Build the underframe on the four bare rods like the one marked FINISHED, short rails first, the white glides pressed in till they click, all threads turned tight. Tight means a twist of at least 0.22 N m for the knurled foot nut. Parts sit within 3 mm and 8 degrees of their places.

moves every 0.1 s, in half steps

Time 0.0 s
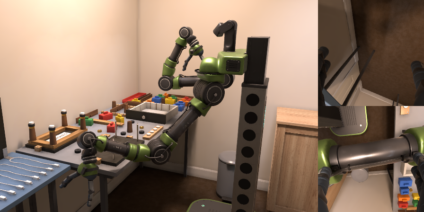C515 R559559709500600500407500538126t500425646i512574647m488574647e516584725 L414671526456588481585533459126t500575645i512426647m488426647e503640571

R503500501 L503498501
R503498501 L503496501
R503492501e500496500 L503490501e498492501
R504486502e501488502 L503482501e498484501
R504476502e501480502 L501474502e498474501
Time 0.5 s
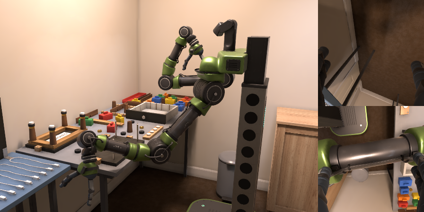C515 R559558709500600500407500538126t500425646i512574647m488574647e516583725 L414670526456588481585533459126t500575645i512426647m488426647e502639571

R504470502e501472502 L503466501e498466501
R503460501e500464500 L503458501e498458501
R503452501e500456500 L503450501e498450501
R503444501e500446500 L503442501e497444499
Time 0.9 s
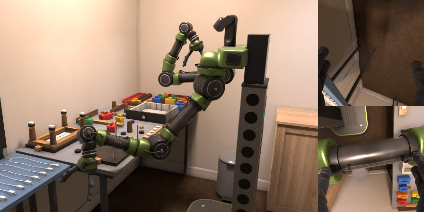C515 R559551709500600500407500538126t500425646i512574647m488574647e516577725 L414663526456588481585533459126t500575645i512426647m488426647e502633571

R505436501e500440500 L503434501e497440499
R505430501e498432501 L501426502e495438499
R504434502e498436501 L501432502e496440500
R503440501e500444500 L501438502e497442499
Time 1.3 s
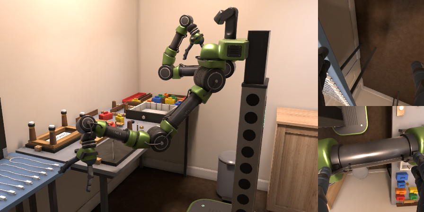C515 R559540709500600500407500538126t500425646i512574647m488574647e516566725 L414652526456588481585533459126t500575645i512426647m488426647e502624571

R503446501e500450500 L503444501e498444501
R503446501e500450500 L503444501e498444501
R503444501e500448500 L503442501e498444501
R504446502e500450500 L503444501e498444501
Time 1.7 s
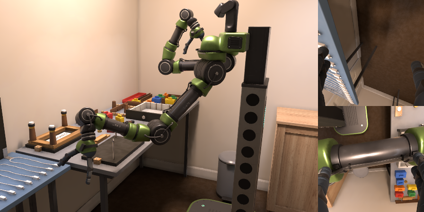C515 R559531709500600500407500538126t500425646i512574647m488574647e516557725 L414643526456588481585533459126t500575645i512426647m488426647e502615571

R504444502e500448500 L503442501e498444501
R504446502e500450500 L503444501e498444501
R503446501e500450500 L503444501e498444501
R503444501e500448500 L503442501e498444501
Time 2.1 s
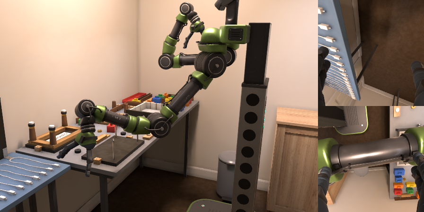C515 R559523709500600500407500538126t500425646i512574647m488574647e516549725 L414635526456588481585533459126t500575645i512426647m488426647e502606571

R503446501e500448500 L503442501e498444501
R504446502e500448500 L503442501e498444501
R504446502e500450500 L503444501e498444501
R504446502e500450500 L503444501e498444501
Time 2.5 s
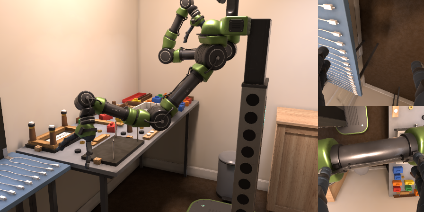C515 R559514709500600500407500538126t500425646i512574647m488574647e516540725 L414626526456588481585533459126t500575645i512426647m488426647e502597571

R505446501e500450500 L501444502e498444501
R504446500e500450500 L501444502e498444501
R504446500e500450500 L503444501e498444501
R503446501e500450500 L503444501e498444501
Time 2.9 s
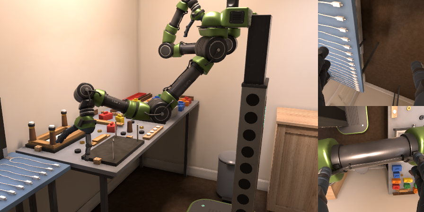C515 R559505708500600500407500538126t500425646i512574647m488574647e516531725 L414617526456588481585533459126t500575645i512426647m488426647e502589571

R504448502e500452500 L503444501e498444501
R504444502e500448500 L503442501e498444501
R504444502e500448500 L503442501e498444501
R504444502e500448500 L503442501e498444501
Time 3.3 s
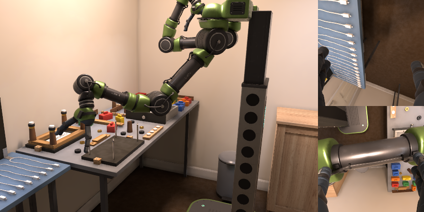C515 R559496709500600500407500538126t500425646i512574647m488574647e516522725 L414608526456588481585533459126t500575645i512426647m488426647e502580571

R504448502e500452500 L503446501e498444501
R503446501e500450500 L503444501e498444501
R503444501e500448500 L503442501e498444501
R504446500e500450500 L504442502e498444501
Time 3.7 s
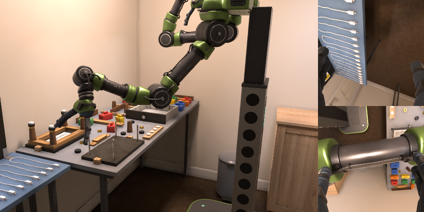C515 R559488709500600500407500538126t500425646i512574647m488574647e516514725 L414600526456588481585533459126t500575645i512426647m488426647e502571571

R505446501e500450500 L504444502e498444501
R505448501e500452500 L504444502e498444501
R504444502e500448500 L503442501e498444501
R504446502e500450500 L503444501e497444499
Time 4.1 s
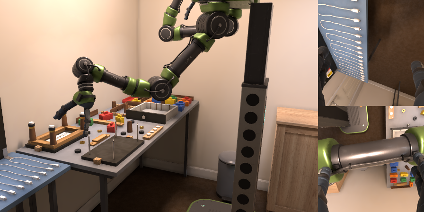C515 R559479709500600500407500538126t500425646i512574647m488574647e516505725 L414591526456588481585533459126t500575645i512426647m488426647e502563571

R504446502e500450500 L503444501e497444499
R504448502e500452500 L503446501e498444501
R504444502e500448500 L503442501e498442501
R504444502e500448500 L503442501e498442501
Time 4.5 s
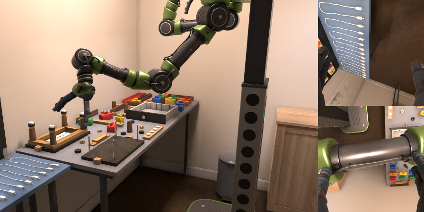C515 R559470709500600500407500538126t500425646i512574647m488574647e516496725 L414582526456588481585533459126t500575645i512426647m488426647e502554571

R505444501e500448500 L503442501e498442501
R505448501e502452499 L504446502e498444501
R504454500e502458499 L504452502e499444503
R503462501e502468499 L504460502e501452502
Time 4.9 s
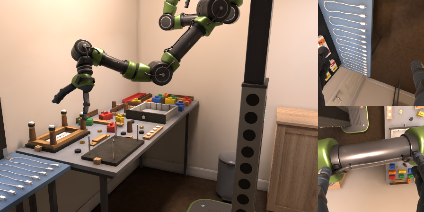C515 R559462709500600500407500538126t500425646i512574647m488574647e516488725 L414574526456588481585533459126t500575645i512426647m488426647e502545571

R503472501e502476499 L503468501e498462501
R504480502 L503478501e498476501
hold
hold
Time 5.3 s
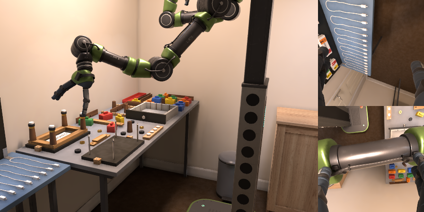C515 R559459709500600500407500538126t500425646i512574647m488574647e516484725 L414571526456588481585533459126t500575645i512426647m488426647e503540571

hold
hold
R502502503494502494500t500508500i500492500m500492500 L504496502498502501500
R500506504487504487500t500510501i500495501m500495501 L504496502498504501500
R496512505477508474500t500517505i500487504m500487504 L505498504497508502500
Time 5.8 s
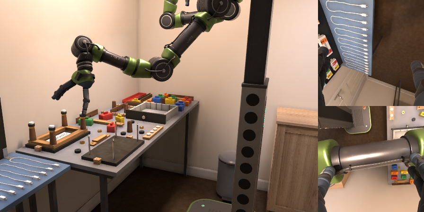C515 R559460709504600496408505539118t500433646i512568647m488568647e517486726 L414571526456588481584533458126t500575645i512426647m488426647e503540571

R494514509466512462500t500503499i500497499m500497499 L506498506497510502500
R491514508452518452500t500501499i500498499m500498499 L512502509496514500500
R490510511440524443500t500496497 L519504512497516499500
R484500512429530440500t500500499i500499499m500499499 L529508517498518497500
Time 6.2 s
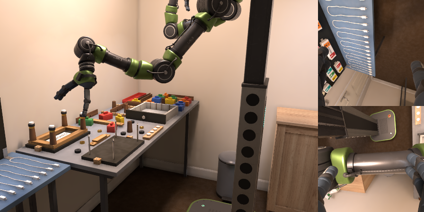C515 R557462709529591469418540541112t500436646i512565647m488565647e524501733 L416572528454587483581533451126t500575645i512426647m488426647e505543572

R479488515423534439500t500513502i500490502m500490502 L537512522497520495500
R470474520420538441500t500501500i500498500m500498500 L541514525498520492500
R463464527419540444500t500510501i500493501m500493501 L544516527498520492500
R451456539417544447500t500520500i500484501m500484501 L544516527498520489500
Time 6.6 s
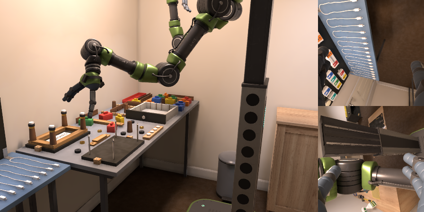C515 R552457711543555428446579528098t500443647i512558648m488558648e539520740 L422575532456589487576529441126t500575645i512426647m488426647e510547574

R441452552418548449500t500496499i500503499m500503499 L546518530498522489500
R430450570417550452500t500490498 L547520532498522489500
R422450587418552454500i500511498m500511498 L547520532498522489500
R415456607418556456500 L548522534498520489500
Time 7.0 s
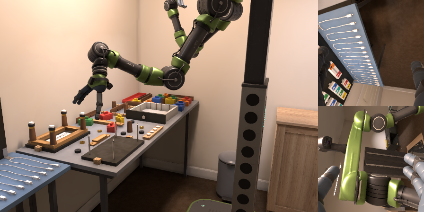C515 R540447722527505404475597498105t500438646i512561647m488561647e553533742 L429578537460591491570524432126t500575645i512426647m488426647e517551577

R411464624419558458500 L550522533498520489500
R409478644420560457500 L550522533498518489500
R411490662421560459500 L550522533500518488500
R415508680421562459500 L548524534500518488500
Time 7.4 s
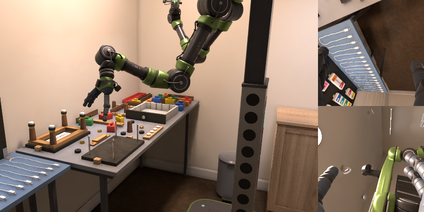C515 R524443745491459409490591460107t500437645i512562647m488562647e565541742 L437582542465593494563519425126t500575645i512426647m488426647e523555580

R421524695421564459500 L547524535500518488500
R433546709423564458500 L546524533498520489500
R445564718423564458500 L547524532498520489500
R463586725423564458500 L547524532498520489500
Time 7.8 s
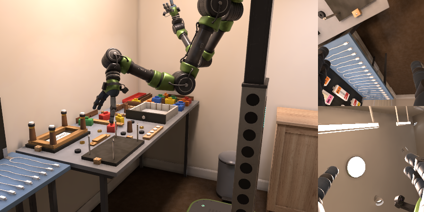C515 R512449780451434443489569429108t500437645i512562647m488562647e574547739 L444586548470595497556515418126t500575645i512426647m488426647e530558583

R479606728423566458500 L547524535499520491500
R499630727423566458500 L547524535499520491500
R517648721425564457500 L547524535499520491500
R539666710425562457500 L546524533497520490500
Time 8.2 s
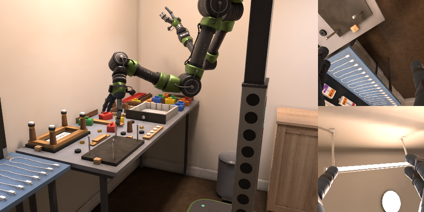C515 R510471818424436495473539412108t500437645i512562647m488562647e582551736 L452590554475597499547511413126t500575645i512426647m488426647e537561586

R556678697426562458500 L546526533497520490500
R578690679424560459500 L546526533498520489500
R593700661425560461500 L546526533499520491500
R612708638425556461500 L546526533499520491500
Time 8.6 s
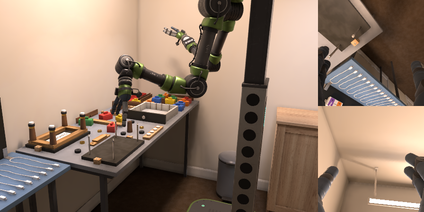C515 R522503849418462544449511415108t500437645i512562647m488562647e588554734 L459594559480598500537508408126t500575645i512426647m488426647e544563588

R626712615423556462500 L547528532499520491500
R640716588423554462500 L547528532497520490500
R650718563422554463500 L547528532497520490500
R660718536420552464500 L546528530497520490500
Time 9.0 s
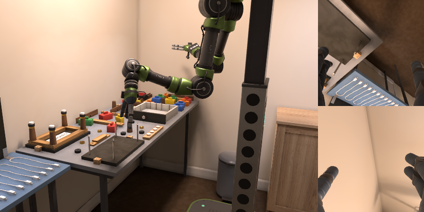C515 R545539865433504574426491433108t500437645i512562647m488562647e593556731 L466599565485599500527504404126t500575645i512426647m488426647e552564590

R668716511418552465500 L546526530499520491500
R672710480416552469500 L546528530499518491500
R675706450414552470500 L546528530499518491500
R673692419411554472500 L545528529499518491500
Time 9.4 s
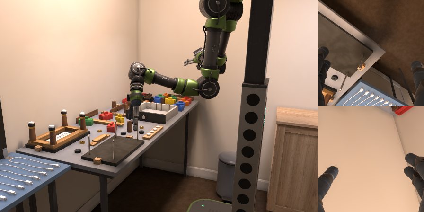C515 R573575862460549577409481464108t500437645i512562647m488562647e596557729 L474604570490600501517502402126t500575645i512426647m488426647e560564591

R671678392408554476500 L547530528499520491500
R661658365407554477500 L549530527499520491500
R650640346407554481500 L548530525498518492500
R630612332409552485500 L548530525498518492500
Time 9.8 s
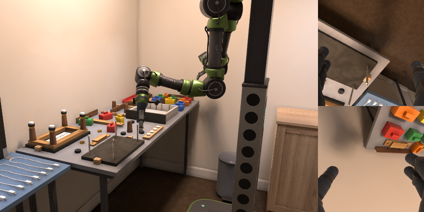C515 R600602840487586549401484502108t500437645i512562647m488562647e600558728 L482608575495600500507501400126t500575645i512426647m488426647e568564592

R609586329413550487500 L544528522499516494500
R582558343423544493500 L540524520499516494500
R558536364436538494500 L533520515500512496500
R538520397451530497500 L525516511500510496500
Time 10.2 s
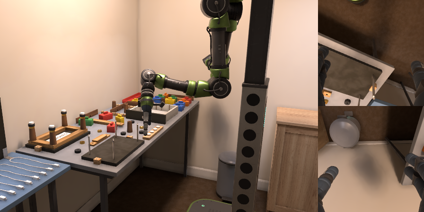C515 R613613815499599512405495530108t500437645i512562647m488562647e602558727 L488612578498600500498500400126t500575645i512426647m488426647e574564591

R524510427466520497500 L518512506
R514504457478512499500 L511506503501504497500
hold
hold
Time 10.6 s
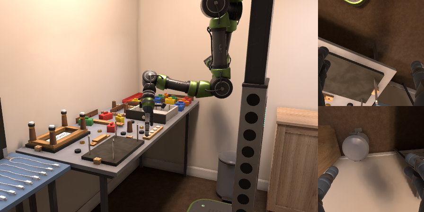C515 R616614807500600500407500538108t500437645i512562647m488562647e603558727 L489613579500600500496500400126t500575645i512426647m488426647e576564591

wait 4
R502496496 L502500496
hold
R502496496
hold
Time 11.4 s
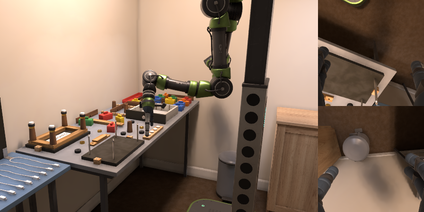C515 R616614807500600499407500538108t500437645i512562647m488562647e603558728 L490613579500600500496500400126t500575645i512426647m488426647e576564591

hold
B502499500
B507496500
B515491500
B524486500
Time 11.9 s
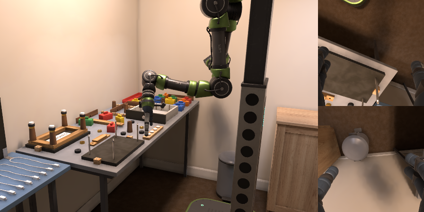C515 R614613809500600500407500538108t500437645i512562647m488562647e601558730 L488613581500600500496500400126t500575645i512426647m488426647e574564593

B532482500
B540478500
B546474500
B551471501
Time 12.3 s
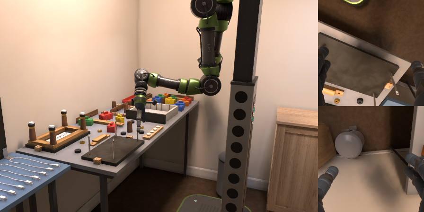C515 R603614823500600500407500538108t500437645i512562647m488562647e590558744 L477613595500600500496500400126t500575645i512426647m488426647e563564607

B555468501
B559466500
B562465500
B563465500
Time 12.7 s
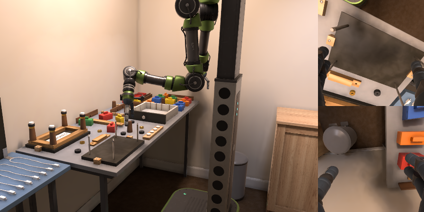C515 R586614845500600500407500537108t500437645i512562647m488562647e572558766 L460613617500600500496500400126t500575645i512426647m488426647e546564629

L499500498 B563464501
B562465500
B560466500
B557468500
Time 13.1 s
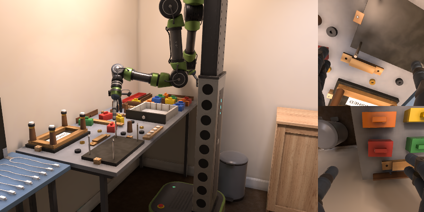C515 R566614869500600499407500537108t500437645i512562647m488562647e554558789 L441613641500600500496500400126t500575645i512426647m488426647e527564652

B552470501
B547473500
B541477500
B534481500
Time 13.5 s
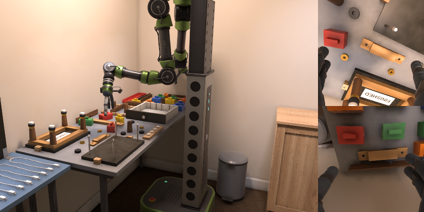C515 R552614887500600499407500537108t500437645i512562647m488562647e540558807 L426613659500600500496500400126t500575645i512426647m488426647e513563670

B526485501
B518489500
B510494500
hold
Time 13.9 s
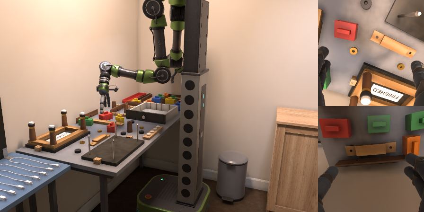C515 R546614895500600499407500537108t500437645i512562647m488562647e534558815 L421613666500600500496500400126t500575645i512426647m488426647e508563678

hold
hold
hold
hold
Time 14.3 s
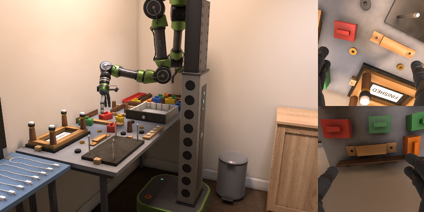C515 R547614894500600500407500537108t500437645i512562647m488562647e534558815 L421613665500600500496500400126t500575645i512426647m488426647e507563678

hold
hold
hold
hold
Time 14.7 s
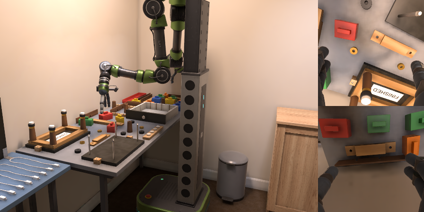C515 R546614895500600499407500537108t500437645i512562647m488562647e533558815 L421613666500600500496500400126t500575645i512426647m488426647e507564678

R504516500
R505540504
R507572512
R509594515
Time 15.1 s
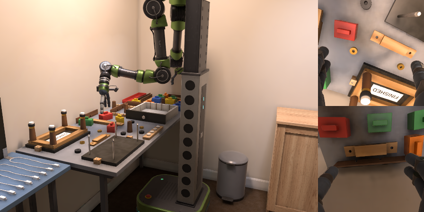C515 R547619895500600499407500537108t500437645i512562647m488562647e533558816 L421613666500600500496500400126t500575645i512426647m488426647e507564678

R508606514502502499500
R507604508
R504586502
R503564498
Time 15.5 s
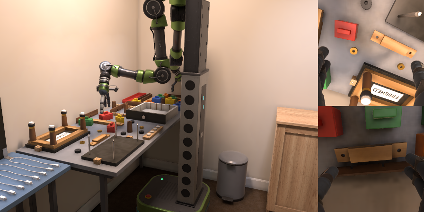C515 R548636898500600499408501538108t500437645i512562647m488562647e534555822 L421613666500600500496500400126t500575645i512426647m488426647e507564678

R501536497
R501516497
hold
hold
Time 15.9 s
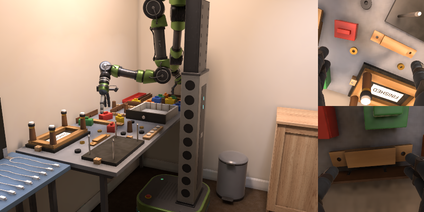C515 R548641898500600500408500538108t500437645i512562647m488562647e534555823 L421613666500600500496500400126t500575645i512426647m488426647e507564678

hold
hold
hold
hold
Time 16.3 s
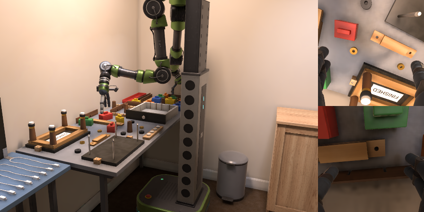C515 R548641898500600500408500538108t500437645i512562647m488562647e534555823 L421613666500600500496500400126t500575645i512426647m488426647e507564678

R502476496
R506454494
R528440476
R551448457
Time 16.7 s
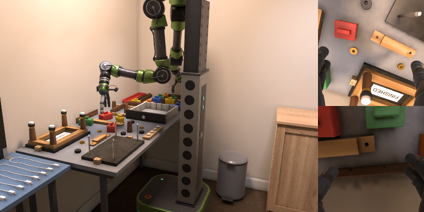C515 R549636897500600500407500538108t500437645i512562647m488562647e534556820 L421613666500600500496500400126t500575645i512426647m488426647e507564678

R563484446499500503500
R562524448
R541548463
R523552479
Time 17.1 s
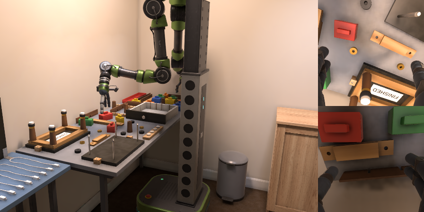C515 R558636889499600500407499538108t500437645i512562647m488562647e537559813 L421613666500600500496500400126t500575645i512426647m488426647e507564678

R508536493
hold
hold
R501500497
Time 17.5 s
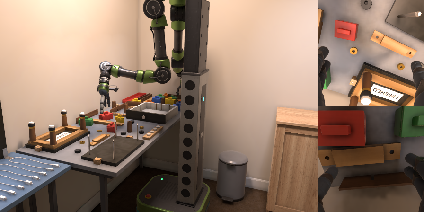C515 R559641889499600500407499538108t500437645i512562647m488562647e537559813 L421613666500600500496500400126t500575645i512426647m488426647e507564678

hold
hold
R502482499 L501498497
R503464498 L501496497
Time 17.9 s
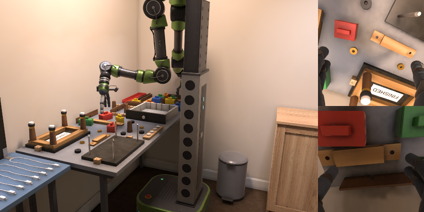C515 R559641888499600500407499538108t500437645i512562647m488562647e537559813 L421613666500600500496500400126t500575645i512426647m488426647e507564678

R514444489 L501494497
R524442478501500497500 L501494497
R528478473 L501494497
R525522476
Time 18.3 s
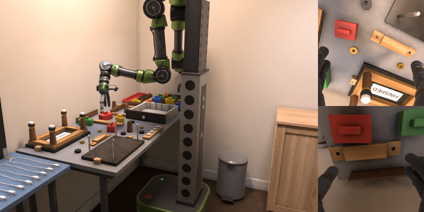C515 R562633886500600500407500538108t500437645i512562647m488562647e537560809 L421612666500600500496500400126t500575645i512426647m488426647e507564678

R517548485 L502496499
R509548492 L502496499
R503530498
hold
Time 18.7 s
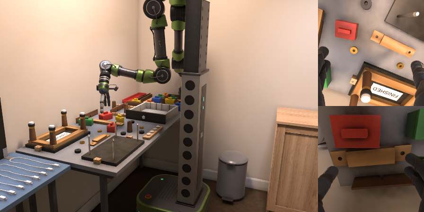C515 R564640885500600500407500538108t500437645i512562647m488562647e538560809 L421612666500600500496500400126t500575645i512426647m488426647e507564678

hold
hold
R501498497
hold
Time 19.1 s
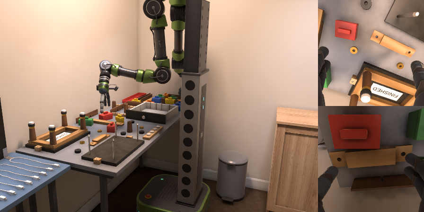C515 R564641885501600500407501538108t500437645i512562647m488562647e538560809 L421612666500600500496500400126t500575645i512426647m488426647e507564678

R501510497
R501528497501500502500
R501542497
R502548499
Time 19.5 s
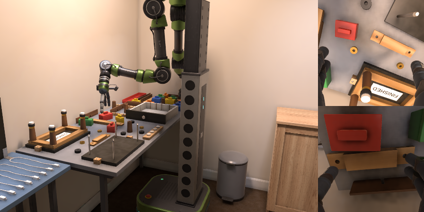C515 R563644885500600500408500538108t500437645i512562647m488562647e538560810 L421612666500600500496500400126t500575645i512426647m488426647e507564678

R502542499
R501534497
R501522497
hold
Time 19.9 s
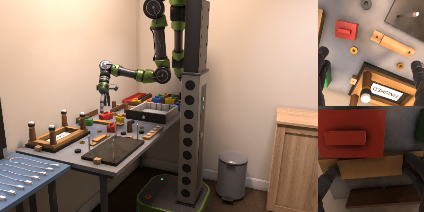C515 R564651885500600500408500538108t500437645i512562647m488562647e538559813 L421612666500600500496500400126t500575645i512426647m488426647e507564678

R501504497
hold
hold
Rt500504500i500496500m500496500 Lt500496500i500504500m500504500
Rt500505500i500495500m500495500 Lt500488500i500512500m500512500
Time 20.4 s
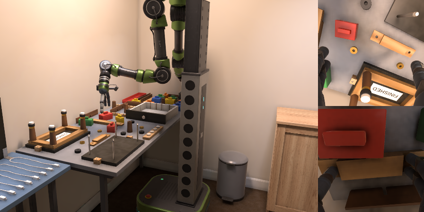C515 R564651885499600501407499538108t500437645i512562647m488562647e538559813 L421612666500600500496500400126t500574646i512427647m488427647e507564678

R501502497t500505500 Lt500488500i500512500m500512500
Rt500506500i500494500m500494500 Lt500489500i500511500m500511500
Rt500501500i500494500m500494500 Lt500489500i500511500m500511500
Ri500494500m500494500 Lt500489500i500511500m500511500
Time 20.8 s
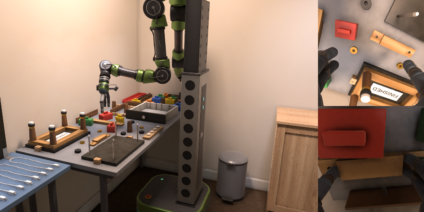C515 R564651885499600501408499538100t500441645i512558646m488558646e539559813 L421612666500600500496500400102t500560646i512441647m488441647e507564678

Ri500493501m500493501 Lt500489500i500511500m500511500
Rt500502501i500498501m500498501 Lt500489500i500511500m500511500
Rt500508501i500495501m500495501 Lt500489500i500511500m500511500
Rt500514501i500491501m500491501 Lt500489500i500511500m500511500
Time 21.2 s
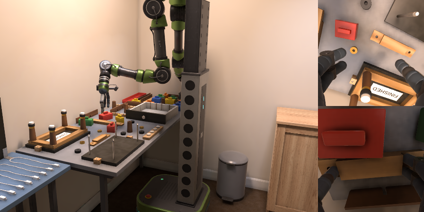C515 R563651885499600501407499538100t500440645i512557646m488557646e539559813 L421612666500600500496500400075t500547646i512454647m488454647e507564678

R501502497t500518501i500487501m500487501 Lt500489500i500511500m500511500
Lt500488500i500512500m500512500
Ri500486501m500486501 Lt500497500i500502500m500502500
Lt500493498i500506499m500506499
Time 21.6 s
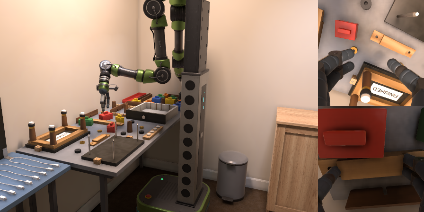C515 R564651885499600501408499538097t500442645i512556646m488556646e539559813 L421612666500600500496500400051t500535646i512466647m488466647e507564678

Lt500498499i500501499m500501499
Lt500493499i500506499m500506499
Lt500499500i500502500m500502500
Lt500497500i500503500m500503500
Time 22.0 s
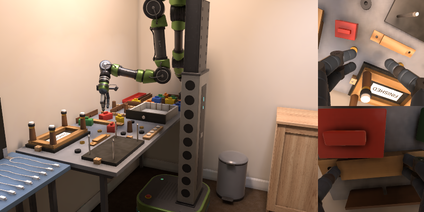C515 R564651885499600501408499538097t500442645i512556646m488556646e539559813 L421612666500600500496500400044t500530645i512470646m488470646e507564678

L501500502500502500500t500501501i500500501m500500501
R501498497 L498498515500508500500
R501494497 L495498534500518500500
R501488497 L490498557500530500500t500501500
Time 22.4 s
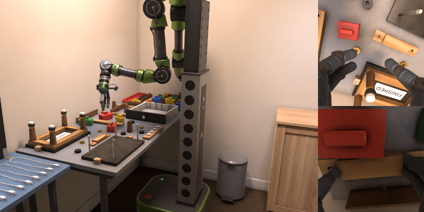C515 R564650885499600501408499538097t500442645i512556646m488556646e539559813 L420612669500600500491500400045t500531646i512469647m488469647e507564678

R499480498 L489500574500540500500
R501472497 L486500585500546500500
R501466497 L487500590502548499500
R501460497 L485500591502550499500
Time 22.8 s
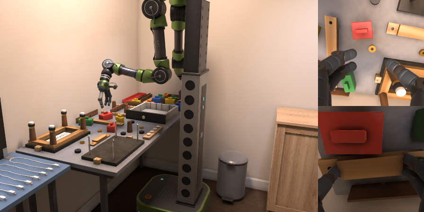C515 R563646885500600500407500538097t500442645i512556646m488556646e538560811 L418612683500600499467499406045t500532646i512469647m488469647e506564675

R501458497 L485500591503550501500
R501456497 L483500592503550501500
R502454499 L483500592503548501500
R502454499 L486500593503548501500
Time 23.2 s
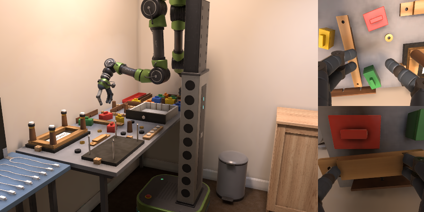C515 R563639885500600501407500538097t500442645i512556646m488556646e538560808 L415612698500600499442500419045t500532645i512469647m488469647e503564674

R502454499 L486500593502548499500
R501454497 L486498593502550499500
R501454497 L485498591500550500500
R501454497 L485498591501550502500
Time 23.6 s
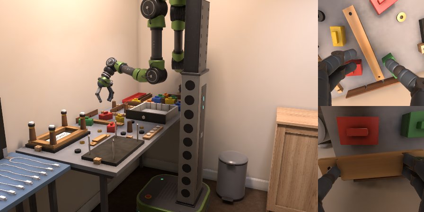C515 R563632885500600501407500538097t500442645i512556646m488556646e538561807 L413612713500600499422500438045t500532645i512469647m488469647e498564676

R501454497 L485500591503548501500
R502454499 L485500591503548501500
R502452499 L485500591503548501500
R501452497 L485498591503550501500
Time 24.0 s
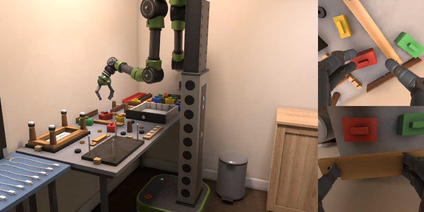C515 R563625885500600500407500538097t500442645i512556646m488556646e538561806 L410612728500600499408500461045t500532645i512469647m488469647e493565680

R502454496 L485498591502550499500
R502454496 L485498591500548500500
R502456496 L485498591500548500500
R501458497 L485500591501548502500
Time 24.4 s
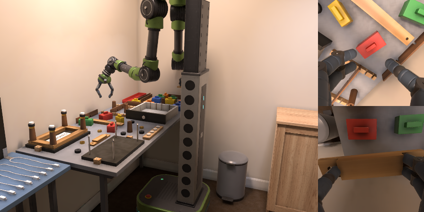C515 R564618885500600500407500538097t500442645i512556646m488556646e538561805 L407612744500600499401500488045t500532645i512469647m488469647e487564685

R501462497 L483498592503550501500
R501464497 L485498591503550501500
R501468497 L485498591502548499500
R501474497 L486498588502548499500
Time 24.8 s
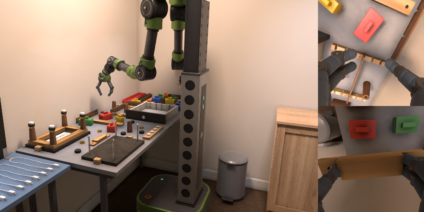C515 R564613885500600500407500538097t500442645i512556646m488556646e538561805 L405612759500600499401500515045t500532645i512469647m488469647e481563692

R502478499 L486498585503546501500
R501482497 L489498570503538501500
R501486497 L492498552503528501500
L495498531500516500500
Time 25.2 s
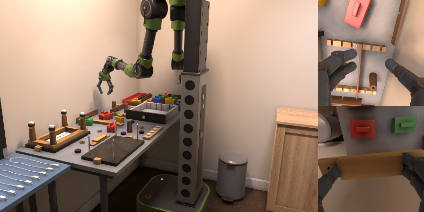C515 R563610885500600500407500538097t500442645i512556646m488556646e538561805 L403612770500600500406500535045t500532645i512469647m488469647e476561698

hold
hold
hold
hold
B499502500
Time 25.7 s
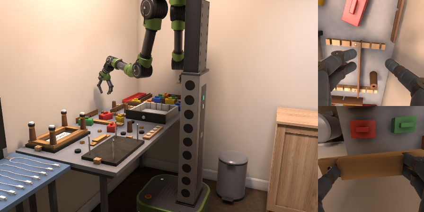C515 R563610885500600500407500538097t500442645i512556646m488556646e538561805 L402612772500600499407500537045t500532645i512469647m488469647e475560700

B496506500
B491514500
B486522500
L504498491503500501500 B482529500
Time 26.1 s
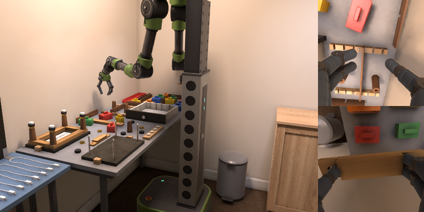C515 R565610878500600500407500538097t500442645i512556646m488556646e539561799 L404612765500600499407501537045t500532645i512469647m488469647e477560694

B478535500
B474542500
B470547500
R502498499 B467552500
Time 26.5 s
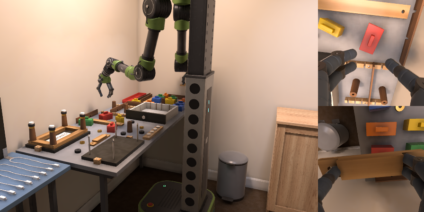C515 R569610856500600500407500538097t500442645i512556646m488556646e542561780 L408612743500600500407500537045t500532645i512469647m488469647e480561674

B465555500
B463559500
B462561500
B461562500
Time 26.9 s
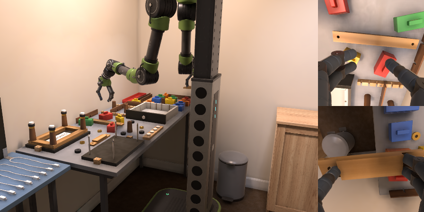C515 R574610828500600500407500538097t500442645i512556646m488556646e547561752 L413612715500600500407500537045t500532645i512469647m488469647e485560646

B460562500
B460562500
L502498499 B462561500
B464558500
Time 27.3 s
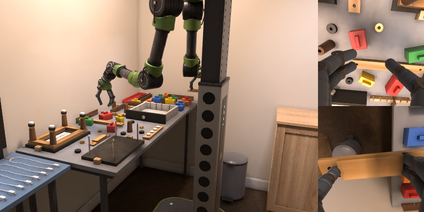C515 R580610798500600500407500538097t500442645i512556646m488556646e553561722 L418612685500600500407500537045t500532645i512469647m488469647e491560616

B466554500
B468550500
B472545500
B475540500
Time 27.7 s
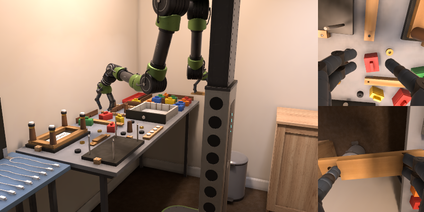C515 R584610774500600501407500538097t500442645i512556646m488556646e557561698 L423612661500600500407500537045t500532645i512469647m488469647e495560592

B479533500
B483526500
B488519500
B492512500
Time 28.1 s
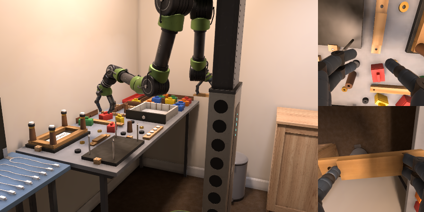C515 R586610762500600501407500538097t500442645i512556646m488556646e560561684 L425612649500600500407500537045t500532645i512469647m488469647e498560578

hold
hold
hold
hold
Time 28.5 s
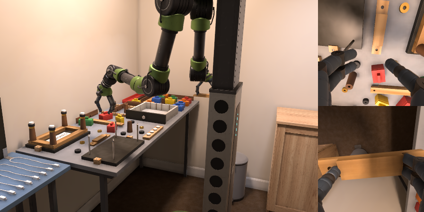C515 R586610762500600500407500538097t500442645i512556646m488556646e560561683 L425612649500600500407500537045t500532645i512469647m488469647e498560577

hold
hold
hold
hold
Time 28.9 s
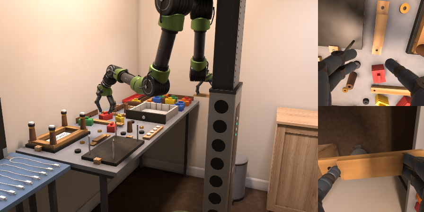C515 R586610762500600500407500538097t500442645i512556646m488556646e560561683 L425612648500600500407500537045t500532645i512469647m488469647e498560577

hold
L498500501
L484504505
L467514508
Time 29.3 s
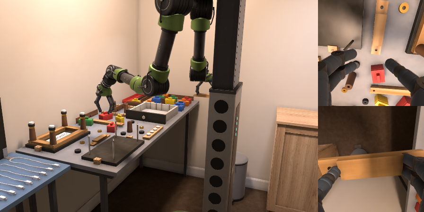C515 R586610762500600500407500538097t500442645i512556646m488556646e560561683 L424612649500600500407500537045t500532645i512469647m488469647e498560577

L461544509500502500500
L464574510
L478602506
L489614502
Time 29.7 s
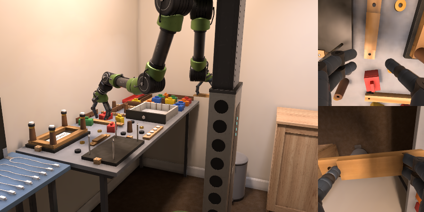C515 R586610762500600500407500538097t500442645i512556646m488556646e560561683 L418624651500600499407501538045t500532645i512469647m488469647e493558581

L499616498
L502608496
L502588496
L501564497
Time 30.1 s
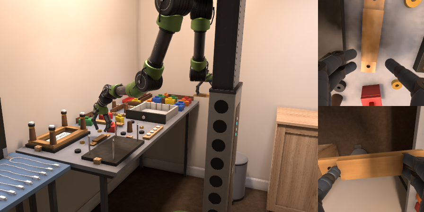C515 R586610762500600500407500538097t500442645i512556646m488556646e560561683 L418641651500600500407500538045t500532645i512469647m488469647e490556584

L501538497
L501518497
hold
hold
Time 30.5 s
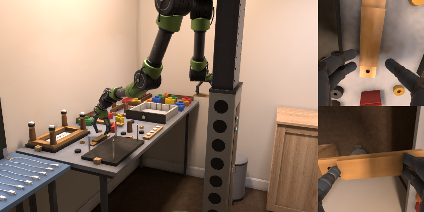C515 R586610762500600500407500538097t500442645i512556646m488556646e560561683 L418645651500600500407500538045t500532645i512469647m488469647e489555586

hold
L502516499
L502530499
L502538499
R501498497 L502532499
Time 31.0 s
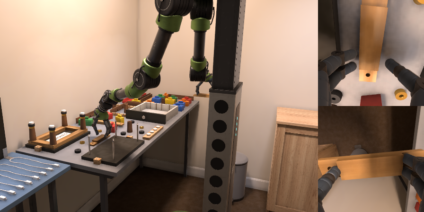C515 R586610762500600500407500538097t500442645i512556646m488556646e560561683 L418649651500600500407500538045t500532645i512469647m488469647e487554588

L500520500
hold
hold
hold
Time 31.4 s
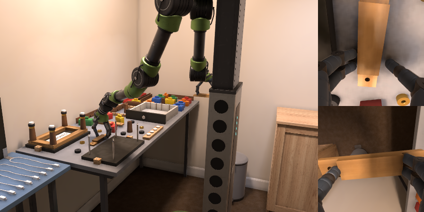C515 R586610762500600500407500538097t500442645i512556646m488556646e560561683 L418652651500600500407500538045t500532645i512469647m488469647e486553589

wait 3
L499496498
hold
hold
L501498497
hold
hold
Lt500495500i500506500m500506500
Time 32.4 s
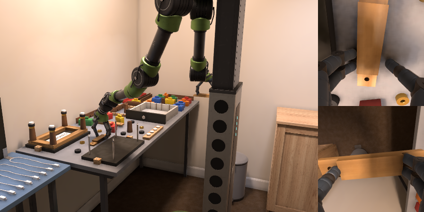C515 R586610762500600500407500538097t500442645i512556646m488556646e560561683 L418651652500600500407500538045t500532645i512469647m488469647e485553589

hold
Lt500495500
Lt500495500i500506500m500506500
Lt500495500i500506500m500506500
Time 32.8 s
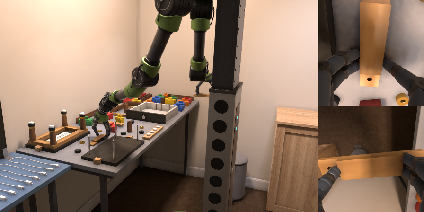C515 R586610762500600500407500538097t500442645i512556646m488556646e560561683 L418651652500600500407500538034t500527646i512475647m488475647e485553589

Lt500499500i500501500m500506500
Lt500493498i500506498m500506498
Lt500479492i500516494m500515494
Lt500467484i500526490m500524490
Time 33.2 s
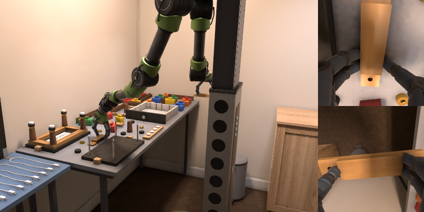C515 R586610762500600500407500538097t500442645i512556646m488556646e560561683 L418651651500600500407500538031t500525645i512477647m488477647e485553589

Lt500465482i500527488m500527488
L501484497i500528488
L501462497t500467484m500528488
L501428497
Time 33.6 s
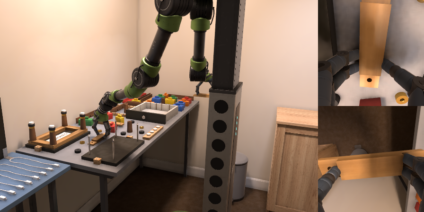C515 R586610762500600500407500538097t500442645i512556646m488556646e560561683 L418650651500600500407500538029t500523644i512477647m488477647e486554588

L501396497
L503374498
L503362498
L503360493500498500500
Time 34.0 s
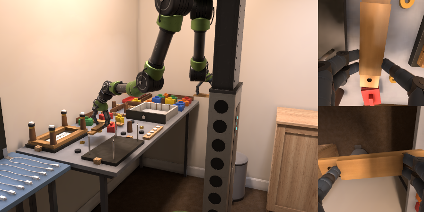C515 R586610762500600500407500538097t500442645i512556646m488556646e560561683 L418632651500600500407500538029t500523644i512477647m488477647e492557582

L504360488500494500500
L508384467499484498500
L514420442499472498500
L520460420499462498500
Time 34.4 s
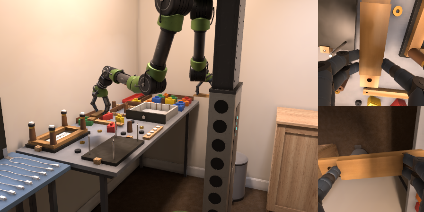C515 R586610762500600500407500538097t500442645i512556646m488556646e560561683 L419612648500600500405500531029t500523644i512477647m488477647e495559579

L522484409500454500500
L524494404500452500500
L524498401500452500500
L523498402498452501500
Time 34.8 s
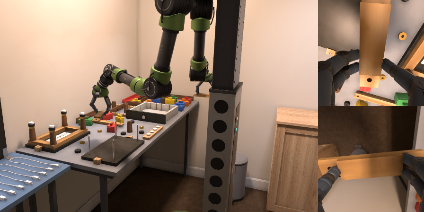C515 R586610762500600500407500538097t500442645i512556646m488556646e560561683 L422610633500600501400500506029t500523644i512477647m488477647e501562571

L524498404497452499500
L524498404497452499500
L524498404500452500500
L525500403500452500500
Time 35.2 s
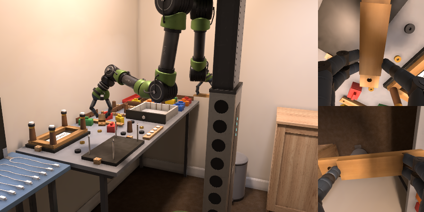C515 R586610762500600500407500538097t500442645i512556646m488556646e560561683 L426610618500600500402500479029t500523644i512477647m488477647e507564564

L525500403500452500500
L524500404499452498500
L524498404497452499500
L523498402497452499500
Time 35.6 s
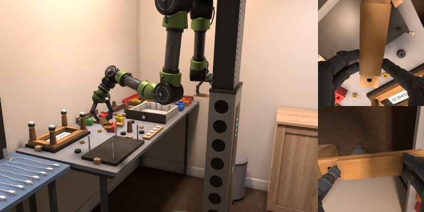C515 R586610762500600500407500538097t500442645i512556646m488556646e560561683 L430610603500600501411500454029t500523644i512477647m488477647e513564558

L524498404498452501500
L524500404500452500500
L525500403500452500500
L525500403500452500500
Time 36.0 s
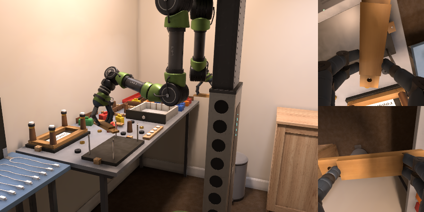C515 R586610762500600500407500538097t500442645i512556646m488556646e560561683 L433610587500600500427500432029t500523644i512477647m488477647e519564554

L524498404498452501500
L524498404497452499500
L523498407499454498500
L522500417499460498500
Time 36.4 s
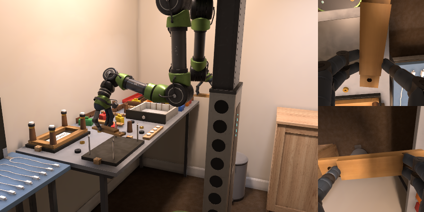C515 R586610762500600500407500538097t500442645i512556646m488556646e560561683 L437610572500600500448500415029t500523644i512477647m488477647e525564552

L518500433500468500500
L511500453498478501500t500468485i500529488
hold
hold
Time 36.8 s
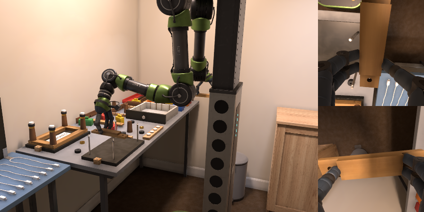C515 R586610762500600500407500538097t500442645i512556646m488556646e560561683 L439610563500600500461500408029t500523644i512477647m488477647e528564552

hold
hold
L488504514502500499500
L475508532
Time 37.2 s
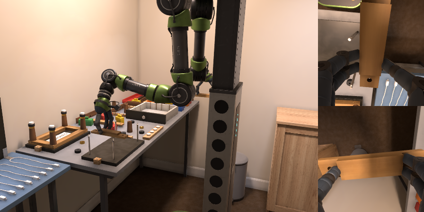C515 R586610762500600500407500538097t500442645i512556646m488556646e560561683 L438611564500600500462500408029t500523644i512477647m488477647e527564552

L454514558502500496500
L441520576502500496500
L434524584504502495500
L440528578
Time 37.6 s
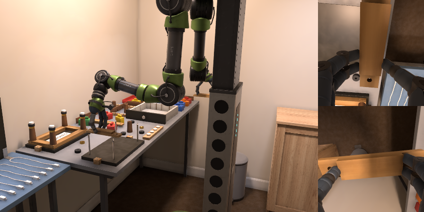C515 R586610762500600500407500538097t500442645i512556646m488556646e560561683 L429614576502600501461502408029t500523644i512477647m488477647e515565556

L458530554
L478530530503500498500
L494522509
hold
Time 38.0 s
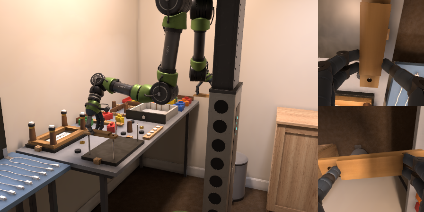C515 R586610762500600500407500538097t500442645i512556646m488556646e560561683 L425619582503600502461504408029t500523644i512477647m488477647e508564560

L501504497
hold
hold
hold
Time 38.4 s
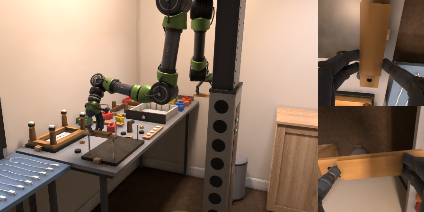C515 R586610762500600500407500538097t500442645i512556646m488556646e560561683 L425619582503600503461504408029t500523644i512477647m488477647e508564560

L501504497m500529487
L501510497
L501516497
L501516497
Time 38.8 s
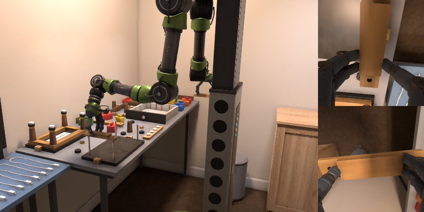C515 R586610762500600500407500538097t500442645i512556646m488556646e560561683 L425621582503600503461504408029t500523644i512477647m488477647e508564560

hold
L502506499
hold
hold
hold
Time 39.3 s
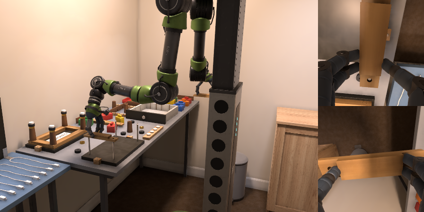C515 R586610762500600500407500538097t500442645i512556646m488556646e560561683 L425622582503600503461504408029t500523644i512477647m488477647e508564560

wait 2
L501516497
L501534497
L501550497
L501556497
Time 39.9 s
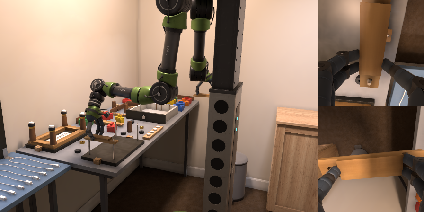C515 R586610762500600500407500538097t500442645i512556646m488556646e560561683 L425626582503600503461504408029t500523644i512477647m488477647e508564560

L503560498
L503560498
L502560499
L501560497
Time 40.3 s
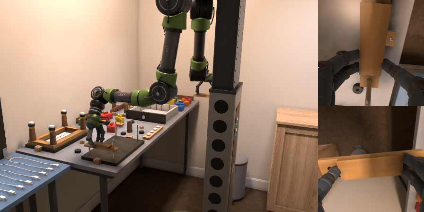C515 R586610762500600500407500538097t500442645i512556646m488556646e560561683 L425636582504600503461504408029t500523644i512477647m488477647e507564560

L501556497t500469486i500529487
L501552497
L502542499
L502532499
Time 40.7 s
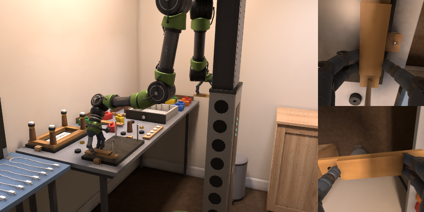C515 R586610762500600500407500538097t500442645i512556646m488556646e560561683 L425645582504600503461504408029t500524644i512477646m488478646e505564561

L502520499
hold
hold
L501500497
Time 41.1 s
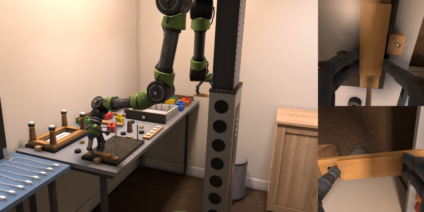C515 R586610762500600500407500538097t500442645i512556646m488556646e560561683 L425647582503600503461504408029t500524644i512477646m488478646e504564562

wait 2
Lt500483495i500515495m500515495
Lt500501500i500501500m500501500
Lt500501500i500499500m500499500
Lt500502500i500498500m500498500
Lt500503500i500497500m500497500
Lt500505500i500494500m500494500
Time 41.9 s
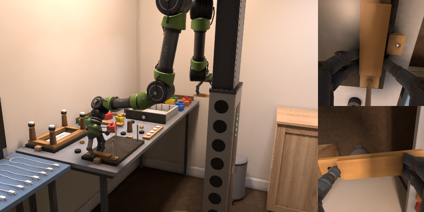C515 R586610762500600500407500538097t500442645i512556646m488556646e560561683 L425647582503600503461504408036t500527645i512474647m488474647e504564562

Lt500506501m500494500
Lt500503501m500496500
Li500499500
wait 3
R490496492500496500500
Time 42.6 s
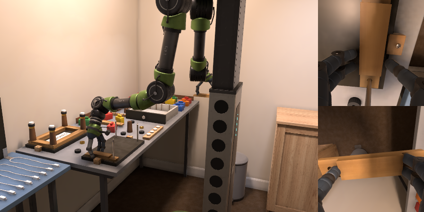C515 R586610762500600500407500538097t500442645i512556646m488556646e560561683 L425647582503600503461504408045t500531646i512469647m488470647e504564562

R469496484500488500500 L501496497
R440496471500476500500 L501490497
R410498459500464500500 L501486497
R391498451500456500500 L501482497
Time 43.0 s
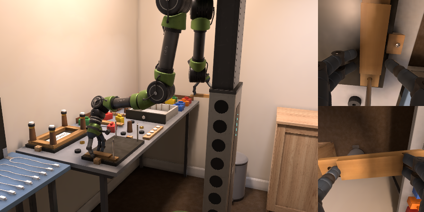C515 R578610759500600500404500528097t500442645i512556646m488556646e558563677 L425646582503600503461504408045t500531646i512469647m488470647e505564562

R381498446501452502500 L501478497
R380498444501452502500 L501472497
R380498444501452502500 L502468499
R381498446500452500500 L502466499
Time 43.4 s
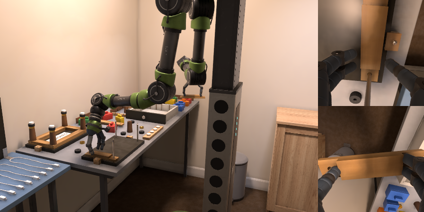C515 R559610750500600501400500502097t500442645i512556646m488556646e556564666 L425642582503600503461504408045t500531646i512469647m488470647e506564561

R379498447498450501500 L502462499
R379498447499450503500 L500460500
R378500445499450503500 L502460499
R380498444499452503500 L502462499
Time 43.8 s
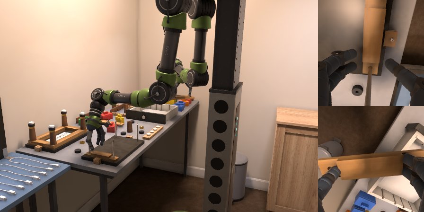C515 R539610742500600501403500474097t500442645i512556646m488556646e557565659 L425636582503600503461504408045t500531646i512469647m488470647e507564560

R381500443498452501500 L502462499
R385498441499452503500 L501462497
R388498439499450503500 L502460499
R392498437499450503500 L502460499
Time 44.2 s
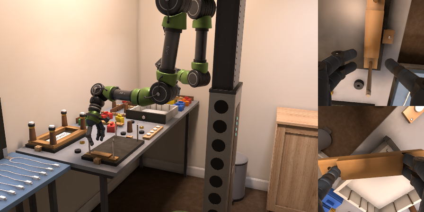C515 R520610733500600500414500449097t500442645i512556646m488556646e559564657 L425630582503600503461504408045t500531646i512469647m488470647e508564560

R397500434498450501500 L502460499
R400500432498452501500 L502460499
R404500430498452501500 L501460497
R407498428499452503500 L501460497
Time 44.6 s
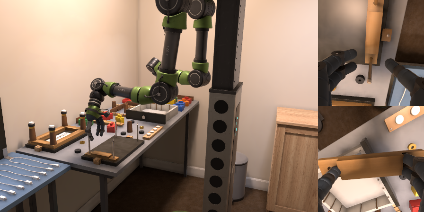C515 R503610722500600500431500428097t500442645i512556646m488556646e559564657 L425624582503600503461504408045t500531646i512469647m488470647e508564560

R411498426499452503500 L501460497
R429498437499460503500 L502468499
R456498459498474501500 L502480499
L502490499
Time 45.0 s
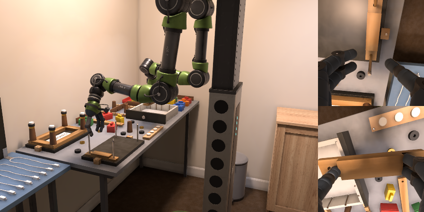C515 R491610712500600500450500414097t500442645i512556646m488556646e559565658 L425619582503600503461504408045t500531646i512469647m488470647e508564560

hold
hold
R502498499501500502500
hold
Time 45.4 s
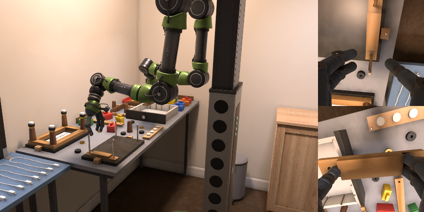C515 R490610711499600500451499413097t500442645i512556646m488556646e559565658 L425618582503600503461504408045t500531646i512469647m488470647e508564560

R502500499
hold
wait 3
R503498501 L503500501
hold
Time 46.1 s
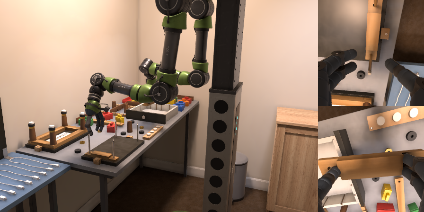C515 R490610711499600500451499413097t500442645i512556646m488556646e559564658 L425618582503600503461504408045t500531646i512469647m488470647e508564560

hold
hold
R477500474500484500500 L501486495
R453500449500470500500 L499476491500502500500
R434500425500456500500 L496468486
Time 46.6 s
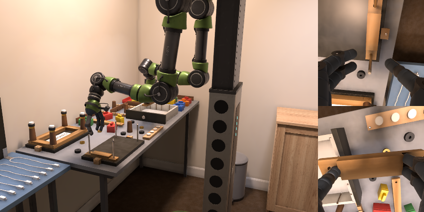C515 R487610708499600500457500410097t500442645i512556646m488556646e559565658 L425617581503600503461504408045t500531646i512469647m488470647e508564560

R429498417500452500500 L492470479500504500500
R430498411500450500500 L491476473499504503500
R433498409500450500500 L489482467499504503500
R439498406498452501500 L489490467498506501500
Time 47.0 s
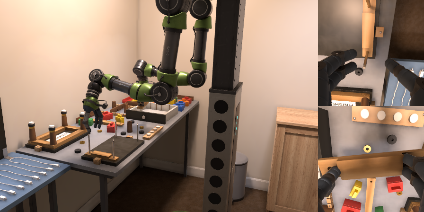C515 R476610695500600500483500402097t500442645i512556646m488556646e556565659 L423613578503600503459504409045t500531646i512469647m488470647e509564559

R443498406498452501500 L488494465498506501500
R446498404498452501500 L488496465498506501500
R448498403498450501500 L487498463499506503500
R452498398498450501500 L487498463498506501500
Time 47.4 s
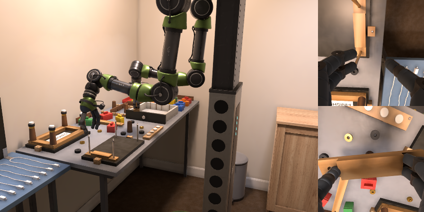C515 R466610679500600500510500400097t500442645i512556646m488556646e554564659 L421612572503600502456503410045t500531646i512469647m488470647e509564559

R456498396498450501500 L487500463498506501500
R459498394498452501500 L487498463498506501500
R462498394498452501500 L487498463
R467500391498452501500 L489498462499506503500
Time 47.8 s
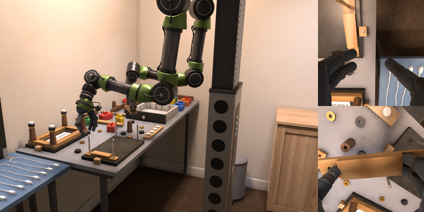C515 R459610663500600500536500407097t500442645i512556646m488556646e550564658 L419612566502600501453502412045t500531646i512469647m488470647e509564558

R469500390498452501500 L490498464
R470498389498452501500 L489500467499506503500
R472498388500450500500 L490498468498506501500
R471498387500450500500 L490500471
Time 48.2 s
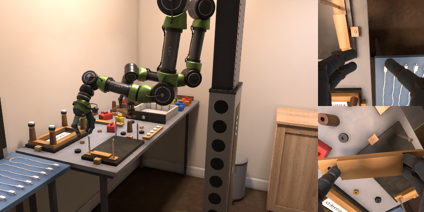C515 R454610645500600500560500420097t500442645i512556646m488556646e547564655 L416612560501600501450501413045t500531646i512469647m488470647e509564558

R471498387500452500500 L491498473498504501500
R471498387498452501500 L493498476
R474498387498452501500 L495498480499504503500
R475498389498452501500 L497498483
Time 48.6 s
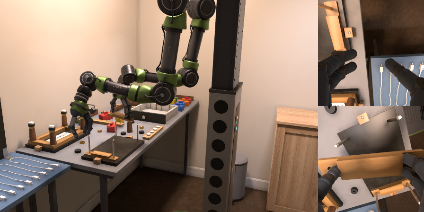C515 R449610626501600500580500439097t500442645i512556646m488556646e541563651 L415612556501600500449501414045t500531646i512469647m488470647e508564557

R476498395498454501500 L496498486
R479498412498462501500 L498498489500502500500
R485498437498472501500 L498498492
R492498463498482501500
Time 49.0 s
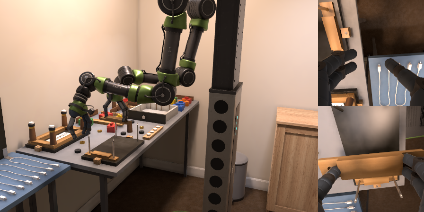C515 R445610611500600500591500459097t500442645i512556646m488556646e536561646 L414612554501600500447501415045t500531646i512469647m488470647e508564557

R497498483t500517502i500488501m500488501 L502498499
hold
hold
R503498501
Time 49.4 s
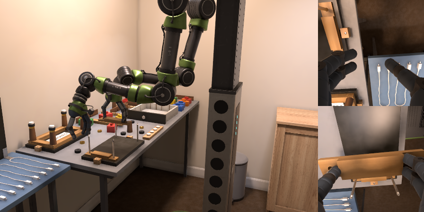C515 R444610609500600500593500463097t500443646i512556646m488557646e535561646 L414612554501600500447501415045t500531646i512469647m488470647e508564557

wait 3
L504498502
hold
hold
R503518501
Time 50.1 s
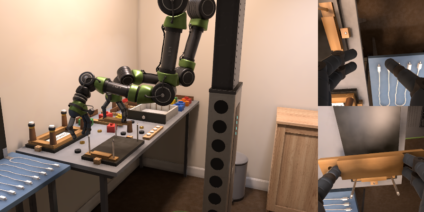C515 R444610609500600500593500463097t500443646i512556646m488557646e535561646 L414612554501600500447501415045t500531646i512469647m488470647e508564557

R504542502499500498500
R505574501
R505596501
R505608501
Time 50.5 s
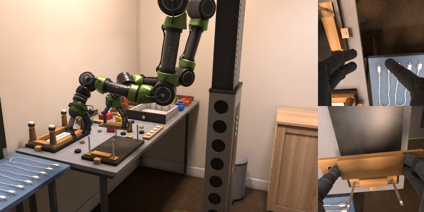C515 R444620609501600499593499463097t500443646i512556646m488557646e535561646 L414612554501600500447501415045t500531646i512469647m488470647e508564557

R504610502
R503604501
R504594502
R505576501
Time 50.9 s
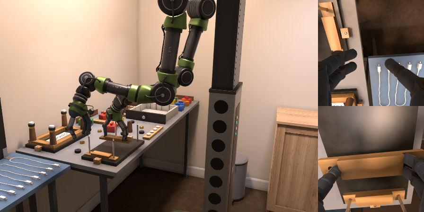C515 R444637609501600499593499463097t500443646i512556646m488557646e533560644 L414612554501600500447501415045t500531646i512469647m488470647e508564557

R504554500
R503536501
R503526501
hold
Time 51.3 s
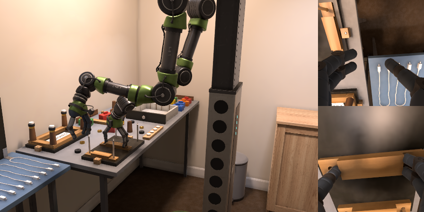C515 R445645609501600499593499463097t500443646i512556646m488557646e531559643 L414612554501600500447501415045t500531646i512469647m488470647e508564557

hold
hold
R503500501
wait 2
Rt500508501i500493501m500493501
Rt500501500i500500501m500500501
Rt500498500i500502500m500502500
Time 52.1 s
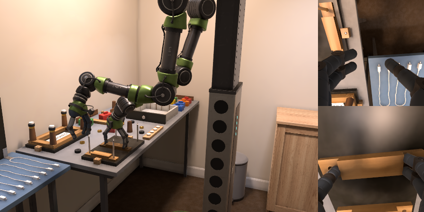C515 R445646609501600499593499463100t500442646i512558647m488558647e531559643 L414612554501600500447501415045t500531646i512469647m488470647e508564557

Rt500497500i500503500m500503500
Rt500496500i500503500m500503500
Ri500503500m500503500
Rt500497500
hold
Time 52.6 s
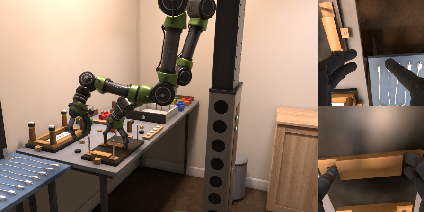C515 R445646609501600499593499463107t500438646i512561647m488561647e531559643 L414612554501600500447501415045t500531646i512469647m488470647e508564557

Rt500498500
hold
R503492501
R503480501
R503470501t500501501i500501500m500501500
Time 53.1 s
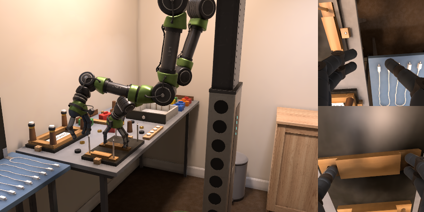C515 R445645609501600499593499463108t500436646i512561647m488561647e531559643 L414612554501600500447501415045t500531646i512469647m488470647e508564557

R501464502t500501500
R503470501
hold
hold
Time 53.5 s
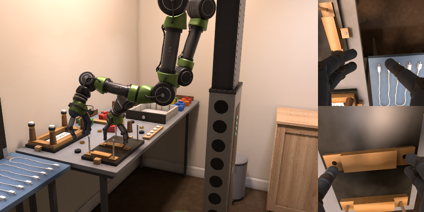C515 R445640609501600499593499463108t500437646i512562647m488562647e533560644 L414612554501600500447501415045t500531646i512469647m488470647e508564557

hold
R501498502
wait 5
R501498502
hold
hold
R504478502 L502496503498496501500
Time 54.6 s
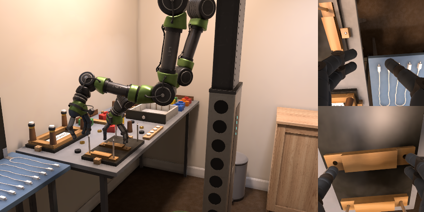C515 R444640609501600499593499463108t500437646i512562647m488562647e532560644 L414612554501600500447501415045t500531646i512469647m488470647e508564557

R504454502 L500494504498492501500
R503420501 L500494507498486501500
R503398501 L498496508500482500500
R503386501 L499498510500480500500
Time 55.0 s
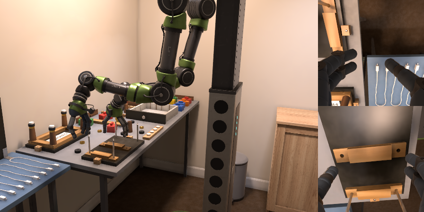C515 R444628609501600499593499463108t500437646i512562647m488562647e535561645 L413612555500600500454500411045t500531646i512469647m488470647e507564558

R503386501 L501498509500482500500
R501404502 L500498507498484501500
R501428502503502501500 L500498504498488501500
R501458502
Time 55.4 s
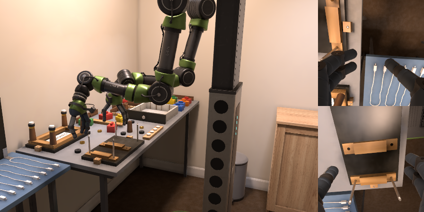C515 R444613609500600499593499462108t500437646i512562647m488562647e536561646 L413612556500600499462499408045t500531646i512469647m488470647e505564558

hold
hold
hold
hold
hold
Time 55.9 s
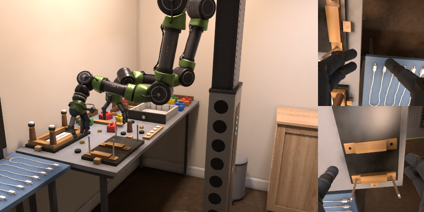C515 R444612609500600500592500462108t500437646i512562647m488562647e535561646 L413612556500600499462499407045t500531646i512469647m488470647e505564558

B500493500
B500481500
B499467500
B499455500
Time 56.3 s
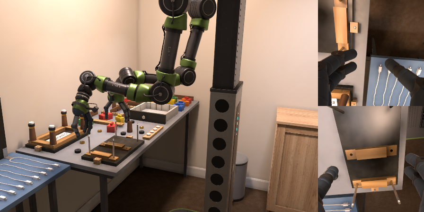C515 R447612616501600501592500462108t500437646i512562647m488562647e538561652 L416612563500600500463500407045t500531646i512469647m488470647e507564564

L507492512 B498445500
B498438500
B498434500
B499435500
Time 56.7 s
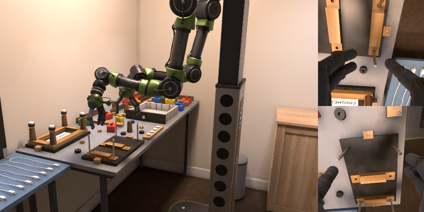C515 R459612642500600500592500462108t500437646i512562647m488562647e548561675 L427611589500600499462499407045t500531646i512469647m488470647e517564587

B499438500
B499445500
B499453500
B499465500
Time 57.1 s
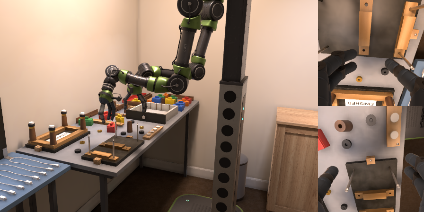C515 R467612662500600500592500462108t500437646i512562647m488562647e557561696 L436611609500600499462499407045t500531646i512469647m488470647e526564609

B499478500
hold
hold
hold
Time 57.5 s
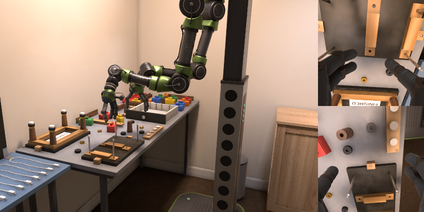C515 R468612665500600500592500462108t500437646i512562647m488562647e559561701 L437612612500600499462499407045t500531646i512469647m488470647e529564614

hold
hold
hold
hold
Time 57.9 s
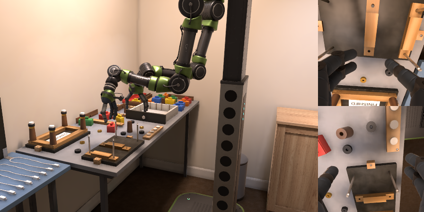C515 R468612665500600500592500462108t500437646i512562647m488562647e559561701 L437612612500600499462499407045t500531646i512469647m488470647e529564614

hold
hold
hold
hold
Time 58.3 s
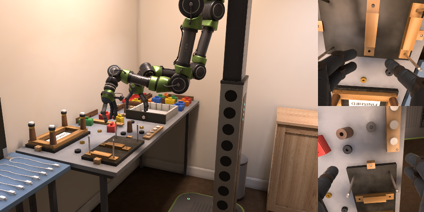C515 R468612665500600500592500462108t500437646i512562647m488562647e559561701 L437612611500600499462499407045t500531646i512469647m488470647e529564614

hold
hold
L504518502
L504544502
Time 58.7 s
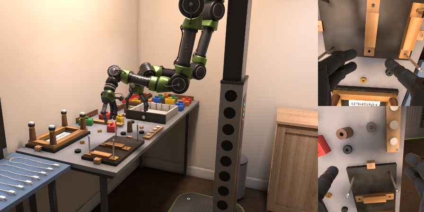C515 R468612665500600500592500462108t500437646i512562647m488562647e559561701 L437613612500600499462499407045t500531646i512469647m488470647e529564614

L503578501
L503600501
L503612501
L504610502501500502500
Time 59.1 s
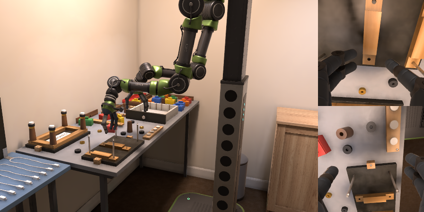C515 R468612665500600500592500462108t500437646i512562647m488562647e559561701 L437629612500600499463499407045t500531646i512469647m488470647e528564614

L504590502
L504568502
L503538501
L503518501
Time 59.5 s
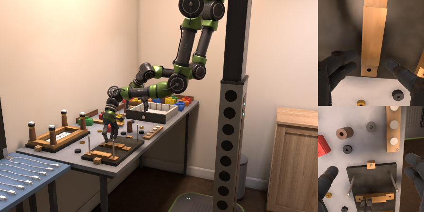C515 R468612665500600500592500462108t500437646i512562647m488562647e559561701 L437640612500600500462500407045t500531646i512469647m488470647e527564614

hold
hold
hold
L503516501
L503532501502498499500
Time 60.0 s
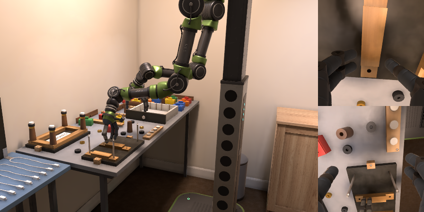C515 R468612665500600500592500462108t500437646i512562647m488562647e559561701 L437641612500600500462500407045t500531646i512469647m488470647e527564614

L501538502
L501532502
L503520501
hold
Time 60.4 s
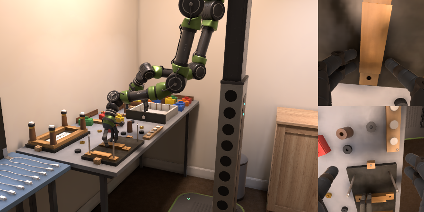C515 R468612665500600500592500462108t500437646i512562647m488562647e559561701 L437647612501600500463501407045t500531646i512469647m488470647e524563614

L503502501
hold
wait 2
Lt500495500i500506500m500506500
hold
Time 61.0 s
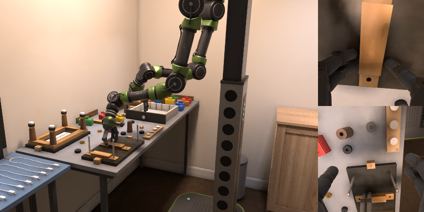C515 R468612665500600500592500462108t500437646i512562647m488562647e559561701 L437647612500600500463500407043t500531646i512470647m488470647e524563614

Lt500495500
Lt500495500i500506500m500506500
Lt500495500i500506500m500506500
Lt500499500i500501500m500501500
Lt500486495i500510497m500510497
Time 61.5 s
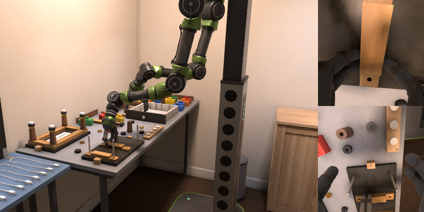C515 R468612665500600500592500462108t500437646i512562647m488562647e559561701 L437647612500600500463500407033t500526646i512476647m488476647e524563614

Lt500473488i500520492m500520492
Lt500464481i500528488m500528488
Lt500467483
R507498512500502500500 L503486501t500467484i500529488m500529488
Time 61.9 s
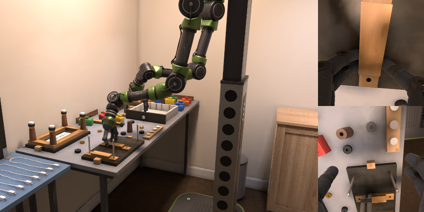C515 R468612665500600500592500462108t500437646i512562647m488562647e559561701 L437647612500600500463501407029t500523644i512476647m488476647e524563614

R515498533500506500500 L503464501
R527498561500510500500 L503434501
R538500589500514500500 L501404502
R548500611500518500500 L501382502
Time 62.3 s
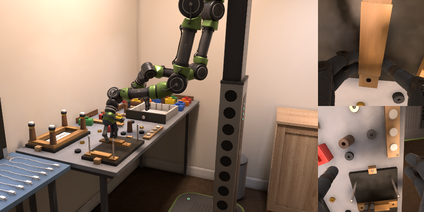C515 R471612672501600500591500458108t500437646i512562647m488562647e563562705 L437639612500600500463501407029t500523644i512476647m488476647e527564614

R552500621500520500500 L501370502
R554500624500520500500 L510370505
R551500623500520500500 L523376514
R551500623501522502500 L544400530
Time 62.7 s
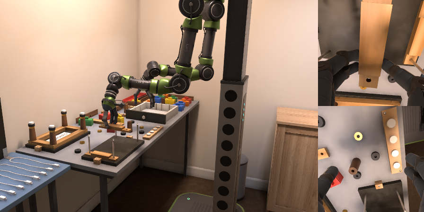C515 R479612692501600499586499448108t500437646i512562647m488562647e575564712 L438619613500600500463500407029t500523644i512476647m488476647e530564614

R551498623501522502500 L569434549
R553498622501520502500 L592468563
R551498619502520499500 L601486570
R544500604502518499500 L592496563
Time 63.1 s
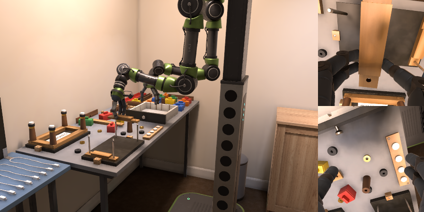C515 R487612712500600499579500439108t500437646i512562647m488562647e586564715 L450610621500600500463500407029t500523644i512476647m488476647e539565612

R535500582502514499500 L572500550
R523500554 L547502532
R513498529501506502500 L526500517
hold
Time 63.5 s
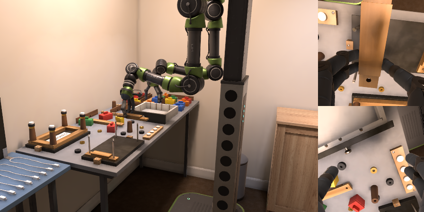C515 R492612723500600499575499434108t500437646i512562647m488562647e590564715 L460610628500600500463500407029t500523644i512476647m488476647e545564610

hold
hold
hold
R502500499
L499500503
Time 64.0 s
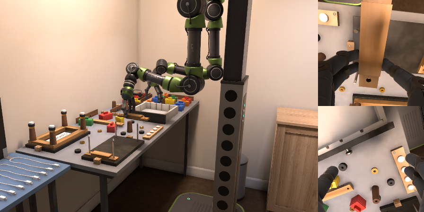C515 R492612723500600500574500433108t500437646i512562647m488562647e591564714 L460610628500600500463500407029t500523644i512476647m488476647e545564610

L486506520502500499500
L468514540503500498500
L449524563504502495500
L439530577506502494500
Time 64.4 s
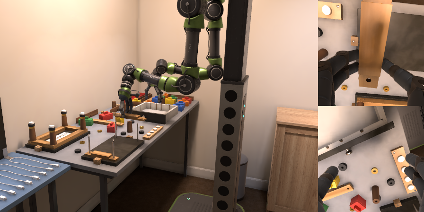C515 R492612723500600500574500433108t500437646i512562647m488562647e591564714 L455613635502600502463502407029t500523644i512476647m488476647e539565612

L451536565
L469536542t500468485i500530487m500529487
L489526516
L498514504
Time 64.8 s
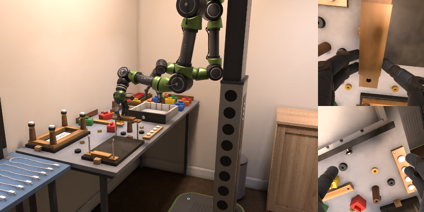C515 R492612723500600500574500433108t500437646i512562647m488562647e591564715 L449619642504600503463504407029t500523644i512477647m488477647e531564616

hold
hold
hold
hold
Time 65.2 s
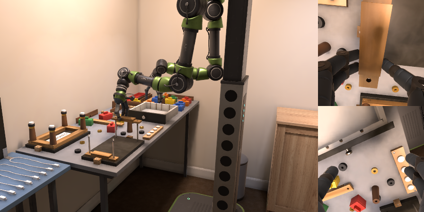C515 R492612723500600500574500433108t500437646i512562647m488562647e591564715 L449619642503600504463505407029t500523644i512477647m488477647e531564617

hold
L503504501
L503508501
L503514501
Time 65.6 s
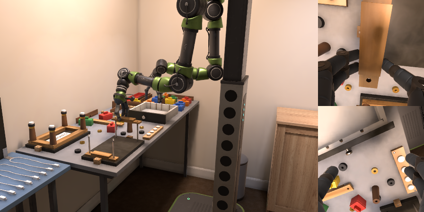C515 R492612723500600500574500433108t500437646i512562647m488562647e591564715 L449620642504600503463505407029t500523644i512477647m488477647e531564617

L502514499
L502510499
hold
hold
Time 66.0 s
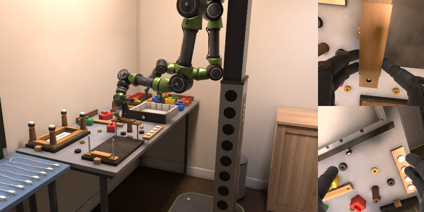C515 R492612723500600500574500433108t500437646i512562647m488562647e591564715 L449622642503600504463505407029t500523644i512477647m488477647e531564617

hold
L502516499
L502534499
L503550501
L503556501
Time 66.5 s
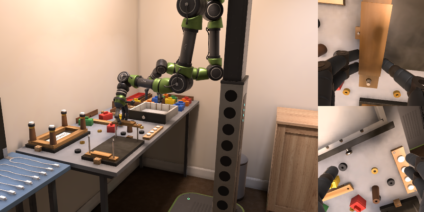C515 R492612723500600500574500433108t500437646i512562647m488562647e591564715 L449626642504600503463505407029t500523644i512477647m488477647e531564617

L503558501
L502560499
L502560499
L502560499
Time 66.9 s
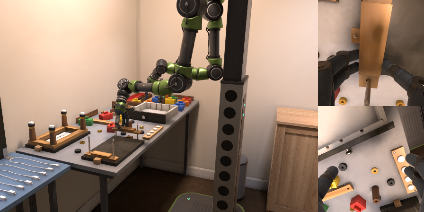C515 R492612723500600500574500433108t500437646i512562647m488562647e591564715 L449636642504600503463505407029t500523644i512477647m488477647e529564617

L503556501t500469486m500530487
L503552501
L503542501
L502532499
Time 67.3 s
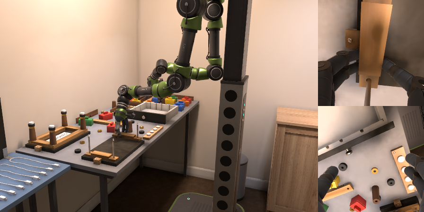C515 R492612723500600500574500433108t500437646i512562647m488562647e591564715 L450645642504600503463504407029t500523644i512477647m488477647e528563618

hold
hold
L502504499
hold
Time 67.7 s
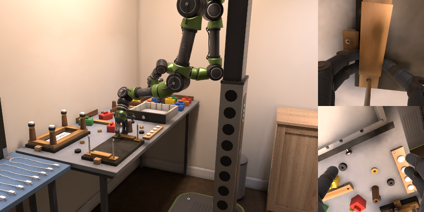C515 R492612723500600500574500433108t500437646i512562647m488562647e591564715 L449647642504600504463505407029t500523645i512477646m488477646e527563619

hold
hold
Rt500508500i500492500m500492500 Lt500483494i500515495m500515495
Rt500512500i500488500m500488500 Lt500499500i500501500m500501500
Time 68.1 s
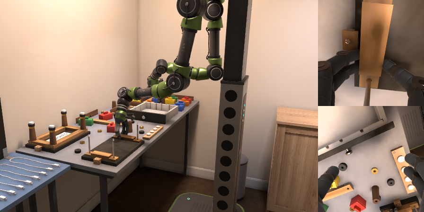C515 R492612723500600500574500433101t500440646i512559647m488559647e591564714 L449647642504600504463505407030t500524645i512477646m488477646e527563619

Ri500488500m500488500 Lt500501500i500499500m500499500
Rt500511500i500488500m500488500 Lt500502500i500497500m500497500
Rt500511500i500488500m500488500 Lt500503500i500495500m500496500
Rt500511500i500488500m500488500 Lt500505500i500492501m500494500
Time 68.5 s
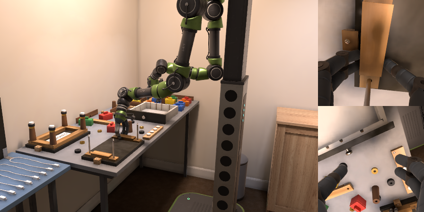C515 R492612723500600500574500433073t500454646i512544647m488544647e591564714 L449647642504600504463505407035t500528645i512477645m488474647e527563619

Rt500511500i500488500m500488500 Lt500505500i500491501
Rt500512500i500488500m500488500 Lt500503500i500489502
Rt500504500i500497500m500497500 Li500488502
Rt500516497i500488498m500488498 Li500487502
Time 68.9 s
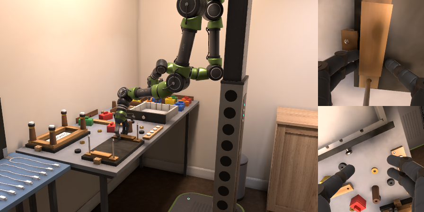C515 R492612723500600500574500433052t500465646i512534647m488534647e591564715 L449647642504600503462505407042t500531645i512475645m488470647e527563619

Rt500503499i500498499m500498499 Li500486502
Rt500516496i500488498m500488498 Li500486503
Rt500497501i500501501m500501501 Li500485503
Ri500502501
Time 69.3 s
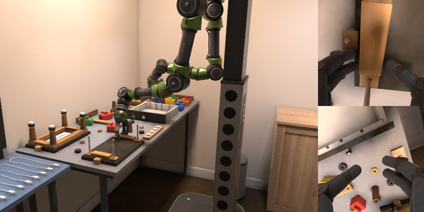C515 R492612723500600500574500433035t500474644i512527646m488527646e591564715 L449647642504600504462505407046t500531645i512468646m488470647e527563619

L503502501
Rt500496501
R505498509500504500500 L503500501i500493501
R512498523500512500500m500501500 L503496501i500494501
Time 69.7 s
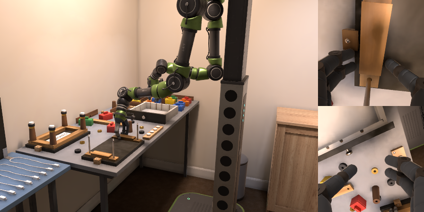C515 R492612723500600500574500432044t500469645i512530646m488530647e591564714 L449647642504600504463505407047t500531645i512465647m488470647e527563619

R521498546500524500500 L503490501i500496501
R531498567500536500500 L503482501i500499501
R538498582502542499500 L502474499i500505500
R542500589502546499500 L502466499i500507499
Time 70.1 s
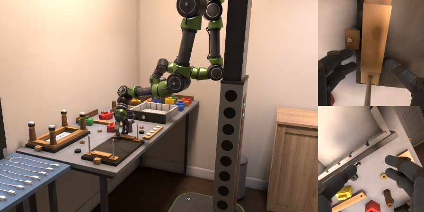C515 R496612734500600500560500420045t500469646i512530646m488530647e593564713 L449644642503600504463505407048t500531645i512464648m488470647e527563618

R543500591502548499500 L502460499i500507499
R545500590502550499500 L502456499
R544498588502550499500 L502454499
R546498587502550499500 L502454499
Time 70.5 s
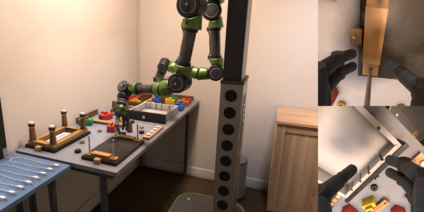C515 R503612749500600500535500406045t500469646i512530646m488530647e593564711 L449637642503600504463505407045t500531645i512469647m488470647e529564617

R545498585502548499500 L502452499
R548500583502548499500 L502452499
R549500580502548499500 L502452499
R552500578502548499500 L502452499
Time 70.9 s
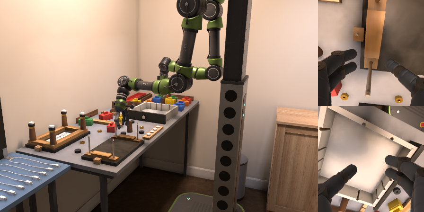C515 R511612762500600500509500400045t500469646i512530646m488530647e591564710 L449630642503600504463505407045t500531645i512469647m488470647e530564617

R553498576502550499500 L502452499
R553498573502550499500 L502452499
R555498572502550499500 L501452502
R558498568502548499500 L501452502
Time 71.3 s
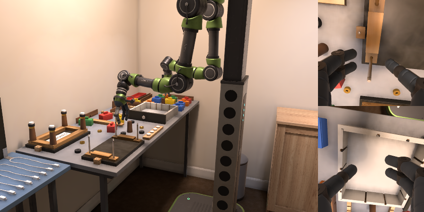C515 R519612774500600500481500402045t500469646i512530646m488530647e588564710 L449622642503600504463505407045t500531645i512469647m488470647e531564617

R558498565502548499500 L502452503
R560498564502548499500 L503452505
R562498560502548499500 L506456513500502500500
R565498557500550500500 L506462522498504501500
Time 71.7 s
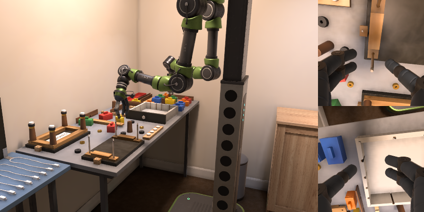C515 R529612785501600500456500410045t500469646i512530646m488530647e585564711 L450615644503600503462504408045t500531645i512469647m488470647e531564617

R566498556500550500500 L508472533498506501500
R566498556502548499500 L509480539498508501500
R569498552502548499500 L510490543498508501500
R569498549502548499500 L511496545498508501500
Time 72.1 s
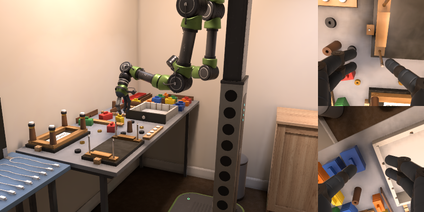C515 R539612794500600500433500426045t500469646i512530646m488530647e582565714 L451612650503600502458503409045t500531645i512469647m488470647e530564618

R572498545502550499500 L511498545501508502500
R574498544502550499500 L513498544501508502500
R576498541502548499500 L513498544501508502500
R578498540500548500500 L511498545498508501500
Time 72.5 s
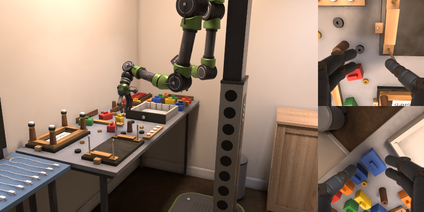C515 R551611801500600500415500447045t500469646i512530646m488530647e580564717 L452612657502600502454502411045t500531645i512469647m488470647e529563620

R578498537500548500500 L512500547498508501500
R579498534500548500500 L511500545498508501500
R581498533502550499500 L511500545500508500500
R583498529501550497500 L511498545501508502500
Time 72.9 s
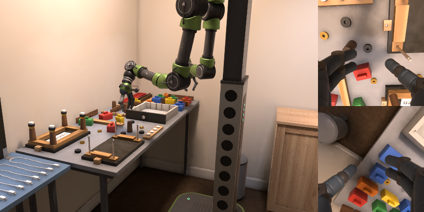C515 R564611807500600500404500472045t500469646i512530646m488530647e578564721 L454612665502600501450501413045t500531645i512469647m488470647e527563623

R584498526499550498500 L510498543501508502500
R586496525500548500500 L510498540499508503500
R586498523500548500500 L509500534
R588496522502548499500 L510500532500506500500
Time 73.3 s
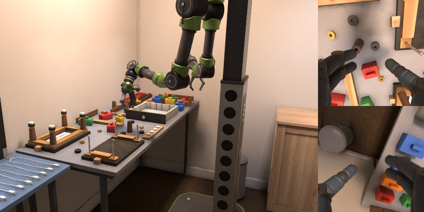C515 R577611812500600500400500499045t500469646i512530646m488530647e578564727 L455612672500600500447500415045t500531645i512469647m488470647e526562625

R587498520501548497500 L507498526500506500500
R585496521501548497500 L505498523
R576498517500542500500 L503498517
R562498514500534500500 L505500511500502500500
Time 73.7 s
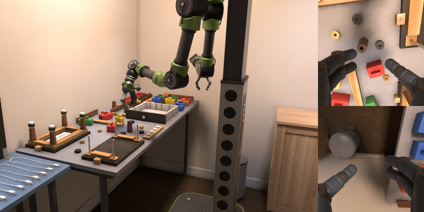C515 R590611815500600500403500525045t500469646i512530646m488530647e580563733 L456612676501600500445500417045t500531645i512469647m488470647e525562628

R542498507500522500500 L504500507
R524498502
hold
R503498498
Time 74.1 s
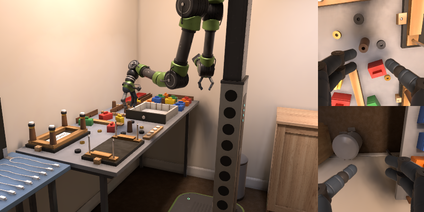C515 R594611816500600500405500531045t500469646i512530646m488530647e581562735 L456612677501600500444500417045t500531645i512469647m488470647e525562628

hold
hold
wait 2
R501498495 L500498496
hold
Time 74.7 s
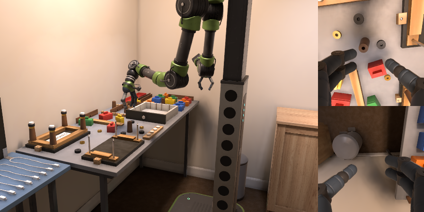C515 R594611816501600500405501531045t500469646i512530646m488530647e581562736 L456612676501600500444500417045t500531645i512469647m488470647e525562628

hold
hold
hold
hold
B504496502
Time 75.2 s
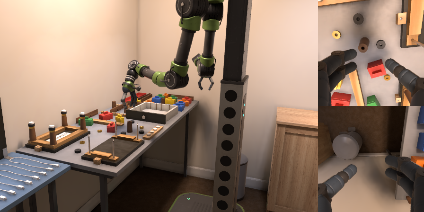C515 R594611816501600500405501531045t500469646i512530646m488530647e581562735 L456612676501600500444500417045t500531645i512469647m488470647e525562628

B512489506
B521481511
B530474514
B537467517
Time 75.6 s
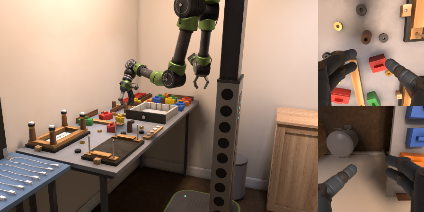C515 R584611827500600500404500528045t500469646i512530646m488530647e574562744 L450611683500600500447501415045t500531645i512469647m488470647e521562636

B544462521
B548458524
B551456525
B552455525
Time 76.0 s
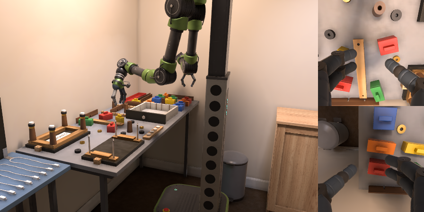C515 R559611851501600500402501522045t500469646i512530646m488530647e556562767 L436612699501600500453500412045t500531645i512469647m488470647e510562655

B552455525
B550456524
B546459523
B541464520
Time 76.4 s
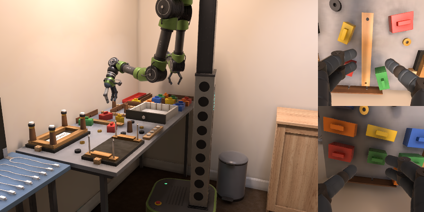C515 R533612874501600500401501515045t500469646i512530646m488530647e536562789 L420612713501600500459500409045t500531645i512469647m488470647e498562674

B535469517
B528476514
B520483510
B510491505
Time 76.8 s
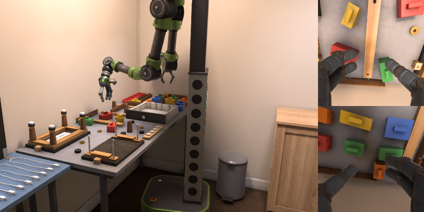C515 R519611884501600500401501511045t500469646i512530646m488530647e523562801 L412612719501600500463500407045t500531645i512469647m488470647e490562685

hold
hold
hold
hold
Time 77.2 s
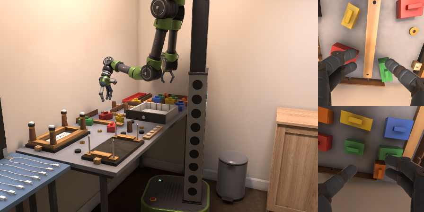C515 R520611883500600500401500511045t500469646i512530646m488530647e522562802 L413612719500600500463500407045t500531645i512469647m488470647e490562686

hold
hold
hold
hold
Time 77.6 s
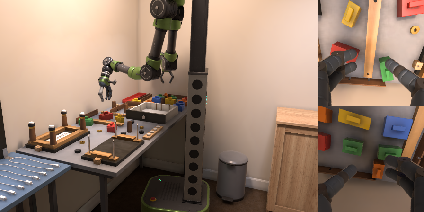C515 R518611884501600500401501511045t500469646i512530646m488530647e522562803 L412612720501600500463500407045t500531645i512469647m488470647e489562686

R504496495
hold
hold
hold
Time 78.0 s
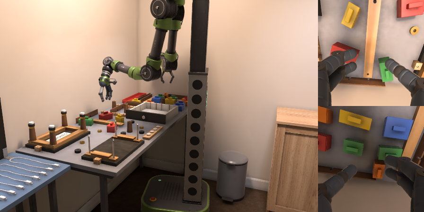C515 R519611884501600500401501511045t500469646i512530646m488530647e522562802 L412612719501600500463500407045t500531645i512469647m488470647e489562686

hold
R486510499500504500500 L501516497
R467522504500510500500 L501536497
R441542507500518500500 L501564497
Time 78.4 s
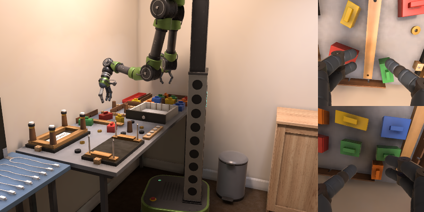C515 R516613885501600500401501514045t500469646i512530646m488530647e521562803 L412615719501600500463500407045t500531645i512469647m488470647e489562686

R421556513501524502500 L499586498
R408564514501526502500 L497602499
R403568514501528502500 L497608499
R409570513500526500500 L499606498501500502500
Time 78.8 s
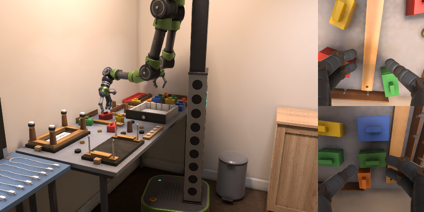C515 R501624887501600500404501528045t500469646i512530646m488530647e516559811 L411631720501600500463500407045t500531645i512469647m488470647e488561687

R420570511500524500500 L502596496
R446562507501516502500 L502578496
R469550503501510502500 L502556496
R487530498
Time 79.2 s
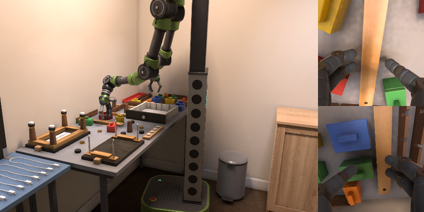C515 R492634889501600500407501537045t500469646i512530646m488530647e510555819 L411644719500600500463500407045t500531645i512469647m488470647e486561689

R496514498 L503514498
hold
hold
hold
R501518502 L501502497
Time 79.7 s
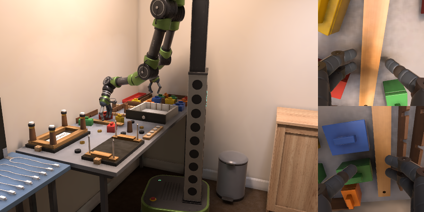C515 R492635889500600500407500537045t500469646i512530646m488530647e510555820 L412645719500600500463500407045t500531645i512469647m488470647e485560689

R502538503 L501506497
R502558503 L501510497
R503562501 L502514499
R502554499 L502516499
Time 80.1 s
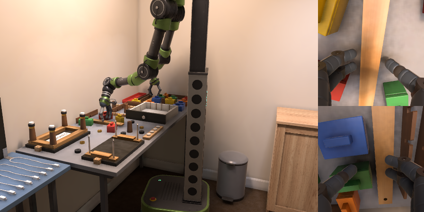C515 R492643889500600500407500537045t500469646i512530646m488530647e508553824 L411646719500600500463500407045t500531645i512469647m488470647e485560689

R502538496 L502518499
R510522494 L501514497
R522510489 L501512497
R533506485 L501510497
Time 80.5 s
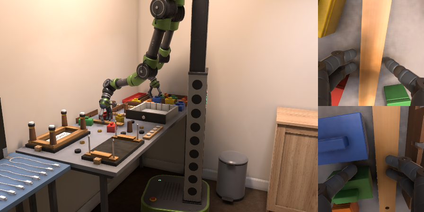C515 R492648889500600500407500537046t500469646i512531646m488531646e507551826 L411649719500600500463500407045t500531645i512469647m488470647e484560690

R538504482 L502508499
R532494483 L502506499
R521484488i500497500m500498500 L502506499
R493478500m500497500 L502506499
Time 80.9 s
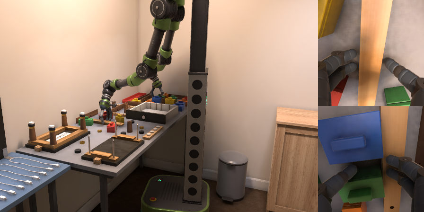C515 R497648887500600500407500538046t500469646i512531647m488532647e511554821 L411651719500600500463500407045t500531645i512469647m488470647e483560690

R465476512 L501506497
R450482518500500500500i500499500m500499500 L501506497
R450490518i500501500 L501506497
R465496512
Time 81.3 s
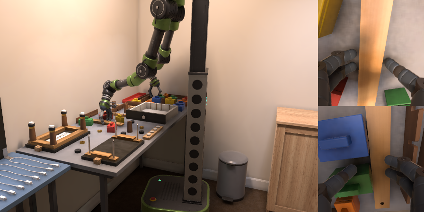C515 R491645890500600500407500537044t500469646i512530647m488530647e507552825 L411652719500600500463500407045t500531645i512469647m488470647e482559691

Ri500501500
R496498500
hold
hold
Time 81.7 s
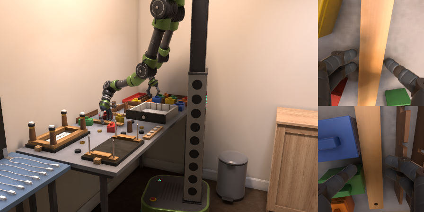C515 R488645891500600500407500537045t500469646i512531646m488530647e505550827 L411652719500600500463500407045t500531645i512469647m488470647e482559691

hold
Lt500496501i500506500m500505500
hold
Lt500496500i500506499m500505500
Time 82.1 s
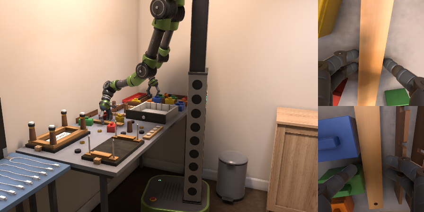C515 R488645891500600500407500537045t500469646i512531646m488530647e505550828 L411652719500600500463500407038t500528646i512474647m488473647e482559691

Lt500494500i500506500m500505500
Lt500494500i500506500m500505500
Li500502500m500505500
Lt500493498i500505498m500505499
Lt500480492i500516494m500515495
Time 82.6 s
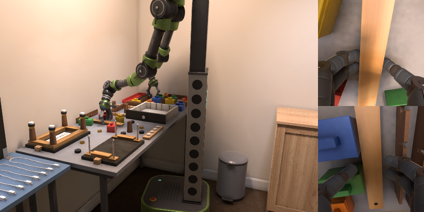C515 R488645891500600500407500537045t500469646i512531646m488530647e505550827 L411652719500600500463500407032t500525646i512476647m488476647e482559691

Lt500468484i500526490m500525490
Lt500466482i500528488m500528488
R502488496 L502486499i500530488m500529488
R502472496 L502464499
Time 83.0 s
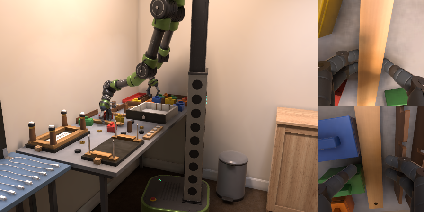C515 R488644891500600500407500538045t500469646i512531646m488530647e505550827 L411651719500600500463500407029t500523644i512476647m488476647e483559691

R503450498 L502434499t500468484
R505426497 L501404497
R515430491 L501382497
R534460482 L501370497
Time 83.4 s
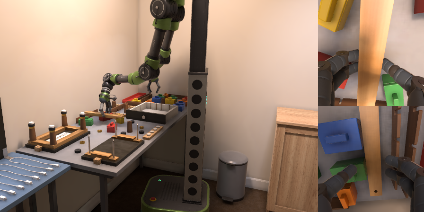C515 R489634890500600500407500537045t500469646i512531646m488530647e508553822 L411636719500600500463500407029t500523644i512476647m488476647e487561688

R540506481 L502368499
R533548485 L503372498
R516562492 L502388499
R507558496 L502412499
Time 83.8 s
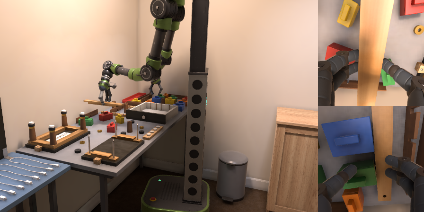C515 R494641888500600500407500537045t500469646i512531646m488530647e510555820 L411617719500600500463500407029t500523644i512476647m488476647e489562686

R501540497 L502440499
R501520497
hold
hold
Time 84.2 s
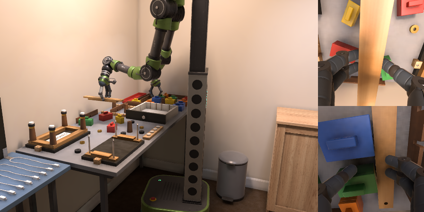C515 R494645888500600500407500537045t500469646i512531646m488530647e509554822 L411611719500600500463500407029t500523644i512476647m488476647e489562686

hold
hold
R502510499
R502520499500502500500
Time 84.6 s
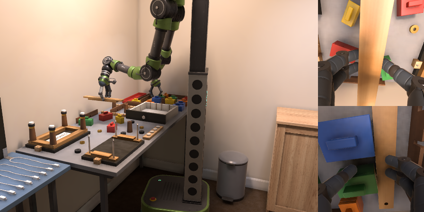C515 R494646888500600500407500538045t500469646i512531646m488530647e509554822 L411611719500600500463500407029t500523644i512476647m488476647e489562686

R505524497
R511520495
R523512488
R533506485m500501500
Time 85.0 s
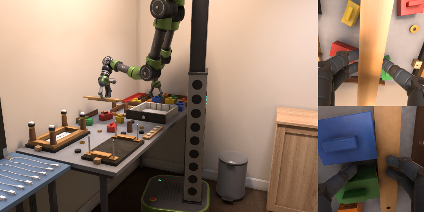C515 R495648888499600501408499538046t500469646i512532646m488532646e509553824 L411611719500600500463500407029t500523644i512476647m488476647e489562686

R536498483i500499500 Li500530487m500530487
R528488485
R502482496i500497500m500498500
R473476509
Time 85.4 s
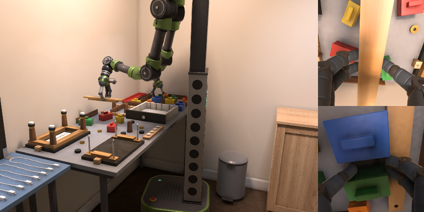C515 R499647887500600500408500538046t500469646i512531646m488532647e512555820 L412611720500600500463500407029t500523644i512476646m488476647e489562686

R454480516i500499500m500496500
R448488518m500498500
R462494514m500499500 L501498497
Rm500501500
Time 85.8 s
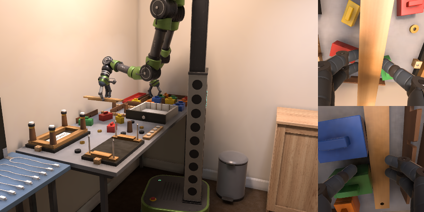C515 R491645890500600500408500538044t500469646i512530646m488530647e508552825 L411611719500600500463500407029t500523644i512476646m488476647e489562686

hold
hold
hold
hold
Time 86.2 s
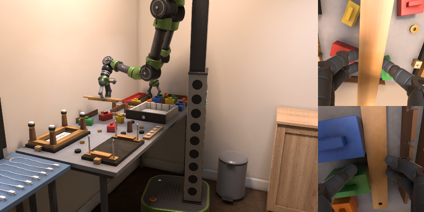C515 R491645890500600500408500538045t500469646i512530646m488531647e507551826 L411611719500600500463500407029t500523644i512476646m488476647e489562686

R502498496501498506500t500492500i500509500m500508500
R504498495506498513500t500490500i500510500m500509500
R504498495508498516500 Lt500469485
R504496495508500516500
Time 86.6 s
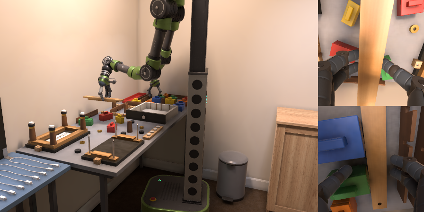C515 R491645890494600502407493537062t500460646i512539646m488538647e509554822 L411611719500600500463500407029t500523644i512476646m488476647e489562686

R504496495m500502500
hold
hold
hold
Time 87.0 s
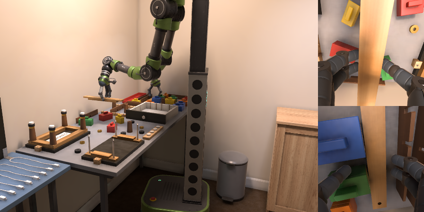C515 R491645889490599504408490537064t500459646i512540646m488539647e511555820 L411611719500600500463500407029t500523644i512476646m488476647e489562686

R500518500
R500534500
R502542499501500502500
R502534499
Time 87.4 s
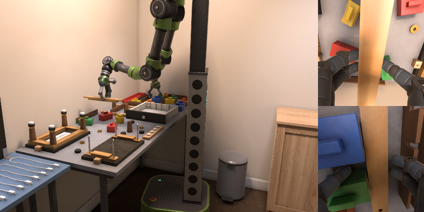C515 R491650890490599504408489537064t500459646i512540646m488539647e510554822 L411611719500600500463500407029t500523644i512476646m488476647e489562686

R502522496
hold
R501502497
hold
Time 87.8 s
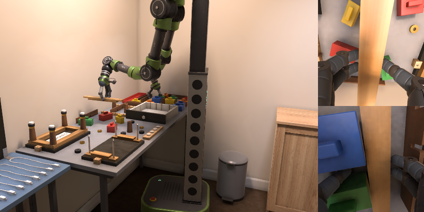C515 R491652890490599504408489537064t500459645i512540646m488539647e510553824 L411611719500600500463500407029t500523644i512476646m488476647e489562686

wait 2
Rt500505500i500495500m500495500
R502502499
Ri500495500m500495500
Rt500505500i500500501m500500499
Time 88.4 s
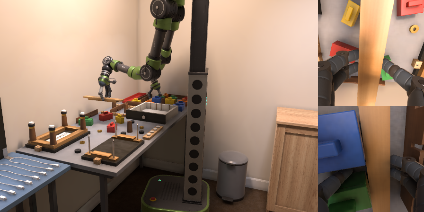C515 R491652890490599504408489537058t500461645i512537646m488537647e509553824 L411611719500600500463500407029t500523644i512476646m488476647e489562686

Rt500505500i500501500m500501500
Rt500505500
Rt500505500
Rt500505500 Lt500469486m500531486
Rt500505500
Rt500505500
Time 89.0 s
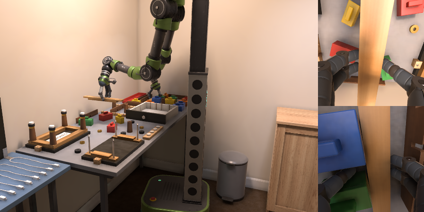C515 R491652890490599504408490538054t500467645i512538647m488538647e509552825 L411611719500600500463500407029t500523645i512477646m488477647e489562686

Rt500505500
Rt500505500
Rt500505500
Rt500505500
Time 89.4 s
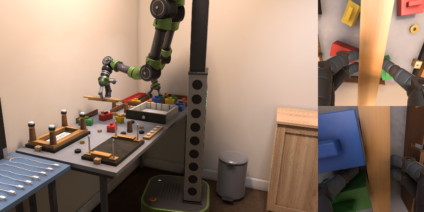C515 R491652890490599504408489537049t500472645i512537647m488538647e509553824 L411611719500600500463500407029t500523645i512477646m488477647e489562686

Rt500505500
Rt500504500
Rt500504500
Rt500504500
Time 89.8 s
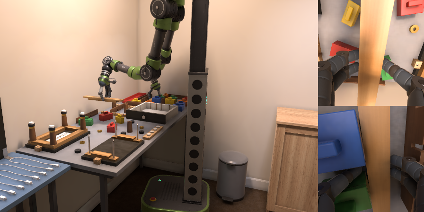C515 R491652890490599504408489537044t500477645i512537647m488538647e509553824 L411611719500600500463500407029t500523645i512477646m488477647e489562686

Rt500504500
Rt500504500
Rt500504500
Rt500504500
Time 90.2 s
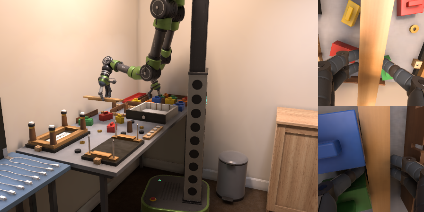C515 R491652890490599504408489537039t500481645i512537647m488538647e509553824 L411611719500600500463500407029t500523645i512477646m488477647e489562686

Rt500504500
Rt500504500
Rt500504500
Rt500499500
Rt500508496i500492499m500492499
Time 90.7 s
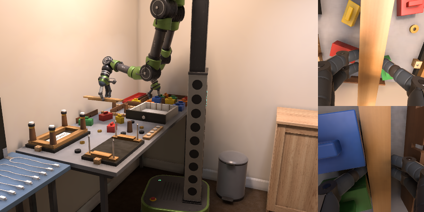C515 R491652890490599504408489537035t500485645i512538647m488538647e509553824 L411611719500600500463500407029t500523645i512477646m488477647e489562686

Rt500520489i500481496m500481496
Rt500531481i500471493m500471493
Ri500472493m500472493
hold
Rm500472492
R501496497
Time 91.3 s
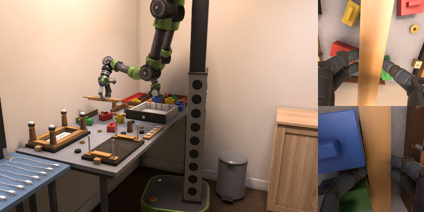C515 R491652890490599504408489537029t500488643i512535646m488535646e509553824 L411611719500600500463500407029t500523645i512477646m488477647e489562686

Ri500472492
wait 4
R502496496
hold
hold
hold
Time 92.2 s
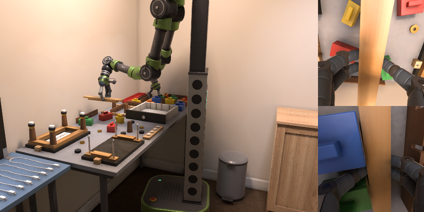C515 R491652890490599504408489537029t500488643i512535646m488535646e510553824 L411611719500600500463500407029t500523645i512477646m488477647e489562686

R502486499 L503498498500504500500
R500472500 L506498499500506500500
R496454500 L509498499500512500500
R494436501 L512498500500516500500
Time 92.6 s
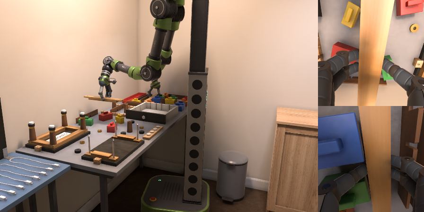C515 R490648890490599504408489537029t500488643i512535646m488535646e510554822 L412611720500600500459500409029t500523645i512477646m488477647e489562686

R495408499 L513498499501520502500
R495388496500496500500t500528484 L514498501501522502500
R490392483500484500500 L515498502501522502500
R482412466500470500500 L515498502500524500500
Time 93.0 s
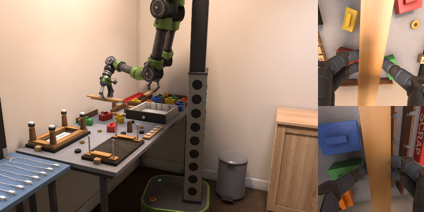C515 R489632889490599504406489533029t500488643i512535646m488535646e512557816 L414611720500600500448500414029t500523645i512477646m488477647e492563684

R477438453500458500500 L515498502500524500500
R472452449500454500500 L517498501500524500500
R472458449500452500500 L515498502502524499500
R470460450500452500500 L517498501502524499500
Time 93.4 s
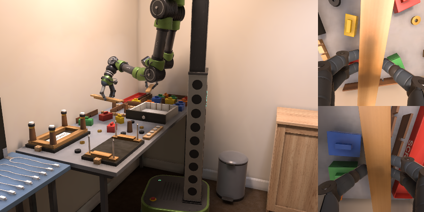C515 R484624881489599501401489509029t500488643i512535646m488535646e514560807 L416611721500600500437500422029t500523645i512477646m488477647e496563682

R469462449500450500500 L517498501502524499500
R469462449500450500500 L517498501501524502500
R469462449498450501500 L515498502501524502500
R471462448498452501500 L515500502500524500500
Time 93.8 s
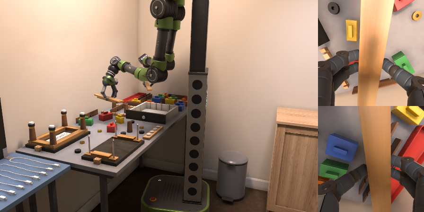C515 R479618873489599498402489481029t500488643i512535646m488535646e515562800 L419611721500600500427500431029t500523645i512477646m488477647e499564680

R469464449498452501500 L515498502502524499500
R468466447500452500500 L515498502502524499500
R465470442500450500500 L517498501500524500500
R462474437500450500500 L515498502501524502500
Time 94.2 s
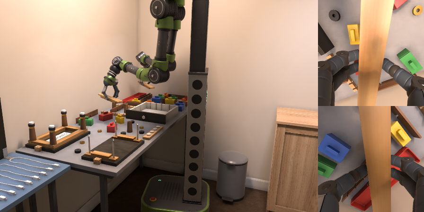C515 R473613865490599495411489455029t500488643i512535646m488535646e517563794 L421611722501600500419501442029t500523645i512477646m488477647e501564678

R458478430500450500500 L515498502500524500500
R452484428500452500500 L515500502502524499500
R449490423500452500500 L517498501502524499500
R447494420498452501500t500527485 L515498502502524499500
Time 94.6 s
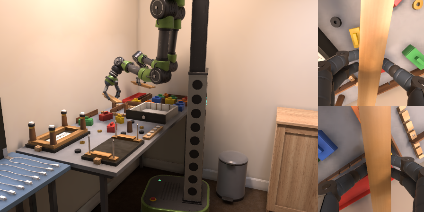C515 R465611853493599493427490433029t500488643i512535646m488535646e520564788 L423611723501600501412501453029t500523645i512477646m488477647e504564676

R445496417498450501500 L517498501500524500500
R449498419498454501500 L515500502500524500500
R462498441498466501500 L513498502501518502500
Lt500470487i500530487m500531485
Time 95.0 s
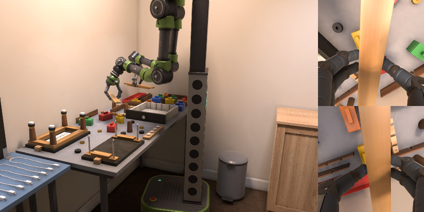C515 R458611842495599491444489418030t500488643i512535646m488535646e522564785 L425611723501600501407501464029t500523645i512477646m488477647e507565674

R494498487
hold
hold
Lt500468486
hold
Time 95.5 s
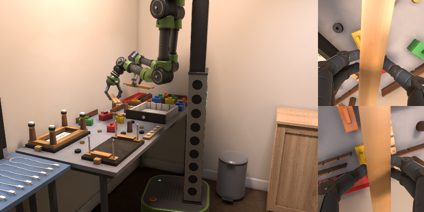C515 R457611841495599490446489417030t500488643i512535646m488535646e522564785 L426611724501600501406501465029t500524645i512478646m488478646e507565674

R499496494500498500500
R483498473500484500500 L506498499500508500500
R466498448500470500500 L510498501500514500500
R451498427500458500500 L515498502500520500500
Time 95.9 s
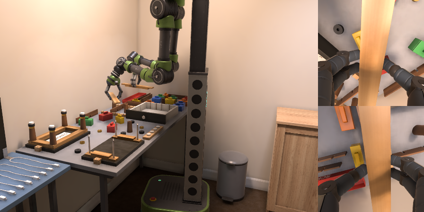C515 R454611836496599490454489412030t500488643i512535646m488535646e523564784 L426611724501600501405501469029t500524645i512478646m488478646e508565673

R446498418500452500500 L515498502500524500500
R444498415500450500500 L515498502502524499500
R444498415498450501500 L515500502502524499500
R442498416498450501500 L515498502502524499500
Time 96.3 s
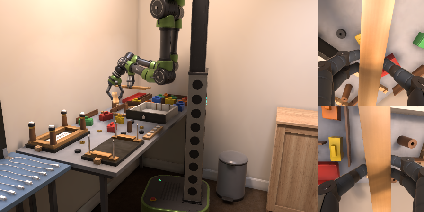C515 R445611823499599489480489403030t500488643i512535646m488535646e523564784 L429611724502600501402502482029t500524645i512478646m488478646e510564671

R442498416498452501500 L516498504500524500500
R442498416498452501500 L516498504500524500500
R444498415498452501500 L516498504500524500500
R444498415498450501500 L516498504502524499500
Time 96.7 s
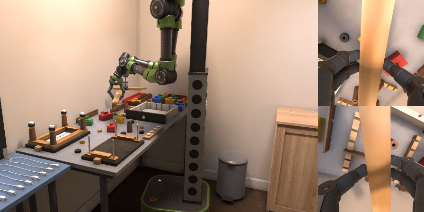C515 R435611809502599489507489401030t500488643i512535646m488535646e520564783 L431611725502600500400502496029t500524645i512478646m488478646e512564669

R444498415500450500500 L516498504502524499500
R444498415500450500500 L516498504502524499500
R444498415500452500500 L515498502500524500500
R444498415498452501500 L515498502500524500500
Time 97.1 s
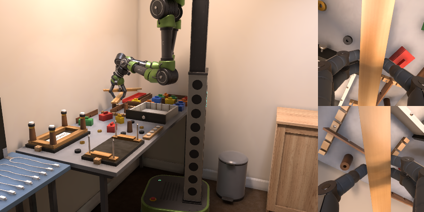C515 R426611796505599490533489406030t500488643i512535646m488535646e515564782 L433611726503600500400503509029t500524645i512478646m488478646e514564668

R444498415498452501500t500526486 L516498504500526500500
R445498417498452501500 L516498504500526500500
R444498415498450501500 L516498504500524500500
R445498417498450501500 L518500503502524499500
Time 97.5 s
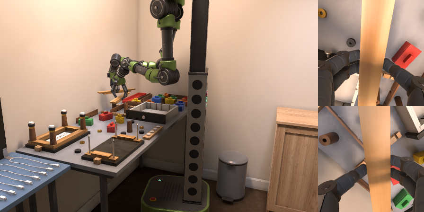C515 R416611782508599492558489419030t500488644i512534646m488534646e509563781 L436611727503600500403503523029t500524645i512478646m488478646e516564666

R444498415498450501500 L518500503502524499500
R444498415498452501500 L516498504502524499500
R445498417500452500500 L514498503500522500500
R446498418500452500500 L511498503500518500500
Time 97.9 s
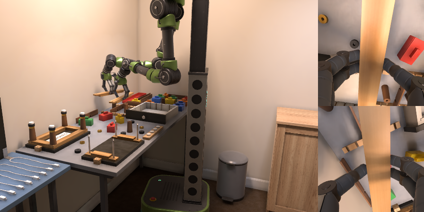C515 R407611769510599494577488438030t500488644i512534646m488534646e501561777 L438611727503600500407503536029t500524645i512478646m488478646e517564665

R448498422500454500500 L511498503500514500500
R456498435498462501500 L510498501500510500500
R468498451498472501500 L508498502500510500500
R482498471498484501500
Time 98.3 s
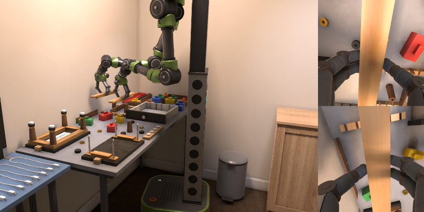C515 R400612758512599496589488455030t500488644i512534646m488534646e494558774 L439611727503600499409503542029t500524645i512478646m488478646e518563664

L505498501
hold
hold
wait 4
R502498503
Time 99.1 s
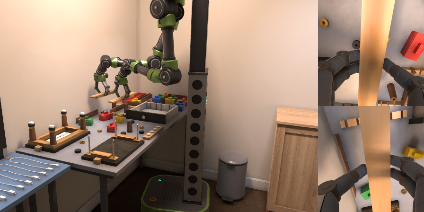C515 R399611758511599496589488457030t500488644i512534646m488534646e492558773 L439611728503600499410503543029t500524645i512478646m488478646e518563664

hold
hold
R503498501
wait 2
L503498501 B499502500
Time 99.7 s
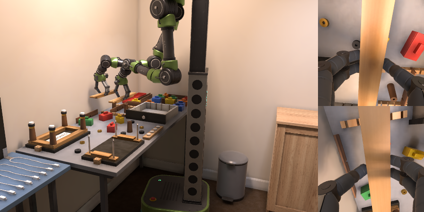C515 R399612758511599496589488457030t500488644i512534646m488534646e493558773 L439611728503600499410503543029t500524645i512478646m488478646e518563664

B498507500
L503498501 B496515501
B493523502
B490531503
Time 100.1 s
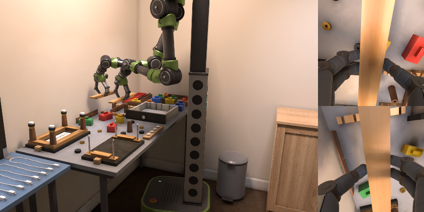C515 R400612753511599495589488457030t500488644i512534646m488534646e493558768 L440611723503600499409503542029t500524645i512478646m488478646e519563658

Lt500467485i500528488m500529487 B487539503
B485546503
B484551503
B483556504
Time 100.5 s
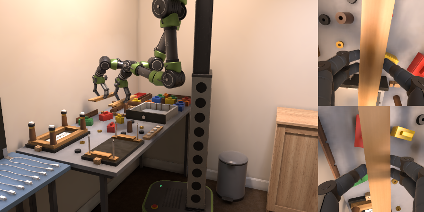C515 R402611732511599496590488458030t500488644i512534646m488534646e495558748 L443611702503600499409503541029t500524645i512478646m488478646e522563639

B481560504
B479564504
B479566505
B478568505
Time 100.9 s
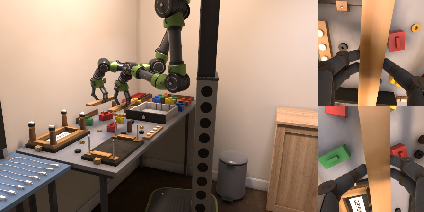C515 R405612703511599496590488459030t500488644i512534646m488534646e499558721 L446611674503600499409503540029t500524645i512478646m488478646e527563612

B478569505
B478569505
Rt500526487i500472491 B479567505
B479565504
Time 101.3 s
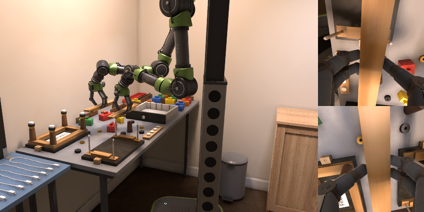C515 R410611671511599496591488460030t500488644i512534646m488534646e503558691 L451611643503600500408503539029t500524645i512478646m488478646e533563582

B480562504
B482558504
Rt500528485i500474492 B484552504
B485546503
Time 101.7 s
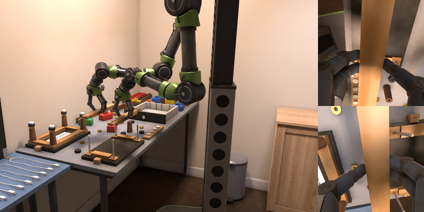C515 R414611644511599497591488461030t500486645i512533645m488533646e506558665 L456611616503600500408503538029t500524645i512478646m488478646e538563557

B487540503
B489533502
B492526502
B494518501
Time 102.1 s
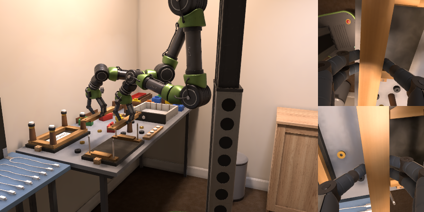C515 R417611628511599497592488462030t500486645i512533645m488533646e509558650 L459611601503600500407503537029t500524645i512478646m488478646e541563542

B497510501
hold
hold
hold
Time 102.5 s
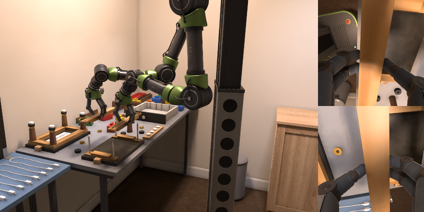C515 R417612626512599497592488462030t500486645i512533645m488533646e509558647 L459611598503600500407503537029t500524645i512478646m488478646e541563539

hold
hold
hold
hold
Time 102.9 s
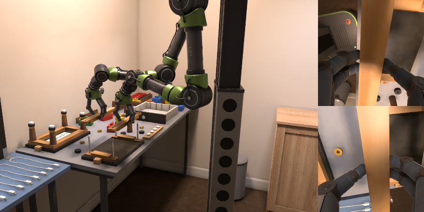C515 R417612626511599496592488462030t500486645i512533645m488533646e510558647 L459611598503600500407503537029t500524645i512478646m488478646e541563539

hold
hold
R511504484501500502500 L502510503499500503500
R522510463500500504500 L502522503
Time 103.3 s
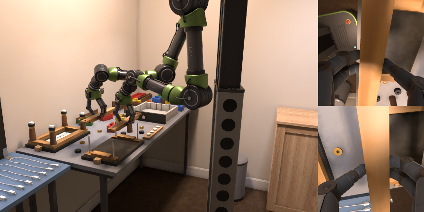C515 R417612626511599496592488462030t500486645i512533645m488533646e510558647 L459611599503600500407503537029t500524645i512478646m488478646e541563539

R537520438502500508500 L505534504500500504500
R544526426503500510500 L504538502500500504500
R537532438 L504536502
R525536459 L501532502
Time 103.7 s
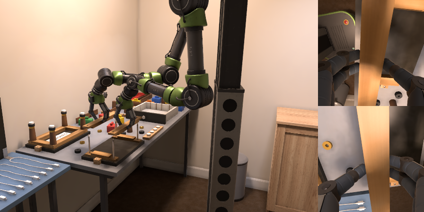C515 R423616616507600498592493462030t500486645i512533645m488533646e514559645 L459617599501600499407501537029t500524645i512478646m488478646e542563538

R512536481501500502500 L501526502
R503534493 L499522503
R502522499 L501514502
hold
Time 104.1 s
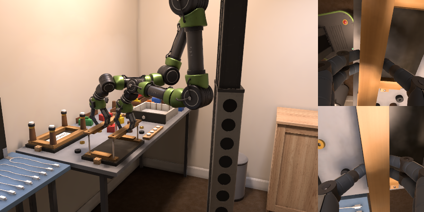C515 R424622613506600499592493462030t500486645i512533645m488533646e515559644 L459622599501600499407501537029t500524645i512478646m488478646e542563538

hold
hold
hold
hold
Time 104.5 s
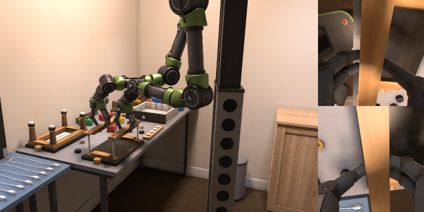C515 R424622613506600499592494462030t500486645i512533645m488533646e515559644 L459622599501600499407501537029t500524645i512478646m488478646e542563538

R501504502 L502504499
R502510499 L502510499
R503514501t500529484m500475493 L503516501
R502516499 L503516501
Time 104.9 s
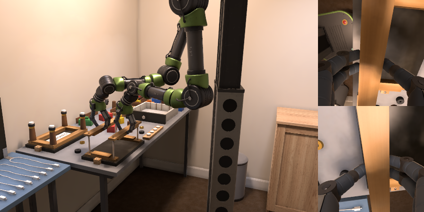C515 R424624613506600499592493462030t500486645i512533645m488533646e515559644 L459624599501600499407501537029t500524645i512478646m488478646e542563538

L503512501
hold
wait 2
R503498501
hold
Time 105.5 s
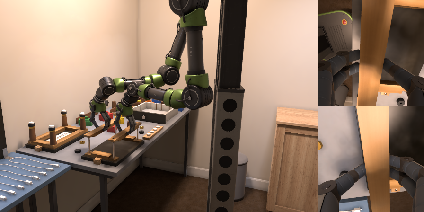C515 R424625613506600499592494462030t500486645i512533645m488533646e514559644 L459625599501600499407501537029t500524645i512478646m488478646e542563538

R503508501 L503508501
R503526501 L503526501
R503546501 L503546501
R500558500 L503564501
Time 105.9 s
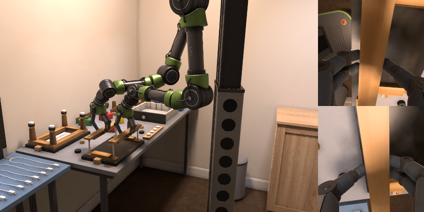C515 R424630613506600499592494462030t500486645i512533645m488533646e514559644 L459629599501600499407501537029t500524645i512478646m488478646e542563539

R500564500 L500570500
R502564499 L502566499
R503562501499500503500 L504564500
R504560500 L504560500
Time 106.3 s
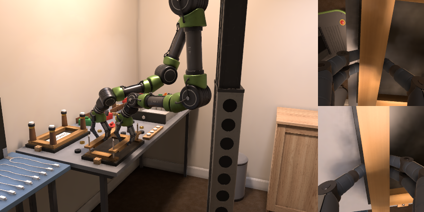C515 R424640613506600499592494462030t500486645i512533645m488533646e512558643 L459640599501600499407501537029t500524645i512478646m488478646e540564540

R503554501 L503554501
R503544501 L501544502
R502528499 L502530499
R503514501
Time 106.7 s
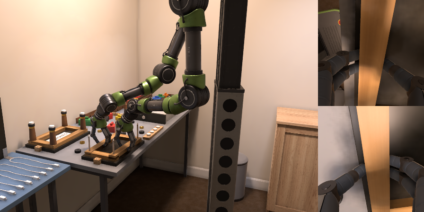C515 R424647613506600498592494462030t500486645i512533645m488533646e509557641 L459646599501600499407501537029t500524645i512478646m488477646e539564541

hold
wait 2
L502504499
L502502499
L502498499
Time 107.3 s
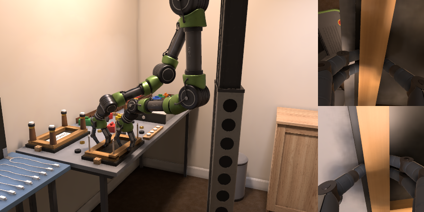C515 R424648613506600498592494462030t500486645i512533645m488533646e509556641 L459646599501600499407501537029t500524645i512478646m488478646e539564541

L503496501
hold
L504496502
L505496501
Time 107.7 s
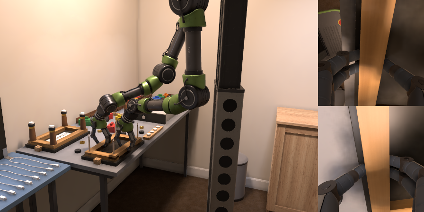C515 R424648613506600498592494462030t500486645i512533645m488533646e509556641 L459646599501600499407501537029t500524645i512478646m488478646e539564541

L507496503
L505500501
L504504502
L503506501
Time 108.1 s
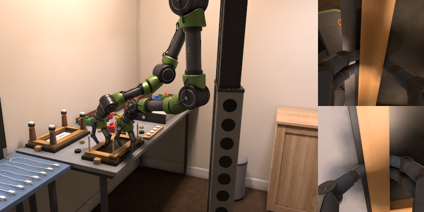C515 R424648613506600498592494462030t500486645i512533645m488533646e509556641 L459646599501600499407501537029t500524645i512478646m488478646e539564541

L503508501
L502508499
L502506499
hold
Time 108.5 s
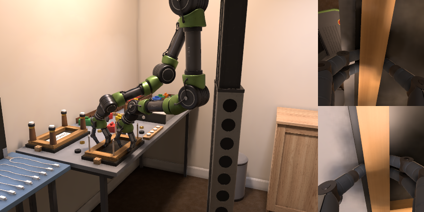C515 R424648613506600498592494462030t500486645i512533645m488533646e509556641 L459648599501600500407501537029t500524645i512478646m488478646e539564541

L502502499
hold
L502500499
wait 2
Rt500516493i500487498m500487498 Lt500482494i500514496m500515495
Rt500499500i500499500m500499500 Lt500501500i500501500m500501500
Rt500498500i500501500m500501500 Lt500502500i500499500m500499500
Rt500497500i500503500m500503500 Lt500502500i500497500m500497500
Rt500497500i500504500m500504500 Lt500503500i500496500m500496500
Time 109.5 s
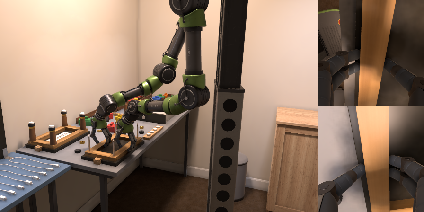C515 R424648613506600498592494462035t500483645i512535646m488535646e509556641 L459648599501600499407501537035t500527646i512475646m488475646e539564541

Rt500488500i500508500m500508500 Lt500504500i500494500m500494500
Rt500477500i500512500m500512500 Lt500505500
Rt500479500i500508500m500508500 Lt500503500
Ri500502500m500502500
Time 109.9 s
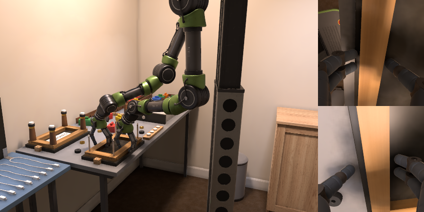C515 R424648613506600498592494462065t500463645i512545646m488545646e509556641 L459648599501600500407501537044t500532646i512470646m488470646e539564541

Rt500495500i500497500m500497500
R500486500i500494501m500494501 L501490502
R500462500 L501474502
R500428500 L501450502
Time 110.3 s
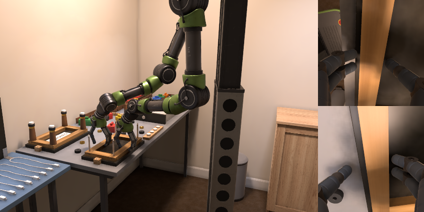C515 R424645613505600498592494462063t500460645i512540647m488540647e510557641 L459646599501600500407501537045t500532646i512470646m488470646e539564541

R503394501m500498500 L503424501
R503370501 L502404499
R504358502 L503392501
R501366518500504500500 L502388499
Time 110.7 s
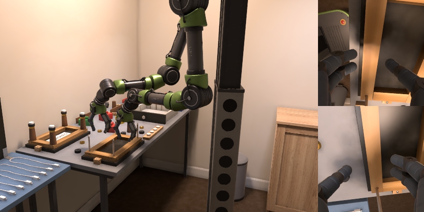C515 R424625613505600498592495462062t500460645i512539647m488539647e515559644 L459631599500600500407501537045t500532646i512470646m488470646e541563539

R500386547500512500500 L502386499
R500418582500524500500 L502396499500494500500
R498454613500532500500 L505410497500484500500
R499480634503538501500 L509436492500474500500
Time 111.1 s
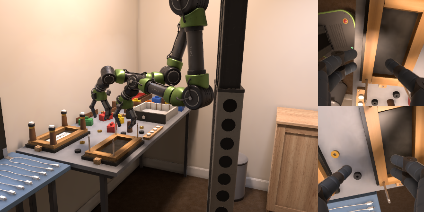C515 R423612626504600497587495450062t500460645i512539647m488539647e517560648 L459615599500600500406500533045t500532646i512470646m488470646e542563538

R499494641503540501500 L512464488500466500500
R498498644503540501500 L512484486500464500500
R498500644501540502500 L512496486500462500500
R498498644503540501500 L514498485498462501500
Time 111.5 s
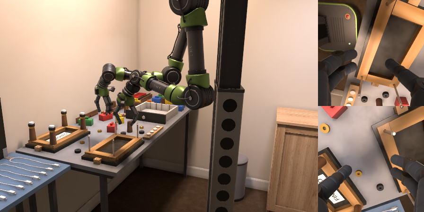C515 R423612649503600497573495432062t500460645i512539647m488539647e519561653 L461612597501600500401500513045t500532646i512470646m488470646e543563537

R498500644504542502500 L512500486498460501500
R498500644504542502500 L512500486500460500500
R498500644504542502500 L512500486500462500500
R498498644503540501500 L513498483500462500500
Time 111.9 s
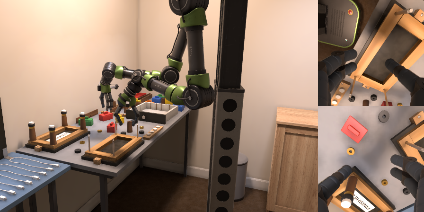C515 R422612672502600497556497417062t500460645i512539647m488539647e518561657 L463612594500600500400500491045t500532646i512470646m488470646e543563536

R498498644503540501500 L514498485500462500500
R498498644503540501500 L514498485500462500500
R498498644504540502500 L512500486500462500500
R499498641504540502500 L512500486498462501500
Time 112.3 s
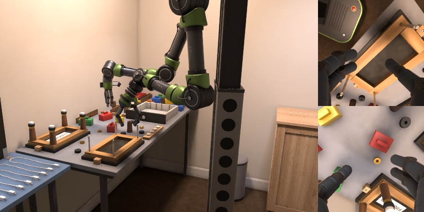C515 R421612696501600498536498407062t500460645i512539647m488539647e513559663 L465612592500600501404500470045t500532646i512470646m488470646e543563536

R499500638504540502500 L511500487498464501500
R500498624503536501500 L511498487498468501500
R499498599503528501500 L508498490500476500500
R501498567503518501500 L508500493499484498500
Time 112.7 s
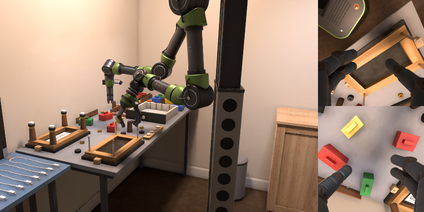C515 R421612715500600499517499402062t500460645i512539647m488539647e506556670 L466612590500600500411500455045t500532646i512470646m488470646e542563536

R502498534503510501500 L504500495
hold
L502498496500500500500
R502498499
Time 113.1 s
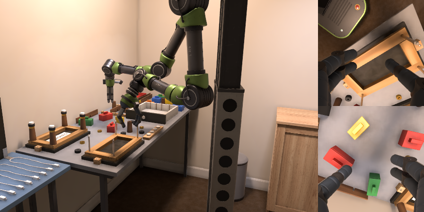C515 R421612718500600500514500401062t500460645i512539647m488539647e505555671 L466612590500600500412500453045t500532646i512470646m488470646e542563536

L502498499
hold
B501495500
L502500499 B503487500
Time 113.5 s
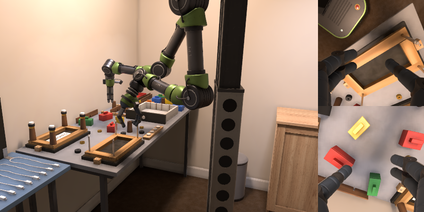C515 R421612719500600500514500401062t500460645i512539647m488539647e505555672 L466612590500600500412500453045t500532646i512470646m488470646e542563537

B505477500
B508468500
B510459499
B511452499
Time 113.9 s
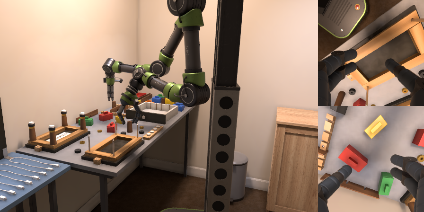C515 R419612734500600500514500401062t500460645i512539647m488539647e503555685 L464612605500600500412500453045t500532646i512470646m488470646e540563549

B512446499
B514441500
B515438500
B515436499
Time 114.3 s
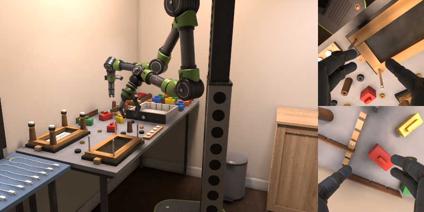C515 R417612759500600500514500401062t500460645i512539647m488539647e501555709 L462612630500600500412500453045t500532646i512470646m488470646e537563574

B515434499
B516434499
B515437499
B514441499
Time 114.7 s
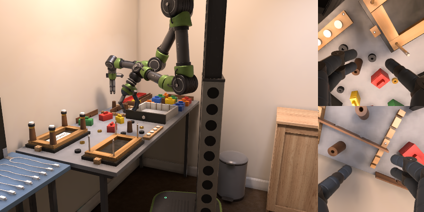C515 R414612788500600500514500401062t500460645i512539647m488539647e498555737 L458612659500600500412500453045t500532646i512470646m488470646e534563601

B513446500
B512452500
B509459499
B507467499
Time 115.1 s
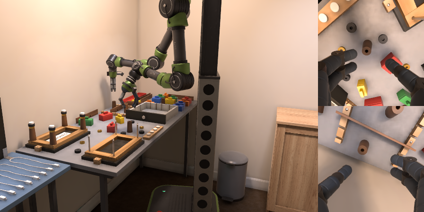C515 R412612807500600500514500401062t500460645i512539647m488539647e496555758 L456612678500600500412500453045t500532646i512470646m488470646e532563622

B505477500
B504486500
hold
hold
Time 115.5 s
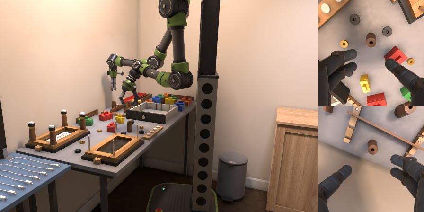C515 R411612813500600500514500401062t500460645i512539647m488539647e495555765 L456612684500600500412500453045t500532646i512470646m488470646e531563629

hold
hold
hold
hold
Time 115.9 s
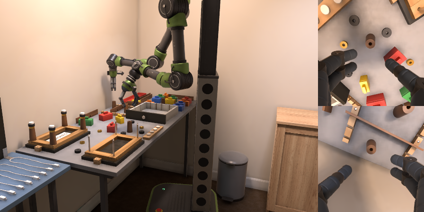C515 R411612812500600500514500401062t500460645i512539647m488539647e495555765 L456612683500600500412500453045t500532646i512470646m488470646e531563629

hold
hold
hold
R502520496t500502500i500498500m500498500 L502524496t500498500i500501500m500501500
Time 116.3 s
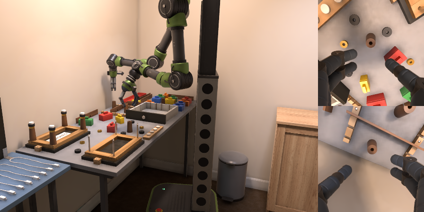C515 R411612812500600500514500401062t500460645i512539647m488539647e495555765 L456612683500600500412500453045t500532646i512470646m488470646e531563629

R502548496t500510500i500490500m500490500 L502550496t500496499i500502500m500502500
R501582497t500504500i500497500m500497500 L502586499t500487497i500509499m500509499
R501602497t500516497i500488498m500488498 L502604499t500496499i500503500m500502500
R502596499t500505500i500495500m500495500 L502598499t500488497i500509498m500509498
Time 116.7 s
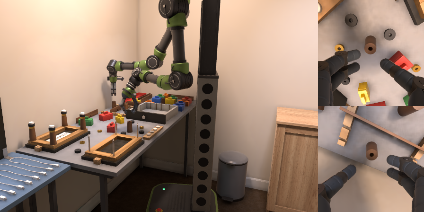C515 R411625812500600500514500401043t500471644i512531646m488531646e494555765 L456625683500600499412500453031t500524644i512475646m488475646e531563629

R502576499i500495500m500495500 L502578499t500505502i500497501m500498501
R502544499t500505500i500495500m500495500 L502546499i500497501
Rt500518495i500486497m500486497
Rt500499500i500499500m500499500
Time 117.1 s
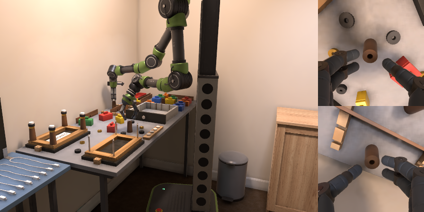C515 R411633812500600500514500401024t500481643i512522645m488522645e492554766 L456633683500600500412500453037t500528646i512473647m488474647e530563630

Rm500503501
Rt500489503 Lm500499500
Ri500504501
R502510499 L502510499
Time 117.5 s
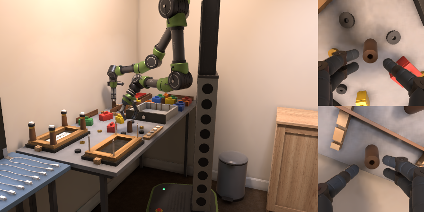C515 R411633812500600500514500401038t500472645i512527647m488527647e492554766 L456633683500600500412500453038t500528646i512473647m488473647e530563630

R502530499 L501530497
R503548498 L501548497501500502500
R502556499 L502558499
R502552499 L502554499
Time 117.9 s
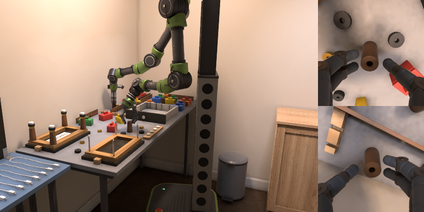C515 R411641812500600500514500401039t500472645i512527647m488527647e490552767 L456640683500600500412500453038t500528646i512473647m488473647e530563631

R502540499 L502542499
R502526499 L502526499
L502514499
hold
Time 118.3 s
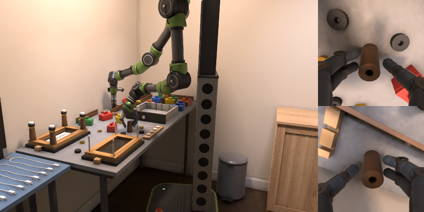C515 R411645812500600500514500401039t500472645i512527647m488527647e486550768 L455645683500600500412500453038t500528646i512473647m488473647e529564632

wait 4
R501498497
hold
hold
hold
Rt500504500i500496500m500495500 Lt500495500i500505500m500505500
Rt500505500i500495500
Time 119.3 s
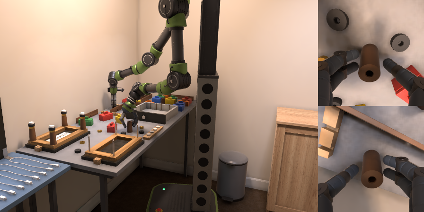C515 R411645812500600500514500401038t500472645i512527647m488527647e486550768 L456645683500600500412500453037t500527646i512473647m488473647e529564632

Rt500505500i500495500m500495500 Lt500494500i500505500m500505500
Rt500505500i500495500m500495500 Lt500494500i500505500m500505500
Rt500505500i500495500m500495500 Lt500494500i500505500m500505500
Rt500505500i500495500m500495500 Lt500497500i500506500m500505500
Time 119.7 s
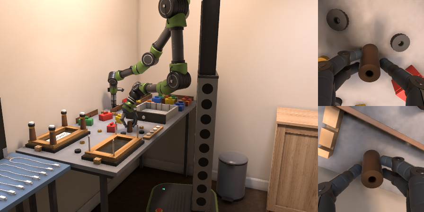C515 R411645812500600500514500401026t500478646i512521647m488521647e486550768 L456645683500600500412500453025t500521646i512478647m488479647e529564632

Rt500501500i500499500m500499500 Lt500497499i500502499m500502499
Rt500504499i500497499m500497499 Lt500494497i500505498m500504498
Rt500508497i500494498m500494498 Lt500489496i500507497m500506497
Rt500510496i500492497m500492497 Lt500489496i500508497m500507498
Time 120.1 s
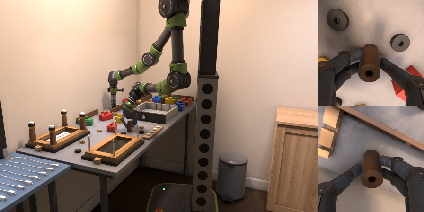C515 R411645812500600500514500401024t500479646i512520647m488520647e486550768 L456645683500600500412500453024t500520645i512479647m488480646e529564632

R502492499 L502496499
R502470499t500510497i500491498m500492498 L502488499m500507498
R502442499t500509497 L502476499t500491497
R502406499i500491497 L503458498
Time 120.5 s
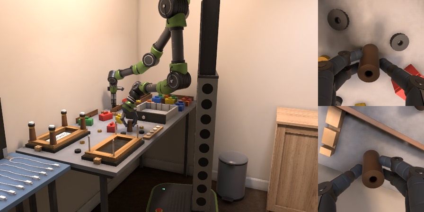C515 R411642812500600500514500401022t500480645i512520647m488519647e488551767 L456644683500600500412500453023t500520645i512479647m488480646e529564631

R502380496 L503442498
R505362492 L503428498
R511358484 L502422499
R523366465499498498500 L500418500
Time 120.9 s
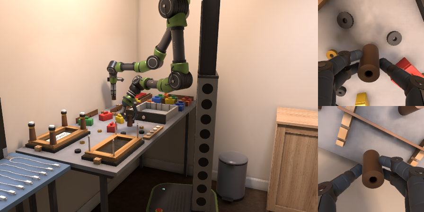C515 R411622811500600500514500401022t500480645i512520647m488519647e495555764 L456634683499600500412500453023t500520645i512479647m488480646e531563629

R536380443499496498500 L502416499
R553408417499494498500 L502416499
R566436397500492500500 L502416496
R577464383500490500500 L501416497
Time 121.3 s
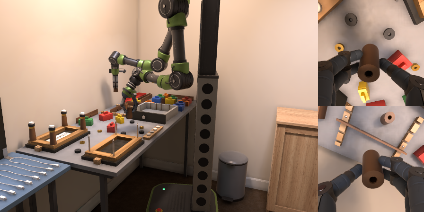C515 R418605800500600500517500401022t500480645i512520647m488519647e504559759 L456620683499600500412500453023t500520645i512479647m488480646e532563629

R580484377499490498500 L499416498500498500500
R580494377499492498500 L488420503500496500500
R580500377499492498500 L473428505500492500500
R578500378500492500500 L453448507500488500500
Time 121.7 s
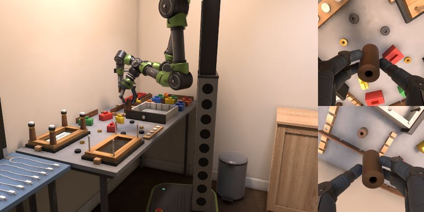C515 R431603780500600500522500402022t500480645i512520647m488519647e519563752 L454607683499600500412500452023t500520645i512479647m488480646e530563631

R580500377500490500500 L436468511500486500500
R580500377499490498500 L426486512500484500500
R580500377499490498500 L424494513500482500500
R578500378497492499500 L430498512500484500500
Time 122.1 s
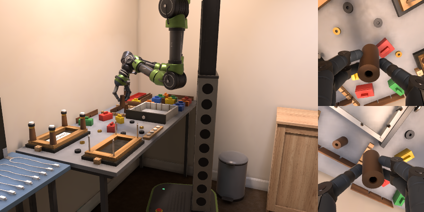C515 R443603761500600501527501404022t500480645i512520647m488519647e532565751 L443604685500600501417500444023t500520645i512479647m488480646e522564639

R575500384497492499500 L441498510500486500500
R563500403 L455498506498490501500
R549500426499496498500 L468498505499492503500
R530500456 L482498501
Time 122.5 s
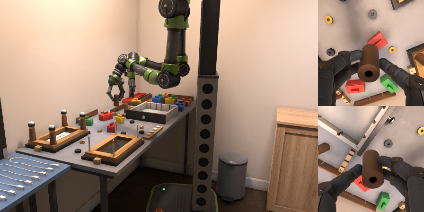C515 R454603744500600500530500405022t500480645i512520647m488519647e540564753 L434604686500600500421500439023t500520645i512479647m488480646e515564645

R514500477500498500500
hold
hold
hold
hold
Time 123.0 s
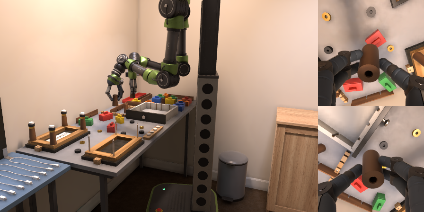C515 R455603741500600500531500405022t500480645i512520647m488519647e540564753 L433603686499600500421499438023t500520645i512479647m488480646e514564645

hold
B500502500
B498508500
B496517500
R501498495500500500500 B494526500
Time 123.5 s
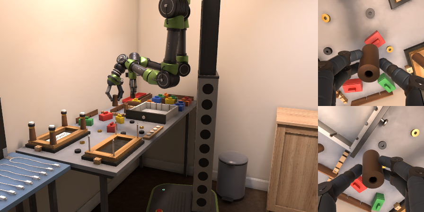C515 R455603739500600500531500405022t500480645i512520647m488519647e541564750 L433603684499600500421499438023t500520645i512479647m488480646e515564642

R504496491 L504498491502500499500 B492535500
B490543500
B488551500
B487556500
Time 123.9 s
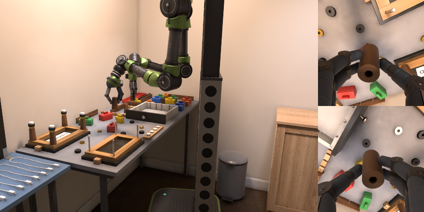C515 R457603721500600500531500405022t500480645i512520647m488519647e542564733 L435603666500600500421500438023t500520645i512479647m488480646e516564625

B486561500
B485565500
B485568500
B484569500
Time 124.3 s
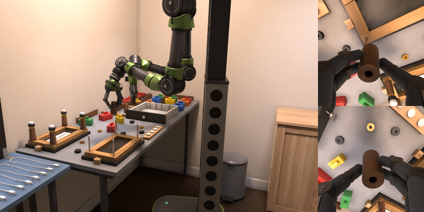C515 R460603694500600500531500405022t500480645i512520647m488519647e545564706 L438603639500600500421500438023t500520645i512479647m488480646e519564598

B484570500
B484569500
Rt500508498m500492497 B485567500
B486563500
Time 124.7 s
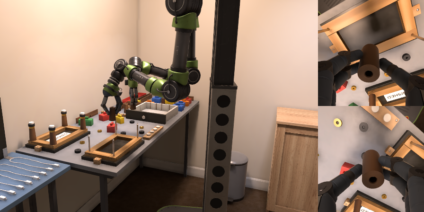C515 R463603664500600500531500405022t500480645i512520647m488519647e548564676 L441603609500600501421500438023t500520645i512479647m488480646e522564568

R501500502 B487559500
B488553500
B489546500
B491538500
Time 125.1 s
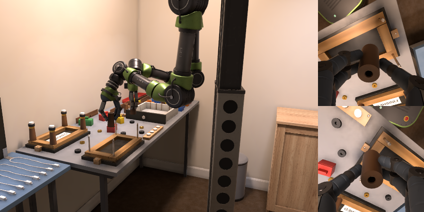C515 R465603641500600500531500405022t500479645i512519646m488518646e550564653 L443603586500600501421500438023t500520645i512479647m488480646e524564545

B493530500
B495522500
B497513500
hold
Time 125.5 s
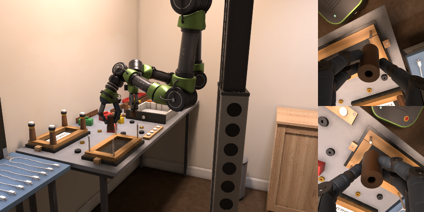C515 R466603631500600500531500405022t500479645i512519646m488518646e551564643 L444603576500600501421500438023t500520645i512479647m488480646e525564535

hold
hold
hold
hold
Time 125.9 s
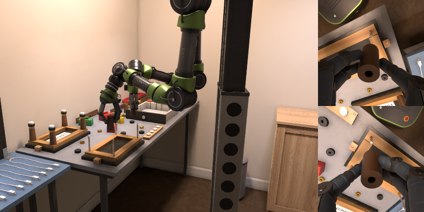C515 R466603632500600500531500405022t500479645i512519646m488518646e551564643 L444603577500600500421500438023t500520645i512479647m488480646e525564535

hold
hold
hold
hold
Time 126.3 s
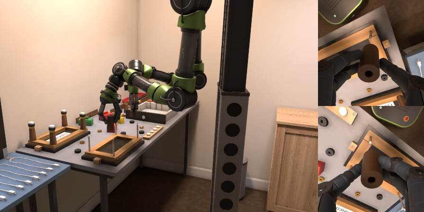C515 R466603631500600500531500405022t500479645i512519646m488518646e552564643 L444603576500600501421500438023t500520645i512479647m488480646e525564535

hold
R518514506 L512514488
R533530508 L520530476501500497500
R540544508 L525544471
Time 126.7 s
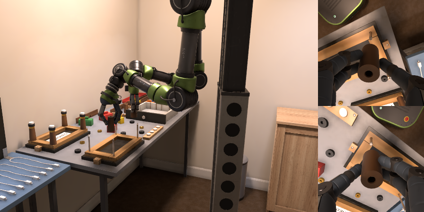C515 R468605632500600500531500405022t500479645i512519646m488518646e554564644 L445605575500600500421500438023t500520645i512479647m488480646e527564534

R534546505 L519544477
R521540504499500503500 L513540487
R508532502 L506532494
R503526501 L503526498
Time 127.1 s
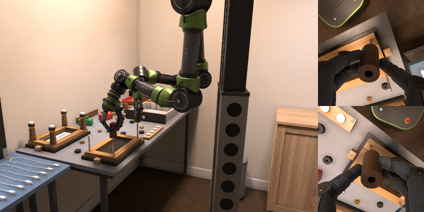C515 R472612633499600500531500405022t500479645i512519646m488518646e559563646 L448612572501600501421501438023t500520645i512479647m488480646e530565532

R503526501 L502524499
R502536499500500500500 L502536499
R503550501 L502552499
R502570499 L503572498
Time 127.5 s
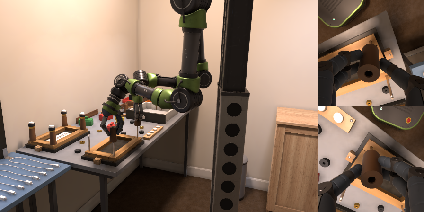C515 R472618633499600500531500405022t500479645i512519646m488518646e559563646 L447618572501600501421501438023t500520645i512479647m488480646e530565531

R502584499 L502584499
R502584499 L502584499
R502574499 L502574499
R502556499 L502554499
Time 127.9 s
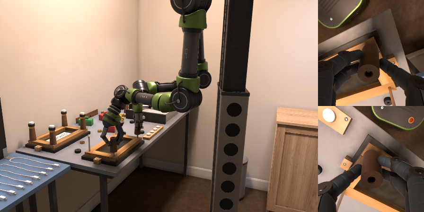C515 R472631633500600500531500405022t500479645i512519646m488518646e558563646 L447631572501600501421501438023t500520645i512479647m488480646e530565532

R504538500t500510497i500492498m500493498 L503538501
R504522500 L503520501
hold
hold
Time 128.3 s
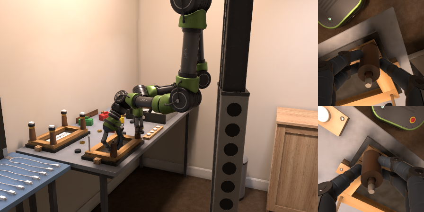C515 R472636633499600500531500405022t500479645i512519646m488518646e558563645 L448636572501600501421501438023t500520645i512479646m488480646e529564532

R502500499 L502500499
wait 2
Rt500505499i500496499m500497499 Lt500496499i500505499m500504499
Rt500499500i500499500m500499500 Lt500500501i500501500m500500501
Rt500498500i500502500m500502500 Lt500502500i500498500m500498500
Rt500497500i500503500m500503500 Lt500503500i500497500m500497500
Rt500497500i500504500m500504500 Lt500503499i500496499m500496499
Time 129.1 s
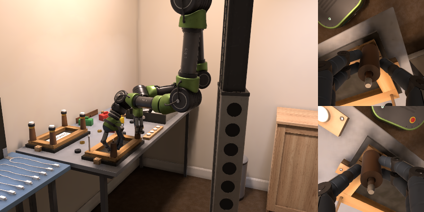C515 R472636633499600500531500405026t500477646i512521647m488520646e557563645 L448636572501600501421501438027t500522646i512477647m488478647e529565532

Rt500494500i500507500m500507500 Lt500506500i500494500m500494500
Rt500495500 Li500496500m500496500
Rt500497500i500504500m500505500 Lt500504500
Lm500499500
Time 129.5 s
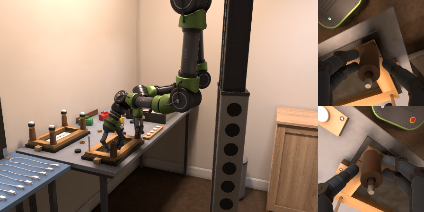C515 R472636633499600500531500405038t500472646i512527647m488527646e558563645 L448636572501600501421501438037t500528645i512473646m488473646e529565532

hold
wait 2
R502488499 L502488499
R502466499 L502468499
R502436499 L502440499
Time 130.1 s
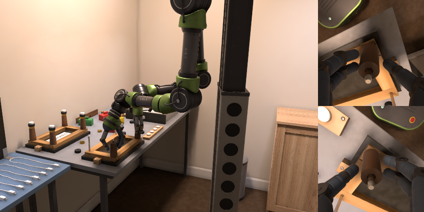C515 R472633633499600500531500405039t500472646i512527647m488527646e558563646 L447633572501600501421501438038t500528645i512473646m488473646e529565532

R502404499 L502410499
R496390509500496500500 L494394501
R486388527500490500500 L477388505500496500500
R470412555500480500500 L450408509500492500500
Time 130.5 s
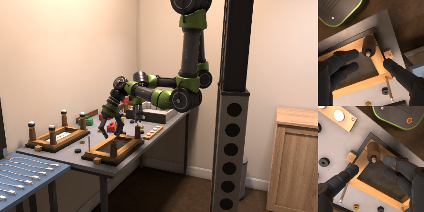C515 R471617635499600499534500406039t500472646i512527647m488527646e559563646 L446617573501600501422501438038t500528645i512473646m488473646e529564532

R455446581502470499500 L419440516500484500500
R443476600502462499500 L398472520498482501500
R440492606502460499500 L387490522498480501500
R447498598502464499500 L398496520498482501500
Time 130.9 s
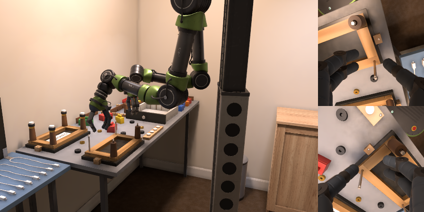C515 R462612650501600499552499414039t500472646i512527647m488527646e557564642 L429612576501600501428501430038t500528645i512473646m488473646e517563540

R459500579501470502500 L419496514498484501500
R475500552501480502500 L449496508
R489498528
L491498501
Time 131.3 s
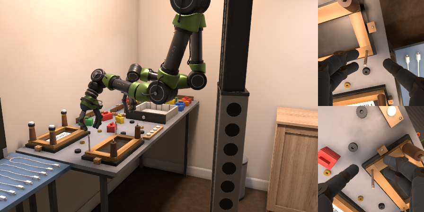C515 R457612659500600499561499421039t500472646i512527647m488527646e554564640 L421612577500600500432500426038t500528645i512473646m488473646e507560546

hold
hold
hold
hold
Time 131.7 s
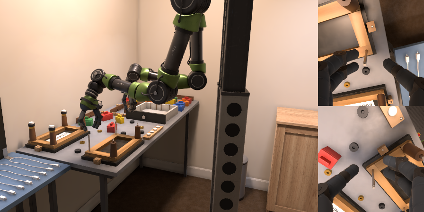C515 R457612659500600500561500421039t500472646i512527647m488527646e554564640 L420612577500600500433500426038t500528645i512473646m488473646e506560546

hold
B501497498
B504490495
B507482491
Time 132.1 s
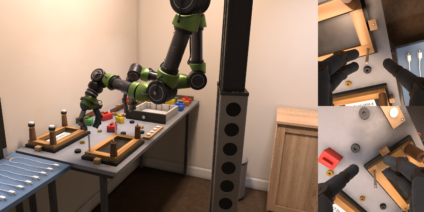C515 R458611662500600500560500420039t500472646i512527647m488527646e554564642 L420612580500600500432500427038t500528645i512473646m488473646e506560548

B509475487
B511469483
R501502506 B514462479
L504498502 B517456476
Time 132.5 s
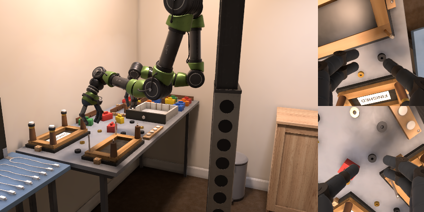C515 R458612682500600500556500417039t500472646i512527647m488527646e554564654 L416612602500600500428500431038t500528645i512473646m488473646e501560563

B518450473
B519445471
B521441468
B523437466
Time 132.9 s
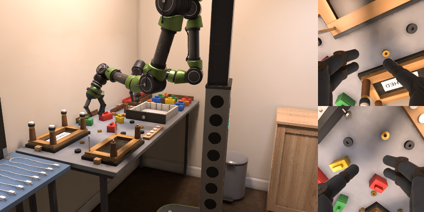C515 R462612714500600500549500413039t500472646i512527647m488527646e555564678 L414612639500600500422500437038t500528645i512473646m488473646e495560591

B523434464
B524432463
B524431463
B525429462
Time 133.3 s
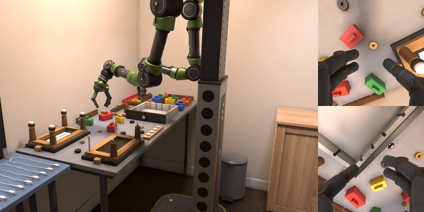C515 R471612753500600499539499408039t500472646i512527647m488527646e559564707 L415612683500600500416500446038t500528645i512473646m488473646e490560627

B524429462
B524430462
B524432463
B524434465
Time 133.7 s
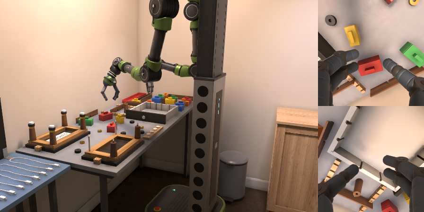C515 R484612792500600499529499404039t500472646i512527647m488527646e567564736 L421612729500600500411500455038t500528645i512473646m488473646e490560664

B522438467
B521442468
B519446470
B518451473
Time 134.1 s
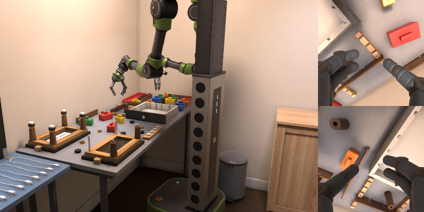C515 R498612822500600499520499402039t500472646i512527647m488527646e576564760 L429612765500600500407500463038t500528645i512473646m488473646e492560696

B515457477
B514463480
B511469484
B509476487
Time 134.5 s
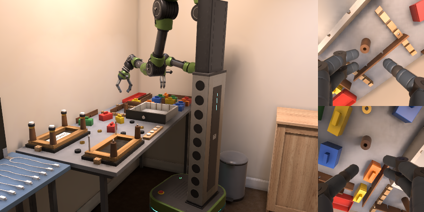C515 R508612841500600499515499401039t500472646i512527647m488527646e583564775 L436612787500600500405500468038t500528645i512473646m488473646e495560716

B506483491
B504491495
hold
hold
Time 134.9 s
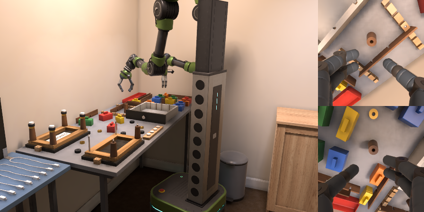C515 R511612845500600499513499401039t500472646i512527647m488527646e585564780 L438612792500600500405500470038t500528645i512473646m488473646e497560722

hold
hold
hold
hold
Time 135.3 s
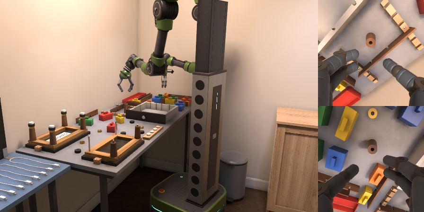C515 R510612844500600500513500401039t500472646i512527647m488527646e585564780 L438612792500600500405500470038t500528645i512473646m488473646e497560722

R502524499 L502522499
R501550495 L501550495
R501584490 L499584491
R499602491 L499604491
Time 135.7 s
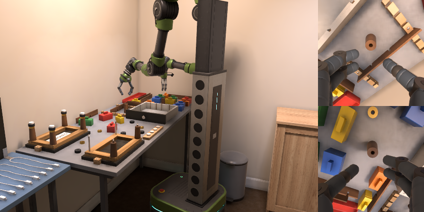C515 R510621844500600499513499401039t500472646i512527647m488527646e585564780 L438620792500600500405500470038t500528645i512473646m488473646e497560722

R500598493 L500598493
R501578497 L501578497
R502546499 L502546499
R502522499
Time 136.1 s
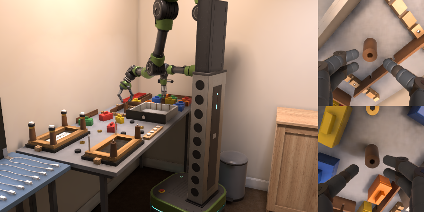C515 R510633844500600499513499401039t500472646i512527647m488527646e585564780 L438633791500600500405500470038t500528645i512473646m488473646e496560723

hold
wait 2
R501498497 L501498497
hold
hold
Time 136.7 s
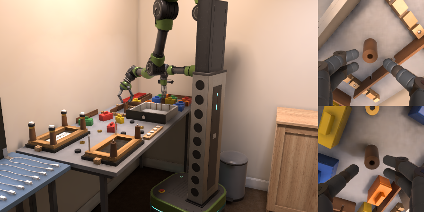C515 R510633844500600500513500401039t500472646i512527647m488527646e585564780 L438633791500600500405500470038t500528645i512473646m488473646e496560723

L500498496
R501498497
hold
hold
hold
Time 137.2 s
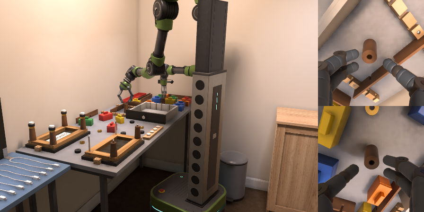C515 R510633843500600500513500401039t500472646i512527647m488527646e585564780 L438633791500600500405500470038t500528645i512473646m488473646e496560722

R501520497500498500500 L502518499500498500500
R501540497 L503540501
R502556499502498499500 L503554501
R502556499 L502556499
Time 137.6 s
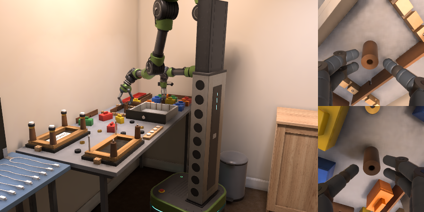C515 R510639843500600500514500401039t500472646i512527647m488527646e584564780 L438639791500600500405500469038t500528645i512473646m488473646e495559724

R502548499 L500546500
R501534497 L502534499
R501520497 L502520499
hold
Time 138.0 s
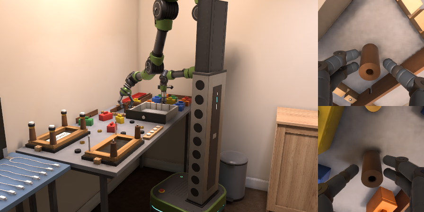C515 R510645843500600500514500401039t500472646i512527647m488527646e583564781 L438645791500600500405500469038t500528645i512473646m488473646e494558726

L501502497
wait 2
Rt500505500i500495500m500495500 Lt500496500i500505500m500505500
hold
R502498499t500505500i500495500 Lt500496500
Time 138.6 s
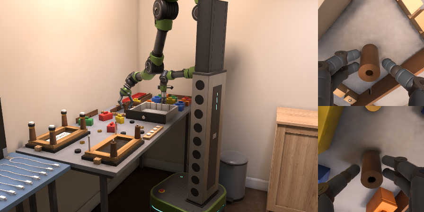C515 R510645843500600500514500401033t500475646i512524647m488524646e583564781 L438645791500600500405500469033t500526645i512476646m488476646e494558726

Rt500505500i500495500m500495500 Lt500496500i500505500m500505500
Rt500505500i500495500m500495500 Lt500496500i500505500m500505500
Rt500505500i500495500m500495500 Lt500496500
Rt500500499i500500499m500499500 Lt500501500i500501500m500505500
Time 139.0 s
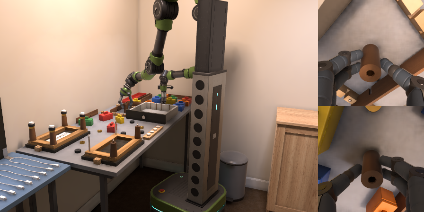C515 R510645843500600500514500401025t500478646i512521647m488520647e583564781 L438645791500600500405500469025t500522645i512480647m488480647e494558726

Rt500505498i500497499m500498499 Lt500498499i500501499m500501499
Rt500508497i500494498m500495498 Lt500494498i500504499m500503499
Rt500511497i500491498m500493498 Lt500490497i500506498m500504498
R501486497t500510497m500493498 L502492499t500493498i500505499
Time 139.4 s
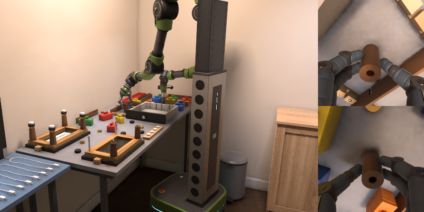C515 R510645843500600500514500401024t500480645i512521647m488520646e583564781 L438645791500600500405500469023t500521645i512480646m488481646e494558726

R501464497 L502482499
R501434497i500491497 L502466499m500505499
R500404500 L501446497i500506498
R499382498 L501430497
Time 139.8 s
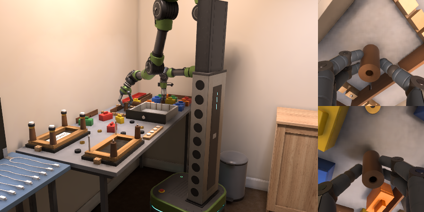C515 R510637843500600500514500401023t500480645i512521647m488520646e584564780 L438641791500600500405500469023t500521645i512480647m488481647e495559725

R496370498 L501420497m500506498
R486368497500502500500 L502414499t500494498
R469374495500506500500 L501414497
R445388494500512500500 L500412500
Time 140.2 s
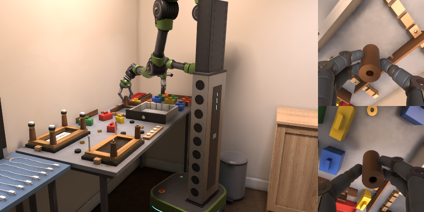C515 R508616843500600500513500401023t500480645i512520647m488520646e585564780 L438628791500600500405500469023t500521645i512481646m488481646e496560722

R418410491499516498500 L497412499500498500500t500493498
R395436489499520498500 L497414499
R380462486499522498500 L496414500500496500500i500506498m500506498
R374482485500524500500 L493420500500494500500
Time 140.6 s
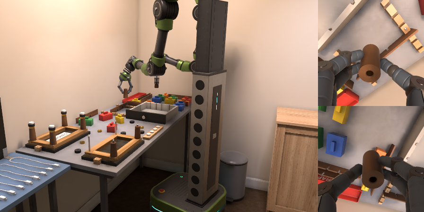C515 R493604842501600500503500400023t500480645i512520647m488520646e571564788 L437614791500600500405500468023t500521645i512481646m488481646e497560721

R376492484500524500500 L489428502500490500500
R388496486500522500500 L488446500500488500500t500492498
R413496487500518500500 L489466502500488500500i500507498m500507498
R441498491 L493482500
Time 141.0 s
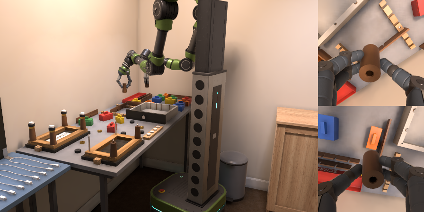C515 R475604840501600500491500400023t500480645i512520647m488520646e553561793 L435604792500600500407500462022t500521645i512481646m488481646e495559724

R471498494501506502500
hold
hold
L502498499
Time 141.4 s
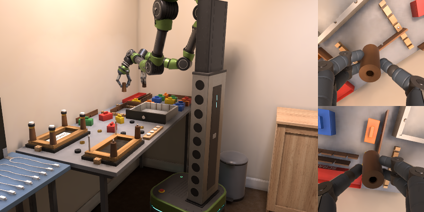C515 R471604839501600500488501401023t500480645i512520647m488520646e550560794 L435603792500600500408500461022t500521645i512481646m488481646e494559724

hold
hold
hold
hold
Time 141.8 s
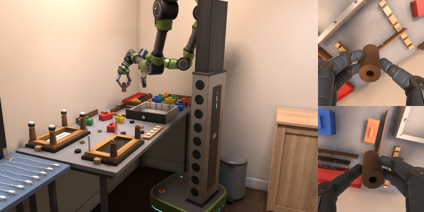C515 R471604839501600500488500401023t500480645i512520647m488520646e550560794 L434603792500600500408500461022t500521645i512481646m488481646e494559725

R503500501
hold
hold
R502498499
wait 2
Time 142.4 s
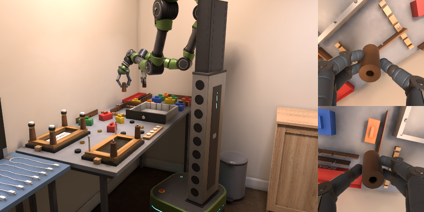C515 R471604840501600500488500401023t500480645i512520647m488520646e550560794 L435603792500600500408500461022t500521645i512481646m488481646e494559724

B499502500
B497506501
B494512503
B491518505
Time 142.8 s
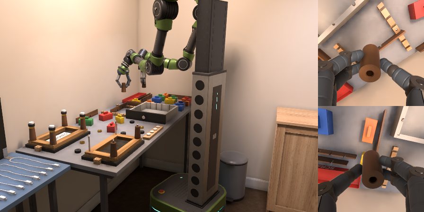C515 R470604836500600500489500401023t500480645i512520647m488520646e549560792 L434603788500600500408500460022t500521645i512481646m488481646e494559722

B488525507
B485531508
B482537509
B479542510
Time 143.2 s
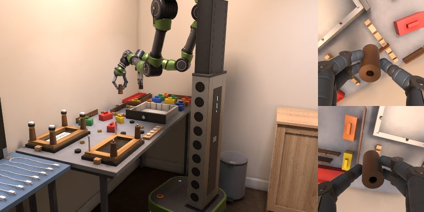C515 R464604819500600500491500400023t500480645i512520647m488520646e545560778 L429603770500600500409500458022t500521645i512481646m488481646e492559707

B477546512
B474551513
B472555514
B470559515
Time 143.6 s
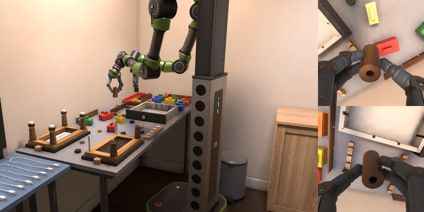C515 R457604792500600500495500400023t500480645i512520647m488520646e539560755 L424603741500600500411500455022t500521645i512481646m488481646e488559682

B469561516
B468564517
B467566517
B466567518
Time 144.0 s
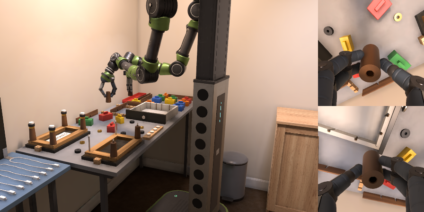C515 R449604757501600500500500400023t500480645i512520647m488520646e533560725 L418603705500600500413500451022t500521645i512481646m488481646e486559649

B465568518
B465568518
B466568517
B467566517
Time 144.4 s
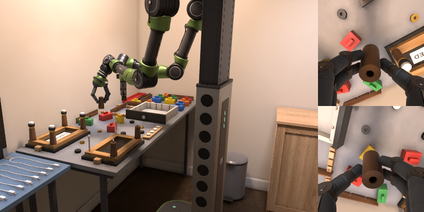C515 R442604719500600501505501400023t500480645i512520647m488520646e528560692 L414603666500600500416500446022t500521645i512481646m488481646e484559614

B468564516
B468562516
B470560515
B472556515
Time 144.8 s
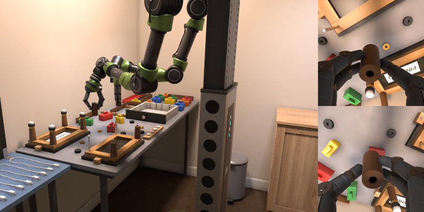C515 R438604686500600501509501400023t500480645i512520647m488520646e525560662 L412603631500600500418500442022t500521645i512481646m488481646e485559582

B474552513
B476547512
B479543511
B482537510
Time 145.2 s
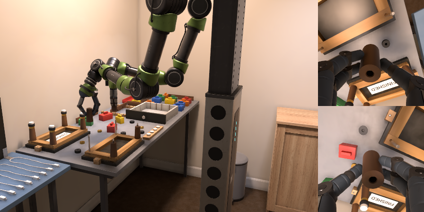C515 R435604660500600501513501401023t500480645i512520647m488520646e523560638 L412603605500600500420500440022t500521645i512481646m488481646e486559557

Rt500508498m500492498 B484532508
B487525507
B490520505
B494513503
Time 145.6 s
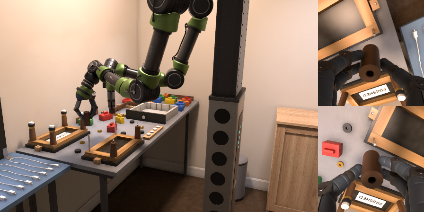C515 R435604647500600501515501401023t500479646i512520646m488519646e523560625 L412603591500600500421500438022t500521645i512481646m488481646e487559544

B497507501
hold
hold
hold
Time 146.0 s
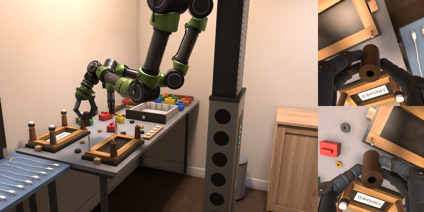C515 R434604646500600500515500401023t500479646i512520646m488519646e523560623 L412603591500600500421500438022t500521645i512481646m488481646e487559542

hold
hold
hold
hold
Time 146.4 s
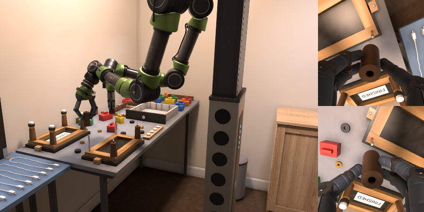C515 R435604646500600501515501401023t500479646i512520646m488519646e523560623 L412603590500600500421500438022t500521645i512481646m488481646e488559541

hold
hold
R516514500 L511514487
R531528497498502501500 L518528472502500499500
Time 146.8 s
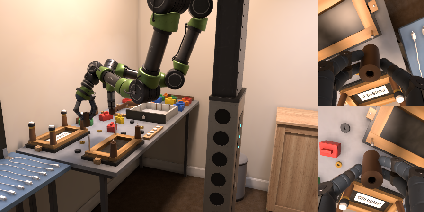C515 R435605646500600500515500401023t500479646i512520646m488519646e523560623 L413604590500600500421500438022t500521645i512481646m488481646e488559541

R536540497 L523540465
R531542497 L519542470501502497500
R518536499 L512538481
R509532499 L506532491
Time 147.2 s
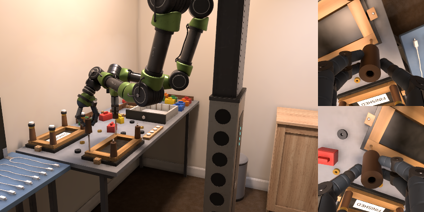C515 R440611646500600500514500401023t500479646i512520646m488519646e528562623 L415611585501600500421501439022t500521645i512481646m488481646e491561537

R503526501 L501526497500500500500
R500526500 L502526499
R502536499 L502536499
R503552498 L503550498
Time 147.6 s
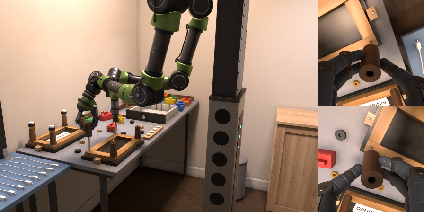C515 R440617646500600500514500401023t500479646i512520646m488519646e529562623 L415616585501600500421501439022t500521645i512481646m488481646e492561537

R503570498 L503570498
R502582499 L502584499
R502582499 L500584500
R502574499 L502574499
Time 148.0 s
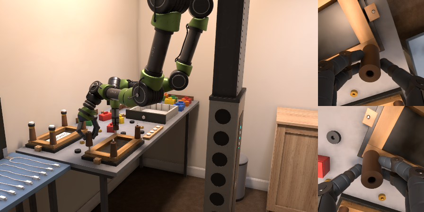C515 R440630646500600500514500401023t500479646i512520646m488519646e528562623 L415629585501600500421501439022t500521645i512481646m488481646e491561537

R502554499 L502556499
R502538499 L503538498
L502520499
Li500506498m500508497
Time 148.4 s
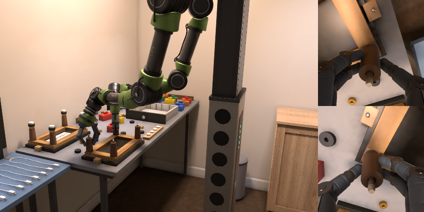C515 R440636646500600500514500401023t500479646i512520646m488519646e527561623 L415636585501600500421501439022t500521645i512481646m488481646e490560538

hold
L502500499
R502500499
hold
Lt500495499i500503500m500504499
Lt500506503i500489504m500490504
Lt500528505i500475505m500476505
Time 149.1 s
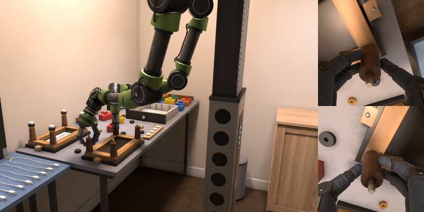C515 R440636646500600500514500401023t500479646i512520646m488519646e527561623 L415636585501600500421501439024t500521645i512479647m488480647e490560538

Lt500547502i500458503m500458503
Lt500547498i500456498m500460500
Lm500467496
Lt500515496i500482495m500480495
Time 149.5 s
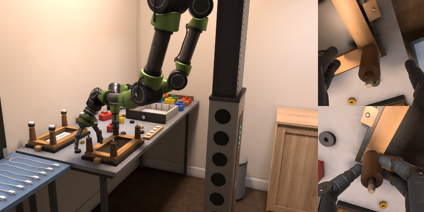C515 R440636646500600500514500401023t500479646i512520646m488519646e527561623 L415636585501600500421501439117t500570647i512434649m488437650e490560538

hold
hold
Rt500506499i500496499m500496499
Rt500492504i500510504m500509503 Li500499500
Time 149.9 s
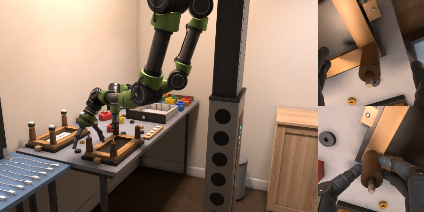C515 R440636646500600500514500401023t500479646i512520646m488519646e527561623 L415636585501600500421501439126t500575646i512427646m488427647e490560538

Rt500468505i500525505m500527506 Lm500499500
Rt500456502i500541503m500547502
Rt500459498i500537500
Rt500473495i500528496m500527496
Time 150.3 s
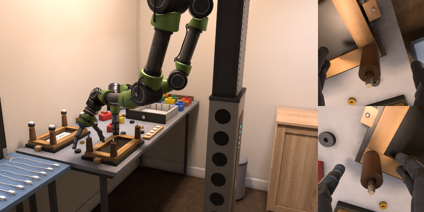C515 R440636646500600500514500401098t500441650i512554651m488557651e527561623 L415636585501600500421501439126t500575646i512426646m488426646e490560538

Rt500484495i500520495m500517495
Rt500492497
Rm500507498
R502488499t500508500i500492499m500493499 L502492499t500492500i500509500m500509500
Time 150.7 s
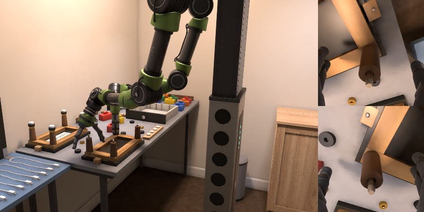C515 R440636646500600500514500401126t500426645i512573647m488573647e527561623 L415636585501600500421501439126t500575646i512426647m488426646e490560538

R502466499t500512500i500489500m500488500 L503476501t500488500i500512500m500512500
R502436499t500512500i500489500 L503454501t500488500i500512500m500512500
R502406499t500511499i500490499m500489499 L502430499t500489499i500511499m500511499
R514390496t500511500i500489500m500489500 L501412497t500489500i500511500m500511500
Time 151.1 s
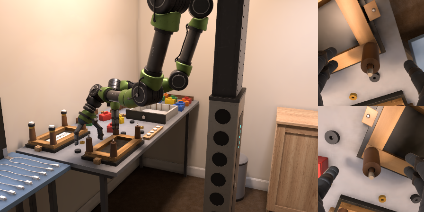C515 R440628646500600500514500401104t500439646i512560647m488560647e528562623 L415630586501600500421501439105t500562646i512440647m488440647e491561537

R534388491t500511500i500489500m500489500 L499402494t500489500i500511500m500511500
R564412482t500512500i500488500m500488500 L490408483t500488500i500512500m500512500
R594444474502500499500t500512496i500489497m500488496 L474424464498500501500t500489498i500512497m500512497
R616474467t500511492i500489493m500488492 L458446446498500504500t500489494i500512493m500512493
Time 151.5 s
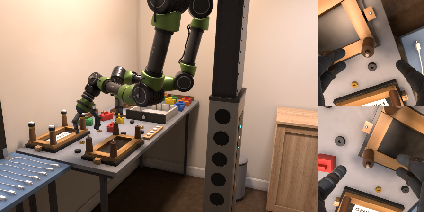C515 R447613644500600500514500401076t500453645i512546646m488546646e536563622 L414616583501600501421501439077t500548645i512454646m488454646e492561536

R625492464503500501500t500513486i500488487m500487486 L444470431t500488488i500513487m500513487
R627498463503498501500t500512487i500488486m500488487 L439486427498498504500t500487486i500512487m500512487
R624500465t500512491i500489490m500489491 L442496427498498504500t500488489i500510490m500511490
R608498470502500499500t500501500i500499500m500501500 L451498438t500498499i500499500m500499500
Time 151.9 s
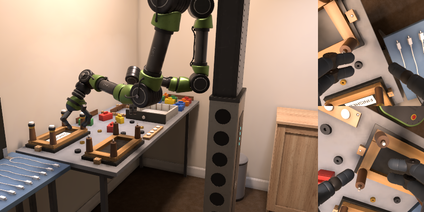C515 R467612638499600502515502401045t500468631i512531632m488530632e557564622 L404612572499600499421499438046t500533632i512470632m488470632e489561534

R586498476502500499500t500503497i500498498m500499498 L462498453t500499499i500500499m500500499
R558500484t500503499i500496499m500498499 L477498470t500498499i500503499m500503499
R532500490t500505497i500497497 L488498484498500501500t500498497i500503497m500502497
Rt500506498i500496498m500495499 L496500493t500498498m500502499
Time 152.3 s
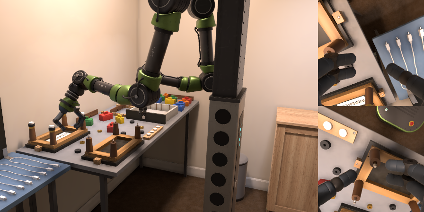C515 R479612635499600502515503401039t500472629i512528631m488528631e568563623 L399612566498600499422498438042t500530630i512471631m488471631e488561533

Rt500501500i500499500m500499500 Lt500498499i500501499m500501499
Rm500499500 Lt500496498i500503499m500503499
Rt500498501 Lt500498500i500502500m500502500
Lt500498499i500502500m500502500
Lt500501500i500500501m500500501
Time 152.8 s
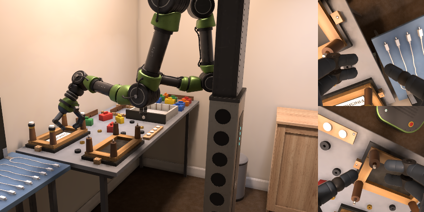C515 R479612635500600502515502401037t500473629i512527631m488526630e568563623 L399612566498600498422498438037t500528629i512474631m488473631e488561533

Lt500500501
L503498501t500500501
hold
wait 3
B503494500
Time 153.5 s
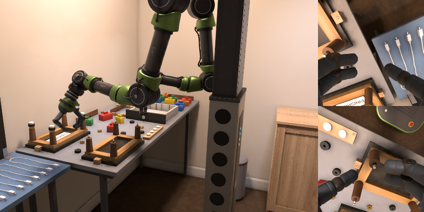C515 R479612635500600502515502401037t500473629i512527631m488526630e568563623 L399612566498600498422498438037t500527630i512473631m488473631e488561533

B508484500
B514472499
L502500511 B520461499
L503500512498500501500 B525452499
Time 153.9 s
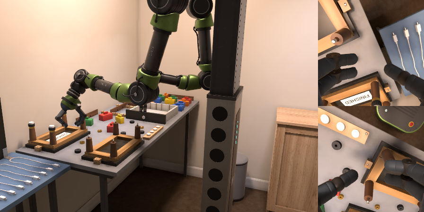C515 R478611648499600503514503401037t500473629i512527631m488526630e567563634 L398612580498600499422498438037t500527630i512473631m488473631e486561544

B528446499
B529442498
B530440498
B529442499
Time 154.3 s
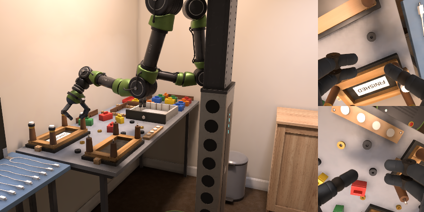C515 R476612677500600502514502401037t500473629i512527631m488526630e565563660 L396612608498600498421497438037t500527630i512473631m488473631e484561571

B527446499
B524452499
B521460499
B516470499
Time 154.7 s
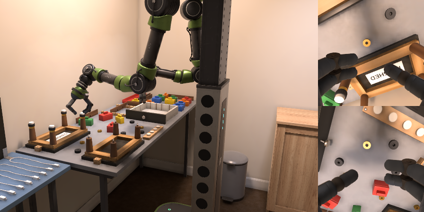C515 R474612699500600502514502401037t500473629i512527631m488526630e563563683 L394612631498600498421497439037t500527630i512473631m488473631e483561594

B510481499
hold
hold
hold
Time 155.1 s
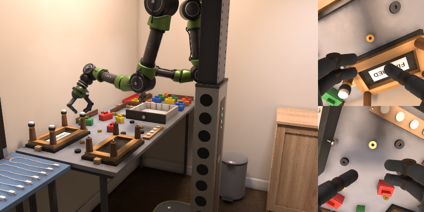C515 R474612701500600502514502401037t500473629i512527631m488526630e563563689 L394612633498600498421497439037t500527630i512473631m488473631e482561599

hold
hold
hold
L500498504
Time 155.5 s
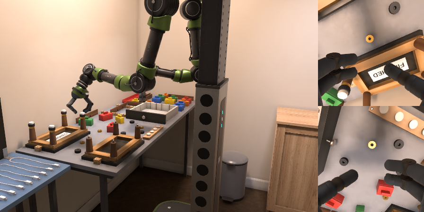C515 R474612701500600502514502401037t500473629i512527631m488526630e563563688 L393612634498600498421497439037t500527630i512473631m488473631e482561599

hold
hold
hold
hold
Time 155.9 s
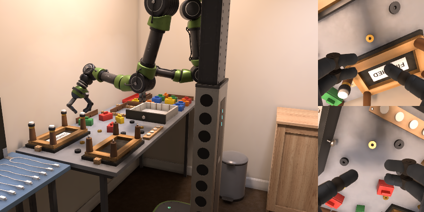C515 R474612701500600502514502401037t500473629i512527631m488526630e563563689 L394612633498600498421497439037t500527630i512473631m488473631e482561599

hold
hold
R503520501 L502520499
R502544499 L502542499
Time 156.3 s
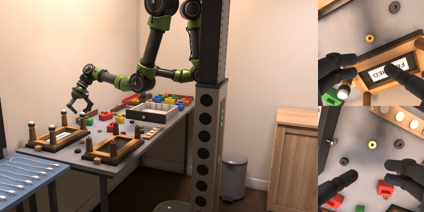C515 R474613702500600502514502401037t500473629i512527631m488526630e563563689 L393613634498600498421497439037t500527630i512473631m488473631e482561599

R502576499 L501576497
R501600497 L501600497
R500616500 L501616497
R500622500 L501622497
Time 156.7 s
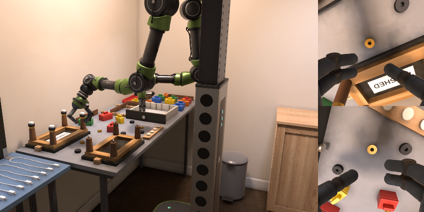C515 R474629701500600502514502401037t500473629i512527631m488526630e562563688 L393629633498600498421497439037t500527630i512473631m488473631e481560600

R500620500 L501620497
R502614499 L501612497
R503594498 L502590499
R503568498 L503568498
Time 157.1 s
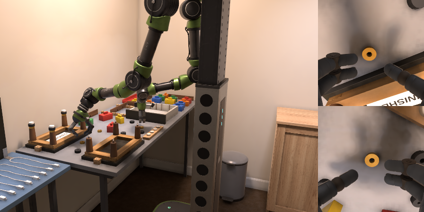C515 R474647701500600502514502401037t500473629i512527631m488526630e558564688 L393647633498600498421497439037t500527630i512473631m488473631e477559602

R502538499 L503538501
hold
hold
L502500499
hold
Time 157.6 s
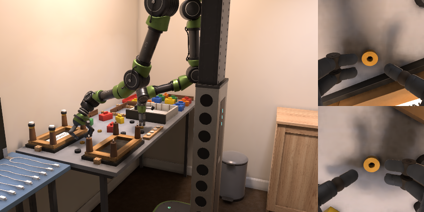C515 R474650701500600502514502401037t500473629i512527631m488526630e557564688 L393650633498600498421497439037t500527630i512473631m488473631e475558604

hold
R503518501 L502516499
R503536501 L502534499
R503544501 L502542499
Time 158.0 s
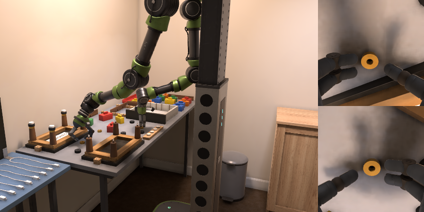C515 R474654702500600502514502401037t500473629i512527631m488526630e556564688 L393654633498600498421497439037t500527630i512473631m488473631e473557604

R500536500500498500500 L502536499
R500522500
L503510498
R502504499500500500500
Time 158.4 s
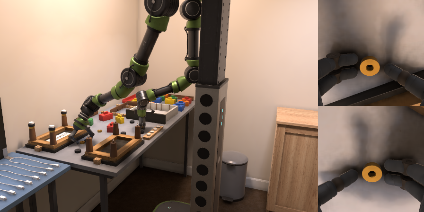C515 R474657702500600502514502401037t500473629i512527630m488526630e554564688 L393657633498600498421497439037t500527630i512473631m488473631e471556606

hold
hold
Rt500504501i500496501m500496501 Lt500496500i500504500m500504500
Ri500495500 L502502499t500495500i500505500m500505500
Rt500504500m500495500 Lt500495500i500505500m500505500
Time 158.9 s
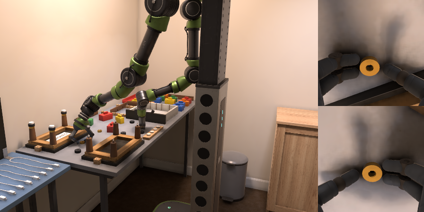C515 R473657702500600503514503401031t500475629i512524631m488523631e554564688 L393657633498600498421497439031t500525629i512477631m488477631e470556606

Rt500505500i500495500m500495500 L502502499t500495500i500505500m500505500
R503504498t500505500i500495500m500495500 Lt500495500i500505500m500505500
Ri500495500m500495500 Lt500495500i500505500m500505500
Rt500504500i500495500m500495500 Lt500495500i500505500m500505500
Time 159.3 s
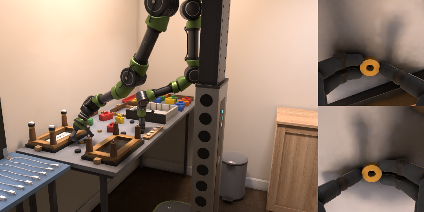C515 R473657702500600503514503401022t500479629i512519631m488518630e554564688 L393657633498600498421497439021t500520629i512481631m488482631e470556606

Rt500499501i500501500m500495500 Lt500501500i500501500m500505500
Rt500501500i500499500m500500499 Lt500499499i500501499m500501499
Rt500503499i500498499m500499499 Lt500497498i500502498m500502498
R504502500 L502498499t500495498
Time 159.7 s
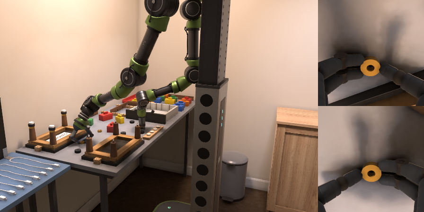C515 R473657702500600503514503401022t500479629i512519630m488517630e554564688 L393657633498600498421497439020t500520629i512482630m488483630e470556606

R504492500t500504499i500497499m500498499 L502480499
R504478500 L502454499t500496499i500503499
R502458499i500497499 L502418499t500497499
R502440499i500496499m500497499 L503390498
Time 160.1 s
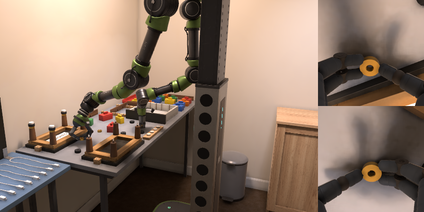C515 R474653702500600502514502401021t500480629i512519630m488517630e555564688 L393649633498600498421497439020t500519629i512482630m488482630e474558604

R502426499i500497499m500498499 L503372498
R502418499t500502499 L504366500
R502414499t500503499 L504366500
R499414498 L512372500
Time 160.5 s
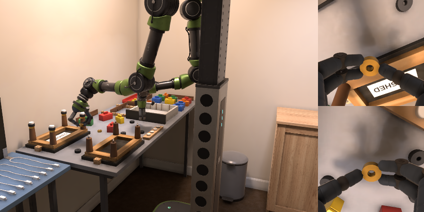C515 R474640702500600502514502401021t500480629i512518631m488517630e560564688 L393628633497600499421497439020t500519628i512482630m488482630e481560600

R496414498t500504498m500497499 L539394502500508500500
R494416494 L575422504500516500500
R489416490i500496498 L607454507500524500500
R481418484 L625476509499528498500
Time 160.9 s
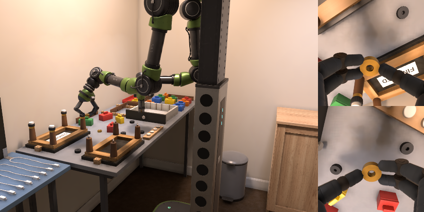C515 R472627701500600502514502401020t500480629i512518631m488517630e561563689 L405616634497600499416497446020t500519628i512482630m488482630e490563595

R469426476500502500500 L632492509499530498500
R459438471 L633498508500530500500
R454456470 L628500507500530500500
R454470470 L621500506502528499500
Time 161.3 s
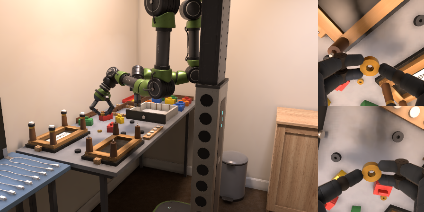C515 R466617696500600502513502401020t500480629i512518630m488517630e555564688 L426615635497600499408496461020t500519628i512482630m488482630e505565585

R463484473 L601500504502524499500
R473490479 L578500505501518497500
R486496488 L548498502
hold
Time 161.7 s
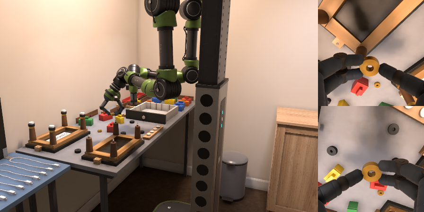C515 R461616693500600502513502401020t500480629i512518630m488517630e549564688 L437615636497600499405497470020t500519628i512482630m488482630e512564577

hold
L503500501
hold
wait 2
L502498499
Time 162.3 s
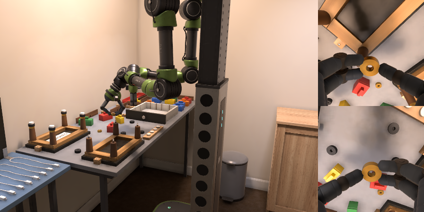C515 R461616693500600502513502401020t500480629i512518630m488517630e549564688 L438616636498600499405498470020t500519628i512482630m488482630e512564576

B496506500
B490516501
B483529501
B477539501
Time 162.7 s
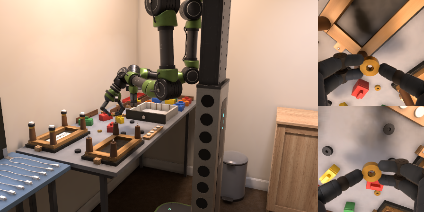C515 R462616688500600501514501401020t500480629i512518630m488517630e550564681 L439616631498600498405497470020t500519628i512482630m488482630e513564569

B471548502
B467553502
L501498497501500502500 B466556502
B466555502
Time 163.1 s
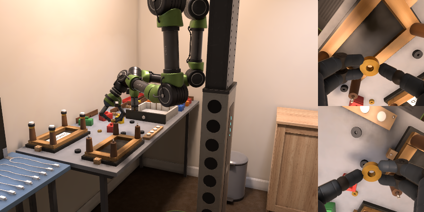C515 R466616661500600503514502401020t500480629i512518630m488517630e553564657 L443615604498600499405498469020t500519628i512482630m488482630e517564544

L500500504 B468552502
L500500504 B472546502
B477539502
B483529502
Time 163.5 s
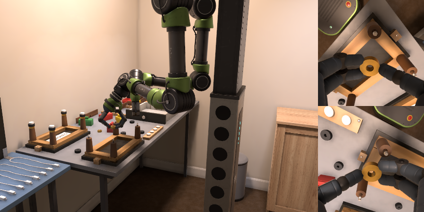C515 R469616637500600503515503401020t500480629i512518630m488517630e557564634 L447615580497600500405497469020t500519628i512482630m488482630e521564522

B489517501
hold
hold
hold
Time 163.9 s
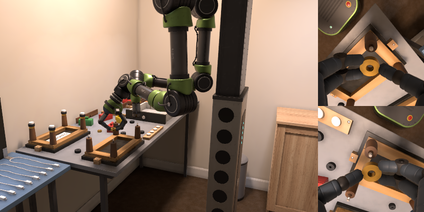C515 R470616633500600503515503401020t500480629i512518630m488517630e558564629 L448615575497600500405497468020t500519628i512482630m488482630e522564517

hold
hold
hold
hold
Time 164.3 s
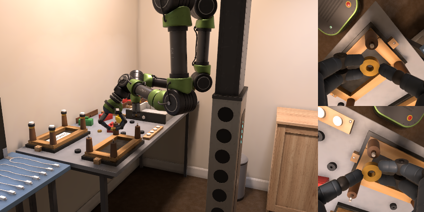C515 R470616633500600502515502401020t500480629i512518630m488517630e558564629 L447616576497600499405497468020t500519628i512482630m488482630e523564517

hold
hold
hold
hold
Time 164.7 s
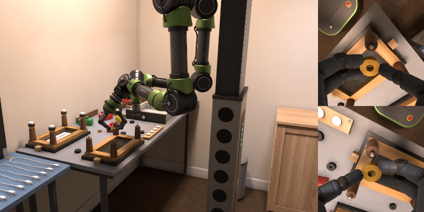C515 R470616633500600502515502401020t500480629i512518630m488517630e558564629 L447616576497600499405497468020t500519628i512482630m488482630e522564517

hold
hold
R511518498 L504518488
R515536498500502500500 L504538479500502500500
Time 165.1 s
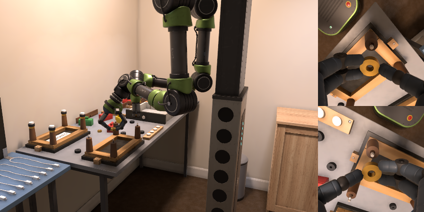C515 R470616633500600502515502401020t500480629i512518630m488517630e558564629 L447616575497600499405497469020t500519628i512482630m488482630e523564516

R518546499 L504548479
R511542498 L504544484
R506534499 L502536492
R502528499501500502500 L502530496
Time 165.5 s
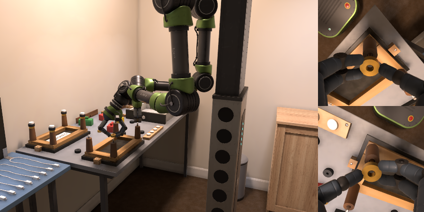C515 R472623633500600502514502401020t500480629i512518630m488517630e559564629 L448623573497600499405497469020t500519628i512482630m488482630e524563515

R502526499 L502528499
R502526499 L502526499
R503526501 L502526499
R503524501 L502524499
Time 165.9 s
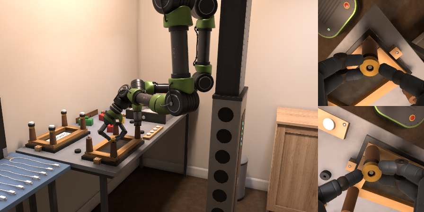C515 R472628633500600503514503401020t500480629i512518630m488517630e559564629 L448628572497600499405497469020t500519628i512482630m488482630e524563515

R502516499 L503516501t500498500i500504498m500503499
hold
hold
L502500499
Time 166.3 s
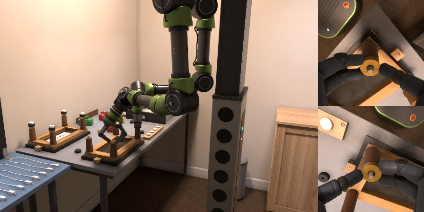C515 R472630633500600503514503401020t500480629i512518630m488517630e559564629 L448630573497600499405497469020t500520629i512482630m488482630e524563515

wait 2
Rt500502499i500498499m500499499 Lt500498499i500502499m500501499
Rt500501500i500499500m500499500 Lt500499500i500500501m500500501
Rt500498500i500502500m500502500 Lt500502500i500498500m500498500
Rt500497500i500503500m500503500 Lt500503500i500497500m500497500
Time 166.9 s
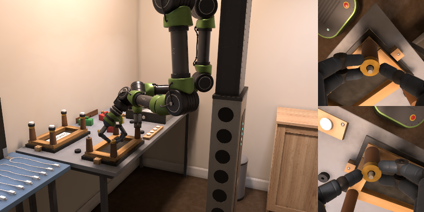C515 R472630633500600503514503401022t500479629i512519630m488517630e559564629 L448630573497600499405497469021t500520630i512482631m488482631e524563515

Rt500496500i500505500m500505500 Lt500505500i500496500m500496500
Rt500494500i500507500m500508500 Lt500507500i500493500m500493500
Lt500505500
Lm500495500
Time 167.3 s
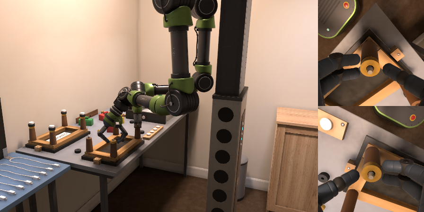C515 R472630633500600503514503401034t500474629i512525630m488524630e559564629 L448630573497600499405497469033t500527630i512476630m488476631e524563515

hold
hold
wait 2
R502486499 L502490499
R503464501 L502474499
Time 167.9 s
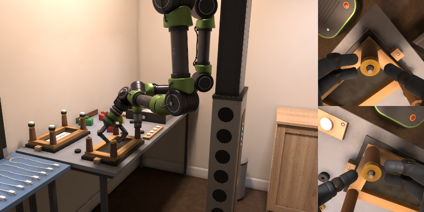C515 R472629633500600503514503401037t500473629i512527630m488526630e559564629 L448630573497600499405497469036t500527630i512474630m488473631e524563515

R505432504 L502448499
R511402510500502500500 L502422499
R526400531500506500500 L493410492500494500500
R548424560500514500500 L476414484500484500500
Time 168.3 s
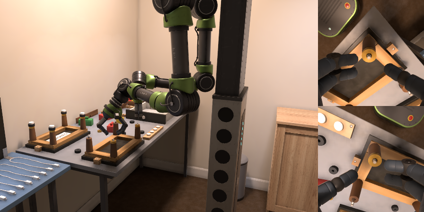C515 R474615636499600503512503401037t500473629i512527630m488526630e561564629 L447618572497600500405497468036t500527630i512474630m488473631e525563515

R567458588500518500500 L458436474500474500500
R578482605500522500500 L445462468500468500500
R583494611502522499500 L439484462500464500500
R583498611502524499500 L436494459500462500500
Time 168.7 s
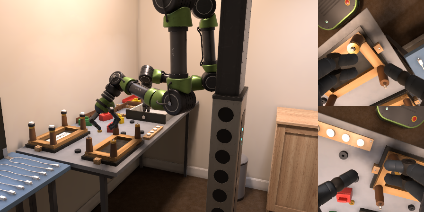C515 R486612652500600502501502400037t500473629i512527630m488526630e571563628 L438612567498600500412498452036t500527630i512474630m488473631e522564520

R585498610502524499500 L432498457498460501500
R585498610502524499500 L432498457498460501500
R583500611502522499500 L432498457498460501500
R584500613502522499500 L435498458500460500500
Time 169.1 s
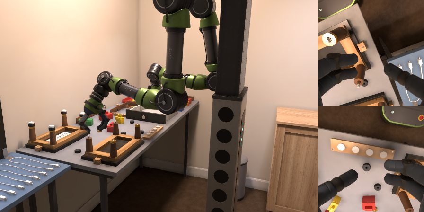C515 R499612670500600502488502401037t500473629i512527630m488526630e577562621 L427612560498600499425498434036t500527630i512474630m488473631e515565525

R584500613502522499500 L435498458500460500500
R584500613502524499500 L435500458500462500500
R584500613503524501500 L432500457498462501500
R584500613503524501500 L434498456498462501500
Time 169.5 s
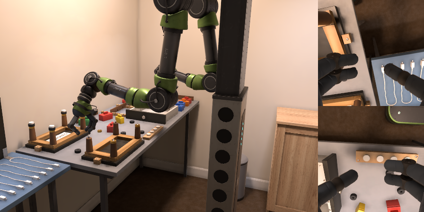C515 R512612688500600502475502403037t500473629i512527630m488526630e573562614 L416612553499600498441498419036t500527630i512474630m488473631e506564530

R583500611502524499500 L435498458498462501500
R582500609502522499500 L439498462500464500500
R573500598502520499500 L447498467500468500500
R559500579502516499500 L461498474500476500500
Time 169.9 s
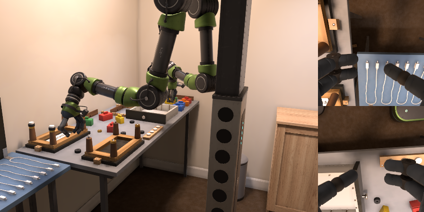C515 R525612705500600501463501407037t500473629i512527630m488526630e564563614 L406612547499600498458498409036t500527630i512474630m488473631e496562533

R541500552 L475498482498484501500
R522498529 L489498490
R512498512502502499500
L501498497500498500500
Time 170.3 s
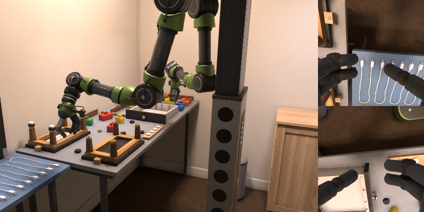C515 R528612710501600502461502408037t500473629i512527630m488526630e561564617 L404612546499600497463497407036t500527630i512474630m488473631e492561534

hold
hold
hold
B501496500
B504490500
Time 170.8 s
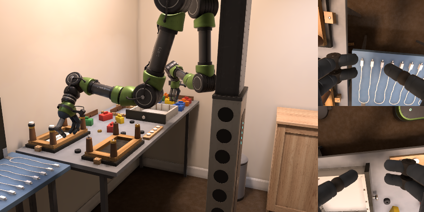C515 R528612710501600502460503408037t500473629i512527630m488526630e561564617 L404612546499600498464498407036t500527630i512474630m488473631e492561534

B507481500
B510473500
B512465499
B515459499
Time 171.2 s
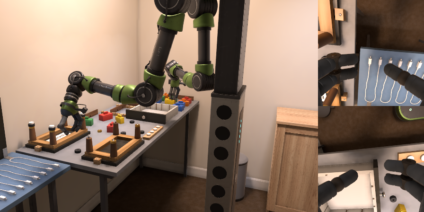C515 R529611721501600503460503408037t500473629i512527630m488526630e561564628 L404612557499600498463498407036t500527630i512474630m488473631e492561545

B517453499
B519447500
R502500499 B520442499
B522438499
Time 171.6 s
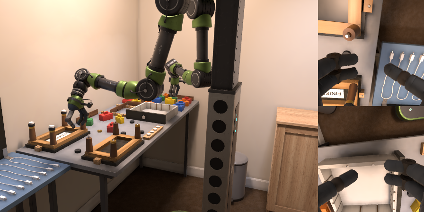C515 R530611744501600502460503408037t500473629i512527630m488526630e562564651 L405612580499600498463498407036t500527630i512474630m488473631e493561568

B523435499
B524433499
B524431499
B525430499
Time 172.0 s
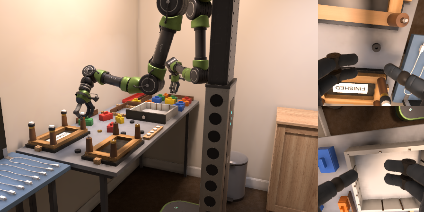C515 R531612774501600502460502409037t500473629i512527630m488526630e564564680 L406612610499600498463497407036t500527630i512474630m488473631e494561598

B525430499
B525432499
B524434499
B522437500
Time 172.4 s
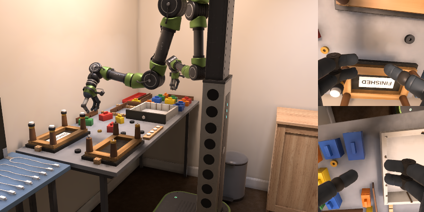C515 R533612804501600502459502409037t500473629i512527630m488526630e565564710 L407612641499600497463497407036t500527630i512474630m488473631e495561628

B521441500
B519446499
B518451499
B515457499
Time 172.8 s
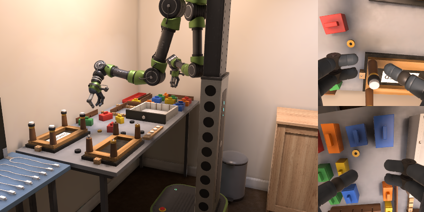C515 R535612829501600502459502409037t500473629i512527630m488526630e566564735 L408612666499600497463497407036t500527630i512474630m488473631e496561653

B513464500
B510471500
B508479500
B505487499
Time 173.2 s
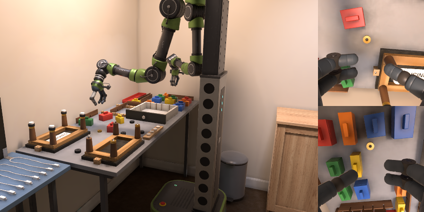C515 R535612843501600502459502409037t500473629i512527630m488526630e567564748 L409612680499600497463497407036t500527630i512474630m488473631e497561666

hold
hold
hold
R501510497 L501520497 B500499500
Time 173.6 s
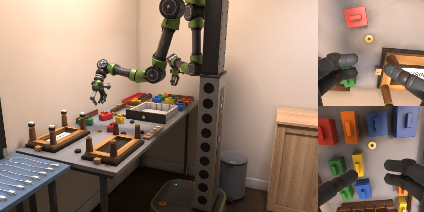C515 R535612843501600502459503409037t500473629i512527630m488526630e567564749 L409612680499600498462497407036t500527630i512474630m488473631e497561668

R499526503 L501544502
R500548507 L500576504
R500562507 L500600504
R499574503 L501616502
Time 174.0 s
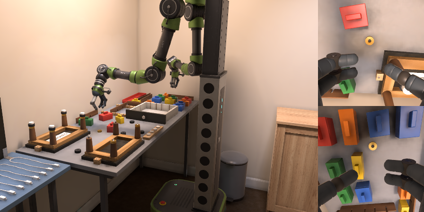C515 R535618844501600502459502409037t500473629i512527630m488526630e567564750 L409622681499600497462497407036t500527630i512474630m488473631e496561668

R500578500 L500622500
R500574500 L502620499
R502566499 L502612499
R502552499 L502592499
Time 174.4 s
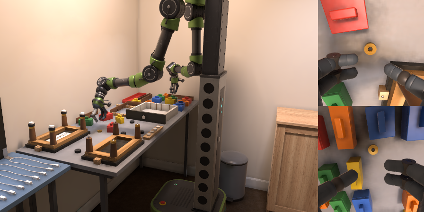C515 R535630845501600502459502409037t500473629i512527630m488526630e566564751 L408641681500600497462497407036t500527630i512474630m488473631e492560670

R502538499 L502568499
R502522499 L502538499
L502518499
L502504499
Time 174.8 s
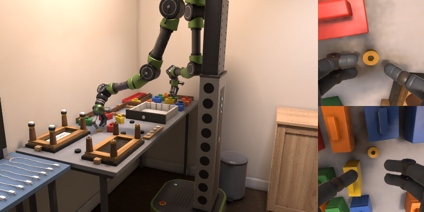C515 R535635845501600502459502409037t500473629i512527630m488526630e566564752 L408650682499600497462497407036t500527630i512474630m488473631e489559671

hold
hold
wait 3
L499500498
R502498499
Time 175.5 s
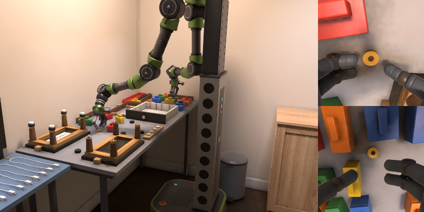C515 R535635845501600502459502409037t500473629i512527630m488526630e566564752 L408650681499600498462497407036t500527630i512474630m488473631e489559671

hold
L502498499
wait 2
R501522497 L503508498
R502548496 L504516495
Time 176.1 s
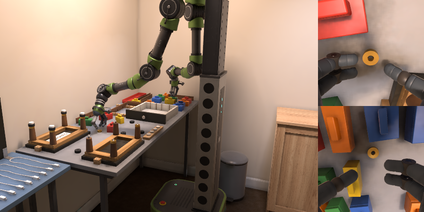C515 R535635845501600502459502409037t500473629i512527630m488526630e566564752 L408651681499600498462497407036t500527630i512474630m488473631e489559671

R502574496 L504524495
R501586497 L502526496
R502586499 L502524499
R500580500 L500518500
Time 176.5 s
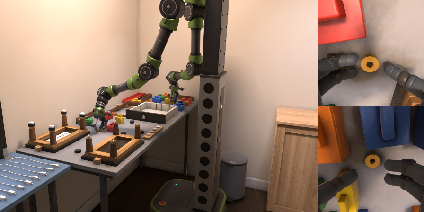C515 R535648844501600502459502409037t500473629i512527630m488526630e565564755 L409655681499600498462497407036t500527630i512474630m488473631e487558672

R502562499 L500514500
R502542499 L502512499
R501524497
hold
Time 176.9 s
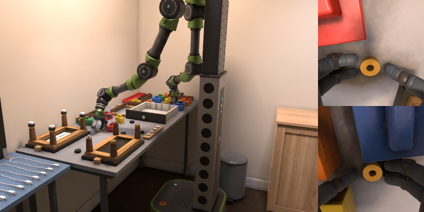C515 R535657844501600502459502409037t500473629i512527630m488526630e563564758 L408657681499600497462497407036t500527629i512474630m488473630e485557672

L502502499
R502502499t500500501
Ri500500501
Rm500501501 Lt500501500
Rt500504501i500496501m500496501 Lt500495500i500505500m500505500
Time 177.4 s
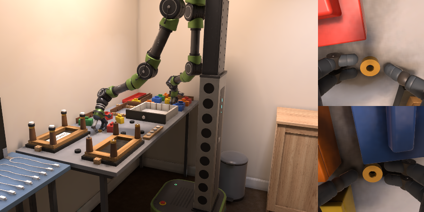C515 R535657844501600502459503409036t500473629i512527630m488526630e563564758 L408657681499600497462497407036t500527629i512474630m488473630e485557672

hold
Rt500505500i500495500m500495500
Rt500505500i500495500m500495500 Lt500496500i500505500m500505500
R501504497500500500500t500505500i500495500m500495500 Lt500496501i500505501m500505501
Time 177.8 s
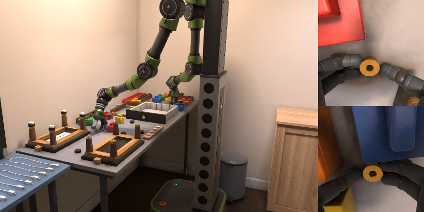C515 R535657844501600503459503409026t500478629i512521631m488521631e563564758 L408657681499600497462497407025t500522629i512480630m488479630e485557672

Rt500505500i500495500m500495500 Lt500496501
R501502497t500504500i500495500m500495500 Lt500496500i500505500m500505500
Rt500499500i500498500m500495500 Lt500501500i500499500m500502500
Rt500501500m500499500 Lt500498499i500502499m500502499
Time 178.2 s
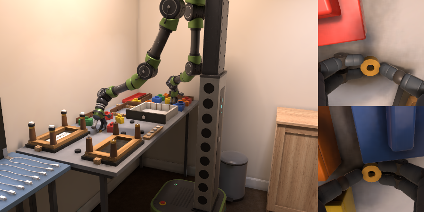C515 R535657844501600503459503409021t500480629i512518631m488517631e563564758 L408657681499600497462497407021t500521629i512482631m488482631e485557673

Rt500503499i500498499m500499499 Lt500496498i500503498m500502498
R502488499t500505498m500499499 L502496499
R502464499i500498499m500498499 L504488500
R502428499i500497499 L502474499
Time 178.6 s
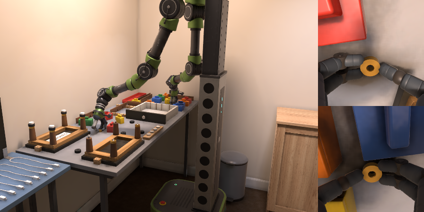C515 R535654845501600503459503409020t500481629i512518631m488518631e563564757 L408656681499600497462497407021t500520629i512482630m488482630e485557672

R502394499m500497499 L502458499m500503499
R500370496 L503444498
R495358491 L503432498
R480362482500498500500 L502426499
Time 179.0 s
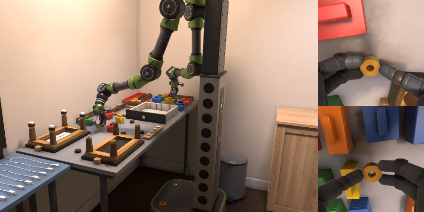C515 R534634844501600503459503409020t500481628i512518631m488518631e566564752 L409648681499600498462497407021t500520629i512482630m488482630e490559670

R460372468 L500424500
R438396451500496500500 L502426499
R416422434498494501500 L502424499
R401452422498492501500 L502424499
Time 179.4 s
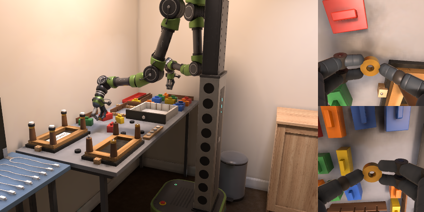C515 R524618836501600503461503408020t500481628i512518631m488518631e570563750 L408635681499600498462497407021t500520629i512482630m488482630e494561669

R393476415498492501500 L502424499
R389490413500492500500 L502424499
R386498412498494501500 L501424502
R386500412498494501500 L506428510500502500500
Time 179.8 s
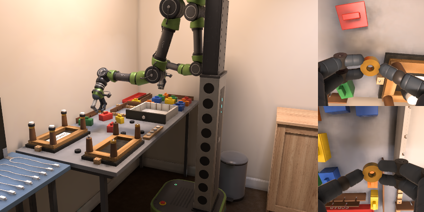C515 R506616822501600503465504406020t500481628i512518631m488518631e571564754 L408623681499600498462497407021t500520629i512482630m488482630e496561668

R384502413498494501500 L510436524500508500500
R386502412498492501500 L517450539500512500500
R384502413498492501500 L520470553500518500500
R385500411498492501500 L526484562500520500500
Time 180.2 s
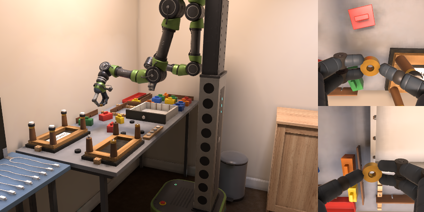C515 R487616808501600503469503405020t500481628i512518631m488518631e564564760 L411616688499600498456497410021t500520629i512482630m488482630e498562669

R385500411498492501500 L527494568500522500500
R385500411498492501500 L528498570500522500500
R386500412498492501500 L526500571500524500500
R386500412500492500500 L527500568502524499500
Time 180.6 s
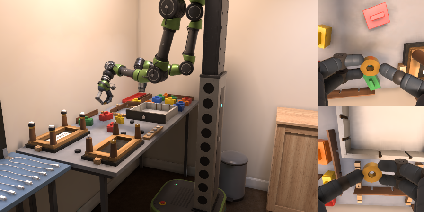C515 R469616794501600503473503404020t500481628i512518631m488518631e551564763 L415616699498600497445497417021t500520629i512482630m488482630e500562671

R386498412500492500500 L526498566502522499500
R386498412 L525498560502520499500
R390498415498494501500t500503500i500496498m500496498 L521498555500518500500
R402498424498494501500 L517498543500514500500
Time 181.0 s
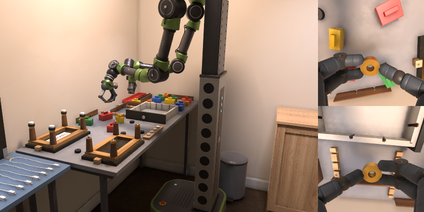C515 R450616780501600503477504403020t500481629i512518631m488518631e534561762 L418616709498600498436497423021t500520629i512482630m488482630e501562672

R423498439498494501500 L514498531500510500500
R449498458 L510498520
R475498478
hold
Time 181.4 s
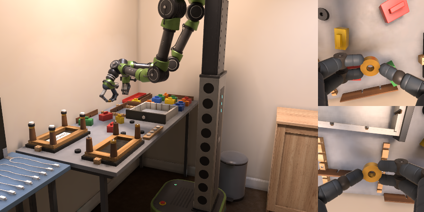C515 R441616774501600503479503402020t500481630i512518631m488518631e524557760 L420616712498600498433497425021t500520629i512482630m488482630e501562673

hold
R502498499 L503498501
hold
B500501500
B499504500
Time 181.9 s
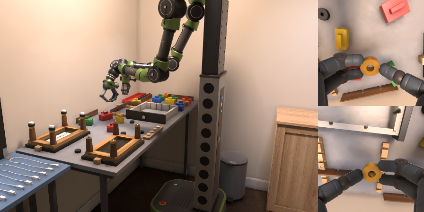C515 R441616774501600503479503402020t500481630i512518631m488518631e524557759 L420616712498600498433497425021t500520629i512482630m488482630e501562673

B496511500
B493520500
B490528500
B487535500
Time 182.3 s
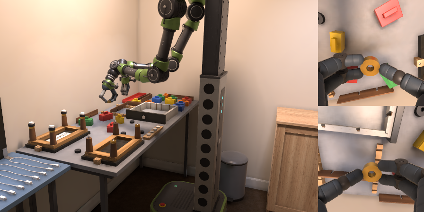C515 R441616767501600502479502402020t500481630i512518631m488518631e523557752 L419615705498600497433497425021t500520629i512482630m488482630e501562666

B484543500
B482549500
B480554500
B478559500
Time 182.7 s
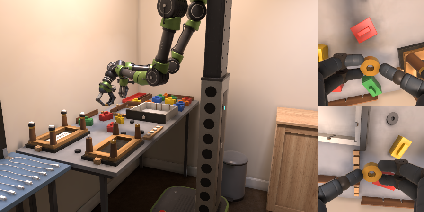C515 R440616745501600503479503402020t500481630i512518631m488518631e523557731 L419615684498600498433497425021t500520629i512482630m488482630e500562645

B477563500
B476566500
B475568500
B474569500
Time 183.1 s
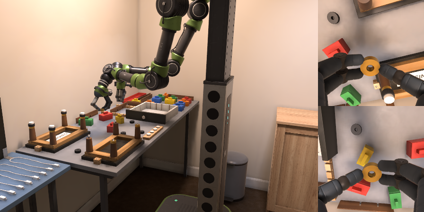C515 R439616716501600503479503402020t500481630i512518631m488518631e522557702 L418616655498600498433497425021t500520629i512482630m488482630e499562616

B475569500
B475568501
B476566500
B477563500
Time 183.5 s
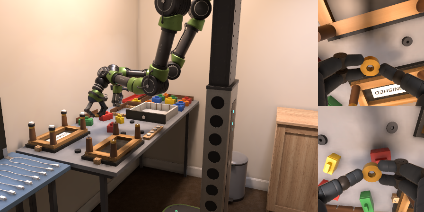C515 R438616686501600503479503402020t500481630i512518631m488518631e520557672 L416616624498600498433497425021t500520629i512482630m488482630e498562586

B479559500
B480554500
B482549500
B484542500
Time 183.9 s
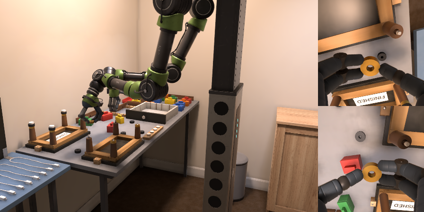C515 R437616661501600503479503402020t500481630i512518631m488518631e519557647 L415616600498600498433498425021t500520629i512482630m488482630e497562562

B487535500
B490527500
B493520500
B496511500
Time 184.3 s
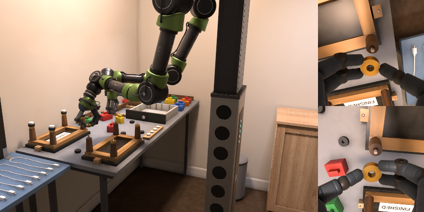C515 R437616648501600503479503402020t500481630i512518631m488518631e519557635 L415616587498600498433497425021t500520629i512482630m488482630e496562549

hold
hold
hold
hold
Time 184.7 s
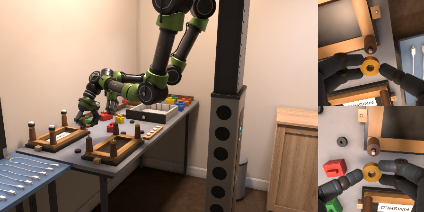C515 R437616648501600503479503402020t500481630i512518631m488518631e519557634 L415616587498600498433497425021t500520629i512482630m488482630e496562548

hold
hold
hold
hold
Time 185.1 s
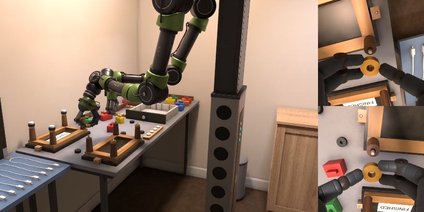C515 R437616647501600503479503402020t500481630i512518631m488518631e519557634 L415616586498600498433497425021t500520629i512482630m488482630e496562548

hold
R514516496 L504520500
R523534491 L505540497
R524544490 L506548494
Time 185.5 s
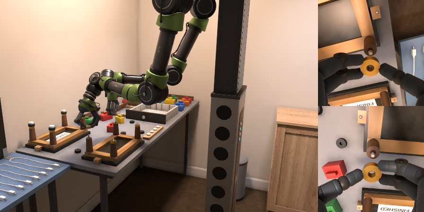C515 R438618647501600503479503402020t500481630i512518631m488518631e520557633 L415618586498600498433497425021t500520629i512482630m488482630e497562547

R516540492 L504542495
R510532497 L503532498
R506528499 L502528499
R503526501 L500526500
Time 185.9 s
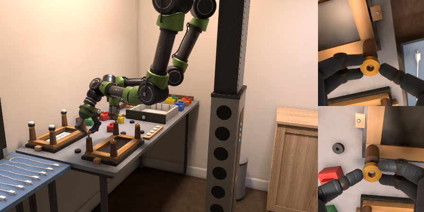C515 R440624646501600503479503402020t500481630i512518631m488518631e521558633 L415625585498600498433497425021t500520629i512482630m488482630e497562547

R503528501 L500526500
R502526499 L502526499
R502524499 L503524501
R502516499 L503516501
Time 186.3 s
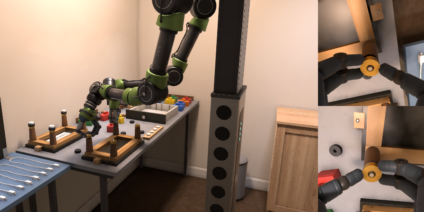C515 R440629646501600503479503402020t500481630i512518631m488518631e521557633 L415629585498600498433497425021t500520629i512482630m488482630e496562548

Rt500504497i500497498m500497498
hold
hold
hold
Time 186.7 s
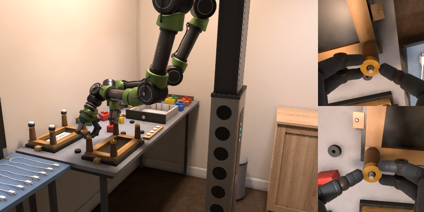C515 R440630646501600503479503402020t500481628i512518630m488518630e520557633 L415630586498600498433497425021t500520629i512482630m488482630e496562548

L502500499
hold
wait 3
Lt500497500i500503500m500502500
Lt500506508i500495507m500494507
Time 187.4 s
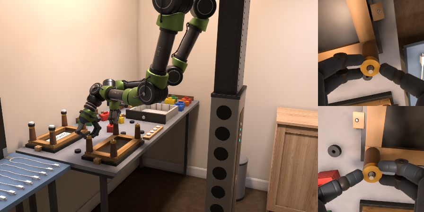C515 R440630646501600503479503402020t500481628i512518630m488518630e520557633 L415630586498600498433497425021t500520629i512482631m488482631e496562548

Lt500526518i500475517m500474517
Lt500542517i500457517m500457517
Lt500545510i500451509m500451509
hold
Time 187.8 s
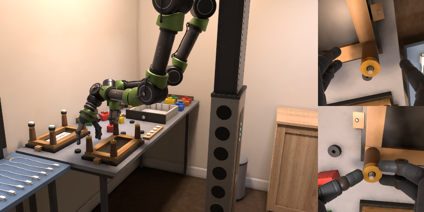C515 R440630646501600503479503402020t500481628i512518630m488518630e520557633 L415630586498600498433497425108t500563648i512437649m488437649e496562548

hold
Lt500508498i500494498m500494498
hold
Rt500502501i500497500m500498500
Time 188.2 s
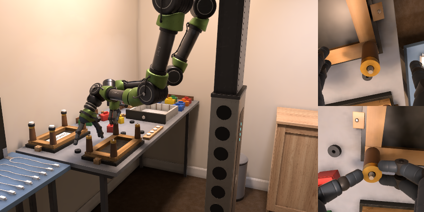C515 R440630646501600503479503402020t500481628i512518630m488518630e520557633 L415630586498600498433497425126t500574646i512427647m488427647e496562548

Rt500495508i500505508m500506508 Li500499500m500499500
Rt500475518i500526517m500526517
Rt500458518i500544518m500544518
Rt500454510i500555514m500549509
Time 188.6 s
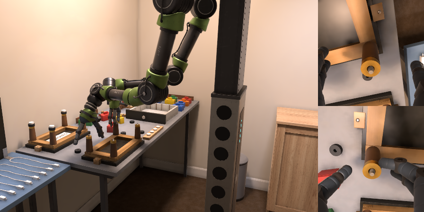C515 R440629646501600502479502402074t500452647i512537647m488548649e520557633 L416630585498600498433497425126t500575646i512426647m488426647e496561548

Ri500553508
hold
Rt500491498i500508498m500507499
Ri500503499m500503499
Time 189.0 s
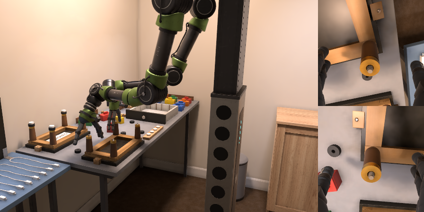C515 R440630646501600503479503402126t500427646i512573647m488574647e520557633 L415630586498600498433497425126t500575646i512426647m488426647e496562548

R504492500t500504499i500495499m500495499 L504490500t500494500i500506500m500506500
R503476501t500511500i500488500m500488500 L503466501t500488500i500512500m500512500
R503452501 L501436502500502500500i500511500m500512500
R504424502t500510499i500490499m500489499 L496404505500508500500t500490499i500510499m500511499
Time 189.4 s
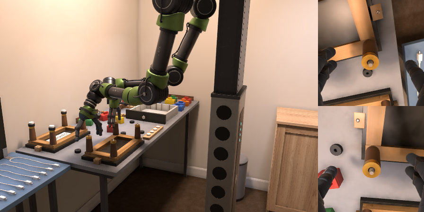C515 R440626646501600503479503402109t500436646i512562647m488563647e521558633 L415624586498600498433497426109t500564646i512437647m488438647e496562547

R512408509498498501500t500510499i500490499m500489499 L491394508500516500500t500490499i500511499m500511499
R533414527498494501500t500511500i500489500m500489500 L480416517500528500500t500489500i500511500m500511500
R555432549498492501500t500512500i500488500m500488500 L472450527502538499500t500488500i500512500m500512500
R574462565500490500500t500512500i500487500m500487500 L464480533502546499500t500488500i500513500m500513500
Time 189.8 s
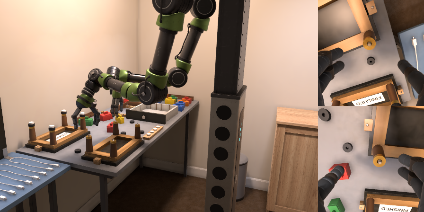C515 R445613651500600502482502402083t500449646i512549647m488550647e527560634 L412612589498600499422498437083t500551646i512450647m488451646e496561548

R585482575499488498500t500511500i500488500m500488500 L461492535502550499500t500488500i500512500m500512500
R590494579499488498500t500512500i500488500m500488500 L461498535500550500500t500488500i500512500m500512500
R593498580497488499500t500512500i500488500m500488500 L461498533500550500500t500488500i500512500m500512500
R593498580498488501500t500512500i500488500m500488500 L461498533500550500500t500488500i500512500m500512500
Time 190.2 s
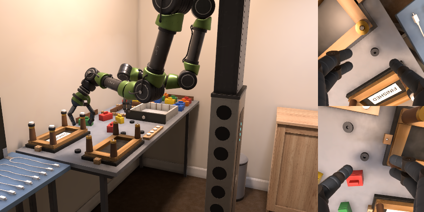C515 R459612664500600500488500401055t500463646i512535647m488535647e541563637 L405612594499600499408499461055t500537646i512464647m488465646e492560550

R592502578498488501500t500502500i500498500m500498500 L461498533502550499500t500498500i500502500m500502500
R588512575500488500500t500501500i500499500m500499500 L460498534502550499500t500499500i500501500m500501500
R578532567500488500500t500502500i500499500m500499500 L461506533502550499500t500499500i500501500m500501500
R557562547t500507499i500495499m500495499 L463526532502548499500t500494499i500505500m500504500
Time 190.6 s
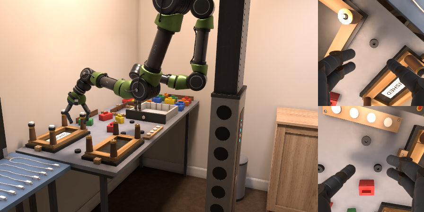C515 R472615676500600499495499400048t500467646i512532647m488532647e554564636 L399612600500600499401500488049t500534646i512467647m488468646e488559552

R535590528t500504500i500496500m500496500 L469556526500540500500t500495500
R518610510t500503500 L480592517500526500500i500502500
R507616503m500500501 L491618508501514502500t500500501i500501500m500501500
R502612499m500499500 L498634501
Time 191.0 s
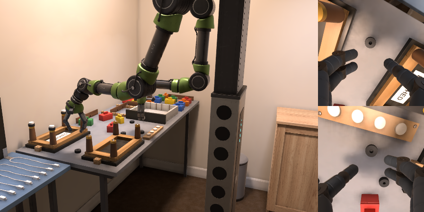C515 R475632678500600499496499400041t500471646i512529647m488529647e557565635 L395627603500600499400500503042t500530646i512471647m488471647e484557555

R502600499 L502630499
R503580498m500499500 L503608498t500500499
R503558498t500499500 L503578498
L503544498
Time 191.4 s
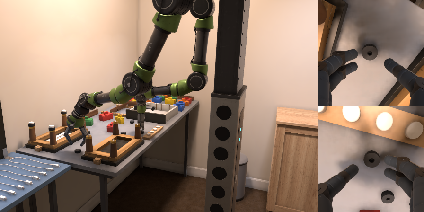C515 R475645678500600500496500400041t500471646i512529647m488529647e554564636 L395644603500600500400500504042t500530645i512471647m488471647e479554557

hold
R502502499
L503500498
hold
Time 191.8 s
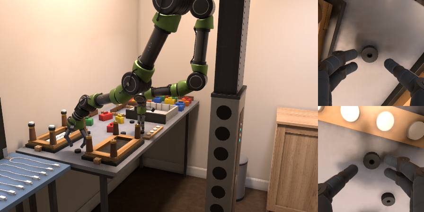C515 R475646678500600500496500400042t500470646i512529647m488528647e554564636 L395646603500600500400500504042t500530645i512471647m488471647e478554558

hold
hold
R499516498 L502516499
R499532498 L502532499502500499500
R501540497 L500540500
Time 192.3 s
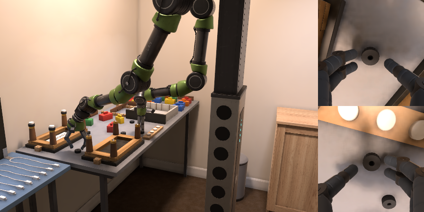C515 R475649678500600500496500400042t500470646i512529647m488528647e553564637 L395649603500600500400500504042t500530645i512471647m488471647e477553559

R502534499 L500534500
R502522499 L502522499
hold
hold
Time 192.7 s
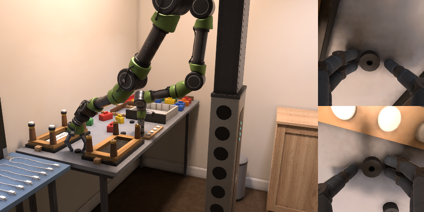C515 R475653678500600500496500400042t500470646i512529647m488528647e552564637 L395653603500600500400500504042t500530645i512471647m488471647e474551561

hold
hold
hold
Rt500504500i500496500m500496500 Lt500497500i500504500m500504500
Rt500505500i500495500m500495500 Lt500496500i500505500m500505500
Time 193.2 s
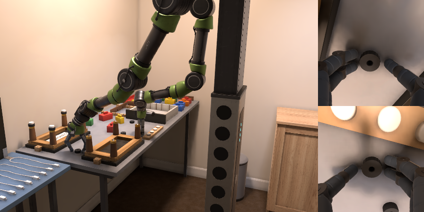C515 R475653678500600500496500400041t500470646i512528647m488528647e552564637 L395653603500600500400500504041t500530645i512471647m488471647e474551561

Rt500505500i500495500m500495500 Li500505500
Rt500505500i500495500m500495500 Lt500496500i500505500m500505500
Rt500505500i500495500m500495500 Lt500496500i500505500m500505500
Rt500505500i500495500m500495500 Lt500496500i500505500m500505500
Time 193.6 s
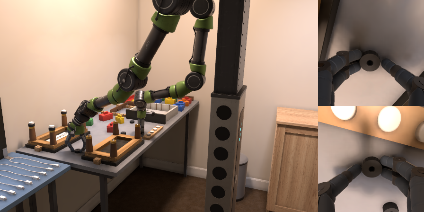C515 R475653678500600500496500400029t500476646i512523647m488522647e552564637 L395653603500600500400500504030t500525645i512477647m488477646e474551561

Rt500500499i500499500m500495500 Lt500496500i500505500m500505500
Rt500503499i500498499m500498499 Lt500501500i500501500m500501500
Rt500508497i500495498m500495498 Lt500496499i500503499m500503499
Rt500513496i500492497m500493497 Lt500492498i500506498m500506498
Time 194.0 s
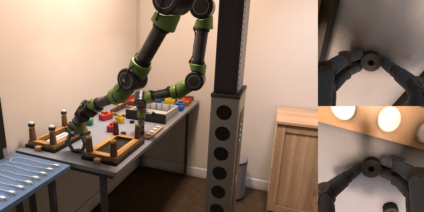C515 R475653678500600500496500400027t500477645i512522647m488521647e552564637 L395653603500600500400500504028t500525645i512479647m488479647e474551561

R502494499 L502496499t500489496i500507497m500507497
R502476499i500492498m500492498 L502486499t500490497
R502450499t500510497i500491498 L502472499t500490497i500508498m500508498
R502416499 L502452499i500509498
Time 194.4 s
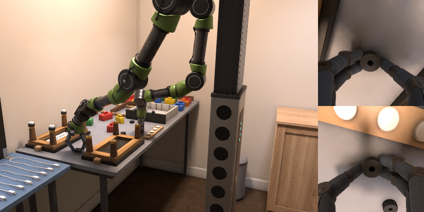C515 R475650678500600500496500400025t500479645i512522646m488521647e553564637 L395651603500600500400500504025t500522645i512480646m488480646e475551560

R502390499 L503436498
R502374499 L502420499
R501368497 L503414498
R498368497 L502410499
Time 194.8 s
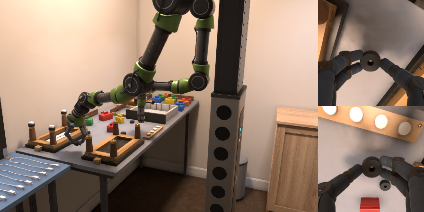C515 R475631678500600500496500400025t500479645i512522647m488521647e557565635 L395640603500600501400500504025t500522645i512480647m488480647e481555556

R487372494499504498500 L502410499499500498500
R459398483499514498500 L500410500
R426430470500526500500 L502410499
R398464459500536500500 L505410497500498500500
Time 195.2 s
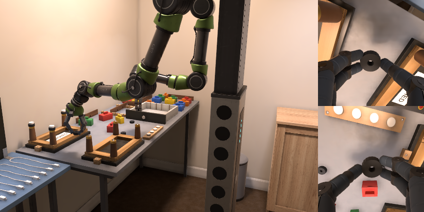C515 R470614676500600500490500400025t500479645i512522647m488521647e552564637 L395626603500600500400500504025t500522645i512480647m488480647e484557554

R382484452500540500500 L512414497500496500500
R378492450500542500500 L530428496500488500500
R378496450500542500500 L552448497500482500500
R381496450500542500500 L564470494500478500500
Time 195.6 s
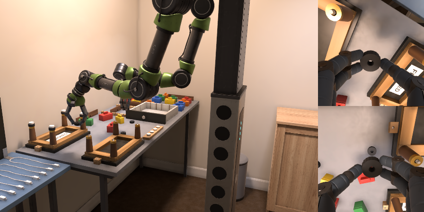C515 R450612668500600500468500405025t500479645i512522647m488521647e531561639 L399614603500600500400500499025t500522645i512480647m488480647e487558553

R388496453500540500500 L562484495500478500500
R409496462500534500500 L551494495500482500500
R431496471500526500500 L538498498499486498500
R460498484 L522498498
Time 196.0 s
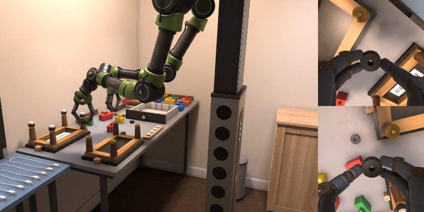C515 R434612662500600500449500414025t500479645i512522647m488521647e512553639 L407612602500600501401500488025t500522645i512480647m488480647e493560550

hold
hold
hold
hold
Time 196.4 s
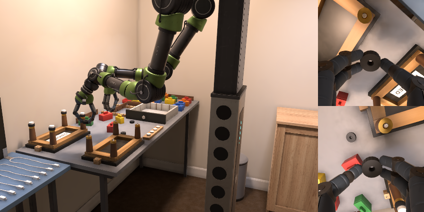C515 R432612661500600500447500415025t500479645i512522647m488521647e509551639 L409612602500600500401500486025t500522645i512480647m488480647e494561550

hold
R502494499 L502494499
R502480499e496480500 L502480499e498482501
R502462499e496462500 L502462499e498464501
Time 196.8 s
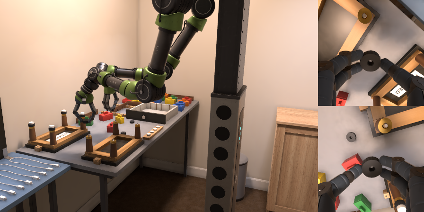C515 R432610661500600500447500415025t500479645i512522647m488521647e509551639 L408610602501600500401501486025t500522645i512480647m488480647e494560550

R502448499e496446500 L503448501e498448501
R503444498e496442500 L504446500e498444501
R503454498e496450500 L504456500e498452501
L502472499
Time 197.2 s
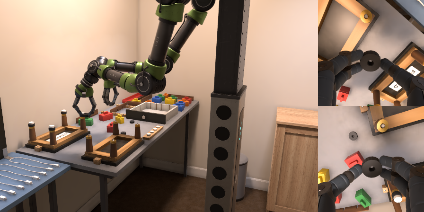C515 R432602661500600500447500415025t500479645i512522647m488521647e509543639 L409602602500600500401500486025t500522645i512480647m488480647e494552550

hold
hold
hold
hold
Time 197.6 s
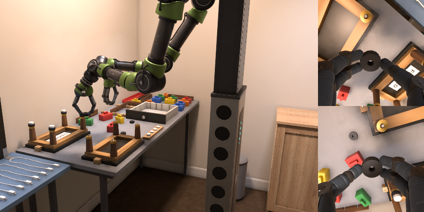C515 R432602661500600500447500415025t500479645i512522647m488521647e509541639 L408602602501600500401501486025t500522645i512480647m488480647e493550550

hold
Rt500509498i500491497m500491497
B496501500
B485503500
B470506500
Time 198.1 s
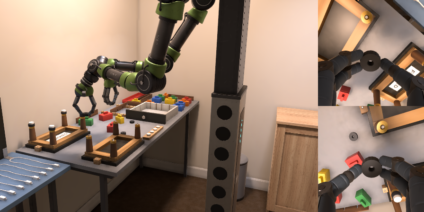C515 R433602660500600500447500415025t500478645i512521646m488520646e511541638 L410602601501600500401501486025t500522645i512480647m488480647e495551549

B456509500
B446512501
R512490493 B441513501
L504496495503500501500 B440513501
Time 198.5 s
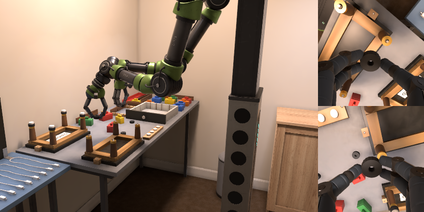C515 R451601647500600500447500415025t500478645i512521646m488520646e529542626 L429601588500600500401500486025t500522645i512480647m488480647e514551536

B443512500
B451510500
B464507500
B478505500
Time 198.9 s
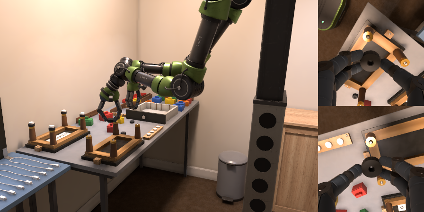C515 R469601635500600500447500415025t500478645i512521646m488520646e545541614 L446601576500600501401500486025t500522645i512480647m488480647e530550525

hold
hold
hold
hold
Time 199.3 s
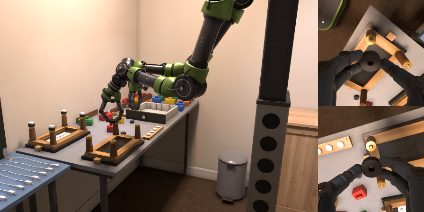C515 R470602635500600500447500415025t500478645i512521646m488520646e547541613 L447602575501600501401501486025t500522645i512480647m488480647e532550524

hold
hold
hold
hold
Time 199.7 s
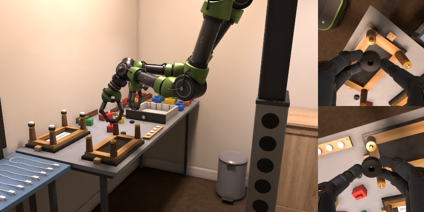C515 R471601634500600500447500415025t500478645i512521646m488520646e547542613 L448601575500600501401501486025t500522645i512480647m488480647e533551523

hold
hold
hold
hold
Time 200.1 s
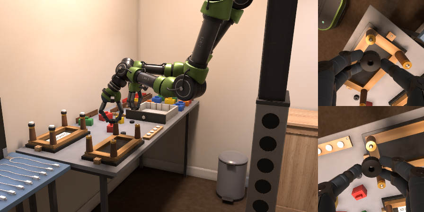C515 R470602635500600500447500415025t500478645i512521646m488520646e547541613 L447602575501600501401501486025t500522645i512480647m488480647e532551524

hold
R507518496 L504518495
R509540495 L505542492
R512570493 L504572488
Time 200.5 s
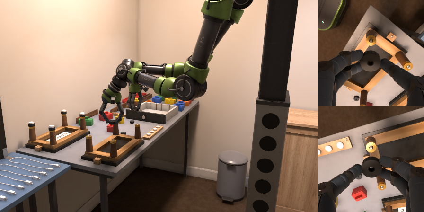C515 R471604634500600500447500415025t500478645i512521646m488520646e547542613 L447604575501600501401501486025t500522645i512480647m488480647e533551523

R515584493 L505586485
R513580494 L505580485499500503500
R511562495 L505562490
R507540496 L504542495
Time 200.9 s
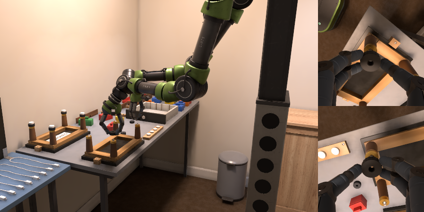C515 R472617633500600500447500415025t500478645i512521646m488520646e547541612 L448617573500600500401500486025t500522645i512480647m488480647e534551522

R503528498 L503528498
R502522499 L502522499
R503520501 L502518499
L503512501
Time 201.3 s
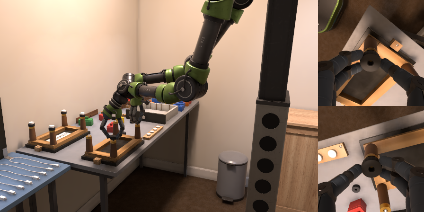C515 R472621633500600500447500415025t500478645i512521646m488520646e546541612 L448621573500600500401500486025t500522645i512480647m488480647e533551523

L503506501
R502500499
hold
hold
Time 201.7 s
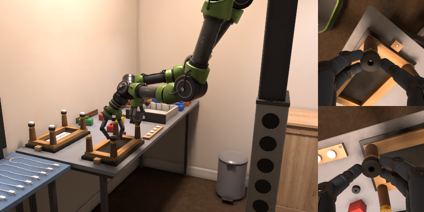C515 R472622633500600500447500415025t500478645i512521646m488520646e546541612 L448622573500600500401500486025t500522645i512480647m488480646e533551523

hold
R502500499498546501500 L502500499500506500500
R502500499499592503500 L502500499500510500500
R502500499500630500500 L502500499500514500500
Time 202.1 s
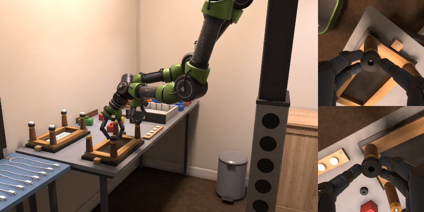C515 R472622633499600500426499433025t500478646i512521646m488519646e543539614 L448622573500600501401500489025t500523645i512480647m488480646e533551522

R503498498500642500500 L500500500500516500500
R503498498499646498500 L500500500500516500500
R503498498499648498500t500511496i500493498m500494498 L502500499500516500500
R502498499499648498500 L502500499501516502500
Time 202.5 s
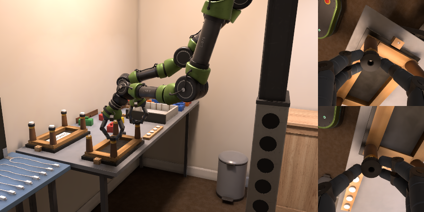C515 R472622633499600501400499507025t500478645i512521646m488520646e534531619 L448622573500600500400500498025t500522645i512480647m488480646e534551522

R502498499499648498500 L502500499501516502500
R501498497498648501500 L502500499500516500500
R501498497498650501500 L502500499500516500500
R499498498498650501500 L502500499500516500500
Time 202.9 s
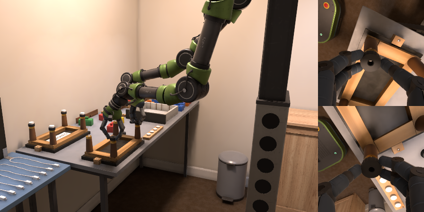C515 R472622633500600501437499577025t500478645i512521646m488520646e538534624 L448622573500600500400500507025t500522645i512480647m488480646e534552521

R500498500498650501500 L502500499501518502500
R500498500498648501500 L502500499500518500500
R500500500498648501500 L500500500500516500500
R500500500499648503500 L500500500500516500500
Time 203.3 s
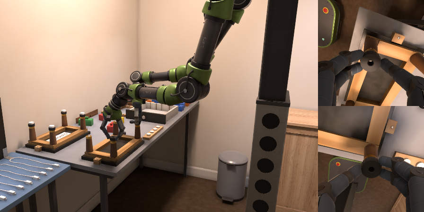C515 R472622633501600501513499599025t500478645i512520646m488520646e552543624 L448622573500600501401500516025t500522645i512480647m488480646e535552520

R500500500499648503500 L502500499500516500500
R500498500499650503500 L502500499501516502500
R500498500499648503500 L502500499501516502500
R500500500500642504500 L500500500500516500500
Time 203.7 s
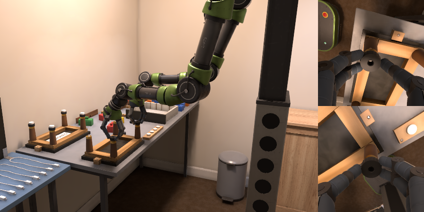C515 R472622633502600500582498558025t500478645i512521646m488520646e566549619 L448622573500600501403500525025t500522645i512480647m488480646e535552519

R500500500500634504500 L500500500500516500500
R500498500500604504500
Lt500491498i500509497m500509497
R500498500502528503500
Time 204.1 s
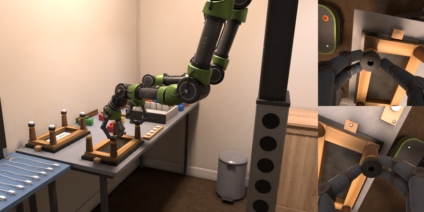C515 R472622633500600499600500508025t500478645i512521646m488520646e572552615 L448622573500600501405500531025t500522645i512480647m488480646e535552519

hold
hold
hold
hold
R500498500500498500500t500507499i500495499m500495499 L502500499t500494498i500506498m500505498
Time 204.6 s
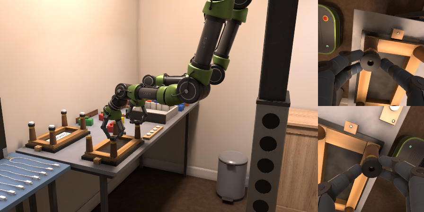C515 R472622633500600500600500505025t500478645i512521646m488520646e573552614 L448622573500600501405500531025t500522645i512480647m488480646e535552519

R503500501500492500500t500502500i500499500m500499500 L502500499500494500500t500499500i500502500m500501500
R503500501499460498500t500499500i500501500m500501500 L502500499500460500500t500501500i500499500m500499500
R503500501500422500500t500497500i500502500m500502500 L502500499500422500500t500502500i500498500m500498500
R502500499500386500500t500496500i500503500m500504500 L502500499500386500500t500503500i500496500m500497500
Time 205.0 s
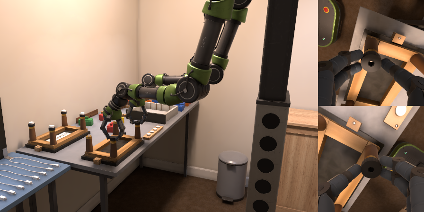C515 R472622633501600500595499530030t500475645i512523646m488522646e572551615 L448622573501600501400501507029t500525645i512479647m488479646e535552520

R502498499500366500500t500495500i500505500m500507500 L500498500498366501500t500505500i500493500m500493500
R501498497498356501500t500495500i500505500 L498496501498356501500t500506500i500493500
R501496497498352501500 L498496501499352503500t500505500m500495500
R499496498497350502500 L497496499498352501500t500501500
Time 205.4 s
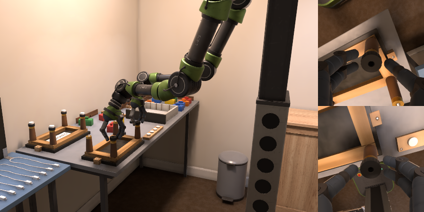C515 R472623633501600501546499589040t500470646i512527646m488528646e562548620 L448623573500600501425501434041t500531645i512472647m488472647e528548528

R499496498498350501500 L499496498498352501500
R501496497497350499500i500501500 L499496498497350499500
R502496496499352498500 L501496497499350498500
R503496498499352498500 L502496496499350498500
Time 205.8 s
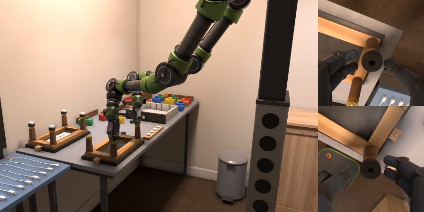C515 R472623633499600501465499594041t500470646i512528646m488528646e547540624 L448623573499600501498501400041t500530645i512471647m488472647e515541538

R503496498499352498500 L502496496499352498500
R505496497499352498500 L504496495499352498500
R505496497499352498500 L504496495499352498500
R505496497501352497500 L504496495499352498500
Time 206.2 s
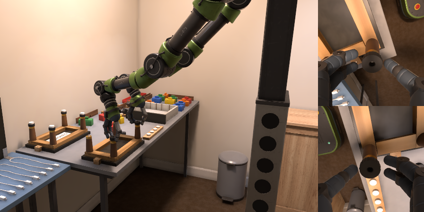C515 R472623633499600500408499538041t500470646i512528646m488528646e535532623 L448623573499600500572501431041t500530645i512471647m488472647e503533541

R503496498501350497500 L502496496499352498500
R503496498502350499500 L502496496501350497500
R506496499502350499500 L503496498502350499500
R506496499502352499500 L505498497502350499500
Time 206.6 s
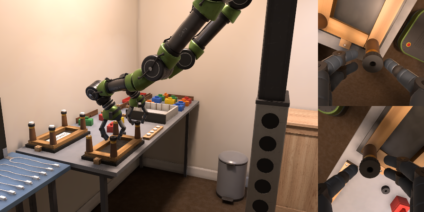C515 R472623633499600500410499457041t500470646i512528646m488528646e536533617 L447622573499600500600501507041t500530645i512471647m488472647e502534535

R504496500502352499500 L506496499502352499500
R504496500502352499500 L506498499502352499500
R504498502502350499500 L504498500502352499500
R503498501502350499500 L505498501502350499500
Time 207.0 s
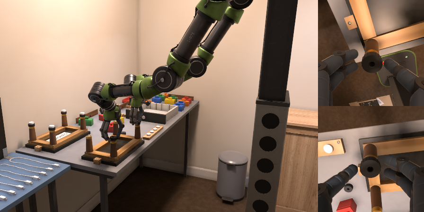C515 R472622633500600499470499405041t500470646i512528646m488528646e548542612 L448623572500600499563501578041t500530645i512471647m488472647e512543526

R504498502503350501500 L505498501502350499500
R503498501501352502500 L505498501503350501500
R504498500501352502500 L504498500501352502500
R503498501501356502500 L503498501501356502500
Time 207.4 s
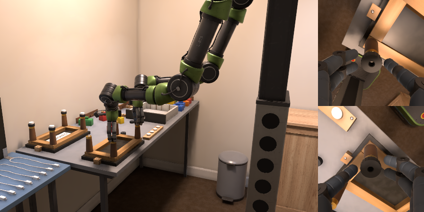C515 R472622633501600499550499414041t500470646i512528646m488528646e564549611 L448622572501600499484501599041t500530645i512471647m488472647e526550520

R501498502501362502500 L501496502501362502500
R499498503500386504500 L500496504502386503500
R499498503500426504500 L500496504502426503500
R499498503 L499498503502464503500
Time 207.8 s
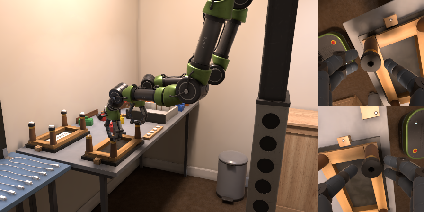C515 R472622633500600500590500456041t500470646i512528646m488528646e572552613 L448622573500600500432500573041t500530645i512471647m488472647e534552518

hold
L502500499
hold
Rt500503500i500497500m500497500 Lt500497500i500504500m500503500
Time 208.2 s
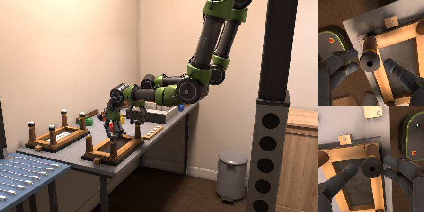C515 R472622633500600500591500459041t500470646i512528646m488528646e573552613 L448622573500600500430500571041t500530645i512471647m488472647e535552518

Rt500505500i500495500m500495500 Lt500495500i500505500m500505500
R504498500t500505500 Lt500495500i500505500m500505500
Rt500505500i500495500m500495500 L502496499t500495500i500505500m500505500
Rt500505500i500495500m500495500 L502496499499502498500t500495500i500505500m500505500
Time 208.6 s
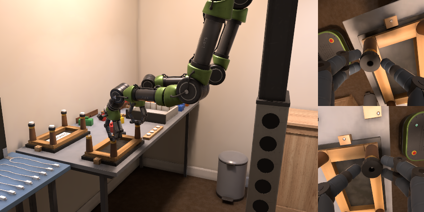C515 R472622633500600500591500459030t500476645i512523646m488523646e573552613 L448622573500600500430500572030t500524645i512477647m488477647e535552518

R502498499500502500500t500505500m500495500 Lt500495500i500505500m500505500
R502498499500506500500t500505500i500495500m500495500 L502498499500506500500t500499500i500505500m500505500
R502498499500536500500t500503499i500498499m500498499 L502500499500536500500t500496499i500503499m500503499
R502500499502572499500t500512495i500492497m500491497 L504500500500574500500t500487495i500510496m500510496
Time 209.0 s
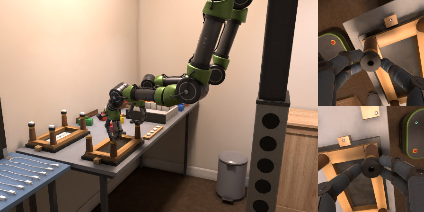C515 R472622633500600500587500450027t500477646i512521647m488521647e573552613 L448622573500600500437500578026t500523646i512480647m488480647e534552518

R503500501502606499500t500520491i500486494m500485494 L503500501500608500500t500478491i500516494m500515494
R503498501502626499500t500524489i500483494m500482493 L503498501500628500500t500476489i500517493m500517493
R504498500501636502500t500523490 L504498500502638499500t500476490
R504496500503640501500m500483494 L504498500502642499500t500477490i500517494
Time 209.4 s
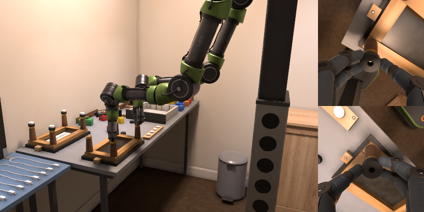C515 R472623633500600499536499407023t500479644i512519646m488520646e565550612 L448622573500600499501501600023t500521645i512481646m488481646e527550520

R504496500503640501500 L504496500502644499500
R504496500502640499500t500522491 L503496498502644499500
R503496498502640499500 L503498498501644497500
R503496498502640499500 L503498498501644497500
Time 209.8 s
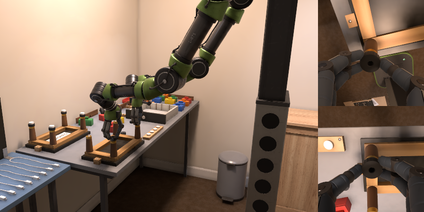C515 R473623633499600499460499408023t500479644i512519646m488520646e551544612 L448622573499600499573501569023t500521645i512481646m488481646e514544525

R503496498502640499500 L503496498501644497500
R503496498502640499500 L503496498501644497500
R503496498501640497500 L503496498499642498500
R503496498499640498500 L503496498499642498500
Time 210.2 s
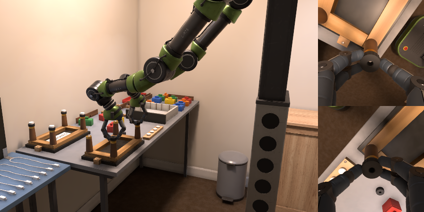C515 R473623633499600500407500463023t500479644i512519646m488520646e538535616 L448622573499600500600501496023t500521645i512481646m488481646e503536533

R503496498499640498500 L503496498499642498500
R503496498500640500500 L503498498497644499500
R503496498500640500500 L502496499497644499500
R502496499500640500500 L501498497497644499500
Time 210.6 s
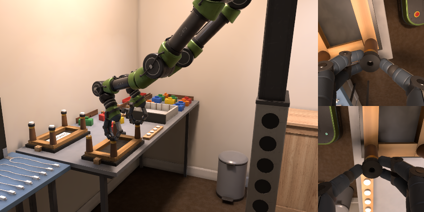C515 R473623633499600501408499538023t500479644i512519646m488520646e534531621 L448622572500600500568500426023t500521645i512481646m488481646e503533540

R502496499499640498500 L501498497498644501500
R502498499497640499500 L502498499498644501500
R502498499498640501500 L502498499498644501500
R502498499500640500500 L502498499498644501500
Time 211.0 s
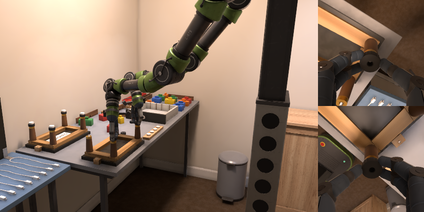C515 R472623632500600501461499592023t500479644i512519646m488520646e542537625 L448623572500600501494501400023t500521645i512481646m488481646e512539539

R502498499500642500500 L502498499498644501500
R502498499498642501500 L502498499498644501500
R502498499499642503500 L502498499498644501500
R503498501499640503500 L502498499498644501500
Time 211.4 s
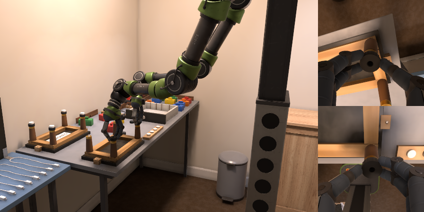C515 R472623633501600500538499593023t500479644i512519646m488520646e557545622 L448623572501600500424501434023t500521645i512481646m488481646e525547531

R503498501501640502500 L502498499501642502500
R503498501501638502500 L503498501501642502500
R502496499501610502500 L502496499502610503500
R502496499500568504500 L502496499502568503500
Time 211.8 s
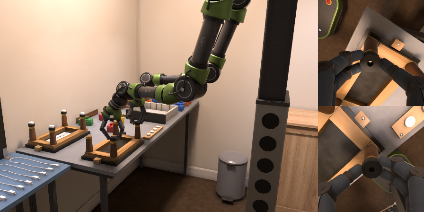C515 R472623633501600499589499546023t500479644i512520646m488520646e568550617 L448623573501600499400501501023t500521645i512481646m488481646e533551522

hold
hold
hold
hold
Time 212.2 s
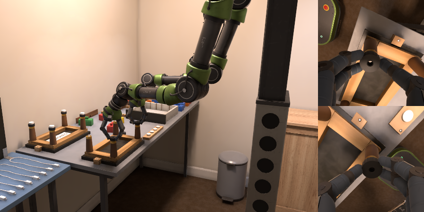C515 R472623633500600499592500539023t500479644i512520646m488520646e570551616 L448623573500600500400500508023t500521645i512481646m488481646e534552521

R503498498503498501500t500514495i500489496m500488496 Lt500485495i500512496m500511497
R503498498503490501500t500503499i500497499m500497499 L502498499500492500500t500496499i500503499m500503499
R503498498503456501500t500499500i500501500m500501500 L503498498500456500500t500501500i500499500m500499500
R503498498502414499500t500498500i500502500m500503500 L503498498500414500500t500502500i500498500m500498500
R503498498500380500500t500497500i500503500m500504500 L503498498500380500500t500503500i500497500m500497500
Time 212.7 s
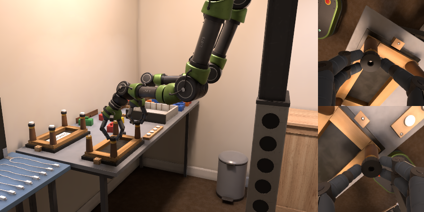C515 R472623632501600500583499555027t500477645i512522646m488521646e568550617 L448622573501600500401501489027t500524645i512479646m488479646e533551523

R502498499500366500500t500495500i500505500m500507500 L501498497498364501500t500504500i500493500m500494500
R502498499498362501500t500494500i500506500 L501498497498358501500t500506500i500493500m500494500
R502498499498360501500t500496500 L501498497498356501500m500495500
R503496498497360499500 L502498499498356501500t500503500
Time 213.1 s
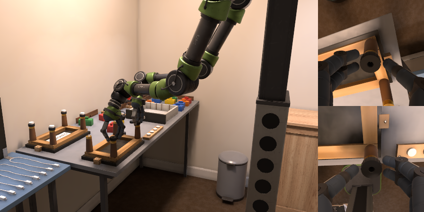C515 R472623633500600501523499597039t500471645i512527646m488527646e556545622 L448623572501600501436501423039t500529645i512473646m488473646e524546531

R503496498497360499500 L503496498498356501500
R503496498499360498500m500501500 L503496498498358501500
R503496498499360498500 L502496496497358499500
R503496498499360498500 L502496496499358498500
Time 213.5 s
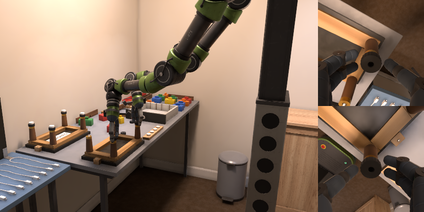C515 R473623633499600501448499585040t500471645i512528646m488528646e542537625 L448623573499600501510501400041t500530645i512472646m488472646e512539539

R503496498499360498500 L502496496499358498500
R503496498499360498500 L504496495499358498500
R505494497499360498500 L503496498500356500500
R505494497500360500500 L503496498500356500500
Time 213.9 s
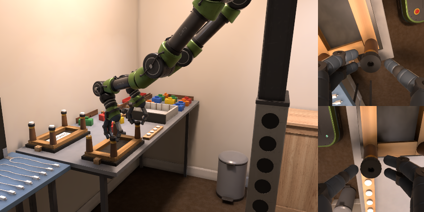C515 R472623633499600500403499524040t500471645i512528646m488528646e533530622 L448623573499600500578501437041t500530645i512472646m488472646e502532540

R506496499502360499500 L505496497500356500500
R504496500502360499500 L506496499501358497500
R503496501502360499500 L504496500502358499500
R503498501502360499500 L503496501502358499500
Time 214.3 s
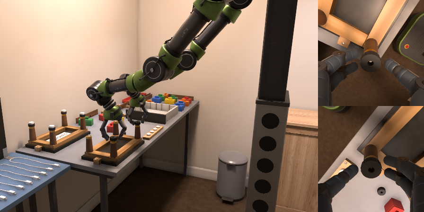C515 R472623633499600499414499449040t500471645i512528646m488528646e538535615 L448623573499600499599501512041t500530645i512472646m488472646e504536533

R503498501502360499500 L503498501502358499500
R504498502502360499500 L504498500502356499500
R503498501502360499500 L504498500502356499500
R505498501500360500500 L504498500500356500500
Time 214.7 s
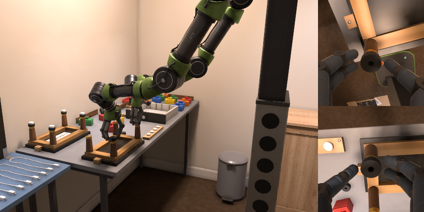C515 R472623633500600499475499403040t500471645i512528646m488528646e551544612 L448623573500600499561501579041t500530645i512472646m488472646e514544525

R503498501501360502500 L503498501501358502500
R503498501501360502500 L503498501501358502500
R503498501501362502500 L501498502501358502500
R501498502501366502500 L501498502501362502500
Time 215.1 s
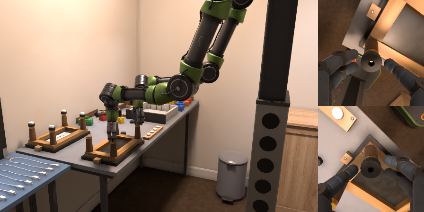C515 R472623633501600499551499414040t500471645i512528646m488528646e565550612 L448623572501600498486502599041t500530645i512472646m488472646e527550519

R500498500499372503500 L501498502502368503500
R498496501500404504500 L501496502502402503500
R498496501500442504500 L499496503502442503500
R501498502
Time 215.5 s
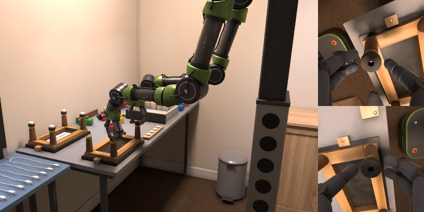C515 R472622633500600500590500456040t500471645i512528646m488528646e572552613 L448622573500600499432501574041t500530645i512472646m488472646e534552518

hold
hold
L503500498501500502500
L504498500
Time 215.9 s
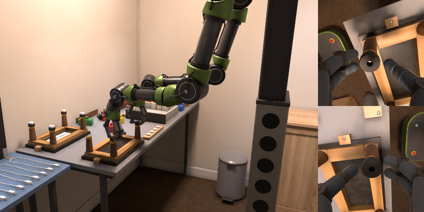C515 R472623633500600500591500459040t500471645i512528646m488528646e573552613 L448622573500600500430500571041t500530645i512472646m488472646e534552518

hold
L503498501
hold
hold
L502500499
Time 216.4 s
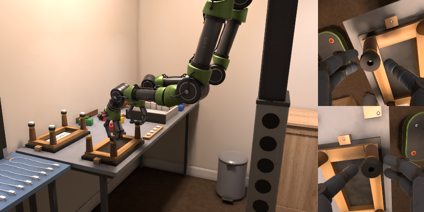C515 R472623633500600500591500459040t500471645i512528646m488528646e573552613 L448622573499600500430500571041t500530645i512472646m488472646e535552518

hold
hold
Rt500504500i500496500m500496500 L503498498499500498500t500496500i500505500m500505500
R500498500502502499500 L502498499
Ri500496500m500496500 L500498500501502497500t500496500
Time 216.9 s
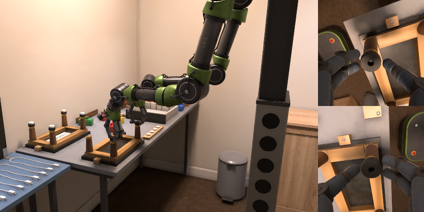C515 R472623633500600500591500459034t500474645i512525646m488526646e573552613 L448622573500600500430500571034t500527645i512475646m488476646e535552518

Rt500504500i500496500m500496500 L500498500t500496500i500505500m500504500
R502498499500502500500i500496500m500496500 Lt500496500i500505500m500504500
R502498499500508500500t500504500i500496500m500496500 L502498499500508500500t500496500m500504500
R504498500500542500500t500504500i500496500m500496500 L503498498500542500500t500496500i500500501m500499500
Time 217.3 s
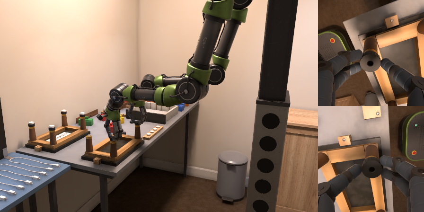C515 R472622633501600500590500456028t500477645i512522646m488522646e572552613 L448622573501600500432501573028t500524645i512479647m488478647e534552518

R503498501500578500500t500503499i500498499m500498499 L504498500500580500500t500496499i500504499m500503499
R503498501500612500500t500512496i500492497m500491497 L503500501500614500500t500487495i500511496m500510497
R503498501501628502500t500520491i500487495m500485494 L503500501503632501500t500479491i500517493m500516494
R502498499503638501500t500522490i500485495m500483494 L503498501503640501500t500477490i500517493m500516494
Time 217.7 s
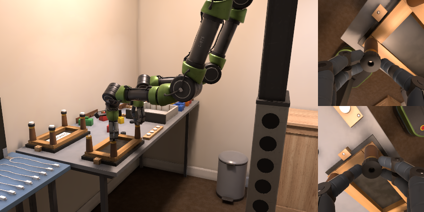C515 R472623633501600499551499414024t500479644i512519645m488521646e567550612 L448623573501600499485502599024t500522644i512480646m488481645e529550519

R502496499504640502500t500522491m500483494 L503496501504642500500i500517494
R502496499503640501500 L503496501502642499500m500515495
R502496499503640501500t500520492m500483494 L504496500503642498500
R502496499502640499500i500485495 L504496500502642499500
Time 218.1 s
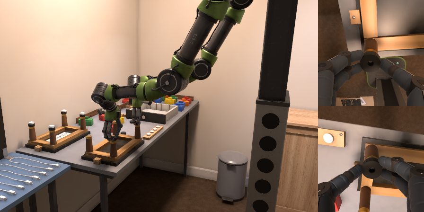C515 R473623633500600500476500403024t500479644i512519645m488521646e554545611 L448623573500600499560501580023t500521644i512480646m488481645e516545524

R502496499502640499500 L503496498502644499500
R502496499502640499500 L503496498501644497500
R502496499500640500500 L503496498501642497500
R502496499500640500500 L503496498501642497500
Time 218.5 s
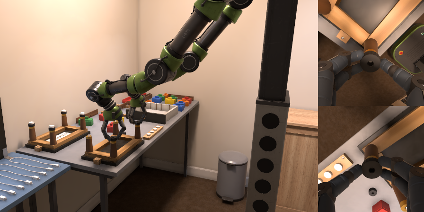C515 R473623633499600501415500448024t500479644i512519645m488521646e540537614 L448623572499600500599501513023t500521644i512480646m488481645e504537532

R502496499500640500500 L503496498501642497500
R502496499500640500500 L503496498501642497500
R502496499500640500500 L503496498499642498500
R502496499498640501500 L503496498499642498500
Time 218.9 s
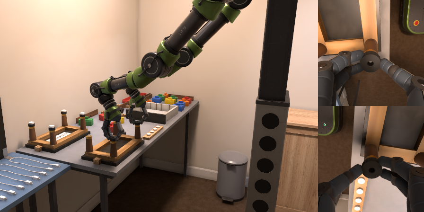C515 R473623633500600502402500522024t500479644i512519645m488521646e533531620 L448623572500600501579500439023t500521644i512480646m488481645e501532539

R502496499498640501500 L503496498500642500500
R502496499497642502500 L503496498500642500500
R500496500497642502500 L503496498498642501500
R500496500497642502500 L502496499498642501500
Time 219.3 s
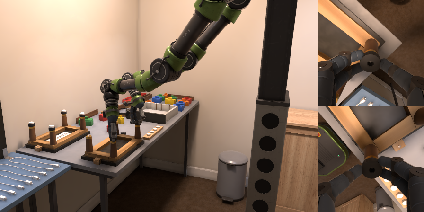C515 R472623632501600502445499584024t500479644i512519645m488521646e540535624 L448623572500600501512501401023t500521644i512480646m488481645e510537540

R500496500497642502500 L502496499498642501500
R500496500499642503500 L502496499498642501500
R500496500499642503500 L502496499498642501500
R502496499499640503500 L502496499498642501500
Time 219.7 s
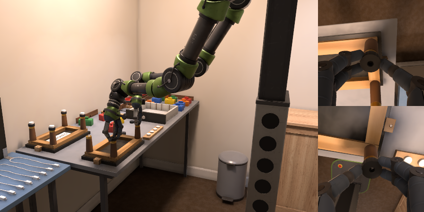C515 R472623633502600502520498598024t500479644i512519645m488521646e553543623 L448623572501600501438501422023t500521644i512480646m488481646e522545533

R503496501499642505500 L502496499499642503500
R503496501499642505500 L502496499501642502500
R503496501500636504500 L502496499501638502500t500479492m500516494
R502496499499602505500 L502496499500602504500
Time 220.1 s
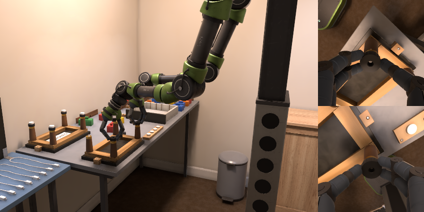C515 R472623633502600501582498557024t500479644i512519645m488520646e566550618 L448623573502600500401502488023t500521644i512480646m488481646e531550524

L502496499500560504500
hold
R502496499499508503500
hold
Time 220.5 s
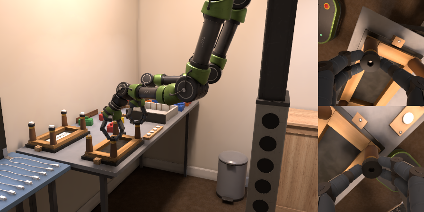C515 R472623633501600500591499542024t500479644i512519645m488520646e570551617 L448623573501600499400501505023t500521644i512480646m488481645e534551521

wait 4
L502494499
hold
hold
Rt500517494i500489497m500486496 L502494496t500484494i500514495m500514495
R502496499501492502500t500507498i500496499m500495499 L502494496500492500500t500494498i500506498m500505498
R503496498501458502500t500499500i500501500m500501500 L502494496500456500500t500501500i500499500m500499500
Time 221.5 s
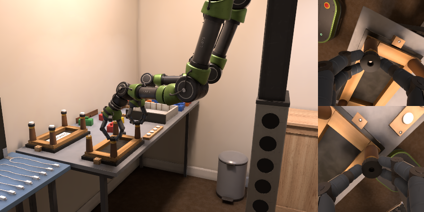C515 R472623633501600500590499544025t500478644i512520646m488521646e570551617 L448623573501600500400501503025t500522645i512480646m488481646e534551521

R503498498500416500500t500498500i500502500m500502500 L502494496500414500500t500502500i500498500m500498500
R503498498498382501500t500497500i500503500m500503500 L502496496500380500500t500502500i500497500m500497500
R501498497498366501500t500497500i500504500m500504500 L501496497498364501500t500503500i500496500m500496500
R501498497497362502500m500504500 L502498499498360501500t500505500i500494500m500494500
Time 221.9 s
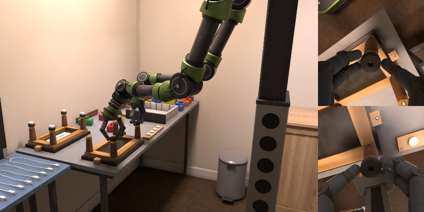C515 R473623633501600501547498588032t500474645i512523646m488524646e562548620 L448622572501600501418502443032t500526645i512476646m488477646e529549527

R499496498497362499500 L502498499497358502500m500494500
R501496497497362499500t500499500i500503500m500502500 L502498499497358499500i500496500
R503494498499362498500t500498500i500504500m500502500 L503498498497358499500
R503494498499362498500t500498501i500504501 L502496496497358499500
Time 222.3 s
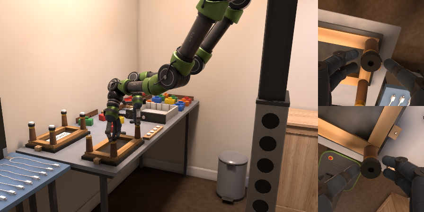C515 R472623633500600501473499596037t500472645i512526646m488527646e548541624 L448623573500600501482501402041t500529645i512472646m488471646e517542536

R503494498499360498500t500498501 L504496495497358499500
R503496498499360498500 L504496495497358499500
R505496497498360497500t500499500m500501500 L505496497499358498500
R505496497499362498500 L503496498499358498500
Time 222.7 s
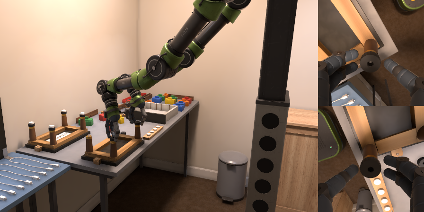C515 R472623633500600501413499549040t500471646i512528647m488528646e536532624 L448623573500600500558500418041t500530645i512472646m488471646e506534541

R503494498499362498500 L503496498499358498500
R503496498499362498500 L503496498499358498500
R503496498501360497500 L505496497499358498500
R504498500502360499500 L503496498500358500500
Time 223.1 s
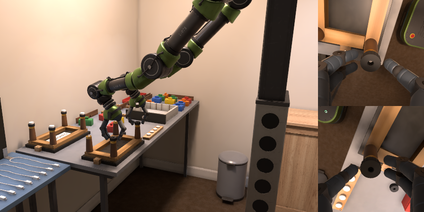C515 R472623633500600500403500475041t500470645i512528647m488528646e534531618 L448623572500600500599500483041t500530645i512472646m488471646e501533537

R504496500502360499500 L504496500500358500500
R505496501502362499500 L504496500500358500500
R505496501502362499500 L504496500502358499500
R504498502502362499500 L503498501502358499500
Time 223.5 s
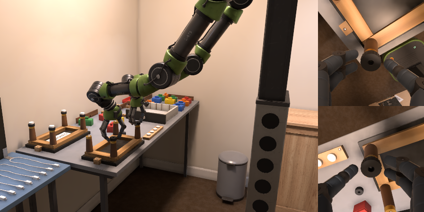C515 R472623633500600499449499414041t500470645i512528647m488528646e544540613 L448622572500600499581501559041t500530645i512472646m488471646e508540528

R503498501502360499500 L503498501502358499500
R503498501502360499500 L503498501500358500500
R503498501500360500500 L503498501500358500500
R503498501500362500500 L503498501500358500500
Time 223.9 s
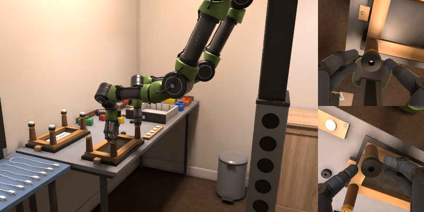C515 R472623633501600499524499403041t500470645i512528647m488528646e559547611 L448622572501600499515501599041t500530645i512472646m488471646e521548522

R503498501501362502500 L503498501501358502500
R501498502501366502500 L503498501501362502500
R500498500499372503500 L501498502502370503500
R498498501500404504500 L499496503502402503500
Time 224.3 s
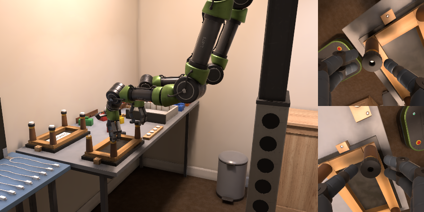C515 R472623633502600500583498444041t500470645i512528647m488528646e570551612 L448622572501600499443502582041t500530645i512472646m488471646e532551518

R498498501500444504500 L499498503502442503500
hold
R500498500501492502500
hold
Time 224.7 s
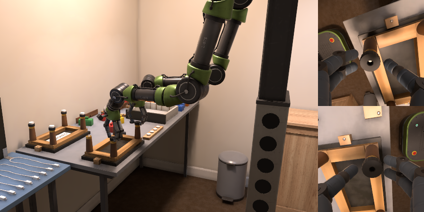C515 R472623633500600500591500459041t500470645i512528647m488528646e572552613 L448622573500600500430500571041t500530645i512472646m488471646e534552518

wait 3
L503498501
R504498500 L503500501
hold
hold
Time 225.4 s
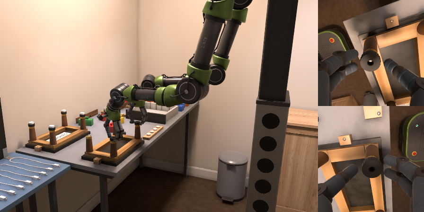C515 R472623633500600501591500459041t500470645i512528647m488528646e573552613 L448622573500600500430500571041t500530645i512472646m488471646e534552518

hold
R503500501499502498500t500502500i500497500m500498501 Lt500499500i500502500m500501500
Rt500505500i500495500m500496501 L500498500500502500500t500496500i500504500m500504500
R500498500i500495500
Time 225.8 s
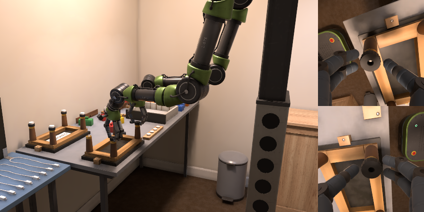C515 R472623633501600500591500458036t500473645i512525647m488526647e572552613 L448622573500600500430500572037t500528645i512474646m488473646e534552518

R500498500500502500500t500505500i500495500m500495500 Lt500496500i500504500
Rt500505500i500495500m500494500 L502500499500502500500t500496501i500504501m500504501
R502498499500508500500t500505500i500495500m500494500 L502500499500508500500t500496501i500504501
R502498499500540500500t500500501i500495500m500494500 L503500498500542500500t500496500i500505500m500504500
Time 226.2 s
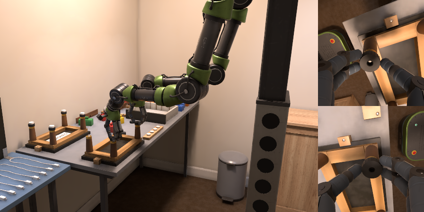C515 R472623633501600500590499456028t500477646i512521647m488522647e572552613 L448623573500600500432500574029t500523646i512478647m488477647e534552518

R502500499500578500500t500508498i500494498m500493498 L503498498500580500500t500495500i500506500m500505500
R503500501500610500500t500517493i500488495m500487495 L502498499500612500500t500499500i500501500m500505500
R500500500501628502500t500525488i500484493m500482492 L503498501502630499500m500505500
R500498500503636501500t500523489i500485494 L503500501502638499500t500491497i500507497m500505498
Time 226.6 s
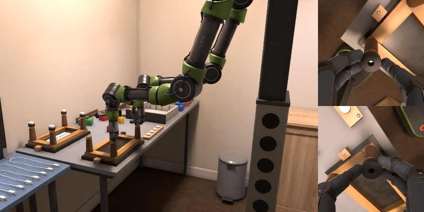C515 R472623633501600499551498414024t500479645i512519646m488521646e567550612 L448623573501600499485502599028t500524646i512479647m488480647e529550519

R502496499503640501500t500523490i500484494m500481493 L503500501502642499500t500482493i500515495m500511496
R502496499504640500500m500480493 L503498501503642501500t500474488i500521492m500516493
R502496499503640498500 L502498499503642498500t500480492i500516494m500513495
R500496500503640498500 L502496499503642498500i500517494
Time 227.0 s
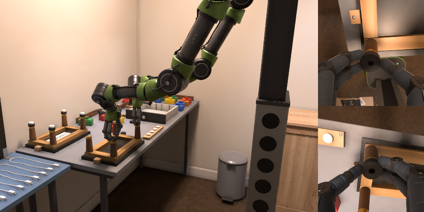C515 R473623633500600499477499403024t500479644i512519646m488521646e554545612 L448623573500600499560501580024t500522645i512480647m488481646e516545524

R500496500502640499500 L502496499501642497500t500482493i500516494m500512496
R501496502502640499500 L502496499501640497500t500480492i500518494m500513495
R501496502502638499500 L502496499499640498500t500478491i500519493m500515495
R501496502501638497500 L502496499499640498500t500476490i500520492m500516494
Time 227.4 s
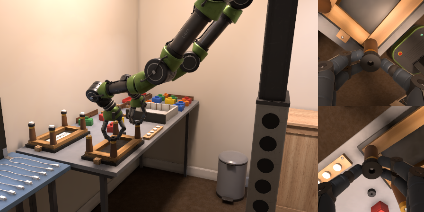C515 R473623633499600499416499446024t500479644i512519646m488521646e540537615 L448623572500600500599500515024t500522645i512480647m488481646e504537532

R501496502501640497500 L502496499499642498500
R503496501501640497500 L502496499499642498500t500478491i500519493m500514495
R503496501501640497500 L502496499499642498500t500481493i500517494m500512496
R503496501499640498500 L502496499499642498500t500480492m500513496
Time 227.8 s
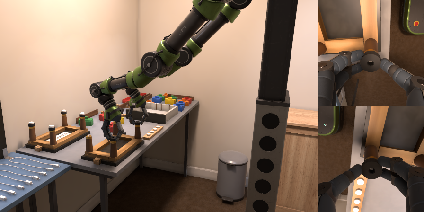C515 R473623632500600500402500520024t500479644i512519646m488521646e533530620 L448623572500600500580500440024t500522645i512480647m488481646e500531540

R503496501499640498500 L502496499500640500500t500483494i500515495m500510497
R503496501499640498500 L502496499500640500500
R503496501499640498500 L502496499500640500500t500481493i500517494m500512496
R503496501500640500500 L502496499498642501500t500482493i500516494m500511496
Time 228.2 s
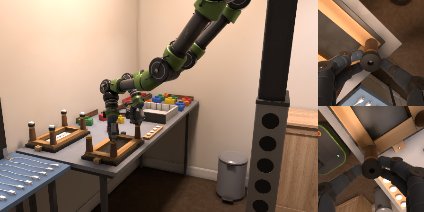C515 R472623632501600501443500582024t500479644i512519646m488521646e538534624 L448623572501600501515501401024t500522645i512480647m488481646e509536540

R503496501498640501500 L502496499498642501500t500483494i500515495m500510497
R503496501498640501500 L502496499498642501500
R503496501498640501500 L501496497498642501500
R503496501498640501500 L501498497498642501500
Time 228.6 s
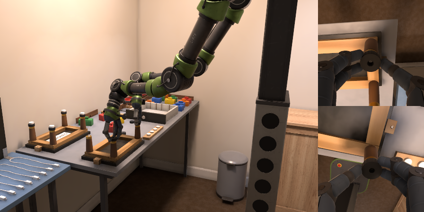C515 R472623633501600501516499599024t500479644i512519646m488521646e552543623 L448623572501600501440501420025t500522645i512480647m488480646e521545534

R504498500499640503500 L502498499499642503500
R504498500499640503500 L502498499501640502500t500482494i500516494m500512496
R504496500499636503500 L502496499501636502500t500480492i500518493m500514495
R504496500499602503500 L501496497500600504500t500478491i500520492m500516494
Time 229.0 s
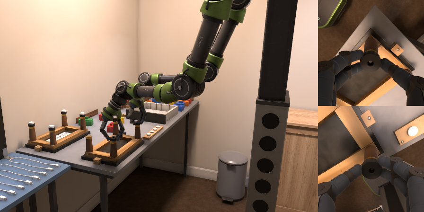C515 R472623633502600500580498560024t500479644i512519646m488521646e565549619 L448623573502600500401502484024t500522645i512480647m488480646e531550525

R503496498 L501496497500558504500t500477490i500521492
R503496498499524503500
hold
hold
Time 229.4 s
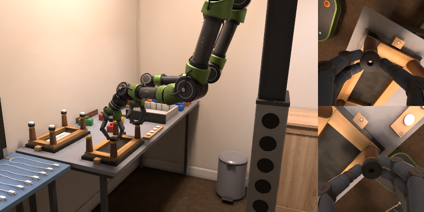C515 R472623633501600500589499546024t500479644i512519646m488521646e569550617 L448623573500600500400500501024t500521645i512480647m488480646e534551522

hold
Rt500513496i500491498m500489497 Lt500487496i500512496m500509497
R503496498500492500500t500501500i500499500m500499500 L501496497500492500500t500499500i500501500m500501500
R505496497500456500500t500499500i500501500m500501500 L501496497500456500500t500501500i500499500m500499500
R505498497500416500500t500498500i500502500m500503500 L502498496500414500500t500503500i500498500m500498500
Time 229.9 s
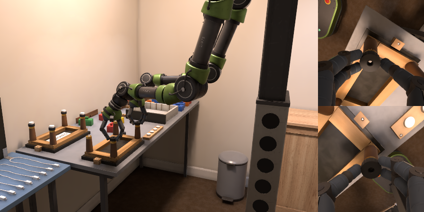C515 R472623633501600500583499555028t500476645i512520646m488522647e568550617 L448623573501600500400501490028t500524645i512478647m488478647e533551522

R502498496498384501500t500498499i500504499m500504499 L502498496500380500500t500503500i500497500m500497500
R502498496497368502500t500496500i500507500m500506500 L502500499498364501500t500506500i500493500m500494500
R502498499497362502500t500495500i500508500m500505500 L502498499498360501500m500494500
R502498499497362502500 L502498499498358501500
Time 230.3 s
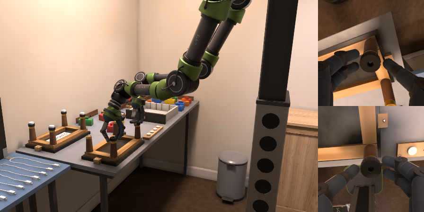C515 R473623633500600501527499596038t500472645i512527646m488527646e558546622 L448623572500600501433501426039t500529645i512472647m488473647e526547530

R502496499497362499500t500498500i500503500 L502496499497358499500t500501500m500498500
R502496496497362499500 L502496496497358499500
R502494496499362498500 L502496496497360499500
R503496498499362498500 L504496495497360499500
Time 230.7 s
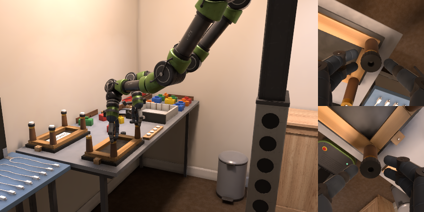C515 R472624633500600500452500588041t500471645i512528646m488528647e544538625 L448623573500600501505501400041t500529645i512471647m488472647e514540539

R503494498499362498500 L502496496499360498500
R505496497499362498500 L503496498499360498500
R505496497499362498500 L503496498499358498500
R505496497499362498500 L505496497499358498500
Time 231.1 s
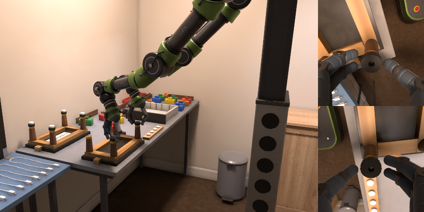C515 R472624633500600500404500530041t500471645i512528646m488528647e533530623 L448623573500600500574500433041t500529645i512471647m488472647e502532541

R504496500499362498500 L505496497499358498500
R504494500500362500500 L503496498500360500500
R504496500500362500500 L503496498500360500500
R504496500500362500500 L504496500500360500500
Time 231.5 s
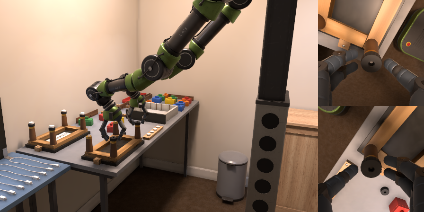C515 R472623633500600499411499455041t500471645i512528646m488528647e536533617 L448623573499600500600501505041t500529645i512471647m488472647e501534535

R504498500502362499500 L504496500500358500500
R503498501502362499500 L504498500502358499500
R504498502502362499500 L504498500502358499500
R503498501500362500500 L503498501502360499500
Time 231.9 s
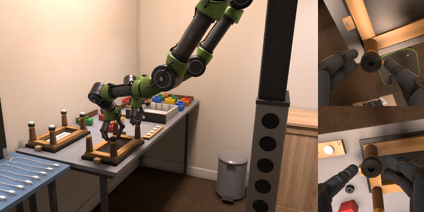C515 R472623633501600499467499405041t500471645i512528646m488528647e547542612 L448623573500600499567501574041t500529645i512471647m488472647e511542526

R503498501501362502500 L503498501500360500500
R503498501501362502500 L503498501500360500500
R503498501501362502500 L503498501501360502500
R503498501501364502500 L503498501501360502500
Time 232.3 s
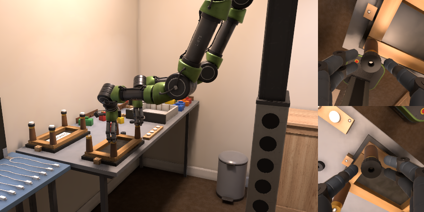C515 R472623633501600499543499410041t500471645i512528646m488528647e562549611 L448623573501600499495501600041t500529645i512471647m488472647e524549521

R501498502499368503500 L503498501501362502500
R500498500499374503500 L501498502502370503500
R499496503500404504500 L499496503502402503500
hold
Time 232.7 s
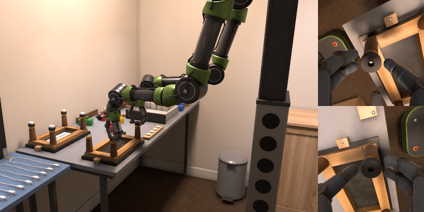C515 R472623633501600500588499453041t500471645i512528646m488528647e571551613 L448623573501600500434501575041t500529645i512471647m488472647e533552518

R501498502 L499496503501476502500
hold
R502498499500498500500 L502500499
R502498499
hold
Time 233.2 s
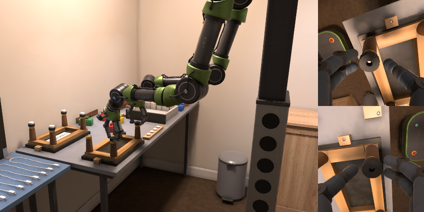C515 R472623633500600500591500459041t500471645i512528646m488528647e572552613 L448623573500600500430500571041t500529645i512471647m488472647e534552518

hold
Rt500504500i500496500m500495500 L503498498t500495500i500506499m500505500
L503498498500502500500
Rt500504500m500495500 Lm500505500
R502500499500502500500t500504500i500496500m500495500 L503498498501502502500t500495500i500505500m500505500
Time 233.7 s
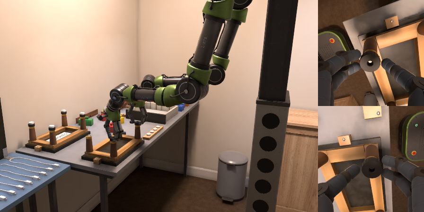C515 R472623633500600500591500459033t500474645i512525646m488524647e572552613 L448623573500600500430500572032t500525645i512476646m488476647e534552518

Rt500504500i500496500m500495500 L503498501501502502500t500495500i500504500m500505500
R502498499500508500500t500504500m500495500 L503498501500508500500i500504500m500505500
R502498499500540500500t500499501i500496501m500501500 L503500501500540500500t500501500i500500501m500502500
R502498499500576500500t500499500 L504500500500578500500t500492497i500506498m500507498
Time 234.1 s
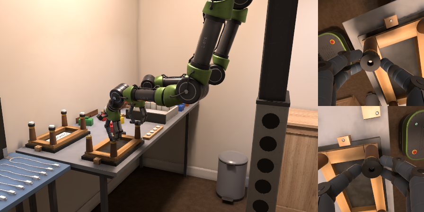C515 R472623633500600500589499453029t500476646i512522646m488522647e572552613 L448623573500600500435500576027t500523646i512478647m488479647e534552518

R503500501500608500500i500496501 L504500500500612500500t500483493i500513495m500513495
R503500501502626499500t500508497i500496498m500492498 L503498501500630500500t500475489i500518493m500517493
R501498502503634501500t500517494i500490496m500485496 L503498501502636499500i500516494
R500496500503636501500t500524490i500484493m500480493 L503496501502640499500
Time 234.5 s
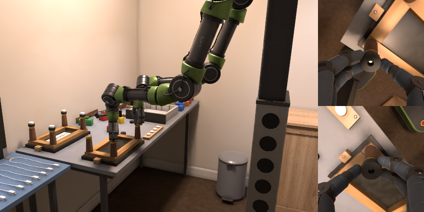C515 R473624633501600499544498410025t500478645i512519646m488521646e564549612 L448623573500600499494501600023t500521644i512481646m488481646e526550520

R502496499503636501500 L502496499502640499500
R502496499503636501500 L502496499502640499500t500478491
R502494499502638499500t500521492i500484494m500481493 L502496499502638499500
R502494499502638499500 L502496499502638499500
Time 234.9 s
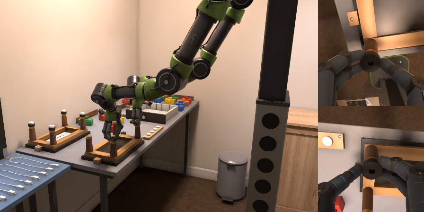C515 R473624633499600499470499405023t500479644i512519646m488520646e551544612 L448623573499600499566501575023t500521644i512480646m488481646e513544525

R500494500501636497500 L502496499501638497500
R500494500501636497500 L503496498499640498500
R502494499499636498500 L503496498499640498500
R503494501499638498500 L503496498499640498500
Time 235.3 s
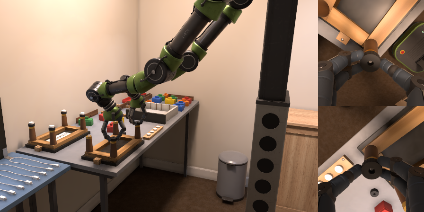C515 R473624633500600500413500451023t500479644i512518646m488520646e538535615 L448623572499600500600501508023t500521644i512480646m488481646e503536533

R503494501499638498500 L503496498499638498500
R503494501499638498500 L503496498499638498500
R503494501499636498500 L503496498497638499500
R503496501498636501500 L503496498498640501500
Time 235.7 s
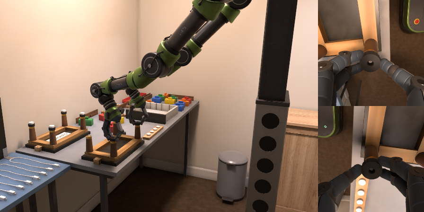C515 R472624632500600501403500524023t500479644i512518646m488520646e532530621 L448623572500600501577501437023t500521644i512480646m488481646e502532540

R503496501498638501500 L503496498498640501500
R503496501498638501500 L503496498498640501500
R503496501498638501500 L502496499497638499500
R503496501498638501500 L502498499497638499500
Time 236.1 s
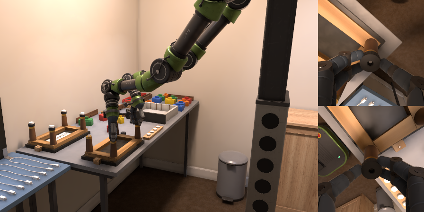C515 R472624632500600501446499584023t500479644i512518646m488520646e540536625 L448623572500600501511501401023t500521644i512480646m488481646e511538539

R503496501498638501500 L502496499498638501500
R503496501497638502500 L502496499498640501500
R503496501498638504500 L502496499499640503500
R502496499499638503500 L502498499499640503500
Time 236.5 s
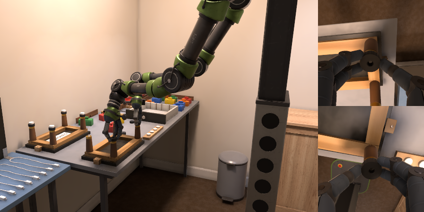C515 R472624633501600501518499598023t500479645i512518646m488520646e554544623 L448623572501600501438501421023t500521644i512480646m488481646e523546532

R503496498499638503500 L502496499499638503500
R503496498499634503500 L502496499499634503500
R503496498498600504500 L502496499499600503500
R503494498499558505500
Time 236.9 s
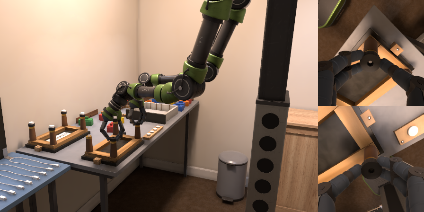C515 R472624633502600500578498562023t500479645i512518646m488519646e566550618 L448623573501600500402501483023t500521644i512480646m488481646e532551523

hold
L502496499501506502500
hold
hold
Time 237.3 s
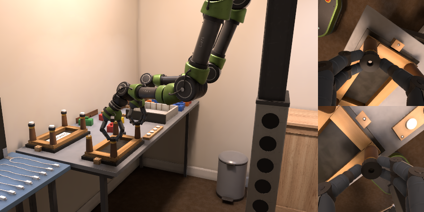C515 R472624633500600500584500554023t500478645i512518646m488519646e568550617 L448623573500600500400500493023t500521644i512480646m488481646e533551522

hold
Rt500512496i500492498m500490497 Lt500488496i500509497m500510497
R502496496500492500500t500501500i500499500m500499500 L503496498500492500500t500499500i500501500m500501500
R502496496500454500500t500499500i500501500m500501500 L503496498500454500500t500501500i500499500m500499500
R502496496500412500500t500498500i500502500m500503500 L502498496500410500500t500502500i500498500m500498500
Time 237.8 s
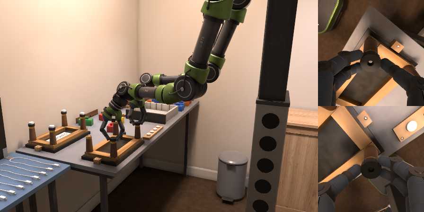C515 R472624633501600500578499563027t500476645i512520647m488520647e567550618 L448623573500600500402500481027t500523645i512479646m488479646e533551523

R502498496498376501500t500497500i500503500m500504500 L502498496500376500500t500503500i500496500m500497500
R502498499498360501500t500494500i500507500m500508500 L501500497500360500500t500505500i500493500m500493500
R500498500498356501500t500494500i500508500 L502498499498354501500t500506500
R501496497497354499500t500497500 L502498499498354501500t500504500
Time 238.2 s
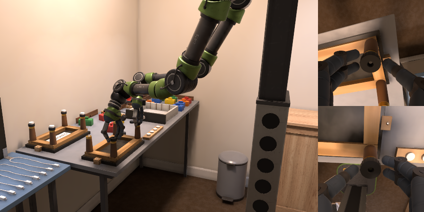C515 R472624633500600501513499599040t500470645i512527647m488527647e556545622 L448623572500600501442501418038t500529645i512473646m488473646e524547531

R502496496497354499500i500503500m500502500 L503496498497354499500
R502494496496354498500 L502496496499354498500
R503494498497354499500 L502496496499352498500m500499500
R503494498499354498500 L502496496499352498500
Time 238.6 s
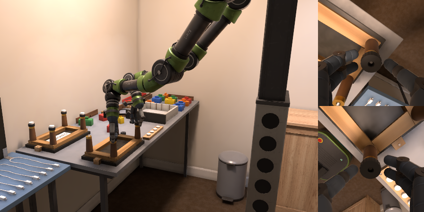C515 R472624633499600500437499577041t500470645i512529647m488528647e541536625 L448624573499600501520501402040t500530645i512472646m488472646e511538539

R505496497499354498500 L504496495499352498500
R505496497499354498500 L504496495499354498500
R505496497499354498500 L505496497499354498500
R506494499502354499500 L503496498499354498500
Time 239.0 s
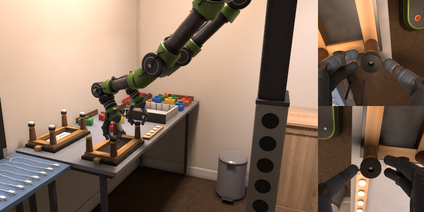C515 R472624633499600499400499507041t500470645i512529647m488528647e532530621 L448624573499600500585501448041t500530645i512472646m488472646e502532540

R504494500502354499500 L503496498499352498500
R504496500502354499500 L504496500502352499500
R504496500502354499500 L506496499502352499500
R504498500502354499500 L504496500502354499500
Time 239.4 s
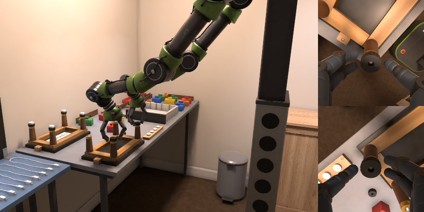C515 R472624633500600499426499432041t500470645i512529647m488528647e539536615 L448623572499600500596501527041t500530645i512472646m488472646e504536533

R504498500502354499500 L504496500502354499500
R503498501502354499500 L503498501502354499500
R503498501500354500500 L504498502502352499500
R504498502501354502500 L503498501502352499500
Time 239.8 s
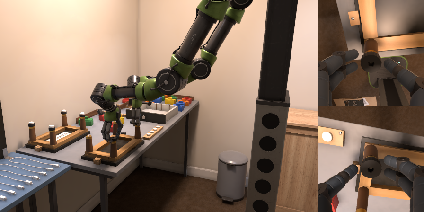C515 R472624633501600499499499400041t500470645i512529647m488528647e554545611 L448623573500600499546501589041t500530645i512472646m488472646e515545524

R503498501501354502500 L503498501501352502500
R503498501501354502500 L503498501501354502500
R501498502501360502500 L503498501501360502500
R501498502499366503500 L501496502501366502500
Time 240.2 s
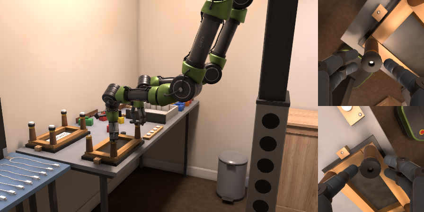C515 R472624633502600499571498430041t500470645i512529647m488528647e567550612 L448623572501600499468501595041t500530645i512472646m488472646e528550519

R499498503500400504500 L499496503502398503500
R499498503500440504500
R499498503 L501498502502474503500
R500498500
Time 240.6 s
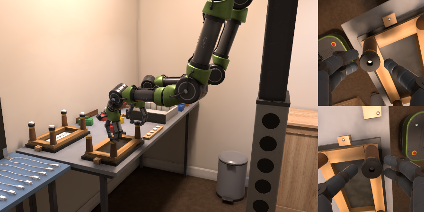C515 R472623633500600500591500458041t500470645i512529647m488528647e572552613 L448623573500600500437500578041t500530645i512472646m488472646e534552518

hold
hold
Rt500505500i500495500m500495500 Lt500496500i500504500m500505500
R503496498 L503500498499502498500
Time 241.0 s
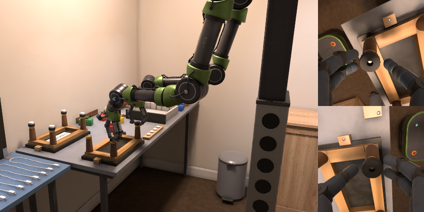C515 R472623633500600500591500459037t500472645i512527647m488527647e572552613 L448623573499600500436500577038t500528645i512473646m488473647e534552518

Ri500495500m500495500 Li500504500
Rt500504500i500495500m500495500 Lt500496500i500504500m500505500
Rt500504500i500495500m500495500 L502498499500502500500t500496500i500504500m500505500
R502498499500502500500t500504500i500495500m500495500 L503498501500508500500i500504500m500505500
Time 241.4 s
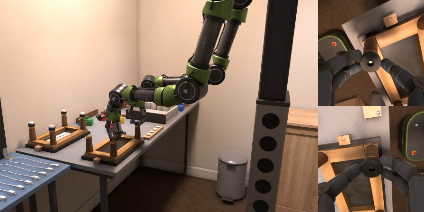C515 R472623633500600500591500459028t500477645i512522647m488522647e572552613 L448623573500600500437500578028t500524645i512478646m488479647e534552518

R502498499500504500500t500499500i500495500m500500499 L503498501500544500500t500501500i500504500m500505500
R502498499500506500500t500505499i500496499m500496499 L503498501500584500500t500500501i500499500m500501500
R500500500500510500500t500514495i500490496m500489496 L503498501502618499500t500491497i500505498m500506498
R500500500500512500500t500521491i500486494m500484494 L500498500502632499500t500481493i500512496m500511496
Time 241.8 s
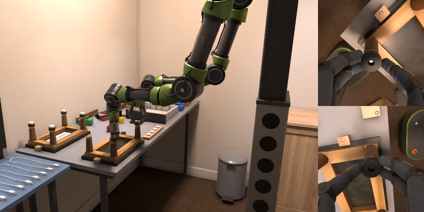C515 R472623633500600500589500455025t500478645i512520647m488521646e572552613 L448623573500600499477501597026t500523645i512479646m488481646e530551519

R500498500500514500500t500517494i500489496m500488496 L500498500502640499500t500475489i500517494m500516493
R502498499500514500500i500488496m500487496 L502498499502642499500t500478491m500516494
R502498499501514502500i500487496 L502496499503642498500t500478491m500516494
R502498499501514502500m500486496 L502496499503642498500
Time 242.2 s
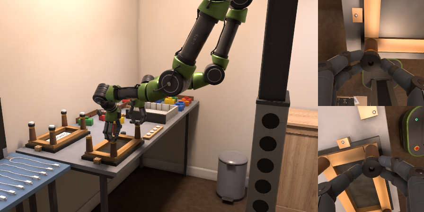C515 R472623633500600500586500448024t500479645i512520646m488521646e572551613 L448624573500600499552501585023t500521644i512480645m488482646e518546523

R503498501500514500500t500517494i500486496 L502496499502642499500
R503498501500514500500i500486495 L502496499502642499500
R503498501500514500500t500518493m500485495 L502496499501640497500
R502498499500514500500i500485495 L502496499499640498500
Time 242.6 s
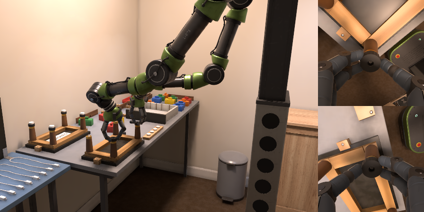C515 R472623633500600500581500442024t500479645i512520646m488520646e571551612 L448624572499600500597500524023t500521644i512480645m488482646e505538531

R502498499500514500500 L503496498499642498500
R502498499500514500500t500519493m500484495 L503496498499642498500
R502498499501514502500t500519492i500484494 L503496498499642498500
R502498499503514501500t500520492i500483494m500483494 L503496498497642499500
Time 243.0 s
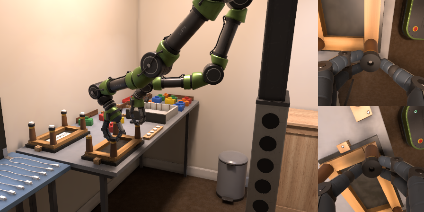C515 R472623633500600500577500436024t500479645i512520646m488520646e570551612 L448624572500600501586501449023t500521644i512480645m488482646e500531539

R503498501500514500500t500521492 L503496498498644501500
R503498501500512500500t500522491i500482493m500482494 L503496498498636501500
R503498501500510500500 L503496498497600499500
hold
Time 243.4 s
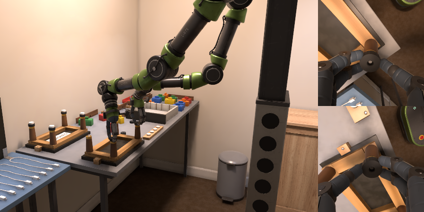C515 R472623633500600500572499431023t500479645i512520646m488520646e570551612 L448624572501600501534501406023t500521644i512480646m488481646e506535541

hold
L506496499497508502500
hold
hold
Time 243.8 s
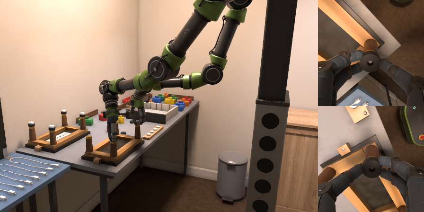C515 R472623633501600500572499430023t500479645i512520646m488520646e570551612 L448624572501600500529500404023t500521644i512480646m488481646e507535541

hold
R503498501501526502500t500528486i500476490m500476490 L503496498500526500500t500472487i500522491m500523491
R503498501501552502500t500530485i500475489m500474489 L503496498500552500500t500471485i500524490m500524489
R504498500501574502500 L503496498499574503500
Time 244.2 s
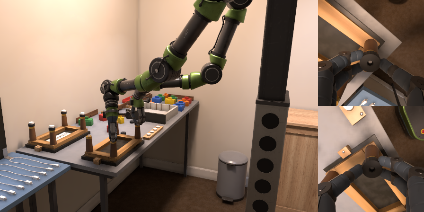C515 R472623633500600500560500420023t500480644i512520646m488520646e568551612 L448624572501600501514500401023t500521644i512480646m488481646e509537540

R504496500500578500500i500474489 L503496498499578503500t500471485
R503496501502558499500 L503496498499558503500
L503496498498534501500
hold
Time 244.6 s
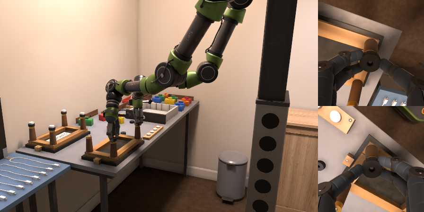C515 R472623633501600500533500406023t500480644i512519646m488520646e563549611 L448624572501600500484501401022t500520644i512480646m488481646e515541538

R503496501501504502500
hold
hold
hold
R503496501500526500500 L503496498499526503500
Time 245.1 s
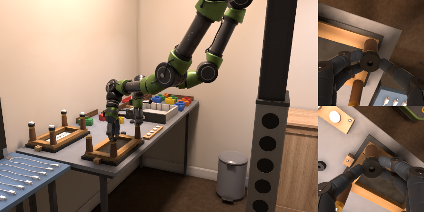C515 R472623633500600500532500405023t500480644i512519646m488520646e563549611 L448624572501600500483501402022t500520644i512480646m488481646e515541538

R504496500500552500500 L503496498499552503500
R504496500502574499500 L503496498499574503500
R504496500502578499500 L503496498498578501500
R504496500503558501500 L503496498498560501500
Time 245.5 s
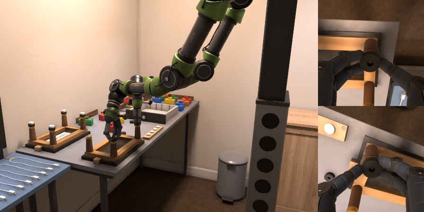C515 R472623633500600499500499400023t500480644i512519646m488520646e557546611 L448624572501600500453501412022t500521644i512480646m488481646e520544534

hold
hold
R503496501500504500500
L505496497499502503500
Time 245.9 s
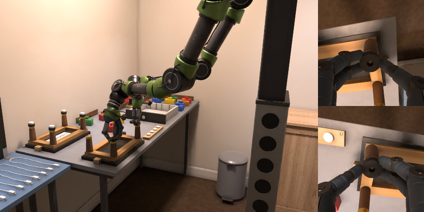C515 R472623633500600500486500401023t500480644i512519646m488520646e554545611 L448624572502600500440501420022t500521644i512480646m488481646e522545533

hold
hold
hold
R503496501500526500500 L503496498499528503500
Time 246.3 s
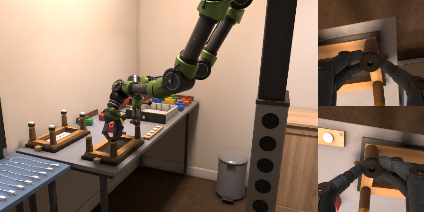C515 R472623633500600500485500401023t500480644i512519646m488520646e554545611 L448624572501600500440501420022t500521644i512480646m488481646e523546533

R504496500500552500500 L503496498499554503500
R504496500502574499500 L503496498501574502500
R504496500502578499500 L503496498501578502500
R504496500502558499500 L503496498499558503500
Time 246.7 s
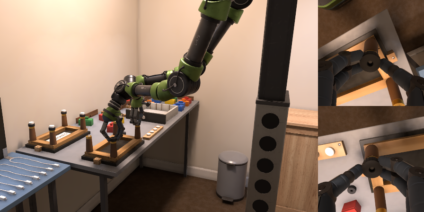C515 R473623633500600500451500413023t500480644i512519646m488520646e548542612 L448624573502600500415502447022t500521644i512480646m488481646e527548529

L502496496499536503500
R503496501
hold
L502496496499502503500
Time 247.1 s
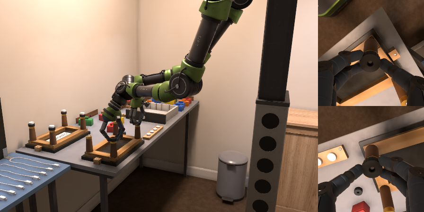C515 R473623633500600500443500418023t500480644i512519646m488520646e545540613 L448624573501600500410501456022t500521644i512480646m488481646e529549527

hold
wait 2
R503496501500528500500 L503496498499528503500
R504496500500554500500 L503496498501554502500
R504496500500576500500 L503496498501576502500
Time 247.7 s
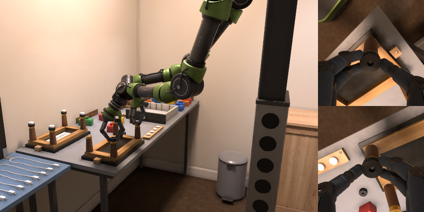C515 R473623633500600500431500428023t500480644i512519646m488520646e543539613 L448624573501600500404501471023t500521644i512480646m488482646e530550526

R503496498502578499500 L502496496501578502500
R504496500502558499500 L502496496499560503500t500471486i500525489m500524490
R503496501500534500500
R503496501
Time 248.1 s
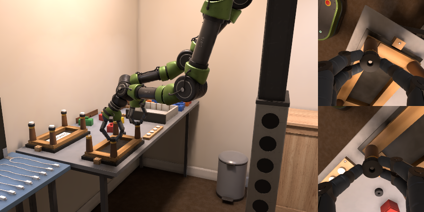C515 R473623633500600500413500451022t500480644i512519646m488520646e537535615 L448624573501600500400501500023t500521644i512480646m488482646e533551522

hold
hold
hold
R503496501502526499500 L502496496501526502500
R503496501502546499500 L502496496501546502500
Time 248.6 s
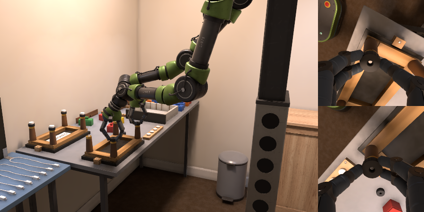C515 R473623633500600500410500457022t500480644i512519646m488520646e537534616 L448624573501600500400501506023t500521644i512480646m488482646e534551522

R503496501500546500500 L501496497501546502500
hold
hold
hold
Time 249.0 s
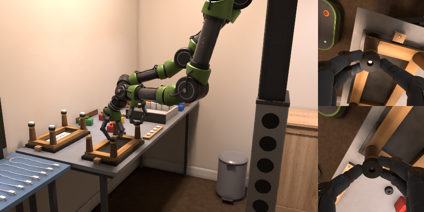C515 R473623633500600500404500471022t500480644i512518646m488520646e534532617 L448624573501600500402501521023t500521644i512480646m488482646e534552520

hold
hold
R503496501501526502500
R503496501501546502500
R503496501500546500500
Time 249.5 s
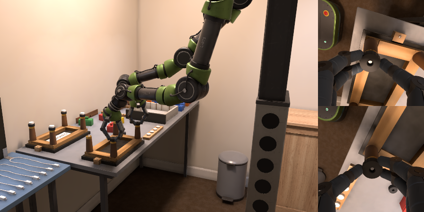C515 R473623633500600500401500484022t500480644i512518646m488520646e534532618 L448624573501600500402501521023t500521644i512480646m488482646e534552520

hold
hold
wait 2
Rt500523490i500482492m500479492 Lt500478491i500520493m500518493
R502496503501498502500t500508497i500494498m500493498 Lt500492497i500507498m500507498
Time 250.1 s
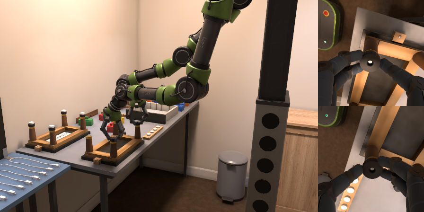C515 R473623632501600500400501491023t500480644i512518646m488521646e533530619 L448624573501600500402501521023t500521644i512480646m488482646e534552520

R502496503501468502500t500499500i500501500m500501500 Lt500501500i500499500m500499500
R502498503501434502500t500498500i500502500m500502500 Lt500502500i500498500m500498500
R502498503500406500500t500497500i500503500m500503500 L501496497499504503500t500503500i500497500m500497500
R502498503500392500500t500496500i500503500m500504500 Lt500503500i500497500m500496500
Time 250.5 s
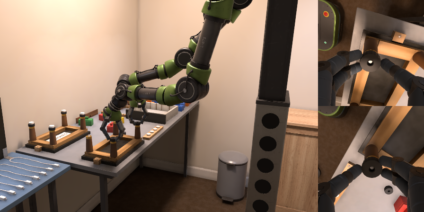C515 R473623633500600500407500464028t500477645i512521647m488523647e535533617 L448624573501600500402501522029t500524645i512478646m488479646e535552520

R503498501500386500500t500493501i500508500m500506500 Lt500506500i500495500m500493500
R503498501502390499500t500493501i500508500m500504500 Lt500504501m500492500
R504498500502420499500t500496501i500506500 L502498499i500496500m500495500
Rt500499500i500502500m500501500
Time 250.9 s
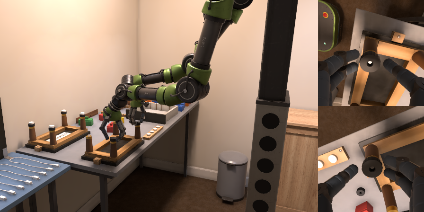C515 R473623633501600500443500418041t500470645i512529647m488528647e544540613 L448623572500600500403500523040t500529645i512473646m488471646e535552520

hold
R500498500501496502500i500499500
R500498500
hold
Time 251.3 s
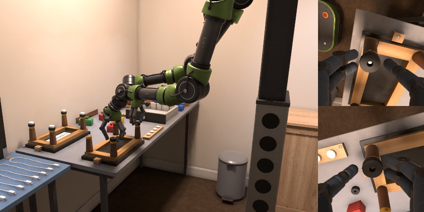C515 R473623633500600500449500414041t500470645i512529647m488528647e546541612 L448624572500600500403500523040t500529645i512472646m488471646e535552520

hold
R504482500 L504472500
R504464500500498500500 L507448500500498500500
R511442498500492500500 L524432502500486500500
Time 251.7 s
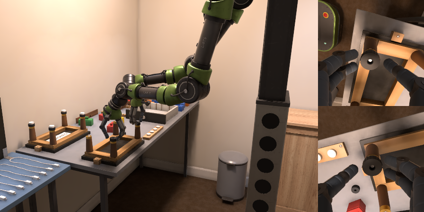C515 R473621633500600500449500414041t500470645i512529647m488528647e547541612 L448620572500600500403500523040t500529645i512472646m488471646e536552519

R518432499500486500500 L543436502500474500500
R529442499500476500500 L562456502500462500500
R537464499500470500500 L573474505500456500500
R541486498500464500500 L578490505499452498500
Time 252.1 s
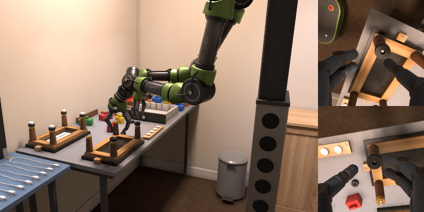C515 R476612633500600500459500409041t500470645i512529647m488528647e555546612 L456612573500600500400500506040t500529645i512472646m488471646e541553517

R541496498500462500500 L578496505499450498500
R542498500500462500500 L576500503500450500500
R542498500500462500500 L575498504500450500500
R541498498500464500500 L575500504500452500500
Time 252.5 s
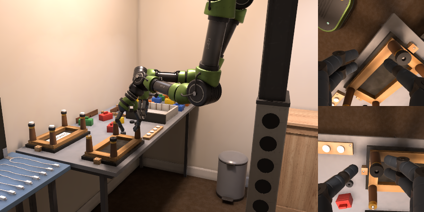C515 R482612633500600500479500402041t500470645i512529647m488528647e565550611 L468612574500600500402500478040t500529645i512472646m488471646e545554515

R538498498500468500500 L572498503500454500500
R531498497500474500500 L560498503500462500500
R522500498500482500500 L548498502499472498500
R513500499 L527498502499482498500
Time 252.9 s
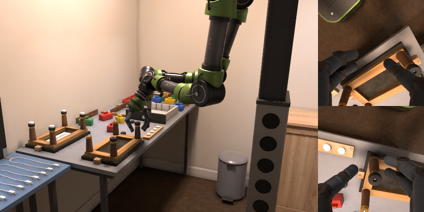C515 R488611633500600500495500400041t500470645i512529647m488528647e573552610 L478612574500600500410500456040t500529645i512472646m488471646e548554514

hold
R502500499500498500500 L504500500
R502498499 L502500499500500500500
hold
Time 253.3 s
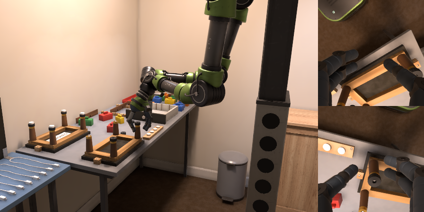C515 R488612633500600500497500400041t500470645i512529647m488528647e574552610 L480612574501600500412500453040t500529645i512472646m488471646e548554514

hold
B501498500
B506493500
B513486500
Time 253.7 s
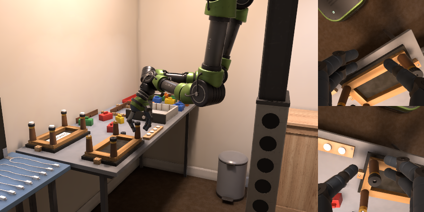C515 R488611633500600500497500400041t500470645i512529647m488528647e574552612 L480612575500600500412500453040t500529645i512472646m488471646e547554515

B520478500
R498504508 B526471500
B532464500
B537458500
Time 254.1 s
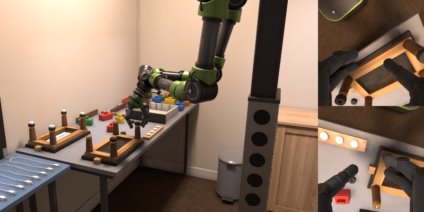C515 R483611648500600500497500400041t500470645i512529647m488528647e568552626 L474612589500600500412500453040t500529645i512472646m488471646e542554530

B540454500
B543451499
B545448499
B547446500
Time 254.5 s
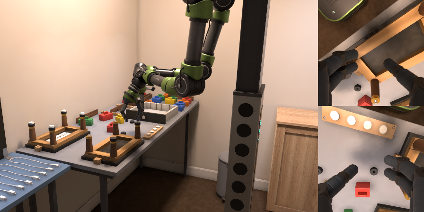C515 R474612674500600500497500400041t500470645i512529647m488528647e560552651 L466612615500600500412500453040t500529645i512472646m488471646e533554555

B548446500
B547447500
B545449500
B541453500
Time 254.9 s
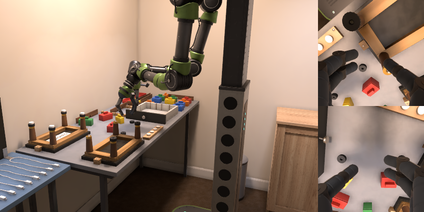C515 R464612702500600500497500400041t500470645i512529647m488528647e550552679 L456612644500600500412500453040t500529645i512472646m488471646e524554583

B538457499
B533462499
B528468500
B522476500
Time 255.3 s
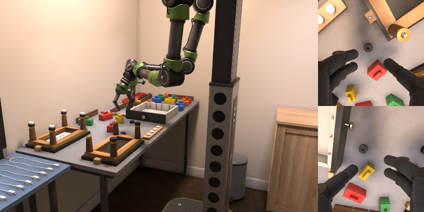C515 R458612723500600500497500400041t500470645i512529647m488528647e544552699 L449612664500600500412500453040t500529645i512472646m488471646e517554603

B516483500
B509490500
hold
hold
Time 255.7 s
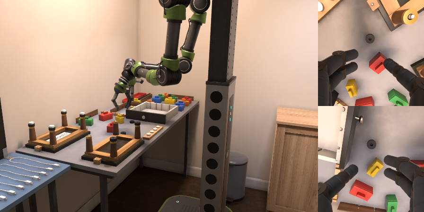C515 R455612729500600500497500400041t500470645i512529647m488528647e541552706 L446612670500600500412500453040t500529645i512472646m488471646e515554609

hold
hold
hold
L499500503
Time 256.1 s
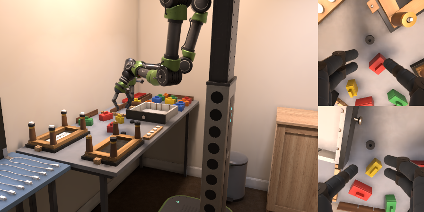C515 R456611728500600500497500400041t500470645i512529647m488528647e541552706 L447612669500600500412500453040t500529645i512472646m488471646e515554609

hold
hold
hold
hold
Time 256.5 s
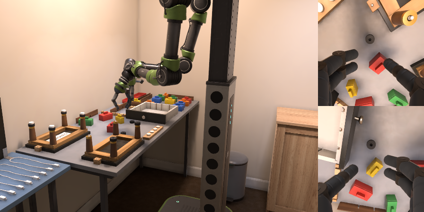C515 R455612728500600500497500400041t500470645i512529647m488528647e541552706 L447612670500600500412500453040t500529645i512472646m488471646e515554609

hold
hold
hold
R503524501 L503524501
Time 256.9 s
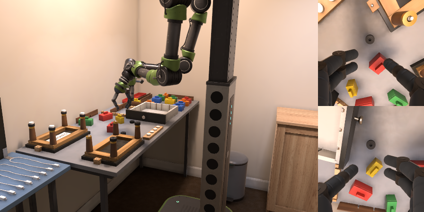C515 R455612728500600500497500400041t500470645i512529647m488528647e541552706 L447612670500600500412500453040t500529645i512472646m488471646e515554609

R503554501 L503554501
R503592501 L504592502
R503618501 L502616503
R503632501 L502632503
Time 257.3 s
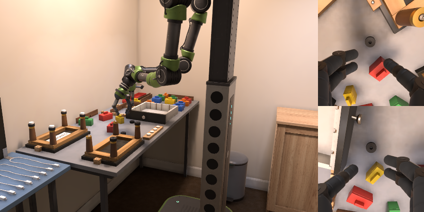C515 R455624728501600500497500400041t500470645i512529647m488528647e539552706 L447624670501600500412500453040t500529645i512472646m488471646e514554611

R503632501 L501632502
R503610501 L502610499
R502582499 L503582498
R503548498 L503548498
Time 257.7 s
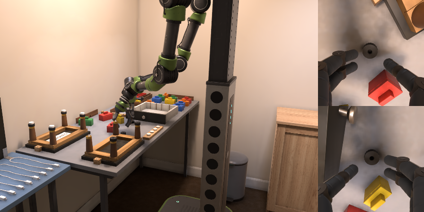C515 R455643729501600500497500400041t500470645i512529647m488528647e533550706 L447643671501600500412500453040t500529645i512472646m488471646e510553615

hold
hold
hold
hold
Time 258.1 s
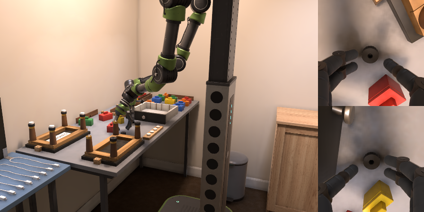C515 R456646729500600500497500400041t500470645i512529647m488528647e531549706 L447646671500600500412500453040t500529645i512472646m488471646e509553616

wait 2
R500498500 L500500500
R498498501
L500498500
L500498500
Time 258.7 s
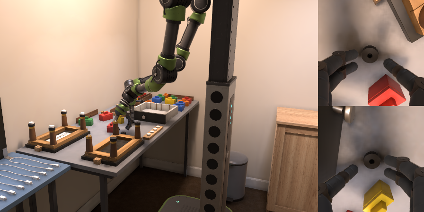C515 R455646729500600500497500400041t500470645i512529647m488528647e531549706 L447646671500600500412500453040t500529645i512472646m488471646e509553617

hold
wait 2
R502516499 L502516499501500502500
R503532498 L503532498
R503540498 L503540498
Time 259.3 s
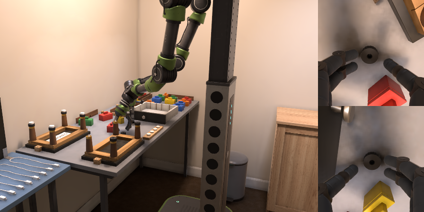C515 R455648729500600500497500400041t500470645i512529647m488528647e529549706 L447648671500600500412500453040t500529645i512472646m488471646e509553617

R503534498 L503534498
R501520497 L502520499
hold
R503502498
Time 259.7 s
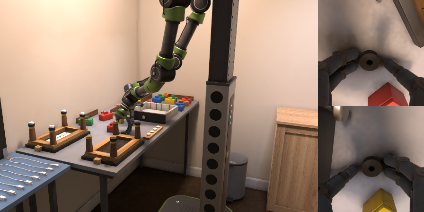C515 R455652729500600500497500400041t500470645i512529647m488528647e526547707 L447652671500600500412500453040t500529645i512472646m488471646e507552619

hold
hold
L502500499
Rt500504500i500496500m500496500 Lt500496500i500503500m500504500
Ri500495500m500495500 Lt500495500i500504500m500505500
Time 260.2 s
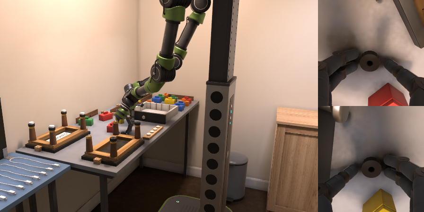C515 R455653729500600500497500400040t500471645i512528647m488528647e526547707 L447653671500600500412500453040t500529645i512472646m488472646e507552619

Rt500505500i500495500m500495500 Lt500495500
Rt500505500i500495500m500495500 Lt500495500i500504500m500505500
Rt500504500i500495500m500495500 Lt500495500i500504500m500505500
Rt500504500i500495500m500495500 Lt500495500
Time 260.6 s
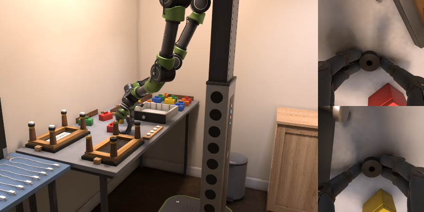C515 R455653729500600500497500400029t500476645i512522647m488522647e526547707 L447653671500600500412500453029t500523646i512476646m488477647e507552619

Rt500499500i500495500m500500499 Lt500501500i500504500m500499500
Rt500502499i500498499m500498499 Lt500497499i500501500m500502499
Rt500507498i500496499m500495499 Lt500493497i500504499m500506498
Rt500511497i500495498m500493499 Lt500489496i500505498m500508498
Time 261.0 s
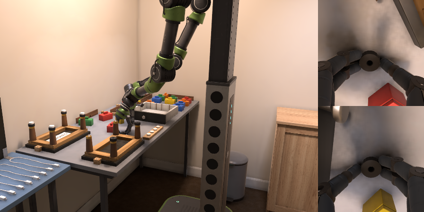C515 R455653729500600500497500400028t500476645i512521647m488521646e526547707 L447653671500600500412500453027t500522645i512477646m488477646e507552619

R500496500t500508498m500494499 L502494499t500492498m500506499
R500484500t500508498 L502476499
R502470499t500507498m500493498 L502452499
R502446499 L502422499t500493498m500507498
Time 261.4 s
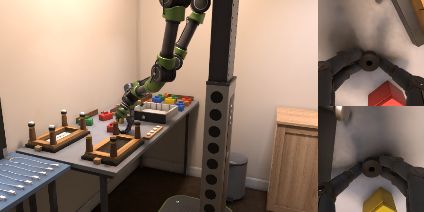C515 R455651729500600500497500400026t500478645i512521647m488521647e527548707 L447650670500600500412500453026t500521645i512477646m488478647e508552618

R503428498 L503396501
R502412499 L503378501i500506499
R502404499 L502370499t500491497i500507498m500508498
R500402500t500508498i500494498 L499370498t500490497
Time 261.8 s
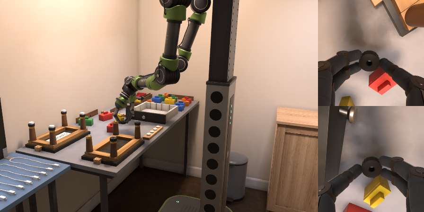C515 R455638729500600500497500400026t500478645i512521647m488521647e535551706 L447632671499600501412500453026t500521645i512477646m488478647e513554612

R494402501t500509497i500493497m500492497 L492374498500496500500i500508498m500509498
R485404502t500510497i500492497m500491497 L463396501500488500500
R473408502500502500500 L433422501500478500500
R458416504 L401454502500470500500
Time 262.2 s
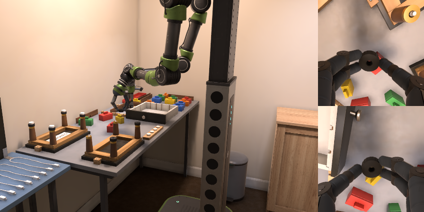C515 R453623729500600500496500400025t500478645i512520646m488521646e538551706 L442614671499600501414500449026t500521645i512478646m488478647e512554612

R442428505 L382478501500466500500
R433446505 L377492502500464500500
R433464505 L383496500498466501500
R444480504 L404496500498470501500
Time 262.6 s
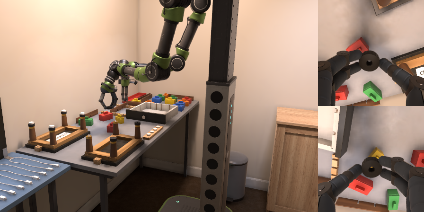C515 R443613730500600500496500400025t500478645i512520646m488521646e529548707 L423612671500600501426500433026t500521645i512478646m488478647e499550623

R460488503 L430496500498478501500
R479494501 L460496499
L483496499501494502500
R500498500
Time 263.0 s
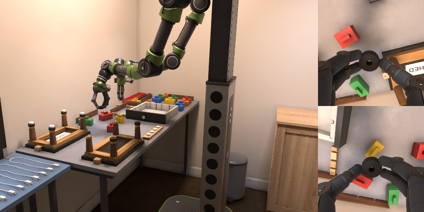C515 R438612730500600500496500400025t500478645i512520646m488521646e523546707 L414612671500600500432500426026t500521645i512478646m488478647e491546628

hold
hold
L502500499
hold
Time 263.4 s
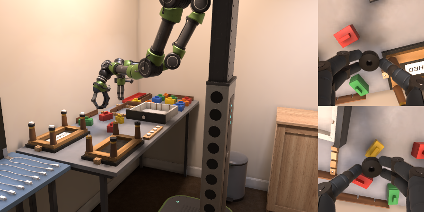C515 R438612730500600500496500400025t500478645i512520646m488521646e523546707 L414612671499600500433500426026t500521645i512478646m488478647e491546627

hold
L504500500
hold
hold
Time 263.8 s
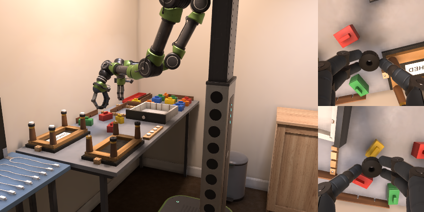C515 R438612730500600500496500400025t500478645i512520646m488521646e523546707 L414612671499600500433500426026t500521645i512478646m488478647e491546627

hold
hold
B499502500
B496509500
B492520500
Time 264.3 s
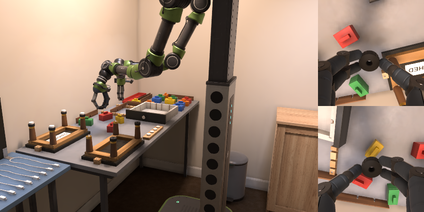C515 R438612730500600500496500400025t500478645i512520646m488521646e523546706 L414612671499600500433500426026t500521645i512478646m488478647e491546626

B488531500
B484541501
B480549501
B477556501
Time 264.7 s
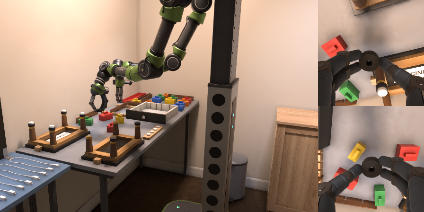C515 R437612712500600500496500400025t500478645i512520646m488521646e523546689 L414612653499600500433500426026t500521645i512478646m488478647e492547609

B476561500
B475564501
B474564501
B474563501
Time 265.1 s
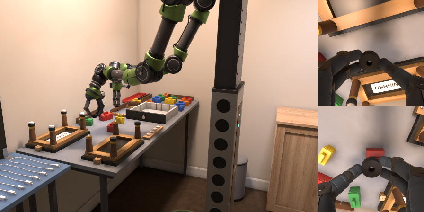C515 R437612684500600500496500400025t500478645i512520646m488521646e523546661 L413612624499600500433500426026t500521645i512478646m488478647e491546581

B475561500
B477557500
B480551501
B483543501
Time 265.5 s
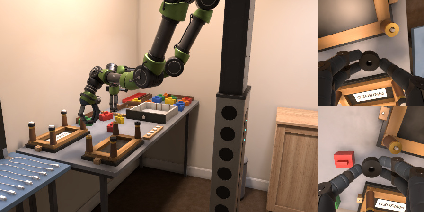C515 R437612657500600500496500400025t500478645i512520646m488521646e522546635 L414612598499600501433500426026t500521645i512478646m488478647e491546555

B487534501
B491523500
B495513500
R503500505
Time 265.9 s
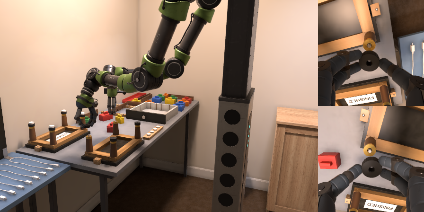C515 R437612645500600500496500400025t500478645i512520646m488521646e522546623 L413612586499600501433500426026t500521645i512478646m488478647e491546544

hold
hold
hold
hold
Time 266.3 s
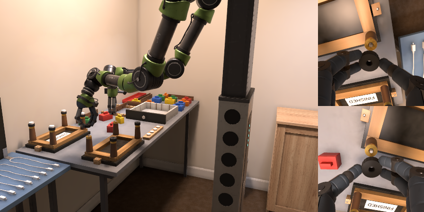C515 R437612647500600500496500400025t500478645i512520646m488521646e522546623 L413612587499600500433500426026t500521645i512478646m488478647e491546543

hold
R512512497 L506514491
R522528501 L513530490
R523538503 L515540491
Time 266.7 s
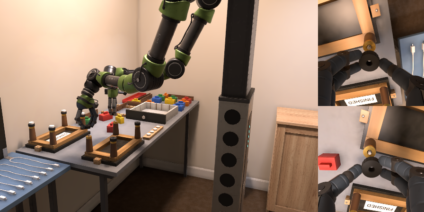C515 R438614646500600500496500400025t500478645i512520646m488521646e523546623 L414614586499600501433500426026t500521645i512478646m488478647e491547543

R517538501 L512538493
R510530501 L507530496
R504526500 L503526498
R502520499 L501522497
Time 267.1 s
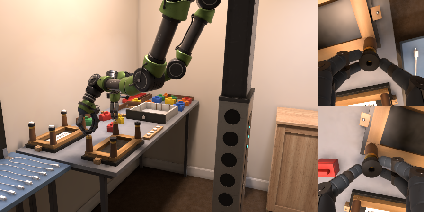C515 R440619646500600500496500400025t500478645i512520646m488521646e524547623 L415620585499600500433500426026t500521645i512478646m488478647e492547542

R502518499 L502518499
R502512499 L502512499
hold
L502500499
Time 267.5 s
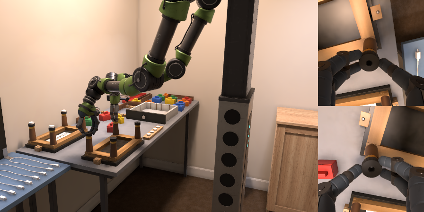C515 R440622646500600500496500400025t500478645i512520646m488521646e524547623 L415622585499600500433500426026t500521645i512478646m488478647e492547543

Ri500493499
hold
hold
R502500499500542500500 L502500499500510500500
R502500499500586500500 L502500499500522500500
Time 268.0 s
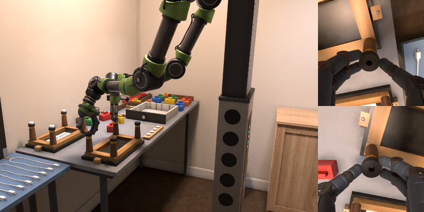C515 R440622646500600500493500400025t500478645i512520647m488521646e523546623 L415622585499600501432500426026t500521645i512478646m488478647e492547543

R502500499500622500500 L500500500500530500500
R501500497502634499500 L500500500500534500500
R501498497502638499500 L500500500500536500500
R501498497502640499500 L502500499500536500500
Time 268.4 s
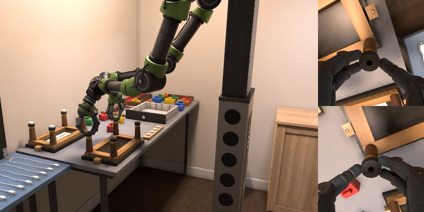C515 R440622646499600500431500428025t500477645i512519647m488520646e510539625 L415622585500600501420500439026t500521645i512478646m488478647e494548541

R502498499499640498500 L502500499500536500500
R502498499499640498500 L502500499500534500500t500491498m500509497
R502498499499640498500 L502500499500534500500
R501498497500640500500 L502500499499534503500
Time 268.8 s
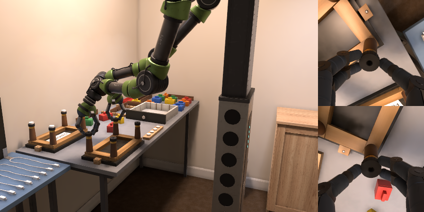C515 R440622646500600501400500497025t500477645i512519647m488520646e501532631 L415622585500600501410501456026t500521645i512478646m488479646e496549538

R501500497500640500500 L502500499499536503500
R501500497498640501500 L502500499501536502500
R501500497498640501500 L502500499500536500500
R501500497498640501500 L501500497500534500500
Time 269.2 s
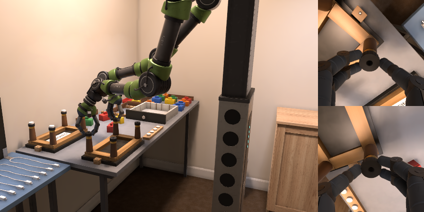C515 R440622646500600501426499568025t500477645i512519647m488520646e505534636 L415622586500600501403500475026t500521646i512478646m488479646e498550536

R499500498498640501500t500512496i500495498m500493498 L501500497500534500500
R499500498498640501500 L501500497500534500500
R499500498499640503500 L499500498500536500500
R499500498499642503500 L500500500500536500500
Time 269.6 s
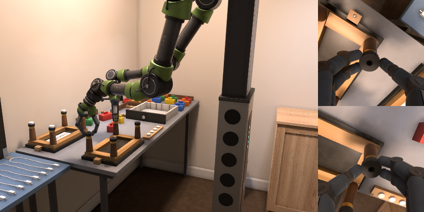C515 R440622646501600501494499600025t500478645i512519646m488520646e517542636 L415622586500600500400500494026t500521646i512478646m488479646e500551534

R500498500499642503500 L502500499500536500500
R500498500499642503500 L502500499501534502500
R500500500500640504500 L501500497501534502500
R500500500500640504500 L501500497500534500500
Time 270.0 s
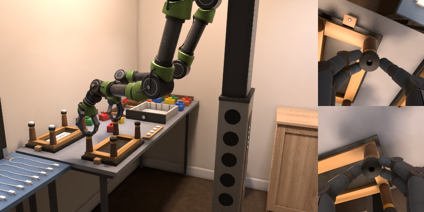C515 R440622646502600500566499575025t500478645i512520646m488521646e531549631 L415622586500600501401499513026t500521646i512478646m488478646e501552532

R500500500502636503500 L501500497500534500500
R500500500502630503500 L499500498500532500500
R500498500500598504500 L499500498500524500500
hold
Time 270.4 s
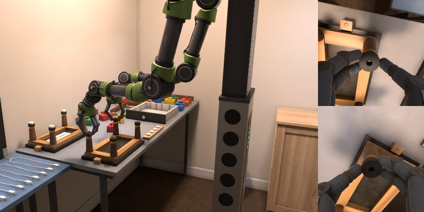C515 R440622646501600500599499513025t500478645i512520646m488521646e539552627 L415622586500600501405500530026t500521646i512478646m488478646e502552531

L501500497500506500500
hold
hold
hold
Rt500506498i500496499m500495499 Lt500495498i500505498m500505498
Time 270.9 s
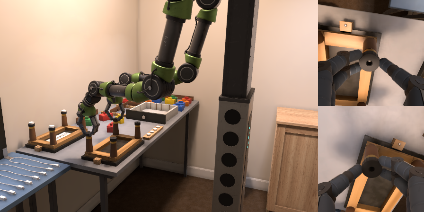C515 R440622646500600500600500504025t500478645i512520646m488521646e540552626 L415622586500600501406500533026t500521646i512478646m488478646e502552531

R502500499503494501500t500501500i500499500m500499500 L501500497500492500500t500499500i500501500m500501500
R502500499502460499500t500499500i500501500m500501500 L501500497500460500500t500501500i500499500m500499500
R502500499502422499500t500497500i500502500m500502500 L501500497500422500500t500502500i500497500m500498500
R502500499500386500500t500497500i500504500m500504500 L502502496500386500500t500503500i500496500m500496500
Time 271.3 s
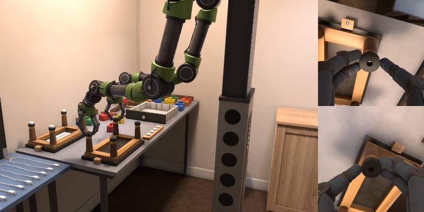C515 R440622646501600501598499520029t500476645i512522646m488522647e539552627 L415622585500600501401500517029t500523646i512477646m488477647e501552532

R501500497498366501500t500495500i500506500m500506500 L501500497500366500500t500508500i500493500m500494500
R500498500498356501500t500495500i500506500 L499498498498356501500i500496500m500495500
R499496498497352502500t500497500 L499494498498352501500t500505499m500497500
R499496498498352501500 L500496500498350501500
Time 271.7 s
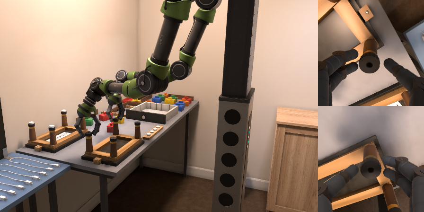C515 R440623646501600501557499582040t500471645i512527647m488528647e530548632 L415623585501600501417501444041t500530646i512471646m488471647e494548540

R501496497497350499500m500501500 L502496499498350501500
R501496497497350499500 L503496498498350501500
R502496496499350498500 L505496497499352498500t500499500
R503496498499352498500 L504496495499352498500
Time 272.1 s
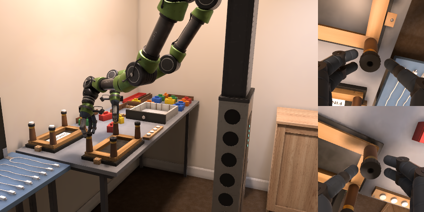C515 R440623646499600501478499597040t500471645i512528646m488528647e515541636 L415623585499600501485501401042t500530645i512471646m488471647e483541549

R503494498499352498500 L505496497499352498500
R503494498499352498500 L503496498499350498500
R504494495499352498500 L503496498499350498500
R505496497501352497500 L503496498501350497500
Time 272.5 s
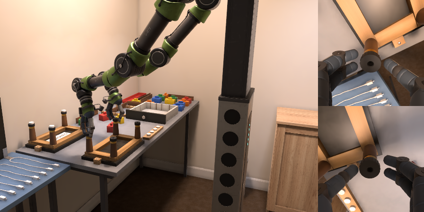C515 R440623646499600500413499550041t500471645i512528646m488528647e503533635 L416623585499600500563501422041t500529645i512471646m488471647e471533553

R505496497501350497500 L505496497501352497500
R505498497501350497500 L506496499501352497500
R503496498502350499500 L504496500502352499500
R504498500502352499500 L503496501502350499500
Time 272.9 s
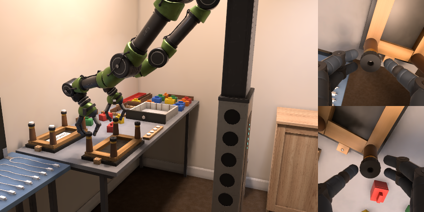C515 R440623646499600499405499469041t500471645i512528646m488528647e503534629 L416622586499600500600501494041t500529645i512471646m488471647e469534547

R504496500502352499500 L503496501502350499500
R505498501502352499500 L504498502502352499500
R504498500502350499500 L504498502502352499500
R504498502502350499500 L503498501502352499500
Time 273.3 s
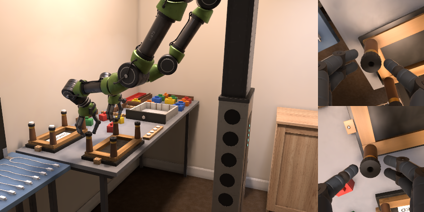C515 R440623646500600499458499409041t500471645i512528646m488528647e516543624 L415622586499600499572501569041t500529645i512471646m488471647e479543538

R503498501503350501500 L503498501502350499500
R504498502501352502500 L503498501502350499500
R503498501501352502500 L501498502503352501500
R503498501501356502500 L501498502501356502500
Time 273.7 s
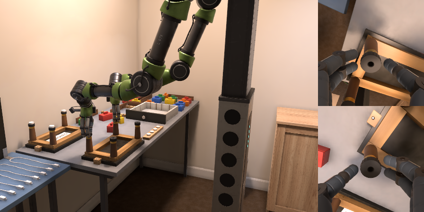C515 R440622646501600499539499408041t500471645i512528646m488528647e531549623 L415622586501600499497501600041t500529645i512471646m488471647e492549532

R501498502501362502500 L500498500501362502500
R499498503500386504500 L498496501502386503500
R498496504500426504500 L499496503502426503500
L499498503502464503500
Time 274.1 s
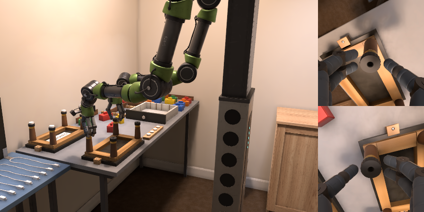C515 R440622646500600500588500452041t500471645i512528646m488528647e539552624 L415622586501600500436500577041t500529645i512471646m488471647e500552530

hold
L502500499
hold
Rt500503500i500497500m500497500 Lt500498500i500503500m500503500
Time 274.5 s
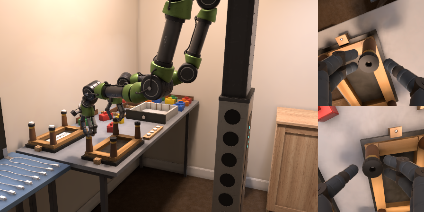C515 R439622646500600500590500457041t500471645i512528646m488528647e540552624 L415622586500600500432499573041t500529645i512471646m488471647e501552529

R503500498t500504500i500495500m500495500 L506498499t500496500i500504500m500505500
R503500498t500504500 L506498499499502498500i500504500
Rt500504500i500495500m500495500 L506498499t500496500i500504500m500505500
R503498498499502498500t500504500i500495500m500495500 Lt500496500i500504500m500505500
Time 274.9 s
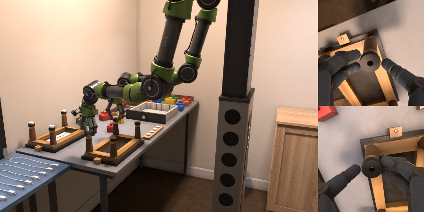C515 R440622646500600500590500457032t500475645i512524646m488524647e540552624 L415622586500600500432500573032t500525645i512475646m488476647e501552529

Rt500504500i500495500m500495500 Lt500496500i500504500m500505500
R502498499500506500500t500499500i500495500m500495500 L502498499500506500500t500499500i500504500m500505500
R502500499500536500500t500503499i500498499m500497499 L502498499500536500500t500501500i500504500m500500499
R502500499500574500500t500512496i500492497m500491497 L503498498500574500500t500499500i500501500m500502499
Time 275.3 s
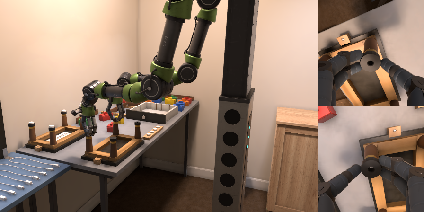C515 R440622646500600500588500452028t500475645i512520647m488521647e540552624 L416622586501600500436501577028t500524645i512479646m488479647e501552529

R503500501502608499500t500521492i500486495m500485494 L503500501500608500500t500489497i500506498m500508498
R503498501502628499500t500524490i500485494m500483493 L501500502500630500500t500480493i500512496m500514496
R503498501503638501500i500485495 L501498502502640499500t500475490i500516494m500517494
R503498501503642501500t500522491m500484494 L503498501503644501500t500478491i500516494
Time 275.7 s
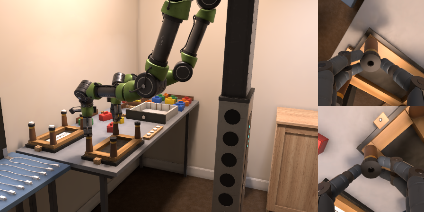C515 R440623646501600499542499409024t500478644i512518646m488519646e532550623 L416622586500600498495502600024t500521645i512480646m488481646e493550532

R504496500503642501500 L503496498504644500500t500478491i500517494m500517494
R504496500502642499500 L503496498503644498500t500479491
R504498500502642499500 L502496499501644497500
R504496500502642499500 L502496499501644497500
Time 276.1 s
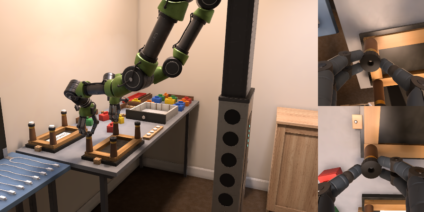C515 R440623646499600499465499406024t500478644i512519646m488519646e518544624 L416622586500600499568501573023t500521644i512480646m488482646e480544537

R504496500502642499500 L503496498501644497500
R504496500501642497500 L503496498501644497500
R503496498501642497500 L503496498500644500500
R505496497501642497500 L503496498500644500500
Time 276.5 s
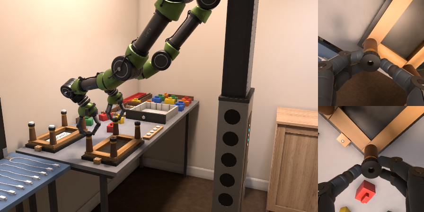C515 R440623646499600500409499459024t500478644i512518646m488519646e505535628 L416622585500600500600500503023t500521644i512480646m488482646e470535546

R505496497501642497500 L503496498500646500500
R505496497500642500500 L503496498497646499500
R505498497500642500500 L503496498497646499500
R503498498500642500500 L503498498497646499500
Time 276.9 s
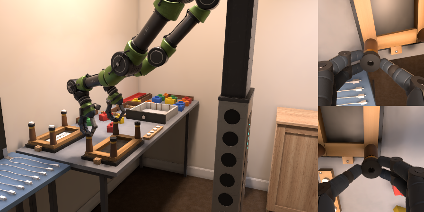C515 R440623646499600501407499536024t500478644i512519646m488519646e502533634 L416622585500600501572501430023t500521644i512480646m488481646e470532552

R503498498499642498500 L503498498498646501500
R502496496497642499500 L503498498498646501500
R502498496498642501500 L503498498499646503500
R502498496498642501500 L503498498497646502500
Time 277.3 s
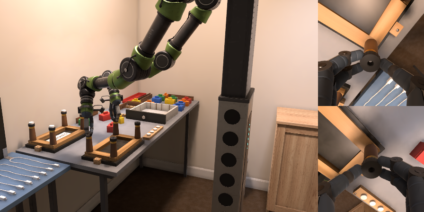C515 R440623646500600501460499592023t500478644i512519646m488519646e511539636 L416623585501600501500501400023t500521644i512480646m488482646e480539551

R502498496498642501500 L502498499499646503500
R501498497498642501500 L502498499499646503500
R501498497498642501500 L502498499499646503500
R502498499498642501500t500521492i500484494m500483494 L503498498500646504500
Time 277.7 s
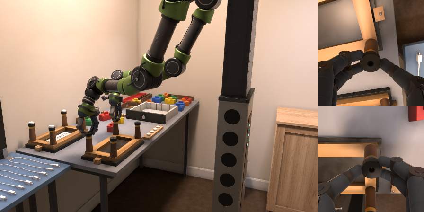C515 R440623646501600501537499593023t500479644i512519646m488520646e526547633 L415623586502600500428502431023t500521644i512481646m488482646e491547543

R502498499500642500500 L503498498500646504500
R502498499501642502500 L502498499502644503500
R501496497499612503500 L502496499500614504500
R501496497500568504500 L501496497501570506500
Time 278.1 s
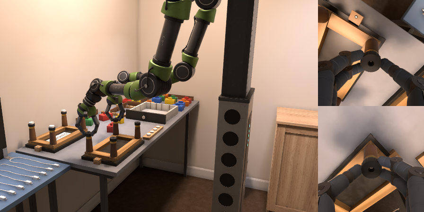C515 R440623646501600500591499541023t500479644i512519646m488519646e537551628 L416623586502600499400502501023t500522644i512481646m488482646e500551534

hold
hold
hold
hold
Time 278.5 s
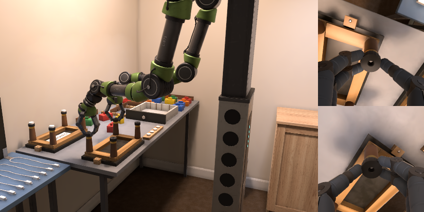C515 R440623646500600500596500529023t500479644i512519646m488520646e539551627 L416623586501600499401501514023t500522644i512481646m488482646e501552532

Rt500514495i500489496m500489496 Lt500485495i500510497m500511496
R503498498500492500500t500503499i500497499m500497499 L501496497501492502500t500497499i500503499m500503499
R503498498500456500500t500499500i500501500m500501500 L501498497500456500500t500501500i500499500m500499500
R503498498500414500500t500498500i500502500m500502500 L501498497500412500500t500502500i500498500m500498500
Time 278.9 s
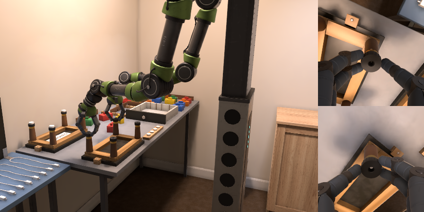C515 R440623646500600500592499540027t500476645i512520646m488521646e538551628 L416623586501600499400501503027t500524645i512480646m488481646e501551533

R502498496500380500500t500497500i500503500m500503500 L501498497499378503500t500503500i500496500m500497500
R502498496498364501500t500496500i500507500m500506500 L501498497499362503500t500504500i500493500m500493500
R501498497498360501500t500494500i500508500m500506500 L501498497498358504500t500505500m500491500
R502498499497358499500t500496500 L499496498498356504500t500504500i500495500
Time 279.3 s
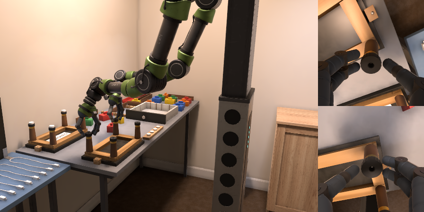C515 R440623645500600501541499591038t500471645i512527646m488526646e529548632 L416623585501600500425501434038t500529645i512474646m488474646e494548540

R502496499497358499500i500503500m500503500 L499496498497356502500t500501500m500496500
R502496499497358499500t500500501 L502496499498356501500
R503496498499358498500 L502496499498356501500
R503496498499358498500 L502496496500356500500
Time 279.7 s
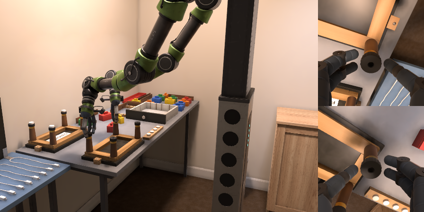C515 R440623646499600501464499593041t500470645i512529646m488528646e514540636 L416623586500600500495500400040t500529645i512472646m488471646e482541550

R505496497499358498500 L502494496499356498500
R505496497499358498500 L504496495499356498500
R504496495499358498500 L503496498499356498500
R503496498499358498500 L503496498499356498500
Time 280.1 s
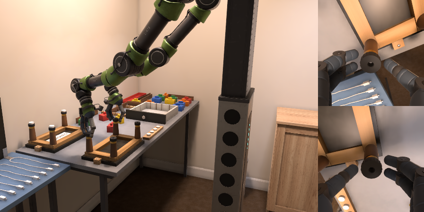C515 R440623646499600500408499540041t500471646i512529646m488528646e503533635 L416623586500600500568500427040t500529645i512472646m488471646e471533553

R503496498499358498500 L503496498499358498500
R504496500501358497500 L505496497499358498500
R503496498502358499500 L503496498500356500500
R504496500502358499500 L504496500500356500500
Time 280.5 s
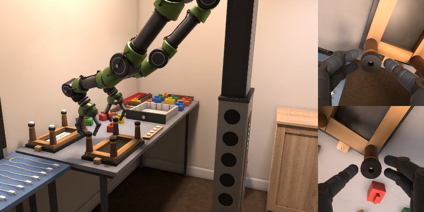C515 R440623646500600499407500463041t500471646i512529646m488528646e503534629 L416623586499600499600501498040t500529645i512472646m488471646e468533548

R504496500502358499500 L504496500500356500500
R504496500502358499500 L504496500502356499500
R503498501502358499500 L504498500502356499500
R504498502500358500500 L504498500502356499500
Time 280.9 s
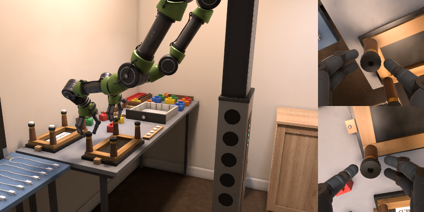C515 R440623646500600499461500408041t500471646i512529646m488528646e515542624 L416623586500600499571501570040t500529645i512472646m488471646e477542539

R504498502500358500500 L503498501502356499500
R503498501501358502500 L503498501501356502500
R503498501501358502500 L503498501501356502500
R503498501501358502500 L503498501501358502500
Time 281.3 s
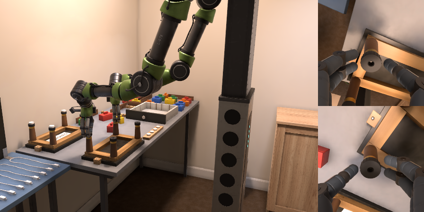C515 R440623646501600499539499408041t500471646i512529646m488528646e529549623 L416623586501600499498501600040t500529645i512472646m488471646e491549532

R501498502501362502500 L503498501501362502500
R500498500501370502500 L501498502501368502500
R498498501500402504500 L499496503502400503500
hold
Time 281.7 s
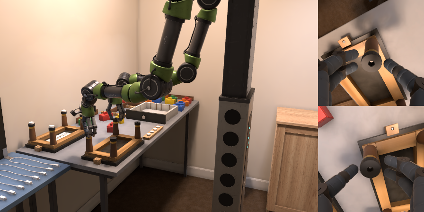C515 R440623646501600500587499452041t500471646i512529646m488528646e539552624 L416622586501600499436501577040t500529645i512472646m488471646e500552530

L499498503502476503500
hold
R502498499500498500500
L503498498
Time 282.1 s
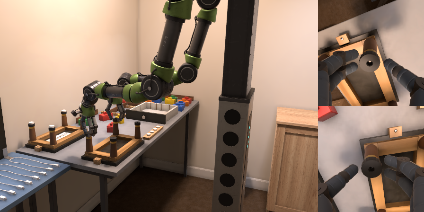C515 R440623646500600500590500457041t500471646i512529646m488528646e540552624 L415622586500600500432500573040t500529645i512472646m488471646e501552529

hold
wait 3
R504500500
hold
hold
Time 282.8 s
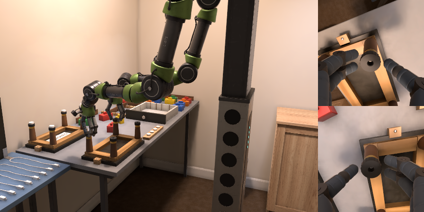C515 R440623646500600500590500457041t500471646i512529646m488528646e540552624 L415622586500600500432500573040t500529645i512472646m488471646e501552529

hold
R500498500t500503500i500498500m500498500 Lt500498500i500502500m500502500
R498496501t500505500i500496500m500496500 L500500500t500496500i500504500m500504500
R498496501500502500500t500505500i500496500
Rt500505500i500496500m500496500 Lt500496500i500504500m500504500
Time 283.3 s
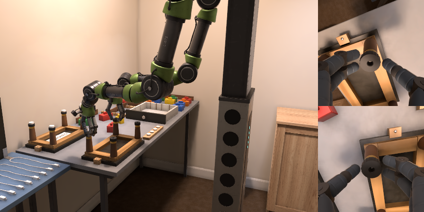C515 R440622646500600500590500457034t500475646i512526646m488525646e540552624 L415622586500600500432500573035t500526645i512475646m488474646e501552529

Rt500505500i500496501m500496501 L502498499500502500500t500496500i500504500m500504500
R502498499501508502500t500505500i500496501m500496501 L502498499500508500500i500504500m500504500
R503498498500540500500t500501500i500495500m500496500 L502498499499540498500t500496500i500504500m500504500
R503500498500576500500i500494500m500499500 L503498501499578498500t500501500i500504500m500499500
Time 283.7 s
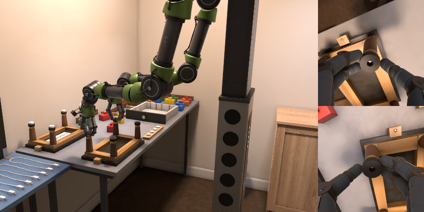C515 R440622646500600500587500451028t500478646i512523647m488522647e539552624 L415622586500600500436500577028t500523645i512478646m488477646e500552530

R504500500500610500500t500509497i500495498m500494498 L503498501500610500500t500498500i500501500m500501500
R503500501502628499500t500519493i500490496m500488496 L503498501502630499500t500489497i500507498m500507498
R501500502503638501500t500527488i500484493m500482493 L503498501503640501500t500484495i500509497m500511497
R503498501503640501500i500484494 L503498501502644499500t500488496i500507498m500508498
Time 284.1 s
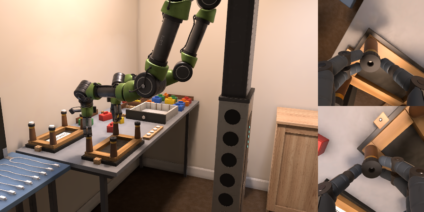C515 R440623646501600499541499409024t500479645i512520646m488520646e531550623 L416623586500600499496502600026t500522645i512479646m488479646e493549532

R503496501503642501500 L503498498502644499500t500487495i500509497m500509497
R503496498502642499500t500523490 L503498498502644499500t500485494i500511496m500511496
R503496498502642499500 L503498498502642499500t500483493i500513496m500513496
R502496499502642499500 L502498499501644497500t500481492i500514495m500514495
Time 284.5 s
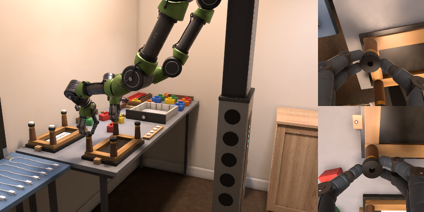C515 R440623646499600499464499407024t500479645i512520646m488520646e517544624 L416623586499600499569501573025t500521645i512480646m488479646e480543537

R502496499502642499500 L503496498501644497500t500479491i500516494m500516494
R502496499500642500500 L502496496499644498500
R502496499499642498500 L501496497499642498500
R502496499499642498500 L501496497499642498500t500481492i500514495m500514495
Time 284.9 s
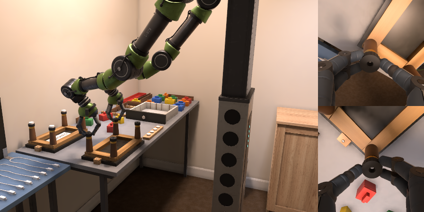C515 R440623646499600501409499459024t500479645i512520646m488520646e505536628 L416623586499600500600501502024t500521644i512480646m488479646e469535546

R502496499499642498500 L501496497497644499500t500479491i500515495m500516495
R502496499498642501500 L501496497497644499500
R502496499498642501500 L501496497498644501500
R502496499498644501500 L501496497498644501500
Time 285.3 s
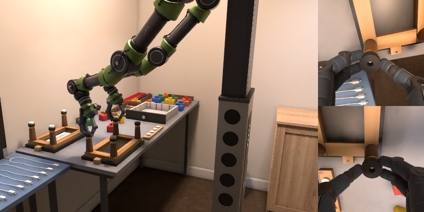C515 R440623646500600501407499536024t500479645i512520646m488520646e502533634 L416623585500600501571500430024t500521644i512480646m488479646e469532553

R500498500498644501500 L499496498498644501500
R500498500498644501500 L499496498498644501500
R500498500497642502500 L499496498498644501500t500481492i500514495m500514495
R500498500497644502500 L500496500498644501500t500484494i500512496m500512496
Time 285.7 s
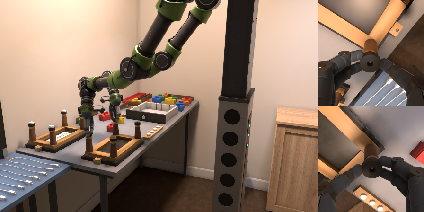C515 R440623645501600502459499591024t500479645i512520646m488520646e511539636 L416623585501600501500501400024t500521644i512480646m488479646e479539551

R500498500498644504500 L500496500498644501500
R500496500499644503500 L500498500498644501500t500486495i500510497m500511497
R501498502499644503500 L500498500499644503500t500484494i500511496
R501498502498644504500 L500498500501644502500t500486495i500511497
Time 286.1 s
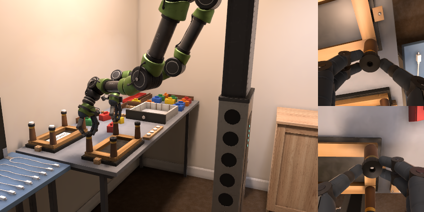C515 R440623645502600501536498593024t500479645i512520646m488520646e525546633 L415623585501600500428501431025t500521644i512480646m488479646e492547543

R501498502499644505500 L501498502501644502500t500485494i500512496
R501498502500640504500 L501498502501640502500t500486495i500511497
R501496502500606504500 L501496502500606504500
R503496501499564505500 L500496500500564504500t500484494i500511496m500512496
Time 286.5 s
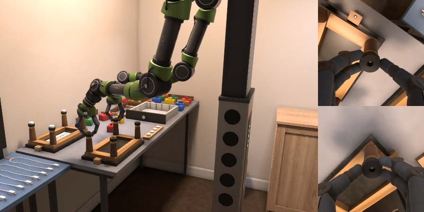C515 R439623646502600500590498543024t500479645i512520646m488520646e536551628 L415623586502600500400502499025t500521644i512480646m488479646e500551534

hold
Lt500486495m500511496
Lt500484494i500513496m500513496
Lt500482493i500515495m500515495
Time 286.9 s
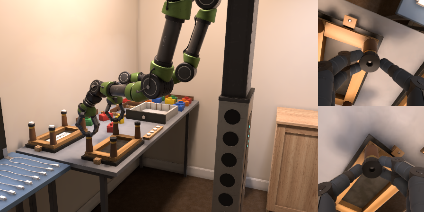C515 R439623646500600500595500532024t500479645i512520646m488520646e538551628 L415623586500600499401500512025t500521644i512480646m488479646e501551533

R502496499501500502500t500514495i500490497m500490497 Lt500489496i500509497m500509497
Rt500502500i500498500m500498500 L503496501500498500500t500498500i500502500m500502500
R503498501501484502500t500499500i500501500m500501500 L503496501500482500500t500501500i500499500m500499500
R504498500500444500500t500498500i500502500m500502500 L503498498500442500500t500503500i500497500m500498500
R503498498500402500500t500497500i500503500m500504500 L503498498500400500500t500503500i500496500m500496500
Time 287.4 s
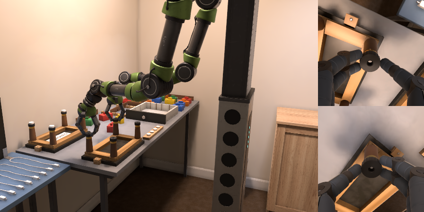C515 R440623646500600500592500540028t500476645i512522646m488521646e537551628 L415623586501600500400501503028t500523645i512478646m488477646e500551533

R502498499500374500500t500495500i500506500m500506500 L503500498500372500500t500505500i500494500m500495500
R500498500498362501500t500495500m500506500 L499498498498360501500t500505500
R499496498498360501500t500495500 L499498498497358502500t500505500
R501496497498358501500t500498500i500502500 L501496497497356502500t500502500i500498500
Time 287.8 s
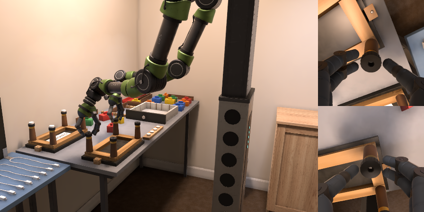C515 R440623646500600501542499591039t500471646i512527647m488527646e527547633 L415623586501600501424501435039t500529645i512473646m488473646e493547542

R501496497497360499500 L502496496498356501500m500499500
R503496498497360499500i500501500m500501500 L502496496498356501500
R503496498499360498500 L502496496498358501500
R505496497499358498500 L502496496497358499500
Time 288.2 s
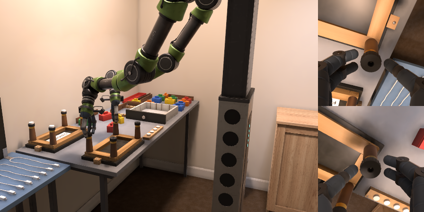C515 R440623646499600501466499594041t500470646i512528647m488528646e513540636 L415623586500600501494501400040t500529645i512472646m488472646e481540550

R502496496499358498500 L503496498499358498500
R503494498499358498500 L503496498499356498500
R503496498499360498500 L505496497499356498500
R505496497501360497500 L504496495499356498500
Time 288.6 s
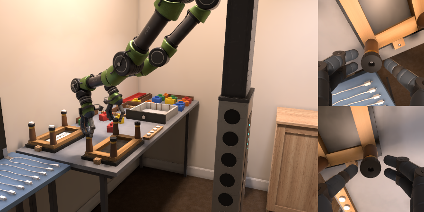C515 R440623646499600500409499542041t500470646i512528647m488528646e502533635 L416623586500600500567500426040t500529645i512472646m488472646e469532553

R503496498501360497500 L505496497500358500500
R503496498502358499500 L503496498500358500500
R504496500502358499500 L504496500500358500500
R506498499502358499500 L503498498502356499500
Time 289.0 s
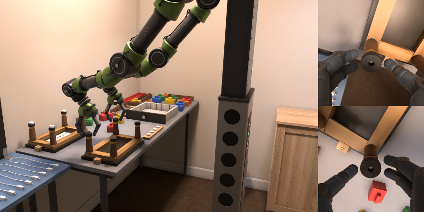C515 R440623646499600500406499465041t500470646i512528647m488528646e504535629 L416623586499600499600501495040t500529645i512472646m488472646e469534547

R504496500502358499500 L504498500502356499500
R503498501502358499500 L504498500502356499500
R503498501502358499500 L503496501502358499500
R504498502502360499500 L503498501500358500500
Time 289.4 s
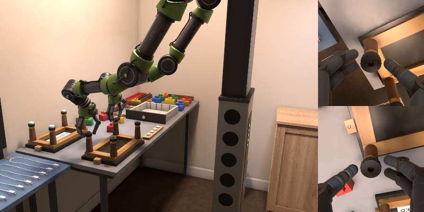C515 R440623646500600499459499409041t500470646i512528647m488528646e516543624 L416623586500600499573501568040t500529645i512472646m488472646e478542538

R503498501502360499500 L503498501500358500500
R503498501501360502500 L503498501501356502500
R503498501501358502500 L503498501501356502500
R503498501501360502500 L503498501501358502500
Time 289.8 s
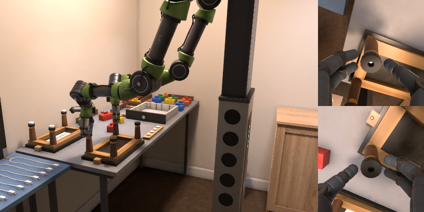C515 R440623646501600499535499406041t500470646i512528647m488528646e530549623 L415623586501600498502502600040t500529645i512472646m488472646e491549532

R501498502501364502500 L503498501501364502500
R499498503501378502500 L501498502502376503500
R499496503500414504500 L499496503502414503500
R499498503
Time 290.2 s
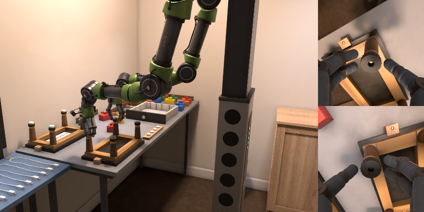C515 R440623646501600500587499450041t500470646i512528647m488528646e539552624 L416623586501600499437501578040t500529645i512472646m488472646e500552530

L499496503501482502500
hold
hold
hold
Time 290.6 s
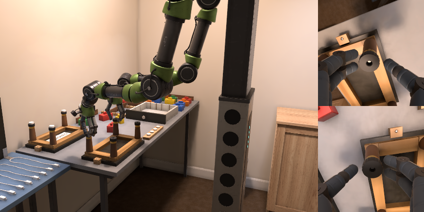C515 R439623646500600500590500457041t500470646i512528647m488528646e540552624 L415623586500600500431501573040t500529645i512472646m488472646e501552530

hold
R502498499
hold
L503500498
R502498499
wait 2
R503498498502500499500t500505500i500495500m500495500 L503498501501502502500t500496500i500505500m500504500
L503496501
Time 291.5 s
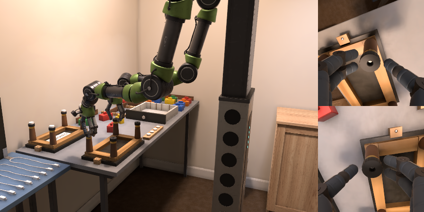C515 R439623646500600500590500457040t500471646i512528647m488528646e540552624 L415623586500600500431500573039t500529645i512472646m488472646e501552530

Rt500505500i500495500 Lm500504500
R502498499500502500500t500505500i500495500m500495500 L502498499500502500500t500496500i500504500m500504500
Rt500505500i500495500m500496500 Li500504500m500504500
R502500499500510500500t500505500i500495500m500496500 L502498499500508500500t500496500i500504500m500504500
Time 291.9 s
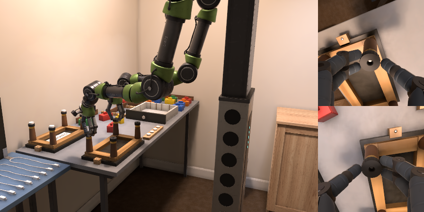C515 R440623646500600501590500456029t500477646i512522647m488522646e540552624 L415622586500600500432500574030t500524645i512477646m488477646e501552529

R503500501500542500500t500501500i500499500m500499500 L502498499500542500500t500496500i500499500m500504500
R504500500500580500500t500509497i500493498m500493498 L502498499500580500500t500498499i500503499m500502499
R503500501500612500500t500518492i500487495m500487495 L502500499500614500500t500489496i500510497m500508497
R502498499500628500500t500519492i500487495m500486495 L503498501502632499500t500484494i500514495m500510496
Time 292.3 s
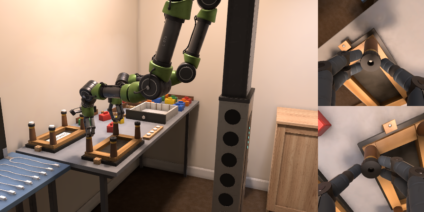C515 R440623646501600500570499429025t500478645i512519646m488521646e537551624 L416623586500600499460501592026t500523645i512479646m488480646e498551530

R503498501503636501500t500519492 L503498501503640501500t500487496i500509498m500508498
R503496501503640501500t500520492i500487495m500485495 L503496501503642501500t500486495i500510497m500509497
R503496501503642501500t500522490i500485494m500483494 L503496501503642501500t500485495i500511497m500511497
R503496501502642499500t500522491 L503498501502642499500t500484494i500513496m500512496
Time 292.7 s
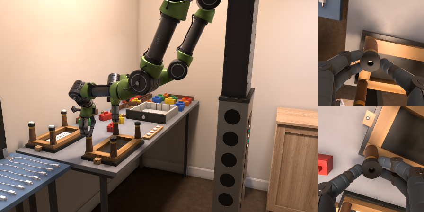C515 R440623646500600499502499400024t500479645i512519646m488521646e525547623 L416623586499600499536501593024t500521644i512480646m488480645e487547534

R502496499502642499500 L502498499502642499500t500482493i500515495m500514496
R502496499502640499500 L502496499499642498500t500480492i500516495m500515495
R503496498502640499500 L502496499499642498500t500479492m500516495
R502496499502640499500 L502496499499644498500m500515495
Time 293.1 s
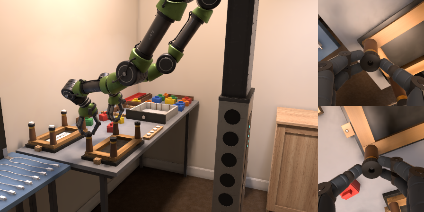C515 R440623646499600500431499428024t500479644i512519646m488520646e510539625 L416623586499600500592501540023t500521644i512480646m488481645e474539541

R502496499501640497500 L502496499499644498500i500516494
R503496498499640498500 L502496499498644501500
R503496498499640498500 L502496499498642501500
R502496499500642500500 L502496499498642501500
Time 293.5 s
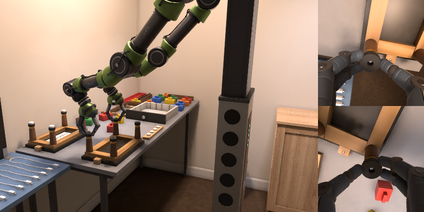C515 R440623646500600501400500497024t500479644i512519646m488520646e501532631 L416623585500600501593501463023t500521644i512480646m488481646e468532550

R502496499500642500500 L502498499498642501500
R502496499500642500500 L502498499497644502500
R502496499498640501500 L502498499497644502500
R502496499498640501500 L500496500498644504500
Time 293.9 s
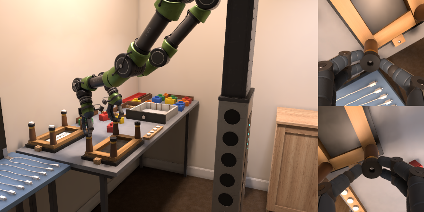C515 R440623646500600501427499569024t500479644i512519646m488520646e505534636 L416623585500600501539501408023t500521644i512480646m488481646e474535553

R502496499498640501500 L500498500498644504500
R502496499499642503500 L500498500499644503500
R502498499499642503500 L500498500498644504500
R502498499499642503500 L500498500499644503500
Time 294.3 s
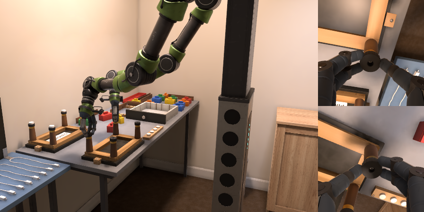C515 R440623646501600501496499600024t500479644i512519646m488520646e518543636 L415623585501600501463502407023t500521644i512481646m488481646e485543547

R502496499499642503500 L500498500500646504500
R503496501499642503500 L501498502500646504500
R503496501501642502500 L503498501500644504500
R503496501502636503500 L501496502501638506500
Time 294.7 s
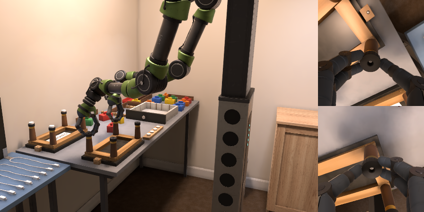C515 R440623646502600500568498573024t500479644i512519646m488520646e531549631 L415623586502600500408502462023t500521644i512481646m488481646e496549538

R502496499500602504500 L500496500501604506500
hold
R502496499500524504500
L500496500502508503500
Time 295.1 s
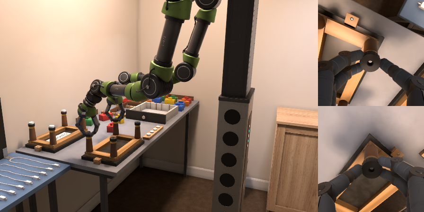C515 R440623646501600499593500537024t500479644i512519646m488520646e537551628 L415623586500600500400500506023t500521644i512480646m488481646e501551533

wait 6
L500494500
hold
hold
R503496498t500512496i500492498m500490497 Lt500489496i500510497m500509497
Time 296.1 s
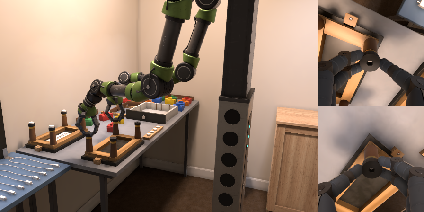C515 R439623646501600500593500536024t500479644i512519646m488520646e537551628 L415623586500600500400500507023t500520644i512480646m488480646e501551533

R503496498503492501500t500501500i500499500m500499500 L500496500500492500500t500499500i500501500m500501500
R503498498503456501500t500499500i500501500m500501500 L502496499500456500500t500502500i500499500m500499500
R503498498502414499500t500498500i500503500m500503500 L502496499500414500500t500503500i500498500m500498500
R503498498500380500500t500497500i500504500m500504500 L502498499500380500500t500504500i500497500m500497500
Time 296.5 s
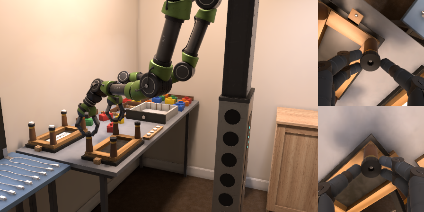C515 R440623646501600501580498559029t500475645i512522646m488522646e535550629 L415623586501600501402501480029t500524645i512477646m488478646e499551535

R502498499498364501500t500496500i500506500m500506500 L501498497498364501500t500505500i500494500m500494500
R500498500497360502500t500495500i500506500 L501498497498360501500t500506500i500494500
R499496498497360499500 L501496497498358501500t500504500i500496500m500496500
R501496497497360499500t500498500m500502500 L501496497498358501500
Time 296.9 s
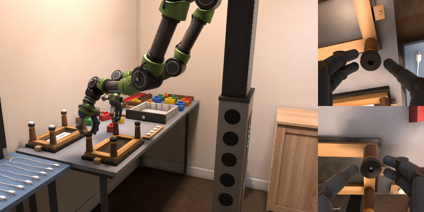C515 R440623646500600501516499599040t500471645i512528646m488527646e523546634 L415623586500600501444501417040t500529645i512472646m488473646e490546544

R502496496499360498500 L502496496500358500500t500500501m500498500
R505496497497360499500 L502498496499358498500t500500501m500499500
R505496497499360498500 L504496495499358498500
R503496498499360498500 L505496497499358498500
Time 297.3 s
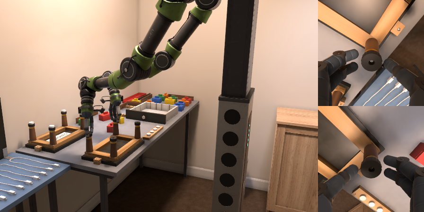C515 R440624646500600501442499581041t500471645i512528646m488528646e510538637 L415623586499600501520501402040t500529646i512472646m488472646e478538552

R503496498499360498500 L505496497499358498500
R503494498499360498500 L503496498499358498500
R505494497499360498500 L502496496499358498500
R503496498501360497500 L503496498499358498500
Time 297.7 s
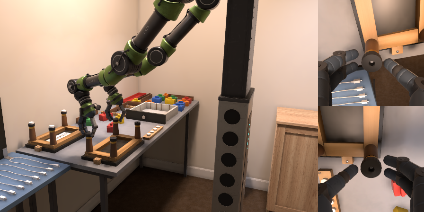C515 R440623646499600500401499517041t500471645i512528646m488528646e501532634 L415623586499600500584501445040t500529646i512472646m488472646e469532552

R503496498501360497500 L503496498502360499500
R504496500501360497500 L503496498502358499500
R504496500501360497500 L503496498502358499500
R504498500502360499500 L504496500502358499500
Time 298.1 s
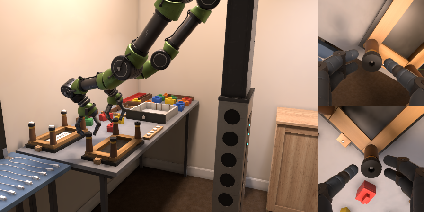C515 R440623646500600500418500443041t500471645i512528646m488528646e505536628 L415623586499600500598501521040t500529646i512472646m488472646e470536545

R503498501500360500500 L505498501502358499500
R504498502500360500500 L504498500502358499500
R504498502500360500500 L504498500502358499500
R503498501502360499500 L503498501502358499500
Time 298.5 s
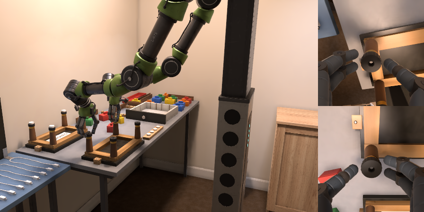C515 R440623646501600499482499402041t500471645i512528646m488528646e518544624 L415623586500600499554501584040t500529646i512472646m488472646e481544537

R503498501503360501500 L503498501503358501500
R502498499501360502500 L503498501503358501500
R503498501501362502500 L503498501503360501500
R502498499501364502500 L501498502501364502500
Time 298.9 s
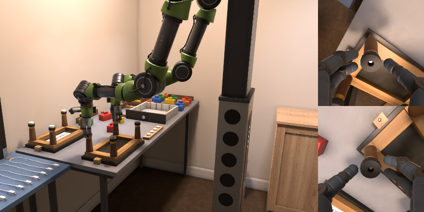C515 R440623646501600500556499417041t500471645i512528646m488528646e532550623 L415623586501600499478501598040t500529646i512472646m488472646e494550531

R501498502501372502500 L501498502501370502500
R499498503499404503500 L499496503502402503500
R498496504500444504500 L499496503504442502500
hold
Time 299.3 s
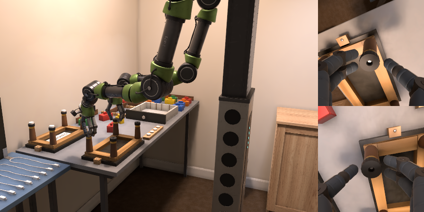C515 R440623646500600500589500455041t500471645i512528646m488528646e539552624 L415622586500600500433500574040t500529646i512472646m488472646e500552530

R500498500501492502500
hold
hold
hold
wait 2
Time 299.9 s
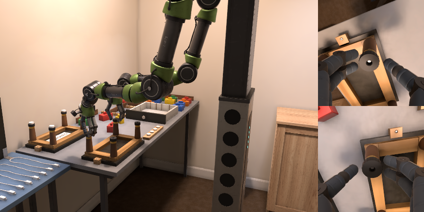C515 R439623646500600501590500457041t500471645i512528646m488528646e540552624 L415622586500600501432499573040t500529646i512472646m488472646e501552529

L504500500
L504502500
hold
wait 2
Rt500502500i500498500m500498500 L502498499498500501500t500497500i500502500m500502500
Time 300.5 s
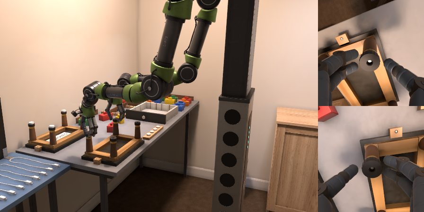C515 R439623646500600501590500457041t500471645i512528646m488528646e540552624 L415623586500600501432499573040t500529646i512472646m488472646e501552529

R503498498499502498500t500505500i500496500m500496500 L501498497t500494500i500505500m500505500
hold
Rt500504500i500496500m500496500 Lt500494500i500505500m500505500
R502498499498502501500t500504500i500496500m500496500 L502498499500502500500t500494500i500505500m500505500
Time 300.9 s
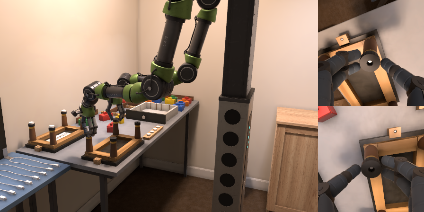C515 R440623646501600500590499456032t500475645i512525646m488525646e539552624 L415623586500600500432500573030t500524646i512476646m488476646e501552529

R502498499498508501500t500504500i500496500m500496500 L502498499500508500500t500494500i500505500m500505500
R503500501500540500500t500499500i500496500m500496500 L502500499499540498500t500500499i500505500m500499500
R503500501500578500500t500499500i500499500m500496500 L503500498499578498500t500494498i500503499m500504499
R503500501502610499500i500501500m500496500 L503500498500612500500t500485494i500510497m500510497
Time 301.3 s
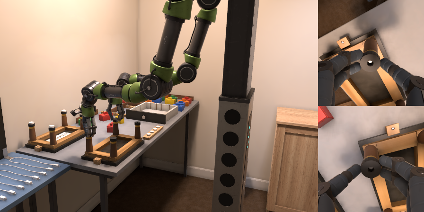C515 R440623646501600499581499442029t500475646i512521646m488521646e538552624 L415623586500600499445501584027t500523646i512479647m488477647e499551530

R501498502503628501500m500499500 L503500501500630500500t500476490i500515494m500517494
R500498500503636501500t500509498i500495499m500495499 L503500501502638499500t500474489i500516494m500517494
R500496500503638501500t500517494i500487496m500488496 L503498501502640499500
R501496502503638501500t500520492i500484495m500484494 L503498498502640499500
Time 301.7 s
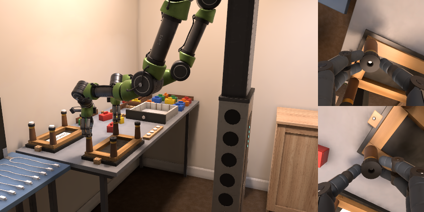C515 R440623646500600499522499402026t500477645i512520646m488520647e528549623 L416623586499600498515502599024t500521645i512481646m488479646e490548533

R503496501502638499500t500515494i500489496m500487495 L503498498502640499500t500476490
R503496501502638499500t500516494i500487496m500485495 L503498498501642497500
R502496499502638499500t500518493i500485495m500484494 L503498498501642497500
R502496499503638498500t500520492i500484494m500482493 L502498496498640497500
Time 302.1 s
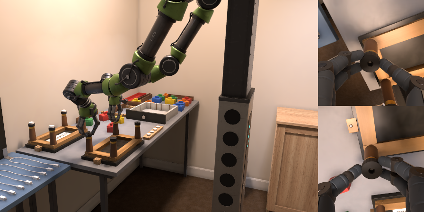C515 R440624646499600499448499414024t500478644i512519646m488520646e514542625 L416623586499600500581501559024t500521645i512481646m488479646e477541539

R503494501501638497500t500521491i500483494m500481493 L502498496499640498500
R503494501501638497500 L502498496497640499500
R504494500499638498500 L502498496499640498500
R504494500499640498500 L501498497497640499500
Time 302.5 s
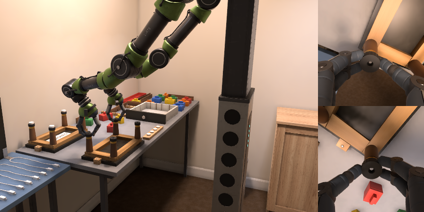C515 R440624646500600500403500474024t500478644i512519646m488519646e502533629 L416623586499600501599501486024t500521645i512481646m488479646e469534548

R503496498499640498500 L500498496497640499500
R503496498499640498500 L500498496496642500500
R503496498499640498500 L500498496496642500500
R503496498500638500500 L499498498497642502500
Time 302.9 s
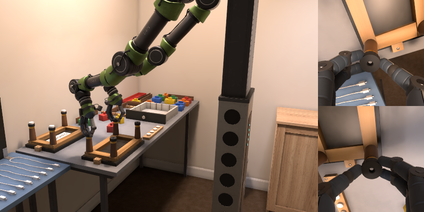C515 R440624646500600501413500549024t500479644i512519646m488520646e502532635 L416623585500600501561501421024t500521645i512481646m488479646e471533553

R503496498498638501500 L499498498498640501500
R503496498498640501500 L499498498498640501500
R502496499498640501500 L499498498498642501500
R502496499498640501500 L499498498498642504500
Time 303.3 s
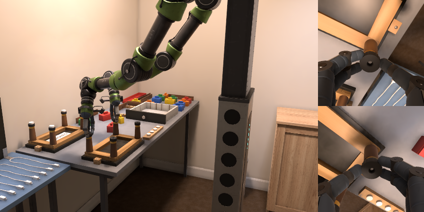C515 R440624646501600501470499596024t500479644i512519646m488519646e512539636 L416623585501600501488501401024t500521645i512481646m488479646e481540550

R502496499499640503500 L500498500498642504500
R502496499499640503500 L500498500499642503500
R502496499499640503500 L500498500499642503500
R502496499499640503500 L500498500500642504500
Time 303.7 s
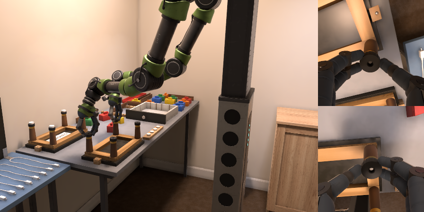C515 R440624646502600501545498589024t500478644i512519646m488519646e526547633 L415623585502600500421501438024t500521645i512481646m488479646e493547541

R502496499500636504500 L500498500500636504500
R502494499500602504500 L500498500500602504500
hold
R502494499500524504500 L500498500502524503500
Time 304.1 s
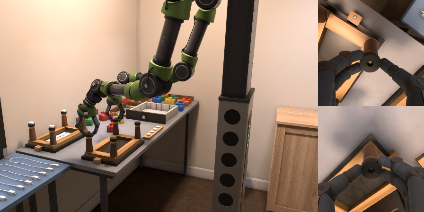C515 R440624646502600500588498547024t500478644i512519646m488519646e535551629 L415623585501600499400501495024t500521645i512481646m488479646e500551534

hold
hold
hold
Rt500512496i500491497m500490497 Lt500487495i500509497m500510497
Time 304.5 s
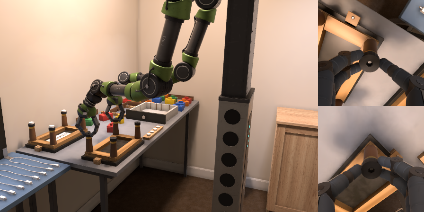C515 R440624646501600500590499545024t500478644i512519646m488519646e536551628 L415623586500600500400500498024t500520645i512480646m488479646e500551534

R502496496499492503500t500501500i500499500m500499500 L503498501501492502500t500499500i500501500m500501500
R503496498499454503500t500499500i500501500m500501500 L503498498500454500500t500502500i500499500m500499500
R502496496499410503500t500498500i500502500m500503500 L503498498500410500500t500503500i500498500m500498500
R501498497499374503500t500497500i500503500m500504500 L502498499500374500500t500503500i500496500m500497500
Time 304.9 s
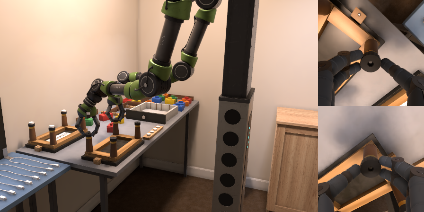C515 R440624646501600500574499568029t500475645i512521646m488521646e534550630 L416623585501600500405501470029t500524645i512478646m488477646e498550536

R499498498498358501500t500495500i500506500m500508500 L502498499498358501500t500505500i500493500m500494500
R502498499498354501500t500494500i500507500 L500498500498354501500t500506500m500495500
R502496499497352499500t500497500i500505500 L501498497497352502500t500505500
R503496498497352499500 L501496497498352501500t500502500
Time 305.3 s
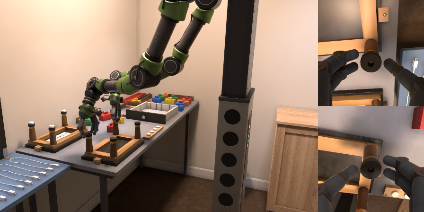C515 R440624646500600501501499600040t500470645i512528646m488528646e521544635 L416624586500600501456501410040t500530645i512472646m488472646e488545546

R502494496497352499500m500501500 L502496496498352501500
R504494495497352499500 L502496496498352501500
R504494495499352498500 L502496496499352498500
R503496498499352498500 L502496496499352498500
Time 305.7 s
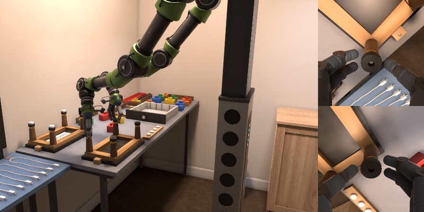C515 R440624646499600500427499569041t500470645i512528646m488528647e506535637 L415624586499600500536501407041t500530645i512472646m488472646e475536553

R503496498499352498500 L502496496499352498500
R503496498499350498500 L504496495500352500500
R506496499499350498500 L505496497500352500500
R506494499502352499500 L505494497500352500500
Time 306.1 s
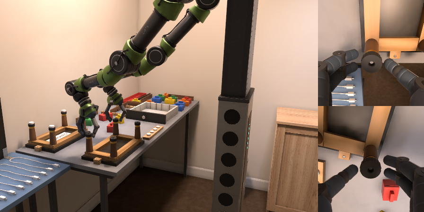C515 R440624646500600499400500493041t500470645i512528646m488528647e500531632 L415624586499600500593501463041t500530645i512472646m488472646e468531551

R506496499502352499500 L506496499502352499500
R504496500502352499500 L504496500502352499500
R503498501502352499500 L504498500502352499500
R504498502502352499500 L503496501502352499500
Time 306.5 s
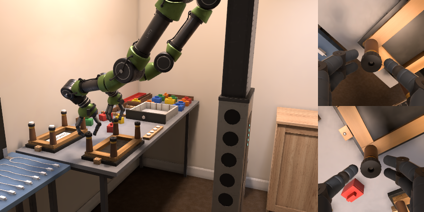C515 R440624646500600499437499422041t500470645i512528646m488528647e509539626 L415623586499600499590501543041t500530645i512472646m488472646e472538543

R503498501500350500500 L503498501502352499500
R504498502500350500500 L503498501503352501500
R503498501501350502500 L504498500503352501500
R503498501501352502500 L504498500503352501500
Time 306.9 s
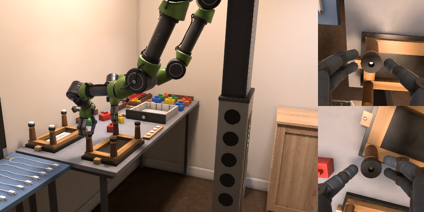C515 R440624646501600499516499401041t500470645i512528646m488528647e524547623 L415623586500600499529501596041t500530645i512472646m488472646e485546535

R503498501501354502500 L503496501501354502500
R502498499501358502500 L501498502501358502500
R501498502499366503500 L501498502501366502500
R498498501500398504500 L499498503502398503500
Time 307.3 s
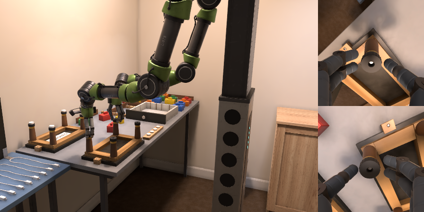C515 R440624646502600499581498441041t500470645i512528646m488528647e537551624 L416623585501600499453502588041t500530645i512472646m488472646e497551530

R498496504500438504500 L499496503502438503500
hold
L503498501501492502500
hold
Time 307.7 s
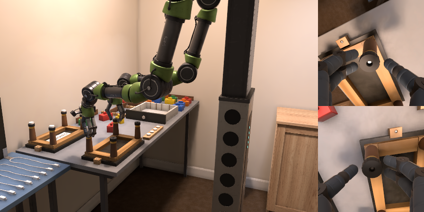C515 R439623646500600500590500457041t500470645i512528646m488528647e539552624 L415623586500600500438500578041t500530645i512472646m488472646e500552530

hold
Rt500504500i500496500m500495500 Lt500495500i500504500m500504500
R503498498500502500500 L503500498500502500500
Ri500496500 Lt500495500i500504500m500504500
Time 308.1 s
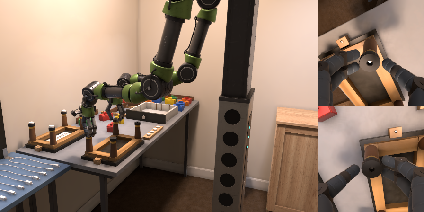C515 R440623646500600500590500457034t500473645i512525646m488524646e539552624 L415623586500600500438500579034t500526645i512475646m488475646e500552530

Rt500504500i500496500m500495500 Lt500495500i500504500m500504500
R502500499501502502500t500504500i500496500m500495500 L502498499500502500500t500495500i500504500m500504500
Ri500496500m500495500 L502498499500510500500t500495500i500504500m500504500
R502500499500504500500t500501501i500496501m500501500 L502498499500544500500t500501500i500504500m500504500
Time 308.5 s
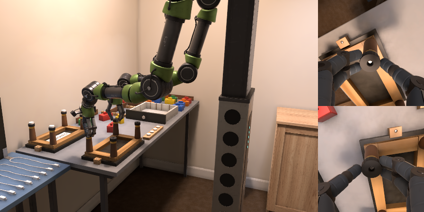C515 R440623646500600500590500456028t500476645i512521646m488522647e540552624 L415623586500600500441500581027t500522646i512478646m488478646e500552530

R503498501500506500500t500499500i500501500m500499499 L503500498500584500500t500501500i500499500m500501500
R503498501500510500500t500508498i500495499m500493498 L504500500500616500500t500490497i500505499m500505499
R502500499500512500500t500517494i500489496m500486496 L503498501502634499500t500480492i500512496m500510496
R502500499500514500500i500488496 L503498501502640499500t500473488i500517493m500516494
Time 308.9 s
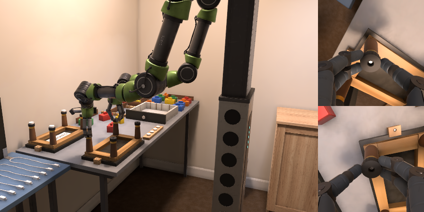C515 R440623646500600500587500451025t500478645i512520646m488520646e539552624 L416624586500600499498501600024t500522645i512480646m488480646e494550531

R502498499500514500500t500516494i500488496m500486496 L502498499502642499500t500475489i500516494
R502498499500514500500 L503496498502642499500
R502498499500514500500t500516494i500488496m500485495 L503496498502642499500t500477490
R502498499500514500500t500518493i500486495m500484495 L503496498501642497500m500516494
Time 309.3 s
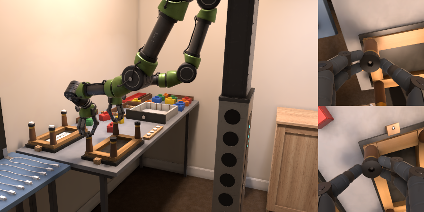C515 R440623646500600500583500444024t500479645i512519646m488520646e539552624 L416624586499600500570501572023t500521645i512480646m488480646e481544536

R502498499501514502500t500521492i500484495m500482494 L503496498499642498500
R502498499501514502500t500522491i500484494m500481493 L501496497499642498500
R502498499501514502500 L502494496499642498500
R502498499500514500500i500484494 L501494497499642498500
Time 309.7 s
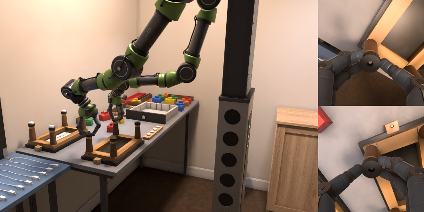C515 R440623646500600500579500438023t500479645i512519646m488520646e538552624 L416624586499600501600501502023t500521645i512480646m488480646e470536545

R502498499500514500500 L501494497497642499500
R502498499500514500500 L501494497497642499500
R502498499500514500500 L501494497498642501500
R502498499500514500500 L501494497498642501500
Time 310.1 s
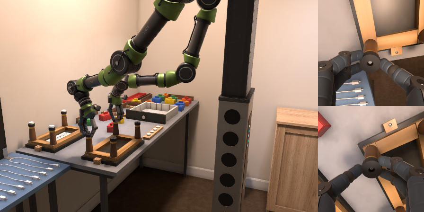C515 R440623646500600500574500432023t500479645i512519646m488520646e538551624 L416624585500600501572501431023t500521645i512480646m488480646e468531552

R502498499500514500500 L501494497498634501500
L502494499497598502500
L502494499497556502500
hold
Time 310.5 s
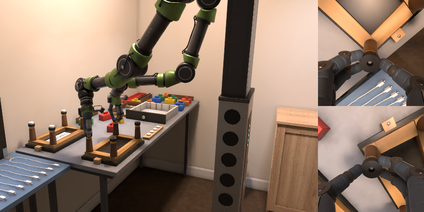C515 R440623646500600500570500429023t500479645i512519646m488520646e537551624 L416624585501600501529500404023t500521645i512480646m488480646e474535553

hold
hold
hold
R503498501501528502500t500528486i500478491m500476490 L502494499498528501500t500471486i500523491m500522491
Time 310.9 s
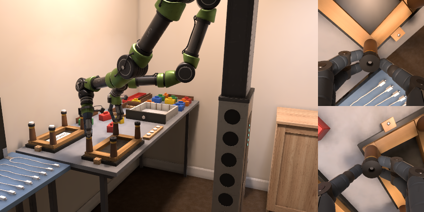C515 R440623646500600500570500429023t500479644i512519646m488520646e537551624 L416624585500600500527500404023t500521645i512480646m488480646e475536553

R503498501501554502500t500530485i500477490m500474489 L502494499498554501500t500469484i500524490m500524490
R504498500500576500500i500476490 L502494499499576503500
R504496500500578500500t500530485m500473489 L502494499499578503500
R504496500501558502500 L502494499499558503500
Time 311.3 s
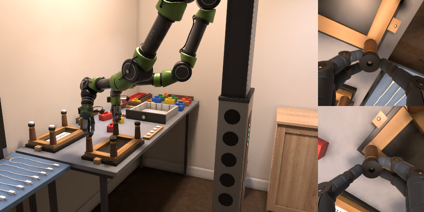C515 R440623646500600499539499408023t500480644i512519646m488520646e532550623 L416624585501600500490500400023t500520644i512480646m488480646e480539551

L502494499498534501500
hold
R502496499502504499500
hold
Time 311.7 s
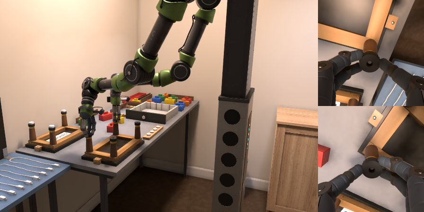C515 R440623646500600500530500405023t500480644i512519646m488520646e531549623 L416624585501600500481500402023t500520644i512480646m488480646e482541550

hold
hold
R503498501500528500500 L502494499499514503500
R504498500500554500500 L502494499499526503500
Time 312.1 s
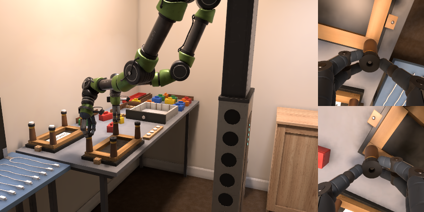C515 R440624646500600499524499403023t500480644i512519646m488520646e530549623 L416624585501600500478500402023t500520644i512480646m488480646e482541550

R504498500500574500500 L502494499499534503500
R504496500501578502500 L502494499499536503500
R504496500503558501500 L502494499501528502500
R503496501502534499500
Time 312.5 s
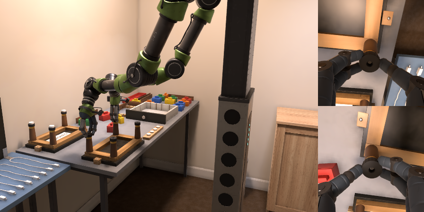C515 R440624646500600500487500401023t500480644i512519646m488520646e523546623 L415624585501600500462501407023t500520644i512480646m488480646e485543548

hold
R503496501500506500500
hold
hold
R503496501500528500500 L502494499499528503500
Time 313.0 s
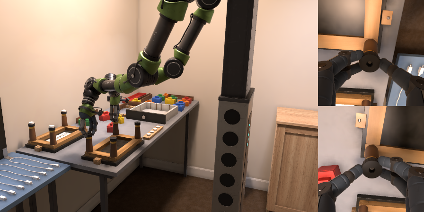C515 R440623646500600499484499401022t500480644i512519646m488520646e522546623 L415624585501600501461501408023t500520644i512480646m488480646e486543547

R504498500500554500500 L502494499499554503500
R504496500502576499500 L502494499499576503500
R504496500502580499500 L502494499499580503500
R503496501502562499500 L502494499499560503500t500470485i500525489
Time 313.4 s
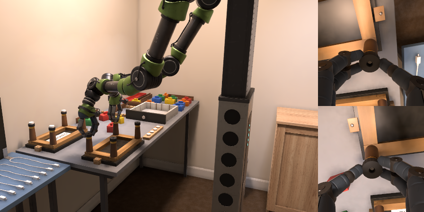C515 R440624646500600499454499411022t500480644i512518646m488520646e515543624 L415624585501600500434501425023t500520644i512480646m488480646e491546543

L502494499499536503500
hold
hold
hold
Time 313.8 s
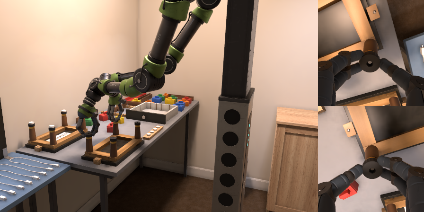C515 R440623646500600499442500419022t500480644i512518646m488521647e513541625 L415624585501600500424501435023t500520644i512480646m488480646e493547542

hold
L502494499499528503500
L502494499499546503500
L502494499499546503500
hold
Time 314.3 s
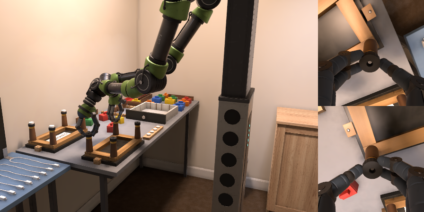C515 R440623646500600499442500419022t500480644i512518646m488521647e513541625 L415624585501600500415500448023t500520645i512480646m488480646e495548540

Rt500529485m500472487 L502494499501516502500
hold
hold
hold
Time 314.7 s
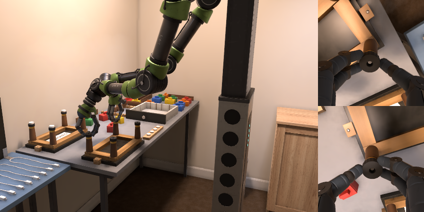C515 R440623646500600499442500419022t500480644i512518646m488521647e513541625 L415624585501600500412501452024t500521645i512480646m488480646e495549539

Rt500516494i500488496m500485495 Lt500484494i500513496m500513496
Rt500499500i500499500m500499500 Lt500501500i500501500m500501500
R501498502501496502500t500498500i500501500m500501500 Lt500501500i500499500m500499500
R501498502501488502500t500497500i500503500m500502500 Lt500502500i500497500m500497500
Rt500497500i500504500m500503500 Lt500503500i500496500m500497500
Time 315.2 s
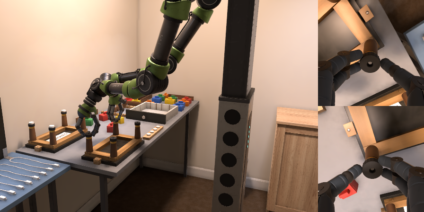C515 R441623646500600500444500417028t500477644i512520646m488523647e513541625 L416623585500600500412500453028t500523645i512478646m488477646e496549539

R500498500500492500500t500494501i500508500m500506500 Lt500505500i500494500m500495500
Ri500508500 Lt500505500m500495500
R502498499i500507500
Ri500503500m500501499 Lt500502500i500498500
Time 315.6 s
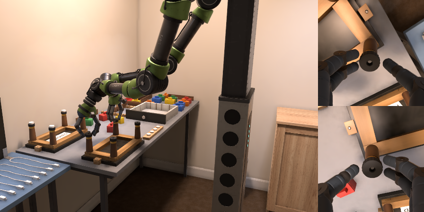C515 R440623646500600500447500415040t500472645i512528647m488529647e513541625 L415623585500600500411500454039t500528645i512473646m488472646e496549539

Rt500499500
Rt500497501i500501501m500502500
Rt500486503i500512503m500513503
Rt500473504i500526504m500526504
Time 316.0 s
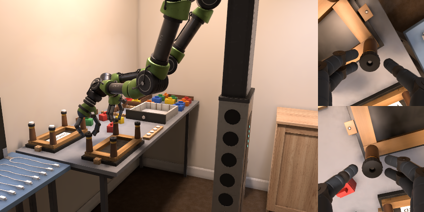C515 R440623646500600500447500415046t500468646i512532648m488531647e513542625 L415623585500600500411500454040t500529645i512472646m488472646e496549539

Rt500460500i500539500m500538501
Rm500535497
Rt500478496i500522496
hold
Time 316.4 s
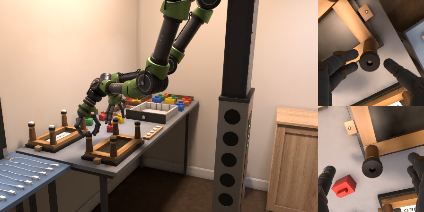C515 R440623646500600500447500415123t500430647i512569648m488570648e513541625 L415623585500600500411500454040t500529645i512472646m488472646e496549539

hold
hold
R503474501t500508500i500492500m500492500 L502496499
R508450505t500512500i500489500m500488500 L502494499
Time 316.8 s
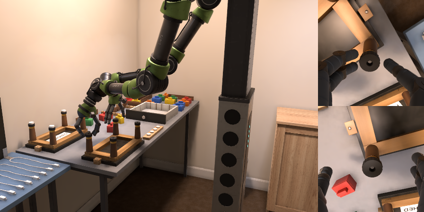C515 R440622646500600500447500415123t500429646i512569648m488570647e514542625 L415623585500600500411500454040t500529645i512472646m488472646e496549539

R530434526500498500500t500511500i500489500m500488500 L502490499
R558436549502496499500t500510499i500491499m500489499 L503488498
R584454573502494499500t500511499i500490499m500489499 L504486500
R597474586502492499500t500511500i500490500m500489500 L504484500
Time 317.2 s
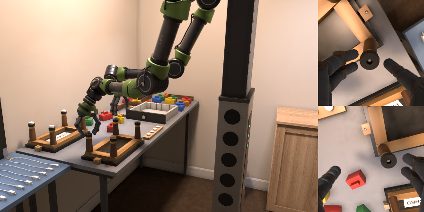C515 R449612654500600500449500414095t500444645i512556647m488555646e523546626 L415621585500600500411500454040t500529645i512472646m488472646e496549538

R604490594502492499500t500512500i500489500m500488500 L503480501
R605498596502492499500t500512496i500488498m500487495 L500478500
R605500596502492499500t500512493i500489495m500488492 L500478500
R605500596502492499500t500513487i500488489m500487485 L502478499
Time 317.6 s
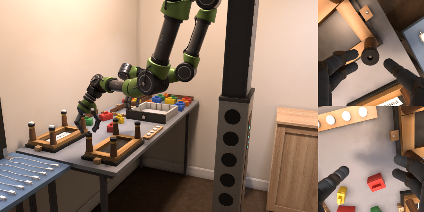C515 R465612670500600500453500412065t500458641i512542644m488539641e538551628 L415618585500600500411500454040t500529645i512472646m488472646e496549538

R605498596502492499500t500513487i500487486m500488488 L502476499
R605498596503492498500t500512490i500488488m500489492 L503478498
R606498595503492498500t500511495i500489493m500489497 L502480499
R606498595503492498500t500509498i500490497m500494499 L502482499
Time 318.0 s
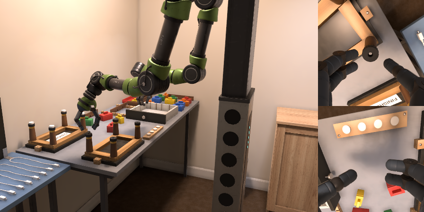C515 R482612686501600501457501410037t500473630i512528631m488526631e548553627 L415615585500600500411500454040t500529645i512472646m488472646e497550538

R606500595504492500500t500505500i500495500m500495500 L501484497
R605500596504492500500t500501500i500498500m500499500 L501484497
R602498595503492501500t500504498i500498499m500496499 L501488497
R598498588502492499500t500501500i500498500m500498500 L502490499
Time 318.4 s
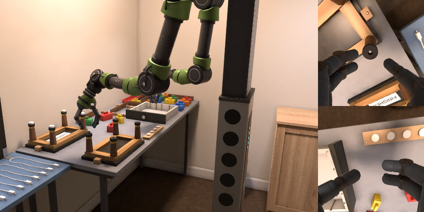C515 R499612701501600502461502408029t500477629i512523630m488522630e555554626 L415613585500600500411500454040t500529645i512472646m488472646e497550538

R582498574t500505498i500497499m500497499 L502492499
R564498555503496498500t500508497i500494498m500494498 L502492499
R538500531t500499500i500499500m500500501
Rt500497502i500501501m500501501
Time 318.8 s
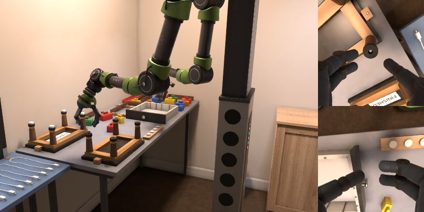C515 R508612710501600503463503407021t500481627i512519629m488519630e557554626 L415612586500600500411500454040t500529645i512472646m488472646e497550538

R507498503
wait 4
R501498497
hold
R500498496
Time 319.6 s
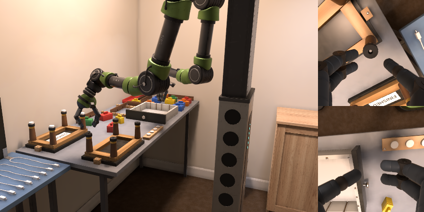C515 R509612711501600503463504407027t500478630i512522631m488521631e557554626 L415612586500600500411500454040t500529645i512472646m488472646e497550538

hold
hold
hold
hold
B500507500
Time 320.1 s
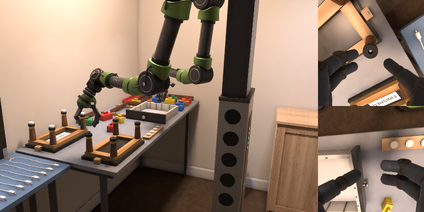C515 R508612710501600503463504407027t500478630i512522631m488521631e557554626 L415612585500600500411500454040t500529645i512472646m488472646e497550538

B501519500
B501534499
B502546499
B502555499
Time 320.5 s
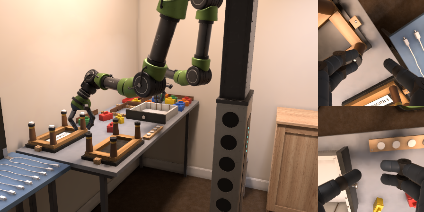C515 R503612698501600503463503407027t500478630i512522631m488521631e552554615 L410612573500600500411500454040t500529645i512472646m488472646e492550527

B502561499
B501564499
B502562499
B502557499
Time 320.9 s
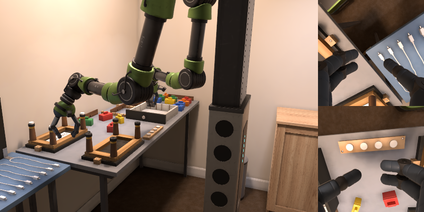C515 R492612673502600504463504407027t500478630i512522631m488521631e542554591 L399612548500600501411500454040t500529645i512472646m488472646e482550503

B502549499
R503502505 B501538500
B501525500
B500511500
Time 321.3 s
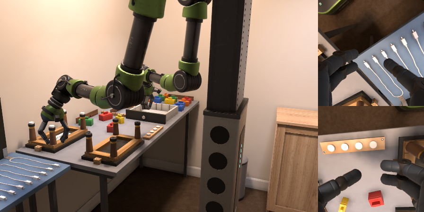C515 R486611659502600504463504407027t500478630i512522631m488521631e535554576 L393612535500600501411501454040t500529645i512472646m488472646e475550488

hold
hold
hold
hold
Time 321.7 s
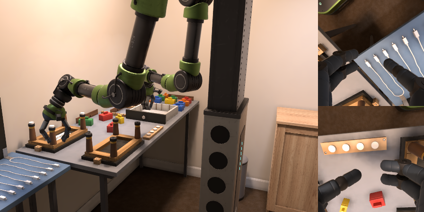C515 R487612661501600503462503407027t500478630i512522631m488521631e535554576 L394612537500600500411500454040t500529645i512472646m488472646e475550488

hold
hold
hold
hold
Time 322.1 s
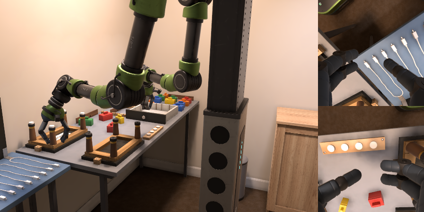C515 R487612660502600503463504407027t500478630i512522631m488521631e535554575 L393612535500600500411500454040t500529645i512472646m488472646e475550487

hold
R502526499
R501556497
R499594494
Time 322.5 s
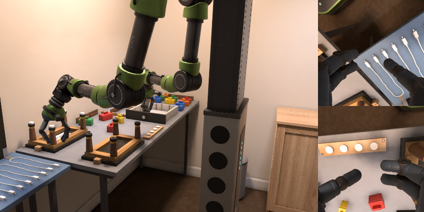C515 R487617660502600503462503407027t500478630i512522631m488521631e535554576 L393612536500600500411500454040t500529645i512472646m488472646e475550488

R499618494
R500632496
R501634497
R502614496
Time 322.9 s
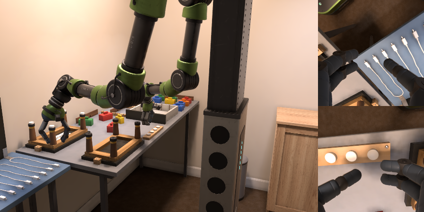C515 R487638660502600503462503407027t500478630i512522631m488521631e532554579 L393612536500600500411500454040t500529645i512472646m488472646e475550488

R502586496
R502550496
hold
hold
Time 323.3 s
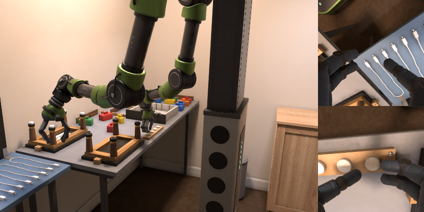C515 R487647660501600503463503407027t500478630i512522631m488521631e529553582 L393612536500600500411500454040t500529645i512472646m488472646e475550488

hold
hold
R501514497
R501530497
R501536497
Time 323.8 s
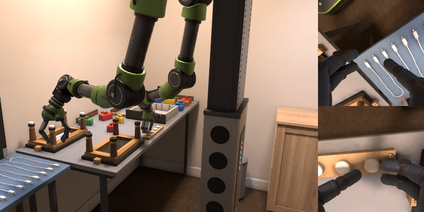C515 R487649660501600503463503407027t500478630i512522631m488521631e528553583 L393612536500600500411500454040t500529645i512472646m488472646e475550488

R500530500
R501518497
hold
R501502497
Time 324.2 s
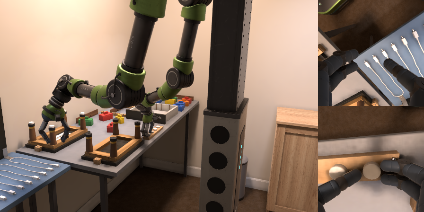C515 R487653660501600503463504407027t500478629i512522631m488521631e527552585 L393612536500600500411500454040t500529645i512472646m488472646e475550488

hold
Rm500501500
hold
Rt500505500i500495500m500495500
hold
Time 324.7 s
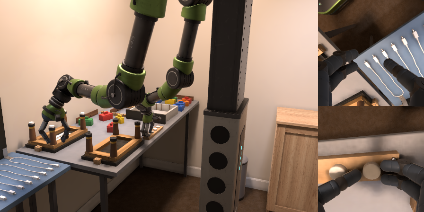C515 R487653660501600503462504407026t500478629i512521630m488521630e527552585 L393612536500600500411500454040t500529645i512472646m488472646e475550488

hold
Rt500505500i500495500m500495500
Rt500499500i500501500m500495500
Ri500500499m500495500
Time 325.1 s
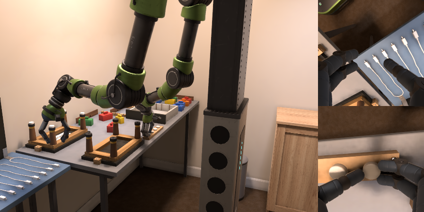C515 R486653660501600503463504407018t500482630i512518631m488515631e527552585 L393612536500600500411500454040t500529645i512472646m488472646e475550488

Rt500501499i500499499m500500499
Rt500503499i500498499m500500499
R503498498i500498500
R503494498 L500498496
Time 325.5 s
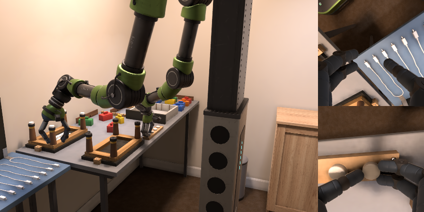C515 R486653660501600503463504407018t500482629i512518630m488515630e527552585 L393612536500600500411500454040t500529645i512472646m488472646e475550488

R503484498 L500498493
R502470499 L499498491
R502442499 L498500489
R502408499 L497500488
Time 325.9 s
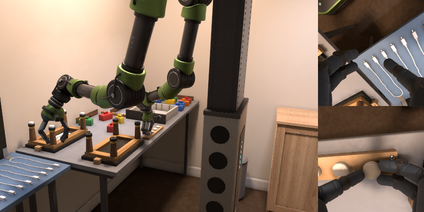C515 R487649660501600503462504407017t500482629i512518631m488515630e528553583 L393612535500600500411500454040t500529645i512472646m488472646e475550487

R502378499 L497500488
R501360497 L496498486
R495356491 L496498486
R483362480t500501500i500497498 L495498484
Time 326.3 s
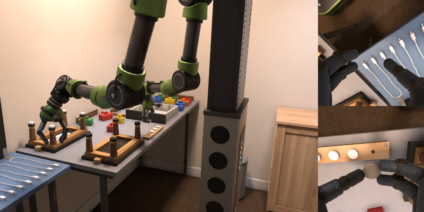C515 R487629660501600504462504407017t500482629i512518631m488515630e534554577 L392612533500600500411500454040t500529645i512472646m488472646e475550486

R461388458498502501500 L494500483
R434426433498504501500 L495500480
R413464410498506501500 L494500478
R401486398497506499500 L494498478
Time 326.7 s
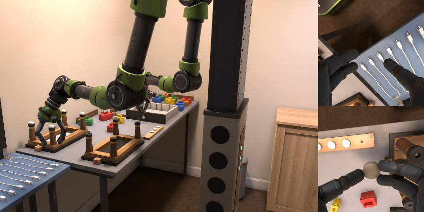C515 R478615651501600503461503408017t500482629i512518630m488515630e534554575 L391612531500600500411500454040t500529645i512472646m488472646e475550485

R397496396497508499500 L493498481
R396498397498508501500 L493498481
R395498395498508501500 L494500483
R396498394497506502500 L496500481
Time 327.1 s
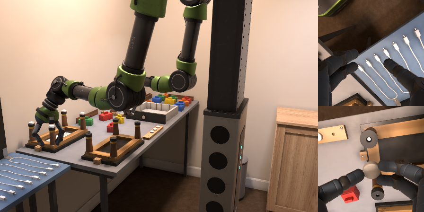C515 R461614635501600503457503410017t500482629i512518630m488515630e529554576 L390612528500600500411500454040t500529645i512472646m488472646e475550484

R396498394497506502500 L497500483
R396498394497506502500 L498498485
R396498394498508501500 L497498488
R397498396498508501500 L497498488
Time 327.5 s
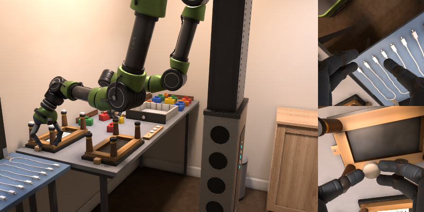C515 R444614618501600502454502411017t500482629i512518630m488515630e518552576 L389612525500600500411500454040t500529645i512472646m488472646e475551483

R397498396498508501500 L498500489
R397498396497508502500 L498500489
R397498396 L499498491
R398498398497506502500 L499498494
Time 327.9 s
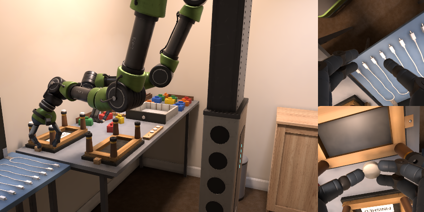C515 R427614601500600501450501413017t500482629i512518630m488515630e503547575 L388612524500600500411500454040t500529645i512472646m488472646e476551483

R411502411498506501500 L500498496
R431508429498506501500 L500498496
R456510454
hold
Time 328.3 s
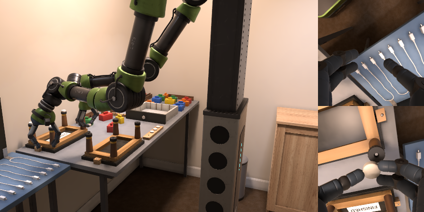C515 R414615589500600500447500415017t500482629i512518630m488515630e489540571 L388612523500600500411500454040t500529645i512472646m488472646e476551483

R494502490
hold
hold
R503498501
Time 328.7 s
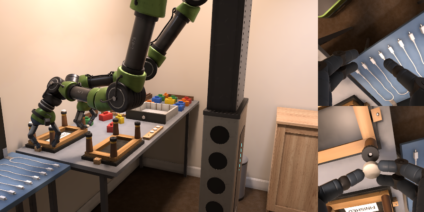C515 R413616587500600500447500415017t500482629i512518630m488515630e488539571 L388612523500600500411500454040t500529645i512472646m488472646e476551483

hold
hold
L502498499
L501498497
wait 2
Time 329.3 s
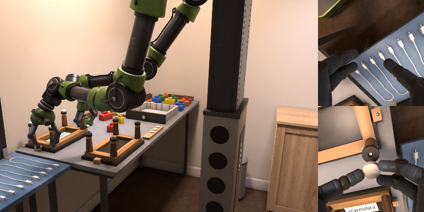C515 R413616587500600500447500415017t500482629i512518630m488515630e488539571 L388612523500600500411500454040t500529645i512472646m488472646e476551483

hold
R511514495
R518526491
R518534491
R512530493
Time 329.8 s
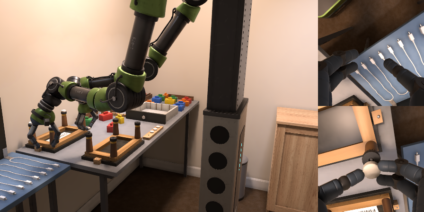C515 R415619586500600500447500415017t500482629i512518630m488515630e489540571 L388612523500600500411500454040t500529645i512472646m488472646e476551483

R505526497
R502522499
hold
hold
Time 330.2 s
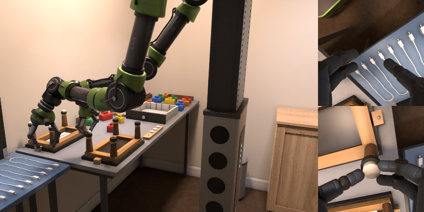C515 R415623586500600500447500415017t500482629i512518630m488515630e488539571 L388612523500600500411500454040t500529645i512472646m488472646e476551483

hold
R503500501
hold
hold
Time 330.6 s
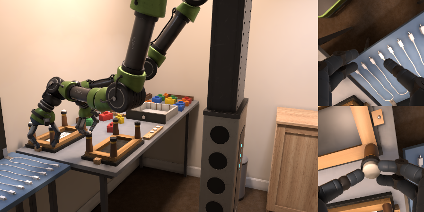C515 R415623586500600500447500415017t500482629i512518630m488515630e488539571 L388612523500600500411500454040t500529645i512472646m488472646e476551483

R503498501t500501500i500498500
Rt500501500i500499500
R502496499t500498500i500502500m500502500
R502494499t500497500i500503500m500503500
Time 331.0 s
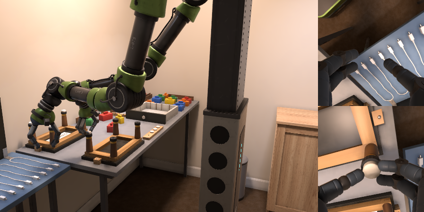C515 R415623586500600500447500415018t500482630i512518631m488515630e488539571 L388612523500600500411500454040t500529645i512472646m488472646e475551483

R502484499t500495500i500505500m500505500
R503476501t500492500i500508500m500510500
R504466500t500485504i500515505m500517504
R507464503t500479515i500518515m500524516
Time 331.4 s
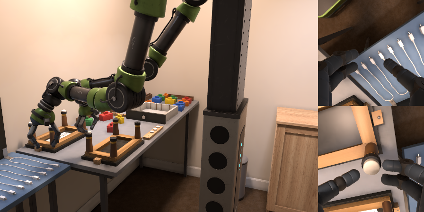C515 R415620586500600500447500415035t500473630i512526631m488524631e489540571 L388612523500600500411500454040t500529645i512472646m488472646e476551483

R511464510t500484514i500519515m500517514
R516472518m500510510
R521482527t500495504m500505504
R524490532i500501501
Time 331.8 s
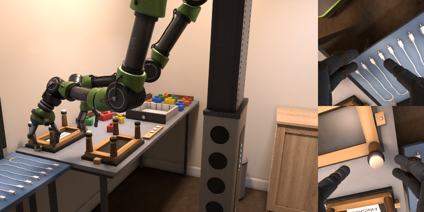C515 R417616589500600500447500415070t500457644i512545646m488542645e493542571 L388612523500600500411500454040t500529645i512472646m488472646e476551483

R526496536
R528500535
R523508526
R517516516
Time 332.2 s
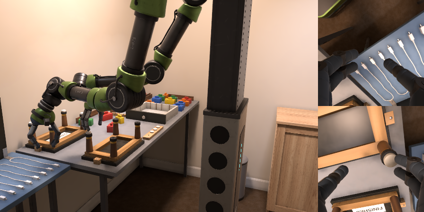C515 R421616594500600500447500415074t500454645i512545646m488545647e497544573 L388612523500600500411500454040t500529645i512472646m488472646e475551483

R508520509
R504520502
R503520501
R504526500
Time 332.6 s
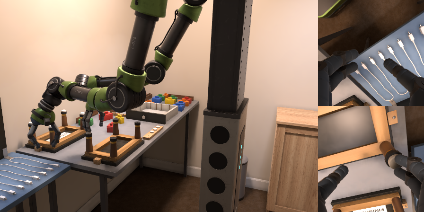C515 R421617595499600499447499415074t500454645i512545646m488545646e497544574 L388612522500600500411500454040t500529645i512472646m488472646e475551483

R504532500
R505536501
R505534501504502495500m500501501
Ri500499502m500501502
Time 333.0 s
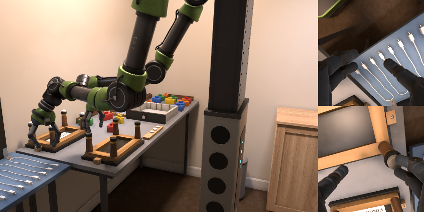C515 R421618595497600497448496415074t500454645i512546645m488545645e497544574 L388612522500600500411500454040t500529645i512472646m488472646e475550483

hold
Ri500499503
Rm500501503
hold
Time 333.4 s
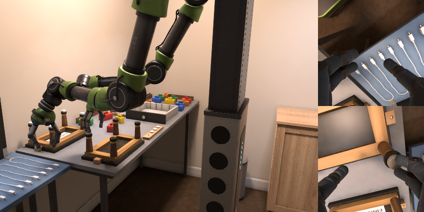C515 R421618595497600496448495415074t500454645i512545646m488544646e497544574 L388612522500600500411500454040t500529645i512472646m488472646e475551483

R505518501t500508490i500489490m500490490
R508496502t500513484i500486485m500487485
R524474513509500492500t500512486i500486486
R549446531509494495500t500511491i500488492m500488492 L501498502
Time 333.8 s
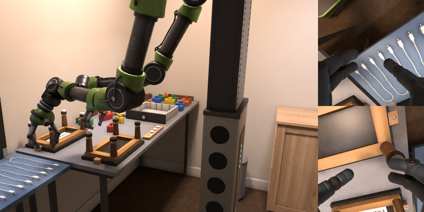C515 R422617596499600498447498415048t500467631i512532632m488532632e498545574 L387612523500600500411500454040t500529645i512472646m488472646e475551483

R584446545507490496500t500511497i500489497m500490497
R610464558505488497500t500501499i500500499m500500499
R619482566503486498500t500512495i500491497m500491497
R621494572503486498500t500502499i500498499m500498499
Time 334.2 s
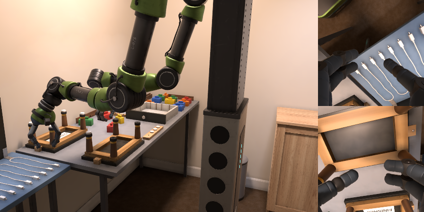C515 R439612605500600501453501412032t500476628i512525630m488525630e513551574 L388612523500600500411500454040t500529645i512472646m488472646e476551482

R616500572503486498500t500512495i500490497m500490497
R614500569503486498500t500500502i500499501m500499501
R602500560503488498500t500505499i500496500m500496500
R583498548504490500500t500496503i500502502m500501502
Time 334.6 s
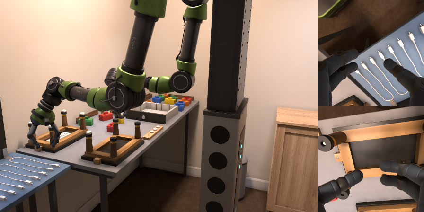C515 R456612617501600502460502408022t500481627i512520629m488520629e529554573 L387612523500600500411500454040t500529645i512472646m488472646e475551483

R556498531m500501501
R531498516502496499500
R513500506
hold
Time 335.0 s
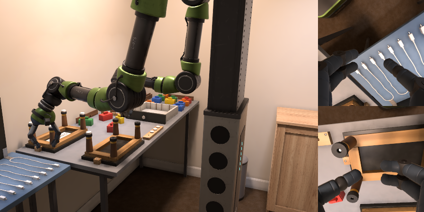C515 R461612620502600503462503407027t500477629i512521630m488521630e535554572 L388612523500600500411500454040t500529645i512472646m488472646e475551483

hold
hold
hold
B499494500
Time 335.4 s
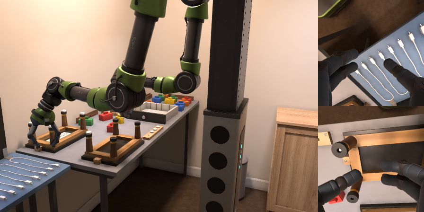C515 R461612620502600503462503407027t500477629i512522630m488521630e535554572 L388612523500600500411500454040t500529645i512472646m488472646e475551483

B498483500
B496470501
B494459501
B492450500
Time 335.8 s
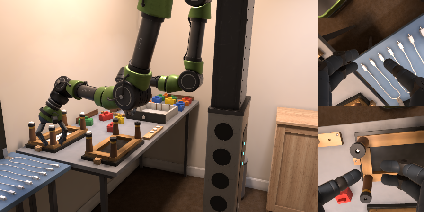C515 R467612630502600503462504407027t500477629i512522630m488521630e540554581 L394612533500600501411500454040t500529645i512472646m488472646e481551492

B491443500
B491439500
B491438501
B492440500
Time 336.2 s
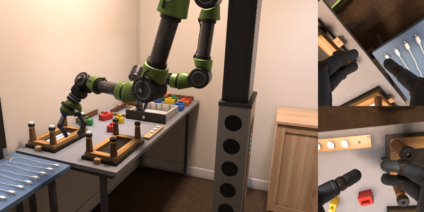C515 R481612653502600503463503407027t500477629i512522630m488521630e553554602 L408612556500600500411500454040t500529645i512472646m488472646e494551513

B492445500
B493453500
B494462501
B496473500
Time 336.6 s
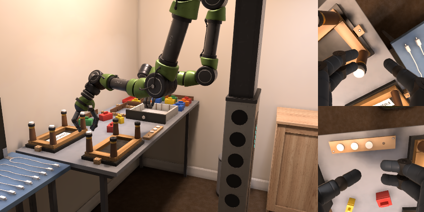C515 R491612670502600503463503407027t500477629i512522630m488521630e563554620 L417612573500600500411500454040t500529645i512472646m488472646e504551531

B498485500
hold
hold
hold
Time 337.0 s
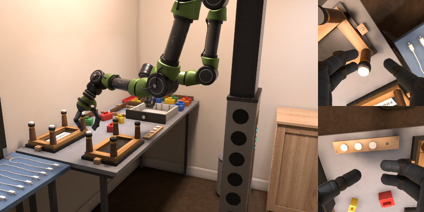C515 R491612671502600503463503407027t500477629i512522630m488521630e565554624 L418612574500600500411500454040t500529645i512472646m488472646e506551534

hold
hold
hold
hold
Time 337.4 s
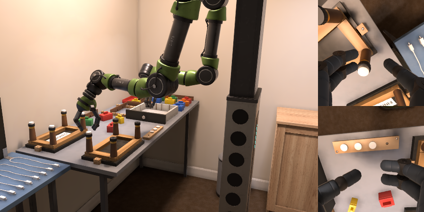C515 R491612671502600503463503407027t500477629i512522630m488521630e565554623 L418612574500600500411500454040t500529645i512472646m488472646e506551534

hold
hold
hold
R502524499
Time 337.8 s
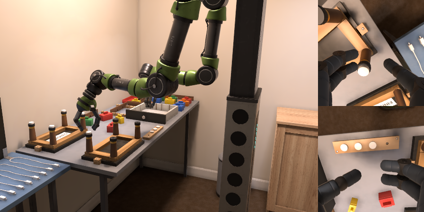C515 R491612671502600503463503407027t500477629i512522630m488521630e565554624 L418612574500600500411500454040t500529645i512472646m488472646e506551534

R503556501
R503594501
R503620501
R502634499501500502500
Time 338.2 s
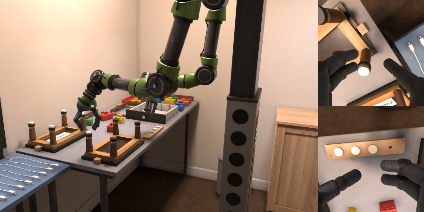C515 R491627671502600503463503407027t500477629i512522630m488521630e564554624 L418612574500600500411500454040t500529645i512472646m488472646e506551534

R502634499
R503614498
R503584498
R503550498
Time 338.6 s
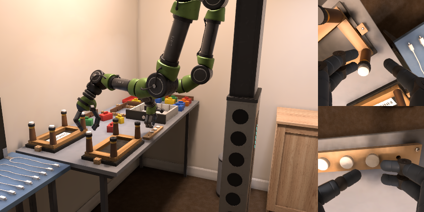C515 R491645671502600503463504407027t500477629i512522631m488521630e558554626 L418612574500600500411500454040t500529645i512472646m488472646e506551534

hold
hold
hold
hold
R502516499
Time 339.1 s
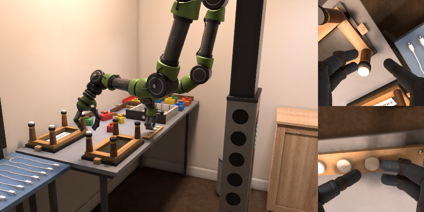C515 R491647671501600503463504407027t500477629i512522631m488521630e557554626 L418612574500600500411500454040t500529645i512472646m488472646e506551534

R502532499
R502540499
R500532500
R502520499
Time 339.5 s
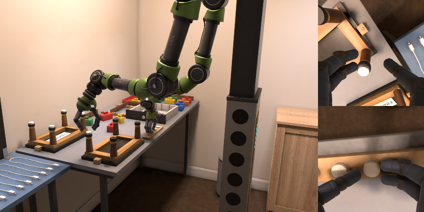C515 R491652671501600503462504407027t500477629i512522631m488521630e554553627 L418612574500600500411500454040t500529645i512472646m488472646e506551534

hold
R502502499
hold
hold
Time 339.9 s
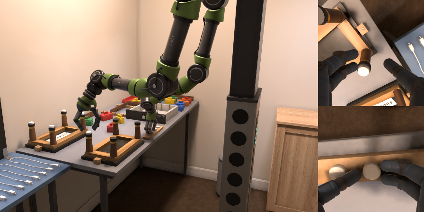C515 R491653671501600503463504407027t500477629i512521630m488521630e554553628 L418612574500600500411500454040t500529645i512472646m488472646e506551534

hold
Rt500505500i500495500m500495500
hold
hold
Rt500504500i500495500m500495500
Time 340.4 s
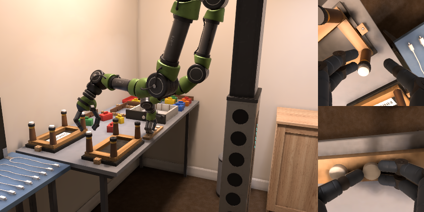C515 R491653671501600503463504407019t500481629i512518630m488517630e554553628 L418612574500600500411500454040t500529645i512472646m488472646e506551534

Rt500499500i500501500m500495500
hold
Rt500501500i500499500m500500499
Rt500503499
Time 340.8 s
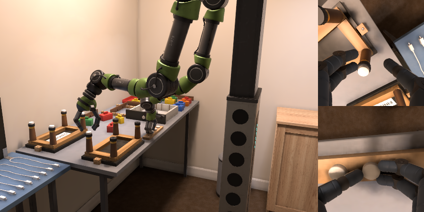C515 R491653671501600503463504407019t500481629i512518630m488515630e553553628 L418612574500600500411500454040t500529645i512472646m488472646e506551534

R503498501i500498500
R502496499m500499500
R502486499
R502476499
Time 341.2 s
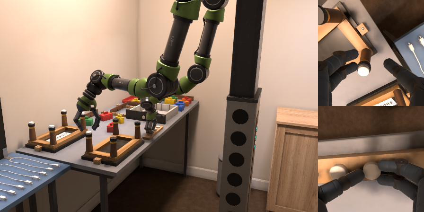C515 R491652671501600503462504407018t500482629i512518631m488516630e554553628 L418612574500600500411500454040t500529645i512472646m488472646e506551534

R502450499
R502420499
R502392499
R502374499
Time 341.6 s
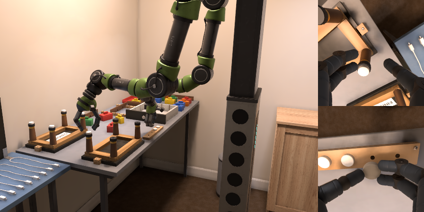C515 R491639672501600503463504407018t500482629i512518631m488515631e559554626 L418612574500600500411500454040t500529645i512472646m488472646e506551534

R501366497
R494364494
R472380484
R438412472
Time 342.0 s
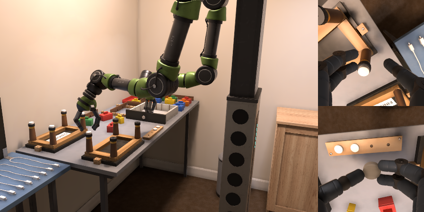C515 R489619670501600503462504407018t500482629i512518631m488515631e564554624 L418612574500600500411500454040t500529645i512472646m488472646e506551534

R405446459497500499500
R385474448t500501500i500497498
R377488444
R374496443497500502500
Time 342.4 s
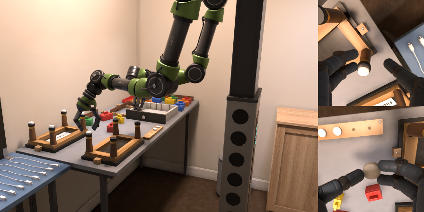C515 R471614663502600503463503407018t500482629i512518631m488515631e550552626 L418612574500600500411500454040t500529645i512472646m488472646e506551534

R374498443
R376498442497500502500
R377498444
R381498446
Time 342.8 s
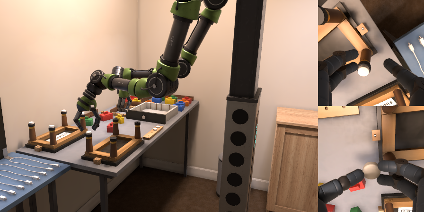C515 R450615654501600501463502407018t500482629i512518631m488515631e531546627 L418612574500600500411500454040t500529645i512472646m488472646e506551534

R396500451497500502500
R419506463
R451508476
R476506487
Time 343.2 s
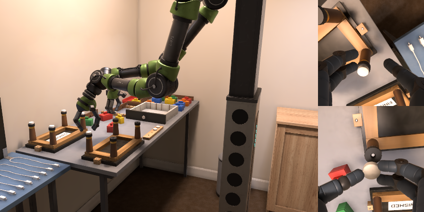C515 R437616648501600500463500407018t500482629i512518631m488515631e515537626 L418612574500600500411500454040t500529645i512472646m488472646e506551534

hold
hold
hold
hold
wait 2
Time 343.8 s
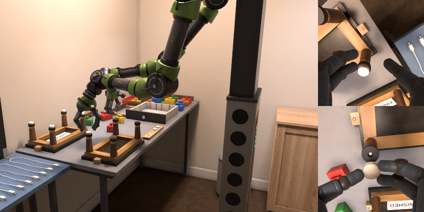C515 R437616647500600500463500407018t500482629i512518631m488515631e513536626 L418612574500600500411500454040t500529645i512472646m488472646e506551534

R503498501
R504498502
hold
hold
hold
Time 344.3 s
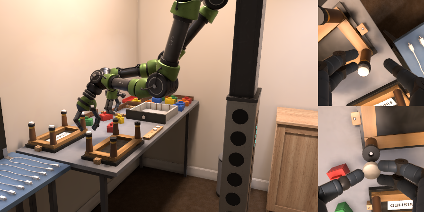C515 R437616648500600500463500407018t500482629i512518631m488515631e513536626 L418612574500600500411500454040t500529645i512472646m488472646e506551534

hold
R513512494
R522524489
R523532491
R515530493
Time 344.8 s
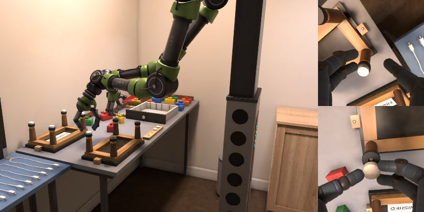C515 R439619647500600500463500407018t500482629i512518631m488515631e515537625 L418612574500600500411500454040t500529645i512472646m488472646e506551534

R506526499
R503522498
R502514499
hold
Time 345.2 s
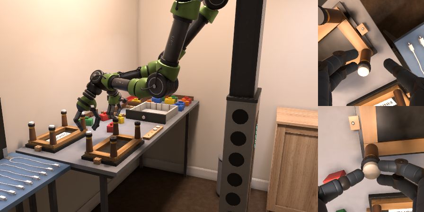C515 R439623646500600500462500407018t500482629i512518631m488515631e513536625 L418612574500600500411500454040t500529645i512472646m488472646e506551534

R503502501
hold
hold
hold
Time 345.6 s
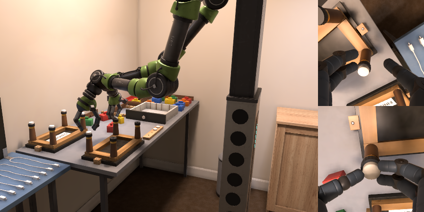C515 R439624646500600500463500407018t500482629i512518630m488515630e513536625 L418612574500600500411500454040t500529645i512472646m488472646e506551534

R503498501t500501500i500499499
R503496501t500500501i500500501
Rt500498500i500502500m500502500
R502494499t500497500i500503500m500503500
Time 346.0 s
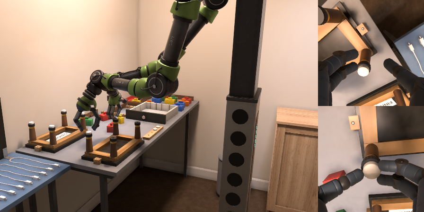C515 R439623646500600500463500407020t500481630i512519631m488516631e513536625 L418612574500600500411500454040t500529645i512472646m488472646e506551534

R503486498t500496500i500504500m500505500
R503476498t500492500i500508500m500510500
R504466500t500485505i500515505m500517504
R505462504t500479515i500522516m500523515
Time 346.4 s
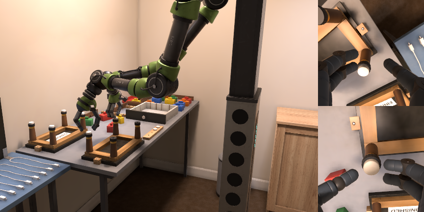C515 R439620646500600500463500407042t500470632i512529633m488528633e515537625 L418612574500600500411500454040t500529645i512472646m488472646e506551534

R507464512m500517514
R512470521
R516480530t500495504i500503503m500505504
R519490535
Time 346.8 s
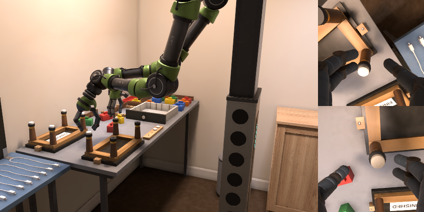C515 R441615650500600500462500407072t500455645i512545647m488543646e518539626 L418612574500600500411500454040t500529645i512472646m488472646e506551534

R521496539
R520500537
R516508530
R510514520
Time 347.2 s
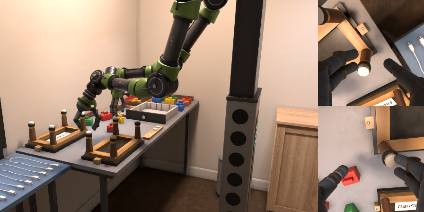C515 R444616655500600500463500407074t500454646i512545647m488545647e521541628 L418612574500600500411500454040t500529645i512472646m488472646e506551534

R506520510
R505520504
R503522501
R504528500
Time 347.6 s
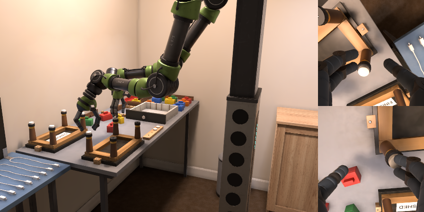C515 R444618656499600499463499407073t500454646i512544646m488544646e520540629 L418612574500600500411500454040t500529645i512472646m488472646e506551534

R504532500i500501501
R504536500m500501501
R504534500i500501501m500501501
hold
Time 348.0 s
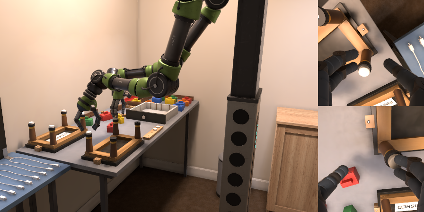C515 R443618656498600496463496407073t500454646i512544645m488544645e520540630 L419612574500600500411500454040t500529645i512472646m488472646e506550534

Ri500502502m500502502
hold
Ri500502503m500502503
R506532499
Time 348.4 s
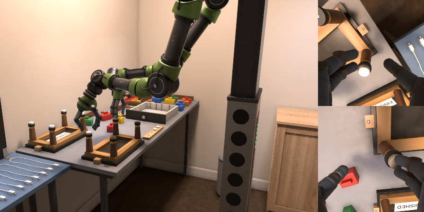C515 R443618656498600496464495407073t500454646i512545645m488544645e520540630 L419612574500600500411500454040t500529645i512472646m488472646e506551534

R507518500t500508491i500490490m500490490
R509494499t500512485i500487485m500487485
R528472511t500512485i500486486m500487486
R557446529510502497500t500511490i500488492m500488492
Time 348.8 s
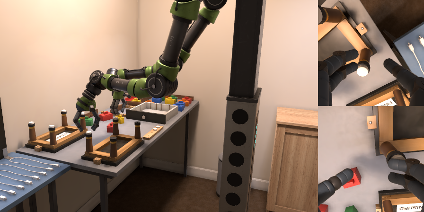C515 R444617657500600498463498407048t500466632i512531632m488532632e521541629 L417612574500600500411500454040t500529645i512472646m488472646e506551534

R596446543t500511496i500490498m500489498
R622466555506500499500t500502499i500500499m500500499
R632482560t500508497i500494498m500494498
R633496565t500503500i500496500m500496500
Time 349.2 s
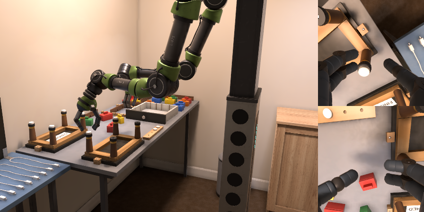C515 R463612666500600501463501407034t500474629i512525630m488526630e538549629 L419612574500600500411500454040t500529645i512472646m488472646e506551534

R629502567503500498500t500508497i500493498m500493498
R628508565t500515492i500488495m500488495
R624522563t500502499i500498499m500498499
R619546557503500498500t500497503i500502502m500502502
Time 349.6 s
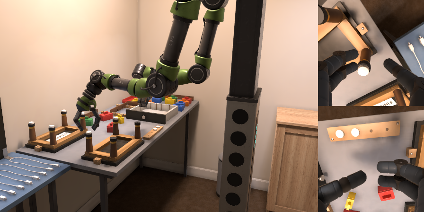C515 R483614677501600502463502407016t500484625i512517628m488517628e555553627 L418612574500600500411500454040t500529645i512472646m488472646e506551534

R602574548
R577602535
R548622522
R525632511
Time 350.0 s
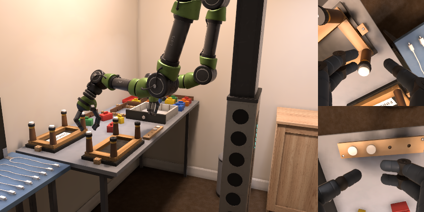C515 R495630683502600503463503407026t500478629i512521631m488521631e562554626 L418612574500600500411500454040t500529645i512472646m488472646e506551534

R510622505
R504598500
R503566498501500502500
R503534498
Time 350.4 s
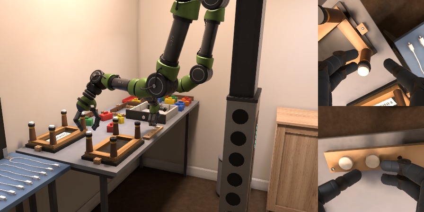C515 R496646683502600503463503407026t500478629i512521631m488521631e558554628 L418612574500600500411500454040t500529645i512472646m488472646e506551534

R503514498
hold
hold
hold
R501516497
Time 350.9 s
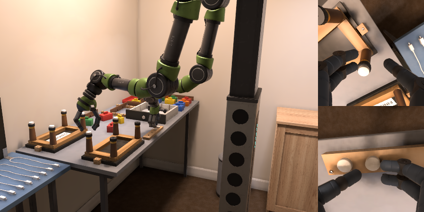C515 R496647683501600503463504407026t500478629i512521631m488521631e557553628 L418612574500600500411500454040t500529645i512472646m488472646e506551534

R501530497
R501538497
R501532497
R502520499
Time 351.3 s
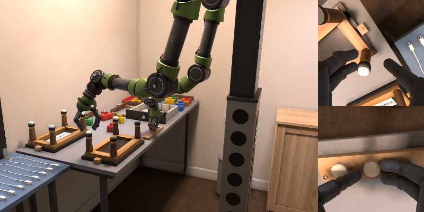C515 R496652683501600503463503407026t500478629i512521631m488521631e555553630 L418612574500600500411500454040t500529645i512472646m488472646e506551534

hold
R502502499
hold
Rt500499500
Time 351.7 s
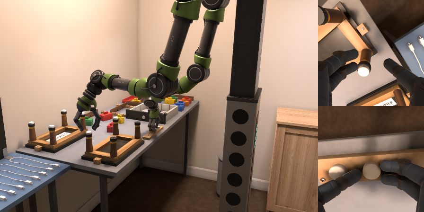C515 R496653683501600503463504407026t500478629i512521630m488521630e554553630 L418612574500600500411500454040t500529645i512472646m488472646e506551534

hold
Rt500504500i500495500m500495500
hold
hold
Rt500504500i500495500m500495500
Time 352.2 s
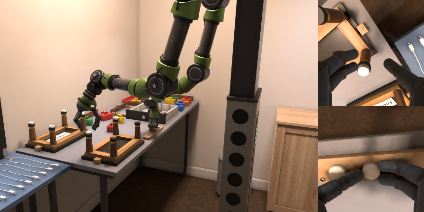C515 R496653683501600503463504407019t500481629i512518631m488517630e554553630 L418612574500600500411500454040t500529645i512472646m488472646e506551534

Rt500499500i500501500m500495500
Rm500495500
Rt500501500i500499500m500501500
Rt500503500i500498500m500500499
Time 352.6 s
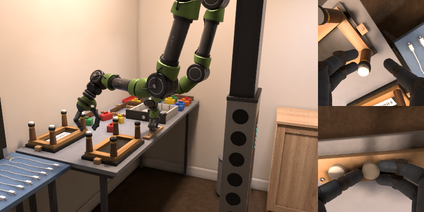C515 R496653683501600503463504407019t500480629i512518630m488514631e554553630 L418612574500600500411500454040t500529645i512472646m488472646e506551534

R502498499
R502496499
R502486499
R502474499
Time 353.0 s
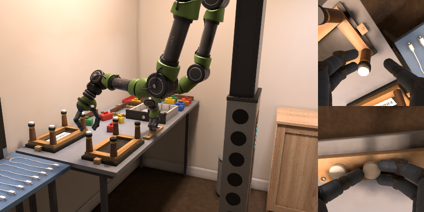C515 R496652683501600503463503407018t500482629i512518631m488515630e554553630 L418612574500600500411500454040t500529645i512472646m488472646e506551534

R502450499
R502418499
R502390496
R499372491
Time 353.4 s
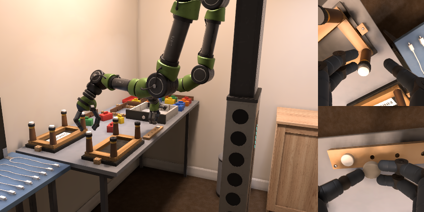C515 R496639683501600504463504407017t500482629i512518631m488515630e560554627 L418612574500600500411500454040t500529645i512472646m488472646e506551534

R492368479
R481372460
R466390436497500499500
R453416411
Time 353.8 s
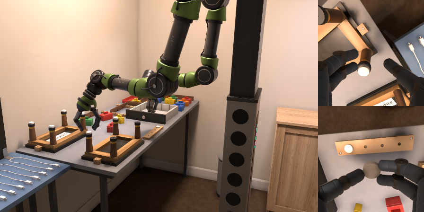C515 R492620676501600503463503407017t500482629i512518631m488515630e564554624 L418612574500600500411500454040t500529645i512472646m488472646e506551534

R443444394496500500500
R437468384
R435486381
R435496381496500500500
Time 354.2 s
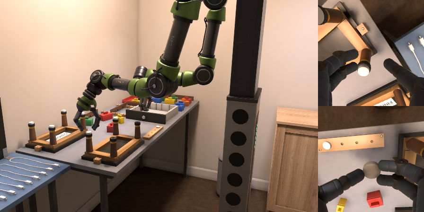C515 R482614658501600502463502407017t500482629i512518631m488515630e561554624 L418612574500600500411500454040t500529645i512472646m488472646e506551534

R442498393
R455498415
R470498443
R484498470t500501499i500497498m500499501
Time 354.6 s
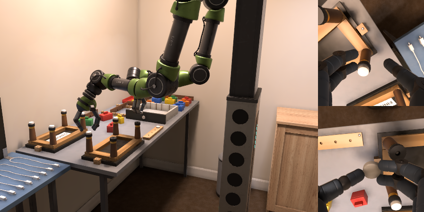C515 R475614645501600501463501407017t500482629i512518631m488515630e554553623 L418612574500600500411500454040t500529645i512472646m488472646e506551534

R494500487498500501500
hold
R502500499498500501500
hold
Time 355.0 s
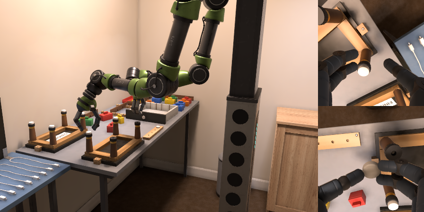C515 R474614644500600500463500407017t500482629i512518631m488514631e554553623 L418612574500600500411500454040t500529645i512472646m488472646e506551534

hold
B500505500
B500515500
B500527500
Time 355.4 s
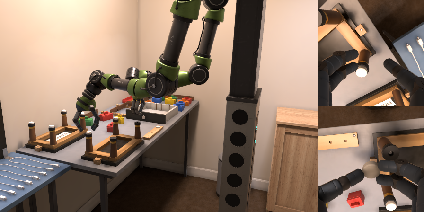C515 R473615642500600499463499407017t500482629i512518631m488514631e553553621 L417612572500600500411500454040t500529645i512472646m488472646e505551532

Rm500499499 B501537500
B501546500
B501554500
B501560500
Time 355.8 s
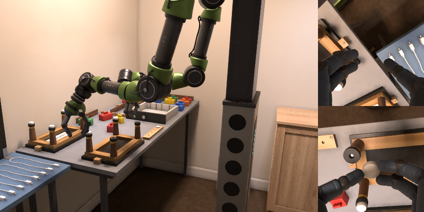C515 R465614622500600500463500407017t500482629i512518631m488514630e545553604 L409612552500600500411500454040t500529645i512472646m488472646e498551515

B501563500
B501564500
B500564500
B501562500
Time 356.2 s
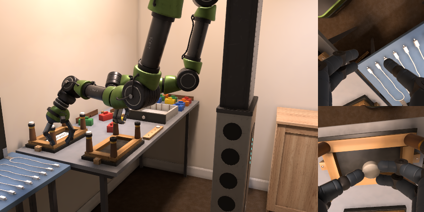C515 R455614598500600500463500407017t500482629i512518631m488514630e535553580 L399612528500600500411500454040t500529645i512472646m488472646e488551491

B501558500
B501553500
B500545500
B500536500
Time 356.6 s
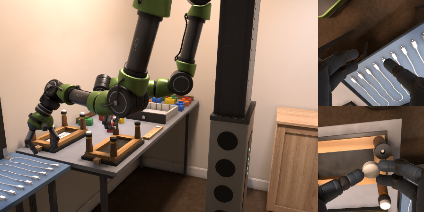C515 R446614578501600500463501407017t500482629i512518631m488514630e527553559 L390612508500600501411501454040t500529645i512472646m488472646e479551470

B501525500
B501514500
hold
hold
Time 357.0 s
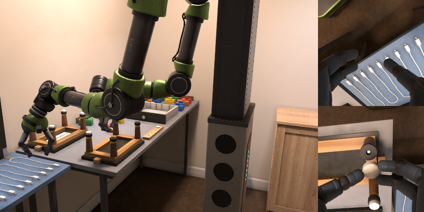C515 R444614574501600500463500407017t500482629i512518631m488514630e524553552 L388612503500600500411500454040t500529645i512472646m488472646e476551464

hold
hold
hold
hold
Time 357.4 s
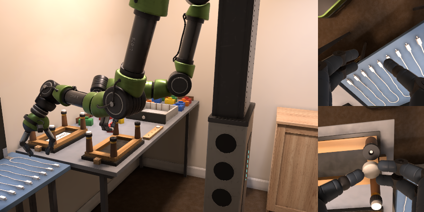C515 R445614574500600500463500407017t500482629i512518631m488514630e524553553 L388612504500600500411500454040t500529645i512472646m488472646e476551464

hold
hold
hold
hold
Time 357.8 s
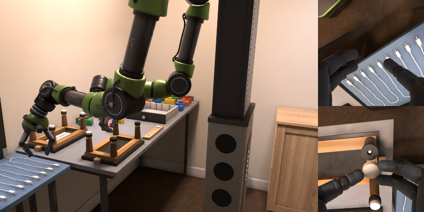C515 R444614574500600500463500407017t500482629i512518631m488514630e524553553 L388612504500600500411500454040t500529645i512472646m488472646e476551464

R512512497
R522524494
R524534493
R517532494
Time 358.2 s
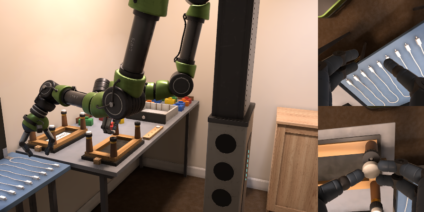C515 R447618573501600500462500407017t500482629i512518631m488514630e526553552 L388612504500600500411500454040t500529645i512472646m488472646e476551464

R508528498
R503524498
R502520499
R502516499
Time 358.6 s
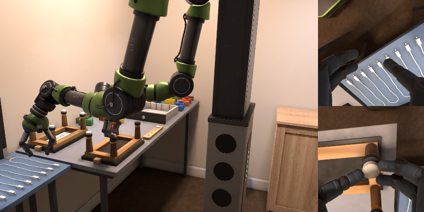C515 R447622573501600500462500407017t500482629i512518631m488514630e526553552 L388612504500600500411500454040t500529645i512472646m488472646e476551464

R502512499
hold
hold
hold
hold
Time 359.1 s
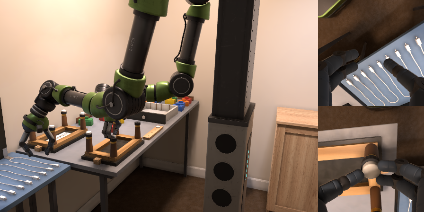C515 R447623573500600500463500407017t500482629i512518630m488514630e526553552 L388612504500600500411500454040t500529645i512472646m488472646e476551464

hold
hold
R502500499
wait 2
Rt500501500i500499500
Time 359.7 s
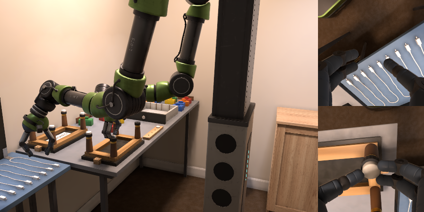C515 R447623573500600500463500407017t500482629i512518630m488514630e526553552 L388612504500600500411500454040t500529645i512472646m488472646e476551464

R502498499t500501500i500500501
R502496499t500498500i500502500m500502500
R502494499t500497500i500503500m500503500
R502486499t500495500i500504500m500505500
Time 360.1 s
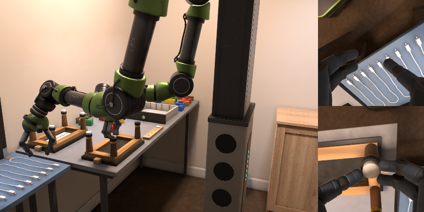C515 R447623573500600500463500407021t500480629i512520631m488516630e526553552 L388612504500600500411500454040t500529645i512472646m488472646e476551464

R502476499t500492500i500508500m500511500
R503468501t500485505i500515505m500518504
R504464502t500479515i500522515m500524515
R509466511t500483515i500519515m500517514
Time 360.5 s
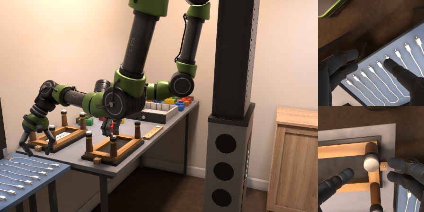C515 R447618573500600500463500407058t500462639i512538640m488536640e527554552 L388612504500600500411500454040t500529645i512472646m488472646e476551464

R512472521m500510510
R516482530t500495504m500505504
R519490535
R520496537
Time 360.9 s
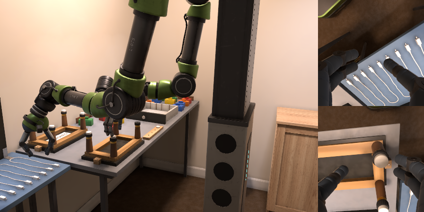C515 R450615578500600500463500407074t500454645i512545647m488544646e529554553 L388612504500600500411500454040t500529645i512472646m488472646e476551464

R520500537
R516508530
R511516519
R508520509
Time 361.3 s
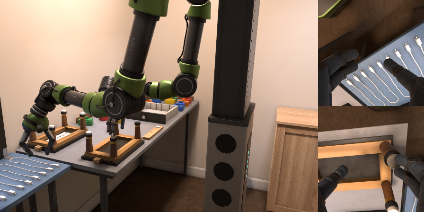C515 R452617582500600500463500407074t500454645i512545647m488545646e530554553 L388612504500600500411500454040t500529645i512472646m488472646e476551464

R504522502
R503522501
R504528500
R503530501m500500501
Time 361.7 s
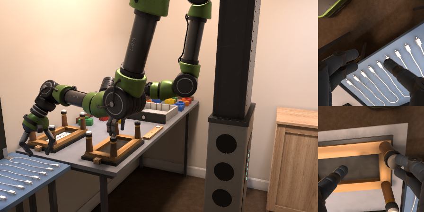C515 R452618582499600498463498407074t500454645i512545646m488545645e530554553 L389612504500600500411500454040t500529645i512472646m488472646e476551464

R503536501
hold
hold
Ri500500503m500501503
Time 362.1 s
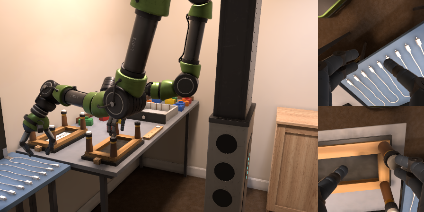C515 R452618582498600496463495407074t500454645i512545645m488545645e530554553 L389612504500600500411500454040t500529645i512472646m488472646e476550464

hold
hold
R507508503t500508490i500489489m500490489
R509484511t500512485i500486485m500487485
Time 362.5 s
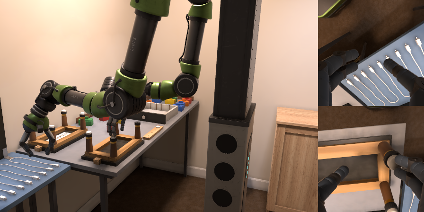C515 R452619583498600496463495407066t500458642i512541642m488541642e531554553 L389612504500600500411500454040t500529645i512472646m488472646e476551464

R522464540t500512485i500486486m500486486
R535446573510500497500t500511491i500489492m500489492
R554456601t500511497i500490498m500490498
R563474616506500499500t500503498i500499499m500499499
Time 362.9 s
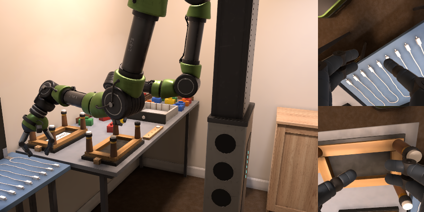C515 R457612594500600500463500407036t500472630i512526631m488526631e533554553 L388612504500600500411500454040t500529645i512472646m488472646e476551464

R565490622506500499500t500512495i500492497m500492497
R559498621t500503500i500499500m500499500
R548500602t500511496i500491498m500491498
R536500579504500500500t500500502i500499501m500499501
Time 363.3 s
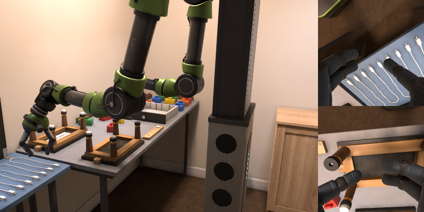C515 R466612613501600501463502407024t500480627i512521629m488521629e535554554 L388612504500600500411500454040t500529645i512472646m488472646e476551464

R522498548t500506498i500495499m500495499
Rt500497502i500501501m500501501
R506498506t500497502
hold
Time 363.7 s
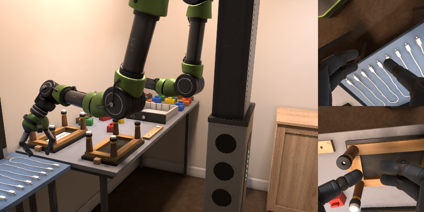C515 R468612617501600503463503407025t500479629i512520630m488520630e535554554 L388612504500600500411500454040t500529645i512472646m488472646e476551464

hold
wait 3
R501498497
hold
hold
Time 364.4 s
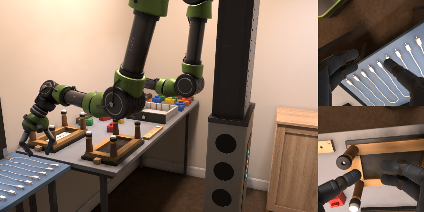C515 R468612617501600503463503407026t500477630i512521630m488521630e535554554 L388612504500600500411500454040t500529645i512472646m488472646e476551464

B500498500
B500491500
B500481500
B500470500
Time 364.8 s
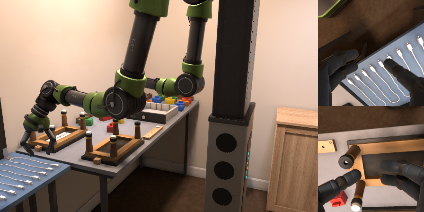C515 R469611619501600504463504407026t500477630i512521630m488521630e537554558 L389612506500600501411501454040t500529645i512472646m488472646e477551467

B499461500
B499453500
B499446500
B499441500
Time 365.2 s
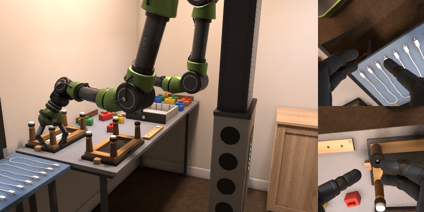C515 R477612637501600503463503407026t500477630i512521630m488521630e544554575 L397612524500600500411500454040t500529645i512472646m488472646e485551484

B499437501
B499435501
B500435500
B499437500
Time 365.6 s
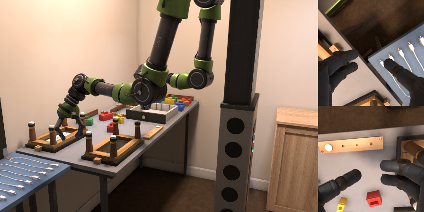C515 R487612662501600503463503407026t500477630i512521630m488521630e554554599 L407612548500600500411500454040t500529645i512472646m488472646e495551509

B499440500
B499444500
B500450500
B500458500
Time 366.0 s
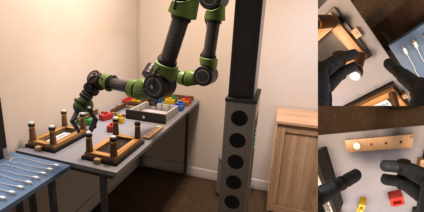C515 R496612684501600503463503407026t500477630i512521630m488521630e563554621 L417612571500600500411500454040t500529645i512472646m488472646e504551531

B500467500
B499477500
B499487500
hold
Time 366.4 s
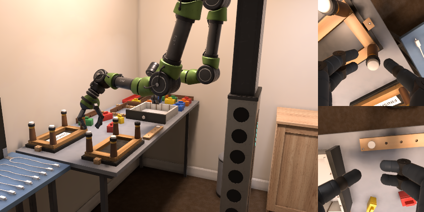C515 R500612694501600503463503407026t500477630i512521630m488521630e568554631 L421612581500600500411500454040t500529645i512472646m488472646e508551540

hold
hold
hold
hold
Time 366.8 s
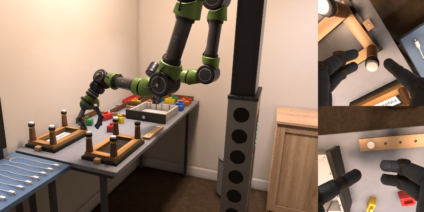C515 R500612693501600503463503407026t500477630i512521630m488521630e567554631 L420612579500600500411500454040t500529645i512472646m488472646e508551540

hold
hold
hold
hold
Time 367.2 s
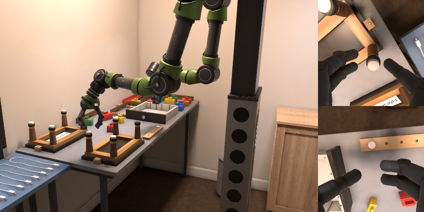C515 R500612694501600503463503407026t500477630i512521630m488521630e568554631 L421612580500600500411500454040t500529645i512472646m488472646e508551540

hold
R502524499
R504554502
R505594504
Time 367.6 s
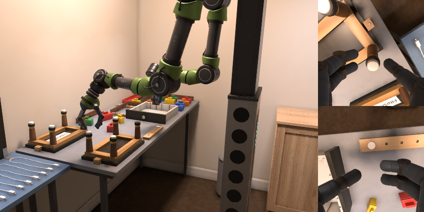C515 R500615694501600503463503407026t500477630i512521630m488521630e567554631 L421612580500600500411500454040t500529645i512472646m488472646e508551540

R503620505
R504634502
R503634501
R504612500
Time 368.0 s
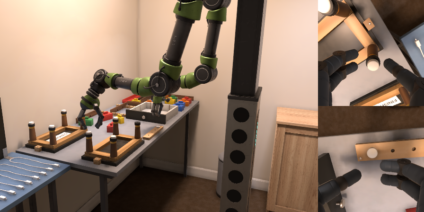C515 R501635695501600503463503407026t500477630i512521630m488521630e564554633 L421612580500600500411500454040t500529645i512472646m488472646e508551540

R502584499
R502550499
hold
hold
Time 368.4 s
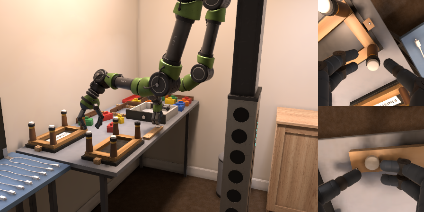C515 R501647695501600503463503407026t500477630i512521630m488521630e560553636 L421612580500600500411500454040t500529645i512472646m488472646e508551540

hold
hold
R502516499
R502530499502502499500
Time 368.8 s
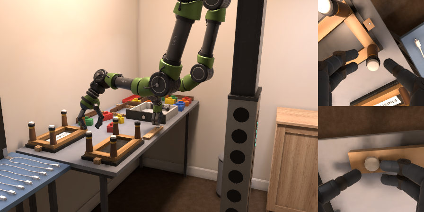C515 R501648695501600503463503407026t500477630i512521630m488521630e560553636 L421612580500600500411500454040t500529645i512472646m488472646e508551540

R502538499
R502532499
R502520499500500500500
hold
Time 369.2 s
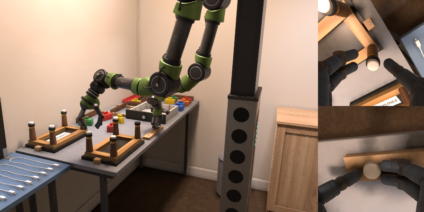C515 R501653695502600504462504407026t500478629i512521630m488521630e556553638 L420612580500600500411500454040t500529645i512472646m488472646e508551540

hold
hold
hold
Rt500504500i500496500m500496500
Rt500505500
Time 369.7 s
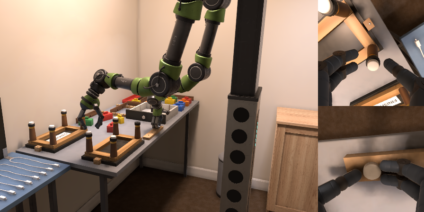C515 R501653695502600504462504407024t500479629i512520630m488520630e556553638 L421612580500600500411500454040t500529645i512472646m488472646e508551540

Ri500495500m500495500
Rt500505500i500495500m500495500
Rt500499500i500501500m500496500
Rt500499500i500501500m500496500
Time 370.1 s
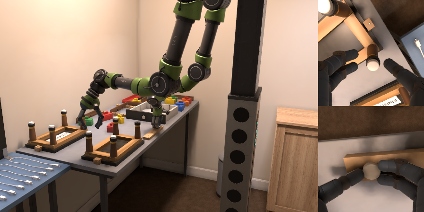C515 R501653695501600504462504407018t500481629i512518631m488515631e556553638 L421612580500600500411500454040t500529645i512472646m488472646e508551540

Rt500502499i500498499m500499499
hold
hold
R502496499
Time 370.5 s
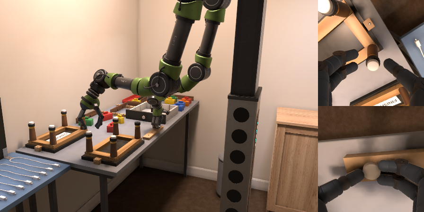C515 R501653695501600504462504407018t500482629i512518631m488516630e556553638 L421612580500600500411500454040t500529645i512472646m488472646e508551540

R502492499
R502480499
R502462499
R502430499
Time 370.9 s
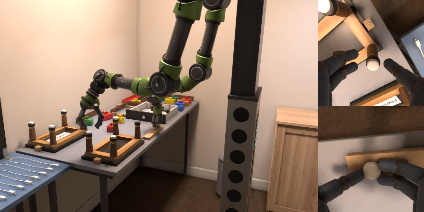C515 R501650695501600503462504407018t500482629i512518631m488516630e558553637 L420612580500600500411500454040t500529645i512472646m488472646e508551540

R499400498
R499376494
R493366485
R484368465499498498500
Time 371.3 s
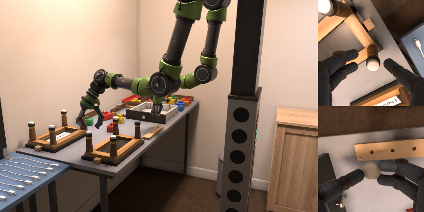C515 R500630694501600504462504407018t500482629i512518631m488516630e564554633 L421612580500600500411500454040t500529645i512472646m488472646e508551540

R473380444497494499500
R458404418497492499500
R448432398498492501500
R441462384498490501500
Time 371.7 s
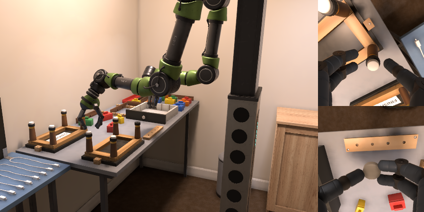C515 R493616681501600503466503406018t500482629i512518631m488516630e567554630 L421612580500600500411500454040t500529645i512472646m488472646e508551540

R437482377498490501500
R435494373497490499500
R434498372496490500500
R434500372496490500500
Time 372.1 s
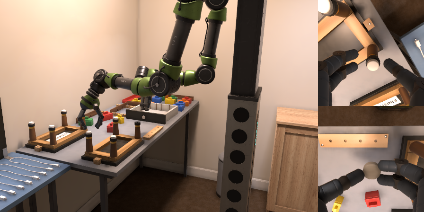C515 R483614661501600502471503404018t500482629i512518631m488516630e563554630 L421612580500600500411500454040t500529645i512472646m488472646e508551540

R435500373497490502500
R436500375496490500500
R440502382497490502500
R451506403
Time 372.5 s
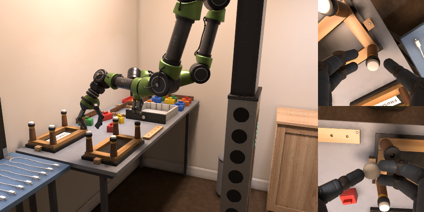C515 R472615641500600501477501403018t500482629i512518631m488516630e555553628 L421612580500600500411500454040t500529645i512472646m488472646e508551540

R465512427498494501500
R480510459
hold
hold
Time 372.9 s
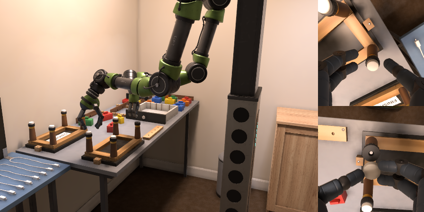C515 R468616634500600501479501402018t500482629i512518631m488516630e550552626 L420612580500600500411500454040t500529645i512472646m488472646e508551540

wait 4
R503498501
hold
hold
R518512499
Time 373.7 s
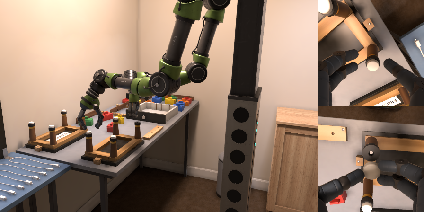C515 R469616634500600501479501402018t500482629i512518631m488516630e550552626 L420612580500600500411500454040t500529645i512472646m488472646e508551540

R527524495498500501500
R527532495
R519530496
R508528498
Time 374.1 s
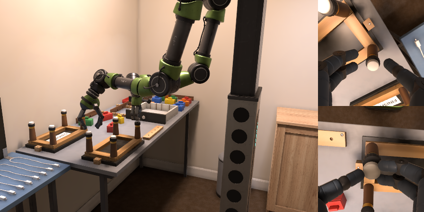C515 R472621633500600500479500402018t500482629i512518631m488516630e553553626 L421612580500600500411500454040t500529645i512472646m488472646e508551540

R504524500
R502516499
hold
Rt500501500
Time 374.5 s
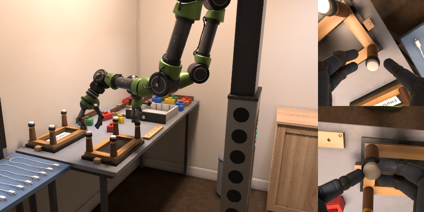C515 R472624633500600500479500402018t500482629i512518631m488516630e553553626 L420612580500600500411500454040t500529645i512472646m488472646e508551540

R503500501
hold
hold
Rt500501500i500499500m500499500
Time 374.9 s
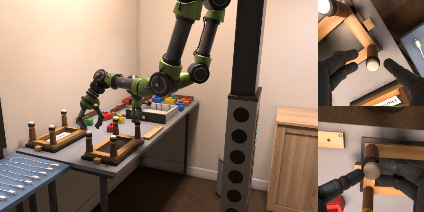C515 R472624633500600500479500402018t500482629i512518631m488516630e553553626 L421612580500600500411500454040t500529645i512472646m488472646e508551540

R503498501t500500499i500499500m500499500
R503496501t500498500i500502500m500502500
R503494501t500497500i500503500m500503500
R503486501t500496500i500505500m500505500
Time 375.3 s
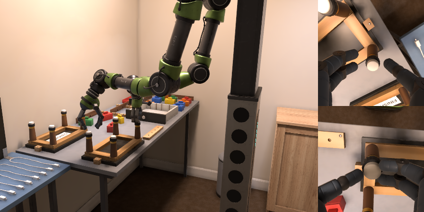C515 R472623633500600500479500402022t500480629i512520631m488518630e553553626 L420612580500600500411500454040t500529645i512472646m488472646e508551540

R502476499t500492500i500508500m500509500
R502468499t500485504i500515505m500516504
R502462503t500479515i500521516m500522516
R505464511t500481515i500518514m500517514
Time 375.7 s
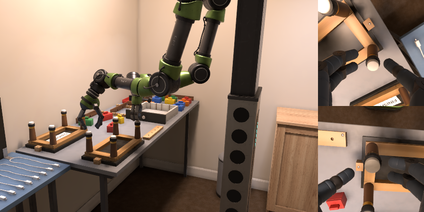C515 R472618634500600500479500402058t500462638i512538641m488537640e554553626 L421612580500600500411500454040t500529645i512472646m488472646e508551540

R506470522
R510480532t500495504i500504503m500505504
R511490538i500501501m500503502
R513496541
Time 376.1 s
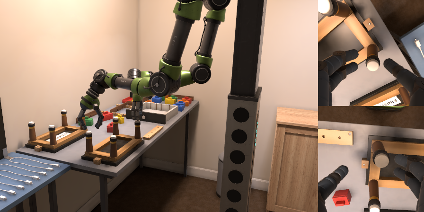C515 R473615639500600500479500402074t500454645i512545646m488545646e556553627 L421612580500600500411500454040t500529645i512472646m488472646e508551540

R512500539
R511508530
R508516521
R506520510
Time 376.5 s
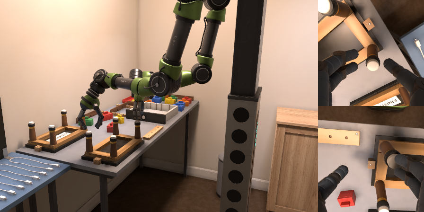C515 R475617644500600500479500402074t500454645i512545646m488545647e557553628 L421612580500600500411500454040t500529645i512472646m488472646e508551540

R503520505
R503520501
R503526501
R503532501
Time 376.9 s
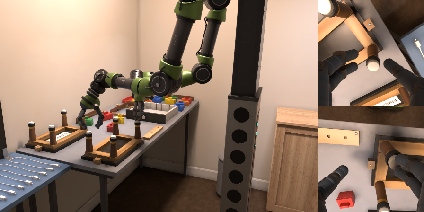C515 R475618644499600498479498402074t500454645i512545645m488545646e557553628 L421612580500600500411500454040t500529645i512472646m488472646e508551540

R503536501
R503534501505500497500
Ri500499502m500500502
Ri500499503
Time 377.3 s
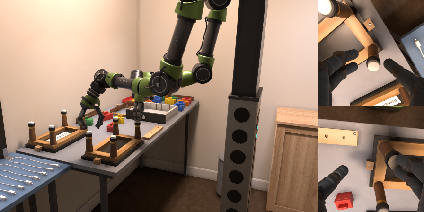C515 R475619644498600495480495402074t500454645i512546645m488545645e557553628 L421612580500600500411500454040t500529645i512472646m488472646e508550541

Rm500500503
hold
Ri500498503
R504518500i500498503m500500503
R506496499i500498503
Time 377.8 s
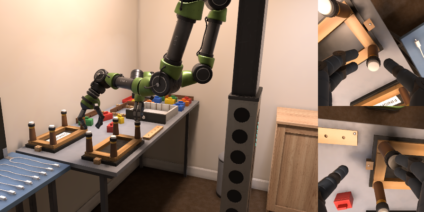C515 R475618644498600495480494402074t500454645i512546646m488545646e557553628 L421612580500600500411500454040t500529645i512472646m488472646e508551541

R519470493511498495500i500498503
R542440484510492497500
R568420473508484498500
R596418461504476500500i500500499m500500499
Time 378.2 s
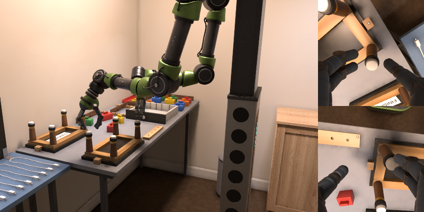C515 R479612642500600498483498401074t500454645i512544649m488545648e563554628 L420612580500600500411500454040t500529645i512472646m488472646e508551540

R610428457503472501500i500501498m500500498
R613438455500470500500
R600448461500474500500m500500499
R577460470499478498500
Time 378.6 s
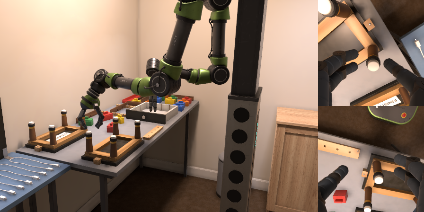C515 R496601635500600500499500400074t500454645i512545647m488545647e581554630 L421612580500600500411500454040t500529645i512472646m488472646e508551540

R551474481
R529486490499492498500
R515494493
hold
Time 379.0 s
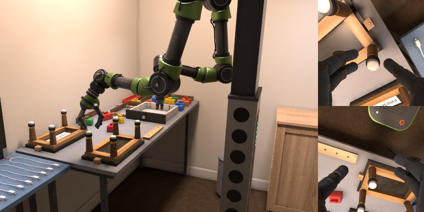C515 R502597633500600499505499400074t500454645i512545647m488545647e588553631 L420612580500600500411500454040t500529645i512472646m488472646e508551540

hold
hold
L505480497t500505500i500495500m500496500
L511460491t500513500i500487500m500487500
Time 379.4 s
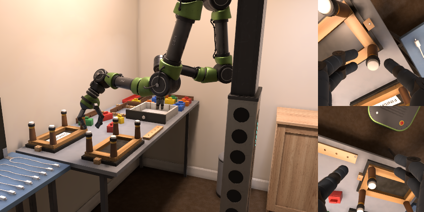C515 R503597633500600499505499400074t500454645i512545647m488545647e588553631 L421611580500600500411500454044t500531645i512470646m488470647e508551540

L528444469t500514500i500486500m500486500
L547442446
L564450424
L572458414
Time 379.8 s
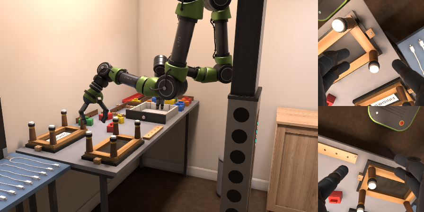C515 R503597633500600499505499400074t500454645i512545647m488545647e588553631 L428602572500600500411500454068t500543645i512458646m488458647e515553535

L574468411
L570472415
L556478431
L542484449
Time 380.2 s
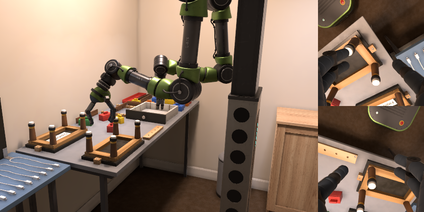C515 R503597633500600499505499400074t500454645i512545647m488545647e588553631 L438597559500600501411500454069t500544645i512458646m488457646e528554527

L526492470
hold
hold
hold
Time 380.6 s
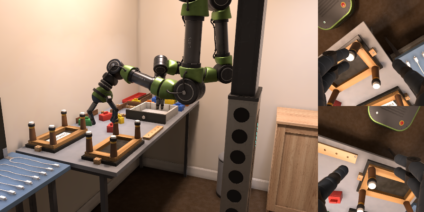C515 R503597633500600499505499400074t500454645i512545647m488545647e587553631 L440597556500600500411500454069t500544645i512458646m488457646e532554525

hold
hold
hold
hold
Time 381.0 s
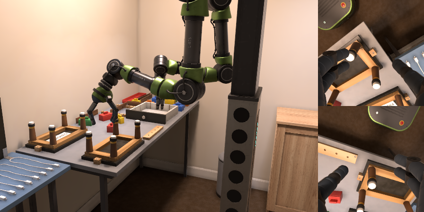C515 R503597633500600499505499400074t500454645i512545647m488545647e587553631 L440597556500600500411500454069t500544645i512458646m488457646e532554525

hold
hold
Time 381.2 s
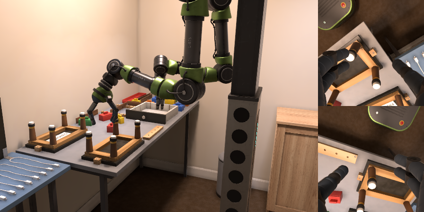C515 R503597633500600499505499400074t500454645i512545647m488545647e587553631 L440597556500600500411500454069t500544645i512458646m488457646e532554525

hold
hold
hold
L502498499
done
